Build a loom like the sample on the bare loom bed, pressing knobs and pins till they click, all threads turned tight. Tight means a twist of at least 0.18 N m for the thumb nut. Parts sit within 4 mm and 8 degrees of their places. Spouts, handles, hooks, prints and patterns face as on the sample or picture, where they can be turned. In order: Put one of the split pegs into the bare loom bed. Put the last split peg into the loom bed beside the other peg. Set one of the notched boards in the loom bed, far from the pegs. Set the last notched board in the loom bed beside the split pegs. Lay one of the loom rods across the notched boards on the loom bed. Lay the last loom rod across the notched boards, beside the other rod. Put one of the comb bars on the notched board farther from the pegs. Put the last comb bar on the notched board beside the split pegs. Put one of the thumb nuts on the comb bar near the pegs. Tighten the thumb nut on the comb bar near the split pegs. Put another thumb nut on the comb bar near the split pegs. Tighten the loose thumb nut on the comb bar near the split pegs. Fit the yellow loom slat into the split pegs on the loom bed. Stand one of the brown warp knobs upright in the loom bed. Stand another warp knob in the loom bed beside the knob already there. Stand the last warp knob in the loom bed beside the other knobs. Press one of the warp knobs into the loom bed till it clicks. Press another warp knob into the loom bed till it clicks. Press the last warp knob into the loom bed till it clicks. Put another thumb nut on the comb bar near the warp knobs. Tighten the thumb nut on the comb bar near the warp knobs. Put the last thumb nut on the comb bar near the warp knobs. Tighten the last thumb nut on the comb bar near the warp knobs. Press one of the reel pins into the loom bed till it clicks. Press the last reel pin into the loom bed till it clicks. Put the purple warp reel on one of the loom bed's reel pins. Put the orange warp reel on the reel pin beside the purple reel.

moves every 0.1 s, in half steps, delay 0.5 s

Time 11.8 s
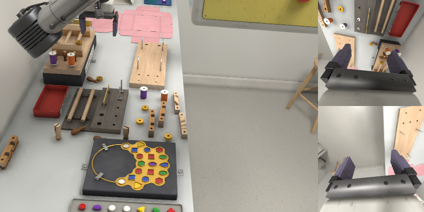C535 R561626571500600500400500503094e635587537 L460633532500600500400500503094e431601457

hold
B500500502
B501500509
B501500518
B502500527
B503500536
B503500544
B504500551
B505499557
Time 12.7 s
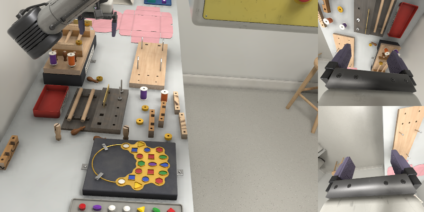C535 R558625572500600500400500500094e633587539 L457633530500600500400500500094e431601454

B505499564
B506499569
B506499574
B507498577
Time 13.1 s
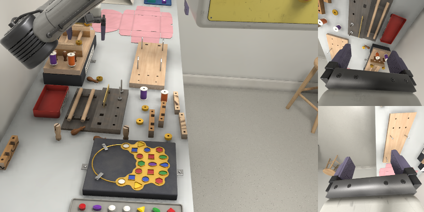C535 R542626571500600500401500487094e621587549 L448633517500600500401500488094e431601439

B507497580
B507497581
B507497582
B507496581
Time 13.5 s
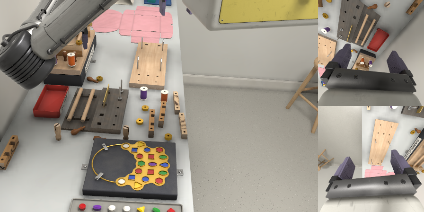C535 R518626568500600500405500467094e599587562 L436633496500600500405500467094e436601415

B506495580
B506495577
B506496574
B505495569
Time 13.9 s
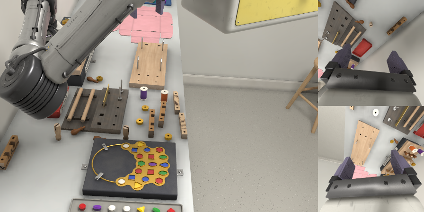C535 R491626557500600500416500445094e572587571 L430633467500600500416500445094e449601389

B504495565
B504496558
B503496552
B502496544
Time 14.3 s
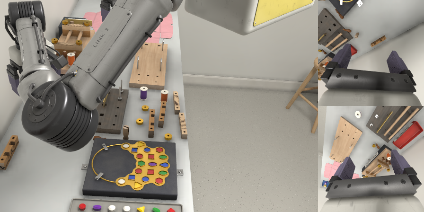C535 R467625540500600500433500425094e544587574 L431633437500600500433500425094e468601368

B502497536
B501498528
B501499520
B501499510
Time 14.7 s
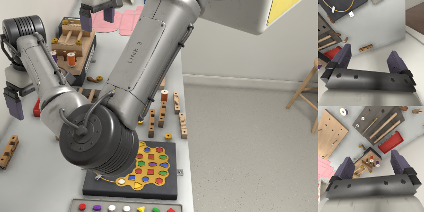C535 R456625527500600500446500416094e524587572 L436633419500600500446500416094e486601356

hold
B500500501
B500500503
B500500505
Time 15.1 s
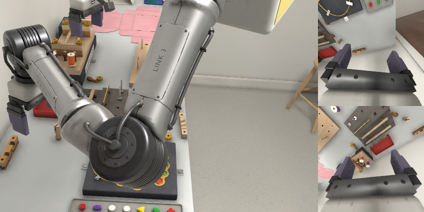C535 R451626518500600500454500411094e514587569 L441633409500600500454500411094e496601351

B500500506
B500499507
B500499509
B501499510
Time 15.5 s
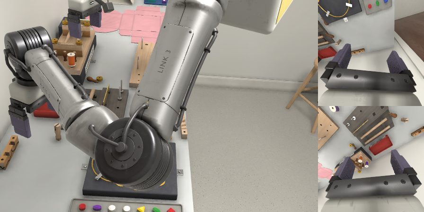C535 R450625517500600500454500411094e514587569 L442633408500600500454500411094e497601350

B501499511
B500499512
B500499514
B501499515
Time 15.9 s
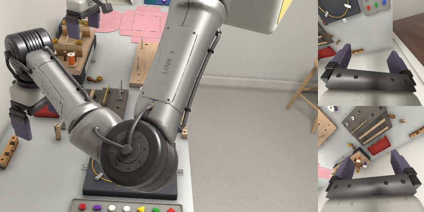C535 R450626515500600500456500410094e511587568 L443633406500600500456500410094e500601349

B501499515
B500498516
B500498517
B501499517
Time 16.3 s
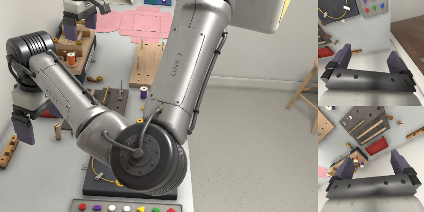C535 R448626512500600500460500409094e508587567 L445633402500600500460500409094e504601347

B501499517
B500499518
B500498518
B501498517
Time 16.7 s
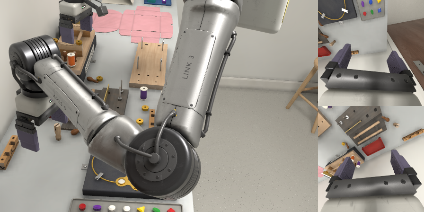C535 R446626507500600500464500407094e503587565 L449633398500600500464500407094e510601346

B501499517
B500499517
B500499517
B500498516
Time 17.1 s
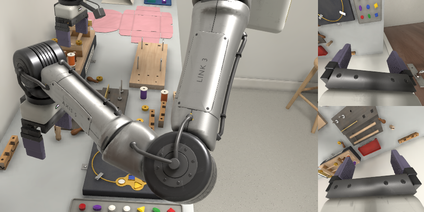C535 R444626501500600500469500405094e497587562 L452633392500600500469500405094e516601344

B500498515
B501499514
B501499513
B500499512
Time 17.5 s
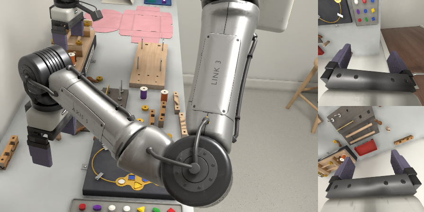C535 R442626495500600500475500403094e492587559 L457633387500600500475500403094e523601342

B500499511
B500499510
B500500509
B500500507
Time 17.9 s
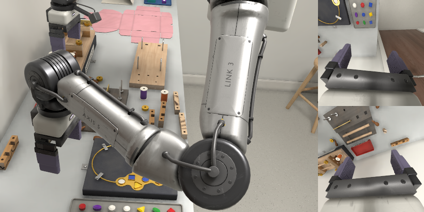C535 R440625490500600500479500402094e488587557 L460633383500600500479500402094e528601341

B500500506
B500499504
B500499503
hold
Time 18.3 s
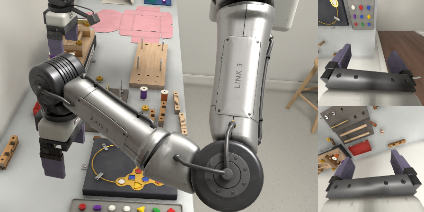C535 R440626487500600500482500402094e486587555 L463633381500600500482500402094e532601341

hold
hold
hold
hold
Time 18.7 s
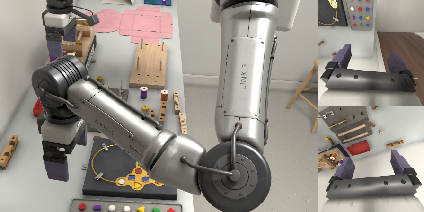C535 R440626486500600500483500401094e485587554 L464633380500600500483500401094e534601340

hold
hold
hold
hold
hold
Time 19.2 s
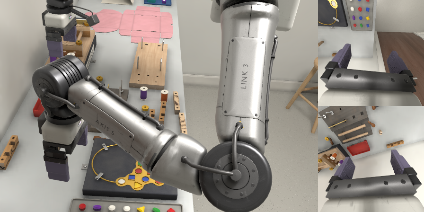C535 R440626486500600500483500401094e485587554 L464633380500600500483500402094e534601340

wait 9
R500504500 L500504500
R500516500e500516500 L500516500e500516500
R500534500e500534500 L500532500e500534500
R500544500e500544500 L501544502e500544500
R500542500e500542500 L500542500e500542500
R500534500e498538501 L499534498e499538498
R500518500 L500518500e499522498
R500504500
hold
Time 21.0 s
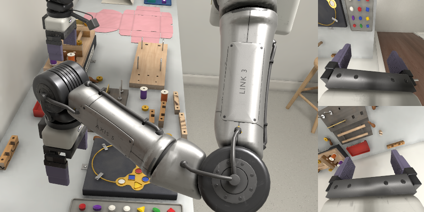C535 R440632486500600500483500401094e485593554 L464639380500600500483500402094e534607341

hold
hold
R498510497500494500460
R496522493500488500460
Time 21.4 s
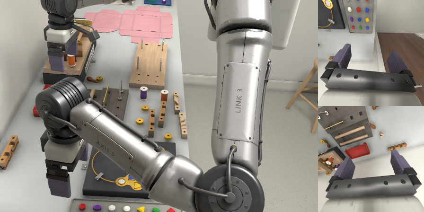C535 R440636486500600500483500401094e484598554 L464644380500600500483500401094e534612340

R493540485500478500460
R491558479500468500500
R487574473500458500460
R485584469500452500460
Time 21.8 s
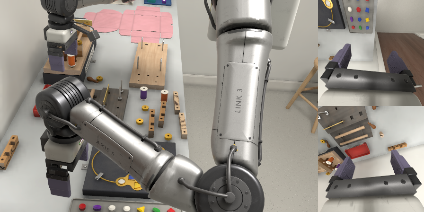C535 R440637486500600500483500401094e484598554 L464644380500600500483500402094e534612340

R483588470500450500464
R484588472498450501500
R485580474498454501500
R488564477501462502500
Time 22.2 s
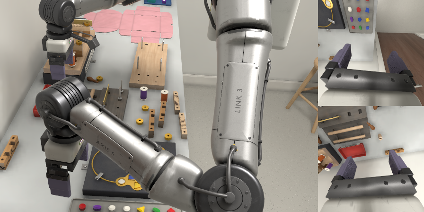C535 R438647483500600500503500400076e484601548 L464644380500600500483500402094e534612340

R491544482501474502500
R495528489498484501500
hold
R500502500500498500500
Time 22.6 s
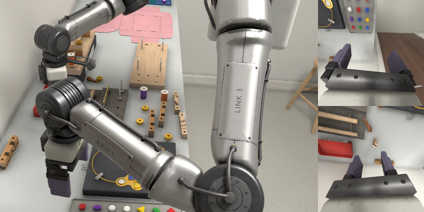C535 R434668476501600500543500410036e485604537 L464644380500600500483500402094e534612340

hold
R500500500
hold
hold
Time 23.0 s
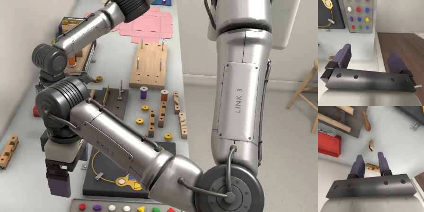C535 R433675473500600500555500416036e485606532 L464644380500600500483500402094e534612340

hold
R500502500500494500500
R500504500500484500500
R499508498500472500500e493492497
R499510498500462500500
R498510501500458500500
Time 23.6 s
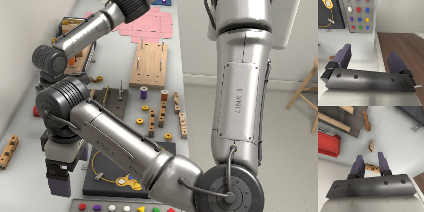C535 R433675473500600500555500417036e485606532 L464644380500600500483500402094e534612340

R498514501500458500500
R498526501500468500500
R500536500500480500500
R502546499
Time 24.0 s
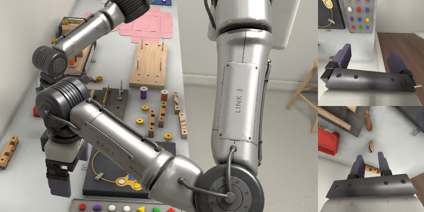C535 R433676473500600500567500426036e484605531 L464644380500600500483500402094e534612340

R502550499500498500500
R500540500
R500526500
R498512501
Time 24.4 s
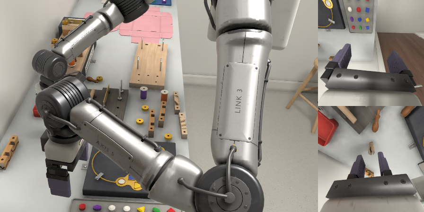C535 R432682473500600500585500448036e485606528 L464644380500600500483500402094e534612340

R500504500
hold
hold
R500500500500500500464
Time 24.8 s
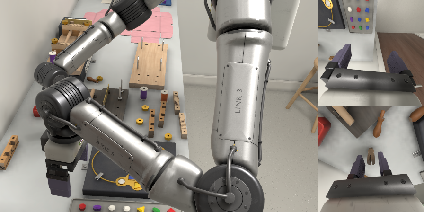C535 R433690473500600500586500449036e487608523 L464644380500600500483500402094e534612340

hold
hold
hold
hold
hold
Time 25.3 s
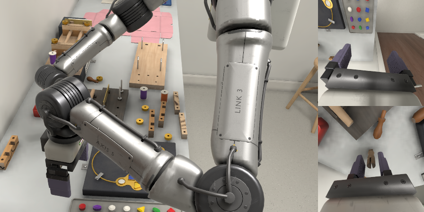C535 R433691473500600500586500449036e487609522 L464644380500600500483500402094e534612340

hold
hold
hold
hold
R500488500
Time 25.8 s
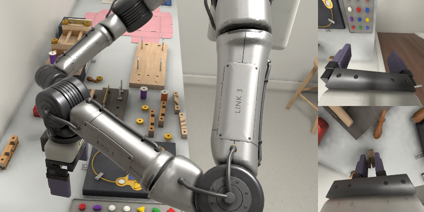C535 R433691473500600500586500449019e487609522 L464644380500600500483500402094e534612340

R500470500
R498444501
R499420503e478468547
R503406512500502500500e478462562
R510404527500504500500e483464573
R523422554501510497500
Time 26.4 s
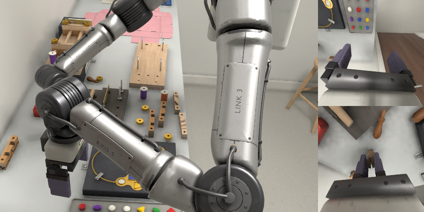C535 R433689473500600500586500449018e486608525 L464644380500600500483500402094e534612340

R531444578501514497500
R537470595500518500500
R540490603500518500500
R542500606499518498500
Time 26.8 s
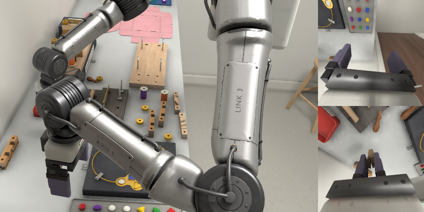C535 R433671475499600500585501448018e482601538 L463644380500600500483500402094e534612340

R543502603501520497500e549492595
R541502604502520499500e551488591
R540500603500518500500e555488586
R541500604500518500500e563486583
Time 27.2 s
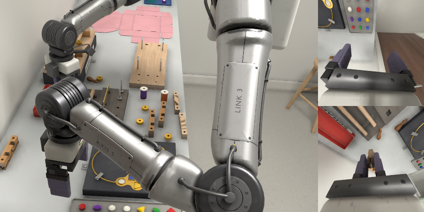C535 R441661495499600500578501437018e488599560 L464644380500600500483500402094e534612340

R543500603500520500500e566482576 L500500500
R542502602500520500500
R540502603500518500500
R541500604501518497500
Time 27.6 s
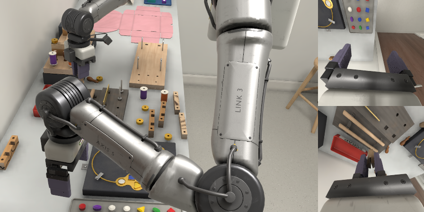C535 R449661514500600500569500428018e499597580 L464644380500600500483500402094e534612340

R540498603500518500500
R540500603500518500500
R542502602500520500500
R540500603500520500500
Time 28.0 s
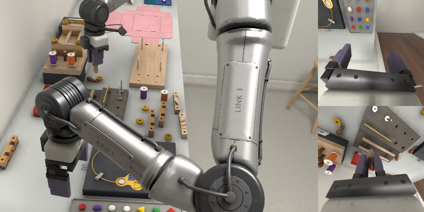C535 R459661540499600500557500418018e514593596 L464644380500600500483500402094e534612340

R541500604502518499500
R541500604502518499500e559458533
R540500603500520500500e556458528
R540498603500520500500
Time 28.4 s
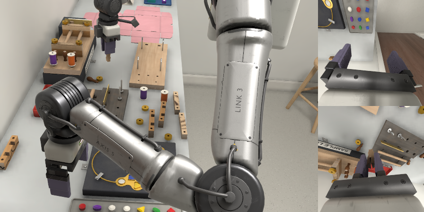C535 R468661562500600500545500410018e530586608 L464644380500600500483500402094e534612340

R542500602500518500500
R542500602500518500500
R540498603500518500500
R539500605500518500500
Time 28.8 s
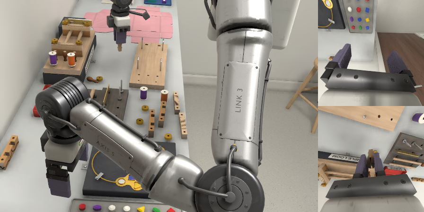C535 R476661582500600500533500406018e543578615 L464644380500600500483500401094e534612340

R541500604500520500500
R542500602502520499500
R540504603503518501500
R537520595501516502500
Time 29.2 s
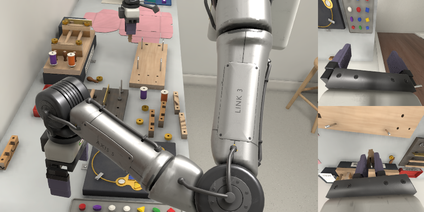C535 R484661605500600500519500402018e554571618 L464644380500600500483500402094e534612340

R534540585500516500500
R525562560500512500500
R514572536500508500500
R508560516e472536490
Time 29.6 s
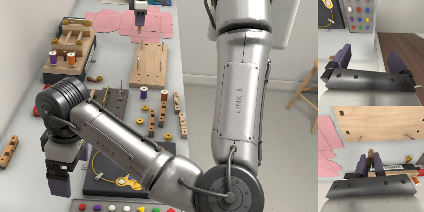C535 R493661627500600500505500400018e560567619 L464644380500600500483500402094e534612340

R502540503
R498518501
hold
hold
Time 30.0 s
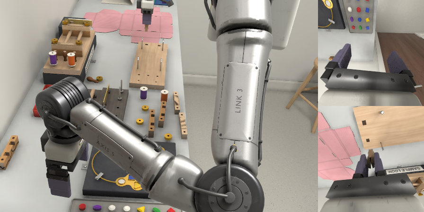C535 R500671644500600500495500400018e557574618 L464644380500600500483500402094e534612340

hold
hold
hold
hold
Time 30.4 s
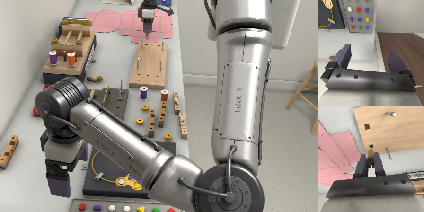C535 R500678645500600500494500400018e554577617 L464644380500600500483500402094e534612340

R500510500
R499522498499502498500
R499530498
R499530498
R500524500
R500518500
R500516500
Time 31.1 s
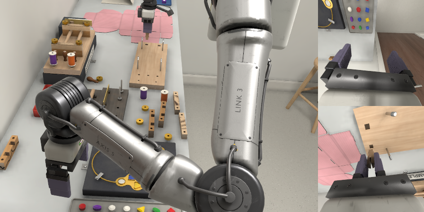C535 R500680645500600500494500400018e553579616 L464644380500600500483500402094e534612340

R500518500
R501520497
R501520497
R501516497
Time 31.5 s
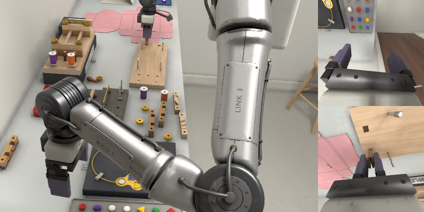C535 R500685645501600499493500400018e550583614 L464644380500600500483500402094e534612340

R501512497
hold
hold
R501510497502500499517
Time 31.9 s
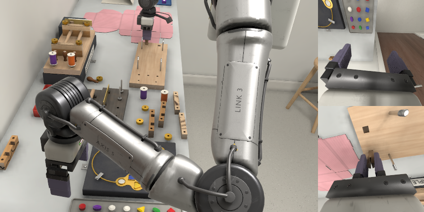C535 R500688645501600499493499400018e549585613 L463644380500600500483500402094e534612340

hold
hold
hold
hold
hold
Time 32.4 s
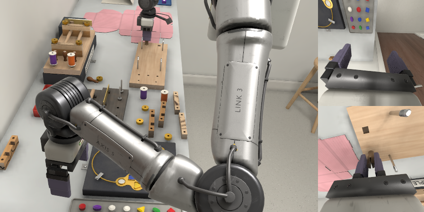C535 R500688645501600499493500400018e549585613 L464644380500600500483500402094e534612340

hold
hold
R500500500
hold
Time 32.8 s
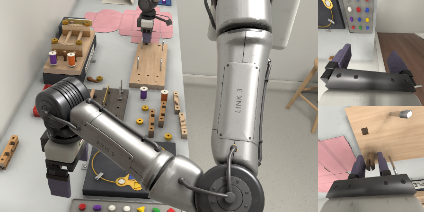C535 R500690644501600500493500400035e549586613 L464644380500600500483500401094e534612340

hold
R500488500
R500472500
R501450502
R502438499
R499444487
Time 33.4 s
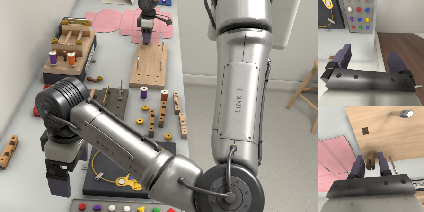C535 R500689645501600500493500400035e549586613 L464644380500600500483500402094e534612340

R496460467
R496482438
R494496413500502500500
R492502398
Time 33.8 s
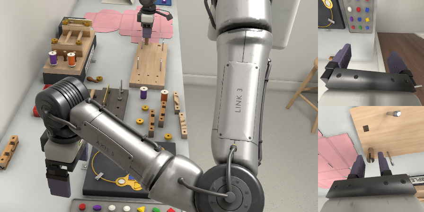C535 R500680645501600500493500400035e553579616 L464644380500600500483500402094e534612340

R490500392498502501500
R491500389498504501500e491496501
R491500389e487504499
R490500388500502500500
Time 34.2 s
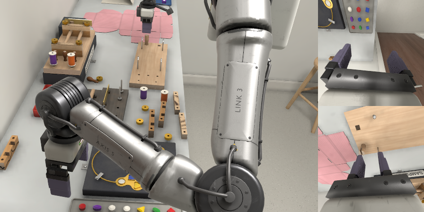C535 R499675629501600500492501400035e557573618 L464644380500600500483500401094e534612340

R492502388
R491502389500502500500
R491500389
R491502389498504501500
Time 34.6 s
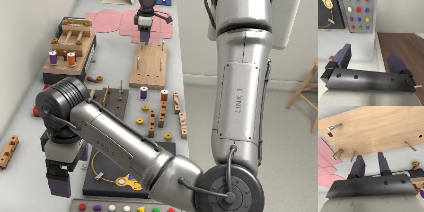C535 R497674608500600500490500400035e556573618 L464644380500600500483500401094e534612340

R491502389
R491500389e457542478
R491500389500502500500
R489500391
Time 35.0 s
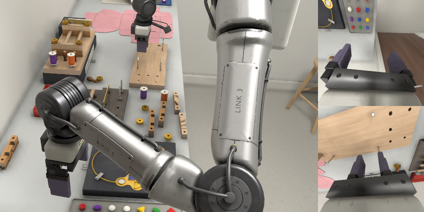C535 R495674581500600501489501401035e552579616 L464644380500600500483500402094e534612340

R492500388499502498500
R492500388499502498500
R491502389500502500500
R491502389500502500500e443552441
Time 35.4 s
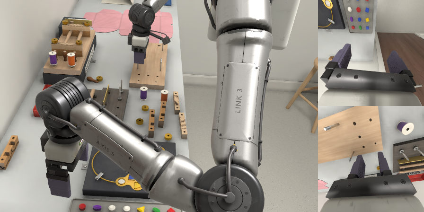C535 R493675557500600500487500401035e543589611 L463644380500600500483500402094e534612340

R491500389500502500500
R489500391500502500500
R492500391500502500500
R493500390500502500500
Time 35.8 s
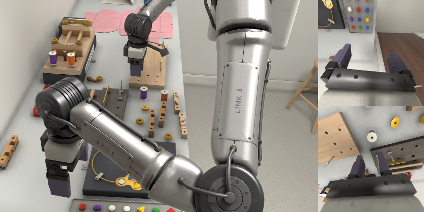C535 R491675533501600500485500401035e533601601 L464644380500600500483500402094e534612340

R492500388500502500500e454540413
R491500389498502501500e453534409
R490500392498502501500e459532407
R493500400500502500500e468528409
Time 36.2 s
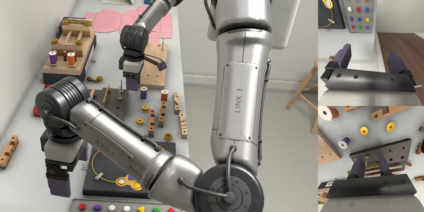C535 R489675512501600501484501401035e521613585 L464644380500600500483500402094e534612340

R494500409500502500500e475520416
R494500435
R497500462
R500500486
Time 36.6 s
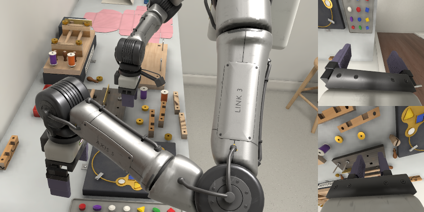C535 R488675488500600500482500402035e512621566 L463644380500600500483500402094e534612340

hold
R498500501
hold
hold
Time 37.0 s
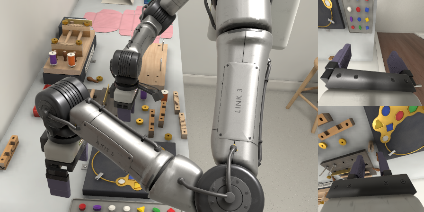C535 R487675473500600500481501402035e508624552 L463644380500600500483500402094e534612340

hold
hold
R500500500500500500495
hold
hold
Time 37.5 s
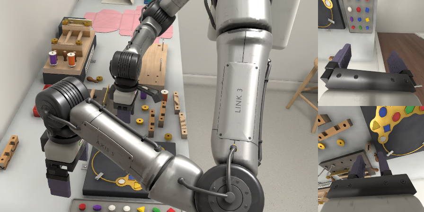C535 R486675472500600500481500402035e508624551 L464644380500600500483500402094e534612340

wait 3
R501502502500504500500
R500506504500512500500
R500512507500522500500
R499516510500530500500
R499526510501530502500
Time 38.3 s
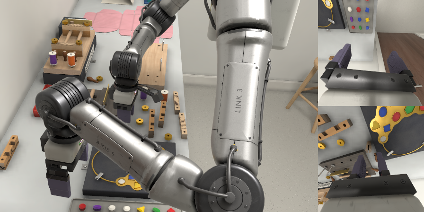C535 R486675472500600500481500402030e508624551 L464644380500600500483500402094e534612340

R499538506501520502500
R501546502500510500500
R500546500
R500540500e504504495
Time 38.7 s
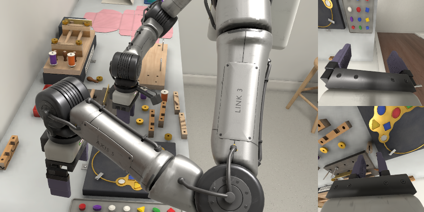C535 R486678474500600500464500407030e511626552 L464644380500600500483500402094e534612340

R500530500
R498518501
hold
hold
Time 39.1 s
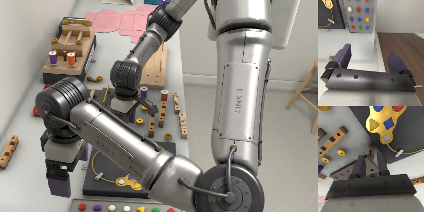C535 R486686475500600501457501410030e515629550 L464644380500600500483500402094e534612340

hold
R500500500500500500469
hold
hold
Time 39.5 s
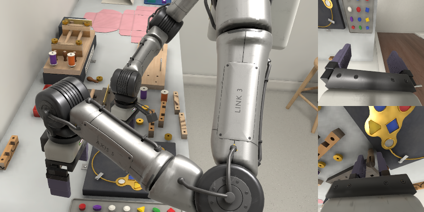C535 R486691475500600500457500410030e515629550 L464644380500600500483500402094e534612340

hold
hold
hold
hold
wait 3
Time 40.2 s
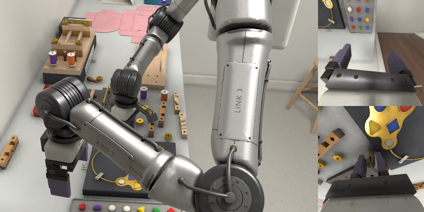C535 R486691475500600500457500410019e515629550 L464644380500600500483500402094e534612340

R500486500
R500470500
R500444507
R503422515
R506412534500498500500e487474546
R511414557500496500500e492468565
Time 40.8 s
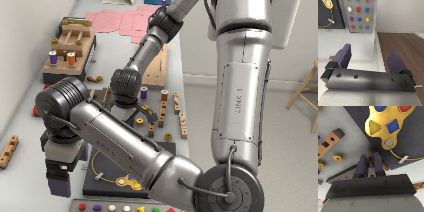C535 R486689475500600500457500410018e515629550 L464644380500600500483500402094e534612340

R513428582500494500500e505466582
R517446596502494499500e519464592
R518466605502494499500e534460597
R518480610500494500500e545454599
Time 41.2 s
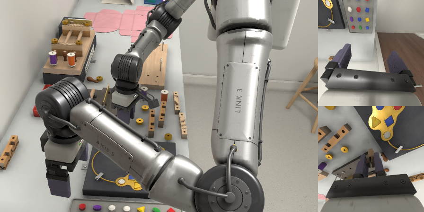C535 R487675478500600500458500409018e513626556 L464644380500600500483500402094e534612340

R519492611500492500500e553450597
R519498611502492499500e557446592
R518500610499494498500e562442586
R519500611500494500500e566436581
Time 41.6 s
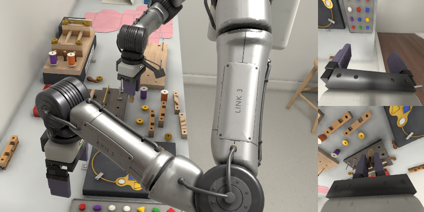C535 R490662498499600500462500407018e517618575 L464644380500600500483500402094e534612340

R519500611500492500500e567430574
R519500611502492499500
R519500611502494499500
R519502611500494500500
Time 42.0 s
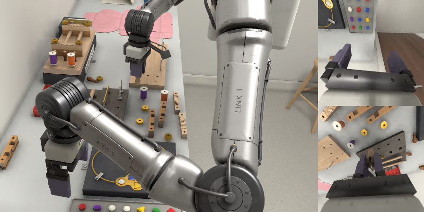C535 R495661525500600500468500405018e529606596 L463644380500600500483500402094e534612340

R519500611500492500500
R519500611500492500500
R518500610500494500500
R518500610500494500500
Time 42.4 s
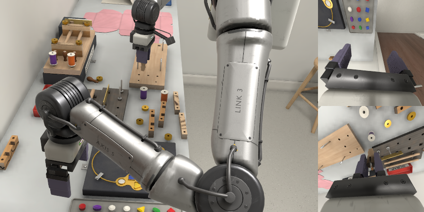C535 R499661549500600500473500404018e544591610 L463644380500600500483500402094e534612340

R519500611500494500500
R519500611500492500500
R518500610500492500500
R518500610503494501500
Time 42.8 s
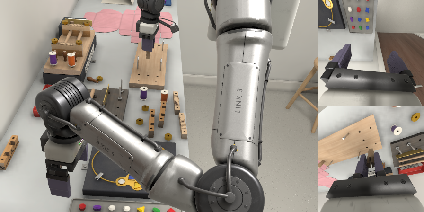C535 R502661571500600500478500403018e557576617 L464644380500600500483500402094e534612340

R518500610503494501500
R518500610500492500500
R519504611500492500500
R519512611500492500500
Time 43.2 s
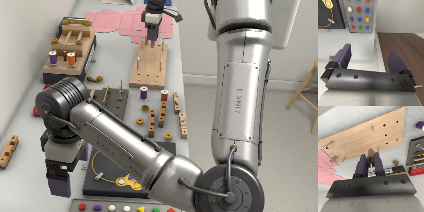C535 R507661598500600500483500401018e566564620 L464644380500600500483500402094e534612340

R518526605500492500500
R516538599500494500500
R514554577502496499500
R511566555502496499500
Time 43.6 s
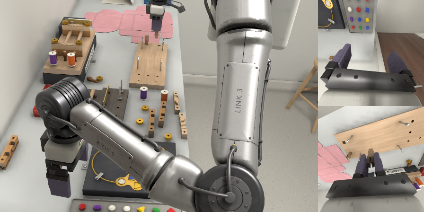C535 R510661619500600500488500401018e570559620 L464644380500600500483500402094e534612340

R506558527
R501538509e481526496
R500520500e489510498
Re493500500
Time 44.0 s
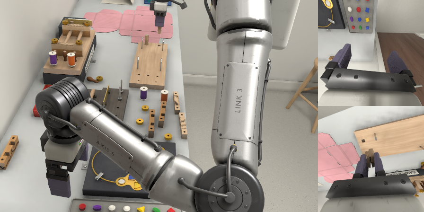C535 R514669640500600500492500400018e567564620 L464644380500600500483500402094e534612340

hold
hold
R500500500
hold
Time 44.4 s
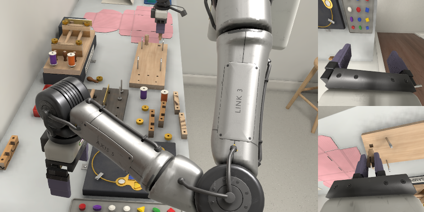C535 R515678644500600500493500400018e563571619 L463644380500600500483500402094e534612340

hold
R500512500500498500500
R499522498500496500500
R499528498
R500530500
R500526500
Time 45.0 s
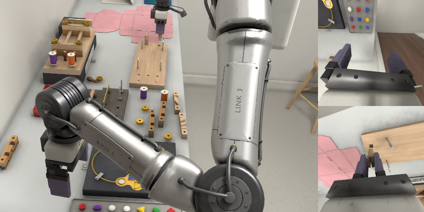C535 R515678644500600500493500400018e563571619 L464644380500600500483500402094e534612340

R500520500
R500516500
R500518500
R502518499
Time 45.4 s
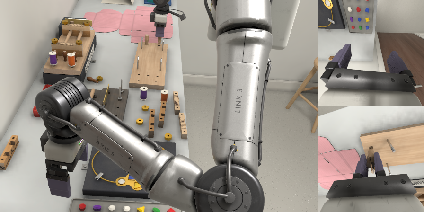C535 R515684644500600500495500400018e560575618 L464644380500600500483500402094e534612340

R502518499
R502514499
hold
hold
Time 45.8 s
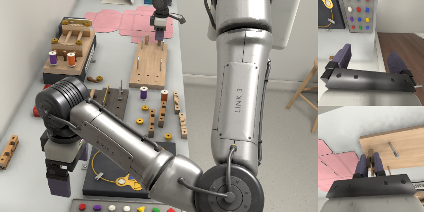C535 R514688644500600500495500400018e559578617 L464644380500600500483500402094e534612340

R502512499502500499513
hold
hold
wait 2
R499498503500500500500
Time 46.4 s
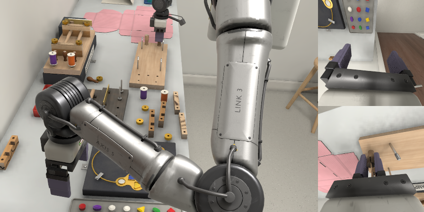C535 R514688644500600500495500400018e558579616 L463644380500600500483500402094e534612340

hold
hold
hold
R500486500
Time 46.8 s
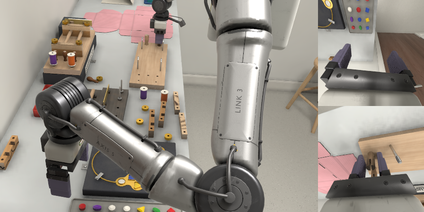C535 R515690644501600500495500400031e558580616 L464644380500600500483500401094e534612340

R500470500
R500448500
R500432496500498500500
R500430478500492500500
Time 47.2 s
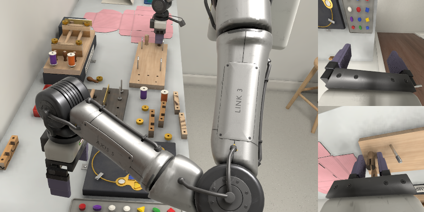C535 R515690644501600500495500400031e558580616 L464644380500600500483500402094e534612340

R500444455500484500500
R501468423500474500500
R501490402497468499500
R501500390497464499500
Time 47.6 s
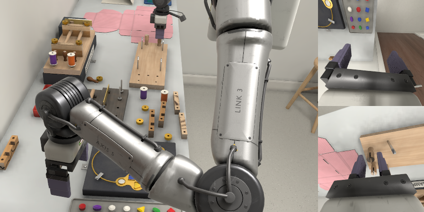C535 R515679643501600501496501400031e562572618 L464644380500600500483500402094e534612340

R501502387500462500500
R503502386500462500500
R501500387500462500500
R501500387498462501500
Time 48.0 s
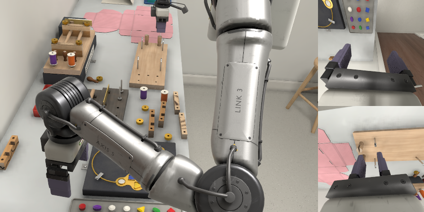C535 R515671629501600501513500401031e568563620 L464644380500600500483500402094e534612340

R501502387497462499500
R501502387499462498500
R501500387500462500500
R501500387500462500500
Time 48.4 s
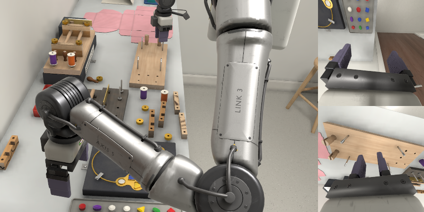C535 R515671601500600501544501410031e568564620 L464644380500600500483500402094e534612340

R502502389500462500500e462552486
R501502387500462500500e455558482
R499500388500462500500
R501500387499462498500
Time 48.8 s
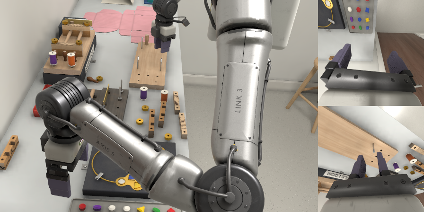C535 R515671579500600501565501424031e564572618 L463644380500600500483500402094e534612340

R503500386499462498500
R503500386500462500500
R502502389498462501500
R500506393497464499500
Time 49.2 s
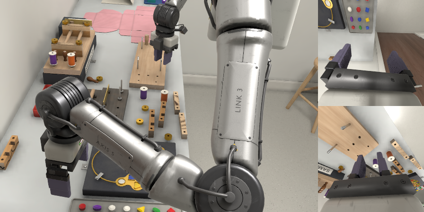C535 R516671555500600501584501446031e555585614 L463644380500600500483500402094e534612340

R501510402499468498500e439564435
R500530426500476500500e454550444
R500550455500484500500
R501548480
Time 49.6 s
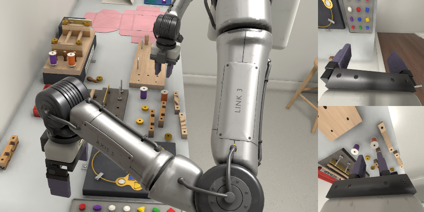C535 R517672527500600500597500476031e543601604 L464644380500600500483500402094e534612340

R501534494500498500500
R500518500
hold
hold
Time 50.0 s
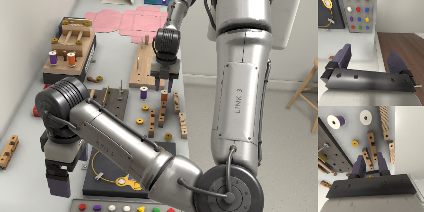C535 R516678514500600500600500491031e534613592 L463644380500600500483500402094e534612340

hold
hold
hold
hold
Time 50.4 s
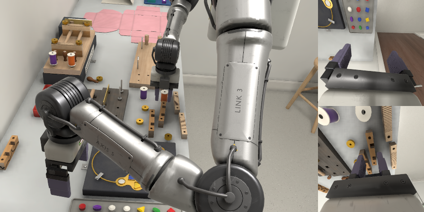C535 R517683513500600500600500492031e534615590 L464644380500600500483500402094e534612340

R500500500500500500493
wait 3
R500504496
R500510488500502500500
R502522484500504500500
R501536487
R500544493
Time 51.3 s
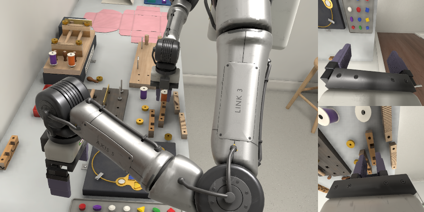C535 R517683513500600500600500492024e534615590 L464644380500600500483500402094e534612340

R499544498
R500538500
R500528500
R500516500
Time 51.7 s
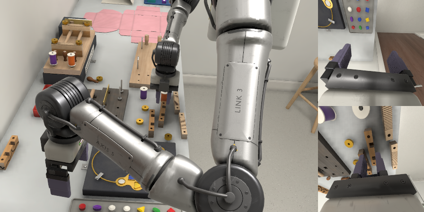C535 R517686511500600500600500490024e534618587 L464644380500600500483500402094e534612340

R500506500
hold
hold
R500500500500500500475
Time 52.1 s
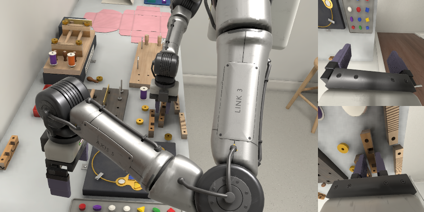C535 R517695510500600500600500491024e535620584 L464644380500600500483500402094e534612340

hold
hold
hold
hold
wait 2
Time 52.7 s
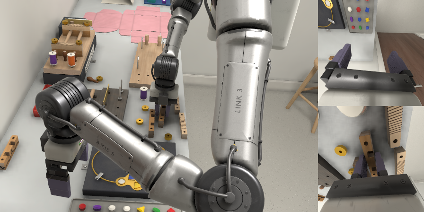C535 R517697510500600500600500491019e535621584 L464644380500600500483500402094e534612340

hold
R500488500
R500470500
R499444503
R499422506500498500500
R496410519500488500500
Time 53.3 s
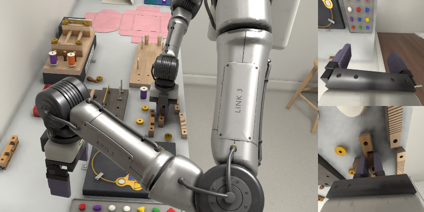C535 R517697510500600500600500491017e535621584 L464644380500600500483500402094e534612340

R493412538502476499500e483446547
R488432567502460499500e488426563
R485456588500446500500
R484478601499438498500
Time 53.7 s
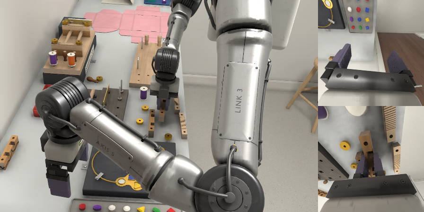C535 R517685511500600500600500491017e534617588 L464644380500600500483500402094e534612340

R483494606499434498500
R481500607500434500500
R483500606500434500500
R482500605502434499500
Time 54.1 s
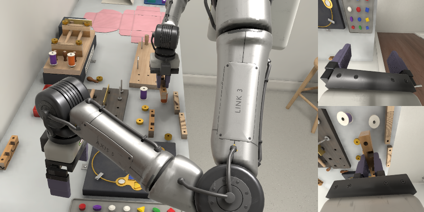C535 R514670524499600500598500519017e533602600 L463644380500600500483500402094e534612340

R480500606501434502500
R481500607500432500500
R483498606500434500500
R484498596500438500500
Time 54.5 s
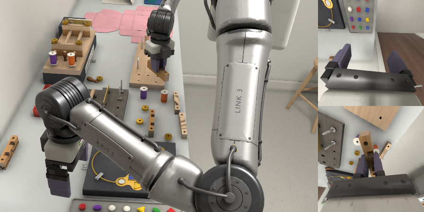C535 R510670550500600500573500568017e541584612 L464644380500600500483500402094e534612340

R485500584500446500500
R489500560501460502500
R493500538501474502500
R496500517
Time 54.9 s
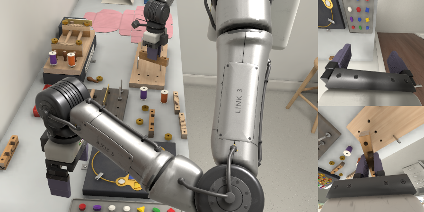C535 R506669573500600500532500595017e549572618 L464644380500600500483500402094e534612340

R499500506
hold
hold
R500500500500498500500
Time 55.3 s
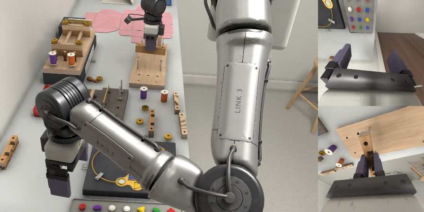C535 R504669584500600500508500600017e553568619 L464644380500600500483500402094e534612340

hold
hold
R501512497
R501522497
R499528498
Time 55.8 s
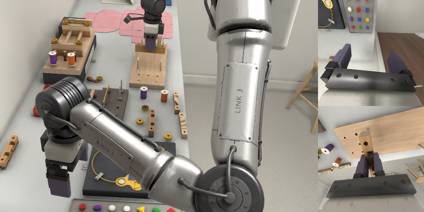C535 R504669584500600500506500600017e553568619 L464644380500600500483500402094e534612340

R499528498e478510495
R500526500e480512494
R500526500
R502536499
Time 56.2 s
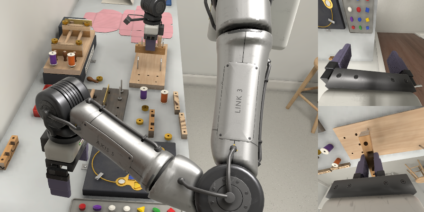C535 R504673584500600500506500600017e552569619 L464644380500600500483500402094e534612340

R500546500
R500548500
R500544500
R500532500
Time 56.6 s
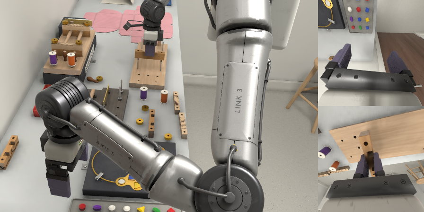C535 R504679584500600500506500600017e548572618 L464644380500600500483500402094e534612340

R500518500
R500508500
hold
R500500500
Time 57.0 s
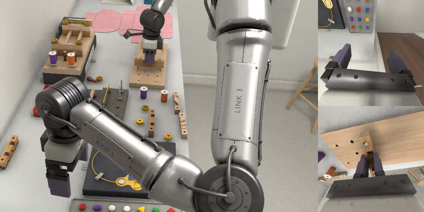C535 R504689584500600500506500600017e544578615 L464644380500600500483500402094e534612340

R500500500500500500500
hold
R500500500500500500517
hold
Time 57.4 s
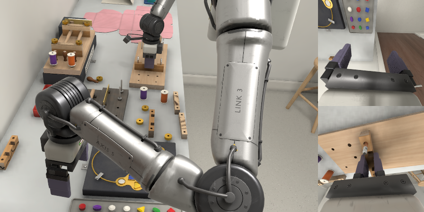C535 R504691584500600500506500600017e543579615 L464644380500600500483500402094e534612340

hold
hold
hold
hold
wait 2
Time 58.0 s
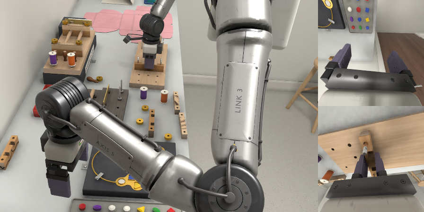C535 R504691584500600500506500600034e543579615 L464644380500600500483500402094e534612340

R500488500
R500474500
R500460496500502500500
R500454486500506500500
R501468461500518500500
R502488437500530500500
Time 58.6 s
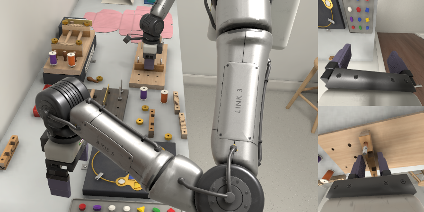C535 R504690584500600500506500600034e543579615 L464644380500600500483500402094e534612340

R502500411499540498500
R504502395499548498500
R503502391500552500500
R503502391500552500500e458554468
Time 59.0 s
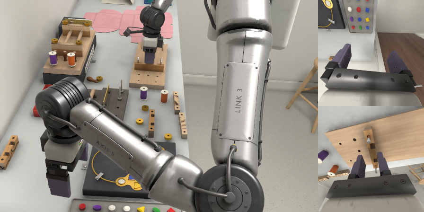C535 R504681580500600500512500599034e546575616 L464644380500600500483500402094e534612340

R503502391500552500500
R503502391500552500500
R506502391500552500500
R505502390500552500500
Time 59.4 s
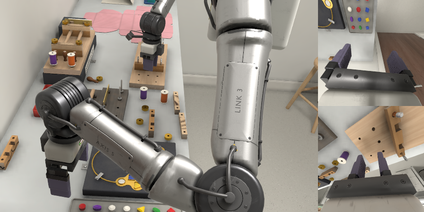C535 R505681556500600500549500587034e540584612 L464644380500600500483500402094e534612340

R503502391500552500500
R503502391500552500500
R503502391500552500500
R504504392500552500500
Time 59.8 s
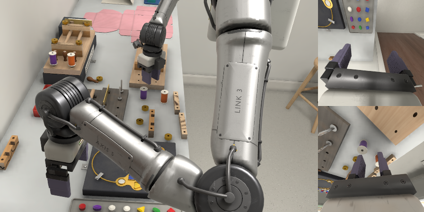C535 R506682535500600500575500566034e532598603 L464644380500600500483500402094e534612340

R505502401500548500500
R506502413500542500500
R501502440500530500500
R499500462500518500500
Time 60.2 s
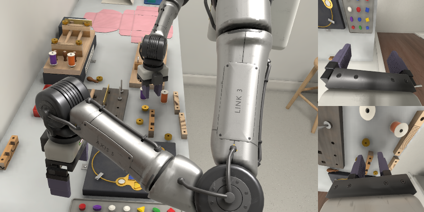C535 R506682511500600500595500532034e527614587 L464644380500600500483500402094e534612340

R499500484
hold
hold
hold
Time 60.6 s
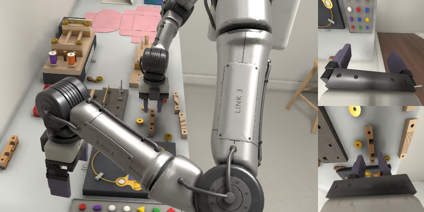C535 R507683493501600500600499501034e526626572 L464644379500600500483500402094e534612340

hold
hold
hold
R500508500
R500520500e499500498
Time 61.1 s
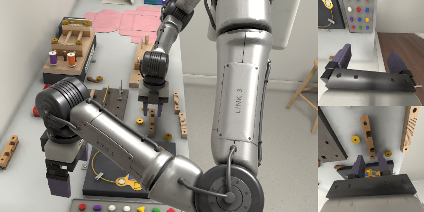C535 R507683491501600500600499498034e526627569 L464644380500600500483500402094e534612340

R500538500e504502495
R500552500e509508492
R503552501e509510492
R500542500
R498530501
R500522500498502501500
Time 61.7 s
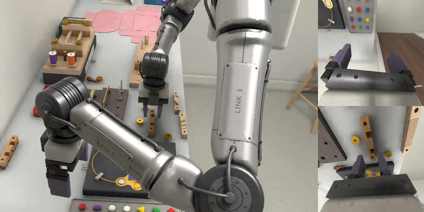C535 R507687491501600500600499498034e526627569 L463644380500600500483500402094e534612340

hold
hold
R498500501
hold
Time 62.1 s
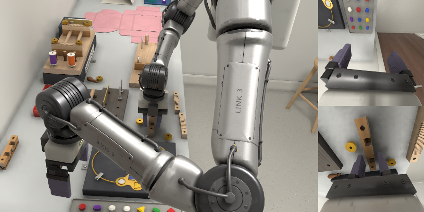C535 R507696491501600500600499499034e528629567 L464644380500600500483500402094e534612340

R500500500500500500466
hold
hold
hold
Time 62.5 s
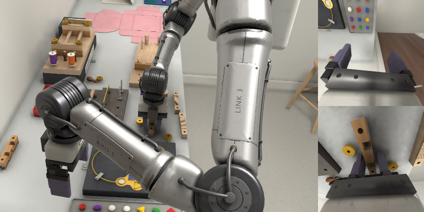C535 R507698491500600500600500498034e528629567 L464644380500600500483500402094e534612340

hold
hold
hold
hold
hold
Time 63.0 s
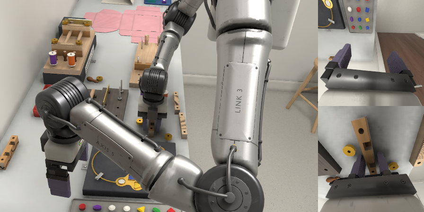C535 R507698491500600500600500498027e528629567 L464644380500600500483500402094e534612340

hold
R500488500
R501472502
R500446507500502500500
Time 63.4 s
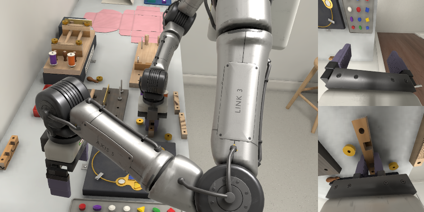C535 R507698491500600499600500498017e528629567 L464644380500600500483500402094e534612340

R499426517502506499500
R497416540502512499500
R495420563500520500500
R496436586500526500500
R497456599500532500500
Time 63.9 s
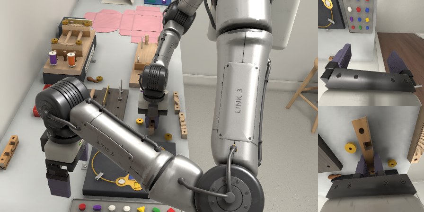C535 R507692491500600499600500497017e528628569 L464644380500600500483500402094e534612340

R496472605500536500500
R496484608502536499500e547440577
R495494610502534499500e548436571
R493498611500536500500e551434565
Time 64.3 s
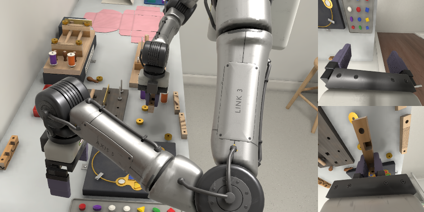C535 R507674506500600500598500481017e531621582 L464644380500600500483500402094e534612340

R495500610500536500500
R495500610501536502500
R497500609501536502500
R497500609500536500500
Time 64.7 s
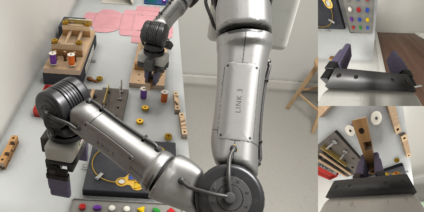C535 R505671530500600500589500455017e541608599 L463644380500600500483500402094e534612340

R494500609500534500500
R495500610500534500500
R495500610500536500500
R495500610502536499500
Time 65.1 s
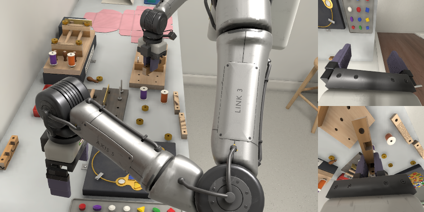C535 R504671554500600500574500432017e552594610 L464644380500600500483500402094e534612340

R494498609502536499500
R496498608500536500500
R497500609501536502500
R497500609501534502500
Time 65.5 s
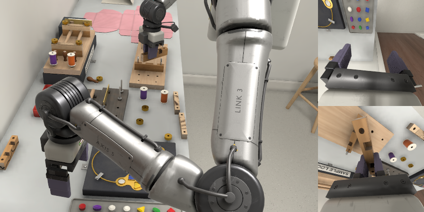C535 R503671578500600500553500415017e560581616 L464644380500600500483500402094e534612340

R494500609500534500500
R494498609500536500500
R496500600500534500500
R496500586502528499500
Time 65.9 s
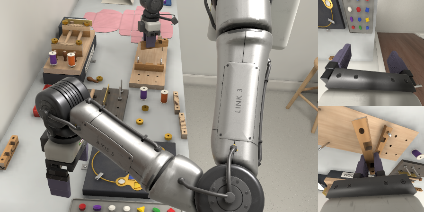C535 R502671602500600500528500404017e563574618 L464644380500600500483500402094e534612340

R497500562502520499500
R498500537501512502500
R499500517501506502500
hold
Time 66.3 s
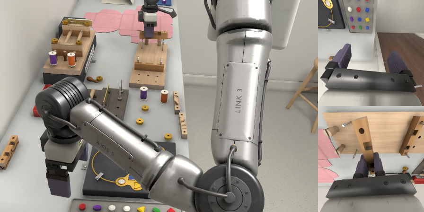C535 R501671625500600500503500400017e564572618 L464644380500600500483500402094e534612340

hold
hold
hold
hold
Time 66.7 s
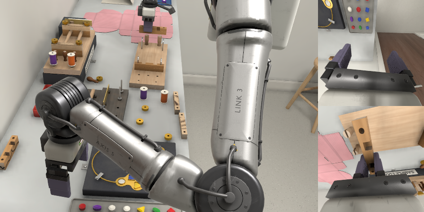C535 R501671632500600500495500400017e563573618 L464644380500600500483500402094e534612340

hold
R503510501499500498500
R506522501501500497500
R504528500
R503530498
R503526501e491512497
R501526502e488512496
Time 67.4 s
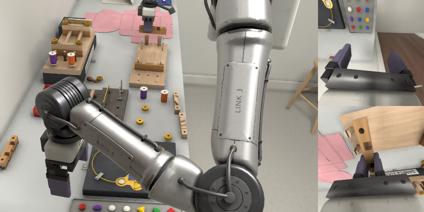C535 R501671632500600500494500400017e563574618 L464644380500600500483500402094e534612340

R500540500
R501556497
R502552499
R501544502
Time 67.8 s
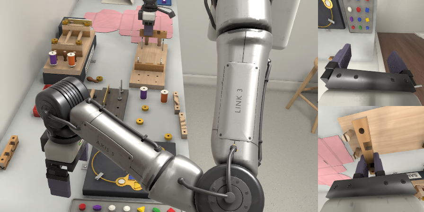C535 R502677632501600500494500400018e561577617 L464644380500600500483500402094e534612340

R500532500
R502518499
R501508502
hold
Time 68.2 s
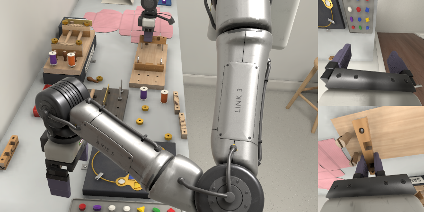C535 R501687632501600500495500400017e558584615 L464644380500600500483500401094e534612340

hold
hold
R502500499500502500513
hold
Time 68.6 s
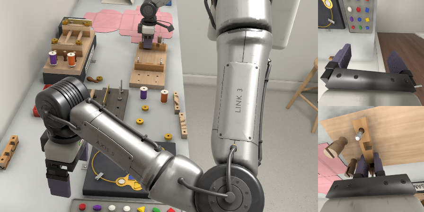C535 R501692632501600501494501400017e556588613 L463644380500600500483500402094e534612340

hold
hold
hold
hold
hold
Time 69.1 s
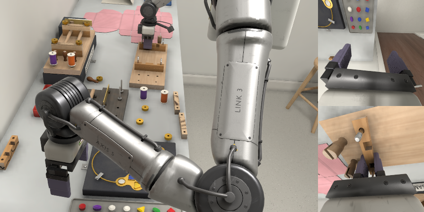C535 R502692632501600501494501400026e556588613 L464644380500600500483500402094e534612340

hold
R498486501
R500470500
R501444502
R499424498500498500500
R491420487500494500500
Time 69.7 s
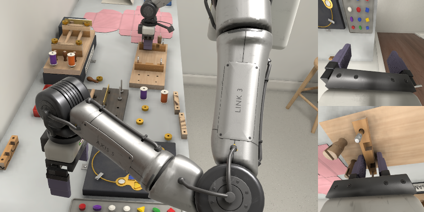C535 R502692632501600500494501400030e556588613 L464644380500600500483500402094e534612340

R484434468499488498500
R474460441499478498500
R463482417498468501500
R456496402498462501500
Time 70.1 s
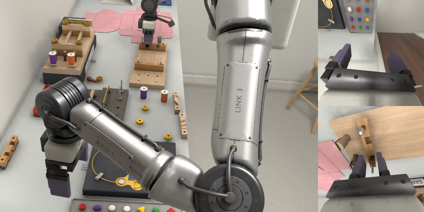C535 R502681632500600501494501400030e560579616 L464644380500600500483500402094e534612340

R454500399500460500500
R453502397500460500500
R454502399500460500500e458534487
R456502398499460498500
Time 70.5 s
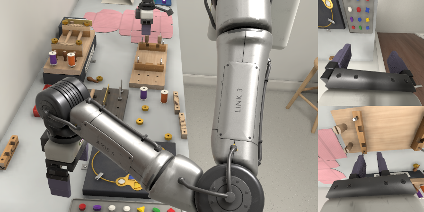C535 R495671617500600500514500401030e561575618 L464644380500600500483500401094e534612340

R454500399497460499500
R456500398498460501500
R454500399500460500500
R454500399500460500500
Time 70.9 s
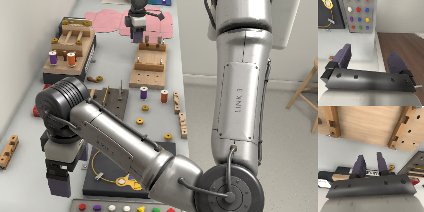C535 R486671597500600501540501408030e554582615 L464644380500600500483500402094e534612340

R453500397500460500500
R456500398500462500500
R456500398498462501500
R454500399497460499500e429526448
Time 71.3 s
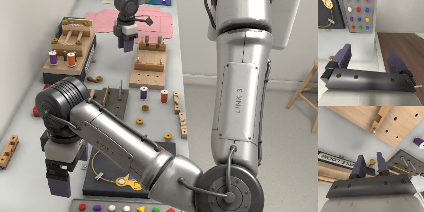C535 R476671575501600500565500424030e542591610 L464644380500600500483500402094e534612340

R454502399499460498500e425522443
R454500399500460500500
R456502398500460500500
R457504404500462500500
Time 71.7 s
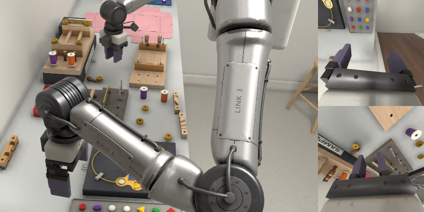C535 R465671550500600500587500450030e529600600 L464644380500600500483500402094e534612340

R461512413498466501500
R473534439498476501500
R484552465500486500500
R495550484
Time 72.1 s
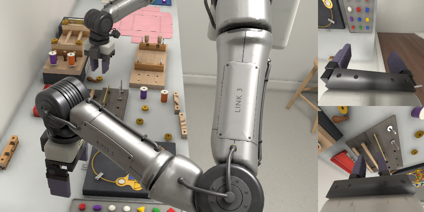C535 R457671531501600500597499475030e513605586 L464644380500600500483500402094e534612340

R498536497
R501518502
hold
R500500500
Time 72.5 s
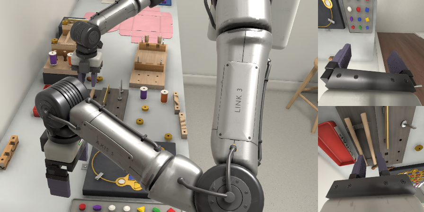C535 R450679516501600500600499495030e504609574 L464644380500600500483500402094e534612340

hold
hold
hold
hold
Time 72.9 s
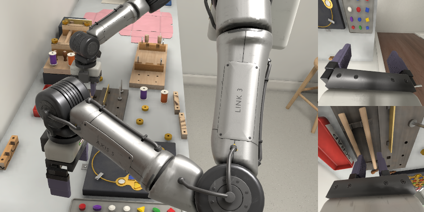C535 R450683516501600500600499494030e504611571 L464644380500600500483500402094e534612340

R500500500500500500494
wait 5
R500502496
R499506487
R500520478501498502500
R501540476
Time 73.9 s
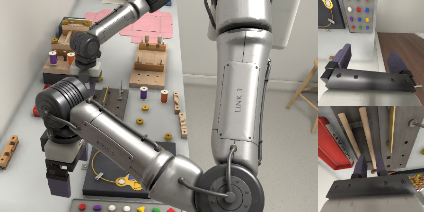C535 R450683516501600500600499494024e504611571 L464644380500600500483500402094e534612340

R501550480
R501550490
R499542498
R501532502
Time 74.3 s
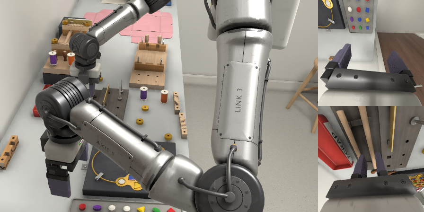C535 R450686513500600500600500495024e504612569 L463644380500600500483500402094e534612340

R498518501
R498506501
hold
hold
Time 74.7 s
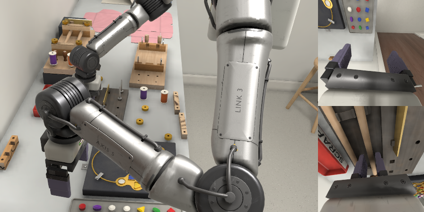C535 R450695511500600500600500495024e504616563 L464644380500600500483500402094e534612340

hold
R500500500500500500476
hold
hold
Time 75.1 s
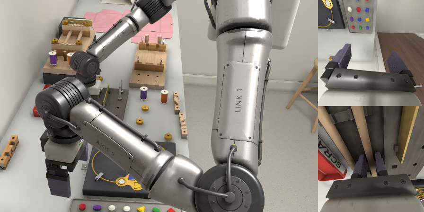C535 R450698511500600500600500495024e504617562 L464644380500600500483500402094e534612340

hold
hold
hold
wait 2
R500488500
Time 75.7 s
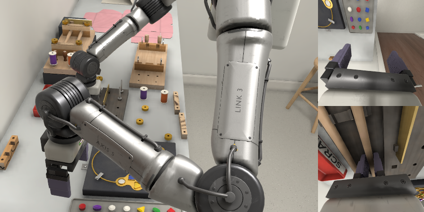C535 R450698511500600500600500495013e504617562 L464644380500600500483500402094e534612340

R500472500
R500448500
R500428504e492470539
R509414518
R519414537
R532434560
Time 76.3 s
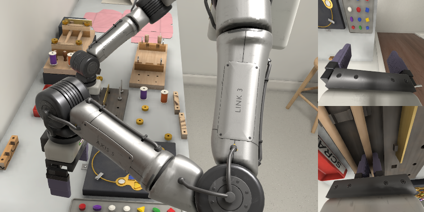C535 R450695511500600500600500495013e504616563 L464644380500600500483500402094e534612340

R542458580
R550482592
R551496593
R551500593
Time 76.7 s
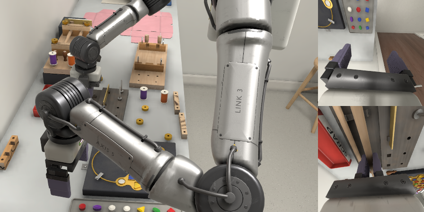C535 R451680514499600500600501495013e504609574 L463644380500600500483500402094e534612340

R551500593
R552502595500502500500
R551500593
R551500593
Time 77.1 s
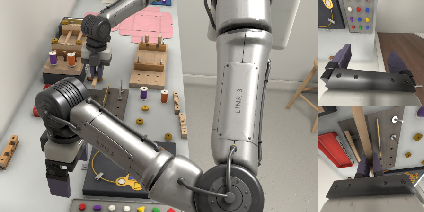C535 R461672531500600500600500495013e516603591 L464644380500600500483500402094e534612340

R549500595
R551500593
R551500593
R551500593
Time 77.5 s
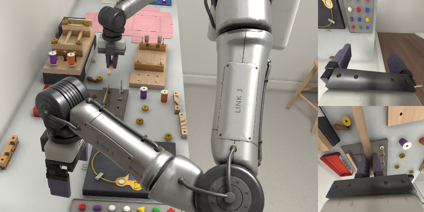C535 R471672552500600500600500494013e531596604 L464644380500600500483500402094e534612340

R550502596
R549506595
R549512590
R542528576
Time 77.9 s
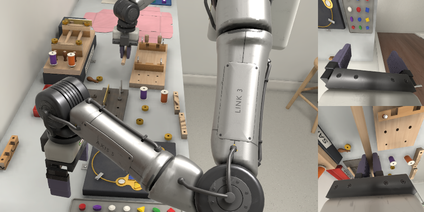C535 R483672572500600500600500494013e545586612 L464644380500600500483500402094e534612340

R532542558500502500500
R518540531e496506498
R505530511
R498516501
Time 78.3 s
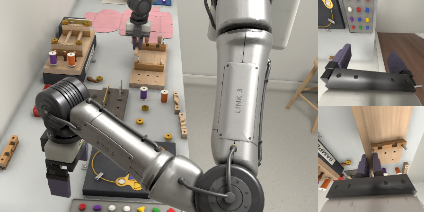C535 R495673595500600500600500494013e556577617 L464644380500600500483500402094e534612340

hold
hold
hold
hold
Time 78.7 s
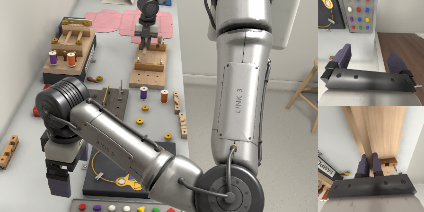C535 R499681603499600500600501494013e556578617 L464644380500600500483500402094e534612340

hold
hold
R499512503
R499526503499500498500
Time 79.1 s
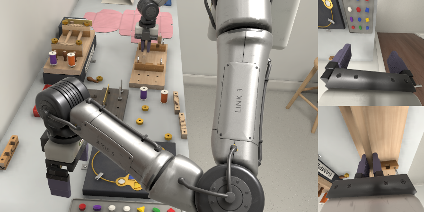C535 R499682603500600500600500494013e556578617 L464644380500600500483500402094e534612340

R500530500
R500528500
R498524501
R498520501
R500516500
R500514500
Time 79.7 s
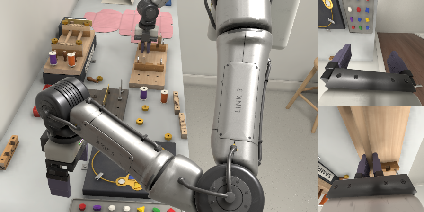C535 R499685603500600500600500494013e555581615 L464644380500600500483500402094e534612340

R500508500
hold
hold
R500500500500500500517
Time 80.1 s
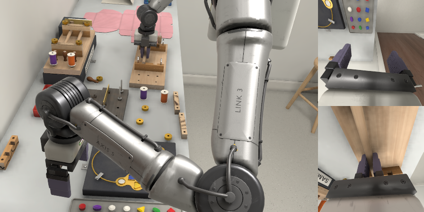C535 R499690603500600499600500494013e553584614 L464644380500600500483500402094e534612340

hold
hold
hold
hold
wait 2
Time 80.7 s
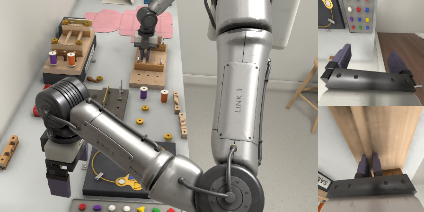C535 R499692603500600500600500493013e553585614 L464644380500600500483500402094e534612340

hold
hold
hold
R500488500
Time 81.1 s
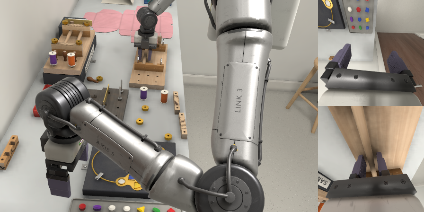C535 R499692603500600500600500493030e553585614 L464644380500600500483500402094e534612340

R500472500
R498448497
R493432490
R480442473
R463462450
R446482428
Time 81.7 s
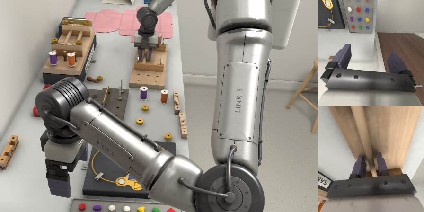C535 R499690603500600500600500494030e554583615 L464644380500600500483500402094e534612340

R437494417
R435500411500498500500
R433500410e434542471
R433500410
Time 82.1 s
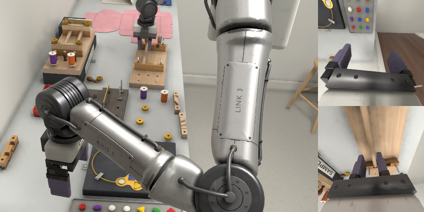C535 R496678599500600500600500493030e554578616 L464644380500600500483500402094e534612340

R434500412
R435502411
R435502411
R434500412
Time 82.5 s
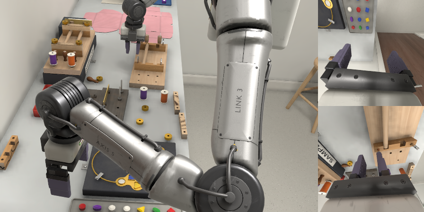C535 R481676579500600500600500494030e542587611 L464644380500600500483500402094e534612340

R435500411
R435500411500498500500
R435500411
R434500412e428516430
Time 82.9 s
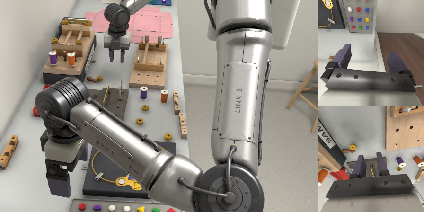C535 R468676561500600500600500494030e527597602 L464644380500600500483500402094e534612340

R435502414
R444512424
R457522440
R476528466
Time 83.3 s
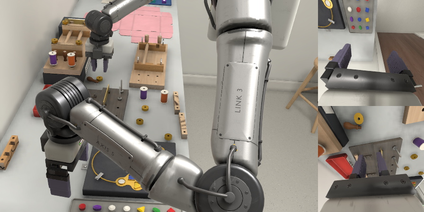C535 R452676540501600500600499495030e512603588 L464644380500600500483500402094e534612340

R490526488
R499518498
hold
hold
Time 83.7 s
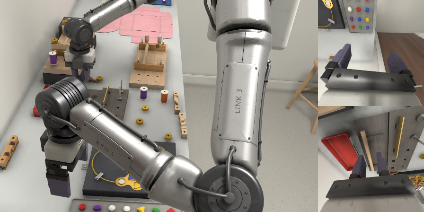C535 R441678524501600500600499495030e500606572 L463644380500600500483500402094e534612340

hold
hold
hold
hold
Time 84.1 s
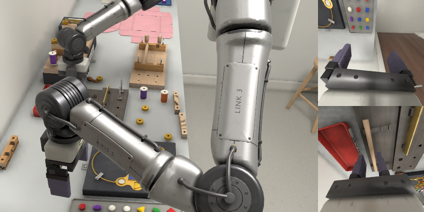C535 R439683521501600500600499495030e499608568 L464644380500600500483500402094e534612340

R501508502
R502520503
R501538502
R501550502
R501548502
R500540500501500502500
R500530500
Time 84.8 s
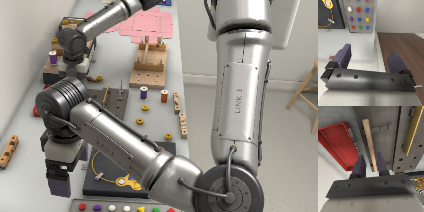C535 R439684522500600500600500495030e499609568 L463644380500600500483500402094e534612340

R500520500
R500510500
hold
hold
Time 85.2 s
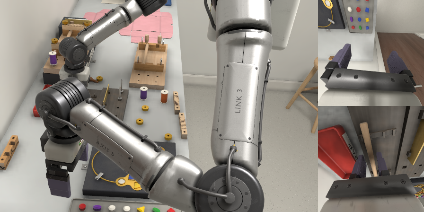C535 R439694522501600500600499495030e500613563 L464644380500600500483500401094e534612340

hold
R500500500500500500470
hold
hold
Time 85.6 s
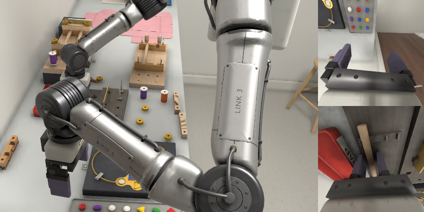C535 R439698522500600500600500495030e500614561 L464644380500600500483500402094e534612340

hold
hold
hold
hold
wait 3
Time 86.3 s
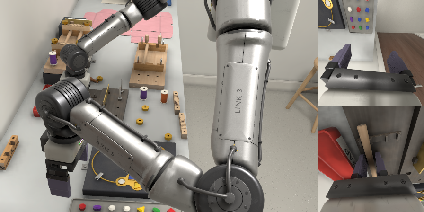C535 R439698522500600500600500495014e500614561 L464644380500600500483500402094e534612340

R500488500
R501472502
R504446507
R509426513
R523424533e517464570
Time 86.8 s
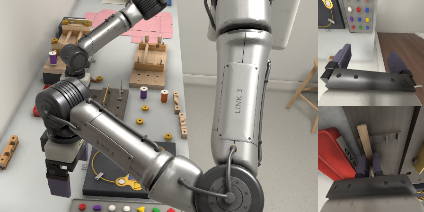C535 R439697522500600500600500495013e500614561 L464644380500600500483500402094e534612340

R541434552
R557458570
R566480581
R569496584
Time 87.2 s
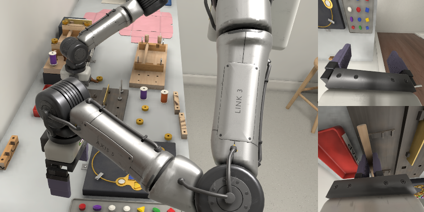C535 R440687523500600501600501495013e501610569 L464644380500600500483500402094e534612340

R569500584
R570502586
R570500586500502500500
R570500586
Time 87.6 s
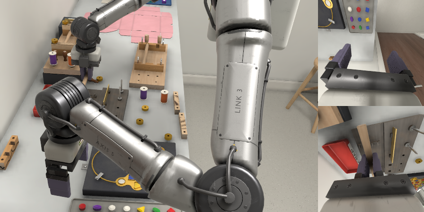C535 R451677537500600501600500495013e511604586 L464644380500600500483500402094e534612340

R569500584
R567500585
R567500585
R567500585
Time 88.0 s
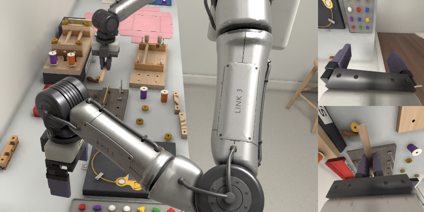C535 R466677556500600500600500495013e527598601 L464644380500600500483500402094e534612340

R569500584
R569500584
R569500584
R570502586499502498500
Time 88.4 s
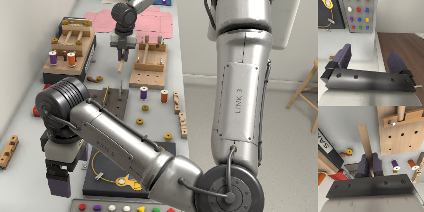C535 R483677577500600500600500494013e542589611 L464644380500600500483500402094e534612340

R567502585
R562510577
R553516564
R534520542
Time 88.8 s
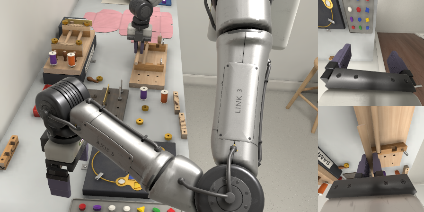C535 R496677593500600500600500495013e555579616 L464644380500600500483500402094e534612340

R516522521
R504514507
hold
hold
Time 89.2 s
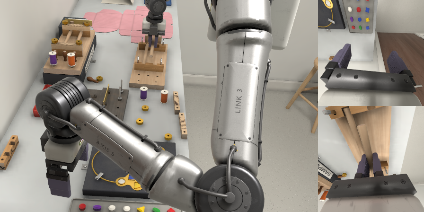C535 R510679611500600500600500494013e563572618 L464644380500600500483500402094e534612340

hold
hold
hold
hold
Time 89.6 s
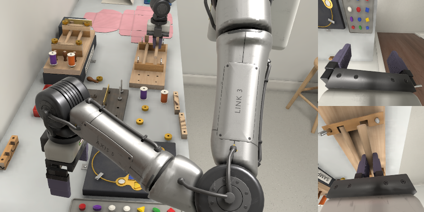C535 R512682613500600500600500494013e563572618 L464644380500600500483500401094e534612340

R499514498
R499526498
R501532497501500502500e485516495
R500528500
R498524501
R501520502
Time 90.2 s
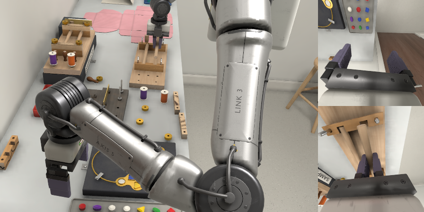C535 R511682613500600500600500494013e563573618 L464644380500600500483500402094e534612340

R502518499
R500514500
R500508500
hold
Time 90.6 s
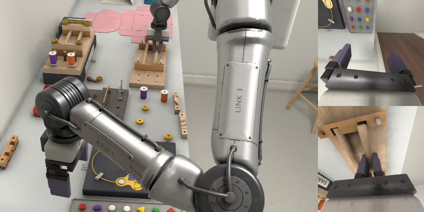C535 R511688612499600500600501494013e560577617 L464644380500600500483500402094e534612340

hold
R499502498497500499521
hold
hold
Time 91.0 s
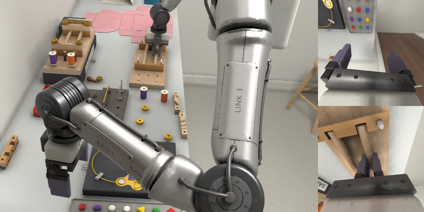C535 R511692612499600501600501494013e559579616 L464644380500600500483500402094e534612340

hold
R502500499
R501498502500500500500
hold
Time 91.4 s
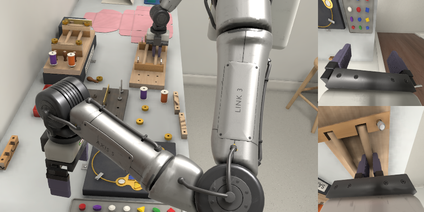C535 R511692612500600500600500493013e559579616 L464644380500600500483500402094e534612340

R500500500
hold
hold
R500486500
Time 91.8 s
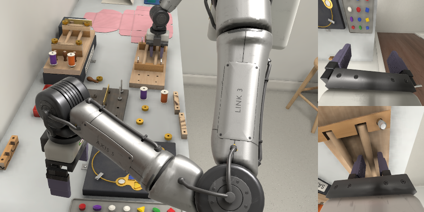C535 R512692612500600500600500494034e559579616 L464644380500600500483500402094e534612340

R500470500
R501448497
R501432487
R508440464
R514462436500498500500
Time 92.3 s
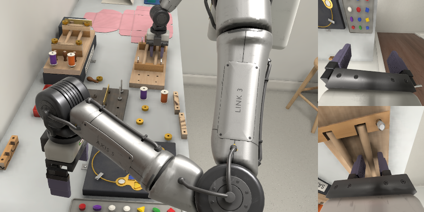C535 R512692612500600500600500494034e560578617 L464644380500600500483500402094e534612340

R519484412
R523496395500496500500
R524500389
R524500389
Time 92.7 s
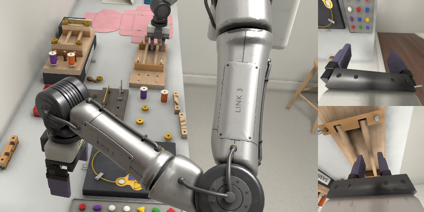C535 R512678609500600500600500494034e564570619 L463644380500600500483500402094e534612340

R524502389499498498500
R524502389499496498500
R524500389500496500500
R525500391500496500500
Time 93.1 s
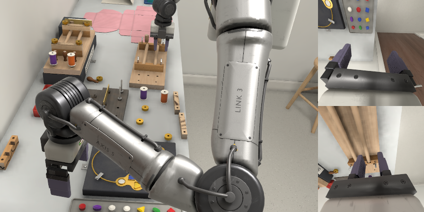C535 R516676590499600501600501496034e565571618 L464644380500600500483500401094e534612340

R525500391e472564475
R523500392500498500500
R521500392500496500500
R524506394
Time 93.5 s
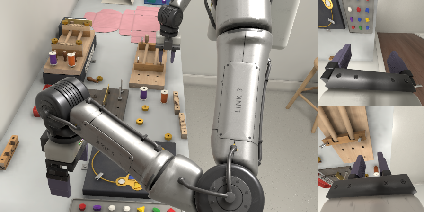C535 R522676563500600501600500498034e562581616 L464644380500600500483500402094e534612340

R519522414500498500500
R513536439500498500500
R507536467
R504530488
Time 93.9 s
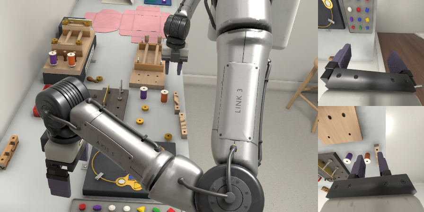C535 R527676543500600501600500500034e556597609 L463644380500600500483500402094e534612340

R502518499
hold
hold
hold
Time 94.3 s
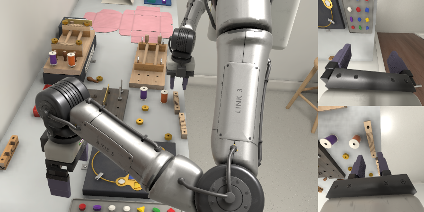C535 R530681526500600501600500502034e553610599 L463644380500600500483500402094e534612340

hold
hold
hold
R500510500
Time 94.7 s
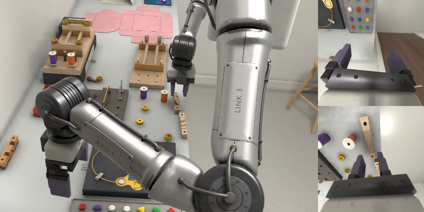C535 R531684525500600501600500502034e553611599 L464644380500600500483500402094e534612340

R500522500497500499500
R499538498
R500550500
R500550500
R500542500
R500530500
R501520502
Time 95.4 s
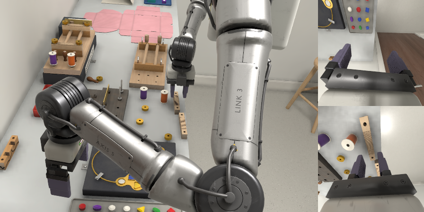C535 R531689525500600500600500502034e554612598 L464644380500600500483500402094e534612340

R501510502
hold
hold
R499500498500500500466
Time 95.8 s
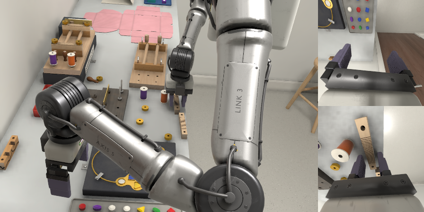C535 R531698525500600500600500502034e554615595 L464644380500600500483500402094e534612340

hold
hold
hold
hold
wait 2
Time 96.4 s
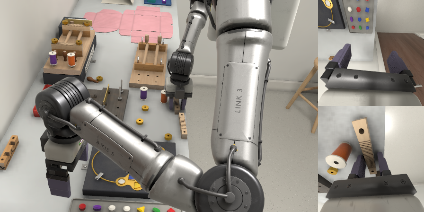C535 R531700525500600500600500502034e554616594 L464644380500600500483500402094e534612340

hold
R500488500
R500472500
R501450502
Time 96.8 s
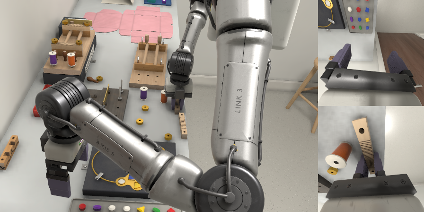C535 R531700525500600500600500502017e554616594 L464644380500600500483500402094e534612340

R499428503
R494414513500492500500
R490412528500480500500
R482428550500464500500
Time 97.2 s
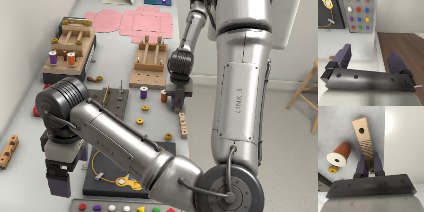C535 R531697525500600500600500502017e554615595 L464644380500600500483500402094e534612340

R475450568500452500500
R470474579500442500500
R469490584500438500500
R469498584500436500500
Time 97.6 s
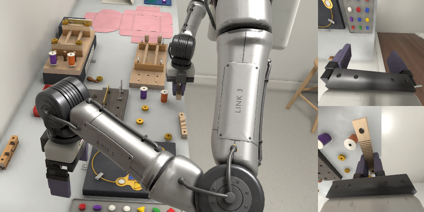C535 R530680528500600499600500509017e554607602 L464644380500600500483500402094e534612340

R468500587500436500500
R468500587501438502500
R468500587501438502500
R470500586502436499500
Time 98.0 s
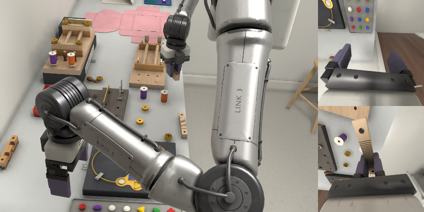C535 R523673547500600499585500553017e554590612 L464644380500600500483500402094e534612340

R469500584500436500500
R471500576500442500500
R477500567500450500500
R483500547501464502500
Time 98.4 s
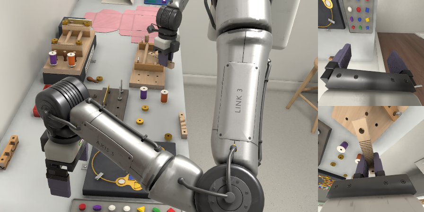C535 R516673565500600500551500586017e556578616 L464644380500600500483500402094e534612340

R488498529501478502500
R496500512500490500500
R499500503500496500500
R500500500
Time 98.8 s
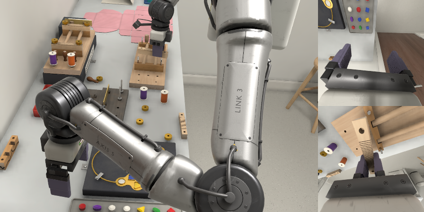C535 R511673580500600499517500599017e558572618 L464644380500600500483500402094e534612340

hold
hold
hold
hold
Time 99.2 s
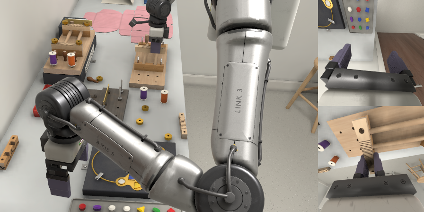C535 R509673584500600500506500600017e558571619 L464644380500600500483500402094e534612340

R500510500
R500522500499500498500
R502528499e483512496
R502530499
R498526501
R500522500
R500526500
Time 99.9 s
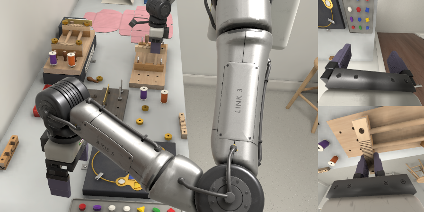C535 R509675584500600500506500600017e557572618 L464644380500600500483500402094e534612340

R500532500
R500526500
R500516500
R500508500
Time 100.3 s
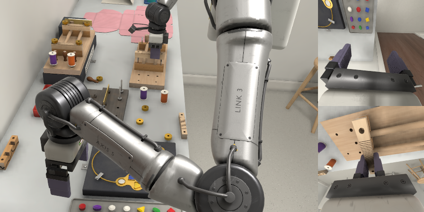C535 R509680584501600499506501600017e554575617 L464644380500600500483500402094e534612340

hold
hold
R500502500500500500513
hold
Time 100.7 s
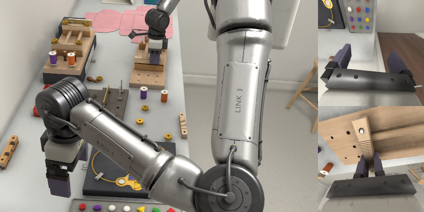C535 R509686584501600499506501600017e552579616 L464644380500600500483500402094e534612340

hold
hold
hold
hold
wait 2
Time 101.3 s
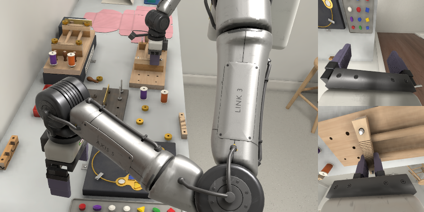C535 R509686584500600499506501600020e552579616 L464644380500600500483500402094e534612340

R500486500
R500470500
R500448500
R502434499
R504440488500506500500
R508456471500514500500
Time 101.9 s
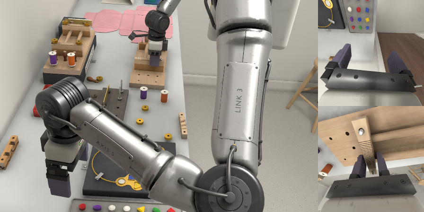C535 R509686584500600499506501600030e553578616 L464644380500600500483500402094e534612340

R515478443499526498500
R523494418499538498500
R529502401500548500500
R530502395500552500500
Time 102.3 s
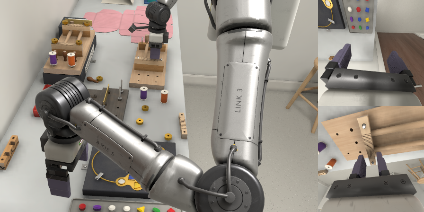C535 R509675583500600500507500600030e557571618 L464644380500600500483500402094e534612340

R531500392500552500500
R531500392500552500500e467564474
R531502392500552500500
R531502392500552500500
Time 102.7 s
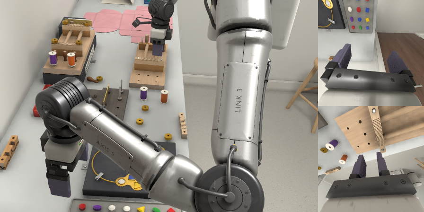C535 R513670570501600499529501596030e556575617 L464644380500600500483500401094e534612340

R532500391500554500500
R532500394500554500500
R530500395500552500500
R531500392500552500500
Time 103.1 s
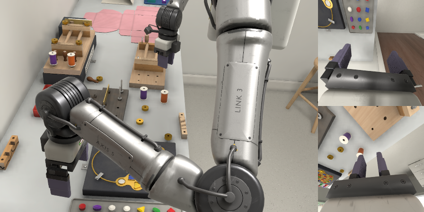C535 R520670546500600500563500577030e549589612 L464644380500600500483500402094e534612340

R530500395500552500500
R530502402501548497500
R522510424499536498500
R514522448500524500500
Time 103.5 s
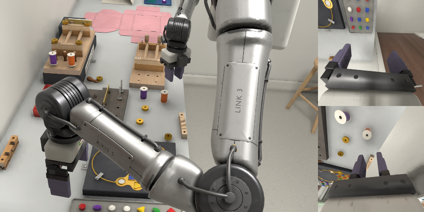C535 R527670523500600500588500547030e546609599 L463644380500600500483500402094e534612340

R508546476501514502500
R503562493
R501556502
R498536501
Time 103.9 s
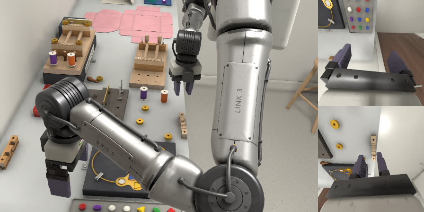C535 R533671501501600500599499512030e547627580 L464644380500600500483500402094e534612340

R500518500
hold
hold
hold
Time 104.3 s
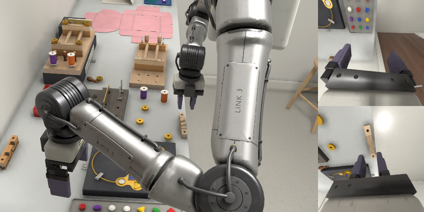C535 R535681496500600500600500503030e550630576 L464644380500600500483500402094e534612340

hold
hold
hold
R500500500500500500504
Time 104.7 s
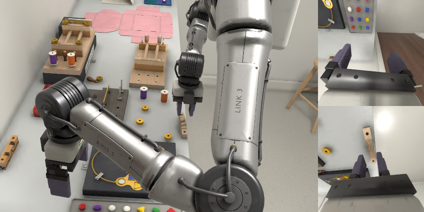C535 R535685496500600500600500503030e551630576 L464644380500600500483500402094e534612340

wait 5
R500504500
R499512498e493500500
R499528498
R498546501499500498500
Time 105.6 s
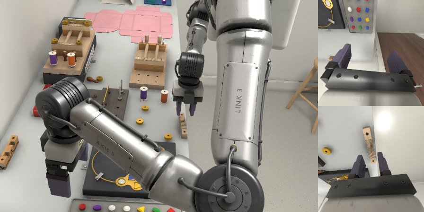C535 R535685496500600500600500503034e551630576 L464644380500600500483500402094e534612340

R500552500
R500548500
R500536500
R501526502
R501516502
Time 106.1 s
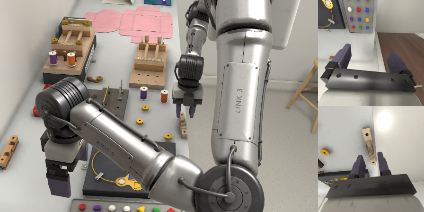C535 R535689496500600500600500503034e550630575 L463644380500600500483500402094e534612340

hold
hold
hold
R500500500500500500466
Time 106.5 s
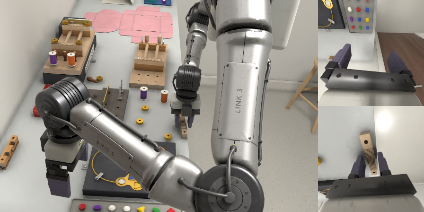C535 R535698496501600500600499503034e551631574 L464644380500600500483500402094e534612340

hold
hold
hold
hold
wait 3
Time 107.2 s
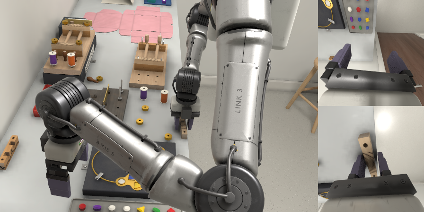C535 R535700496501600500600499503034e551632574 L464644380500600500483500402094e534612340

hold
hold
R500488500
R500472500
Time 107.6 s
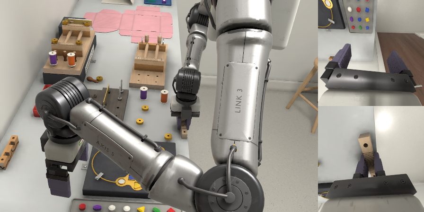C535 R535700496501600500600499503017e551632574 L464644380500600500483500402094e534612340

R497448507500502500500
R496428517500506500500
R492418536502512499500
R487420558502520499500
R483434580501528502500
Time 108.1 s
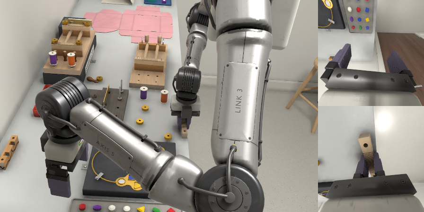C535 R535696496501600499600499503017e551631574 L464644380500600500483500402094e534612340

R481452596501534502500
R481470603500536500500
R479484604500536500500
R477492605500538500500
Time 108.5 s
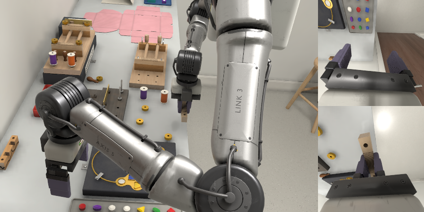C535 R532679506501600500600499492017e552626583 L463644380500600500483500402094e534612340

R477498605502538499500e522418560
R478500607502536499500e519416552
R478500607500536500500
R478500607501538502500
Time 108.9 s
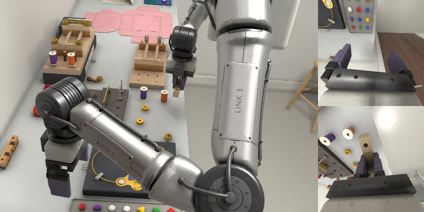C535 R529673525500600500595500469017e558610600 L464644380500600500483500402094e534612340

R479500604501538502500
R479500604500536500500
R477500605500536500500
R477500605500538500500
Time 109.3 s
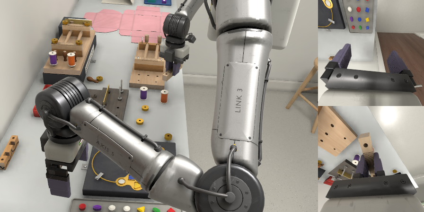C535 R523673551501600500580499440017e563592611 L464644380500600500483500402094e534611340

R479500604500538500500
R478498607501536502500
R478498607503536501500
R480500606502538499500
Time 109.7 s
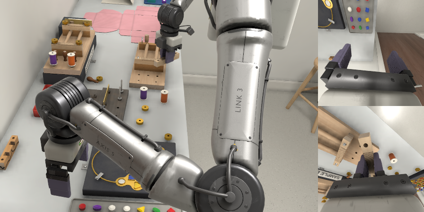C535 R519673571501600500563500422017e567578616 L464644380500600500483500402094e534612340

R479500604500538500500
R477500605500536500500
R479500604500536500500
R481498596501534502500
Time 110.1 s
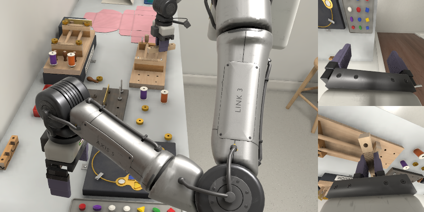C535 R514673594500600500539500408017e568570618 L464644380500600500483500402094e534612340

R484500582503528501500
R487500558502520499500
R491500534500514500500
R496500517
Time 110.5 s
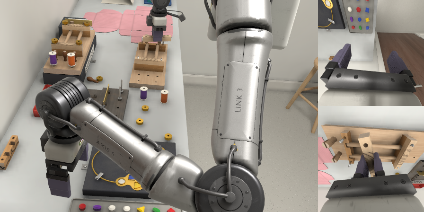C535 R509673617501600499511499401017e568569619 L464644380500600500483500402094e534612340

hold
R500500500
hold
hold
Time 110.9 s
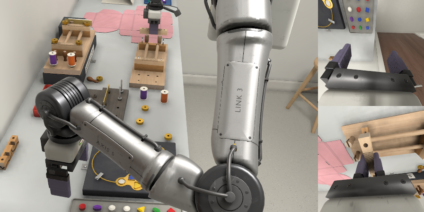C535 R506673631500600500494500400017e566572618 L463644380500600500483500402094e534612340

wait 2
R502510499
R504522500
R504528500500502500500
R502528499
R500526500
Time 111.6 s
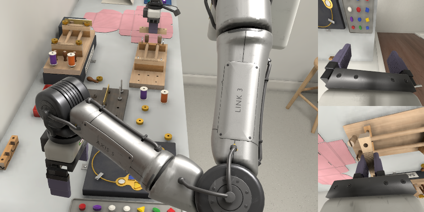C535 R506673631500600500494500400017e566572618 L464644380500600500483500402094e534612340

R500524500
R502528499
R502532499
R502526499
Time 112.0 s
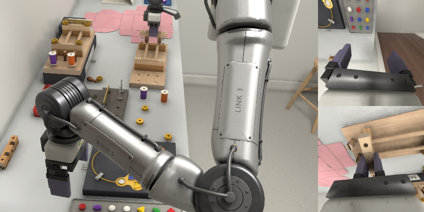C535 R507678631500600500493500400017e565576617 L464644380500600500483500402094e534612340

R502518499
hold
hold
hold
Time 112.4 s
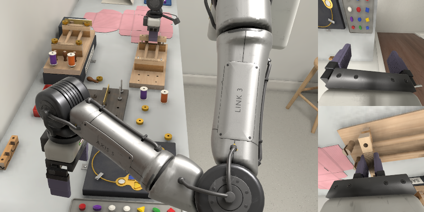C535 R507684631500600500493500400017e563580616 L464644380500600500483500402094e534612340

R502502499502500499524
hold
hold
hold
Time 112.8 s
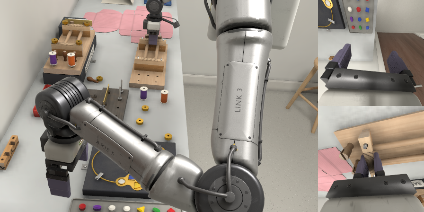C535 R507686631500600500493500400017e563582615 L463644380500600500483500402094e534612340

hold
R498498501
hold
hold
hold
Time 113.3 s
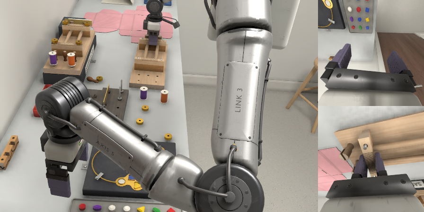C535 R507687631500600501493501400032e563582615 L464644380500600500483500402094e534612340

hold
R500486500
R500470500
R501446502
R499432498
R489440490498494501500
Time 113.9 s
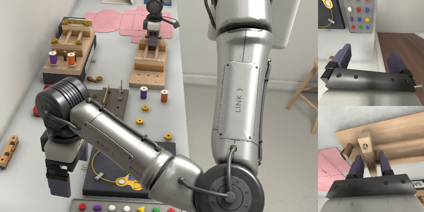C535 R507686631500600501493501400041e563582615 L464644380500600500483500402094e534612340

R475460473497486499500
R456482447499474498500
R440496429500464500500
R431500418500460500500e461536492
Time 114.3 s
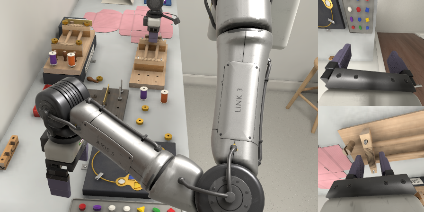C535 R507676631500600501493501400041e565574618 L464644380500600500483500402094e534612340

R428500413500458500500
R425500413500456500500
R426502412500456500500
R428500413498456501500
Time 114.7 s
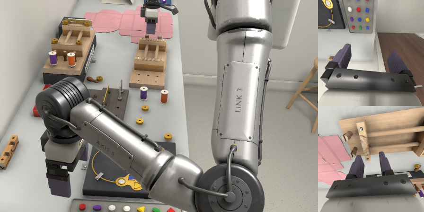C535 R499670621501600500511500401041e563575618 L464644380500600500483500401094e534612340

R426500412498456501500
R426500415500456500500
R426500415500456500500
R430500417500458500500
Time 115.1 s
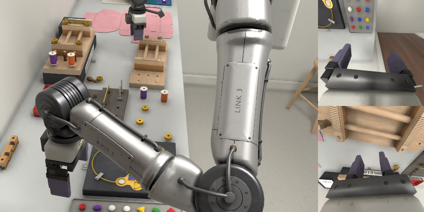C535 R485670605501600501539500408041e553584614 L464644380500600500483500402094e534612340

R437504424500462500500
R451514443500472500500
R470530465500482500500
R486554483500490500500
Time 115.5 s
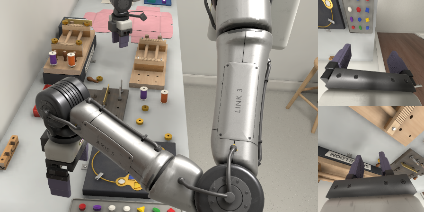C535 R469670586500600500567500426041e539594607 L464644380500600500483500402094e534612340

R497570495
R502560499
R501538502
R499518503
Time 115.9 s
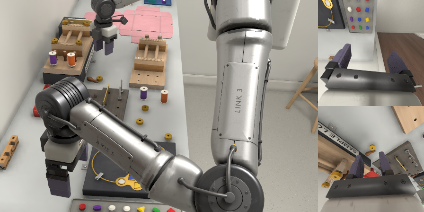C535 R456674570501600500584500446041e527600599 L463644380500600500483500402094e534612340

hold
hold
R500500500
hold
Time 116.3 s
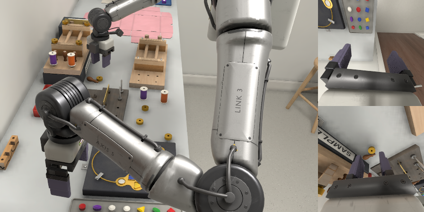C535 R455685569501600500585500448041e525606594 L464644380500600500483500402094e534612340

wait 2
R502508499e496498500
R502518499498500501500
R501534502
R500546500
R501546497
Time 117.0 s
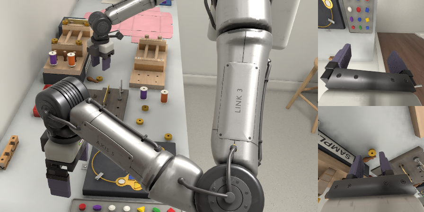C535 R455687570500600500585500447041e525606594 L464644380500600500483500402094e534612340

R500538500
R501528502
R501518502
R500510500
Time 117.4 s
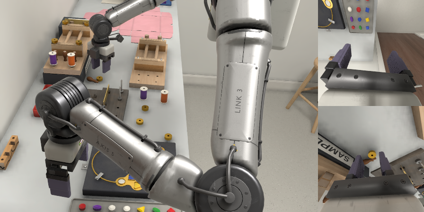C535 R456693570500600500585500447041e524608591 L464644380500600500483500402094e534612340

hold
hold
hold
R500500500500500500476
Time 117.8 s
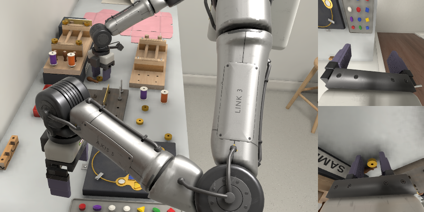C535 R456700570500600500585500447041e523611588 L464644380500600500483500402094e534612340

hold
hold
hold
hold
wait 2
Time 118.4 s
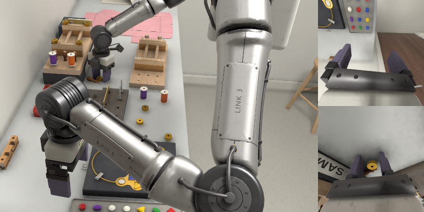C535 R456700570500600500585500448041e523611588 L464644380500600500483500402094e534612340

R500498500500500500492
hold
hold
hold
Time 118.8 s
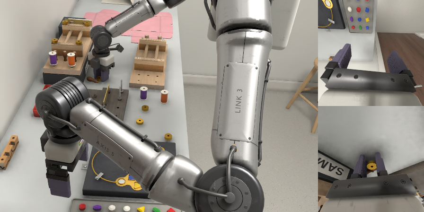C535 R456700570500600500585500448024e523611588 L464644380500600500483500402094e534612340

R500490500
R502476503500498500500
R509464518500488500500
R520458539500476500500
R535458561500460500500
R545460578500446500500
R549464587500440500500
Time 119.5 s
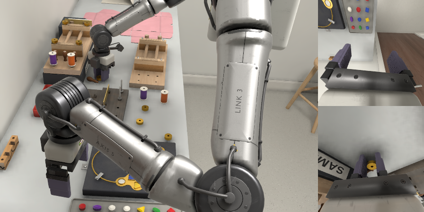C535 R456697570500600500586500449024e524610589 L464644380500600500483500402094e534612340

R551468591499438498500
R553470590499438498500
R554472591500438500500
R554474591500436500500
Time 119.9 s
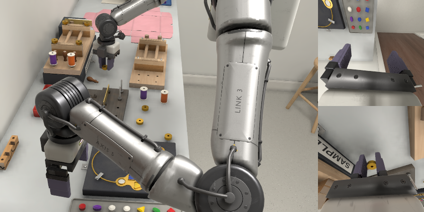C535 R464688584500600500598500480024e531602600 L464644380500600500483500402094e534612340

R551476591500436500500
R551474591500438500500
R553474590500438500500
R549476583500442500500
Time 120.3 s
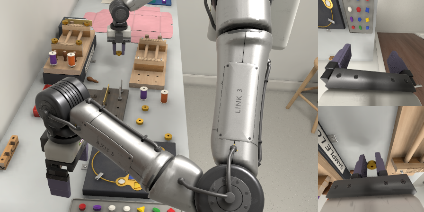C535 R474682602500600500598500520024e542591610 L464644380500600500483500402094e534612340

R539480572500450500500
R528486551500464500500
R518492531500476500500
R509496513
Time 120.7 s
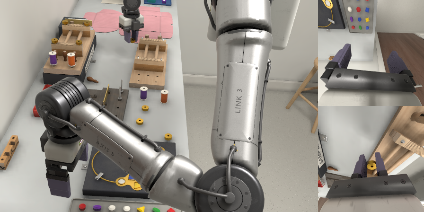C535 R485677622500600500578500563024e551582615 L464644380500600500483500402094e534612340

hold
hold
hold
hold
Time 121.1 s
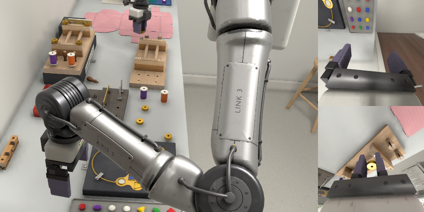C535 R492673634500600499556500583024e555578617 L464644380500600500483500402094e534612340

R500500500500498500500
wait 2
R498510501
R497520502
R497526499e485512495
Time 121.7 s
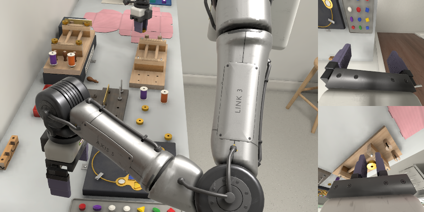C535 R492673634500600500556500583024e555578617 L464644380500600500483500402094e534612340

R497528499503500501500
R498522501
R500516500
hold
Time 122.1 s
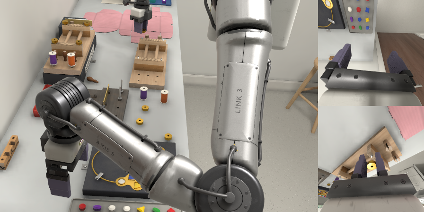C535 R492675634500600500556500583024e554579616 L464644380500600500483500402094e534612340

R500502500
hold
hold
R500502500500500500510
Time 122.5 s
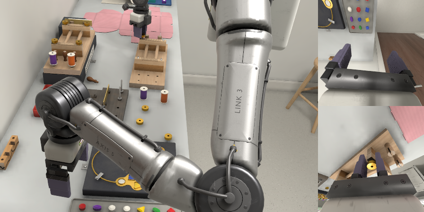C535 R492680634500600501556499583024e552582615 L464644380500600500483500402094e534612340

R500502500500500500509
hold
hold
hold
hold
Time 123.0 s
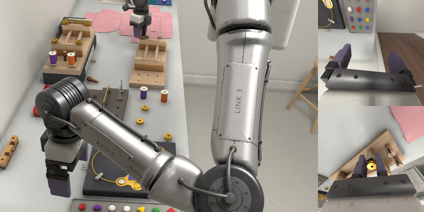C535 R492681634500600501556500583023e552582615 L464644380500600500483500402094e534612340

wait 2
R503498498
R508498495
R512500492
R513502491
R510500493
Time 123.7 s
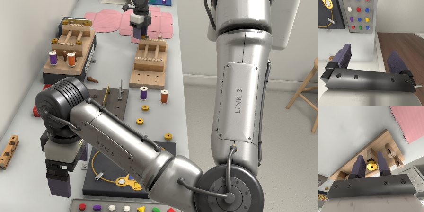C535 R492681634500600501556500583033e552582615 L464644380500600500483500402094e534612340

R505500497
hold
R500500500
hold
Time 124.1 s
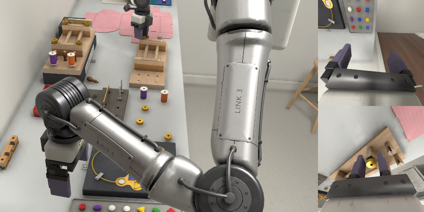C535 R494681632500600501556499583033e553581616 L464644380500600500483500402094e534612340

R500500500500500500484
hold
hold
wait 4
R500500500500500500492
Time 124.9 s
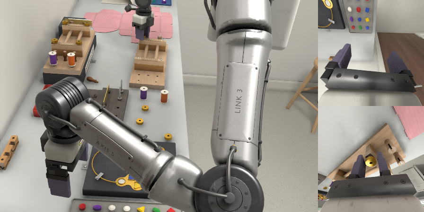C535 R495681632500600501556499583033e554580616 L464644380500600500483500402094e534612340

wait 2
R500500500500546500500
R500500500500592500500
R500500500500608500500
R500500500500610500500
R500500500500610500500
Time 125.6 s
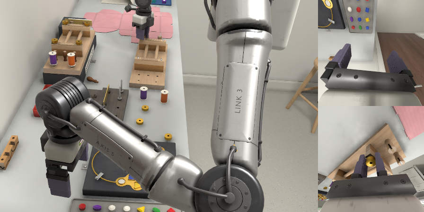C535 R495681632500600501556499583023e554581616 L464644380500600500483500402094e534612340

R500500500500610500500
R500500500501608502500e498496501
R500500500501610502500
R500500500501610502500
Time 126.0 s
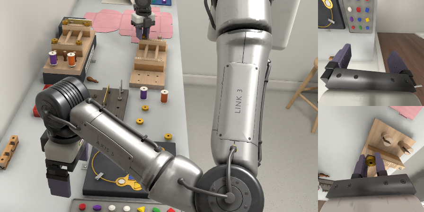C535 R495681632500600500597500523023e554581616 L464644380500600500483500402094e534612340

R501500502501610502500
R500500500501610502500
R500500500501610502500
R500500500501610502500
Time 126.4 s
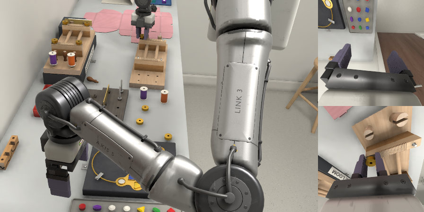C535 R495681632500600500589500454023e554581616 L463644380500600500483500402094e534612340

R500500500500610500500
R500500500500608500500e500494500
R500500500501610502500
R500500500500610500500
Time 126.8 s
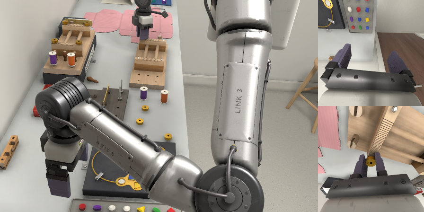C535 R495681632500600500516500401023e555582615 L464644380500600500483500402094e534612340

R500500500500610500500
R500500500500610500500
R500500500500610500500
R500500500500608500500
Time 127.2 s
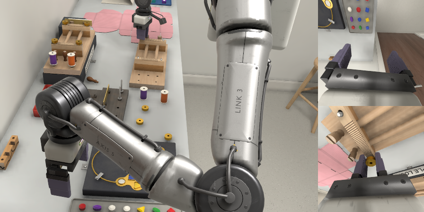C535 R495681632500600500447500415023e555582615 L463644380500600500483500402094e534612340

R500500500500610500500
R500500500501610502500e498496501
R500500500501610502500
R500500500500610500500
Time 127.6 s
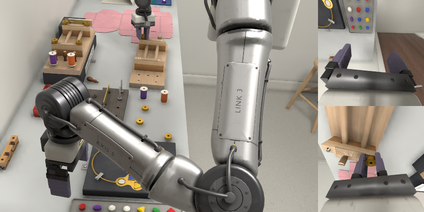C535 R495681632500600500402500482023e555583615 L464644380500600500483500402094e534612340

R500500500500604500500
R500500500500568500500
R500500500500530500500
R500500500500514500500
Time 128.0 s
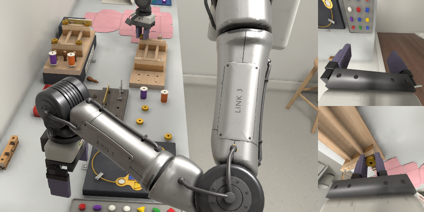C535 R495681632500600500426500567023e555583615 L463644380500600500483500402094e534611340

R500500500500510500500
R500500500500510500500
R500500500500510500500
R500500500500510500500
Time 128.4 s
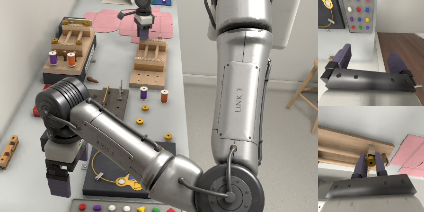C535 R495681632500600500469500595023e556583615 L464644380500600500483500402094e534612340

R500500500500510500500
R500500500500510500500
R500500500500510500500
R500500500500510500500
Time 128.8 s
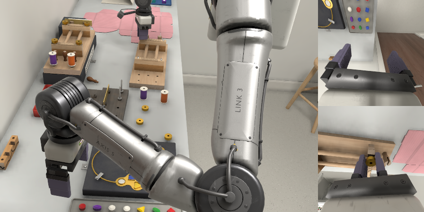C535 R495681632500600500477500597023e556583615 L464644380500600500483500402094e534612340

R500500500500510500500
R500500500500510500500
R500500500500510500500
R500500500500510500500
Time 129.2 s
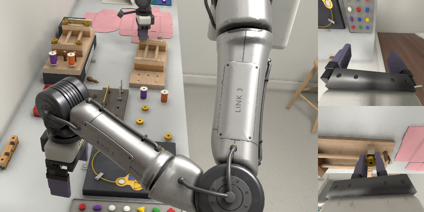C535 R495681632500600500484500599023e556583615 L464644380500600500483500402094e534612340

R500500500500510500500
R500500500500510500500
R493500497500510500500
R484500489e505530490
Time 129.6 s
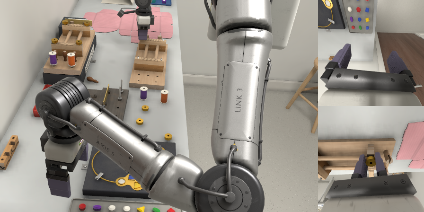C535 R495681632500600500492500600023e556584615 L464644380500600500483500402094e534612340

R480500487499506503500e524556478
R501500497500512500500e541562471
R517500508500512500500e535546477
R516500511e521520489
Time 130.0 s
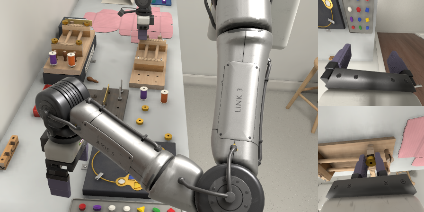C535 R495681632500600500500500600023e556584615 L464644380500600500483500402094e534612340

hold
R502500503502500499500
hold
hold
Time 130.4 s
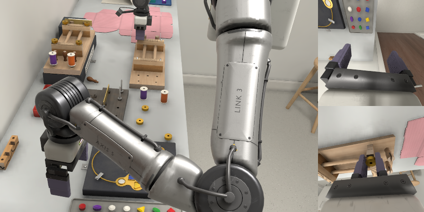C535 R493681631500600500506500600023e562595610 L463644380500600500483500401094e534612340

R503500505502500499510
R503500505500500500508
hold
hold
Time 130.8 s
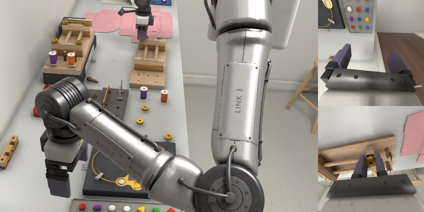C535 R494681632500600500507500600023e563596609 L463644380500600500483500402094e534612340

hold
R499500498502472499500
R500498500502430499500
R500498500500404500500
R500500500500398500500
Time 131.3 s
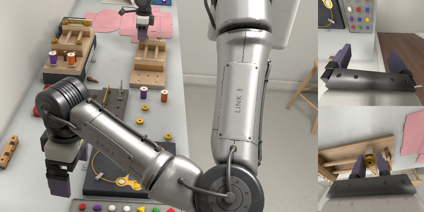C535 R495681633500600500508500600032e563595609 L464644380500600500483500402094e534612340

R500500500500396500500
R500500500499396498500
R498500501499396498500
R500500500500396500500
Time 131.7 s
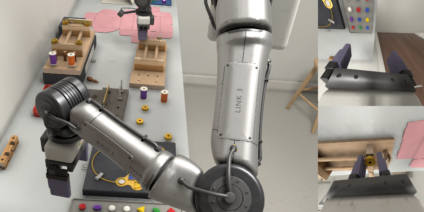C535 R495681632500600501474499596031e562594610 L464644380500600500483500402094e534612340

R500500500500394500500
R500500500500394500500
R500500500500396500500
R500500500500396500500
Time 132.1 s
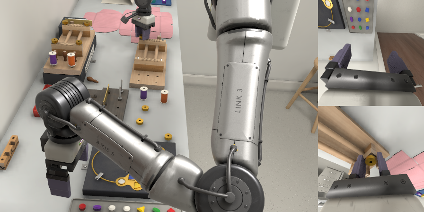C535 R495681632500600500409500542031e561593611 L464644380500600500483500402094e534612340

R500500500500396500500e494488506
R500500500500396500500
R501500502500396500500
R500500500499396498500
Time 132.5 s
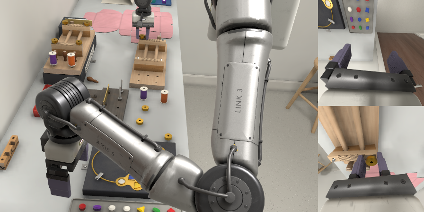C535 R495681632500600500406500465031e561591611 L463644380500600500483500402094e534612340

R500500500501396497500
R500500500500396500500
R500500500500394500500
R500500500500396500500
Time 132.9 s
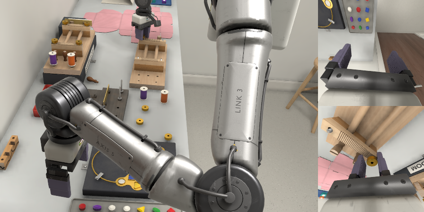C535 R495681632500600500450500413031e560590612 L464644380500600500483500402094e534612340

R500498500500396500500
R501500502500396500500
R500500500500394500500
R500500500500396500500
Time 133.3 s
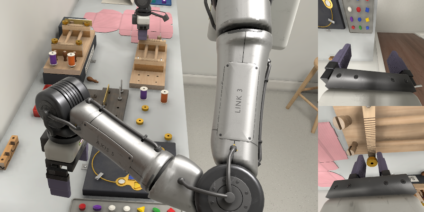C535 R495681632500600500535500406031e559589613 L464644380500600500483500402094e534612340

R500500500500396500500
R500500500500396500500
R500500500500396500500
R500500500500396500500e495490503
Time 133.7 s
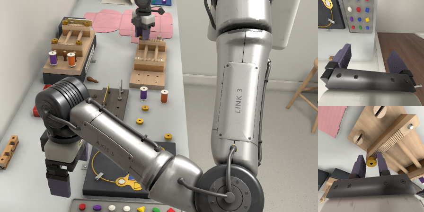C535 R495681632500600500591500459031e559588613 L464644380500600500483500402094e534612340

R500500500500422500500
R500500500500464500500
hold
hold
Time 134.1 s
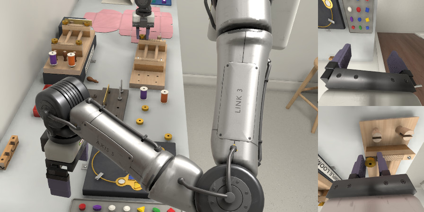C535 R495681632500600500597500526031e559587613 L464644380500600500483500402094e534612340

R500500500500500500485
hold
hold
hold
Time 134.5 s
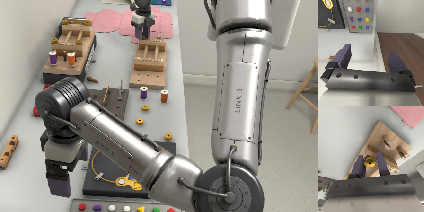C535 R495681632500600500576500565031e558586614 L464644380500600500483500402094e534612340

hold
hold
hold
R504500502502502499492
hold
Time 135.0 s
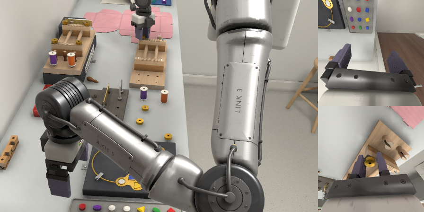C535 R494681632500600500575500566025e558586614 L463644379500600500483500401094e534612340

hold
R505500504499506498500
R505500504499544498500
R505500504502586499500
R505500504502606499500
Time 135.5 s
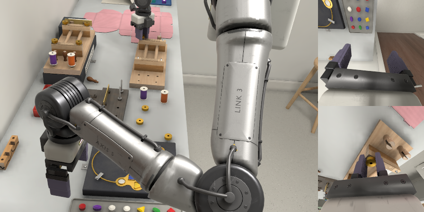C535 R494681632499600500576500565024e558586614 L463644380500600500483500402094e534612340

R504500502500610500500
R502500503500610500500
R502500503502610499500
R502500503502612499500
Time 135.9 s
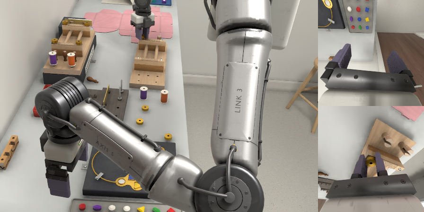C535 R494681632500600500596500529024e558587614 L463644380500600500483500402094e534612340

R501500502500610500500
R501500502500608500500
R501500502500608500500e500500500
R499500503500608500500
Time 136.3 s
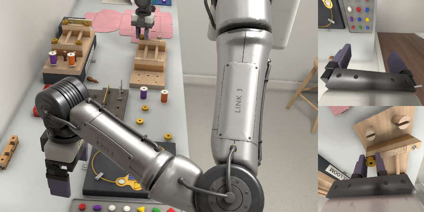C535 R494681632500600500591500458024e559588613 L463644380500600500483500402094e534612340

R500500504500608500500
R500500504501608502500
R500500504501610502500
R499500506501610502500
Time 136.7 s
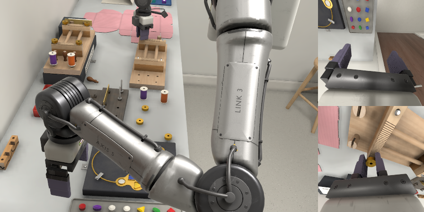C535 R495681632500600500532500405023e559589613 L463644380500600500483500402094e534612340

R499500506500610500500
R500500507500610500500
R500500507501608502500
R503500508503608501500e502502499
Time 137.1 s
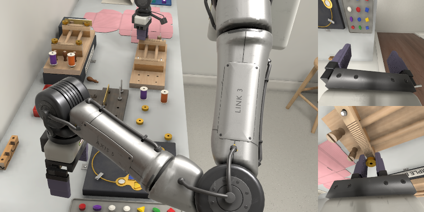C535 R495681632500600500453500412023e560590612 L464644379500600500483500401094e534612340

R503500508503608501500e502502499
R503500508503608501500e503504498
R503500508502610499500
R504500507502610499500
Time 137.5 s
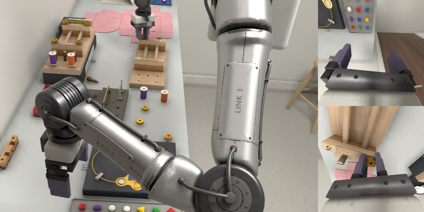C535 R494681631500600500401500484023e561592611 L463644379500600500483500401094e534612340

R504500507503608501500
R503500505502608499500
R503500505502602499500
R503500505500564500500
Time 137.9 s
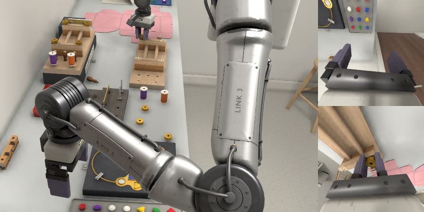C535 R494681632500600500415500553023e561593611 L463644379500600500483500401094e534612340

hold
hold
R504500502502500499500
hold
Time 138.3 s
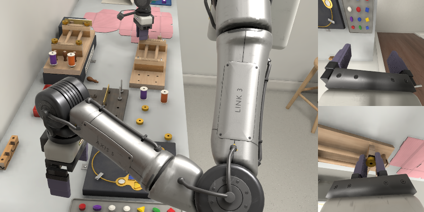C535 R494681632500600500478500598023e562595609 L463644380500600500483500402094e534612340

hold
R504500502500498500510
R504500502500498500508
hold
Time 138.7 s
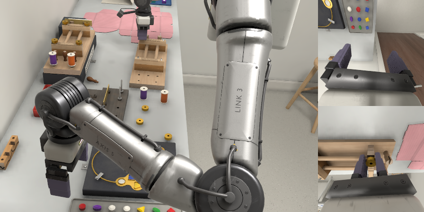C535 R494681632500600500488500599023e562596609 L463644380500600500483500402094e534612340

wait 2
R497500499500500500500
R497500499500492500500
R500500500500456500500
R500500500500418500500
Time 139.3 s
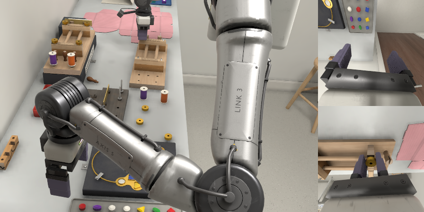C535 R495681632500600500488500599031e563596609 L464644380500600500483500402094e534612340

R500498500500400500500
R500500500500396500500e494484509
R500500500500396500500
R500498500500396500500
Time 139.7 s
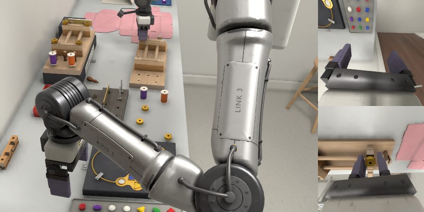C535 R495681632500600500482500598031e562595609 L464644380500600500483500402094e534612340

R500500500500394500500
R500500500500396500500
R500500500500396500500
R500500500500396500500
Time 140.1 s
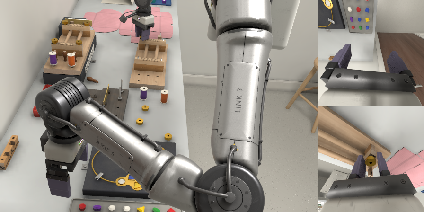C535 R495681632500600500415500552031e561593611 L464644380500600500483500402094e534612340

R501500502502396499500
R500500500502394499500
R500500500499394498500
R500500500499396498500
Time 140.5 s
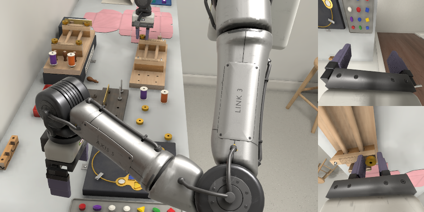C535 R495681632500600500401500486031e561591612 L464644380500600500483500402094e534612340

R500500500500396500500
R500500500500396500500
R500500500500396500500
R500500500500396500500
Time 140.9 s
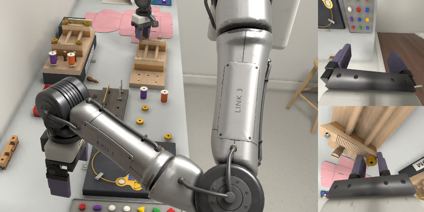C535 R495681632500600501440500420031e560590612 L464644380500600500483500402094e534612340

R500500500500396500500
R500500500500396500500e493490504
R500500500500394500500
R500500500500396500500
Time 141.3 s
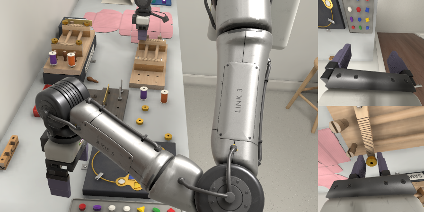C535 R495681632500600500524500403031e560589612 L464644380500600500483500402094e534612340

R500500500500396500500
R500500500500396500500
R500500500502396499500
R500500500502394499500
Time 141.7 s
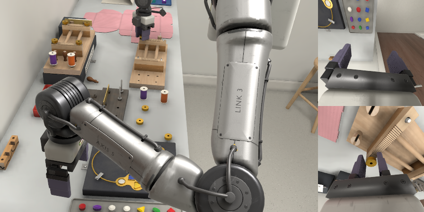C535 R495681632500600500580500440031e559588613 L464644380500600500483500402094e534612340

R500500500500396500500
R500500500500402500500
R500500500500438500500
hold
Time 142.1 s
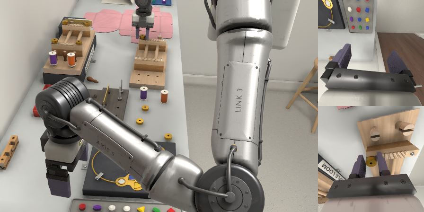C535 R495681632500600500597500524031e558587613 L464644380500600500483500402094e534612340

hold
hold
R500500500500500500485
hold
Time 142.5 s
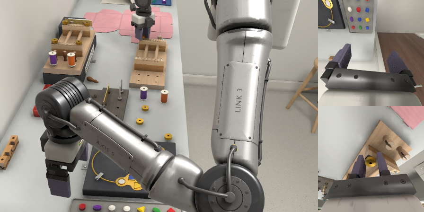C535 R495681632500600501564500576031e558586614 L464644380500600500483500402094e534612340

hold
hold
hold
hold
R501500502500500500492
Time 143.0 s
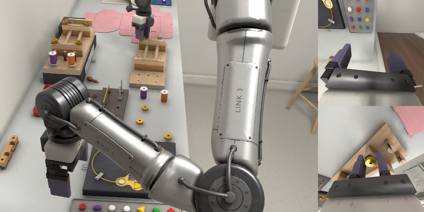C535 R495681632500600500561500579030e558586614 L464644380500600500483500402094e534612340

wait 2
R501500502500544500500
R501500502500588500500
R501500502500604500500
R501500502500604500500
R501500502500604500500e498500501
R501500502500604500500
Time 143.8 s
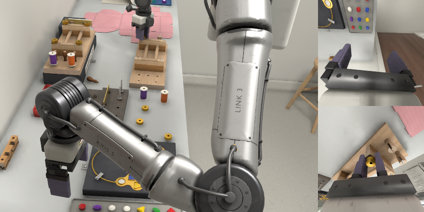C535 R494681632500600500565500576023e558587614 L463644380500600500483500402094e534612340

R501500502500604500500
R501500502500604500500
R501500502500604500500
R498500501500606500500
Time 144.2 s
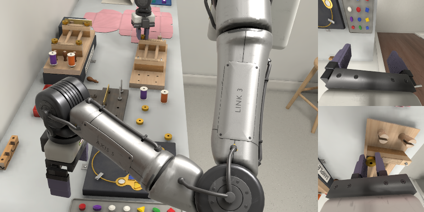C535 R495681632500600500600500500023e558587613 L464644380500600500483500402094e534612340

R498500501501606502500
R499500503501604502500
R499500503501604502500
R499500503501604502500
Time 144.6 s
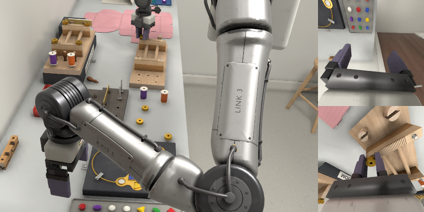C535 R495681632500600500578500437023e559588613 L463644380500600500483500401094e534612340

R499500503501604502500e500500500
R499500503501606502500
R499500503500606500500
R499500503500604500500
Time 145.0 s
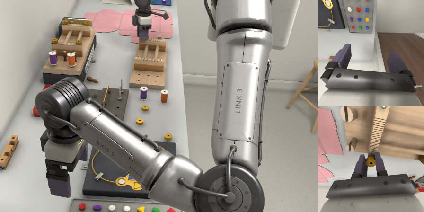C535 R495681632500600500500500400023e560590612 L464644380500600500483500402094e534612340

R499500503501604502500
R499500503501604502500
R500500504500604500500
R500500504500606500500
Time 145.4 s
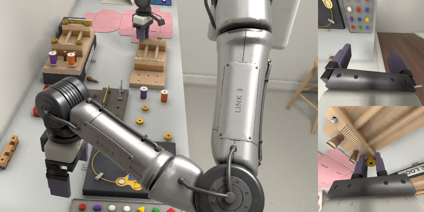C535 R495681632500600500429500429023e560590612 L464644379500600500483500402094e534612340

R500500504500606500500
R500500504502604499500
R500500504502604499500e501506497
R500500504500604500500
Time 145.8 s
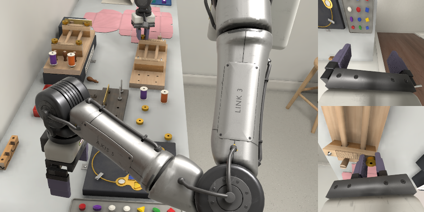C535 R495681632500600500400500499023e561592611 L464644380500600500483500401094e534612340

R500500504501604502500
R502500503500598500500
R502500503500562500500
hold
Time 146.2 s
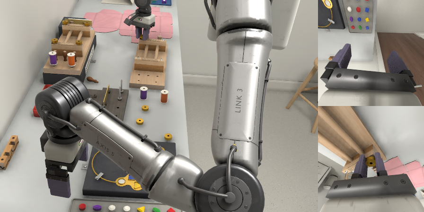C535 R495681632500600500429500571023e562594610 L464644379500600500483500402094e534612340

hold
hold
R502500503502500499510
R502500503502500499508
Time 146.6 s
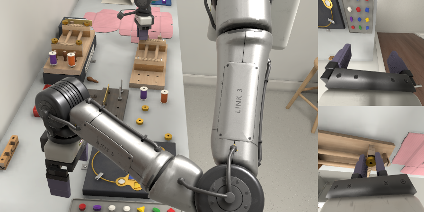C535 R494681632500600500484500599023e562596609 L463644379500600500483500401094e534612340

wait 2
R500500500
hold
R499500498500476500500
R500500500500434500500
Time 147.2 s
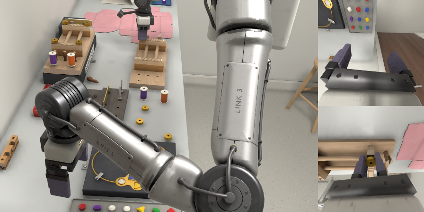C535 R494681632500600500489500599024e563596609 L463644380500600500483500402094e534612340

R500500500500404500500
R500500500500396500500
R500498500500396500500e495486508
R498498501499396498500
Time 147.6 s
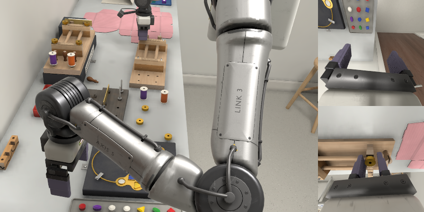C535 R495681632500600500486500599031e562595609 L463644380500600500483500402094e534612340

R498500501499396498500
R500502500500396500500
R502500499500394500500
R502500499500396500500
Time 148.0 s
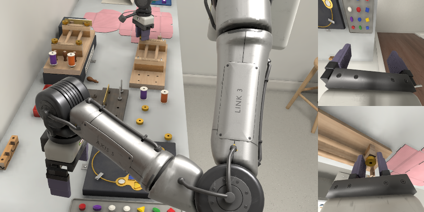C535 R495682632500600501426500567031e562593611 L464644380500600500483500402094e534612340

R498500501500396500500
R500500500499396498500
R500500500499396498500
R500500500500396500500
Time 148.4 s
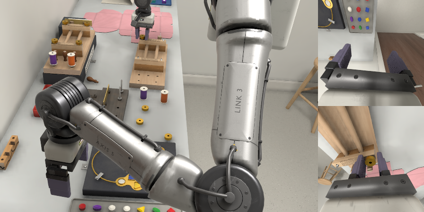C535 R495681632500600501400500495031e561592611 L464644380500600500483500402094e534612340

R500500500500396500500e494488506
R500498500500396500500
R500498500500394500500
R500500500500394500500
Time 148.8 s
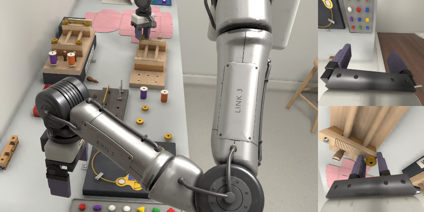C535 R495681632500600500433500426031e560591612 L464644380500600500483500402094e534612340

R500502500500396500500
R501500502500396500500
R501500502500396500500
R500500500500396500500
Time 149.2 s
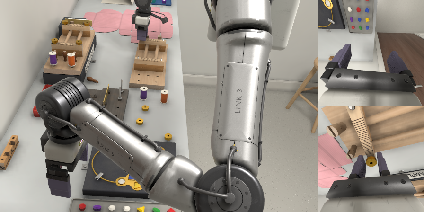C535 R495681632500600500515500401031e559589613 L463644380500600500483500402094e534612340

R499500498502396499500
R499500498502396499500
R500500500500396500500
R500500500500396500500
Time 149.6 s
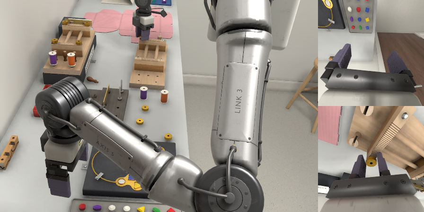C535 R495681632500600500580500440031e559588613 L464644380500600500483500402094e534612340

R500500500500396500500
R500500500499394498500
R501500502499418498500
R500500500500460500500
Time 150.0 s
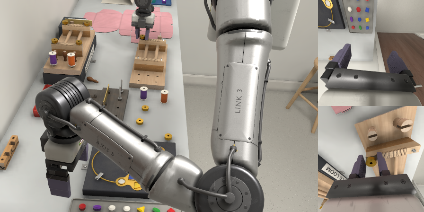C535 R495681632500600501600500504031e559587613 L464644380500600500483500402094e534612340

hold
hold
hold
R500500500500502500485
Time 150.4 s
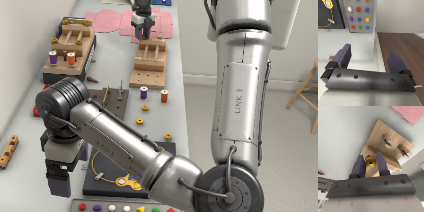C535 R495681632500600500565500576031e558587614 L464644380500600500483500402094e534612340

hold
R500500500500500500500
hold
hold
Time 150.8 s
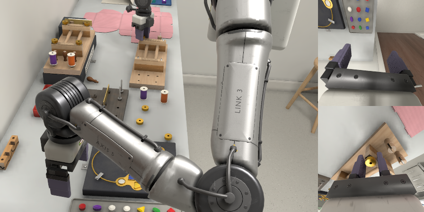C535 R495681632500600500561500579031e558587614 L464644380500600500483500402094e534612340

hold
hold
hold
R501500502500544500500
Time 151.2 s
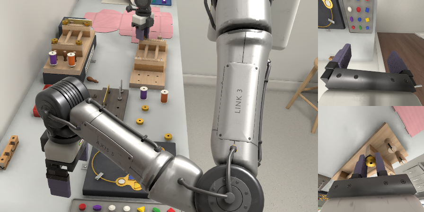C535 R494681632500600500562500579023e558587614 L463644380500600500483500401094e534612340

R501500502500588500500e500496500
R501500502500602500500
R501500502500604500500
R501500502500604500500
R501500502500604500500
R501500502500606500500
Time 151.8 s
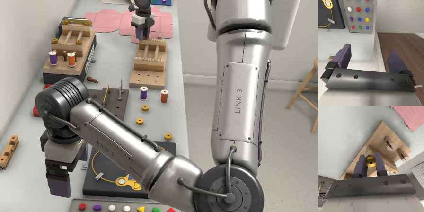C535 R495681632500600500583500555023e558587614 L463644380500600500483500401094e534612340

R501500502500604500500
R499500503500604500500
R499500503500606500500
R499500503500606500500
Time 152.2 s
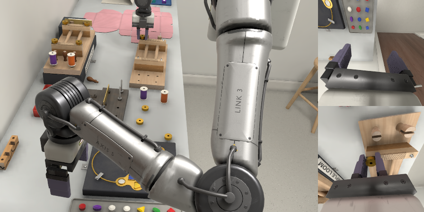C535 R495681632500600500598500481023e558588613 L463644380500600500483500402094e534612340

R499500503500604500500
R499500503500604500500
R499500503500604500500e500500500
R499500503500604500500
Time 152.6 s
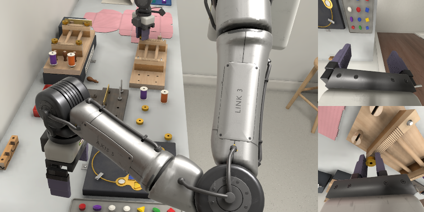C535 R495681632500600500547500412023e559589613 L464644380500600500483500402094e534612340

R499500503500606500500
R499500503502606499500
R499500503502604499500
R499500503501604502500
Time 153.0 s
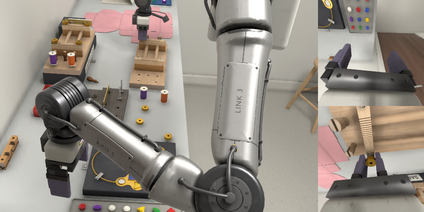C535 R495681632500600500481500402023e560590612 L464644379500600500483500402094e534612340

R499500503501604502500
R499500503500606500500
R499500503500606500500
R500500504500604500500
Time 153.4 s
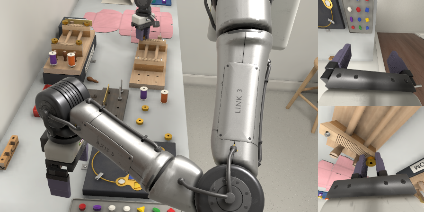C535 R495682632500600500417500444023e560591612 L464644380500600500483500402094e534612340

R500500504500604500500e501502497
R500500504500606500500
R500500504500606500500
R500500504500604500500
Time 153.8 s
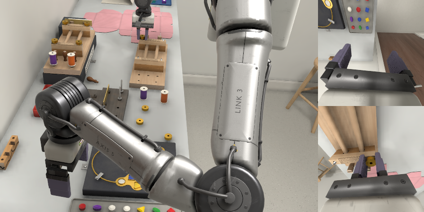C535 R495682632500600500404500529023e561593611 L464644380500600500483500402094e534612340

R502500503500596500500
R501500502500560500500
R501500502500522500500
R501500502500504500500
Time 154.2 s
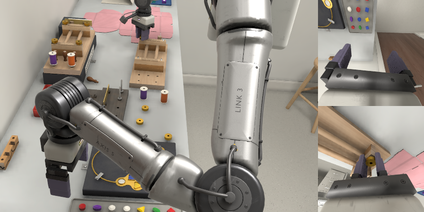C535 R495682632500600500453500588023e562594610 L464644379500600500483500402094e534612340

hold
R501500502500500500510
R501500502500498500508
hold
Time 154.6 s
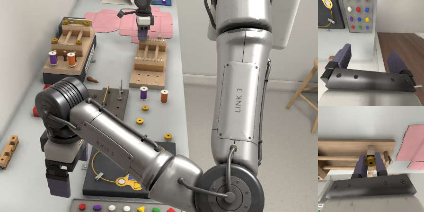C535 R495682632500600500488500599023e562595609 L464644380500600500483500402094e534612340

hold
R500500500500492500500
R499500498500456500500
R500500500500418500500
R500500500500400500500
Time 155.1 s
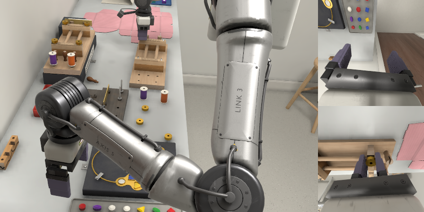C535 R495682632500600500488500599028e562595609 L463644380500600500483500402094e534612340

R498500501500396500500
R500500500500396500500
R500500500500396500500e494486509
R500500500500394500500
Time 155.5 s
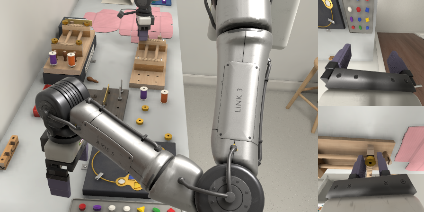C535 R495682632500600500458500591031e562595610 L464644380500600500483500402094e534612340

R498498501500394500500
R500498500500396500500
R500500500500396500500
R500500500500396500500
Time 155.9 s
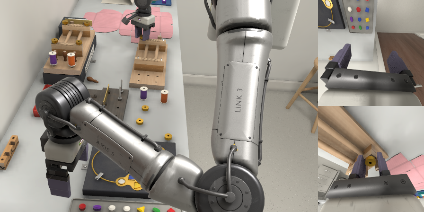C535 R495682632500600500406500535031e561593611 L464644380500600500483500402094e534612340

R500500500502396499500
R500500500502396499500
R500500500499396498500
R500500500499396498500
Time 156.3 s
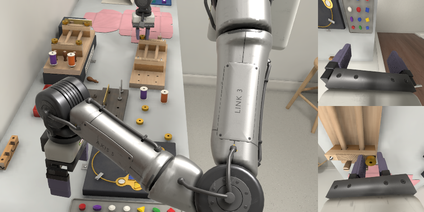C535 R495682632500600500406500467031e560591612 L464644380500600500483500402094e534612340

R500500500500396500500
R500500500500396500500
R500500500500394500500
R500500500500394500500
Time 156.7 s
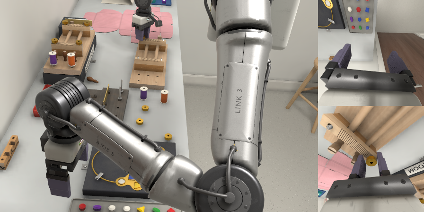C535 R495681632500600501457500410031e560590612 L464644380500600500483500402094e534612340

R500500500500396500500
R500500500500396500500e493490504
R500500500500396500500
R500500500500396500500
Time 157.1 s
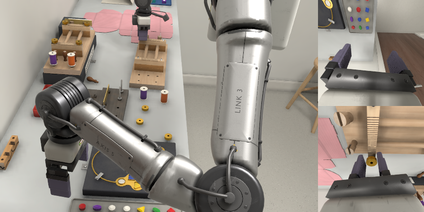C535 R495682632500600500533500406031e559589613 L464644380500600500483500402094e534612340

R502502499502402499500
R500500500500440500500
R498498501500478500500
hold
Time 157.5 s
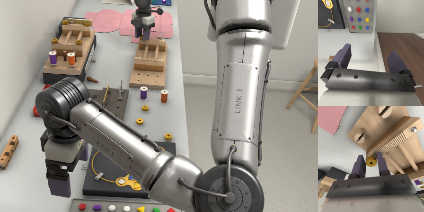C535 R495682632500600500590500457031e558587613 L464644380500600500483500402094e534612340

hold
R502500499500502500485
hold
R500500500500500500500
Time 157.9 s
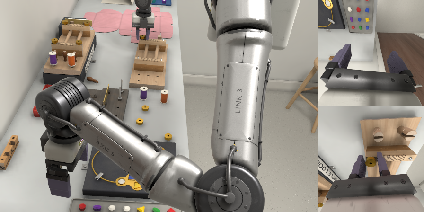C535 R495682632500600500599500512031e558587613 L464644380500600500483500402094e534612340

hold
hold
hold
hold
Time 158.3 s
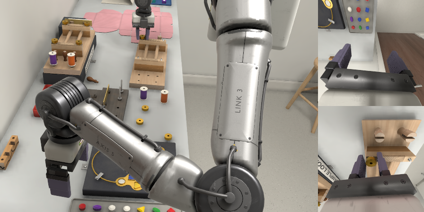C535 R495681632500600500599500512031e558587614 L464644380500600500483500402094e534612340

R500500500500500500493
hold
hold
hold
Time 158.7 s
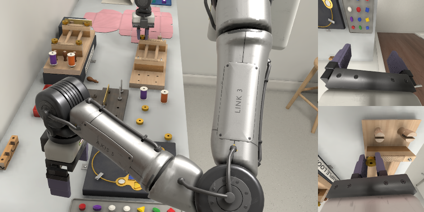C535 R495681632500600500599500512023e558587613 L464644380500600500483500402094e534612340

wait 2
R500502500500544500500
R500502500500588500500
R500502500500604500500
R500502500500606500500
R500502500500606500500
R498502501500606500500
R498502501500606500500
R498500501501606502500e500500500
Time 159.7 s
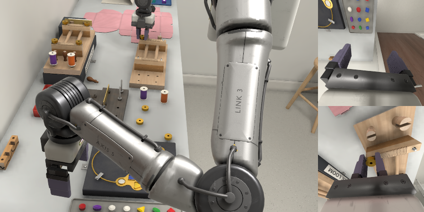C535 R495681632500600500592500462023e559588613 L464644380500600500483500402094e534612340

R498502501501606502500
R498502501501606502500
R497500502501604502500
R498500504501604502500
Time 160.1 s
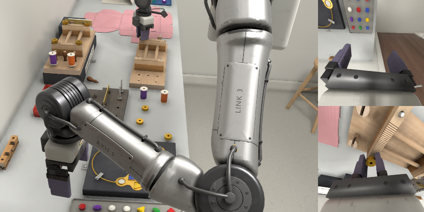C535 R495682632500600500538500407023e559589613 L464644380500600500483500402094e534612340

R498500504501606502500
R498500504501606502500
R498500504501606502500
R498500504501606502500
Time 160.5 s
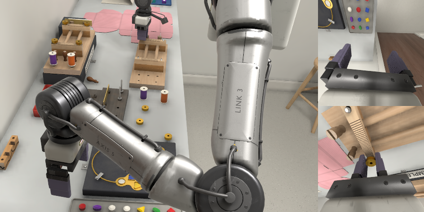C535 R495682632500600500452500412023e560590612 L464644380500600500483500402094e534612340

R499500506503606501500e502504499
R500500504500600500500
R499500503500564500500
hold
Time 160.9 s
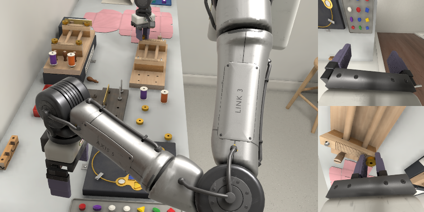C535 R495682632500600500407500463023e561591612 L464644380500600500483500401094e534612340

hold
hold
R500502500500502500510
R500502500500502500508
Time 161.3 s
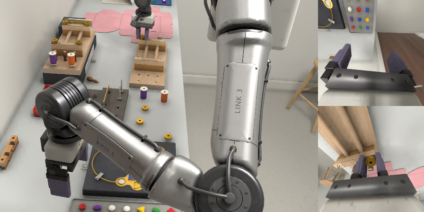C535 R495682632500600500404500528025e561592611 L464644380500600500483500402094e534612340

hold
hold
hold
hold
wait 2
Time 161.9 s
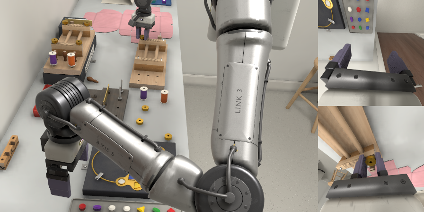C535 R495682632500600500404500529031e561593611 L464644380500600500483500402094e534612340

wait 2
R500486500
R501470497500498500500
R500450488500492500500
R500440471500484500500
R503446441500468500500
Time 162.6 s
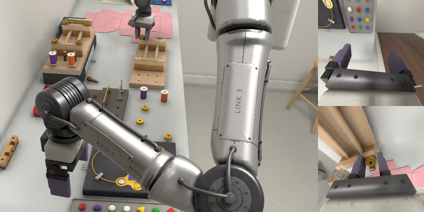C535 R495682632500600500404500529033e561593611 L464644380500600500483500402094e534612340

R505462411500454500500
R507482393500444500500
R507494389499440498500
R507502386499440498500
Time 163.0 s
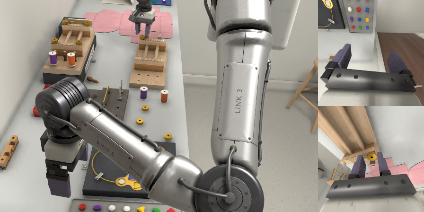C535 R495672629500600500403500523033e564585614 L464644380500600500483500402094e534612340

R505502385498440501500
R506502387497440499500
R506500387499440498500
R506500387500440500500
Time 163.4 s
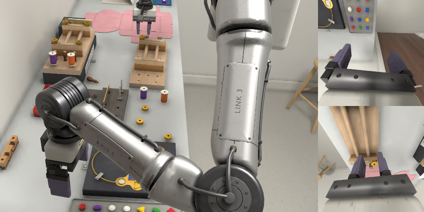C535 R496667608500600501401500484033e567580616 L464644380500600500483500401094e534612340

R507500386500440500500e476542482
R507500389500440500500
R505500390499440498500
R506502387499440498500
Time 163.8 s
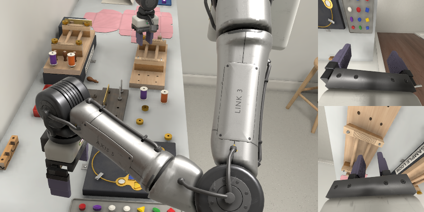C535 R498667583500600501419500442033e565587614 L464644380500600500483500402094e534612340

R506502387500442500500
R507502389500442500500
R508506390499442498500
R506526399499446498500
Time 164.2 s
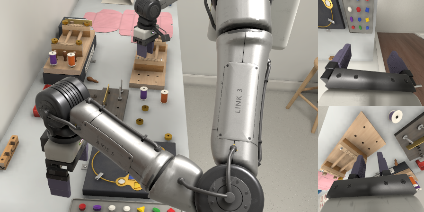C535 R499667559500600501453501412033e559597608 L464644380500600500483500402094e534612340

R503548412500452500500
R503568438498468501500
R503576467498482501500
R502564489e497516481
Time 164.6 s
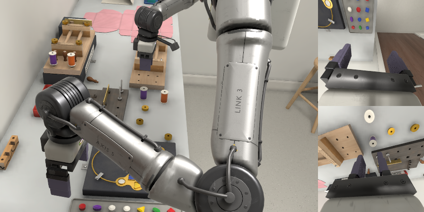C535 R501668531500600500501500400033e550611598 L464644380500600500483500402094e534612340

R501540497
R500518500500500500500
hold
hold
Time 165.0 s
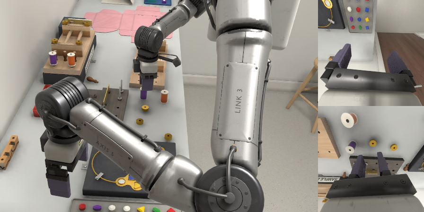C535 R501683520500600500523500403033e546621588 L464644380500600500483500402094e534612340

hold
hold
hold
hold
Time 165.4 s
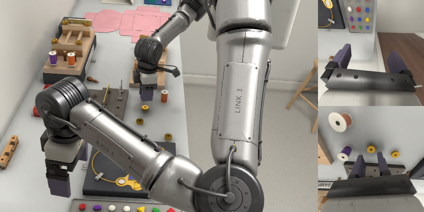C535 R501686520500600500523500403033e545622586 L464644380500600500483500402094e534612340

R500500500500500500508
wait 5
R500504500
R498512501
R500526500499500498500
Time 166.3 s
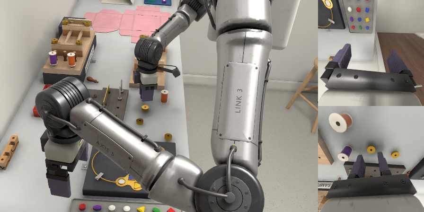C535 R501686520500600500523500403041e545622586 L464644380500600500483500402094e534612340

R500542500
R500548500
R500542500
R500532500
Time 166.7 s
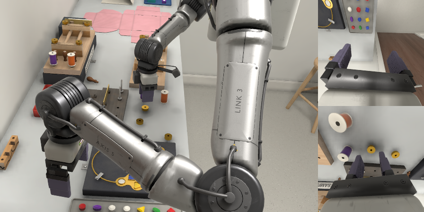C535 R501688520500600500523500403041e545622586 L464644380500600500483500402094e534612340

R500524500
R500514500
hold
hold
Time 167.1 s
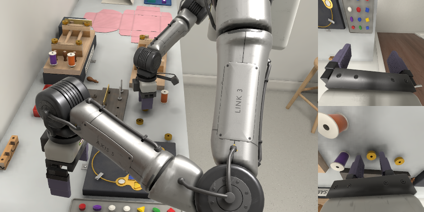C535 R501697520501600500523500403041e546624583 L464644380500600500483500402094e534612340

hold
R500500500500500500476
hold
hold
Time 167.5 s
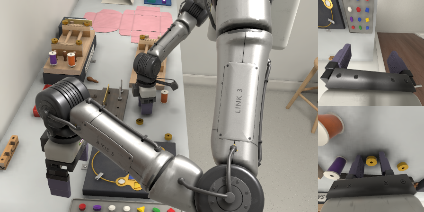C535 R501700520501600500523500403041e546625582 L464644380500600500483500402094e534612340

hold
hold
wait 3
R500500500500500500492
hold
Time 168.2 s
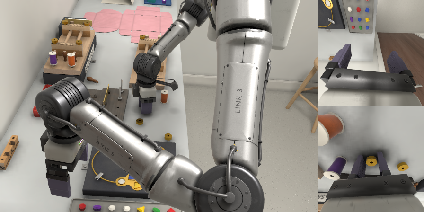C535 R501700520501600500523500403024e546625582 L464644380500600500483500402094e534612340

hold
R500488500
R500474500
R502450506500496500500
R503428515500492500500
R504418536500480500500
R508422557500466500500
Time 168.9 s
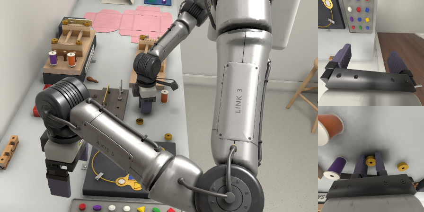C535 R501698520500600500523500403023e546625582 L464644380500600500483500402094e534612340

R512436578500454500500e506420575
R514452591500446500500
R516470599500440500500
R518482602499438498500
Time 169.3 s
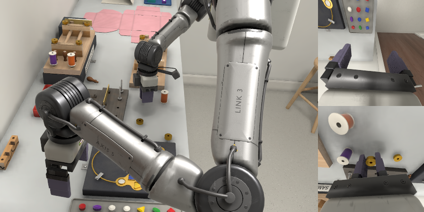C535 R502683525500600500534500406023e546619589 L464644380500600500483500402094e534612340

R518492605499438498500
R515496605500438500500
R518500605500436500500
R517500603500436500500
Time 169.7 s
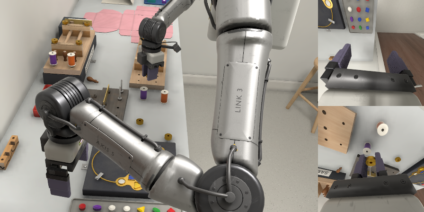C535 R505674545500600500569500428023e550601605 L463644380500600500483500402094e534612340

R518500605500436500500
R516498606501436502500
R516500606501436502500
R518500605502436499500
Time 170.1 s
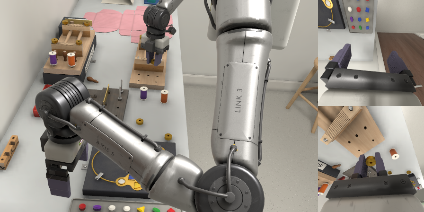C535 R508673565500600499592499462023e557584615 L464644380500600500483500402094e534612340

R517500603500436500500
R517500603500434500500
R518498605500436500500
R517498603500436500500
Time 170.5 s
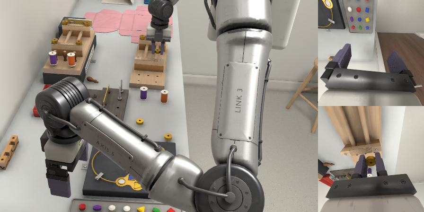C535 R512673588500600500600500508023e564571618 L464644380500600500483500402094e534612340

R514500596500442500500
R513500582501448502500
R509500558503462501500
R506500534502476499500
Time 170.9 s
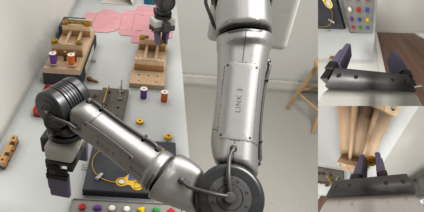C535 R516673611500600500585500553023e568564620 L464644380500600500483500402094e534612340

R503500515
R500500504500496500500
hold
hold
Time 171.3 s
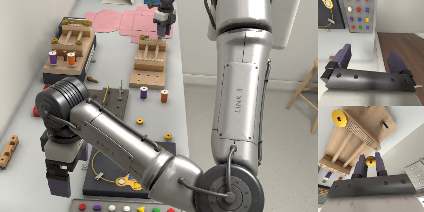C535 R519673629500600500560500580023e569563620 L464644380500600500483500402094e534612340

hold
hold
hold
R499510498
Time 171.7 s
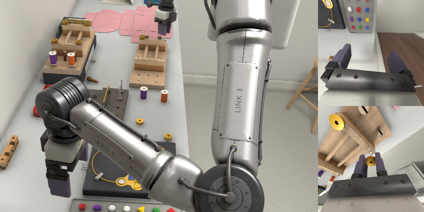C535 R519673631500600500555500583023e569563620 L464644380500600500483500402094e534612340

R499520498
R499528498
R499528498
R500522500
R502516499
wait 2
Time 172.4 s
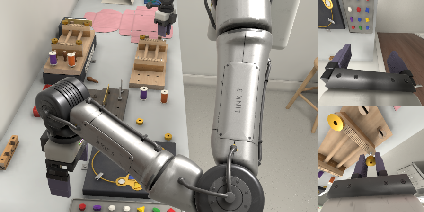C535 R519677630500600500555500583023e567566619 L464644380500600500483500402094e534612340

hold
R499502498
hold
Re506508498
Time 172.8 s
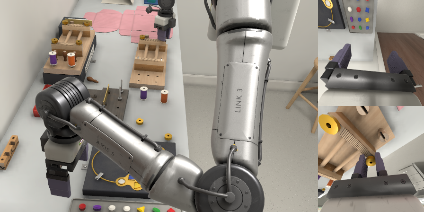C535 R519680631500600500555500583023e566569619 L464644380500600500483500402094e534612340

hold
Re512510497
hold
Re514512496
hold
Re516514495
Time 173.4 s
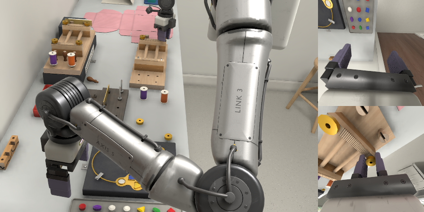C535 R519680631500600500555500583023e567569619 L464644380500600500483500402094e534612340

hold
Re517518494
R498502497
Re516520492
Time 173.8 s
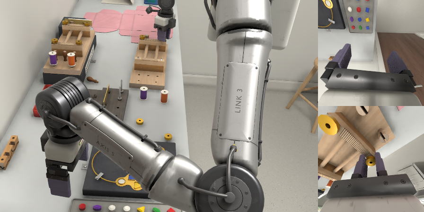C535 R519680631500600500555500583023e569571618 L464644380500600500483500402094e534612340

Re520524490
Re521526489
Re521528489
R498502497500524500500e517528489
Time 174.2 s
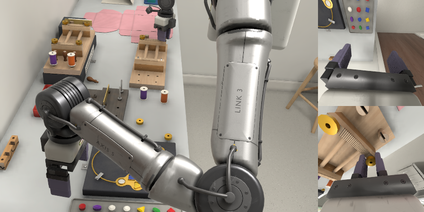C535 R519680631500600500555500583023e572574617 L464644380500600500483500401094e534612340

R498502497500568500500e518524488
R498502497500598500500
R498502497500608500500
R498502497500610500500
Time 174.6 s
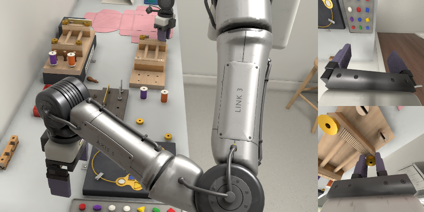C535 R519680631500600500555500583023e577579615 L464644380500600500483500402094e534612340

R498502497500610500500e513522487
R498502497500608500500
R498502497500610500500
R498502497500610500500
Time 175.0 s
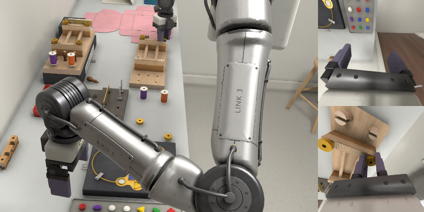C535 R519680631500600500597500525023e580583613 L464644380500600500483500402094e534612340

R498502497500610500500
R498502497500610500500
R498502497500610500500
R498502497500610500500
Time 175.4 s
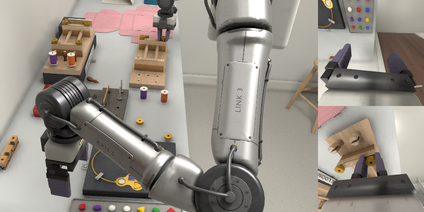C535 R519681631500600500585500447023e582587611 L464644380500600500483500402094e534611340

R498502497500608500500
R498502497500608500500e513538475
R498502497500610500500
R498502497500610500500
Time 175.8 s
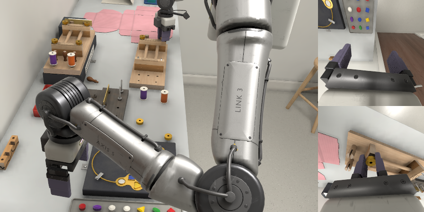C535 R519681631500600500519500402023e585592608 L464644380500600500483500402094e534612340

R498502497500610500500
R498502497500610500500
R498502497500610500500
R498502497500610500500
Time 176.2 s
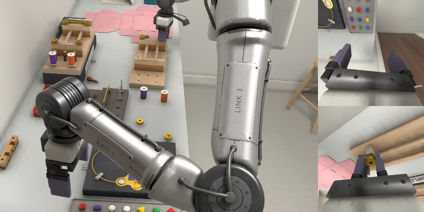C535 R519681631500600500442500418023e587599603 L464644380500600500483500401094e534612340

R498502497500610500500
R498502497500610500500
R498502497500610500500
R498502497500610500500
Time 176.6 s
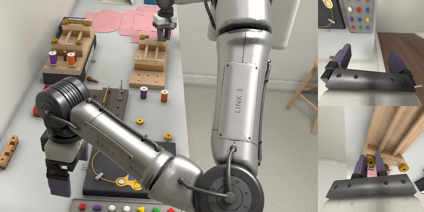C535 R519681631500600500403500476023e588607597 L464644380500600500483500402094e534612340

R498502497500610500500
R496502498500610500500
R496502498500610500500e473538458
R496502498500586500500
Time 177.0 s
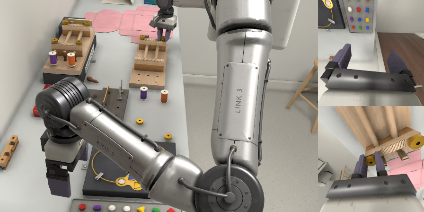C535 R519681631500600500416500554023e587617589 L464644380500600500483500402094e534612340

R497502499500542500500
hold
hold
R496502498500500500510
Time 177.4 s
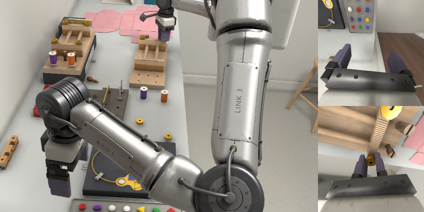C535 R519681630500600500490500600023e582626580 L464644380500600500483500402094e534612340

R496502498500500500508
hold
hold
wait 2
R501500502500492500500
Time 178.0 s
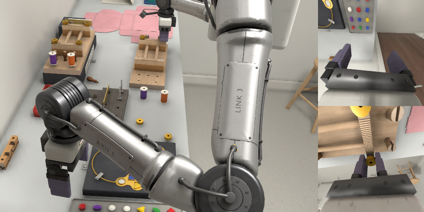C535 R519681630500600500501500600023e580627578 L464644380500600500483500402094e534612340

R501500502500456500500
R500500500500418500500
R500498500500400500500
R500498500498396501500e524458544
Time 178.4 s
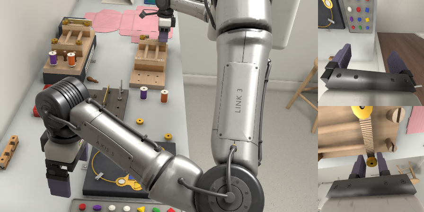C535 R518681630500600500501500600031e580627577 L464644380500600500483500401094e534612340

R500500500498396501500
R501500502500396500500
R500500500500396500500
R499500498498396501500
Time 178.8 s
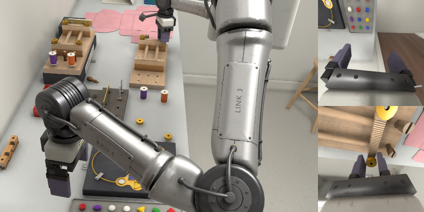C535 R518681630500600500443500582031e584622583 L464644380500600500483500402094e534612340

R500500500498396501500
R500500500500396500500
R500500500500396500500
R500498500500396500500
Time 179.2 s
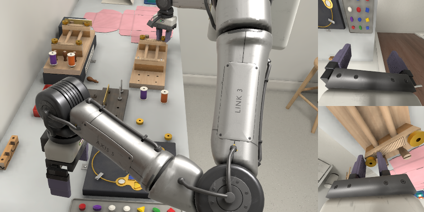C535 R519681630500600500404500527031e587613592 L464644380500600500483500402094e534612340

R500498500500396500500
R500500500500396500500
R500500500498396501500
R500500500498396501500
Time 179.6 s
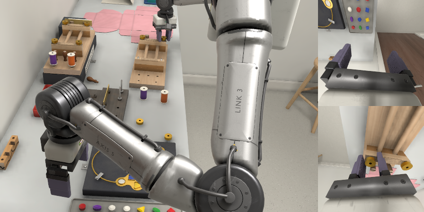C535 R519681630500600500413500451031e588605599 L464644380500600500483500402094e534612340

R500500500500396500500
R500500500500396500500
R498500501500396500500
R500500500500396500500
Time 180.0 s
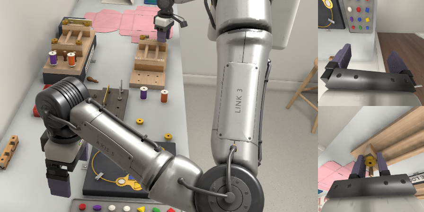C535 R519681630500600500473500404031e587597604 L464644380500600500483500402094e534612340

R500498500500394500500
R500498500500396500500
R498500501500396500500
R500500500500396500500
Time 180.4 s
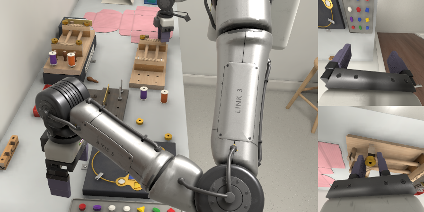C535 R518681630500600500557500418031e584591609 L464644380500600500483500402094e534612340

R500500500500396500500
R500500500500396500500
R500500500500394500500
R500500500500402500500
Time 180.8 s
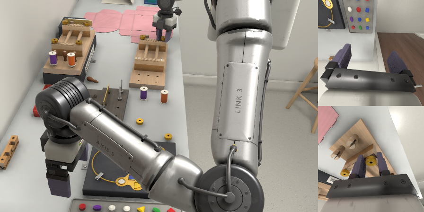C535 R518681630500600500596500473031e581586611 L464644380500600500483500402094e534612340

R500500500500440500500
R500500500500478500500
hold
hold
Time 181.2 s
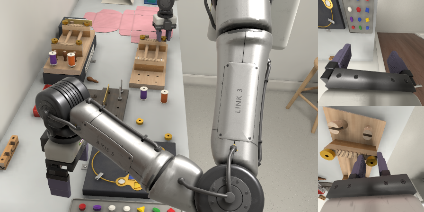C535 R519681630500600500587500549031e579583613 L464644380500600500483500402094e534612340

R500500500500502500485
hold
hold
hold
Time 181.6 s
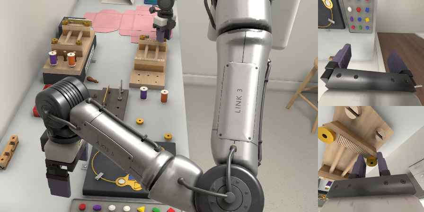C535 R518681630500600500571500571031e579582614 L464644380500600500483500402094e534612340

hold
hold
hold
hold
R498500497498544501500
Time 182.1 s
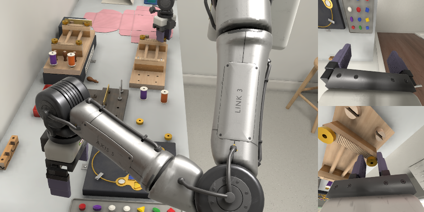C535 R519681631500600500571500570024e579582614 L464644380500600500483500402094e534612340

R498500497498586501500
R498500497500602500500e511516491
R498500497500604500500
R498500497500606500500
R496500498500606500500
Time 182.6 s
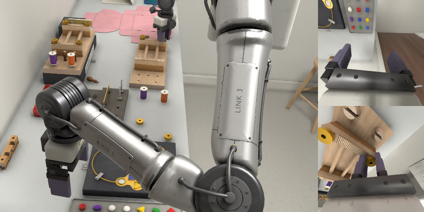C535 R519681631500600500574500567023e579582614 L464644380500600500483500402094e534612340

R496500498500606500500
R496500498500606500500
R496500498500606500500
R496500498501606502500
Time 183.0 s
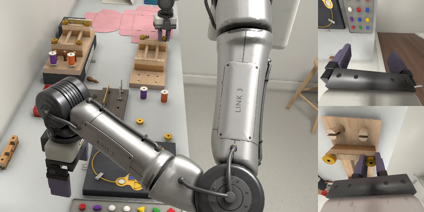C535 R519681631501600500599499489023e581585612 L464644380500600500483500402094e534612340

R496500498501606502500e514530481
R496500498500604500500
R496500498500606500500
R496500498500606500500
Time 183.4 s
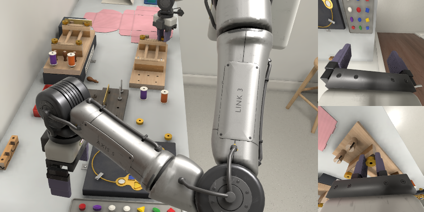C535 R519681631501600500562499422023e583589610 L464644380500600500483500402094e534612340

R496500498501606502500
R496500498501606502500
R496500498500606500500
R496500498500606500500
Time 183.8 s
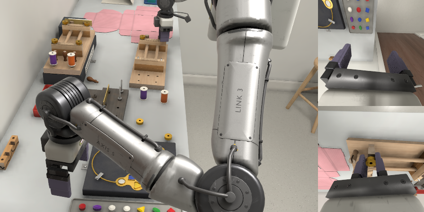C535 R519681630501600500499500400023e586595606 L464644380500600500483500402094e534612340

R496500498500606500500
R497500499500606500500
R497500499500604500500
R497500499500606500500
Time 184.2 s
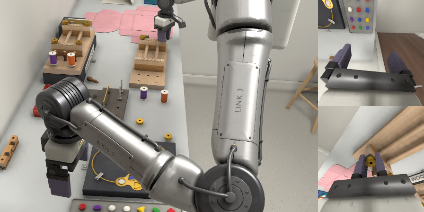C535 R519681630500600500422500437023e587602601 L464644380500600500483500402094e534612340

R497500499500606500500
R497500499500606500500
R497500499500606500500
R497500499500606500500
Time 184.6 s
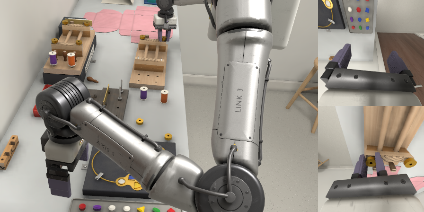C535 R519681630500600500400500501023e588610594 L464644380500600500483500402094e534612340

R497500499500604500500
R497500499500604500500
R497500499502606499500e472536461
R497500499502600499500
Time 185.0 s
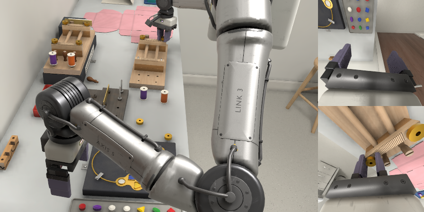C535 R519681630500600500429501571023e585619586 L464644380500600500483500402094e534612340

R497500499500562500500
hold
R497500499501504502500
hold
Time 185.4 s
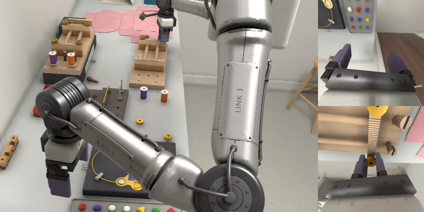C535 R519681630500600499500501600023e580628577 L464644380500600500483500402094e534612340

hold
R497500499500500500510
R497500499500500500508
hold
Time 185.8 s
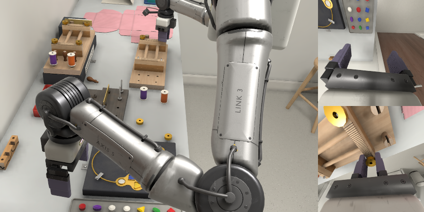C535 R519681630500600500536500593023e577630574 L464644380500600500483500402094e534612340

R499500498
R502500499500494500500
R500500500500458500500
R498498501500418500500e528470536
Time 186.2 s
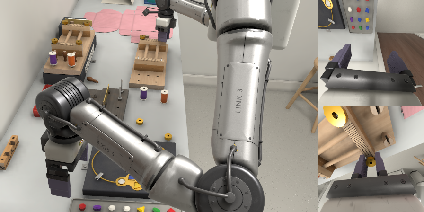C535 R519681630500600500536500593027e577630574 L464644380500600500483500402094e534612340

R501498502500400500500
R501500502500396500500
R499500498498396501500
R499500498498396501500
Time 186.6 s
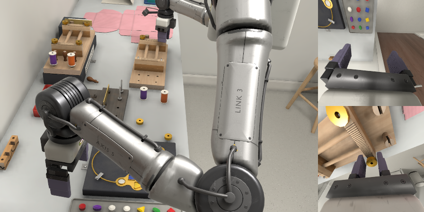C535 R518681630500600500523500597031e578629575 L464644380500600500483500401094e534612340

R501500502500396500500e518456543
R501500502500396500500
R500498500498396501500
R499500498498396501500
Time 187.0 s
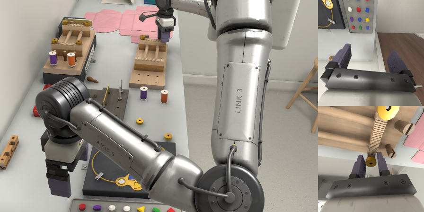C535 R518681630500600500449500586031e584621584 L464644380500600500483500402094e534612340

R500500500500396500500
R501500502500396500500
R500498500500396500500
R500500500500396500500
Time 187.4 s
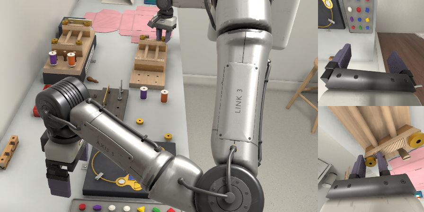C535 R518681630500600500401500515031e587612593 L464644380500600500483500402094e534612340

R500500500500396500500
R500500500498394501500
R500498500497396499500
R500498500500396500500
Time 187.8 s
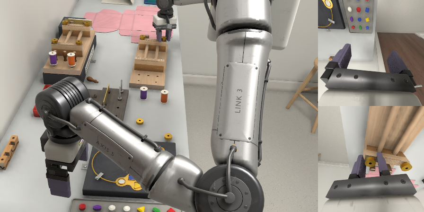C535 R519681630500600500414500449031e588604600 L464644380500600500483500402094e534612340

R498500501500396500500
R500500500500396500500
R500500500500396500500
R500500500500396500500
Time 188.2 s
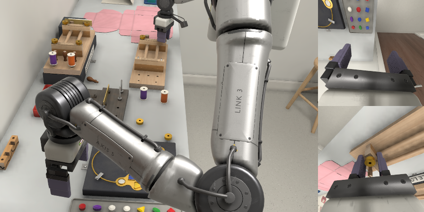C535 R519681630500600499475500403031e586596605 L464644380500600500483500402094e534612340

R500500500500396500500
R500498500500394500500
R500498500500396500500
R500500500498396501500
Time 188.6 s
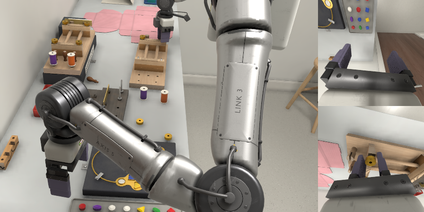C535 R519681630500600500559500419031e584590609 L464644380500600500483500402094e534612340

R500500500500396500500
R500500500500402500500
R500500500500438500500
hold
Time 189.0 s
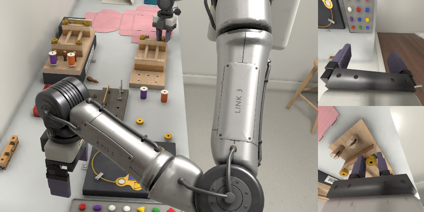C535 R519681630500600500599500485031e581586612 L464644380500600500483500402094e534612340

hold
hold
R500500500500500500485
hold
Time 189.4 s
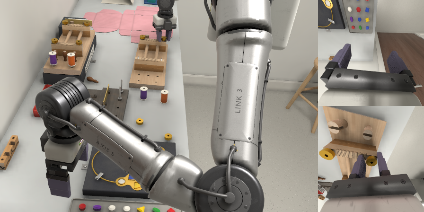C535 R519681630500600500592500539031e579583613 L464644380500600500483500402094e534612340

hold
hold
hold
hold
R497500499500500500493
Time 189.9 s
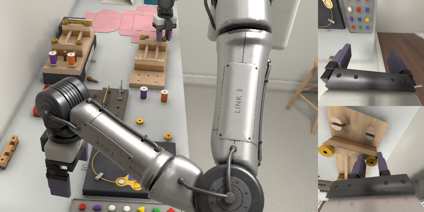C535 R519681630500600500591500540026e579583613 L464644380500600500483500402094e534612340

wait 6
R497500499500544500500
R497500499500586500500
R497500499500602500500e510522489
R497500499500606500500
R497500499500606500500
R497500499500606500500
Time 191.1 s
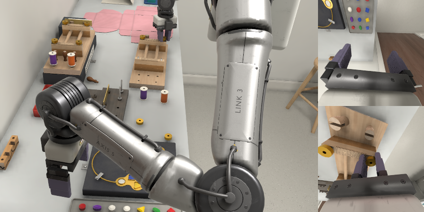C535 R519681630500600500593500537023e580583613 L464644380500600500483500402094e534612340

R497500499500604500500
R497500499500604500500
R497500499500606500500
R497500499500604500500
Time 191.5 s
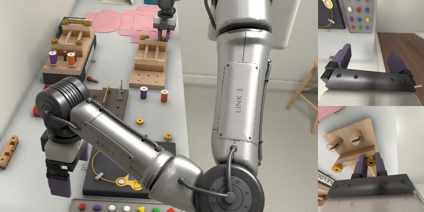C535 R519681630500600500593500463023e582587611 L464644380500600500483500402094e534612340

R497500499500604500500
R497500499500606500500
R497500499500606500500
R497500499500604500500e510538475
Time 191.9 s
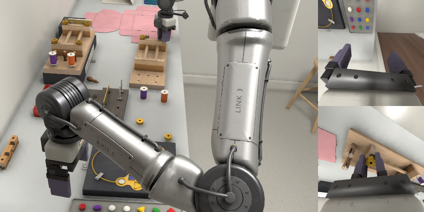C535 R519681630500600500531500405023e584591608 L464644380500600500483500402094e534612340

R496500498500604500500
R496500498502606499500
R496500498500606500500
R496500498500604500500
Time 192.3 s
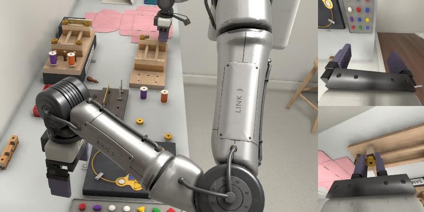C535 R519681630500600499464500407023e586597605 L464644380500600500483500402094e534612340

R496500498500604500500
R496500498500606500500
R496500498500606500500
R496500498500606500500
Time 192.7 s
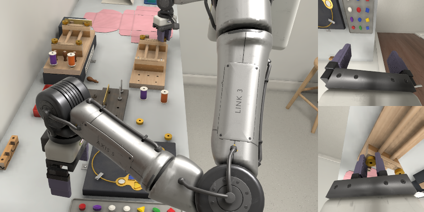C535 R519681631500600500409500458023e588605599 L464644380500600500483500402094e534612340

R496500498500604500500
R496500498500604500500
R496500498500606500500
R496500498500606500500e478536462
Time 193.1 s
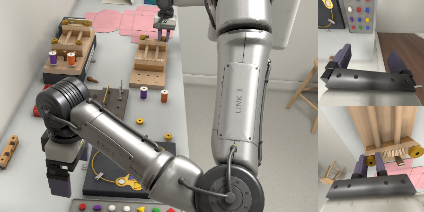C535 R519681631500600500406501534023e587614591 L464644380500600500483500402094e534612340

R496500498500604500500
R497500499500598500500
R497500499500562500500
hold
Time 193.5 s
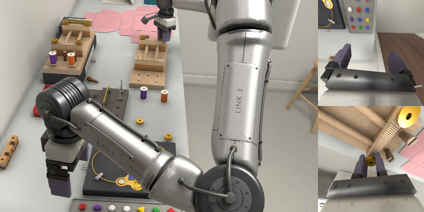C535 R519681630500600499466501594023e584623583 L464644380500600500483500402094e534612340

R497500499500504500500
hold
R497500499500502500510
R497500499500502500508
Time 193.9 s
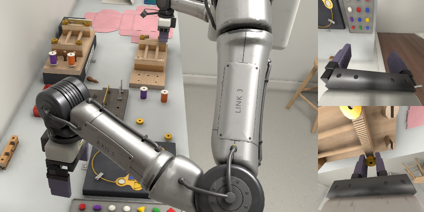C535 R519681630500600499529501596023e579629576 L464644380500600500483500402094e534612340

hold
hold
R500500500500492500500
R500500500500456500500
R500500500500418500500e527468535
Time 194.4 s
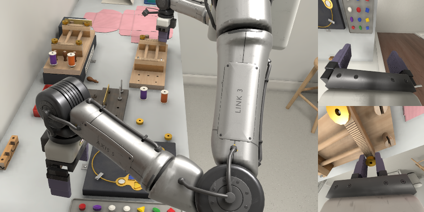C535 R519681630500600499531501595023e579629575 L464644380500600500483500402094e534612340

R501500502501400502500
R501500502500396500500
R500500500500396500500
R500498500500396500500
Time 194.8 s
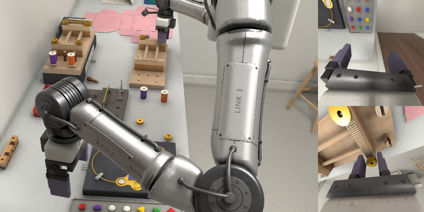C535 R519682630500600499525501597031e580628577 L464644380500600500483500401094e534612340

R500498500500396500500
R500500500498396501500e513456542
R500500500498396501500
R501500502500396500500
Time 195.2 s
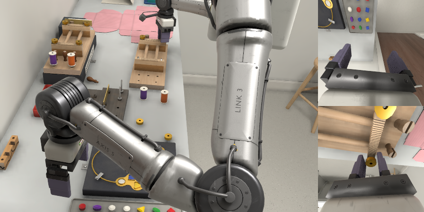C535 R518682630501600500453500588031e585620586 L464644380500600500483500402094e534612340

R500500500500396500500
R500500500500396500500
R500498500500396500500
R500498500499396498500
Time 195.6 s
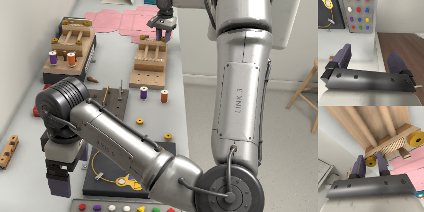C535 R519682630500600500402500519031e588611594 L464644380500600500483500402094e534612340

R500500500499396498500
R500500500498396501500
R500500500498396501500
R500500500500396500500
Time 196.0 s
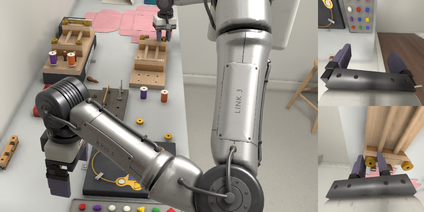C535 R519682630500600500412500453031e587603601 L464644380500600500483500402094e534612340

R500500500500396500500
R500500500500394500500
R500500500500394500500
R500500500500396500500
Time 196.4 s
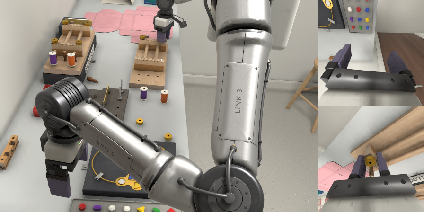C535 R519681630500600500481500402031e586595606 L464644380500600500483500402094e534612340

R500498500500396500500
R500498500500402500500
R500500500500440500500
R500500500500478500500
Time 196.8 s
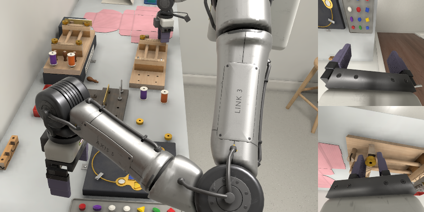C535 R519682630500600500548500412031e583590610 L464644380500600500483500402094e534612340

hold
hold
R500500500500502500485
hold
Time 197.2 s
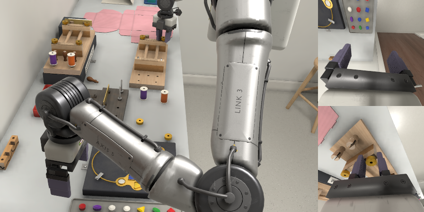C535 R519681630500600500594500466031e581586612 L464644380500600500483500402094e534612340

hold
hold
hold
hold
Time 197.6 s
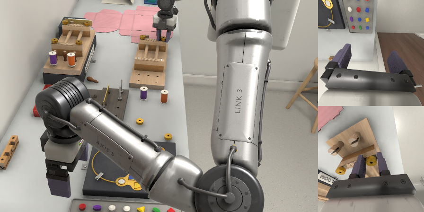C535 R519681630500600500595500469031e581586612 L464644380500600500483500402094e534612340

R498500501500500500492
hold
hold
R497500499500544500500
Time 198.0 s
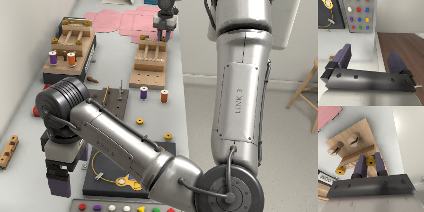C535 R519681630500600500595500469023e581586612 L464644380500600500483500402094e534612340

R497500499500586500500
R498500501500602500500
R498500501500604500500
R498500501500606500500e512528482
R499500498500604500500
R499500498500604500500
R499500498500604500500
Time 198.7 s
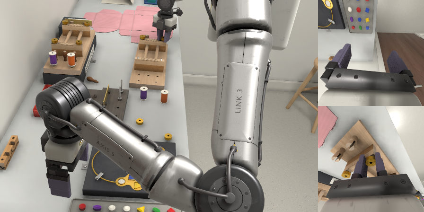C535 R519681630500600500575500434023e582588610 L464644380500600500483500402094e534612340

R499500498500604500500
R499500498500604500500
R499500498500604500500
R499500498500604500500
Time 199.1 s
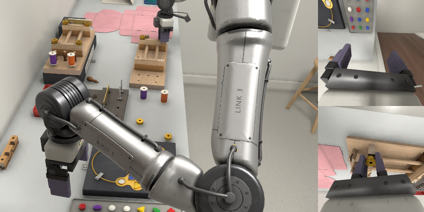C535 R519681630500600500497500400023e585594607 L464644380500600500483500402094e534612340

R498500497500604500500
R498500497502604499500
R496500498500604500500
R496500498500604500500
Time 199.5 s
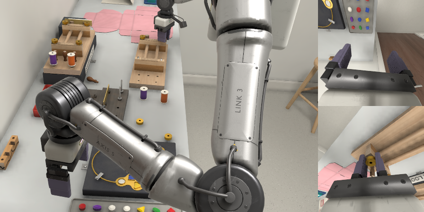C535 R519682631500600500434500425023e587600602 L464644380500600500483500402094e534612340

R496500498500604500500
R496500498500604500500
R496500498500604500500
R496500498500604500500
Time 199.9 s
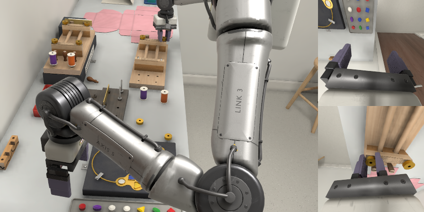C535 R519682631500600500400500493023e588608596 L464644380500600500483500402094e534612340

R496500498500602500500
R494500499500604500500
R494500499501604502500
R494500499501596502500e473534462
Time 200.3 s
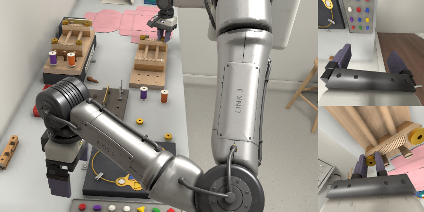C535 R519682631500600500424500565023e586617588 L464644380500600500483500402094e534612340

R494500499500560500500
R494500499500522500500
hold
hold
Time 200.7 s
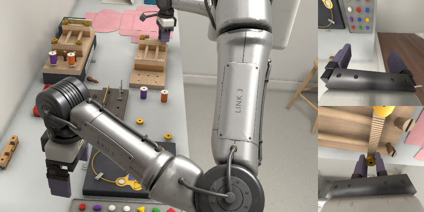C535 R519682630500600500492500600023e582626579 L464644380500600500483500402094e534612340

R496500500500498500510
R496500500500498500508
hold
hold
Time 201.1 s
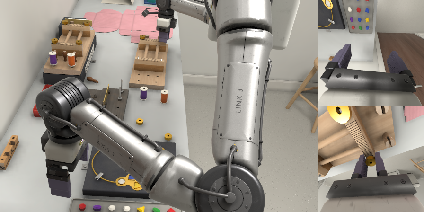C535 R519682630500600500529500596023e580628576 L464644380500600500483500402094e534612340

hold
hold
R500500500500476500500
R499500498500436500500
R500500500500406500500e528464539
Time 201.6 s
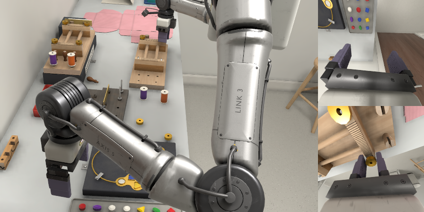C535 R518682630500600500528500596031e579628576 L463644380500600500483500401094e534612340

R501500502500396500500
R501500502500396500500
R499500498498396501500
R499500498498396501500
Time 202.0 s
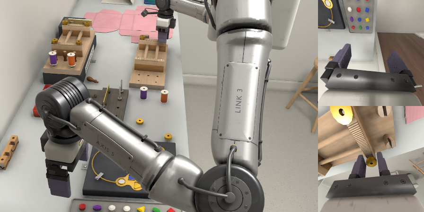C535 R518682630500600500506500600031e581626579 L463644380500600500483500401094e534612340

R501498502498396501500
R501498502500396500500
R500500500500396500500e505456537
R499500498498396501500
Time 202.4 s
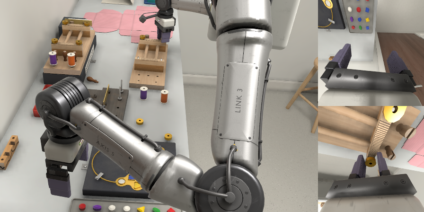C535 R518682630501600500442500581031e586618588 L464644380500600500483500402094e534612340

R500500500498396501500
R502500499500396500500
R502500499500396500500
R500498500500396500500
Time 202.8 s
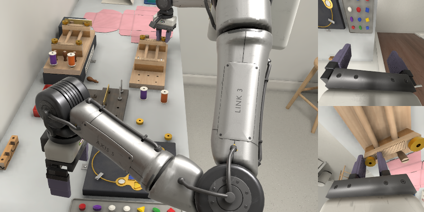C535 R519682630500600500401500516031e587609596 L464644380500600500483500402094e534612340

R498500501500396500500
R500500500500396500500
R500500500500396500500
R500500500500396500500
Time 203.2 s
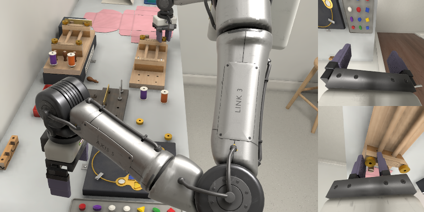C535 R519682630500600500425500434031e587601602 L464644380500600500483500402094e534612340

R500500500500396500500
R500498500499396498500
R500498500500394500500
R498500501500396500500
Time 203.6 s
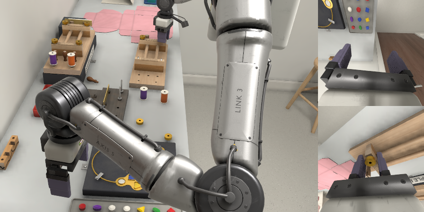C535 R519682630500600500493500400031e585594607 L464644380500600500483500402094e534612340

R500502500500396500500
R500500500500418500500
R500498500500460500500
hold
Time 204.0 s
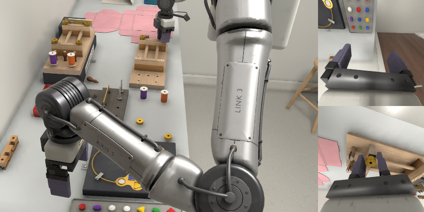C535 R518681630500600500566500425031e582588610 L464644380500600500483500402094e534612340

hold
hold
R502502499500500500485
hold
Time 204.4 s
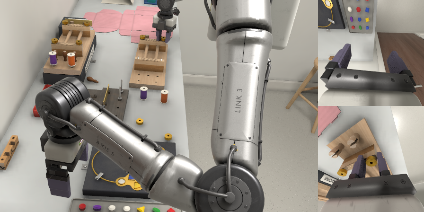C535 R519682630500600500596500471031e581585612 L464644380500600500483500402094e534612340

R500500500
hold
hold
hold
hold
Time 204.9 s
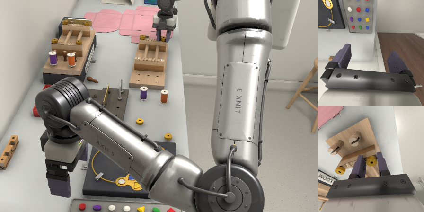C535 R519682630500600500596500472031e581586612 L464644380500600500483500402094e534612340

hold
R498500501500544500500
R498500501500588500500
R498500501500604500500
R498500501500604500500
R498500501500604500500e514526484
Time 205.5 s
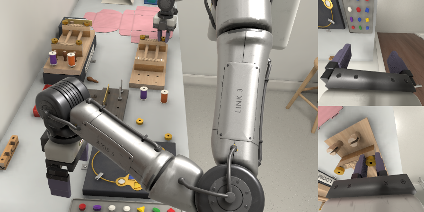C535 R519682630500600500596500472023e581585612 L464644380500600500483500402094e534612340

R500500500500606500500
R500500500500606500500
R499500498500604500500
R499500498500604500500
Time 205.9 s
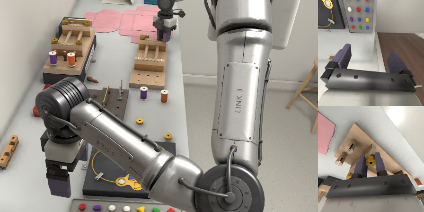C535 R519682630500600500555500416023e582589610 L464644380500600500483500402094e534612340

R499500498500606500500
R499498498500606500500
R499498498500604500500
R498500497500604500500
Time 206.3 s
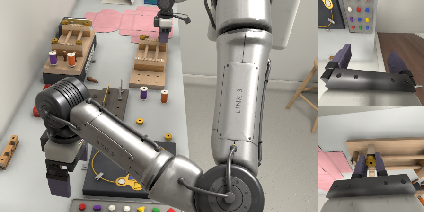C535 R519682630500600500489500401023e585595606 L464644380500600500483500401094e534612340

R496498498500604500500
R496498498500604500500
R496500498500604500500
R496500498500606500500
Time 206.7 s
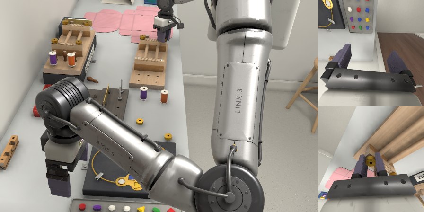C535 R519682631500600500422500438023e587601602 L464644380500600500483500402094e534612340

R496500498500606500500
R494498499500604500500
R494498499500598500500
R494498499500562500500
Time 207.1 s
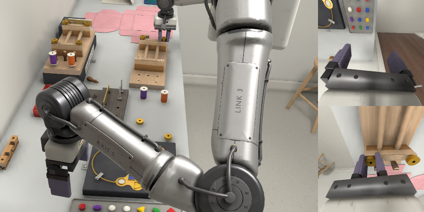C535 R519682631500600500402500521023e588610595 L464644380500600500483500402094e534612340

hold
hold
R496500500501502502500
hold
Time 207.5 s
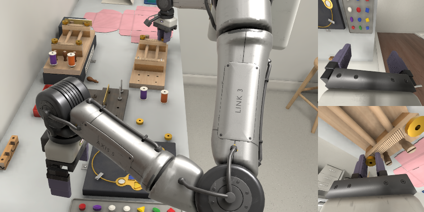C535 R519682630500600500443501582024e586618587 L464644380500600500483500402094e534612340

hold
R496498500500500500513
hold
hold
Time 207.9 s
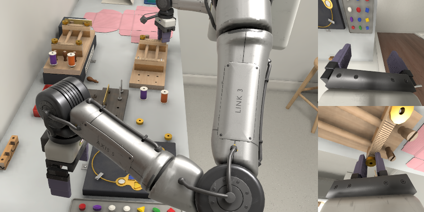C535 R519682630500600500452500588024e585619586 L464644380500600500483500402094e534612340

hold
hold
R502502499
hold
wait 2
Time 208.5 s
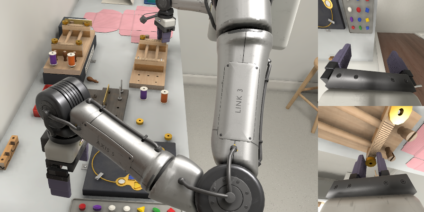C535 R518682630500600500452500588037e585619586 L463644380500600500483500401094e534612340

R500486500
R499470498
R493446490500498500500
R488432474500494500500
R473432446500486500500
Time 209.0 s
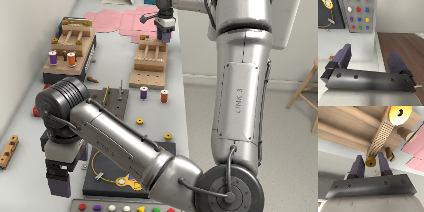C535 R518682630500600500452500588037e585619586 L464644380500600500483500402094e534612340

R461448421500478500500
R453466404500474500500e493502500
R449480399497472499500
R449488399497472499500
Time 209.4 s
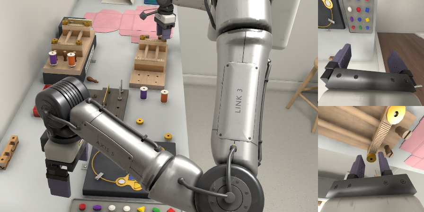C535 R518673629500600500451500587037e588617587 L464644380500600500483500402094e534612340

R448496398500472500500
R447500396500472500500
R448500398498472501500
R448500400498472501500
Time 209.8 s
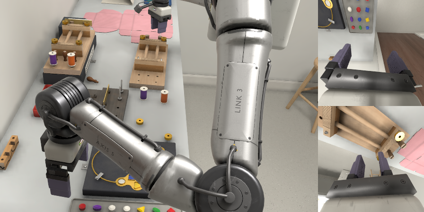C535 R509663611500600500437500578037e586618587 L464644380500600500483500401094e534612340

R448500398500472500500e443524482
R448500398500472500500e438524481
R449500399498472501500
R449500399497472499500
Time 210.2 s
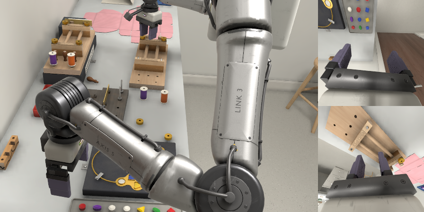C535 R497662586500600500421500561037e578623584 L464644380500600500483500401094e534612340

R449502399499472498500
R448506400500472500500
R449510399498472501500
R450518401498474501500e434514452
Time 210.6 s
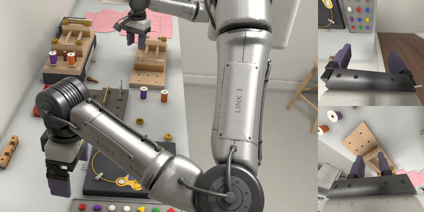C535 R487662567500600501411500545037e565629579 L463644380500600500483500402094e534612340

R452530407500474500500e439510454
R460548423500478500500e455510455
R472560442498484501500e472510461
R487552468e489506476
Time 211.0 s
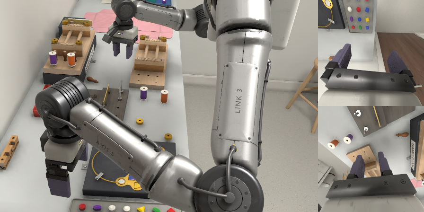C535 R476663545500600500403500525037e549634569 L463644380500600500483500402094e534612340

R495536489
R497518499500500500500
hold
hold
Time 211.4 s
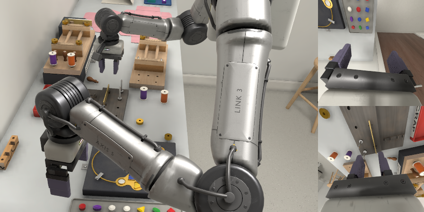C535 R466673525501600500400501506037e539636559 L463644380500600500483500402094e534612340

hold
hold
hold
hold
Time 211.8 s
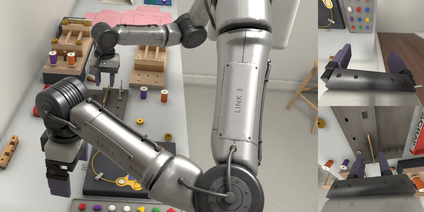C535 R465678523501600500400501505037e539637558 L464644380500600500483500402094e534612340

R500508504
R502518511
R504532517501498502500
R501544521
R503546515
R500540507
R501530502
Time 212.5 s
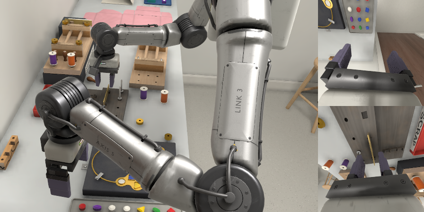C535 R465679524500600500400500505037e539637558 L464644380500600500483500402094e534612340

R500520500
R500510500
hold
hold
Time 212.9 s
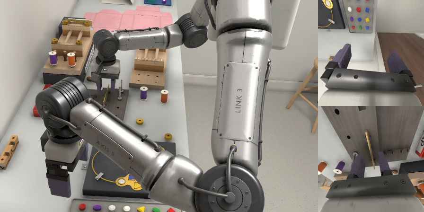C535 R465689528500600500400500505037e541637558 L464644380500600500483500402094e534612340

R500500500500500500463
hold
hold
hold
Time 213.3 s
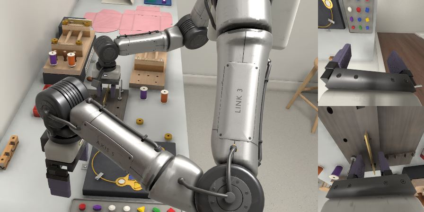C535 R465691528500600500400500504037e541637558 L464644380500600500483500402094e534612340

hold
hold
hold
hold
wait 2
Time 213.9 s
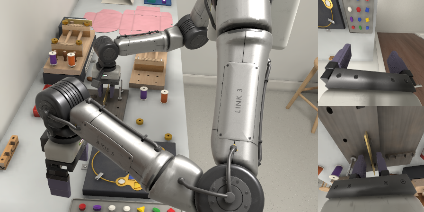C535 R465691528500600500400500504020e541637557 L464644380500600500483500402094e534612340

hold
hold
R500486500
R500468500
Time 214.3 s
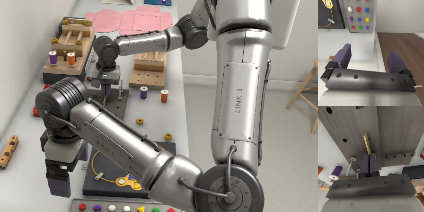C535 R465691528500600500400500505002e541637557 L464644380500600500483500402094e534612340

R500442500
R501420502e492490522
R502412511500496500500
R507420526500490500500
R519446552499480498500
R528474577499472498500
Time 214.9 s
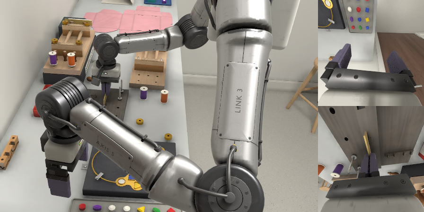C535 R465684528500600500400500505002e541637559 L464644380500600500483500402094e534612340

R536492596500464500500
R539498605500460500500
R541500607502458499500e550444589
R539500608502458499500
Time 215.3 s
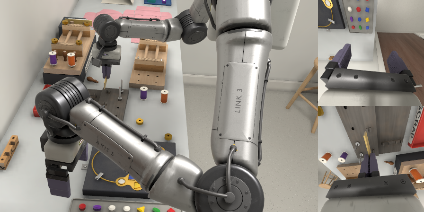C535 R466669531499600500400499499002e541633567 L463644380500600500483500402094e534612340

R539500608500458500500
R541502607500460500500
R539500605500460500500
R538500607500458500500
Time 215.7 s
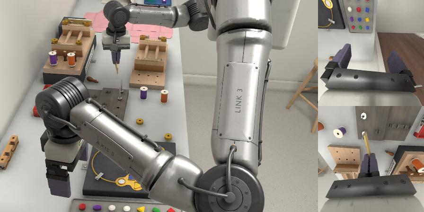C535 R474667552499600500404499472002e552624585 L464644380500600500483500402094e534612340

R539500608500458500500
R539500608502458499500
R539500608502458499500
R539500605500458500500
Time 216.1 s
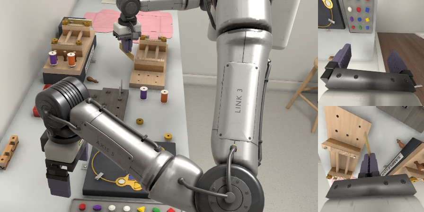C535 R483667576499600500417500444002e562609600 L464644380500600500483500402094e534612340

R541498607500458500500
R541498607500458500500
R538500607500458500500
R537502605500460500500
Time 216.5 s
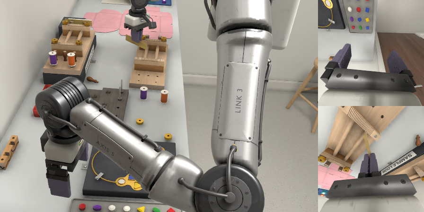C535 R491667599500600500439500421002e569594610 L464644380500600500483500402094e534612340

R536508596502462499500
R531514582503468501500
R518522550501480502500
R507524522500490500500
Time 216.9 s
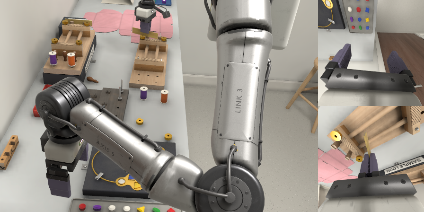C535 R501667626500600499470499404002e572583614 L464644380500600500483500402094e534612340

R500518504
hold
hold
hold
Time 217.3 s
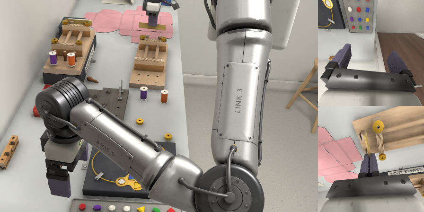C535 R507669642499600500491500400002e572582615 L464644380500600500483500402094e534612340

hold
hold
hold
R504512500502500499500
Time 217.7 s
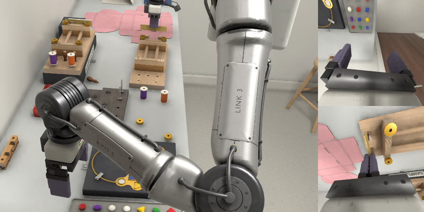C535 R507672644499600500494500400002e571585614 L464644380500600500483500402094e534612340

R508524497502502499500
R505532497
R503530498
R500524500
R500520500
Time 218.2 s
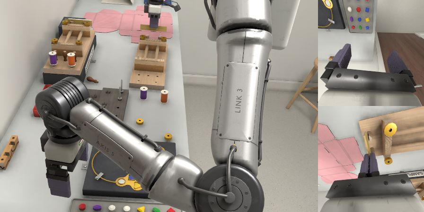C535 R508674644500600501494501400002e571585614 L463644380500600500483500402094e534612340

R500524500
R501530497
R501534494
R501536494
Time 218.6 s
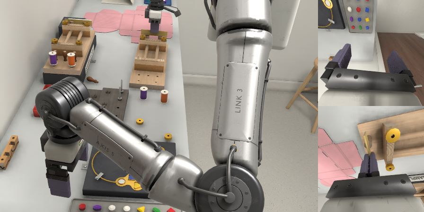C535 R508679643500600500493500400002e571590612 L464644380500600500483500402094e534612340

hold
R500524493
hold
hold
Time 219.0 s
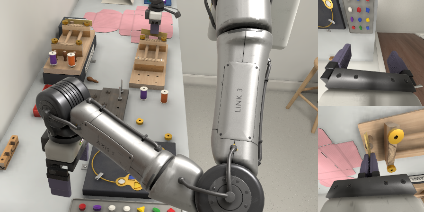C535 R508681644499600500493500400003e570591611 L464644380500600500483500402094e534612340

R500510493500500496513
R500500493
hold
hold
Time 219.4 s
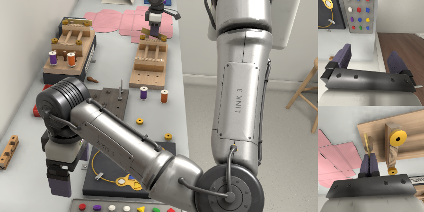C535 R508682644499600501493501400002e570592611 L464644380500600500483500402094e534612340

R501498502
hold
hold
hold
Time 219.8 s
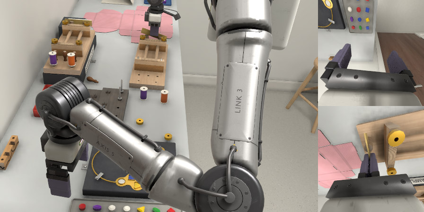C535 R508682643500600500493500400010e569592611 L464644380500600500483500401094e534612340

R500494500
R500488500
R501484502
R500486500
hold
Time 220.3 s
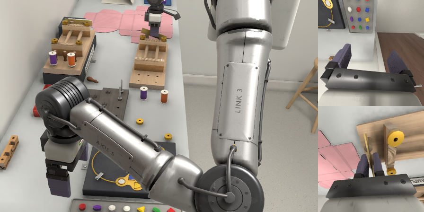C535 R508682643501600500493500400015e569592611 L464644380500600500483500402094e534612340

hold
R500500500
hold
R500498500500500500485
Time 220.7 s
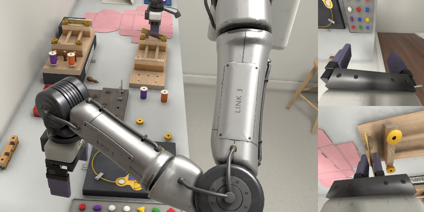C535 R508679643501600501493501400015e570590612 L464644380500600500483500402094e534612340

R498490501
R499484503
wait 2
R501510497
R499518498
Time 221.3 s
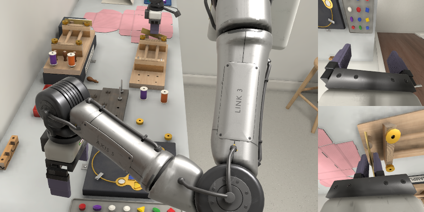C535 R508678643501600500493501400015e571589612 L464644380500600500483500402094e534612340

R501524497
R501532494
R502538492
R502544489499502498500
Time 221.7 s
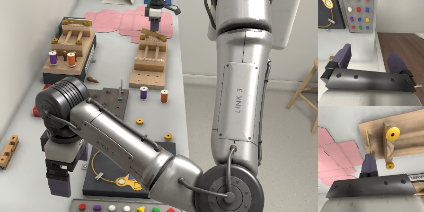C535 R508677644501600501493501400000e571588612 L464644380500600500483500402094e534612340

R500524493
hold
hold
hold
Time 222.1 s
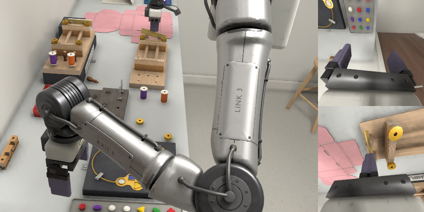C535 R508678645500600501493501400000e570591611 L464644380500600500483500402094e534612340

R503504493
R503496493
R503488498
R499482503
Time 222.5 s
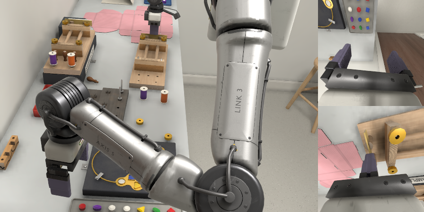C535 R508681644500600501492501400000e569592611 L464644380500600500483500402094e534612340

R498488501
R499496498
hold
hold
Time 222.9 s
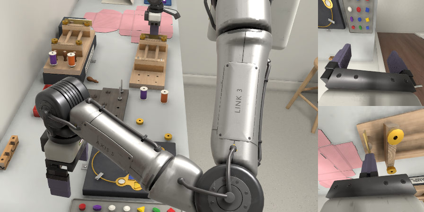C535 R508680643500600501493501400000e570591611 L464644379500600500483500401094e534612340

hold
hold
R497490495500500500530
R491480487
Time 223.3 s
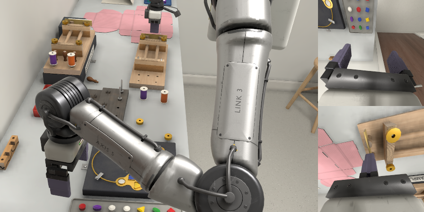C535 R508678643500600501493501400000e570590612 L464644380500600500483500402094e534612340

R474478464500504500500
R458482439500508500500
R445490419498510501500
R438496411498510501500
R437500410500510500500
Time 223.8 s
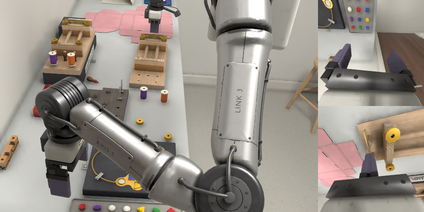C535 R508677643500600501493501400000e571588613 L464644380500600500483500402094e534612340

R437500410500510500500
R437500410500510500500
R437500410500510500500
R436500408500510500500
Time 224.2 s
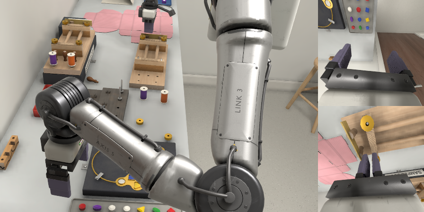C535 R498674629500600500487500401019e568591611 L464644380500600500483500401094e534612340

R438500407500510500500
R439500409500510500500
R437502410498510501500
R437502410498510501500
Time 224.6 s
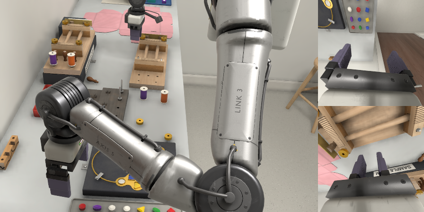C535 R483673607500600501478501402030e560601606 L464644380500600500483500402094e534612340

R437502410500510500500
R438514411500510500500
R442528418500510500500
R460548438500508500500
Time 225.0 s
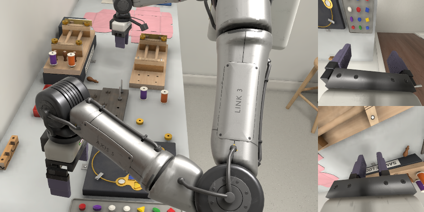C535 R471673589500600501472501404030e549612597 L464644380500600500483500402094e534612340

R474560460
R488554482500502500500
R496536493
R500518500
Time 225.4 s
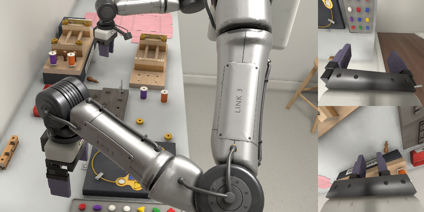C535 R456676567500600500463500407030e535620585 L463644380500600500483500402094e534612340

R501506502
hold
hold
hold
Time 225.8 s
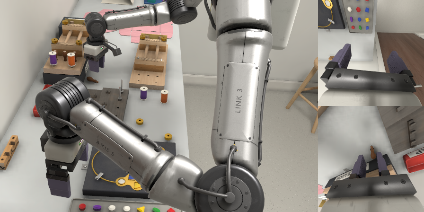C535 R452687562501600500461501408030e530624577 L463644380500600500483500402094e534612340

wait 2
R500514500
R502528499498502501500
R501544497
R499552498
R500544500
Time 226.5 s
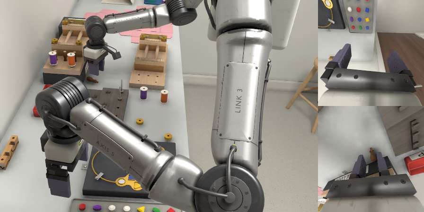C535 R452688562500600500461500408030e530624577 L464644380500600500483500402094e534612340

R500528500
R501514502
hold
hold
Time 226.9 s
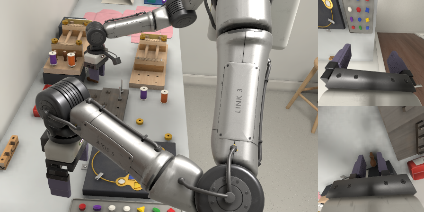C535 R452697562500600500460500408030e529626574 L464644380500600500483500402094e534612340

R500500500500500500470
hold
hold
hold
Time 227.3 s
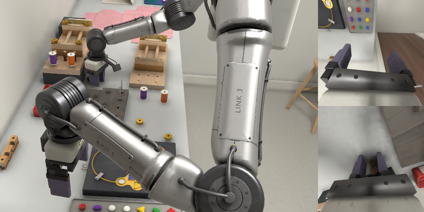C535 R452701562500600500460500408030e529626572 L464644380500600500483500402094e534612340

hold
hold
hold
hold
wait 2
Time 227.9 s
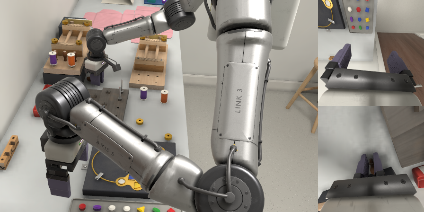C535 R452701562500600500460500408012e529626572 L464644380500600500483500402094e534612340

R500488500
R503472501500502500500
R509452503500506500500e518488529
R522442508500516500500
R546450516500532500500
R571468521500546500500
R585492524500554500500
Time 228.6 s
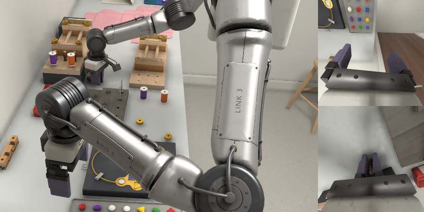C535 R452699561500600500460500408012e529626573 L464644380500600500483500402094e534612340

R580514525500554500500
R556534516499538498500
R530546509499520498500
R509546503500508500500
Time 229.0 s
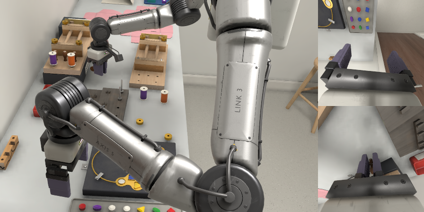C535 R462687565499600500441500419012e541625581 L463644380500600500483500402094e534612340

R503542501
R502532499
R500518500
R500508500
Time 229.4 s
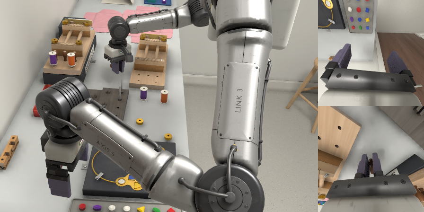C535 R474693568500600500420500440012e552627581 L464644380500600500483500401094e534612340

hold
R500500500
hold
R500500500500500500513
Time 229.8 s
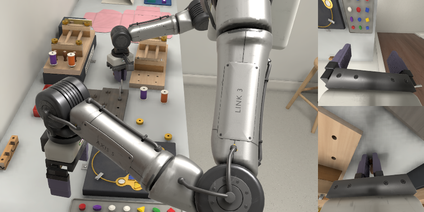C535 R475700569500600500420500440012e552628579 L464644380500600500483500402094e534612340

hold
hold
hold
hold
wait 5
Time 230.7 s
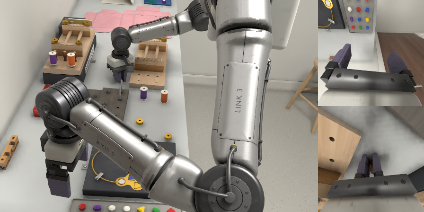C535 R475701569500600500420500440012e552628579 L464644380500600500483500402094e534612340

R500488500
R500476500
R498460501
R498450501498500497500
R499458503490500492500
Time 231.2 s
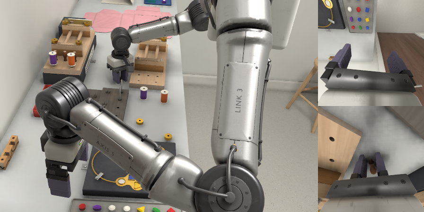C535 R475700569500600500420500440025e552628579 L464644380500600500483500402094e534612340

R498474504481500486500
R495486508471500478500
R492488510460500471500
R490488511454500465500
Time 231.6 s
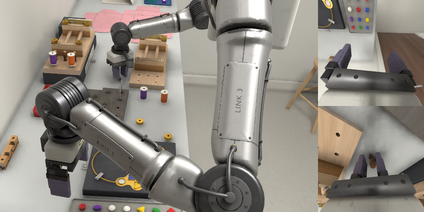C535 R475693569501600499420500440025e553627581 L464644380500600500483500402094e534612340

R490486511454500465500
R492486510456500469500
R494488509463500472500
R494492506474500481500
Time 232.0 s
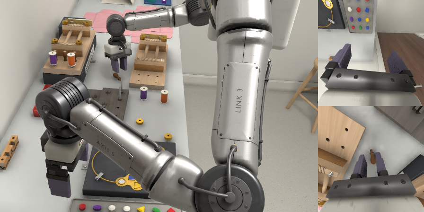C535 R474688570516596479420500440025e546625582 L464644380500600500483500402094e534612340

R495494503485500488500
hold
R501500502499500498500
hold
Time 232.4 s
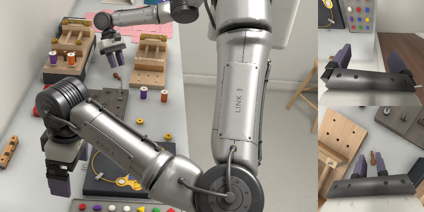C535 R472686572537578450420500440025e530622580 L464644380500600500483500402094e534612340

hold
hold
hold
hold
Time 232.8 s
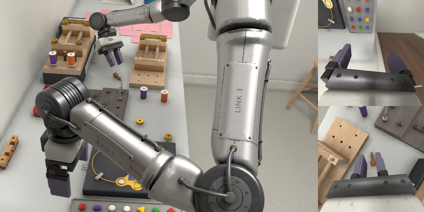C535 R471685573541572444420500440025e525621578 L464644380500600500483500402094e534612340

R500500500500500500510
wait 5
R500508500
R502520499500498500500
R502534499
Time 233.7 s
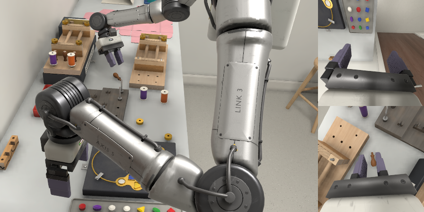C535 R471685573541572444420500440029e525621578 L464644380500600500483500402094e534612340

R500548500
R499550498
R499538498
R500522500
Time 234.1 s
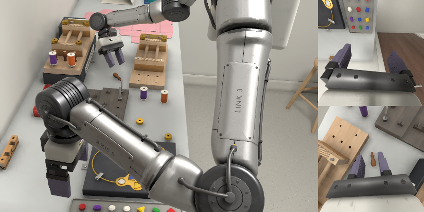C535 R471686573541572444420500440035e524621577 L464644380500600500483500402094e534612340

hold
hold
hold
R500500500500500500465
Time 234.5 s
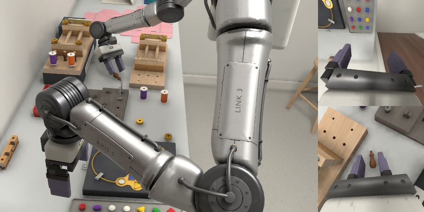C535 R472696573542572444420500440035e517620572 L463644380500600500483500402094e534612340

hold
hold
hold
hold
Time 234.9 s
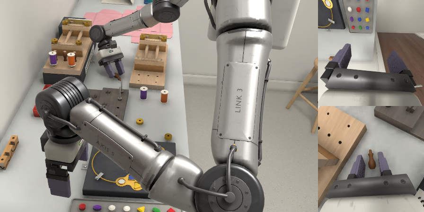C535 R472697573542572445420500440035e516620572 L464644380500600500483500402094e534612340

hold
hold
hold
R500488500
R501474502
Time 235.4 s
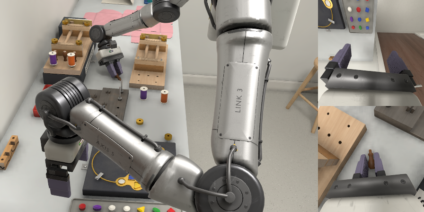C535 R472697573542572445420500440018e515619572 L464644380500600500483500402094e534612340

R506456501505498504500
R510440501509496506500
R522440500518496512500e586506549
R529452500526494521500
R538462499532490527500
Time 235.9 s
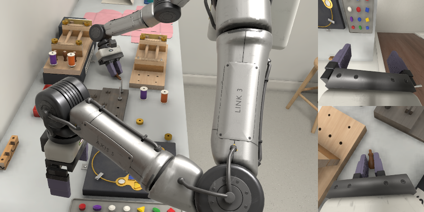C535 R472694573542573445420500439018e519620573 L464644380500600500483500402094e534612340

R544472498539488534500
R549482499545486540500
R551492498544486543500
R548496497543486544500
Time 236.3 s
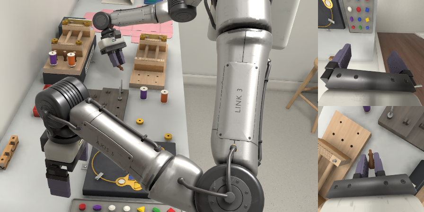C535 R475683573535583457423500437018e537622583 L463644380500600500483500402094e534612340

R547498498544486546500
R548500497543484548500
R548502497541484549500
R546504497539486549500
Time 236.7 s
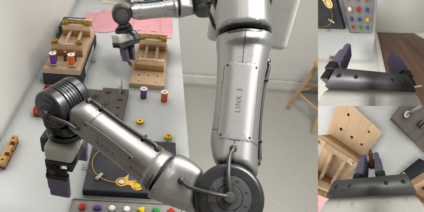C535 R486679573512599489429500429018e560618592 L464644380500600500483500402094e534612340

R540506496534488545500
R536510496528488539500
R522514498520492527500
R512516500511496514500
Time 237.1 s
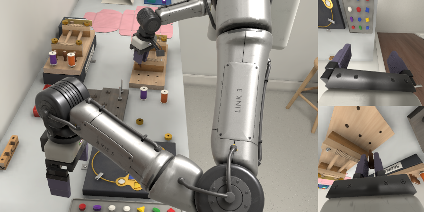C535 R498679572471593523438500421018e580613594 L464644380500600500483500402094e534612340

hold
R501502502501500502500
hold
hold
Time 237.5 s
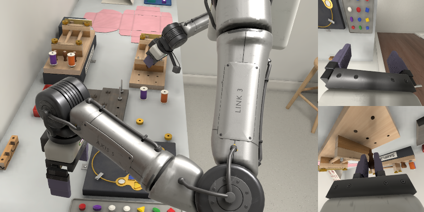C535 R504681571449579534444500417018e595613588 L464644380500600500483500401094e534612340

hold
hold
hold
R500510500
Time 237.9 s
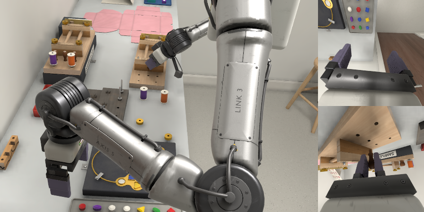C535 R505682572446576536444500417018e597613587 L464644380500600500483500402094e534612340

R499520498
R499528498501502497500
R500530500
R500524500
R500518500
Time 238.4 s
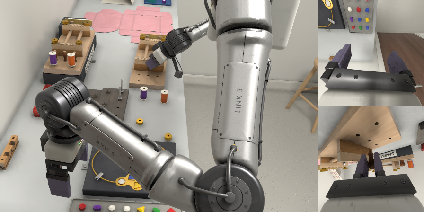C535 R504683572446576536444500417018e597614587 L464644380500600500483500402094e534612340

R501514502
R500512500e496502500
hold
hold
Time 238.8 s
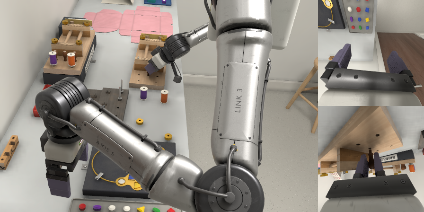C535 R504689571448577536444501417018e596617584 L464644380500600500483500402094e534612340

hold
R500502500500500500513
hold
hold
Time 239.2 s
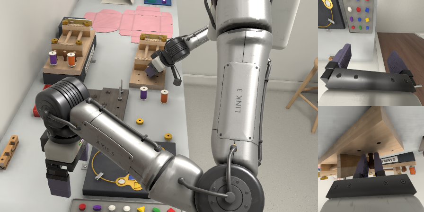C535 R504691572447577537444501417018e595617583 L464644380500600500483500402094e534612340

hold
hold
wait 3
R500486500
R500470500
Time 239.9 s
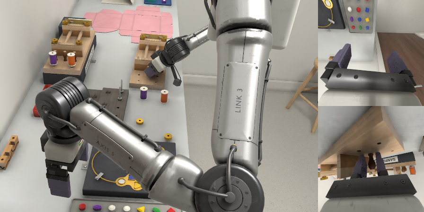C535 R504691572447577537444501417031e595618583 L464644380500600500483500402094e534612340

R500452500
R499436498500498500500
R495428489499492498500e496466538
R488432474497484495500e484468541
R475454447496468491500e465482534
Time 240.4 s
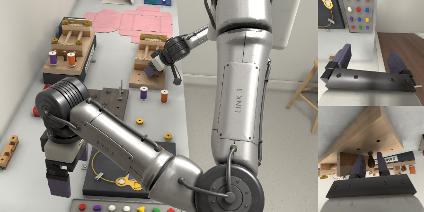C535 R504688571447577536444501417031e596616584 L464644380500600500483500402094e534612340

R468480421493452485500
R463496405494442483500
R459502400495436482500
R459502396498434478500
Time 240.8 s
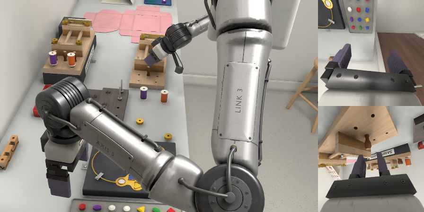C535 R503673569447578532449501414031e595610592 L464644380500600500483500402094e534612340

R459502396499434477500
R460502397501434480500
R461504399504434481500
R461502399508436478500
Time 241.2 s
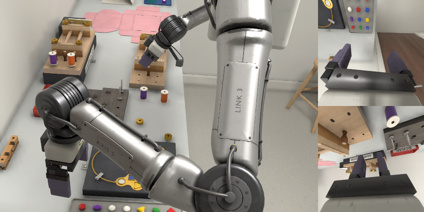C535 R495671547450587504494501400031e582611595 L464644380500600500483500402094e534612340

R462500401509436480500
R463500402511434484500
R464502404514436484500
R462500403515436486500
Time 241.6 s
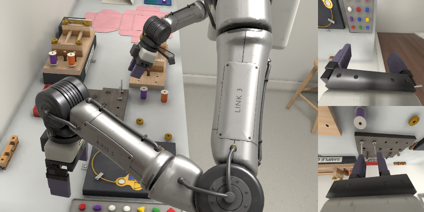C535 R487671527465593487537501407031e561619591 L464644380500600500483500402094e534612340

R461500406516436487500
R460500409518436491500
R461502411519438493500
R466514422517446496500
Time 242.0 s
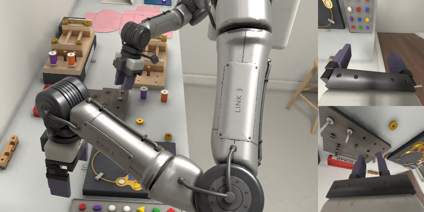C535 R478672503487598484580501440031e537626578 L464644380500600500483500402094e534612340

R474530441513458499500
R486556466509476499500
R493570485503490501500
R500560496
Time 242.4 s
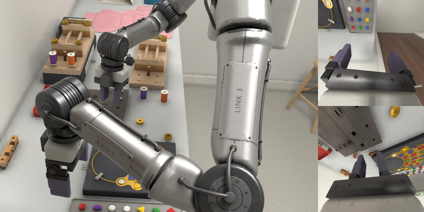C535 R471672486499600493598500478031e513625559 L464644380500600500483500402094e534612340

R502540499
R500520500500500500500
hold
hold
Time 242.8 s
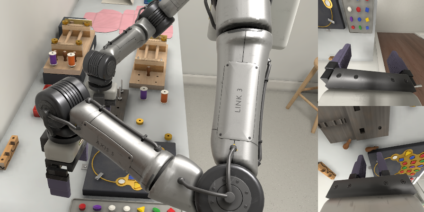C535 R467683477500600500600500499031e507625547 L463644380500600500483500402094e534612340

hold
hold
hold
hold
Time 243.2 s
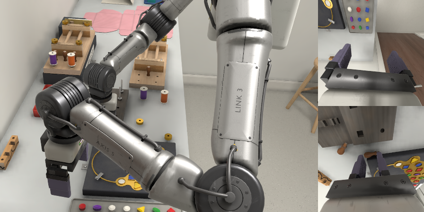C535 R467688477500600500600500500031e508626545 L464644380500600500483500402094e534612340

R500500500500500500536
hold
hold
hold
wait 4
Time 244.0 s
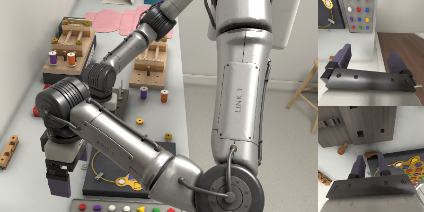C535 R467688477500600500600500499043e508626545 L464644380500600500483500402094e534612340

R500504500
R502512499
R502524499
R502534499
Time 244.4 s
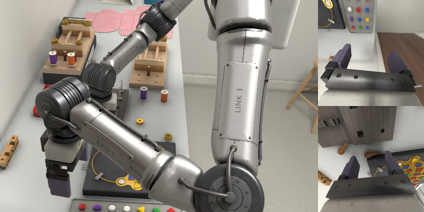C535 R467688477500600500600500499067e508626545 L464644380500600500483500402094e534612340

R500538500
R500538500498500501500
R500532500
R500522500
R500514500
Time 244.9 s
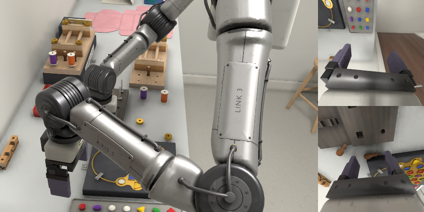C535 R467693477500600500600500499067e509627544 L464644380500600500483500402094e534612340

R500506500
hold
hold
R500500500500500500460
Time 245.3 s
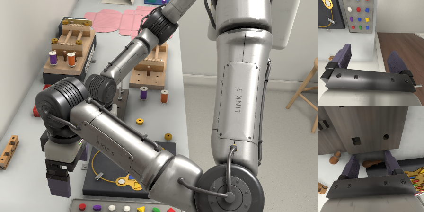C535 R467700477500600500600500499067e510628541 L464644380500600500483500402094e534612340

R500500500500500500460
R500500500500500500460
R500500500500500500460
R500500500500500500460
R500500500500500500490
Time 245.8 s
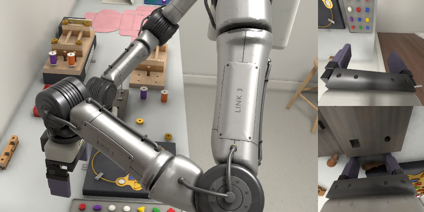C535 R467701477500600500600500499067e511629541 L464644380500600500483500402094e534612340

R500500500500500500490
R500500500500500500490
hold
hold
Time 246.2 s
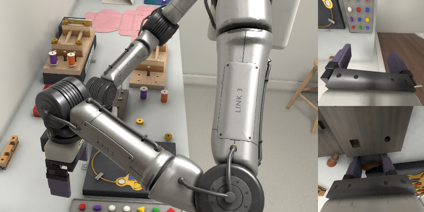C535 R467701477500600500600500499050e511629541 L464644380500600500483500402094e534612340

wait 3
R500488500
R501474502
R513456513
R529448527e507492555
R552454547
R569466563
R580480572
R583490573
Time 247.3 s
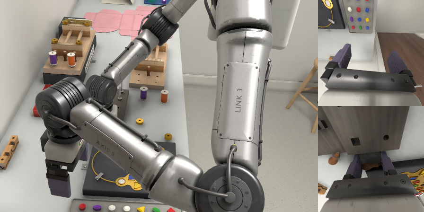C535 R467697477500600500600500499050e511628545 L463644380500600500483500402094e534612340

R583498573
R583502573
R581504574
R580506572
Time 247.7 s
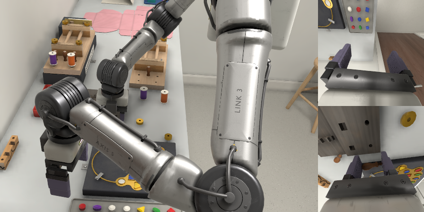C535 R479687488499600500600501499050e518627562 L464644380500600500483500402094e534612340

R578514569
R571520562
R549530542
R525538524
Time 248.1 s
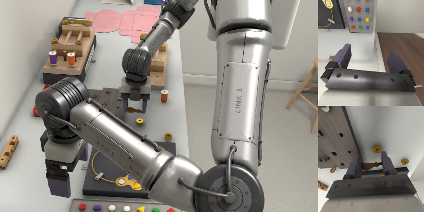C535 R499687506500600500600500499050e532623579 L464644380500600500483500402094e534612340

R508542509
R504540502
R503530501
R500518500
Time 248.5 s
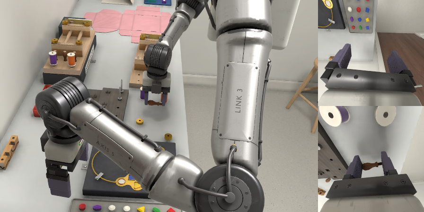C535 R514691519500600500600500499050e545618590 L464644380500600500483500402094e534612340

R497508499
hold
R500500500
hold
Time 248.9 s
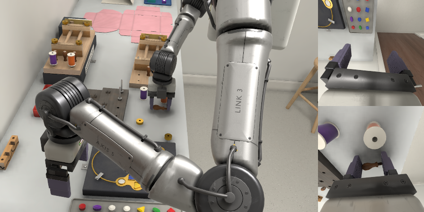C535 R515699520500600500600500499050e546620588 L464644380500600500483500401094e534612340

R500500500500500500512
hold
hold
hold
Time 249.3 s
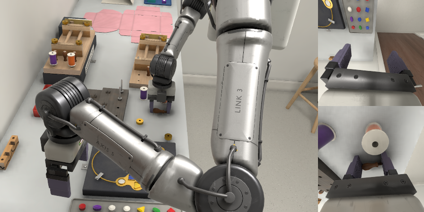C535 R515701520500600500600500499050e546621588 L464644380500600500483500402094e534612340

hold
hold
hold
hold
R500486500
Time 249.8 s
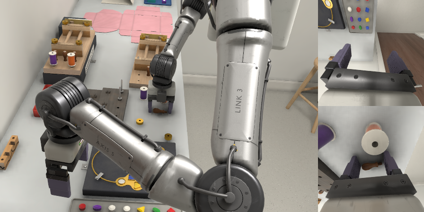C535 R515701520500600500600500499062e546621588 L464644380500600500483500402094e534612340

R500472500
R498456501502502499500
R500448500503506501500
R500460500507516500500e495494503
R498480501513530499500e493508490
R496492498518544495500
R499496498522554493500
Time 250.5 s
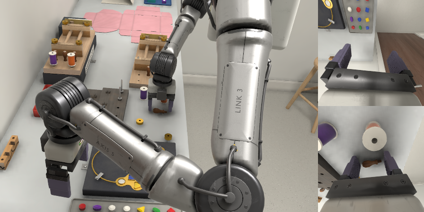C535 R515697520500600500600500499062e546619590 L464644380500600500483500402094e534612340

R499496498523560492500
R499494498524562489500
R501494497524562485500
R501494497520562483500
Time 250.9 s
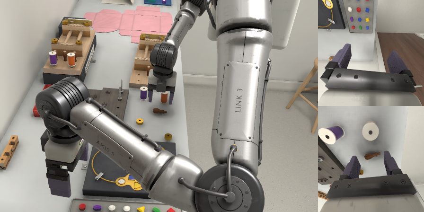C535 R514689520501600507598500483062e545620588 L464644380500600500483500402094e534612340

R501494494518562479500
R501494494516562478500e488514474
R502494492514562477500e470500491
R500492493511560476500e463488505
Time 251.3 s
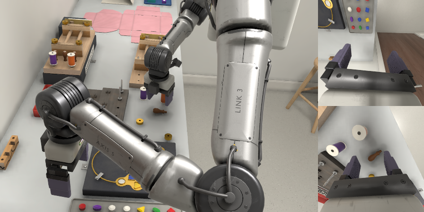C535 R514688520515597521581500441062e545627580 L464644380500600500483500402094e534612340

R500492493506556477500e468484509
R499494491503552479500e477486512
R500496493502538484500e488492508
R500498496501522490500
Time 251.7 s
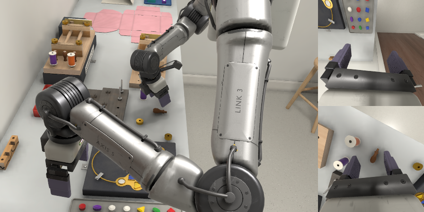C535 R515687518540589520545500411062e543630574 L464644380500600500483500402094e534612340

R501500497500510496500
hold
hold
R500500500500500500500
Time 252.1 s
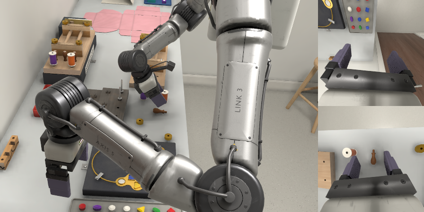C535 R515685517559580504506500400062e538627576 L464644380500600500483500402094e534612340

hold
hold
hold
R500502500500500496500
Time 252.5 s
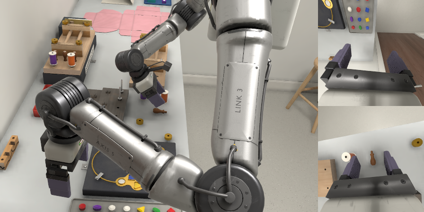C535 R515685516562578499499500400062e538627576 L464644380500600500483500402094e534612340

R501506502500500488500e482496498
R499522503500500486500e472496494
R498536501500500488500e479502485
R500542500500500493500
R500542500
R500532500
R500522500
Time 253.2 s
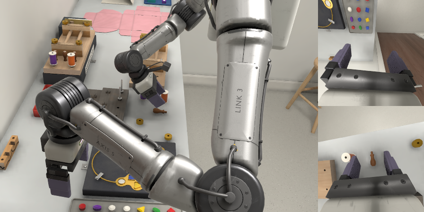C535 R515686516566575499499500400062e535627575 L464644380500600500483500401094e534612340

hold
R500504500
hold
hold
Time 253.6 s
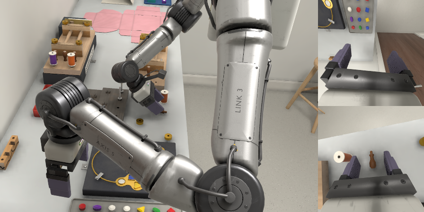C535 R515695516570572499499500400062e533629571 L464644380500600500483500402094e534612340

R500500500500500500460
R500500500500500500460
R500500500500500500460
hold
R500498500500500500460
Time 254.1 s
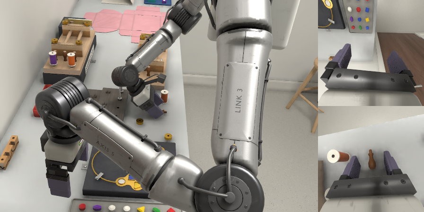C535 R515697517570572500499500400062e533629571 L464644380500600500483500402094e534612340

R500498500500500500460
R500500500500500500460
hold
hold
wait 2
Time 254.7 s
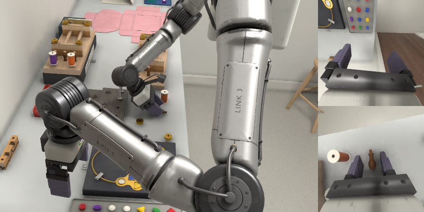C535 R515697517570572500499500400036e533629571 L464644380500600500483500402094e534612340

hold
R500488500
R500470500
R499446506500500504500
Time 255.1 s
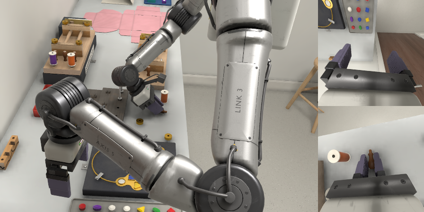C535 R515697517570572500499500400018e533629571 L464644380500600500483500402094e534612340

R501426516500500512500
R499426536500502526500
R501442557500502540500
R503466574501502554500
R502488584502504563500
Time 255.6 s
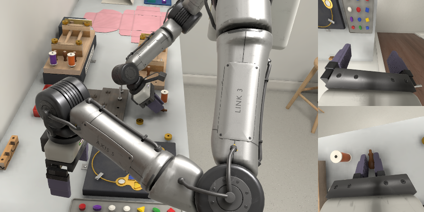C535 R515691517568573500499500400018e534627574 L464644380500600500483500402094e534612340

R500500585502504565500
R499502587502502565500
R497500588503502567500
R499498587503502567500
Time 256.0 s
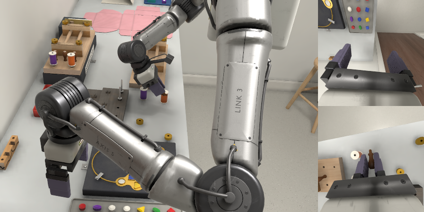C535 R515678528544590499498500400018e543617591 L463644380500600500483500402094e534612340

R500498585505502566500
R498498585503502564500
R499504577503502560500
R501510568503502553500
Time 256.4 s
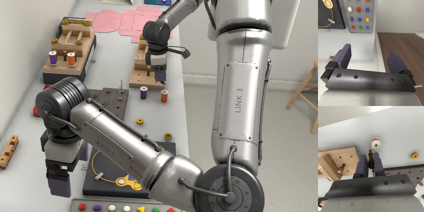C535 R514678544503600500496500400018e562600606 L464644380500600500483500402094e534612340

R502518547502502537500
R501522528501502521500
R500518512
R499508503502500503500
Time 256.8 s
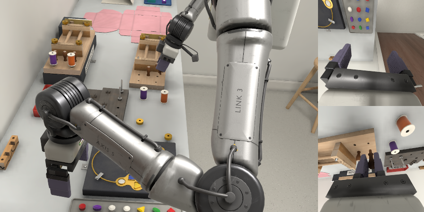C535 R514678563456590502494500400018e576586613 L464644380500600500483500402094e534612340

hold
R500500500500500500500
hold
hold
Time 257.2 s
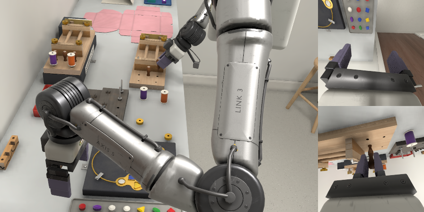C535 R514681572436577504493500400018e581586611 L464644380500600500483500401094e534612340

hold
R500510500502502499500
R500520500
R500526500
R500528500502502499500
R500524500
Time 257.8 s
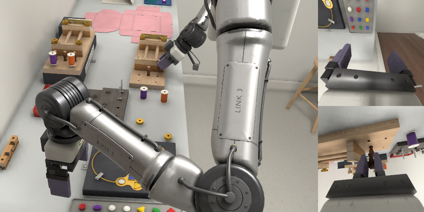C535 R514682572436576504494500400018e581587611 L464644380500600500483500402094e534612340

R500520500
R500514500
R501512502
hold
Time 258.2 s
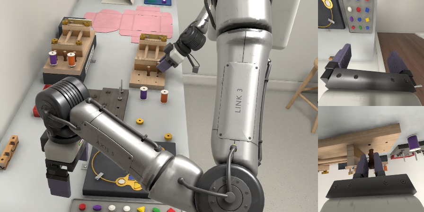C535 R514687572436577506492501400018e582591609 L464644380500600500483500402094e534612340

R500502500
R500502500500500500500
hold
hold
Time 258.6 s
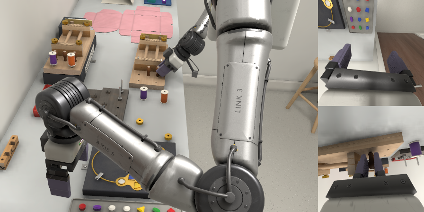C535 R514691572436577506492501400018e582594607 L464644380500600500483500402094e534612340

R500502500500500500510
hold
hold
hold
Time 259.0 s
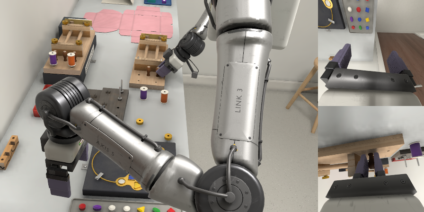C535 R514691572436576506492501400018e582594607 L464644380500600500483500402094e534612340

hold
hold
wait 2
R500486500
R500470500
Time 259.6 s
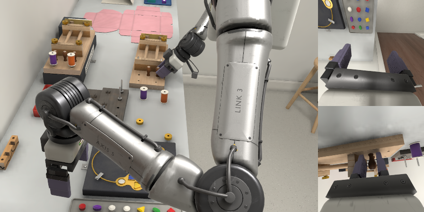C535 R514691572436577506492501400028e582594607 L464644380500600500483500402094e534612340

R500450500
R498436497500498500500
R485432481501494497500
R470436460500490493500
R450454437499484491500
R436476420500478488500
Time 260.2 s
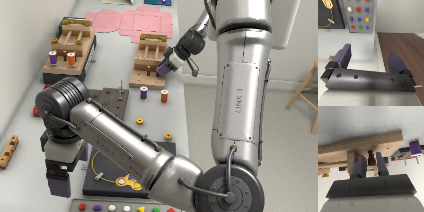C535 R514685572436577506492501400028e582590610 L464644380500600500483500402094e534612340

R430492410499476487500
R430500407500474486500
R432502409501474487500
R430500410501474487500
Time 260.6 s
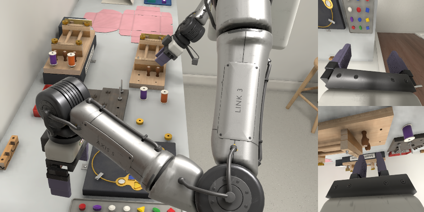C535 R508672564439579502499502400028e578585613 L464644380500600500483500402094e534612340

R431500411503476486500e408560457
R431502411504476488500
R431502411504476488500
R433502410504474488500
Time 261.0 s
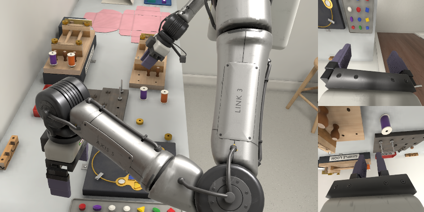C535 R493671544448585491518501402028e565600606 L464644380500600500483500402094e534612340

R431500411506474487500
R430500414506476487500
R429500412506476487500
R432500413507476488500e400506419
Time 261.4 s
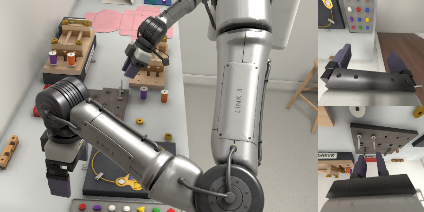C535 R478671524459590485536501407028e545613595 L464644380500600500483500402094e534612340

R432500413508476490500e404498417
R430502414508476490500
R434514416508478490500
R440530422506478491500
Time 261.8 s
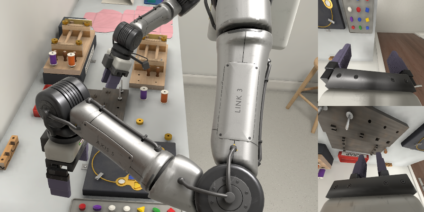C535 R465671508469594482551501414028e524619579 L463644380500600500483500402094e534612340

R455552441506484494500
R472566464504490495500
R487558484
R495538496500498500500
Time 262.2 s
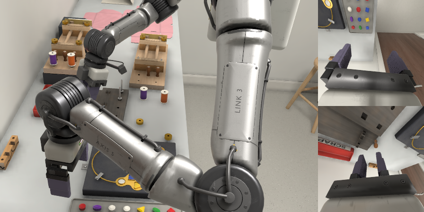C535 R448673486482597484568501426028e504618560 L463644380500600500483500402094e534612340

R499520503
hold
hold
hold
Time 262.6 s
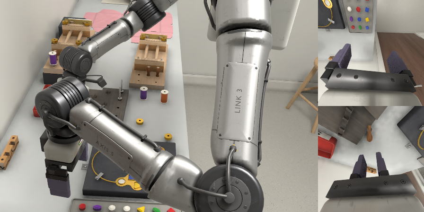C535 R441683477487598485574500433028e498619544 L464644380500600500483500402094e534612340

hold
hold
hold
R502510499
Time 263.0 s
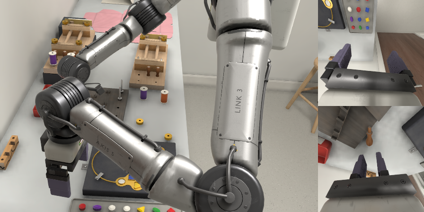C535 R441687477487598485574500433028e499619543 L464644380500600500483500402094e534612340

R502520499501498502500
R503530498
R502536499
R500538500
R498534501
R500528500
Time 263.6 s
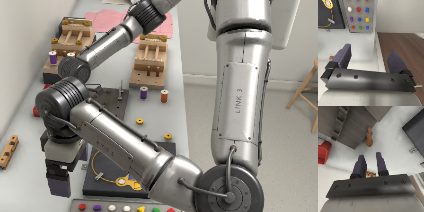C535 R441689477487598485575500434028e499620542 L464644380500600500483500402094e534612340

R502520499
R500510500
hold
hold
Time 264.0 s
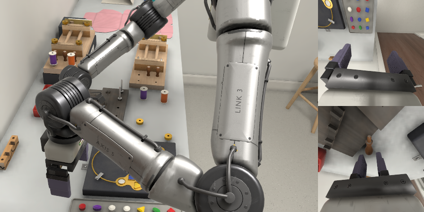C535 R441698477487598486575501434028e501622538 L464644380500600500483500402094e534612340

hold
R500500500500500500472
hold
hold
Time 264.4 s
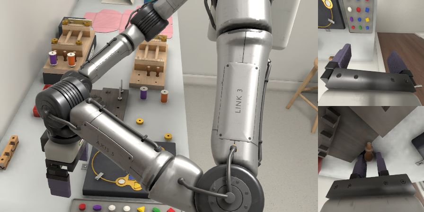C535 R441700477486598486575501434028e501622536 L463644380500600500483500402094e534612340

hold
hold
hold
hold
hold
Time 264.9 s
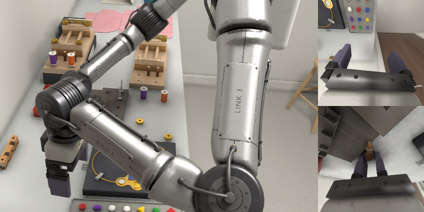C535 R441700477486598486575501434018e501622536 L464644380500600500483500402094e534612340

R500488500
R500472500
R502450506e491486534
R504436514498498501500
R509444537498494501500
R515462560497490502500
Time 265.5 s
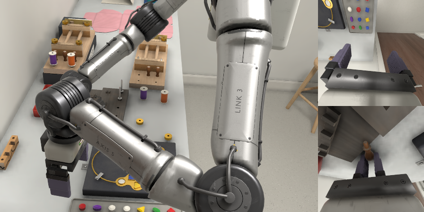C535 R441698476486598485575501434018e501622537 L464644380500600500483500402094e534612340

R523482583495486503500
R528494599493482504500
R528502606493482504500
R527502604493482504500
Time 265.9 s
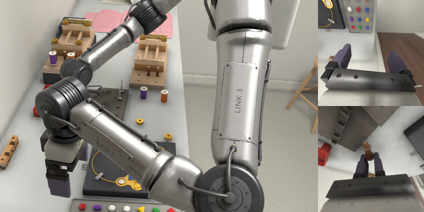C535 R442687480486598485576501435018e500619547 L463644380500600500483500402094e534612340

R527500601493482504500
R528500603492482505500e544466583
R529500605492482505500
R527500604493482504500
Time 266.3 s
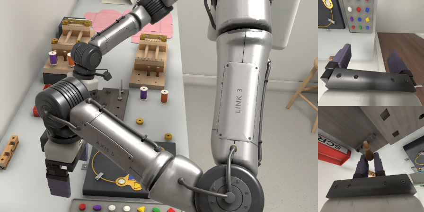C535 R447685500485597479583501445018e508617568 L464644380500600500483500402094e534612340

R528500603492482503500
R528500603492482503500
R528500603492484503500
R528500603492484503500
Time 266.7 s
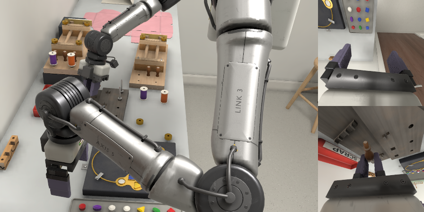C535 R453684523484594471590502457018e518610586 L464644380500600500483500402094e534612340

R526506595492484503500
R523516583494484502500
R516534554497490502500
R507550526498494501500
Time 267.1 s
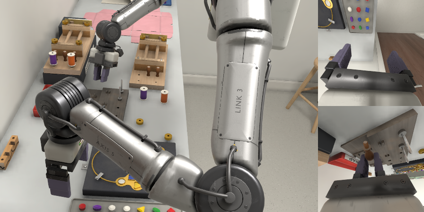C535 R460684546487592464595502469018e528603598 L464644380500600500483500402094e534612340

R503554508
R498544501
R500530500
R501520502
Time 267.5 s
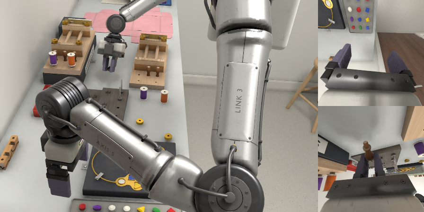C535 R464688563489590458598502478018e534601602 L464644380500600500483500402094e534612340

R500510500
hold
hold
R500500500500500500513
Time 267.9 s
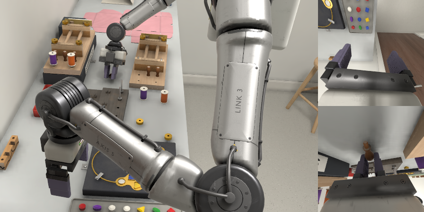C535 R465698564490590458598502480018e533606597 L464644380500600500483500402094e534612340

hold
hold
hold
hold
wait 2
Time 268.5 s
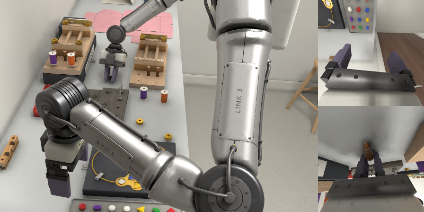C535 R465699564490590458598502480018e533607597 L464644380500600500483500402094e534612340

hold
R500490500
R500474500
R498456501e504470524
R498448501504500500500
R500460504513500499500
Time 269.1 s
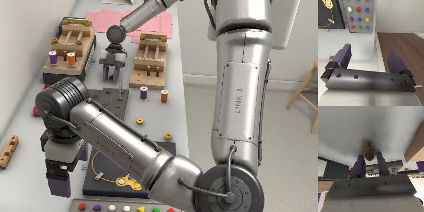C535 R465699564490590458598502480031e533607597 L464644380500600500483500402094e534612340

R503480505525500494500
R503494505538502489500
R501498509552502488500
R501498513558502486500
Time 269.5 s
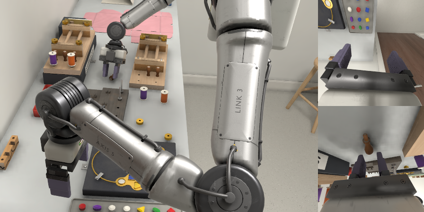C535 R464690565490591459598502480031e534601601 L464644380500600500483500402094e534612340

R503498515562502486500
R503498515562504486500
R501494513562504486500
R503492515563504483500
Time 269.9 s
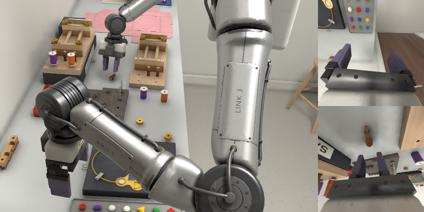C535 R465688566496599486598501480031e530598602 L464644380500600500483500401094e534612340

R504492514563504483500
R505494511559502484500
R503494508550502485500
R502494506536502489500e468510461
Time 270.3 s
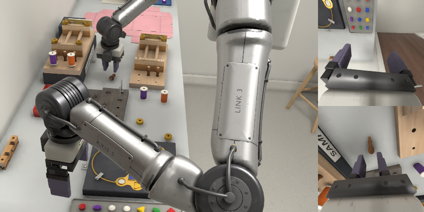C535 R466687569506595531597501478031e520600595 L464644380500600500483500402094e534612340

R500494504523502495500
hold
hold
hold
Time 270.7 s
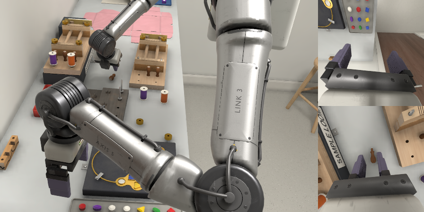C535 R466685572515575564597501476031e510605584 L464644380500600500483500402094e534612340

hold
hold
hold
hold
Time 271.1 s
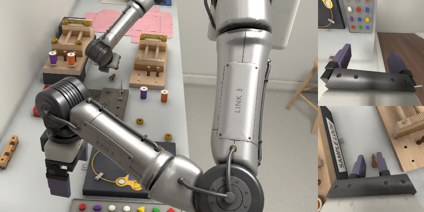C535 R466684573518565574597501475031e507606581 L464644380500600500483500402094e534612340

R500500500502500499504
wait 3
R500508500
R502520499499498498500
R502536499
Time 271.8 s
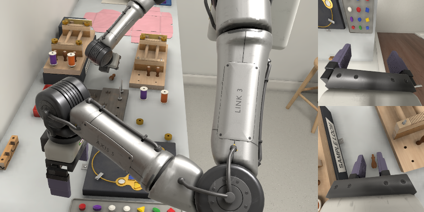C535 R466684572519564574597500475035e507606581 L464644380500600500483500402094e534612340

R502550499
R500548500
R499536498
R500520500
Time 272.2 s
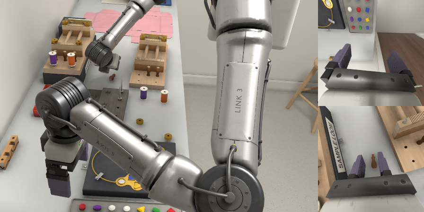C535 R466687572519564574597500476035e507607580 L464644380500600500483500402094e534612340

R500508500
hold
hold
R500500500500500500465
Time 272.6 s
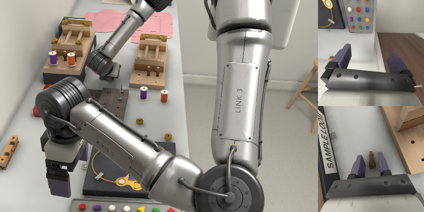C535 R467696572519564574597499476035e507612574 L464644380500600500483500402094e534612340

hold
hold
hold
hold
hold
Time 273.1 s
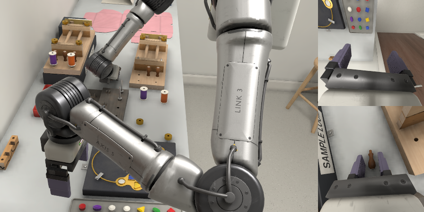C535 R467697572519564574597500476035e507612573 L464644380500600500483500402094e534612340

hold
hold
hold
hold
R500488500
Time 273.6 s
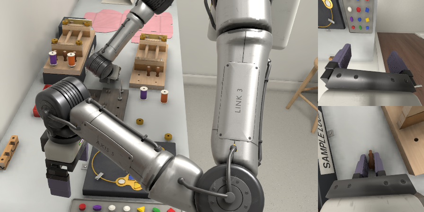C535 R467697572519564574597500476018e507612573 L464644380500600500483500402094e534612340

R500472500498498501500
R501454502494492502500
R504444502487486501500
R508450502478474502500
R513464501468462502500e536448574
R516480499462454501500
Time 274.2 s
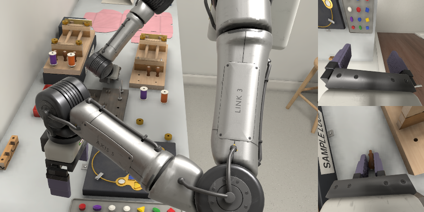C535 R467695572518564574597500476018e507611576 L464644380500600500483500402094e534612340

R518488498458452498500
R519496497457452492500
R522500498459452488500
R521502496460450486500
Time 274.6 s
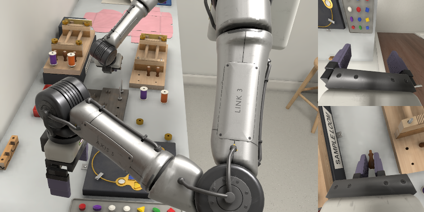C535 R468685572506574567600499492018e513601590 L463644380500600500483500402094e534612340

R522502498460450483500
R523502499463452479500
R527502497466452477500
R527500497468450473500
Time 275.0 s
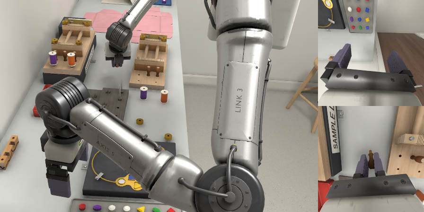C535 R472682572490591540596499528018e524592603 L464644380500600500483500402094e534612340

R529500500471450469500
R529498500474450467500
R531498499477450465500
R530498502480450461500
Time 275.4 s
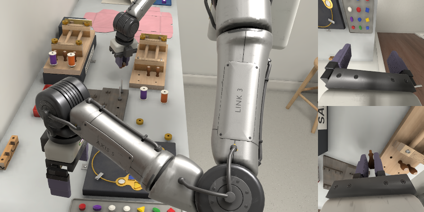C535 R477683571494599509579499561018e529585608 L464644380500600500483500402094e534612340

R531498504484452460500
R528496506488454463500
R525496505493460467500e462508477
R518498505496472476500
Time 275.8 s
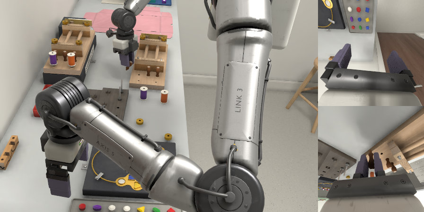C535 R483683571518598490551499586018e526583608 L464644380500600500483500402094e534612340

R509498503497482485500
R506500501500490493500
hold
R500500500500500500500
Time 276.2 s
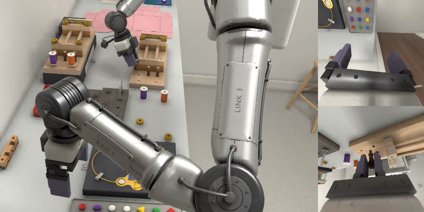C535 R490682572548587491518500598018e519585603 L464644380500600500483500402094e534612340

hold
hold
hold
hold
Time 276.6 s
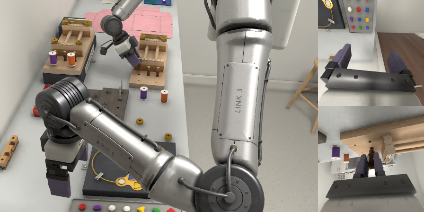C535 R492682573557582497506500600018e517586602 L464644380500600500483500402094e534612340

R501510502
R499520503498502501500
R501528502
R500528500499500503500
R500524500499500503500
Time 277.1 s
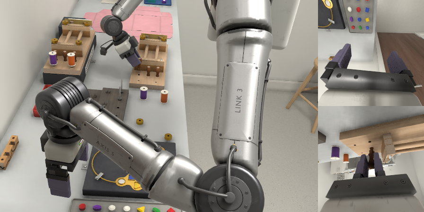C535 R492682573557582497506500600018e517586602 L464644380500600500483500402094e534612340

R500518500
R498514501
R498512501
R500508500
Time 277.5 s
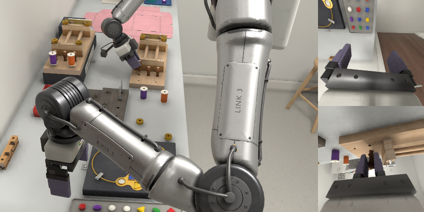C535 R492686573557582495507501600018e516589600 L464644380500600500483500402094e534612340

hold
hold
hold
R500502500500500500513
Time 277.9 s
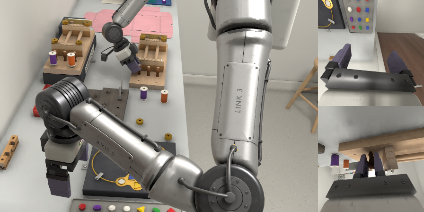C535 R492690573556583495507501600018e516592598 L464644380500600500483500402094e534612340

hold
hold
hold
hold
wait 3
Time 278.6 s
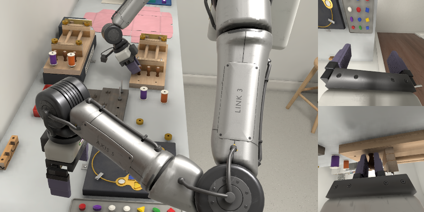C535 R492691573556583495507501600020e516592598 L464644380500600500483500402094e534612340

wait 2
R500490500
R500478500
R501464502
R500454500
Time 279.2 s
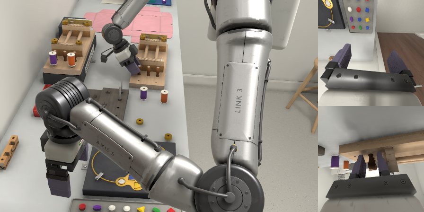C535 R492691573556583495507501600031e516592598 L464644380500600500483500402094e534612340

R500460500e504470517
R500472500
hold
R500496500
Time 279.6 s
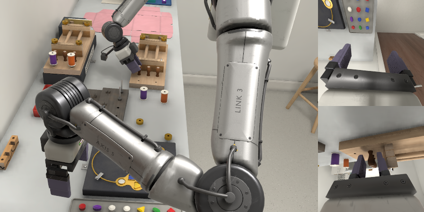C535 R492685573556583495507501600031e517589600 L464644380500600500483500402094e534612340

hold
hold
R500490500500500500469
R500478500501500502500
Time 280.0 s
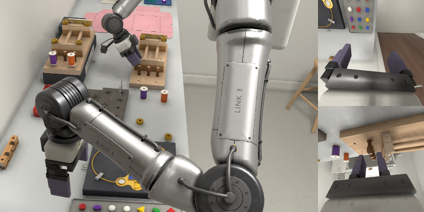C535 R492680573556583495507501600031e518585603 L464644380500600500483500402094e534612340

R500462500502500511500
R503454501501500521500
R506462501502500532500
R506480501504500543500
R504498500505500552500
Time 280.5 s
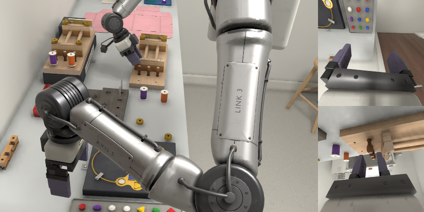C535 R492678573556583495507501600031e519583604 L464644380500600500483500402094e534612340

R504512500505500552500
R504530500504500543500
R503546498503500531500
R502554499502500518500
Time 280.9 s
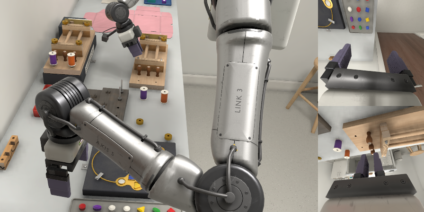C535 R492670574539592497507501600008e529576612 L463644380500600500483500402094e534612340

R502554499500500507500
R500540500
R500524500
R500510500
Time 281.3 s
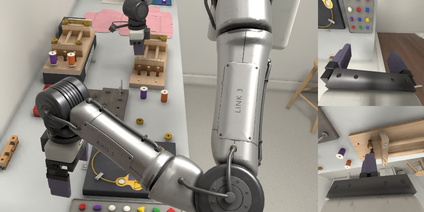C535 R493674573506600500507500600000e538576614 L464644380500600500483500402094e534612340

hold
hold
R500506500
R500512500
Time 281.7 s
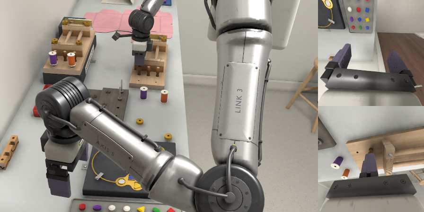C535 R493684573500600500507500600000e537581612 L464644380500600500483500401094e534612340

R500518500e490506495
R500524500e487506494
Re491512494
hold
hold
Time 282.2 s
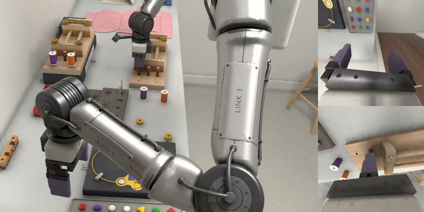C535 R493685573500600500507500600000e536581612 L464644380500600500483500402094e534612340

hold
R500530500
R500534500
hold
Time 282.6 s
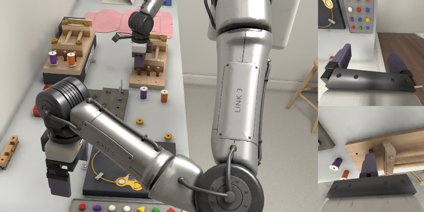C535 R493685573500600500507500600000e536581612 L464644380500600500483500402094e534612340

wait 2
R500524500
R500508500
R500480500
R500452500
R506438501
R517448501
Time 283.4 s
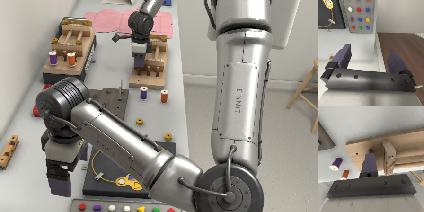C535 R493685573500600500507500600000e536581612 L464644380500600500483500402094e534612340

R536474496
R547498496
R538524497
R521544499
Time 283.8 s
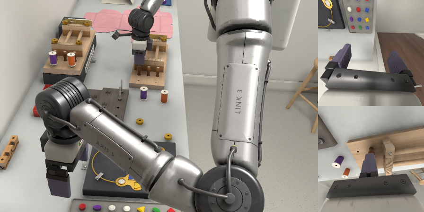C535 R493678573500600500507500600000e539576615 L464644380500600500483500401094e534612340

R506550498
R503546501
R501534502
R500524500
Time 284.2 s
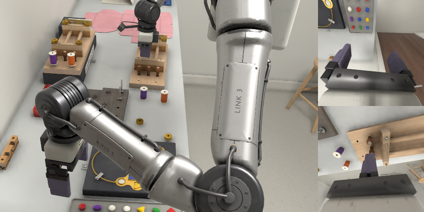C535 R501674573500600500507500600000e545575616 L464644380500600500483500402094e534612340

R499520498
R499524498
hold
hold
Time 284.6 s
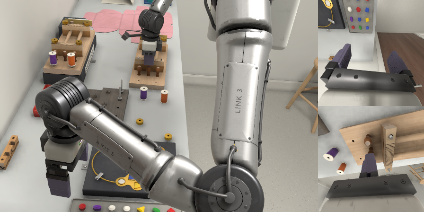C535 R503685573500600500507500600000e542580614 L464644380500600500483500402094e534612340

hold
R500512500
R502496499
R503466498
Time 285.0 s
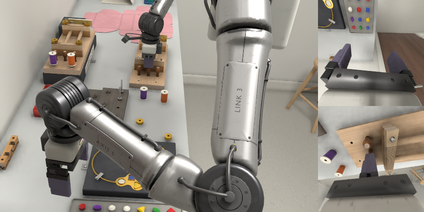C535 R503685573500600500507500600000e542580614 L464644380500600500483500402094e534612340

R507436500
R522440500
R537464498
R540502496
R534534497e501510497
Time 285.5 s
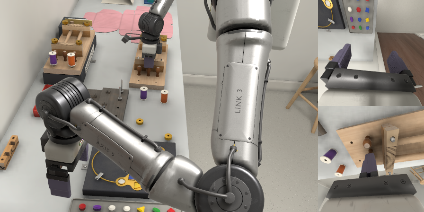C535 R503682572500600500507500600000e543579615 L464644379500600500483500401094e534612340

R521550499e486520493
R506550498
R502540499
R500528500
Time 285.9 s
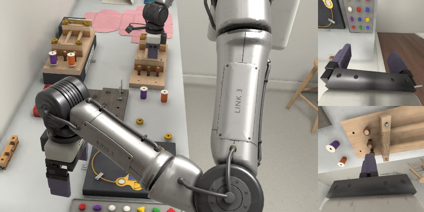C535 R509674572500600500507500600000e550573617 L464644380500600500483500402094e534612340

R498520501
R500522500
R500524500
hold
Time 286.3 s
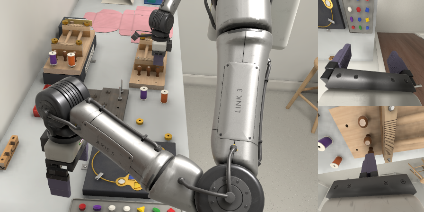C535 R512685572500600500507500600000e547578616 L463644380500600500483500402094e534612340

hold
R500514500
R500502500
R500492500
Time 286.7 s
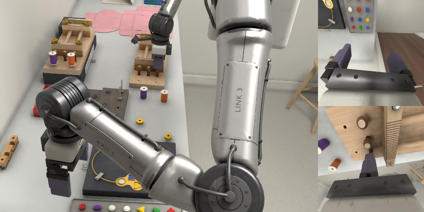C535 R512685572500600500507500600000e546579615 L464644380500600500483500402094e534612340

R500482500
R499484503
hold
hold
R499500498
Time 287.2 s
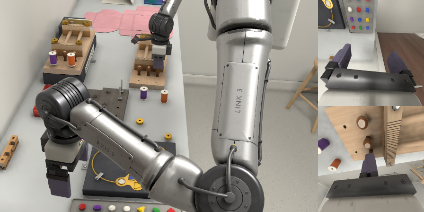C535 R512685572500600500507500600000e547578616 L464644380500600500483500401094e534612340

R499498498500500500540
R497490492500500500540
R495484482500500500540
R490484452500498500540
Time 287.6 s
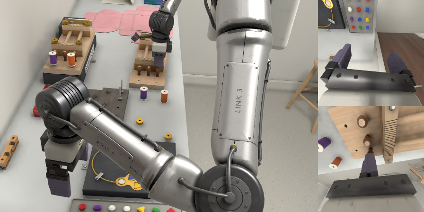C535 R512682572500600500507500600000e548577616 L464644380500600500483500402094e534612340

R485490422500498500540
R479498401500498500536
R476504392
R476510389e424558452
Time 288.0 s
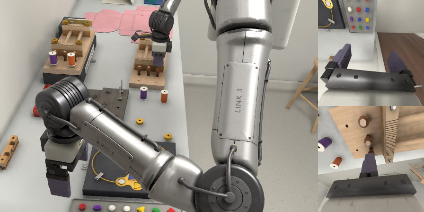C535 R512681571500600500507500600000e547577616 L464644380500600500483500402094e534612340

R476514389500498500500
R476516389
R477516391
R477516391
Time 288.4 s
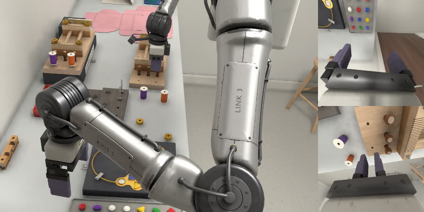C535 R508679553500600500505500600028e537586610 L464644380500600500483500401094e534612340

R477516391500498500500
R480514399
R480512410
R486508438
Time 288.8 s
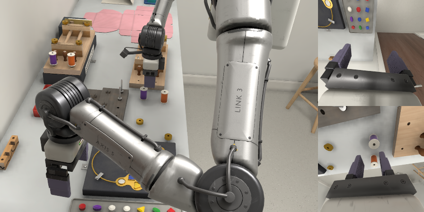C535 R503683526500600501505499600041e521599597 L464644380500600500483500402094e534612340

R492506462498498501500
R496502483
hold
hold
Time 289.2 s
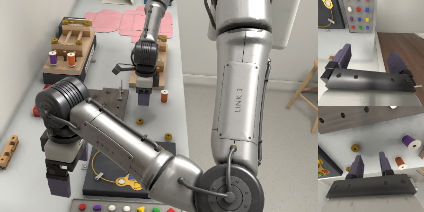C535 R498686504500600501504499600041e510610579 L464644380500600500483500402094e534612340

hold
hold
hold
hold
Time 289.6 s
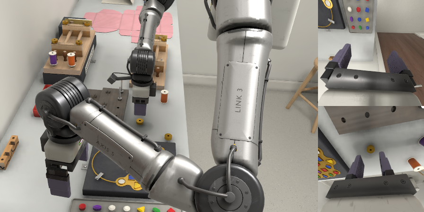C535 R497686499500600500503500600041e508611575 L464644380500600500483500402094e534612340

R500510500
R500520500
R502534499
R500546500502500499500
R501548502
R500538500
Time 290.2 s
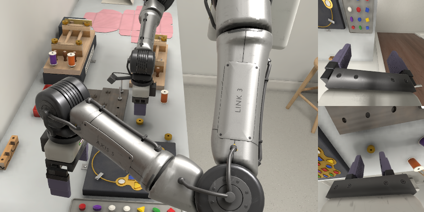C535 R497688499500600500503500600041e508612575 L464644380500600500483500402094e534612340

R500528500
R500520500
hold
hold
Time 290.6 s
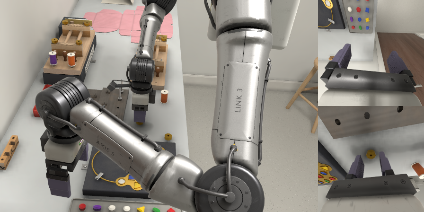C535 R497696499500600501503499600041e509615572 L464644380500600500483500402094e534612340

hold
R498500501500500500475
hold
R500500500
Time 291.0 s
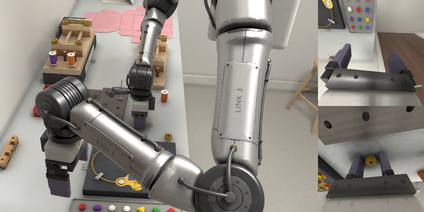C535 R497700499500600501503499600041e510617570 L464644380500600500483500402094e534612340

hold
hold
hold
hold
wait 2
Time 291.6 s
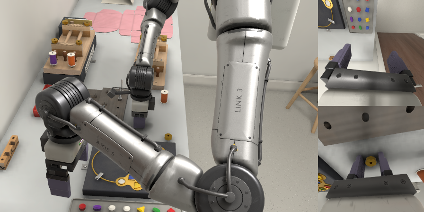C535 R497700499500600501503499600028e510617570 L464644380500600500483500402094e534612340

hold
R500488500
R499476503
R498466523
R498460544
R496460572500502500500
R494462590
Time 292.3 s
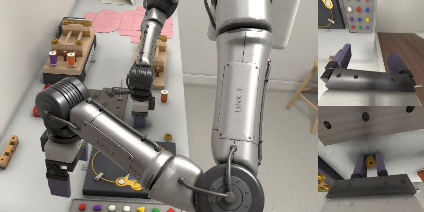C535 R497699499500600501503499600025e510616571 L464644380500600500483500402094e534612340

R494468601
R493472604
R493476604500502500500
R495476603
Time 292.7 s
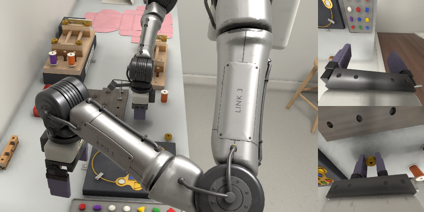C535 R497691508500600501503499600025e511610580 L464644380500600500483500402094e534612340

R493478604
R494478606500502500500
R493478604
R493478604
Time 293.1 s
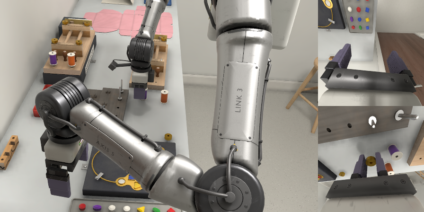C535 R495685528500600500504500600025e519598597 L464644380500600500483500402094e534612340

R493478604
R493478604500502500500
R495480596
R495482581
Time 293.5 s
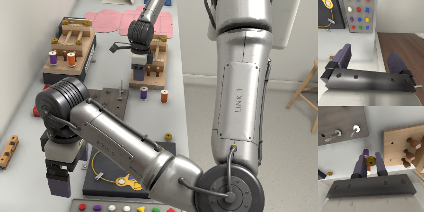C535 R494681551500600500506500600025e530585608 L464644380500600500483500402094e534612340

R496486560
R497492535
R498498516
hold
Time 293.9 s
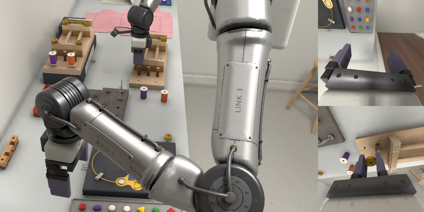C535 R492676573500600500506500600025e540575615 L464644380500600500483500402094e534612340

R500500500
hold
hold
hold
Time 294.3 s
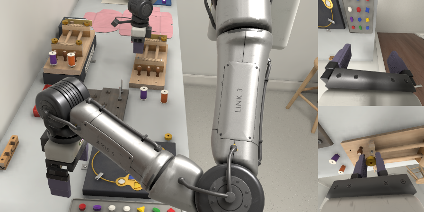C535 R492673584500600500506500600025e543572617 L464644380500600500483500402094e534612340

hold
R500510500
R500520500
R502526499
R502528499
R500524500
R500516500
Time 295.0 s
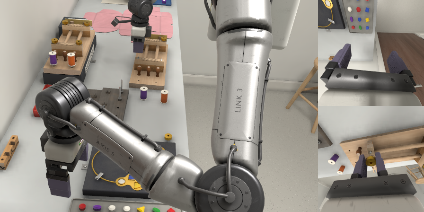C535 R492675585500600500506500600025e543573616 L464644380500600500483500402094e534612340

hold
hold
R500502500500544500500e497500499
R500502500500588500500
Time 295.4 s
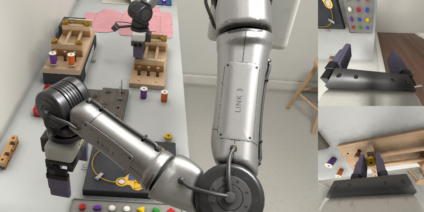C535 R492680584500600500506500600025e541576615 L464644380500600500483500402094e534612340

R500502500500604500500
R500502500500604500500
R500502500500604500500
R500502500500606500500
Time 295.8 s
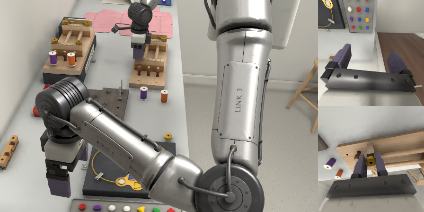C535 R492680584500600500519500598025e541576615 L464644380500600500483500402094e534612340

R500502500500606500500
R500502500500606500500e504506500
R500502500500606500500
R500502500500604500500
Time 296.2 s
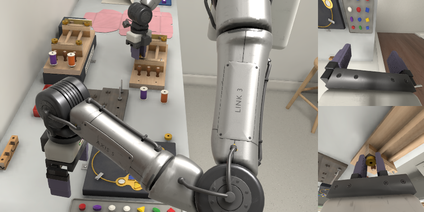C535 R492680584500600500587500549025e543578615 L464644380500600500483500402094e534612340

R500502500500606500500
R500502500500606500500
R498502501502606499500
R498502501502606499500e503506498
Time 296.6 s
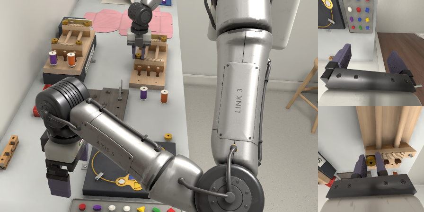C535 R492681584500600500596500473025e545580615 L464644380500600500483500401094e534612340

R498502501501606502500
R498502501501606502500
R498502501500604500500
R498502501500604500500
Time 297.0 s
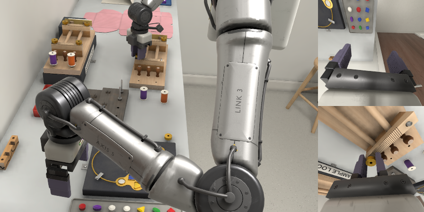C535 R492681584501600500550500413025e547582614 L464644380500600500483500402094e534612340

R498502501501604502500
R498502501501606502500e503506498
R498502501500606500500
R498502501500606500500
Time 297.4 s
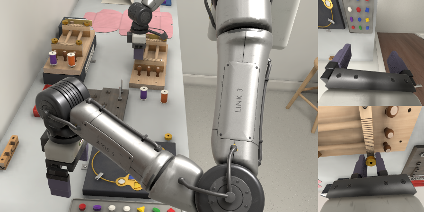C535 R492681584501600500484500401025e548583614 L464644380500600500483500402094e534612340

R498502501502606499500
R498502501502606499500
R498502501501604502500
R498502501501606502500e504506500
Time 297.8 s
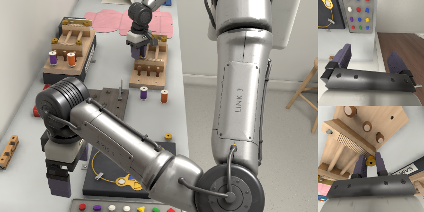C535 R492681584500600500414500449025e550585614 L464644380500600500483500402094e534611340

R498502501500606500500
R498502501500598500500
R498502501501562502500
hold
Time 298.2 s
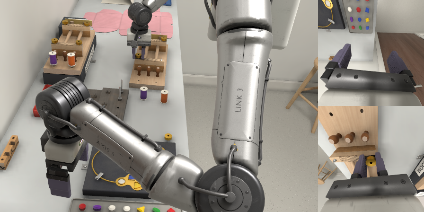C535 R492681584500600500401500515025e552587613 L464644380500600500483500402094e534612340

hold
hold
R498502501500500500510
R498502501500500500507
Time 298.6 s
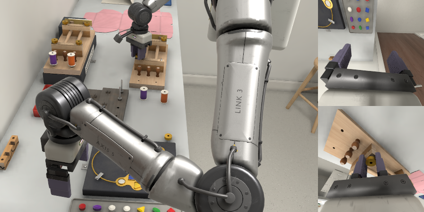C535 R492681584500600500432500573025e553588613 L464644380500600500483500402094e534612340

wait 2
R500500500500478500500
R502500499500436500500
R500498500500406500500
R500498500500396500500
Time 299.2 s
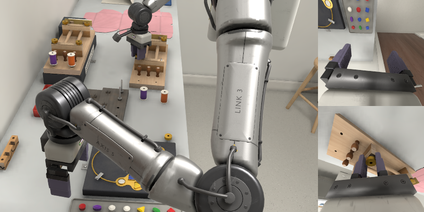C535 R492681584500600500432500573032e553588613 L464644380500600500483500402094e534612340

R500500500500396500500e488488503
R500500500500396500500
R499500503500396500500
R501500502500396500500
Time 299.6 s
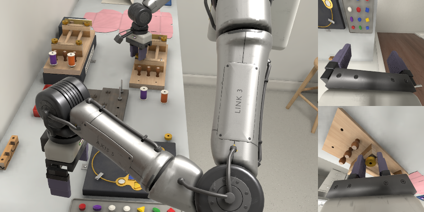C535 R492681584500600500412500548032e552588613 L464644380500600500483500402094e534612340

R500500500500396500500
R500500500499394498500
R500500500499394498500e485488503
R500500500500396500500
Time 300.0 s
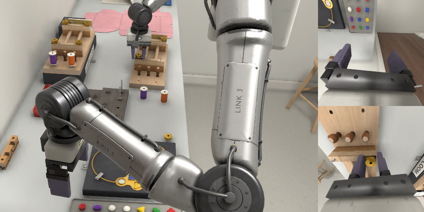C535 R492681584500600500407500463032e550586613 L463644380500600500483500402094e534612340

R500500500500396500500
R502500499500396500500
R500500500500396500500
R500500500500396500500
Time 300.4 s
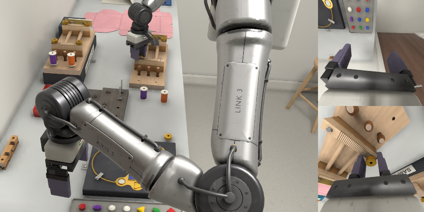C535 R492681584501600500461500408032e549584614 L464644380500600500483500402094e534612340

R500500500500396500500
R499500498500396500500e487490501
R500500500500396500500
R498500501500396500500
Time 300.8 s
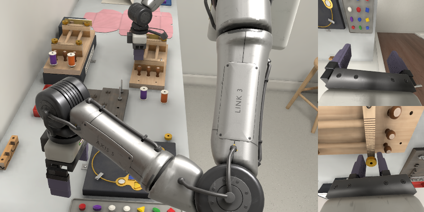C535 R492681584500600500528500404032e547582614 L464644380500600500483500402094e534612340

R500500500499396498500
R500500500500396500500
R500500500500396500500
R500500500500394500500e487486501
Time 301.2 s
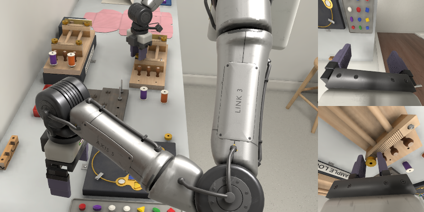C535 R492681584500600500587500451032e545580615 L464644380500600500483500402094e534612340

R500500500500394500500
R498500501500396500500
R502500499500420500500
R500500500500462500500
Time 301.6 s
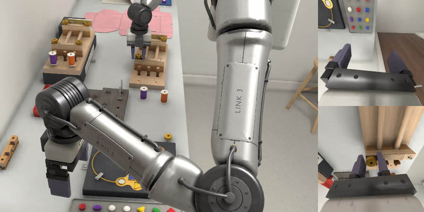C535 R492681584500600500593500536032e543579615 L464644380500600500483500402094e534612340

R500500500500490500500
R500500500
hold
R500500500500500500485
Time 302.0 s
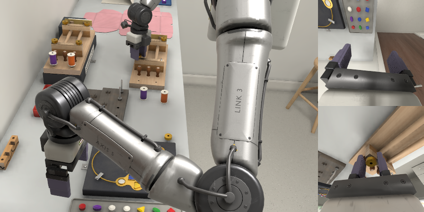C535 R492681585500600500550500586032e541577615 L464644380500600500483500402094e534612340

R500500500
hold
hold
hold
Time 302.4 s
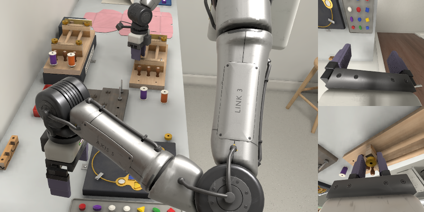C535 R492681584500600500541500591032e541577615 L464644380500600500483500402094e534612340

hold
hold
R500500500500500500492
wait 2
R500500500500546500500
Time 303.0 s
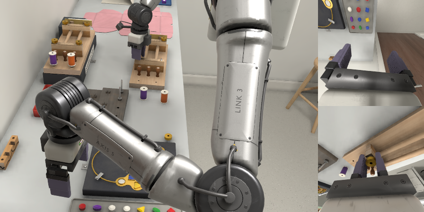C535 R492681584500600500541500591024e541577615 L464644380500600500483500402094e534612340

R500500500500592500500
R500500500500610500500
R500500500500610500500
R500500500500610500500e504506500
R500500500500610500500
R500500500500610500500
R500500500500610500500
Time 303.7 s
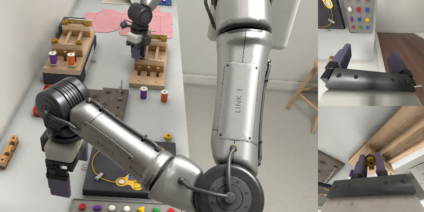C535 R492681584500600500576500565024e543578615 L464644380500600500483500402094e534612340

R500500500500610500500
R500500500500610500500
R498500501500610500500
R498500501500610500500e503504498
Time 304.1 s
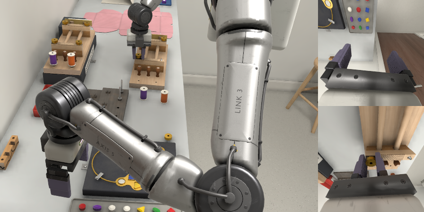C535 R492681585500600500597500478024e545580615 L464644380500600500483500402094e534612340

R498500501502610499500
R498500501502610499500
R498500501501610502500
R498500501501610502500
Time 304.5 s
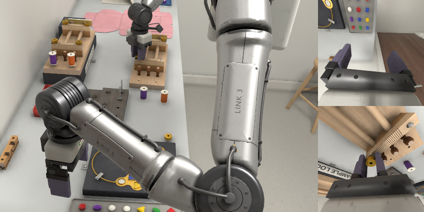C535 R492681584500600500558500419024e547582614 L464644380500600500483500402094e534612340

R498500501501610502500
R498500501500610500500e504506500
R498500501500610500500
R498500501500608500500
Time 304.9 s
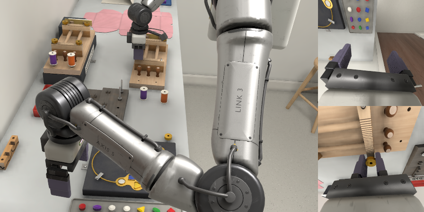C535 R492681584501600500480500402024e549584614 L464644380500600500483500402094e534612340

R498500501500610500500
R498500501503610501500
R498500501502610499500e505506497
R498500501500602500500
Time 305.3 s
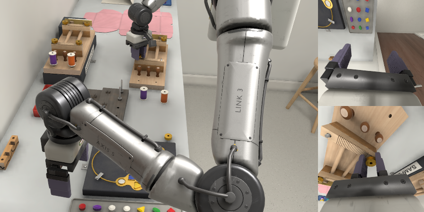C535 R492681584500600500414500448024e550585614 L464644380500600500483500401094e534612340

R498500501501564502500
hold
R498500501500504500500
hold
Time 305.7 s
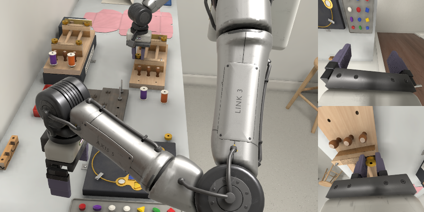C535 R492681584501600500404500528024e552588613 L464644380500600500483500401094e534612340

hold
R498500501500498500510
R498500501500498500507
hold
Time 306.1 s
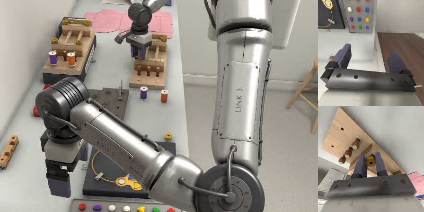C535 R492681584501600500422500562024e553588613 L464644380500600500483500402094e534612340

hold
hold
hold
R502500499500494500500
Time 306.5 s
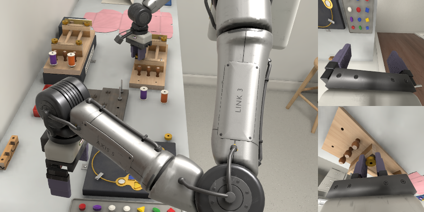C535 R492681584501600500422501562024e553588613 L464644380500600500483500402094e534612340

R502500499500456500500
R500500500500418500500
R500500500500400500500
R500500500500396500500
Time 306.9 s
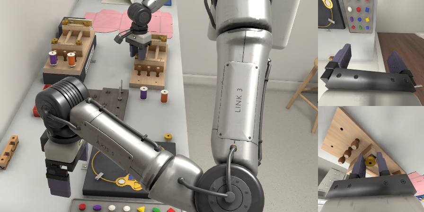C535 R492681585501600500421500562031e552588612 L464644380500600500483500402094e534612340

R500500500500394500500e489486505
R500500500499394498500
R500500500499396498500
R503500501499396498500
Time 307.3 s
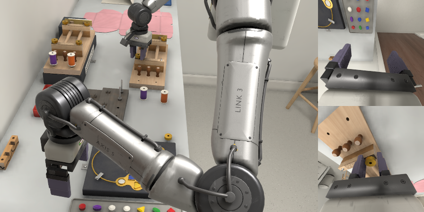C535 R492681584500600501400500506031e552587613 L464644380500600500483500402094e534612340

R500500500500396500500
R500500500500396500500
R500500500500396500500
R500500500499396498500e488488503
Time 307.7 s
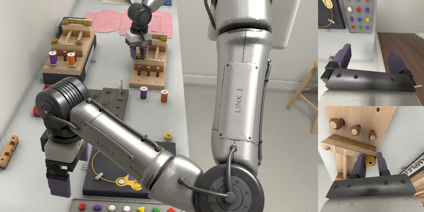C535 R492681584501600500425501434031e550585613 L463644380500600500483500402094e534612340

R500500500499394498500
R498500501500396500500
R500500500500396500500
R500500500500396500500
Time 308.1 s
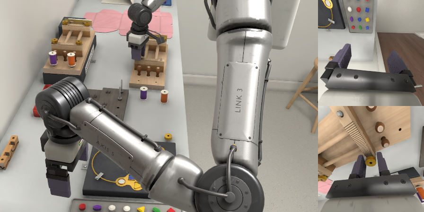C535 R492681584500600501484501401031e548584614 L463644380500600500483500402094e534612340

R500500500500396500500
R500500500500396500500e489488502
R500500500499396498500
R500500500499396498500
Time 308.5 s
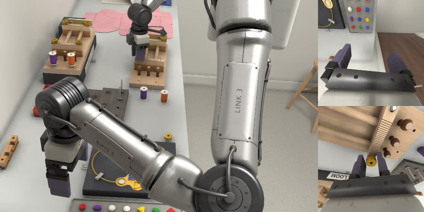C535 R492681584500600500559500419031e546582614 L464644380500600500483500402094e534612340

R500500500500394500500
R500500500500396500500
R500500500500396500500
R500500500500396500500e487488501
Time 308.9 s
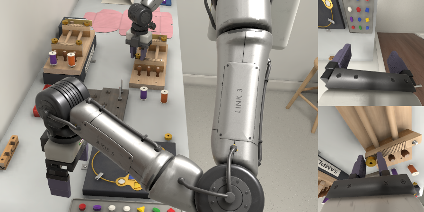C535 R492681584500600500599500484031e544580615 L464644380500600500483500402094e534612340

R500498500500396500500
R500498500499396498500
R500500500499396498500
R500502500500402500500
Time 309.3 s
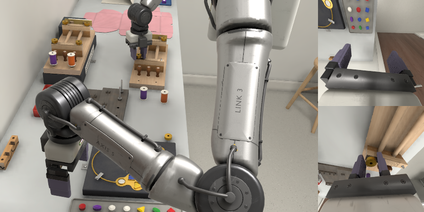C535 R492681584500600500575500566031e543579615 L464644380500600500483500402094e534612340

R500500500500438500500
hold
hold
R500500500500500500500
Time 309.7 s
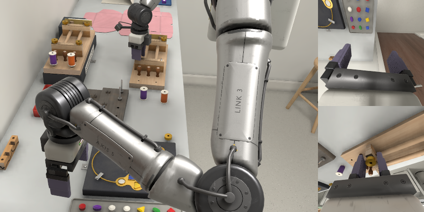C535 R492681585500600500507500600031e540576615 L464644380500600500483500402094e534612340

hold
R500500500500500500486
hold
hold
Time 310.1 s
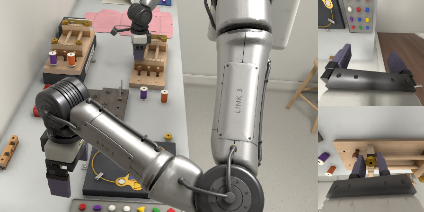C535 R492681585500600500488500599031e540576615 L464644380500600500483500402094e534612340

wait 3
R500500500500500500492
hold
hold
R500500500500544500500
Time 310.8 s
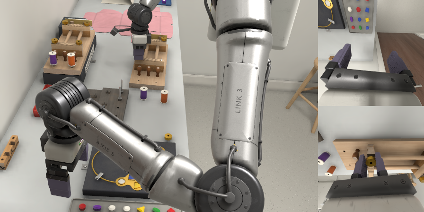C535 R492681584500600500488500599024e540576615 L464644380500600500483500402094e534612340

R500500500500588500500
R500500500500602500500e507504500
R500500500501604502500
R498500501501604502500
R500500500500604500500
R500500500500604500500
R500500500500606500500
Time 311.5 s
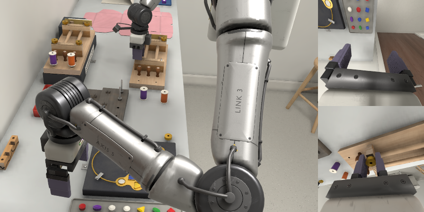C535 R492681584501600500547500588024e541577615 L464644380500600500483500402094e534612340

R500500500500604500500
R500500500500604500500e504504500
R498500501500604500500
R498500501501604502500
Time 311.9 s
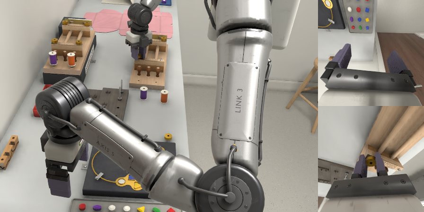C535 R492681584500600500596500529024e543579615 L464644380500600500483500402094e534612340

R498500501501604502500
R500500500500606500500
R500500500500606500500
R500500500500604500500e504504500
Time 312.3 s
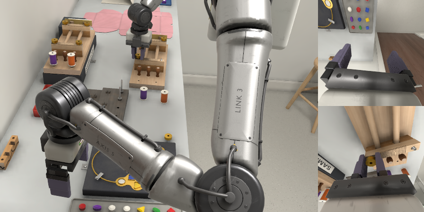C535 R492681584501600500592499462024e545580614 L464644380500600500483500402094e534612340

R498500501500604500500
R498500501500604500500
R500500500500604500500
R500500500500604500500
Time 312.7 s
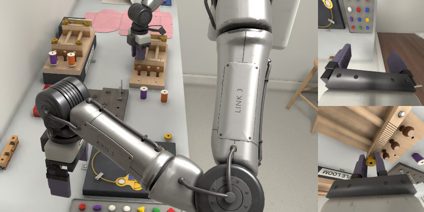C535 R492681584500600500529500404024e547583614 L464644380500600500483500402094e534612340

R500500500500604500500
R500500500502604499500e503506498
R500500500502604499500
R500500500500604500500
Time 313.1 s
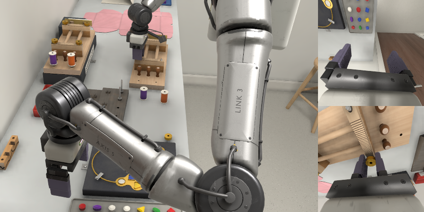C535 R492681584500600500462500408023e549584614 L464644380500600500483500402094e534612340

R500500500500604500500
R500500500500604500500
R500500500500604500500e503506498
R500500500500598500500
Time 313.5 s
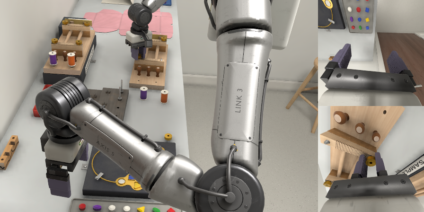C535 R492681584500600500408500462023e550586613 L464644380500600500483500402094e534612340

R498500501500562500500
hold
hold
hold
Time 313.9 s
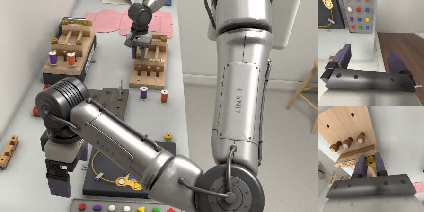C535 R492681584500600500411500546023e552588613 L464644380500600500483500402094e534612340

R498500501500500500510
R498500501500500500508
hold
hold
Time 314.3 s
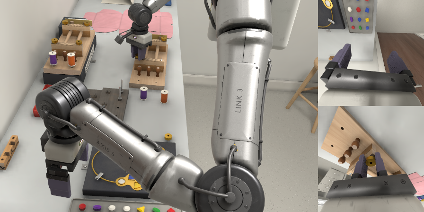C535 R492681584500600500421501561023e553588613 L464644380500600500483500402094e534612340

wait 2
R501500497500476500500
R501500497500436500500
R500500500500406500500
R501500502500396500500
R500500500500396500500
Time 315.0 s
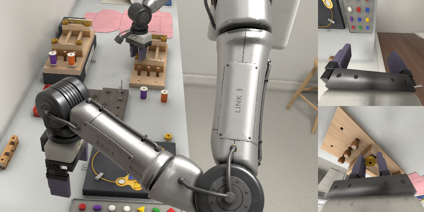C535 R492681585500600500421500561031e553588613 L464644380500600500483500402094e534612340

R500500500500396500500e488488503
R500500500500396500500
R501500502500396500500
R503500501499396498500
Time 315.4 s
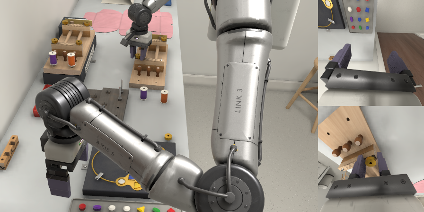C535 R492681585500600500400500505031e552587613 L464644380500600500483500402094e534612340

R500500500499396498500
R498500501500396500500
R500500500500394500500e488488503
R500500500500394500500
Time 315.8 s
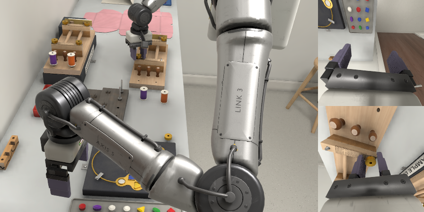C535 R492681584500600500420500440031e550585614 L463644380500600500483500402094e534612340

R498500501500396500500
R500500500500396500500
R500500500500396500500
R500500500500396500500
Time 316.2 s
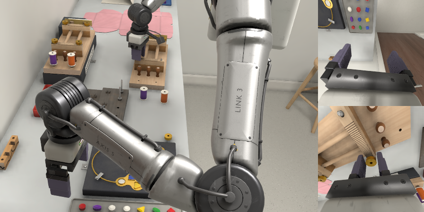C535 R492681584500600500495500400031e548583614 L464644380500600500483500402094e534612340

R500500500500396500500
R502500499500396500500e487488501
R502500499499396498500
R497498499500396500500
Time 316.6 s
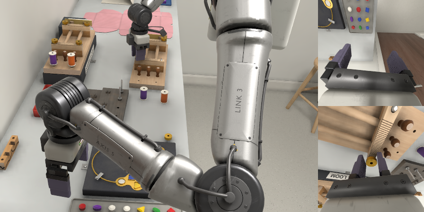C535 R492681585500600500560500420031e546582614 L464644380500600500483500402094e534612340

R500500500500394500500
R500500500500394500500
R500500500500396500500
R500500500500396500500
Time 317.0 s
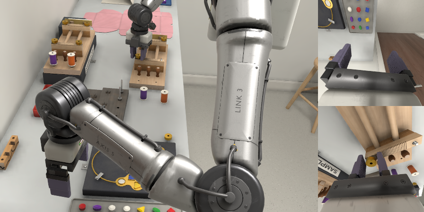C535 R492681584500600500599500485031e544580615 L464644380500600500483500402094e534612340

R500500500500396500500e487488501
R500500500500396500500
R500500500500394500500
R500500500499418498500
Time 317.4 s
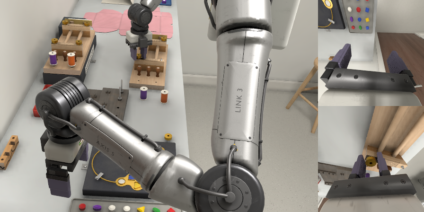C535 R492681585500600500580500560031e542578615 L464644380500600500483500402094e534612340

R500500500499462498500
R500500500500490500500
hold
R500500500
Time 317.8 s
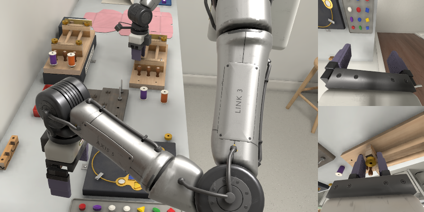C535 R492681585500600500505500600031e540576615 L463644380500600500483500401094e534612340

R500500500500502500485
hold
R500500500
hold
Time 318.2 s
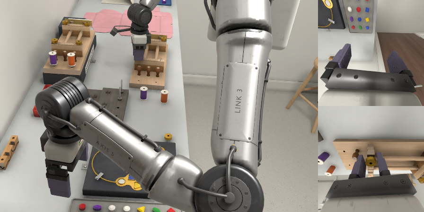C535 R492681584500600500487500599031e539576615 L464644380500600500483500402094e534612340

hold
hold
hold
R500500500500500500492
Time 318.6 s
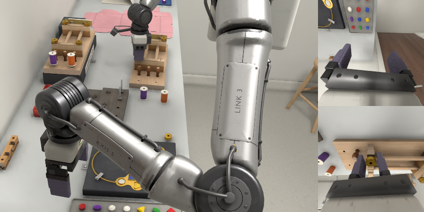C535 R492681584500600500488500599031e539576615 L464644380500600500483500402094e534612340

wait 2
R500500500500544500500
R500500500500588500500
R500500500500604500500
R500500500500604500500
R500500500502604499500e504504500
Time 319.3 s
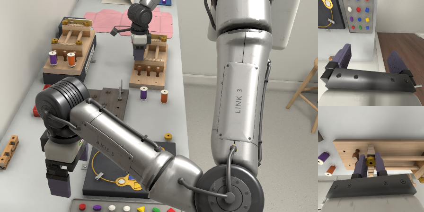C535 R492681584500600500488500599023e539576615 L464644380500600500483500402094e534612340

R500500500502604499500
R500500500502604499500
R500500500502606499500
R500500500500606500500
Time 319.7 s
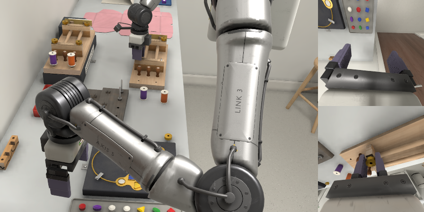C535 R492681584500600500547500588023e542578615 L464644380500600500483500402094e534612340

R500500500500606500500
R500500500502604499500
R500500500502604499500e504504500
R500500500500606500500
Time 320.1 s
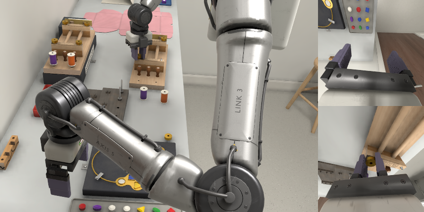C535 R492681584500600500598500520023e544579615 L464644380500600500483500402094e534612340

R498500501500606500500
R498500501500604500500
R498500501501604502500
R498500501503604501500
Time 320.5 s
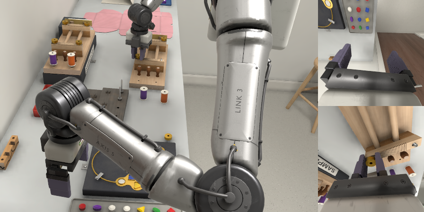C535 R492682584500600500583500444023e545581614 L464644380500600500483500402094e534612340

R498500501502604499500e502504499
R498500501500606500500
R498500501500606500500
R498500501502604499500
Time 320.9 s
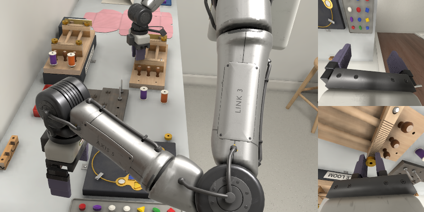C535 R492682584500600500528500404023e548583614 L464644380500600500483500402094e534612340

R498500501502604499500
R498500501503606501500
R498500501503606501500
R498500501500604500500e504502500
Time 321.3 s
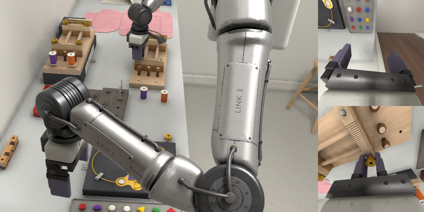C535 R492682584500600500443500418023e549584614 L464644380500600500483500402094e534612340

R498500501500604500500
R498500501500604500500
R498500501501598502500
R498500501501562502500
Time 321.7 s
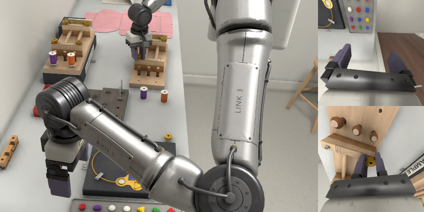C535 R492682584500600500404500473023e551587613 L464644380500600500483500402094e534612340

R498500501500522500500
hold
hold
R498500501500500500510
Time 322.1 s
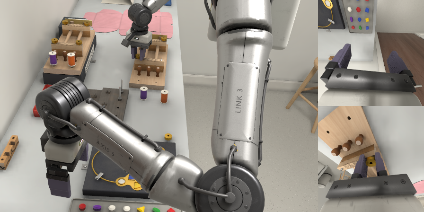C535 R492682584500600500417500555023e552588613 L464644380500600500483500402094e534612340

R498500501500500500508
hold
hold
hold
hold
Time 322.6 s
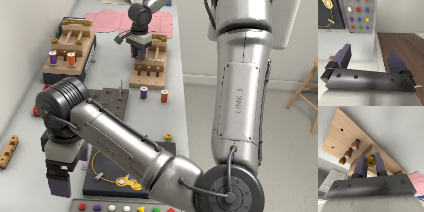C535 R492682584500600500423500564023e553589612 L464644380500600500483500402094e534612340

R502500499500490500500
R502500499500454500500
R500500500500418500500
R500500500500400500500
R502500499500396500500e489486505
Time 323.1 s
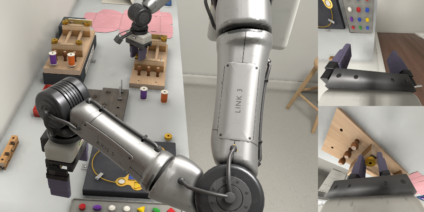C535 R492682585500600500422500563031e553589612 L463644380500600500483500402094e534612340

R500500500500396500500
R498500501500396500500
R500500500499396498500
R502500499499396498500
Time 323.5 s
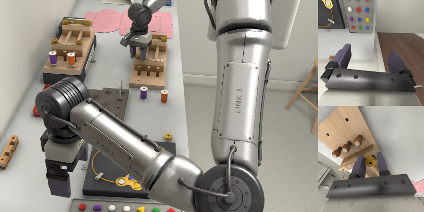C535 R492682585500600500401500517031e552588613 L463644380500600500483500402094e534612340

R500500500500394500500
R500500500500394500500
R501500502500396500500e488488503
R500500500500396500500
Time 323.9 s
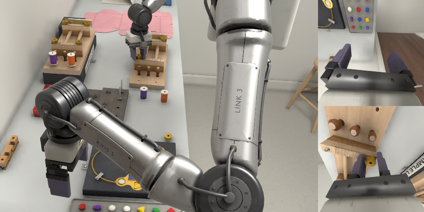C535 R492682584500600500418500443031e550586613 L464644380500600500483500402094e534612340

R498498501500396500500
R500500500499396498500
R502500499499396498500
R500500500500394500500
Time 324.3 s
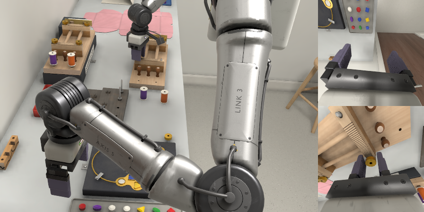C535 R492682584500600500483500401031e548584614 L464644380500600500483500402094e534612340

R500500500500396500500e489488502
R500500500500396500500
R498500501500396500500
R500500500500396500500
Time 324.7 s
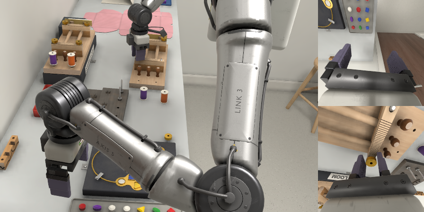C535 R492682584501600500565500424031e546582614 L464644380500600500483500402094e534612340

R500500500500396500500
R502500499499394498500
R500500500499396498500e487488501
R500500500500396500500
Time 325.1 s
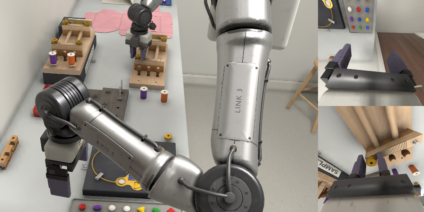C535 R492682585500600500600500492031e544580614 L464644380500600500483500402094e534612340

R498500501500396500500
R502500499500396500500
R499500498500396500500
R500500500500402500500
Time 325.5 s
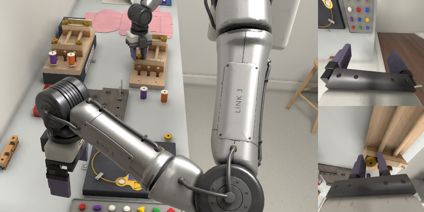C535 R492682584501600500582499558031e542579615 L464644380500600500483500402094e534612340

R498500501500438500500
R500500500
hold
hold
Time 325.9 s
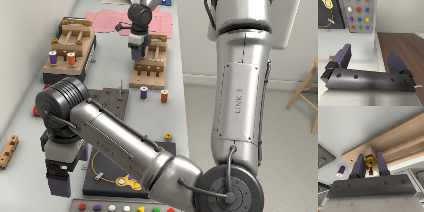C535 R492682584500600501517499599031e540577615 L464644380500600500483500402094e534612340

R500500500500500500485
hold
hold
hold
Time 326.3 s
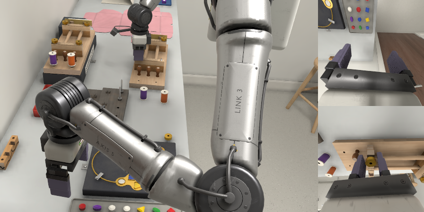C535 R492682584500600501490499599031e540576615 L464644380500600500483500402094e534612340

hold
hold
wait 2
R500500500500542500500e500498500
R500500500500584500500
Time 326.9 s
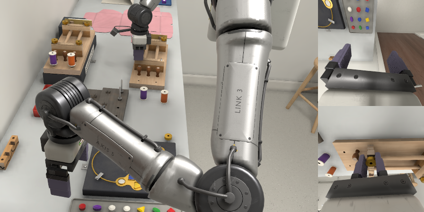C535 R492682584500600501490499599023e540576615 L464644380500600500483500402094e534612340

R500500500500600500500
R500500500500602500500
R500500500500602500500
R500500500500602500500
R500500500500602500500
R500500500501600502500e504504500
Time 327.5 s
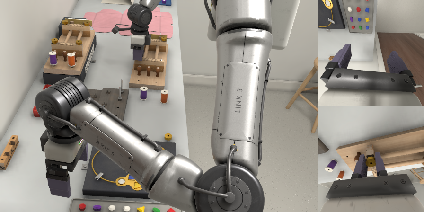C535 R492682584500600500538499592023e541577615 L464644380500600500483500402094e534612340

R500500500501600502500
R500500500500602500500
R500500500500602500500
R500500500500602500500
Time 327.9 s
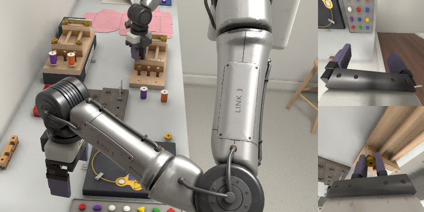C535 R492682584501600500592499540023e543579614 L464644380500600500483500402094e534612340

R500500500500602500500
R500500500501600502500
R498500501501600502500e504504500
R498500501500602500500
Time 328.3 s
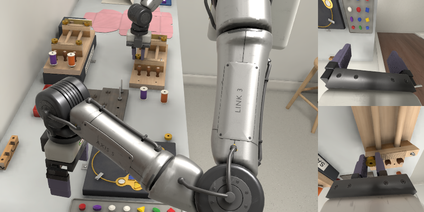C535 R492682584500600500597500475023e545581614 L464644380500600500483500402094e534612340

R498500501500602500500
R498500501502602499500
R498500501502600499500
R498500501501600502500
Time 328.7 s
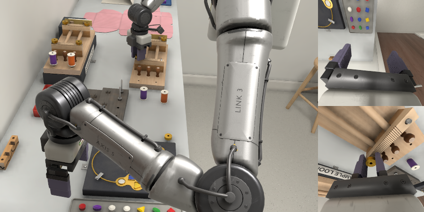C535 R492682584500600500545500411023e547582614 L464644380500600500483500402094e534612340

R498500501501602502500e504504500
R498500501500596500500
R498500501500562500500
R502500499500524500500
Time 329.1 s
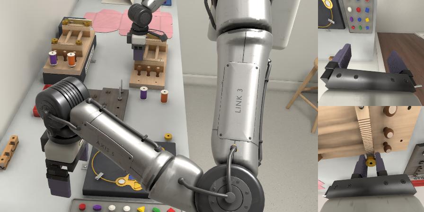C535 R492682584501600500470500404023e548584614 L464644380500600500483500402094e534612340

hold
hold
hold
hold
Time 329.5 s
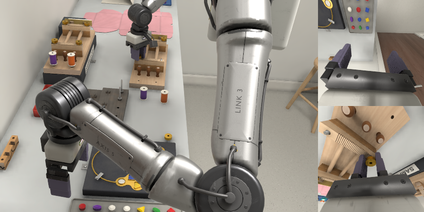C535 R492682585500600500420500440025e549585613 L464644380500600500483500401094e534612340

R502500499500502500510
R502500499500500500508
hold
hold
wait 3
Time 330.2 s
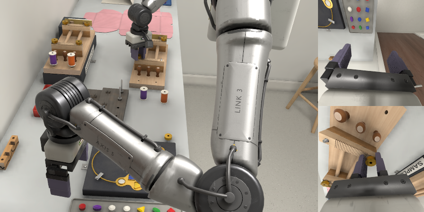C535 R492682585500600500419500441025e550585613 L463644380500600500483500402094e534612340

hold
R500486500
R499472498
R500458496500498500500
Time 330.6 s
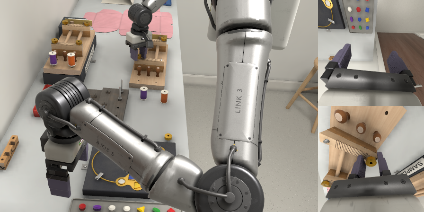C535 R492682584500600500419500441033e550585613 L464644380500600500483500402094e534612340

R503456486500492500500
R511474462500476500500
R518496436500460500500
R525510410499448498500
R529514398499440498500
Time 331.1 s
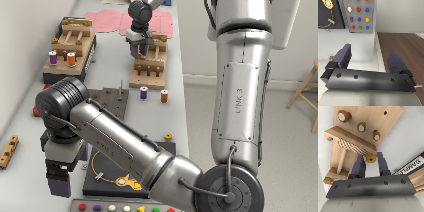C535 R492676584500600500419500441033e551582615 L464644380500600500483500402094e534612340

R531516392500434500500e467540478
R531516392500434500500
R529514393500434500500
R531516392500434500500
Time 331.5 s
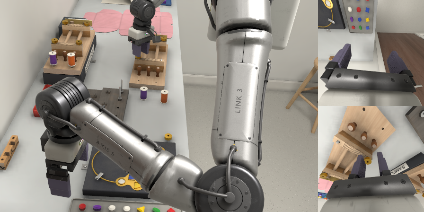C535 R496674571500600500438500421033e550584614 L464644380500600500483500401094e534612340

R531516392500436500500
R529516391499436498500e448554448
R529514393499434498500e443550441
R529514393500434500500e443552434
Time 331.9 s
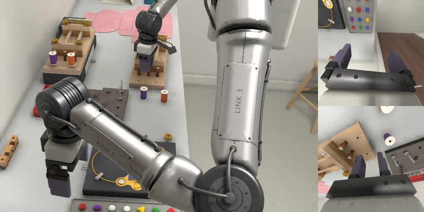C535 R503677545500600500490500401033e543594608 L464644380500600500483500402094e534612340

R531514392500434500500e443552427
R531516392499434498500e442550418
R531516392499434498500e443546411
R529514393500436500500e444540405
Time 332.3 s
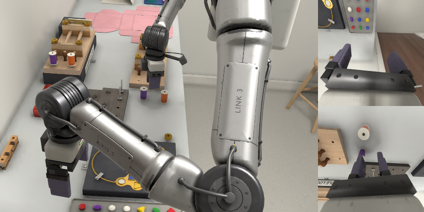C535 R510681522500600500539500408033e532606597 L463644380500600500483500402094e534612340

R528512399500440500500e449532407
R525512413500448500500e458524413
R518508439500462500500
R511504462499476498500
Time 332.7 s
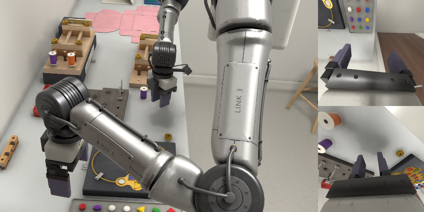C535 R516684498500600500578500438033e520616580 L463644380500600500483500402094e534612340

R506502484499490498500
hold
R500500500
hold
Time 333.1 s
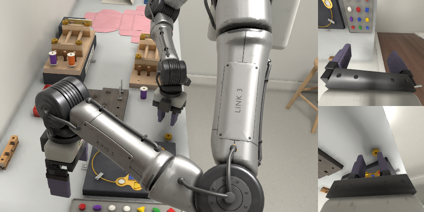C535 R521686482500600501594500466033e511622561 L464644379500600500483500402094e534612340

hold
hold
hold
R500500500500500500508
hold
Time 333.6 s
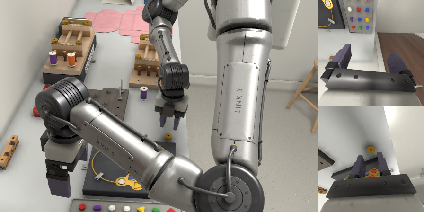C535 R521686480501600500596500471033e510623559 L464644380500600500483500402094e534612340

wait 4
R500504500
R498512501
R498526501499498503500
R500542500
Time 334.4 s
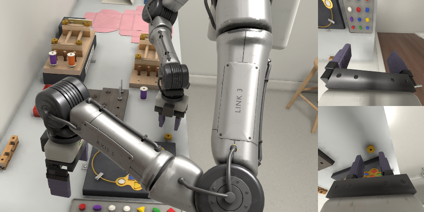C535 R521686480501600500596500471041e510623559 L464644380500600500483500402094e534612340

R503548501
R500542500
R500534500
R500524500
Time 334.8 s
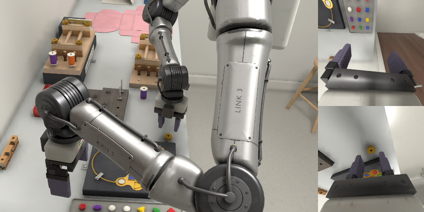C535 R521689480500600500596500471041e511623559 L463644380500600500483500402094e534612340

R500514500
hold
hold
hold
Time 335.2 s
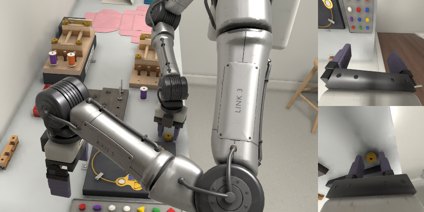C535 R521699480499600500596501471041e513626557 L464644380500600500483500402094e534612340

R500500500500500500476
hold
hold
hold
hold
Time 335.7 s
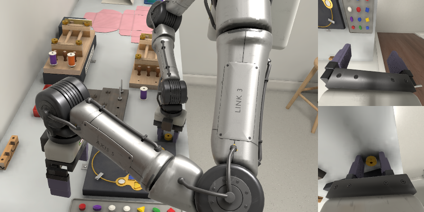C535 R521700480499600500596501472041e514626557 L464644380500600500483500402094e534612340

hold
hold
hold
R500488500
R500474504500498500500
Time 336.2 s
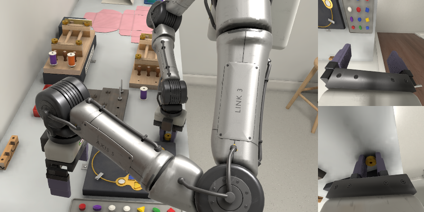C535 R521700480499600500596501472025e514626557 L464644380500600500483500402094e534612340

R499464524500488500500e481476526
R496460550500476500500e474462545
R493462578502462499500e474446567
R495466596502452499500e478434581
R494472606499448498500e483424585
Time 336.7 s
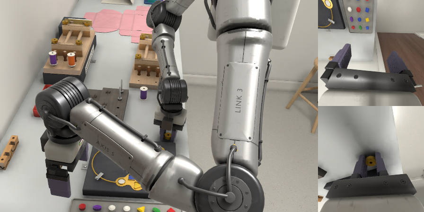C535 R521698480499600500596501472025e513625558 L464644380500600500483500402094e534612340

R495476610499446498500e494422587
R495478610502446499500e524432592
R496478608502446499500e556444595
R497480609500444500500e575444594
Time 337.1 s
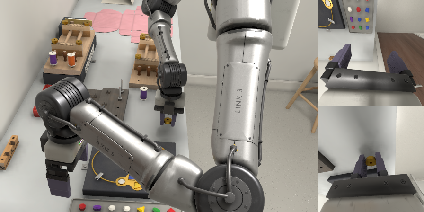C535 R520689499499600500600501504025e508614571 L464644380500600500483500402094e534612340

R495482610500444500500e580440587
R493482611501444502500e578436576
R494480609501444502500e576434566
R494480609500444500500e577434557
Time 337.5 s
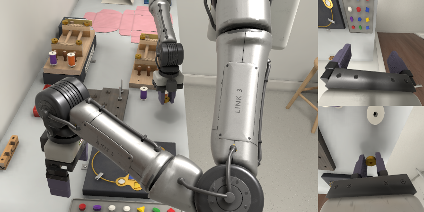C535 R519684522500600500590500543025e513599591 L464644380500600500483500402094e534612340

R494480609500444500500e578436547
R495482610500444500500e576440537
R494482609500444500500e579446530
R494482601500448500500
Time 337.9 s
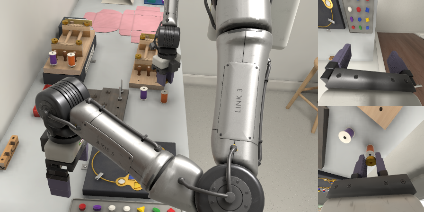C535 R518680547500600500565500576025e530585608 L464644380500600500483500402094e534612340

R495484589501454502500
R496488564503466501500
R499492539502478499500
R499498517
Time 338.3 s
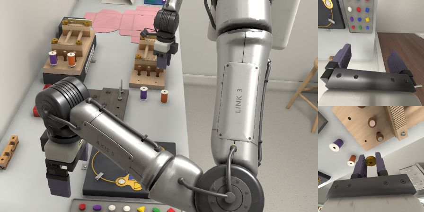C535 R516676570500600500529500596025e547572617 L464644380500600500483500402094e534612340

R499500506
hold
hold
hold
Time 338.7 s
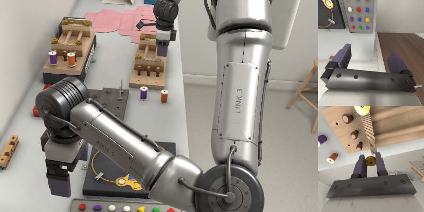C535 R516673582500600500508500600025e555566619 L464644380500600500483500402094e534612340

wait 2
R500510500
R502520499500498500500
R502528499
R500530500
R500522500
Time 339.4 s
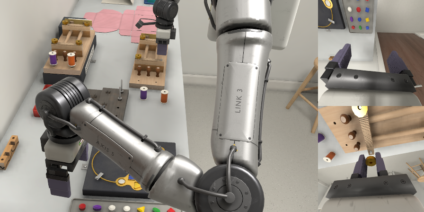C535 R516673583500600500507500600025e555565619 L464644380500600500483500402094e534612340

R500514500
R500508500
hold
hold
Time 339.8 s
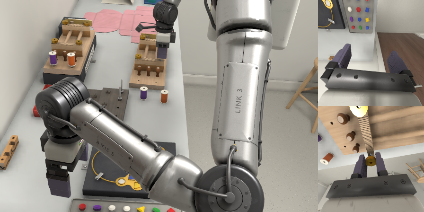C535 R516679583500600500506500600025e552568619 L464644380500600500483500402094e534612340

R500502500500544500500
R500502500498590501500
R500502500500606500500
R498502501500608500500
R498502501500608500500
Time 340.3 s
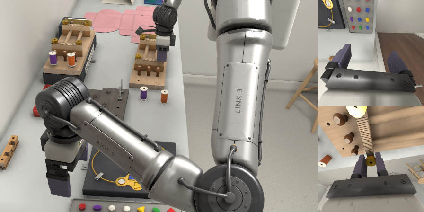C535 R516681583500600500506500600025e551569618 L464644380500600500483500402094e534612340

R498502501500610500500
R500502500500610500500
R500502500500608500500
R500502500500608500500
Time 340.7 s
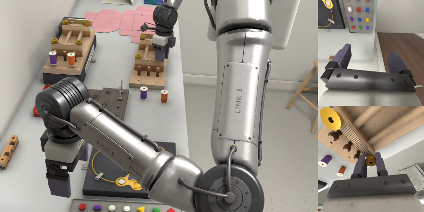C535 R516681583500600500570500571025e553571618 L464644380500600500483500402094e534612340

R501502502500608500500
R501502502500608500500
R501502502500610500500e502502499
R501502502500610500500
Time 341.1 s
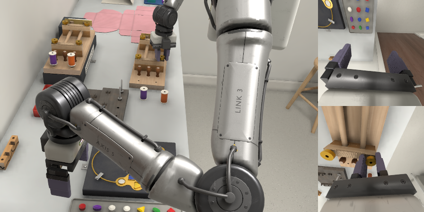C535 R516681583500600500600500498025e556572618 L464644380500600500483500402094e534612340

R501502502500608500500
R501502502500606500500
R501502502500608500500
R500502500500608500500
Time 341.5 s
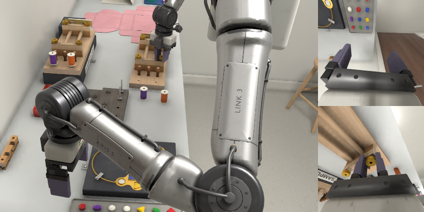C535 R516681583500600500568500427025e557573618 L463644380500600500483500401094e534612340

R500502500500606500500
R500502500500606500500
R502502499500608500500e502504499
R502502499500608500500
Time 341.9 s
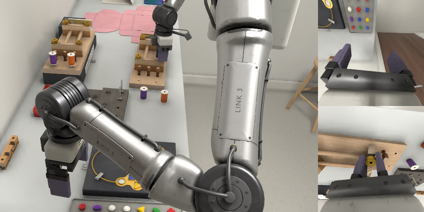C535 R516681583500600500494500400025e559574618 L464644380500600500483500402094e534612340

R500502500500608500500
R500502500500608500500
R500502500500608500500
R500502500500608500500
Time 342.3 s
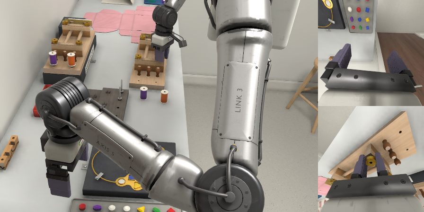C535 R516681583500600500424500435025e560575618 L464644380500600500483500402094e534612340

R500502500500600500500
R500502500500562500500
R500502500500522500500
hold
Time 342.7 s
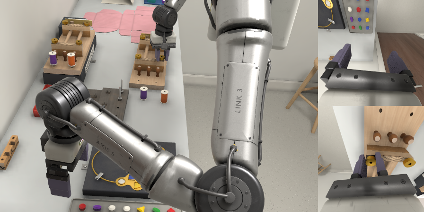C535 R516681583500600500400500499025e562576617 L464644380500600500483500402094e534612340

hold
R500502500500500500510
R500502500500500500507
hold
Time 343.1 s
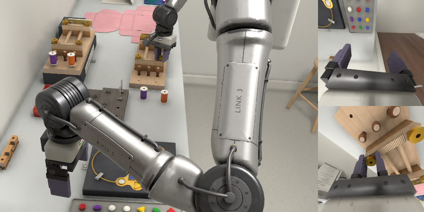C535 R516681583500600500416500554025e563577617 L464644380500600500483500402094e534612340

hold
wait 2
R500500500500476500500e491496501
R500500500500434500500
R498498501500404500500
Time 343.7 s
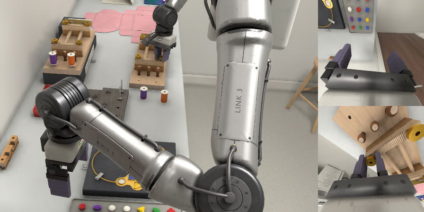C535 R516681583500600500416500555030e563577617 L464644380500600500483500402094e534612340

R500500500500396500500
R500500500500396500500
R500500500500396500500
R500500500500396500500
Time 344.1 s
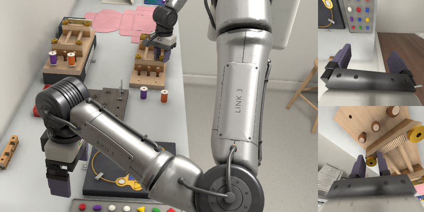C535 R516681583500600500406500534032e562576617 L464644380500600500483500402094e534612340

R500500500500396500500
R500500500500396500500e489492502
R500500500500396500500
R498500501500396500500
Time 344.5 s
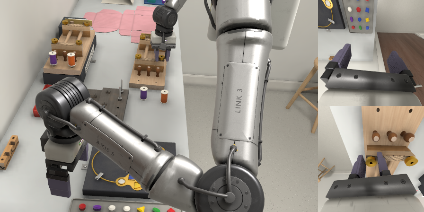C535 R516681583500600500409500458032e561576617 L464644380500600500483500402094e534612340

R500500500500396500500
R500500500500396500500
R500500500500396500500
R500500500500396500500
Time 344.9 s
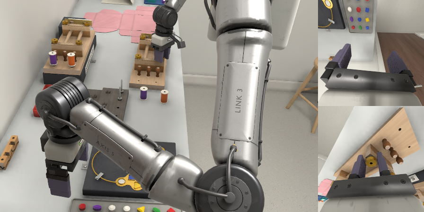C535 R516681583500600500456500410032e559575618 L464644380500600500483500402094e534612340

R500500500500396500500e488496500
R499500498500394500500
R499500498500394500500
R502500499500396500500
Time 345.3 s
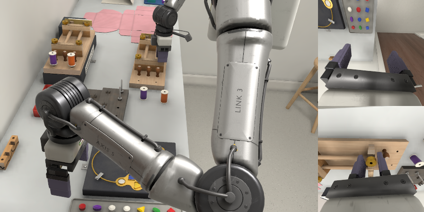C535 R516681583500600500533500405032e558574618 L464644380500600500483500402094e534612340

R500500500500396500500
R500500500500396500500e487492501
R498500501500396500500
R500500500500396500500
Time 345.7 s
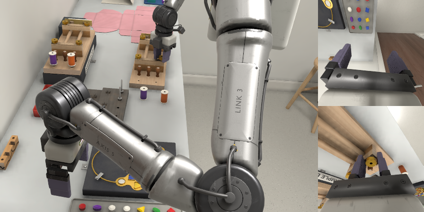C535 R516681583500600500590500456032e556573618 L464644380500600500483500401094e534612340

R502500499500396500500
R500500500500396500500
R500500500500396500500
R500500500500420500500
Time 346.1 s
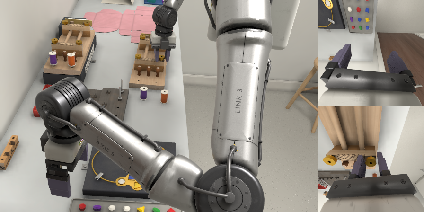C535 R516681583500600500591500542032e554572618 L464644380500600500483500402094e534612340

R500500500500460500500
hold
hold
R500500500500502500485
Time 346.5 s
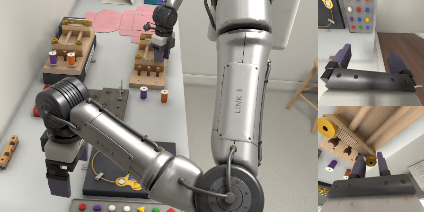C535 R516681583500600500535500594032e552571618 L463644380500600500483500402094e534612340

hold
hold
hold
hold
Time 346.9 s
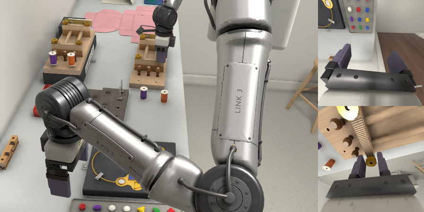C535 R516681583500600500518500598032e552571618 L464644380500600500483500402094e534612340

hold
R500498500500500500492
hold
hold
hold
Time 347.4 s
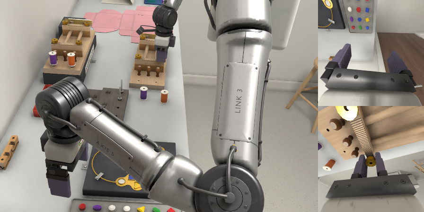C535 R516681583500600500518500598023e552571618 L464644380500600500483500402094e534612340

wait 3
R500498500500542500500e500498500
R500498500500586500500
R500498500500602500500
R500498500500604500500
R500498500500602500500
R500498500500602500500
R500498500500604500500
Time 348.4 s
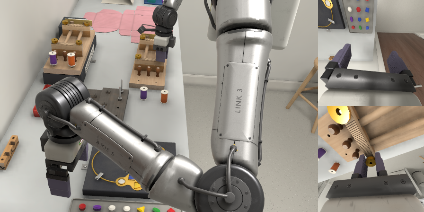C535 R516681583500600500547500588023e552571618 L464644380500600500483500402094e534612340

R500498500500604500500
R500498500500604500500e503500501
R501498502500602500500
R501498502500604500500
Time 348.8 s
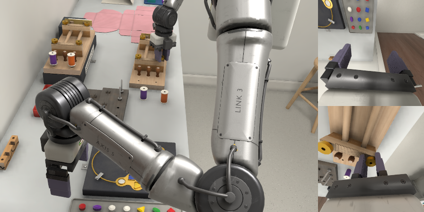C535 R516681583500600500595500530023e555572618 L464644380500600500483500402094e534612340

R501498502500604500500
R501498502500602500500
R501498502500604500500
R501498502500604500500
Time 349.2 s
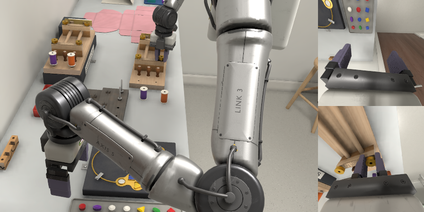C535 R516681583500600500589500455023e556573618 L463644380500600500483500402094e534612340

R500498500500602500500
R500498500500602500500
R500498500500604500500e503498501
R500498500500604500500
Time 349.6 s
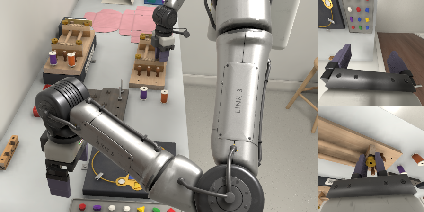C535 R516681583500600500532500405023e558574618 L463644380500600500483500402094e534612340

R500498500500604500500
R500498500500602500500
R500498500500602500500
R500496500500604500500
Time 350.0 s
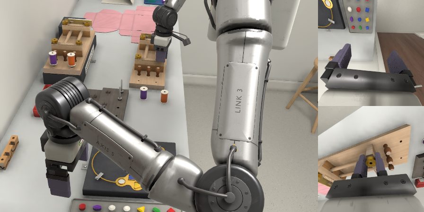C535 R516681583500600500448500415023e559575618 L463644380500600500483500402094e534612340

R500496500500604500500
R500496500500602500500
R500496500500596500500e501496502
R500496500500560500500
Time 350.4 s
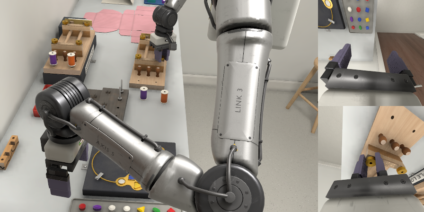C535 R516681583500600500403500476023e561576617 L464644380500600500483500402094e534612340

R500496500500522500500
hold
hold
R500496500500500500510
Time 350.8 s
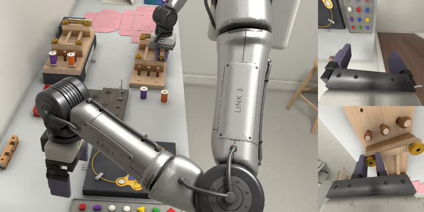C535 R516681583500600500408500540023e562577617 L464644380500600500483500402094e534612340

R500496500500500500508
hold
hold
R500502500500492500500
R500502500500456500500
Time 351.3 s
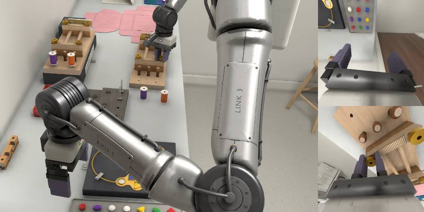C535 R516681583500600500413500549023e562577617 L464644380500600500483500402094e534612340

R500500500500418500500
R500500500500400500500
R500500500500396500500
R500500500500394500500
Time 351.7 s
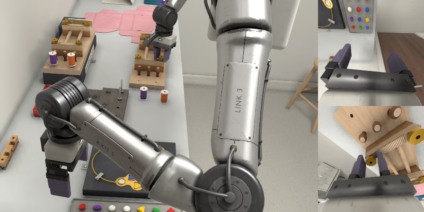C535 R516681583500600500412500548031e562576617 L464644380500600500483500402094e534612340

R500500500500394500500
R500500500500396500500
R500500500500396500500
R500500500500396500500e488490503
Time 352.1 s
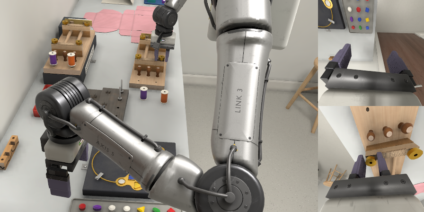C535 R516681583500600500402500480031e561576617 L464644380500600500483500402094e534612340

R500500500500396500500
R498498501500396500500
R502500499502396499500
R500500500502396499500
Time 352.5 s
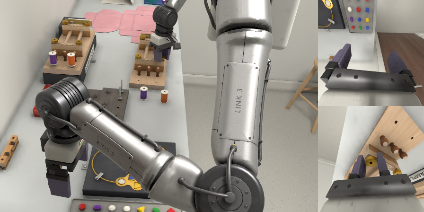C535 R516681583500600500445500416031e560575618 L464644380500600500483500402094e534612340

R500500500500394500500
R500500500500394500500
R500500500500396500500
R500500500500396500500
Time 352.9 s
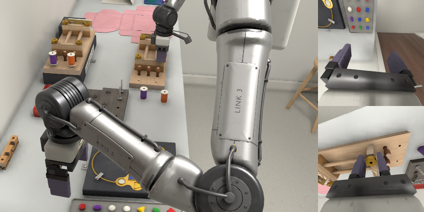C535 R516681583500600500520500402031e558574618 L464644380500600500483500402094e534612340

R500500500500396500500e487492501
R500500500500396500500
R498500501500396500500
R502500499500396500500
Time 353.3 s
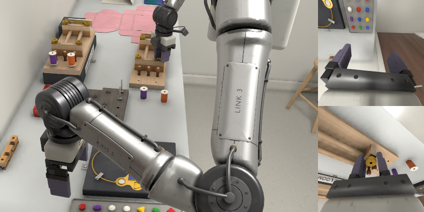C535 R516681583500600500584500445031e557573618 L464644380500600500483500402094e534612340

R500500500500394500500
R500500500500396500500
R500500500500396500500
R500500500500396500500e484490501
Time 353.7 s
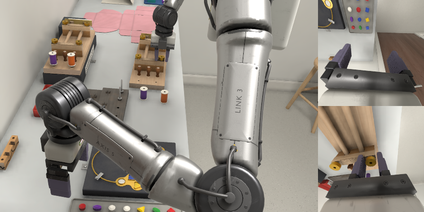C535 R516681583500600500598500520031e555572618 L463644380500600500483500402094e534612340

R500500500500396500500
R498500501500396500500
R500500500500402500500
R500500500500438500500
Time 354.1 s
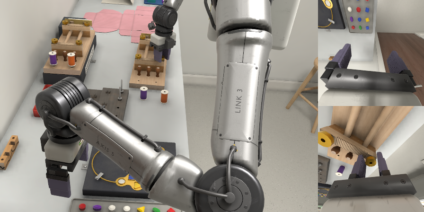C535 R516681583500600500563500578031e553571618 L463644380500600500483500402094e534612340

R500500500500478500500
hold
hold
hold
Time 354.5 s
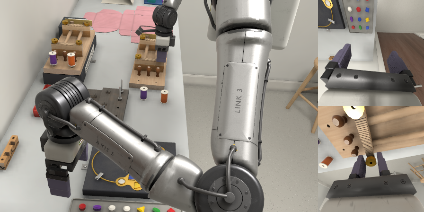C535 R516681583500600500490500600031e550569618 L464644380500600500483500402094e534612340

hold
hold
hold
R500502500500500500485
hold
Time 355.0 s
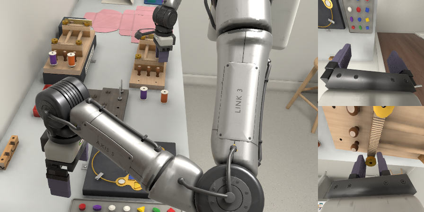C535 R516681583500600500472500596031e550569618 L464644380500600500483500402094e534612340

hold
hold
hold
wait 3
R500500500500542500500
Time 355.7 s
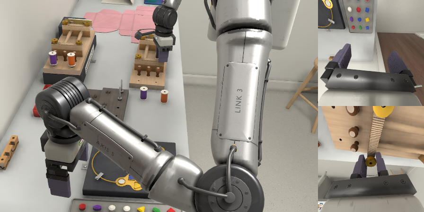C535 R516681583500600500472500596024e550569618 L464644380500600500483500402094e534612340

R500500500500586500500
R500500500500602500500
R500500500500602500500
R500500500500604500500
R500500500500604500500
R500498500500602500500e504502500
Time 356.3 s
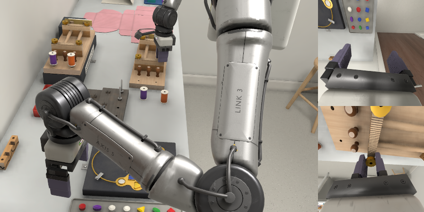C535 R516681583500600500494500600023e551570618 L464644380500600500483500402094e534612340

R500498500500602500500
R500498500500604500500
R500498500500604500500
R500498500500602500500
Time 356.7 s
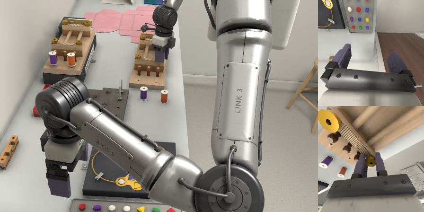C535 R516681583500600500565500576023e554572618 L464644380500600500483500402094e534612340

R500498500500602500500
R500498500500602500500
R500498500500604500500
R500498500500602500500
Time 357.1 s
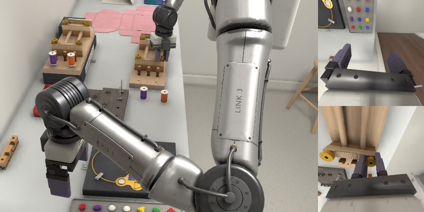C535 R516681583500600500600500499023e556573618 L464644380500600500483500402094e534612340

R500498500500602500500e503500501
R500498500500602500500
R500498500500604500500
R500498500500604500500
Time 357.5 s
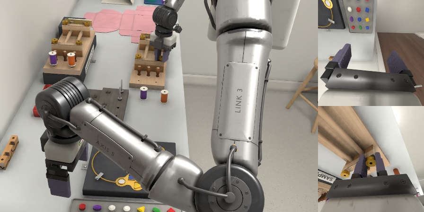C535 R516681583500600500577500437023e558574618 L464644380500600500483500402094e534612340

R500498500500602500500
R500498500500602500500
R500498500500604500500
R500498500500604500500
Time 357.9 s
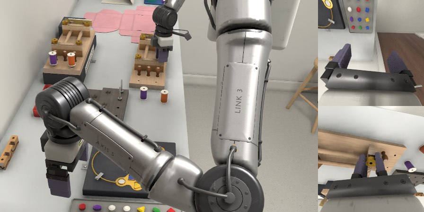C535 R516681583500600500512500401023e559575618 L464644380500600500483500402094e534612340

R500498500500602500500e503498501
R500498500500602500500
R500498500500604500500
R500498500500604500500
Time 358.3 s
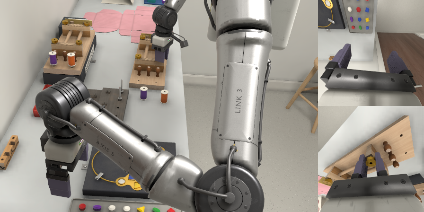C535 R516682583500600500431500427023e560576617 L464644380500600500483500402094e534612340

R500498500500596500500
R500498500500560500500
hold
hold
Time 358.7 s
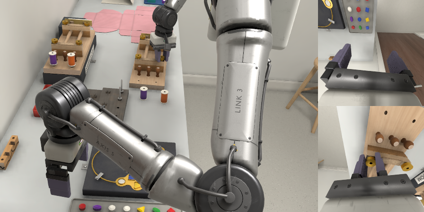C535 R516682583500600500401500486023e561577617 L464644380500600500483500402094e534612340

R500498500500500500500
R500498500500500500510
R500498500500500500508
hold
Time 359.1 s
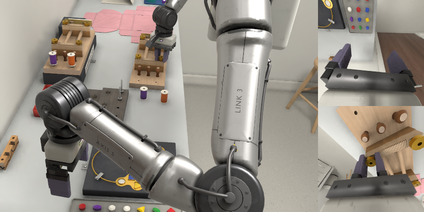C535 R516682583500600500409500541023e562577617 L464644380500600500483500402094e534612340

hold
R500500500500492500500
R500500500500456500500
R500500500500418500500
R500500500500400500500e489492502
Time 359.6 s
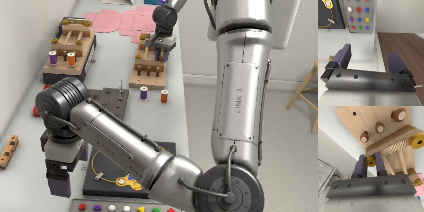C535 R516681583500600500409500541031e562577617 L464644380500600500483500402094e534612340

R500500500500396500500
R498500501500394500500
R502502499500396500500
R502500499500396500500
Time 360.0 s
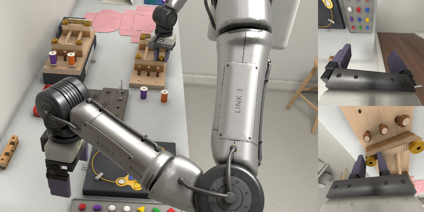C535 R516681583500600500401500510031e562577617 L464644380500600500483500402094e534612340

R500500500500396500500
R498500501500396500500
R500500500500396500500
R500500500500396500500e488490503
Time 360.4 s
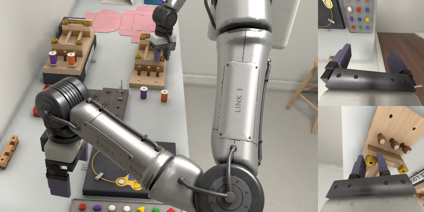C535 R516682583500600500429500430031e560576617 L464644380500600500483500402094e534612340

R503500501500396500500
R498498501500396500500
R500500500500396500500
R500500500500396500500
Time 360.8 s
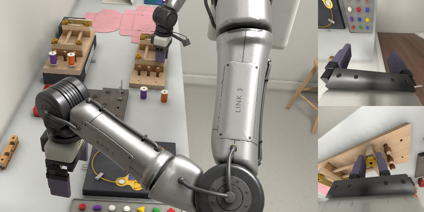C535 R516681583500600500490500401031e559575618 L464644380500600500483500402094e534612340

R500500500500396500500
R500500500500396500500
R500500500500394500500
R500500500500394500500
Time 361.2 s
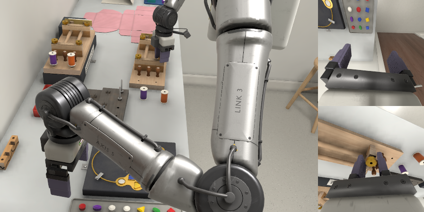C535 R516681583500600499570500429031e557574618 L464644380500600500483500402094e534612340

R500500500500396500500e484492501
R499500498501396502500
R499500498501396502500
R502500499500396500500
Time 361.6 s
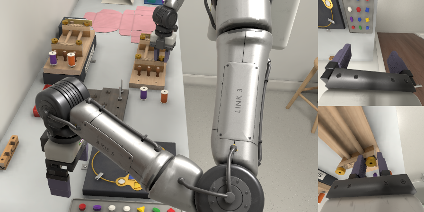C535 R516681583500600499600500500031e556573618 L464644380500600500483500402094e534612340

R501500502500396500500
R498500501500396500500
R500500500500396500500
R500500500500396500500e484490501
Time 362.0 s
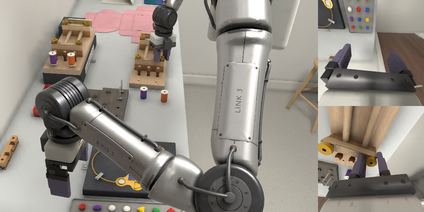C535 R516681583500600500577500563031e553572618 L463644380500600500483500402094e534612340

R500500500500402500500
R498500501500440500500
R502500499500478500500
hold
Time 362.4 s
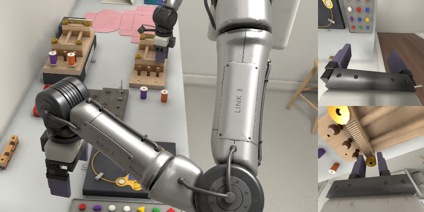C535 R516681583500600500501500600031e552571618 L464644380500600500483500402094e534612340

hold
R498500501500502500485
hold
R500500500
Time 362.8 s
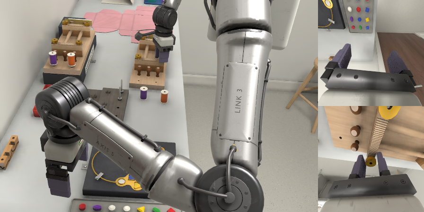C535 R516681583500600500464500593031e549569618 L464644380500600500483500402094e534612340

hold
hold
hold
R500500500500500500492
hold
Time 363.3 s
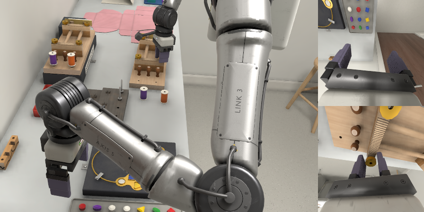C535 R516681583500600500465500593024e549569618 L464644380500600500483500402094e534612340

hold
R500500500500544500500
R500500500500588500500
R500500500500604500500
R500500500500604500500
R500500500500604500500
R500500500500606500500
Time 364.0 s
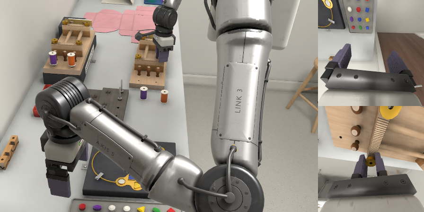C535 R516681583500600500477500597023e550570618 L464644380500600500483500402094e534612340

R500500500500606500500
R500500500500604500500e504502500
R500500500500604500500
R500500500500606500500
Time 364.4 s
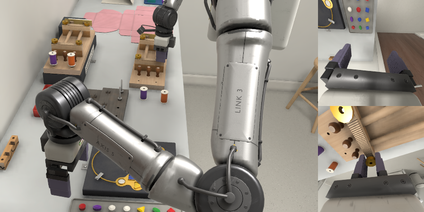C535 R516681583500600500543500590023e553571618 L464644380500600500483500402094e534612340

R500500500500606500500
R500500500500606500500
R500500500500606500500
R500500500500606500500
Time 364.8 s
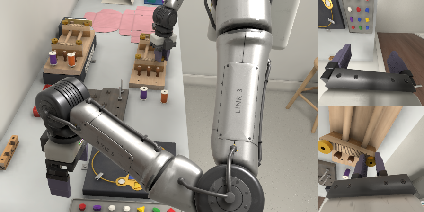C535 R516682583500600500597500523023e555572618 L463644380500600500483500402094e534612340

R500500500500604500500
R500500500500604500500e503500501
R500500500500604500500
R500500500500606500500
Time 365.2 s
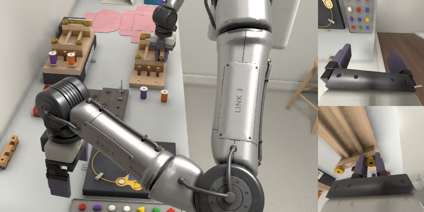C535 R516682583500600500585500447023e557574618 L464644380500600500483500402094e534612340

R500500500500606500500
R500500500500606500500
R500500500500606500500
R500500500500606500500
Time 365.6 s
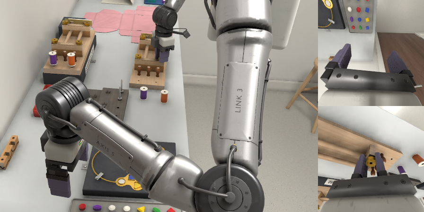C535 R516682583500600500522500403023e558575618 L464644380500600500483500402094e534612340

R500500500500606500500
R500500500500604500500e500500500
R500500500500604500500
R500500500500606500500
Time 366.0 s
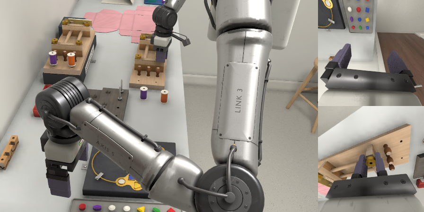C535 R516682583500600500455500411023e560576617 L464644380500600500483500402094e534612340

R500500500500606500500
R500500500500598500500
R500500500500562500500
hold
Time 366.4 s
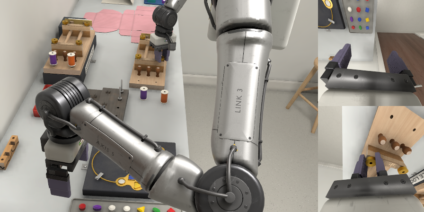C535 R516682583500600500405500469023e561576617 L464644380500600500483500402094e534612340

hold
hold
R500500500500500500510
R500500500500500500508
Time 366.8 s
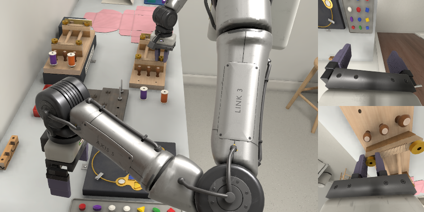C535 R516682583500600500410500543023e562577617 L464644380500600500483500402094e534612340

hold
hold
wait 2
R500500500500476500500
R500500500500434500500
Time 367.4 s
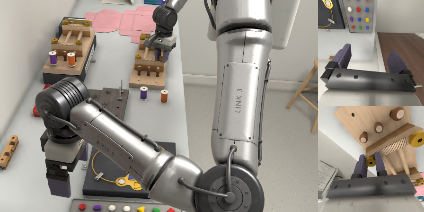C535 R516682583500600500411500545029e562577617 L464644380500600500483500402094e534612340

R500500500500406500500
R500500500500398500500
R500500500500396500500e491490504
R500500500500396500500
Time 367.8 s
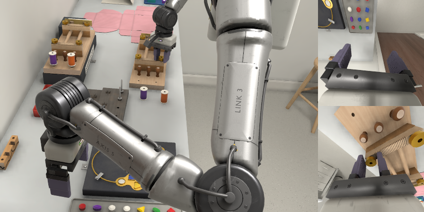C535 R516682583500600500410500543031e562577617 L464644380500600500483500402094e534612340

R498498501500396500500
R502500499500394500500
R500500500500394500500
R500500500500396500500
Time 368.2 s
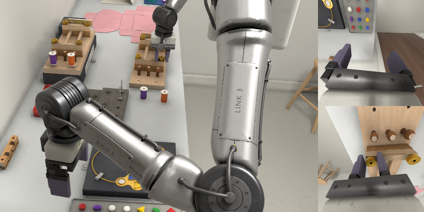C535 R516682583500600500406500466031e561576617 L464644380500600500483500402094e534612340

R500500500500396500500
R500500500500396500500
R500500500500396500500e487492501
R500500500500396500500
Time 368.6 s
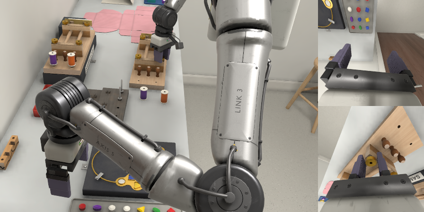C535 R516682583500600500449500414031e560575618 L464644380500600500483500402094e534612340

R498500501500396500500
R502500499500396500500
R502500499500396500500
R500500500500396500500
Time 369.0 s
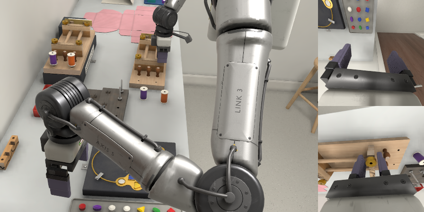C535 R516682583500600500525500403031e558574618 L464644380500600500483500402094e534612340

R500500500500396500500
R500500500500396500500
R500500500500396500500e487492501
R498500501500396500500
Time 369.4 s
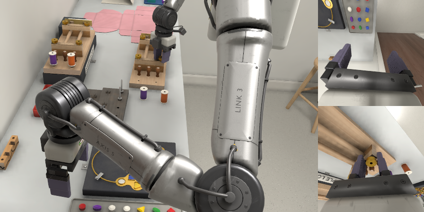C535 R516682583500600500591500458031e557573618 L464644380500600500483500402094e534612340

R497500499500396500500
R502500499500396500500
R500500500500396500500
R501500502500396500500
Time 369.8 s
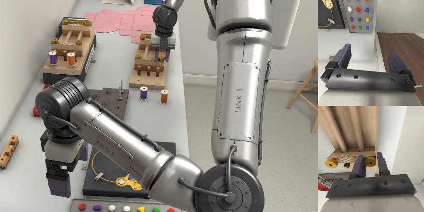C535 R516682583500600500594500534031e555572618 L464644380500600500483500402094e534612340

R500500500500396500500e484490501
R500500500500394500500
R498500501500418500500
R500500500500460500500
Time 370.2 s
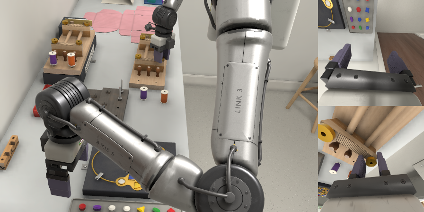C535 R516682583500600500551500586031e552571618 L464644380500600500483500402094e534612340

hold
hold
hold
R500500500500502500485
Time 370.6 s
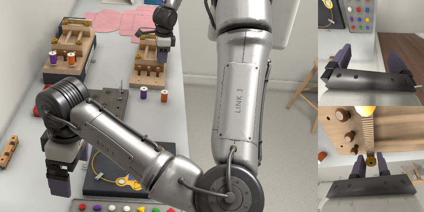C535 R516682583500600500477500597031e550570618 L463644380500600500483500402094e534612340

hold
hold
hold
hold
hold
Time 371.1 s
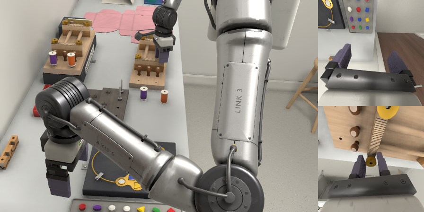C535 R516682583500600500468500595031e549570618 L464644380500600500483500402094e534612340

hold
hold
R500500500500544500500
R500500500500588500500
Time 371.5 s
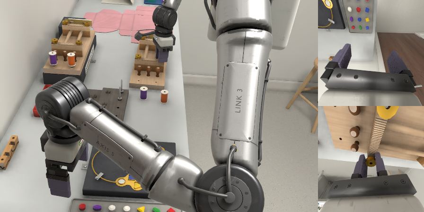C535 R516682583500600500468500595023e549570618 L464644380500600500483500402094e534612340

R502500499500606500500
R502500499500606500500
R502500499500606500500
R502500499500606500500
R502500499500608500500e507502500
R502500499500606500500
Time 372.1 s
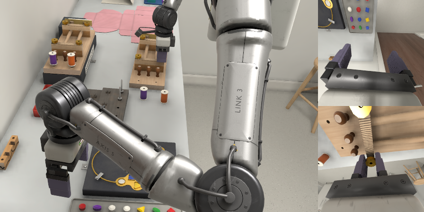C535 R516682583500600500530500596023e552571618 L463644380500600500483500402094e534612340

R500500500500606500500
R500500500500608500500
R500500500500608500500
R500500500500606500500
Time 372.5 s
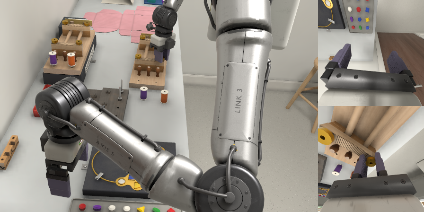C535 R516682583500600500584500554023e554572618 L463644380500600500483500402094e534612340

R500500500500606500500
R500500500500606500500e503500501
R500500500500608500500
R500500500500608500500
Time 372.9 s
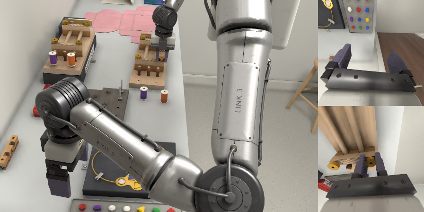C535 R516682583500600500594500467023e556573618 L464644380500600500483500402094e534612340

R500500500500606500500
R500500500500606500500
R500500500500606500500
R500500500500606500500
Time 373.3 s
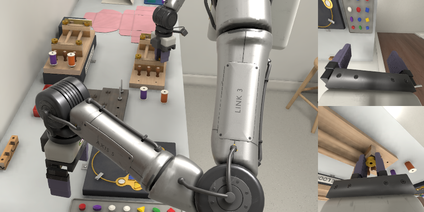C535 R516682583500600500551500414023e557574618 L464644380500600500483500402094e534612340

R498500501500606500500
R498500501500600500500
R498500501500564500500
hold
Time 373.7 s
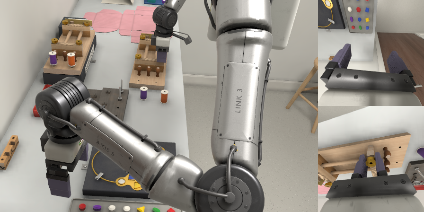C535 R516682583500600500474500404023e559575618 L464644380500600500483500402094e534612340

R500500500500506500500
hold
hold
R500500500500532500500e496498500
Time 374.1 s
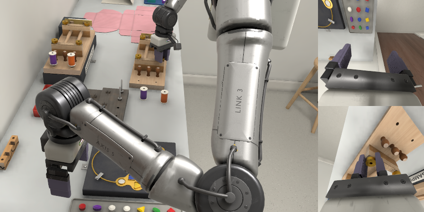C535 R516682583500600500420500440024e561576617 L464644380500600500483500402094e534612340

R500500500500558500500
R500500500500544500500
hold
hold
hold
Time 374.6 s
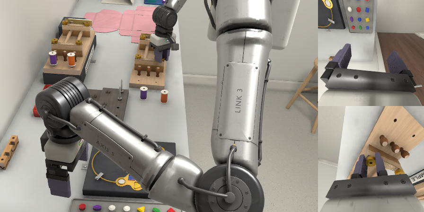C535 R516682583500600500418500443024e561576617 L464644380500600500483500402094e534612340

R500500500500500500512
hold
hold
hold
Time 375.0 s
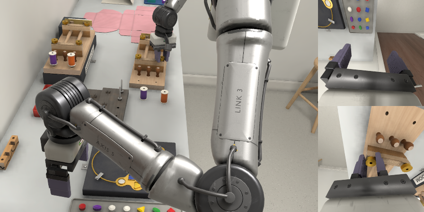C535 R516682583500600500406500465025e561576617 L464644380500600500483500402094e534612340

hold
hold
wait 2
R500488500
R500472500
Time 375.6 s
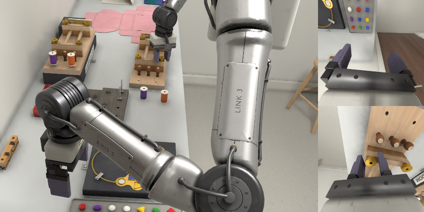C535 R516682583500600500406500465037e561576617 L464644380500600500483500402094e534612340

R496448498
R491434489500502500500
R474444471500504500500
R456466450500504500500
R438484430500506500500
R431496418500506500500
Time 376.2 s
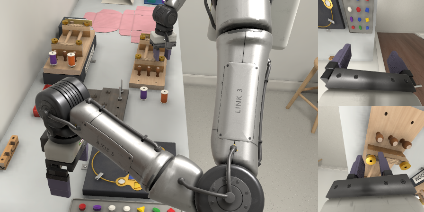C535 R516678583500600500406500465037e562573618 L464644380500600500483500402094e534612340

R427500416500506500500e424562475
R427502416500508500500e421558470
R428500418500508500500e420556461
R428502418500506500500
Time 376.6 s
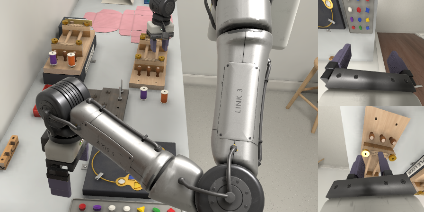C535 R509667575500600500405500467037e558575618 L464644380500600500483500401094e534612340

R432508425500506500500
R443518434500506500500
R462540456
R480558477498502501500
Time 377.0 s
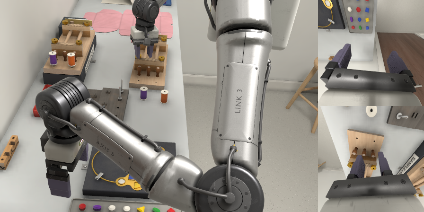C535 R493667557500600500404500473037e541588611 L463644380500600500483500402094e534612340

R495554492
R499536498
R498516501
hold
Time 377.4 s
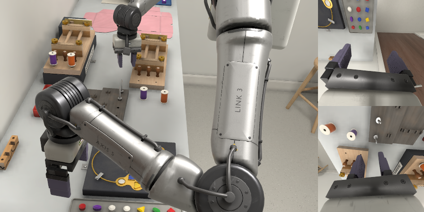C535 R479672541500600500403500477037e528599600 L463644380500600500483500402094e534612340

hold
hold
hold
hold
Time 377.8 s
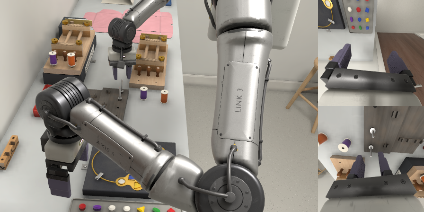C535 R478680539500600499403500477037e528603597 L464644380500600500483500402094e534612340

hold
R502508499502500499500e493500497
R502520499e492504495
R500536500
R500546500501502502500
R502544499
R502538499500500500500
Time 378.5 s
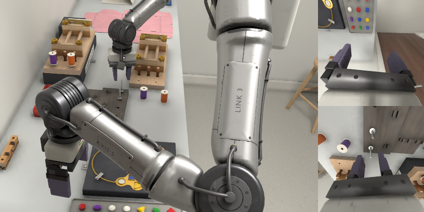C535 R478681539500600500403500477037e527603597 L464644380500600500483500402094e534612340

R500528500
R500518500
R498510501
hold
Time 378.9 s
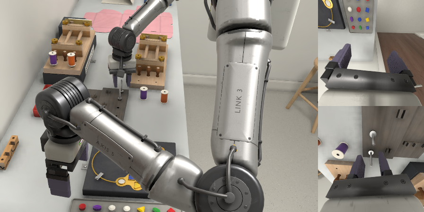C535 R478689539500600501402500478037e527607594 L464644380500600500483500401094e534612340

hold
hold
R500498500500500500463
hold
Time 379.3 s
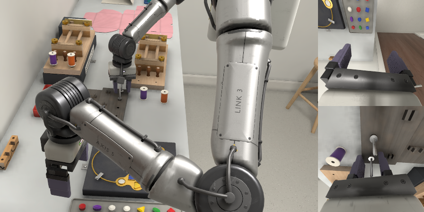C535 R478694539500600500402500478037e527609592 L464644380500600500483500402094e534612340

R500500500
hold
hold
hold
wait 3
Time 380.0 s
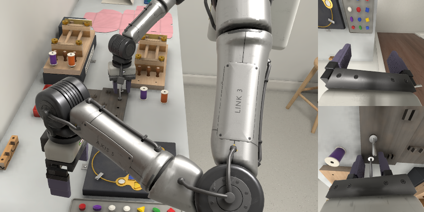C535 R478694539500600500402500478037e527609592 L464644380500600500483500402094e534612340

hold
hold
hold
hold
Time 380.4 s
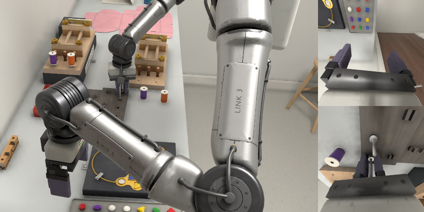C535 R478694539500600500402500478005e527609592 L464644380500600500483500402094e534612340

hold
R500486500
R501468502
R503442505
R507424510e504460533
R518420529500502500500
R534432549
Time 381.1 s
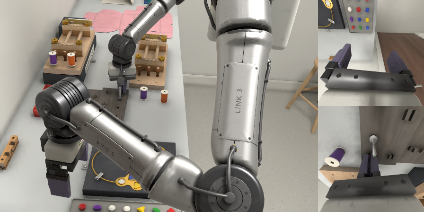C535 R478694539500600500402500478004e527609593 L464644380500600500483500402094e534612340

R551464572500502500500
R559496581499502498500
R550528570499504498500
R534548549
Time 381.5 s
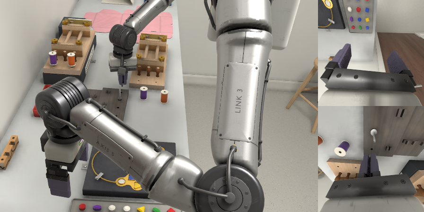C535 R479680541500600500402500478004e529601600 L464644380500600500483500402094e534612340

R519550526
R508536509e497508495
R501518502
hold
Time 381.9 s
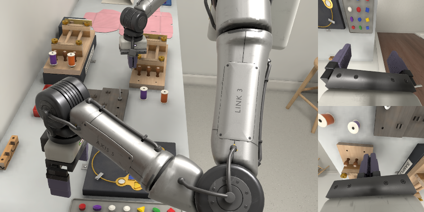C535 R490674556500600500402500480004e542592609 L464644380500600500483500402094e534612340

hold
hold
R500500500
hold
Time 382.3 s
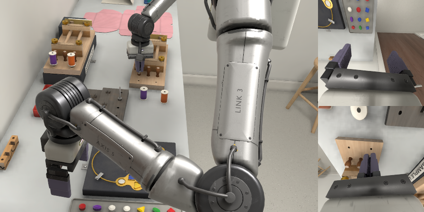C535 R494684561500600500402500481004e543593609 L464644380500600500483500401094e534612340

hold
R500508500
R500518500
R500526500
R500530500
R502526499
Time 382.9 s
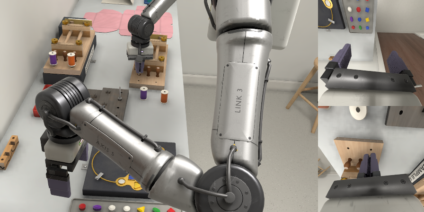C535 R494684561500600500402500481004e543593609 L464644380500600500483500402094e534612340

R502518499
R500512500
R500512500
R500510500
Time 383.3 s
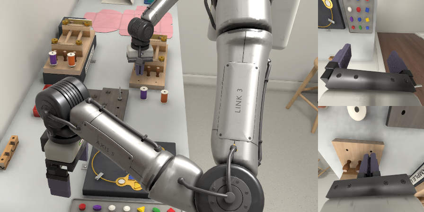C535 R494689561500600500402500481004e543596607 L464644380500600500483500402094e534612340

hold
hold
R500514500
R500520500
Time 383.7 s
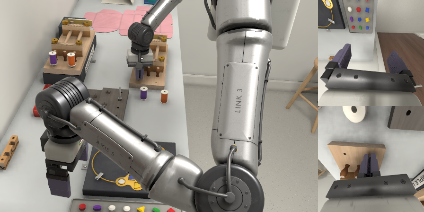C535 R494691561500600500402500481004e542597606 L463644380500600500483500402094e534612340

R500526500
R500524500
R502526499
hold
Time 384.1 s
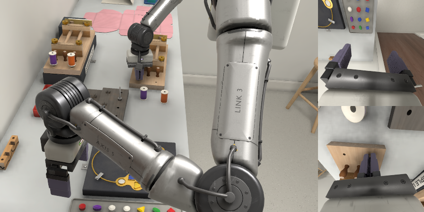C535 R494692561500600500402500481004e542598606 L464644380500600500483500402094e534612340

hold
R500520500
R500514500
R500508500
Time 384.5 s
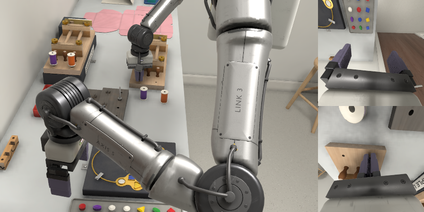C535 R494693561500600500402500481004e542598605 L464644380500600500483500402094e534612340

R500504500
hold
R500502500
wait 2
R500502500500500500516
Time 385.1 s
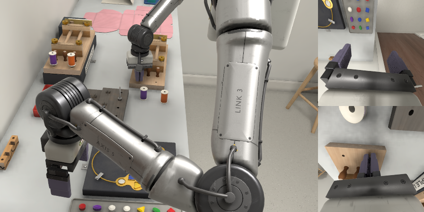C535 R494693561500600500402500481004e542598606 L464644380500600500483500401094e534612340

hold
hold
hold
hold
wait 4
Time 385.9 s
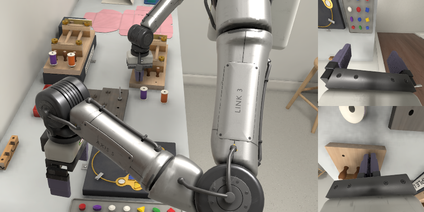C535 R494693561500600500402500481013e543598606 L464644380500600500483500402094e534612340

hold
R500488500
R500472500
R500450500
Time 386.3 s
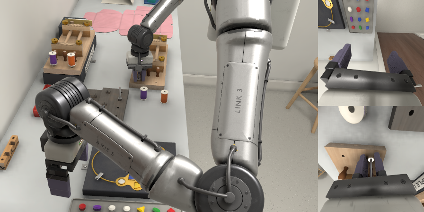C535 R494693561500600500402500481020e542598606 L463644380500600500483500401094e534612340

R500434500e504464521
R500424500e505458523
R499424498
R493440485
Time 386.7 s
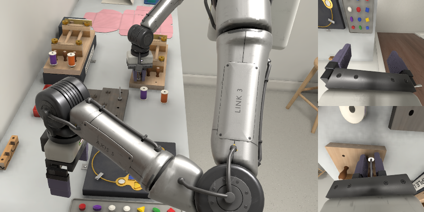C535 R494691561500600500402500481020e543597607 L464644380500600500483500402094e534612340

R484462468
R472484437500498500500
R460496416
R453500402500498500500e427550450
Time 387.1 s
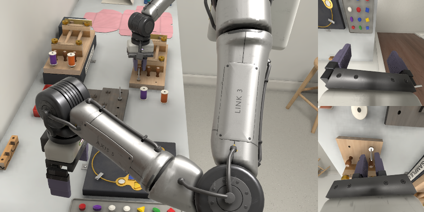C535 R494677561500600500402500481020e545589611 L464644380500600500483500402094e534612340

R452500400e423548443
R457502411500498500500e433542443
R467510426500498500500
R480530454500498500500
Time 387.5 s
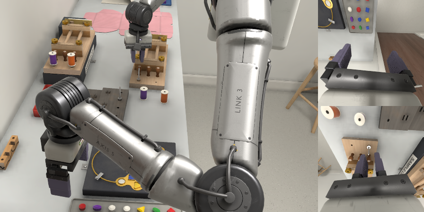C535 R488670549500600500402500480020e538594607 L464644380500600500483500402094e534612340

R490546478
R498546494
R500536500
R498518501
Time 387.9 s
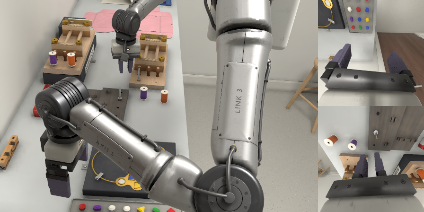C535 R480670532500600500402500479020e523603595 L463644380500600500483500402094e534612340

R500506500
R500500500
hold
hold
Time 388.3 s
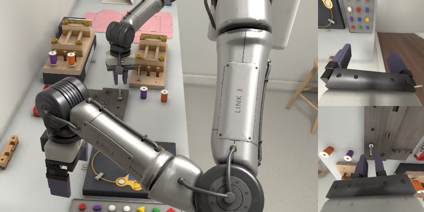C535 R478679527500600500402500478020e522608591 L464644380500600500483500402094e534612340

hold
hold
R500508500
R500518500
R502534499
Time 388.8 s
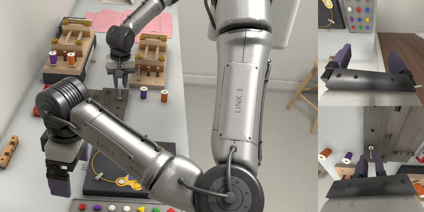C535 R478680527500600500402500478020e522608590 L464644380500600500483500402094e534612340

R500546500e499514487
R500546500e499512487
R500538500
R500528500
R500520500
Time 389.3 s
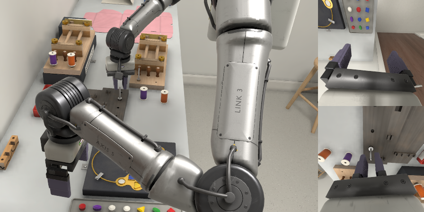C535 R478684527500600500402500478020e523610589 L464644380500600500483500402094e534612340

hold
hold
hold
R500500500500500500480
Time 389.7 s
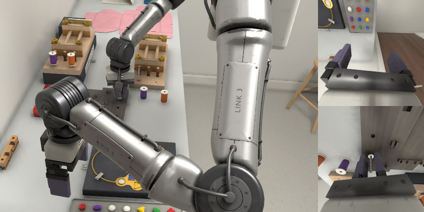C535 R478693527500600500402500478020e522612586 L464644380500600500483500402094e534612340

hold
hold
hold
hold
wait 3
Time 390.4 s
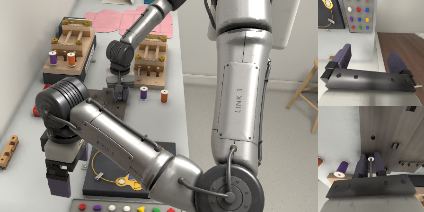C535 R478694527500600500402500478020e523613586 L464644380500600500483500402094e534612340

hold
hold
R500488500
R500474500
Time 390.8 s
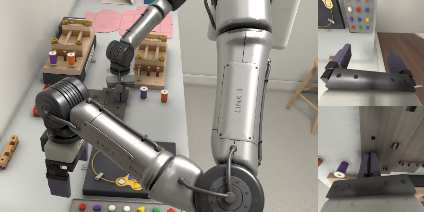C535 R478694527500600500402500478004e523613586 L464644380500600500483500402094e534612340

R500452500
R501438502
R505440508e498472527
R514452515
R532472532
R550490548
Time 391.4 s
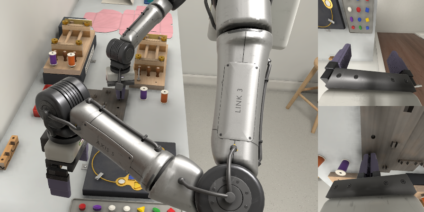C535 R478690527500600500402500478004e523611588 L464644380500600500483500402094e534612340

R564500563500502500500
R572500570
R575500573500502500500e570452553
R575500573
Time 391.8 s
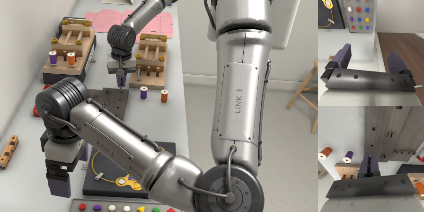C535 R480678529500600500402500478004e525605594 L463644380500600500483500401094e534612340

R571500569
R562502563500502500500
R548514548
R531524530
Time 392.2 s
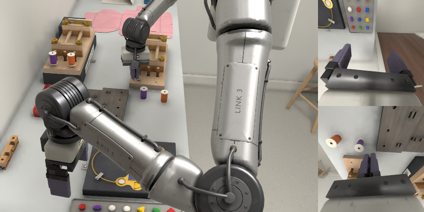C535 R494677543500600500402500479004e540597606 L464644380500600500483500402094e534612340

R513528513
R504526502
R500516500
hold
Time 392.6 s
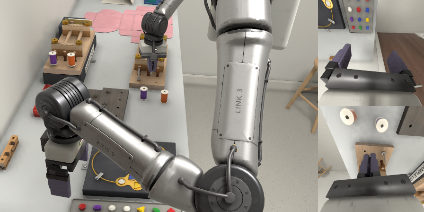C535 R510679558500600500402500480004e552588613 L464644380500600500483500402094e534612340

R500500500
hold
hold
hold
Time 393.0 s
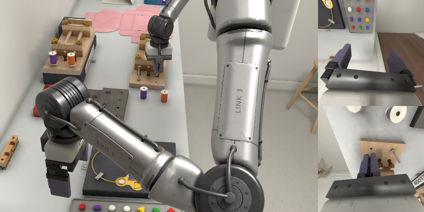C535 R511683560500600500402500480004e553590612 L464644380500600500483500401094e534612340

hold
R500508500
R500516500
R500524500499500498500
R500528500
R499524498
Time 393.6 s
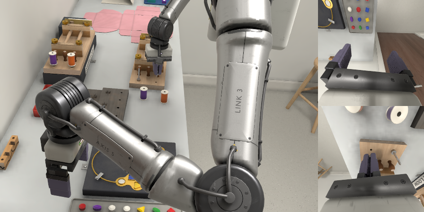C535 R511684560500600500402500480004e553590612 L464644380500600500483500402094e534612340

R499518498
R498514501
R501514502
hold
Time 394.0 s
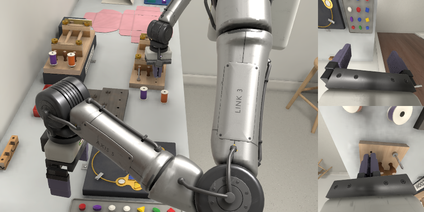C535 R511689560500600500402500480004e552593611 L464644380500600500483500402094e534612340

R500514500
hold
hold
R500510500
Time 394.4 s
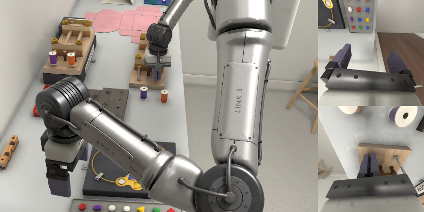C535 R511690560501600499402500480004e552594610 L464644380500600500483500402094e534612340

R500504500
R500498500e494494502
R500494500
hold
R501496502
hold
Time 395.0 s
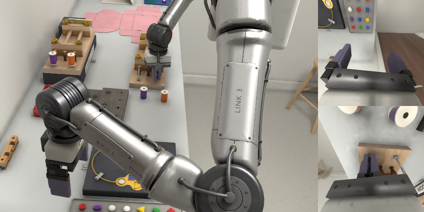C535 R511690560500600500402500480005e552594610 L464644380500600500483500402094e534612340

hold
R500490500
R500478500
R500470500
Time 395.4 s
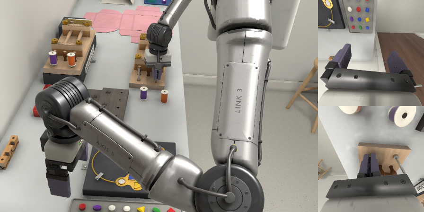C535 R511689560500600500402500480005e551593610 L464644380500600500483500402094e534612340

R500470500
hold
R498500501
R499506498
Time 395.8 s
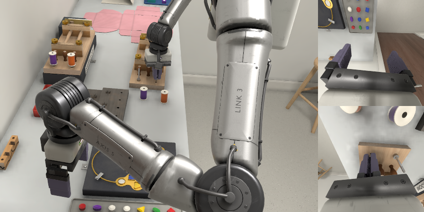C535 R511687560500600500402500480005e552591611 L464644380500600500483500402094e534612340

hold
hold
hold
hold
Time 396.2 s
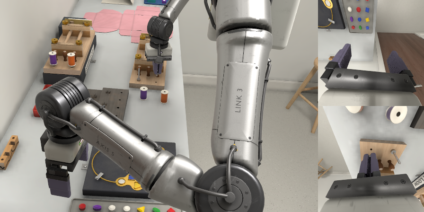C535 R511683560500600500402500480005e553589612 L464644380500600500483500402094e534612340

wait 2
R501508502
R501516502
R500524500
R500528500
R500524500
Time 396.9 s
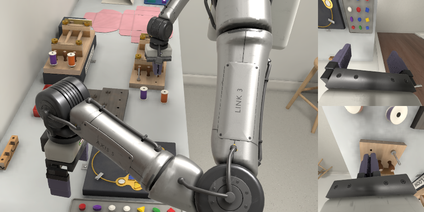C535 R511684560500600500402500480005e552590612 L464644380500600500483500402094e534612340

R500518500501500502500
R498514501
R500510500
R500508500
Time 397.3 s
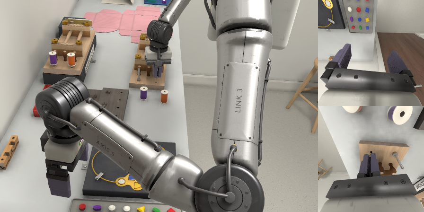C535 R511689560500600500402500480005e552592611 L464644380500600500483500402094e534612340

hold
hold
R500512500
R500518500
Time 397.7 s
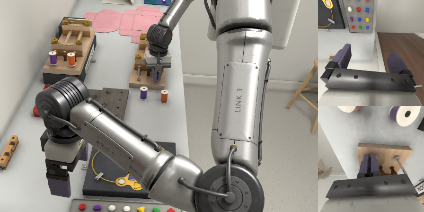C535 R511691560500600500402500480005e552594610 L463644380500600500483500402094e534612340

R500524500
R500524500
R500522500
hold
hold
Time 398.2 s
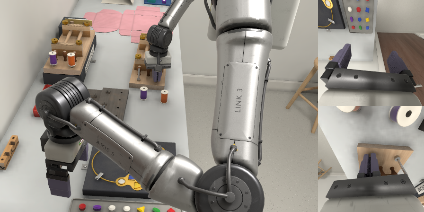C535 R511693560500600500402500480005e551595609 L464644380500600500483500402094e534612340

R500518500
R500514500
R500508500
R500504500
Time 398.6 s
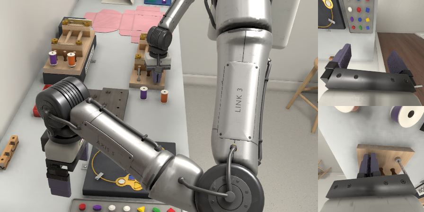C535 R511693560500600500402500480005e551595609 L464644380500600500483500402094e534612340

hold
R500502500
hold
hold
R500502500500500500540
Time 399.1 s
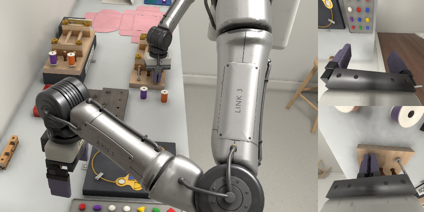C535 R511693560500600500402500480005e552595609 L464644380500600500483500401094e534612340

hold
hold
hold
hold
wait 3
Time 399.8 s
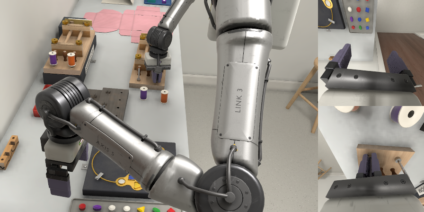C535 R511693560500600500402500480021e552595609 L463644380500600500483500402094e534612340

hold
hold
R500488500
R500474500
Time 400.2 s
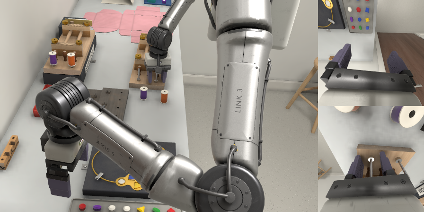C535 R511693560500600500402500480045e552595609 L464644380500600500483500402094e534612340

R500454500
R499438498e502464518
R496436493
R489446483
R476470456499498498500
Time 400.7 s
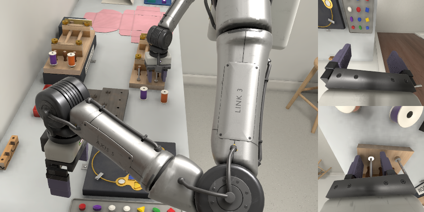C535 R511690560500600500402500480045e552594610 L464644380500600500483500402094e534612340

R464492433
R456506421500496500500
R460512426
R470512446500498500500e455538467
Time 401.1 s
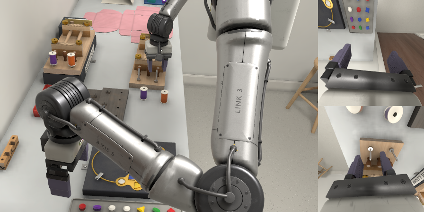C535 R510678559500600500402500480045e552587613 L464644380500600500483500402094e534612340

R480506465500498500500
R490502485
hold
hold
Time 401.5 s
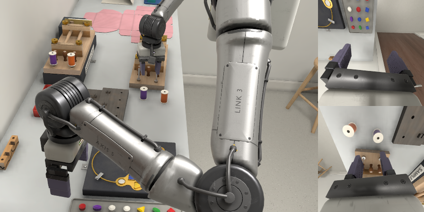C535 R502678543500600500402500478045e543598606 L463644380500600500483500401094e534612340

hold
hold
hold
hold
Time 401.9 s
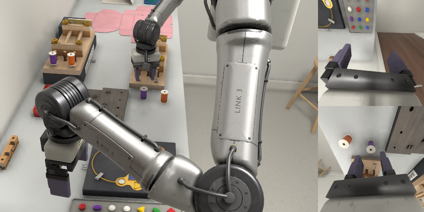C535 R499678539500600501403500477045e538601603 L464644380500600500483500402094e534612340

R500508500
R500520500
R500538500
R500550500
R500548500
R500540500
R501530502
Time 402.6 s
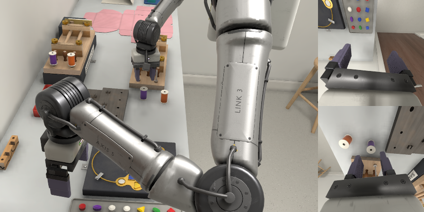C535 R499680539500600500403500477045e538602602 L464644380500600500483500402094e534612340

R500520500
R500510500
R500504500
hold
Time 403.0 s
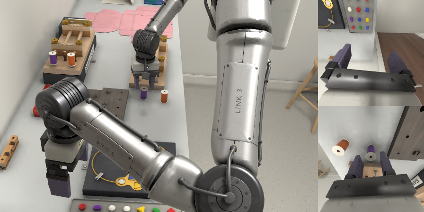C535 R499689538500600500403500477045e539606599 L464644380500600500483500402094e534612340

hold
R500500500500500500460
R500500500500500500460
R500500500500500500460
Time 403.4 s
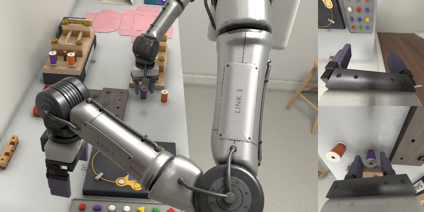C535 R499693539500600500403500477045e539608598 L464644380500600500483500402094e534612340

hold
R500500500500500500460
hold
hold
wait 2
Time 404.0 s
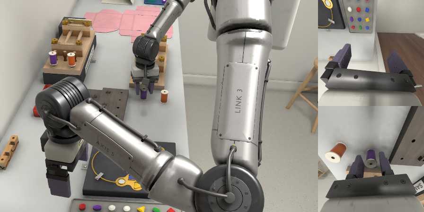C535 R499693539500600500403500477032e539608598 L464644380500600500483500402094e534612340

hold
R500490500
R500476500
R499456503e498476518
R499438506e499466524
R494424520e505456530
R491418534500502500500e511448536
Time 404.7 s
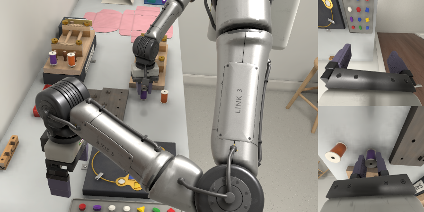C535 R499693539500600500403500477027e539607599 L464644380500600500483500402094e534612340

R487428554e518442539
R482444569500502500500e525440539
R482464571500504500500e524448530
R483482566500504500500
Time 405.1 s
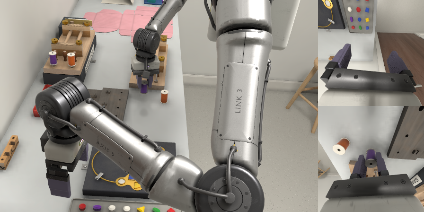C535 R499682540500600500403500477027e539600603 L463644380500600500483500402094e534612340

R488494548
R492498529500502500500
R496500512
hold
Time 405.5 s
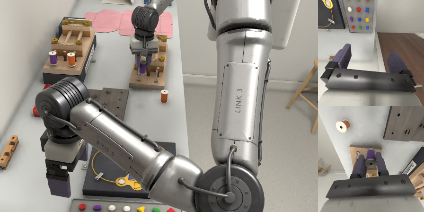C535 R496667554500600500402500479027e544588611 L464644380500600500483500402094e534612340

hold
hold
hold
hold
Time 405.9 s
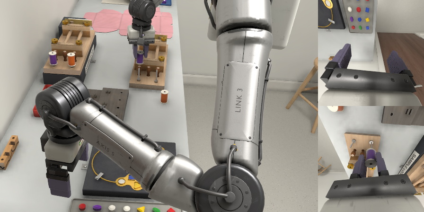C535 R494666561500600500402500481027e546585613 L464644380500600500483500402094e534612340

hold
R501510502
R501522502
R500528500
R500530500
R500526500
R500522500
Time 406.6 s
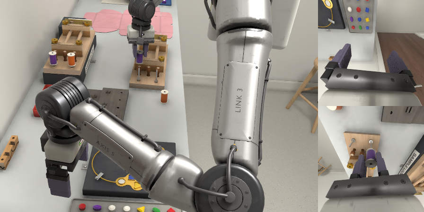C535 R494668561500600500402500481027e546585613 L464644380500600500483500402094e534612340

R500530500
R500540500
R500542500
R500540500
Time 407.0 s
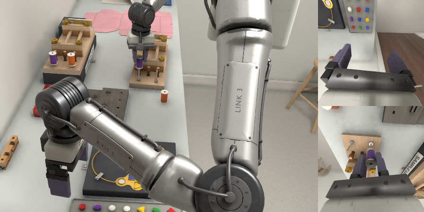C535 R494674561500600500402500481027e545588611 L464644380500600500483500402094e534612340

R500530500
R500518500
hold
hold
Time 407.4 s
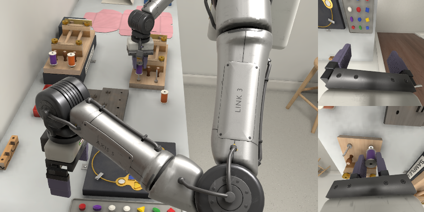C535 R494682561500600500402500481027e544592609 L464644380500600500483500402094e534612340

R500502500500500500517
hold
hold
hold
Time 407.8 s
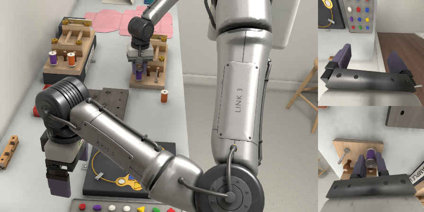C535 R494685561500600500402500481027e544594608 L464644380500600500483500402094e534612340

hold
hold
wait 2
R500490500
R500476500
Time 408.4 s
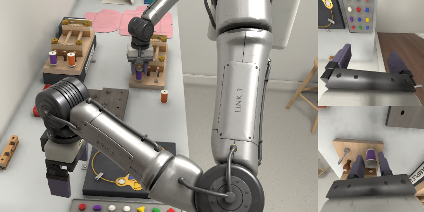C535 R494686561500600500402500481045e544595608 L464644380500600500483500401094e534612340

R500460500e501476513
R505452497e503472515
R515464486
R528482470500498500500
R544498450
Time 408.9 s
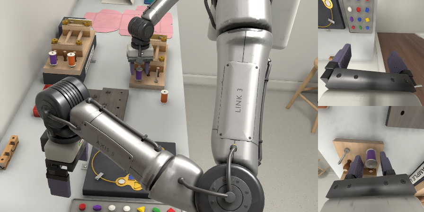C535 R494684561500600500402500481044e544593609 L464644380500600500483500402094e534612340

R558506439500498500500
R565510432499496498500
R567510431
R559508436500498500500
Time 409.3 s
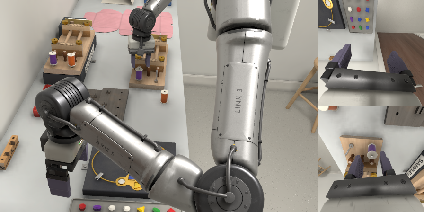C535 R496676559500600500402500481044e545590611 L463644380500600500483500402094e534612340

R551506446500498500500e501528483
R536506463500498500500
R519504478
R510502489
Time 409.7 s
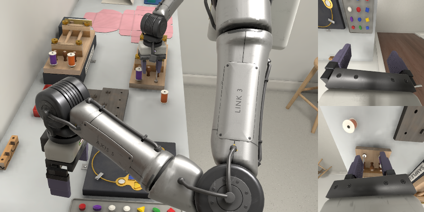C535 R509677546500600500402500478044e548596608 L464644380500600500483500402094e534612340

hold
hold
hold
hold
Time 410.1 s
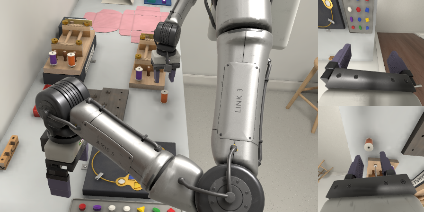C535 R518678536500600500403500477044e548601605 L464644380500600500483500402094e534612340

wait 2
R501508502
R501520502
R502538499
R502548499
R500548500
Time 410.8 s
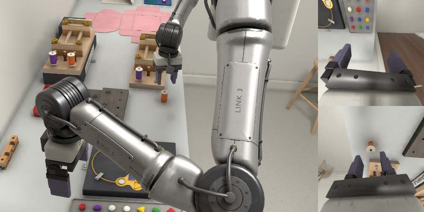C535 R519678535500600500403500477044e548602605 L464644380500600500483500402094e534612340

R500540500
R498530501
R500520500
R500510500
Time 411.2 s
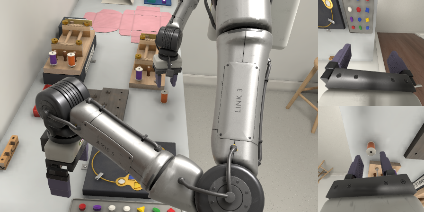C535 R519684535500600500403500477044e549605603 L464644380500600500483500402094e534612340

hold
hold
R500500500500500500460
R500500500500500500460
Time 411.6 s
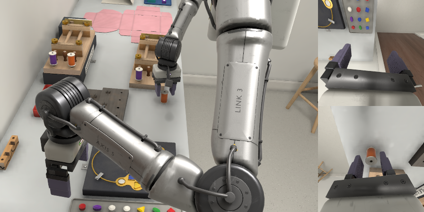C535 R519693535500600500403500477044e549608601 L464644380500600500483500402094e534612340

R500500500500500500460
hold
R500500500500500500460
R500500500500500500467
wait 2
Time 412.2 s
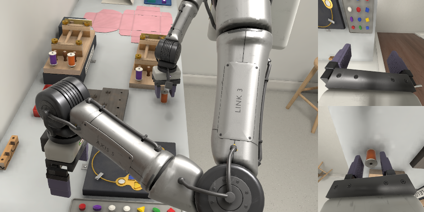C535 R519693535500600500403500477042e549608600 L464644380500600500483500402094e534612340

hold
hold
hold
hold
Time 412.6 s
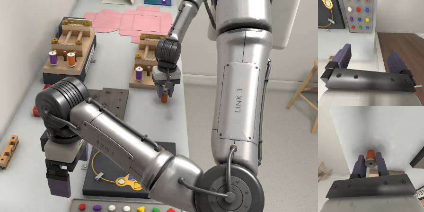C535 R519693535500600500403500477028e549608600 L464644380500600500483500402094e534612340

R500490500
R501476502e494486509
R498452504
R497434509
R494422523
R488418541
R481428562500502500500
R478448576500504500500
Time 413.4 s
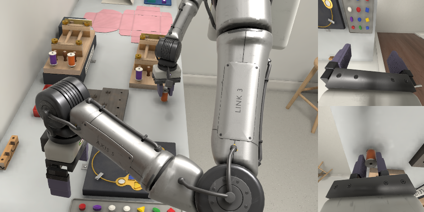C535 R519688535500600500403500477028e548605602 L464644380500600500483500402094e534612340

R478468576
R478484569500502500500
R483494551500502500500
R490498533500502500500
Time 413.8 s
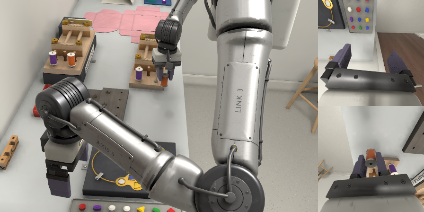C535 R516671544500600500403500478028e551592610 L463644380500600500483500402094e534612340

R495500515
hold
hold
hold
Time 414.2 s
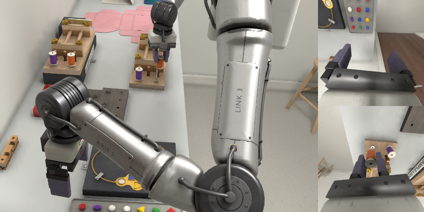C535 R512666557500600500402500479028e556581615 L464644380500600500483500402094e534612340

hold
hold
hold
R500510500
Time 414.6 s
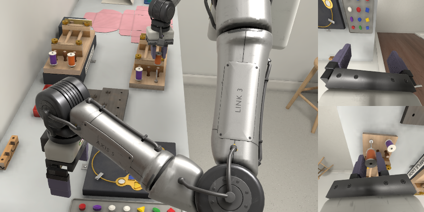C535 R511666560500600500402500480028e556580616 L464644380500600500483500402094e534612340

R500522500
R500528500e487512494
R500528500502500499500
R498524501
R500522500
R500530500
R501540502
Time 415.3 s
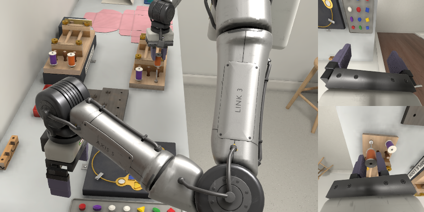C535 R511670560500600500402500480028e555582615 L464644380500600500483500402094e534612340

R500544500
R500540500
R500528500
R500516500
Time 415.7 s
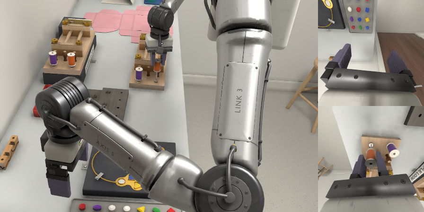C535 R511675560500600500402500480028e554585614 L464644380500600500483500402094e534612340

R500508500
hold
hold
R500502500500500500522
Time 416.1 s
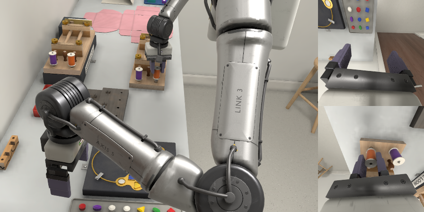C535 R511684560500600500402501480028e553590612 L464644380500600500483500402094e534612340

hold
hold
hold
hold
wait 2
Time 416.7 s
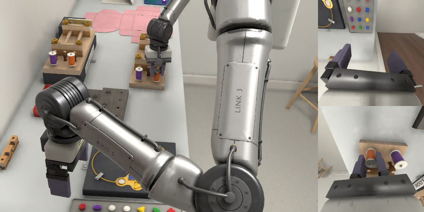C535 R511685560500600500402500480028e552591611 L464644380500600500483500402094e534612340

hold
hold
hold
R500492500
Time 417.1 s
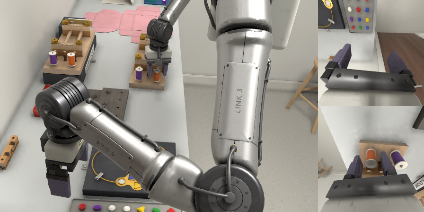C535 R511686560500600500402501480050e552591611 L464644380500600500483500402094e534612340

R500484500
R500474500
R500468500
R500472500
R500482500
R500492500
hold
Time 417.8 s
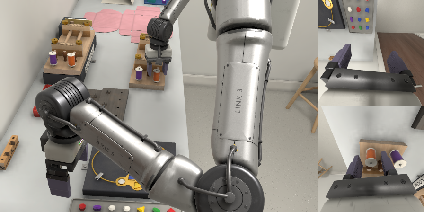C535 R511682560500600501402501480050e553589612 L464644380500600500483500402094e534612340

hold
R500490500500500500540
R500478500500500500540
R500458500500500500540
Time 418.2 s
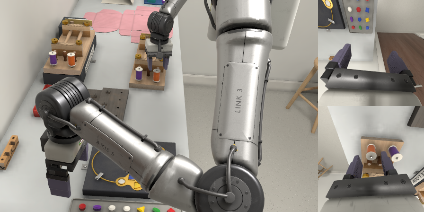C535 R511678560500600501402501480050e554587613 L464644380500600500483500402094e534612340

R500440500500500500540
R501422502500500500533
R498412501
R500418500
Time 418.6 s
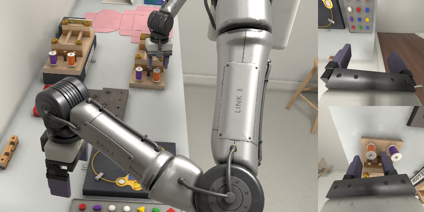C535 R511676560500600501402500480050e554586614 L464644380500600500483500402094e534612340

R500432500
R502452499
R500472500
R500488500
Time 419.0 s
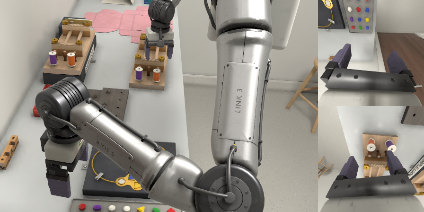C535 R511660560500600501402500480088e557577617 L464644380500600500483500402094e534612340

hold
hold
hold
hold
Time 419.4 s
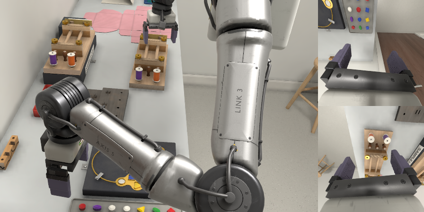C535 R511648560500600501402500480094e559571618 L464644380500600500483500402094e534612340

hold
hold
hold
hold
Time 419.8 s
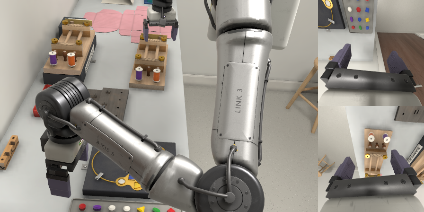C535 R511648560500600501402500480094e560571619 L464644380500600500483500402094e534612340

hold
hold
hold
hold
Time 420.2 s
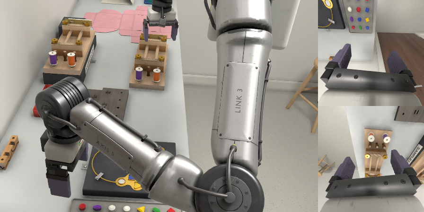C535 R511648560500600500402500480094e560571619 L464644380500600500483500402094e534612340

hold
hold
hold
hold
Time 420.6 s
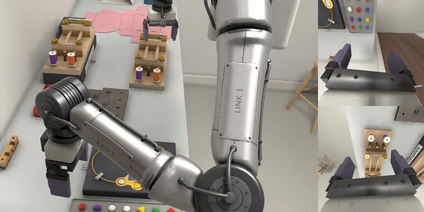C535 R511648560500600500402500480094e560571619 L464644380500600500483500402094e534612340

done
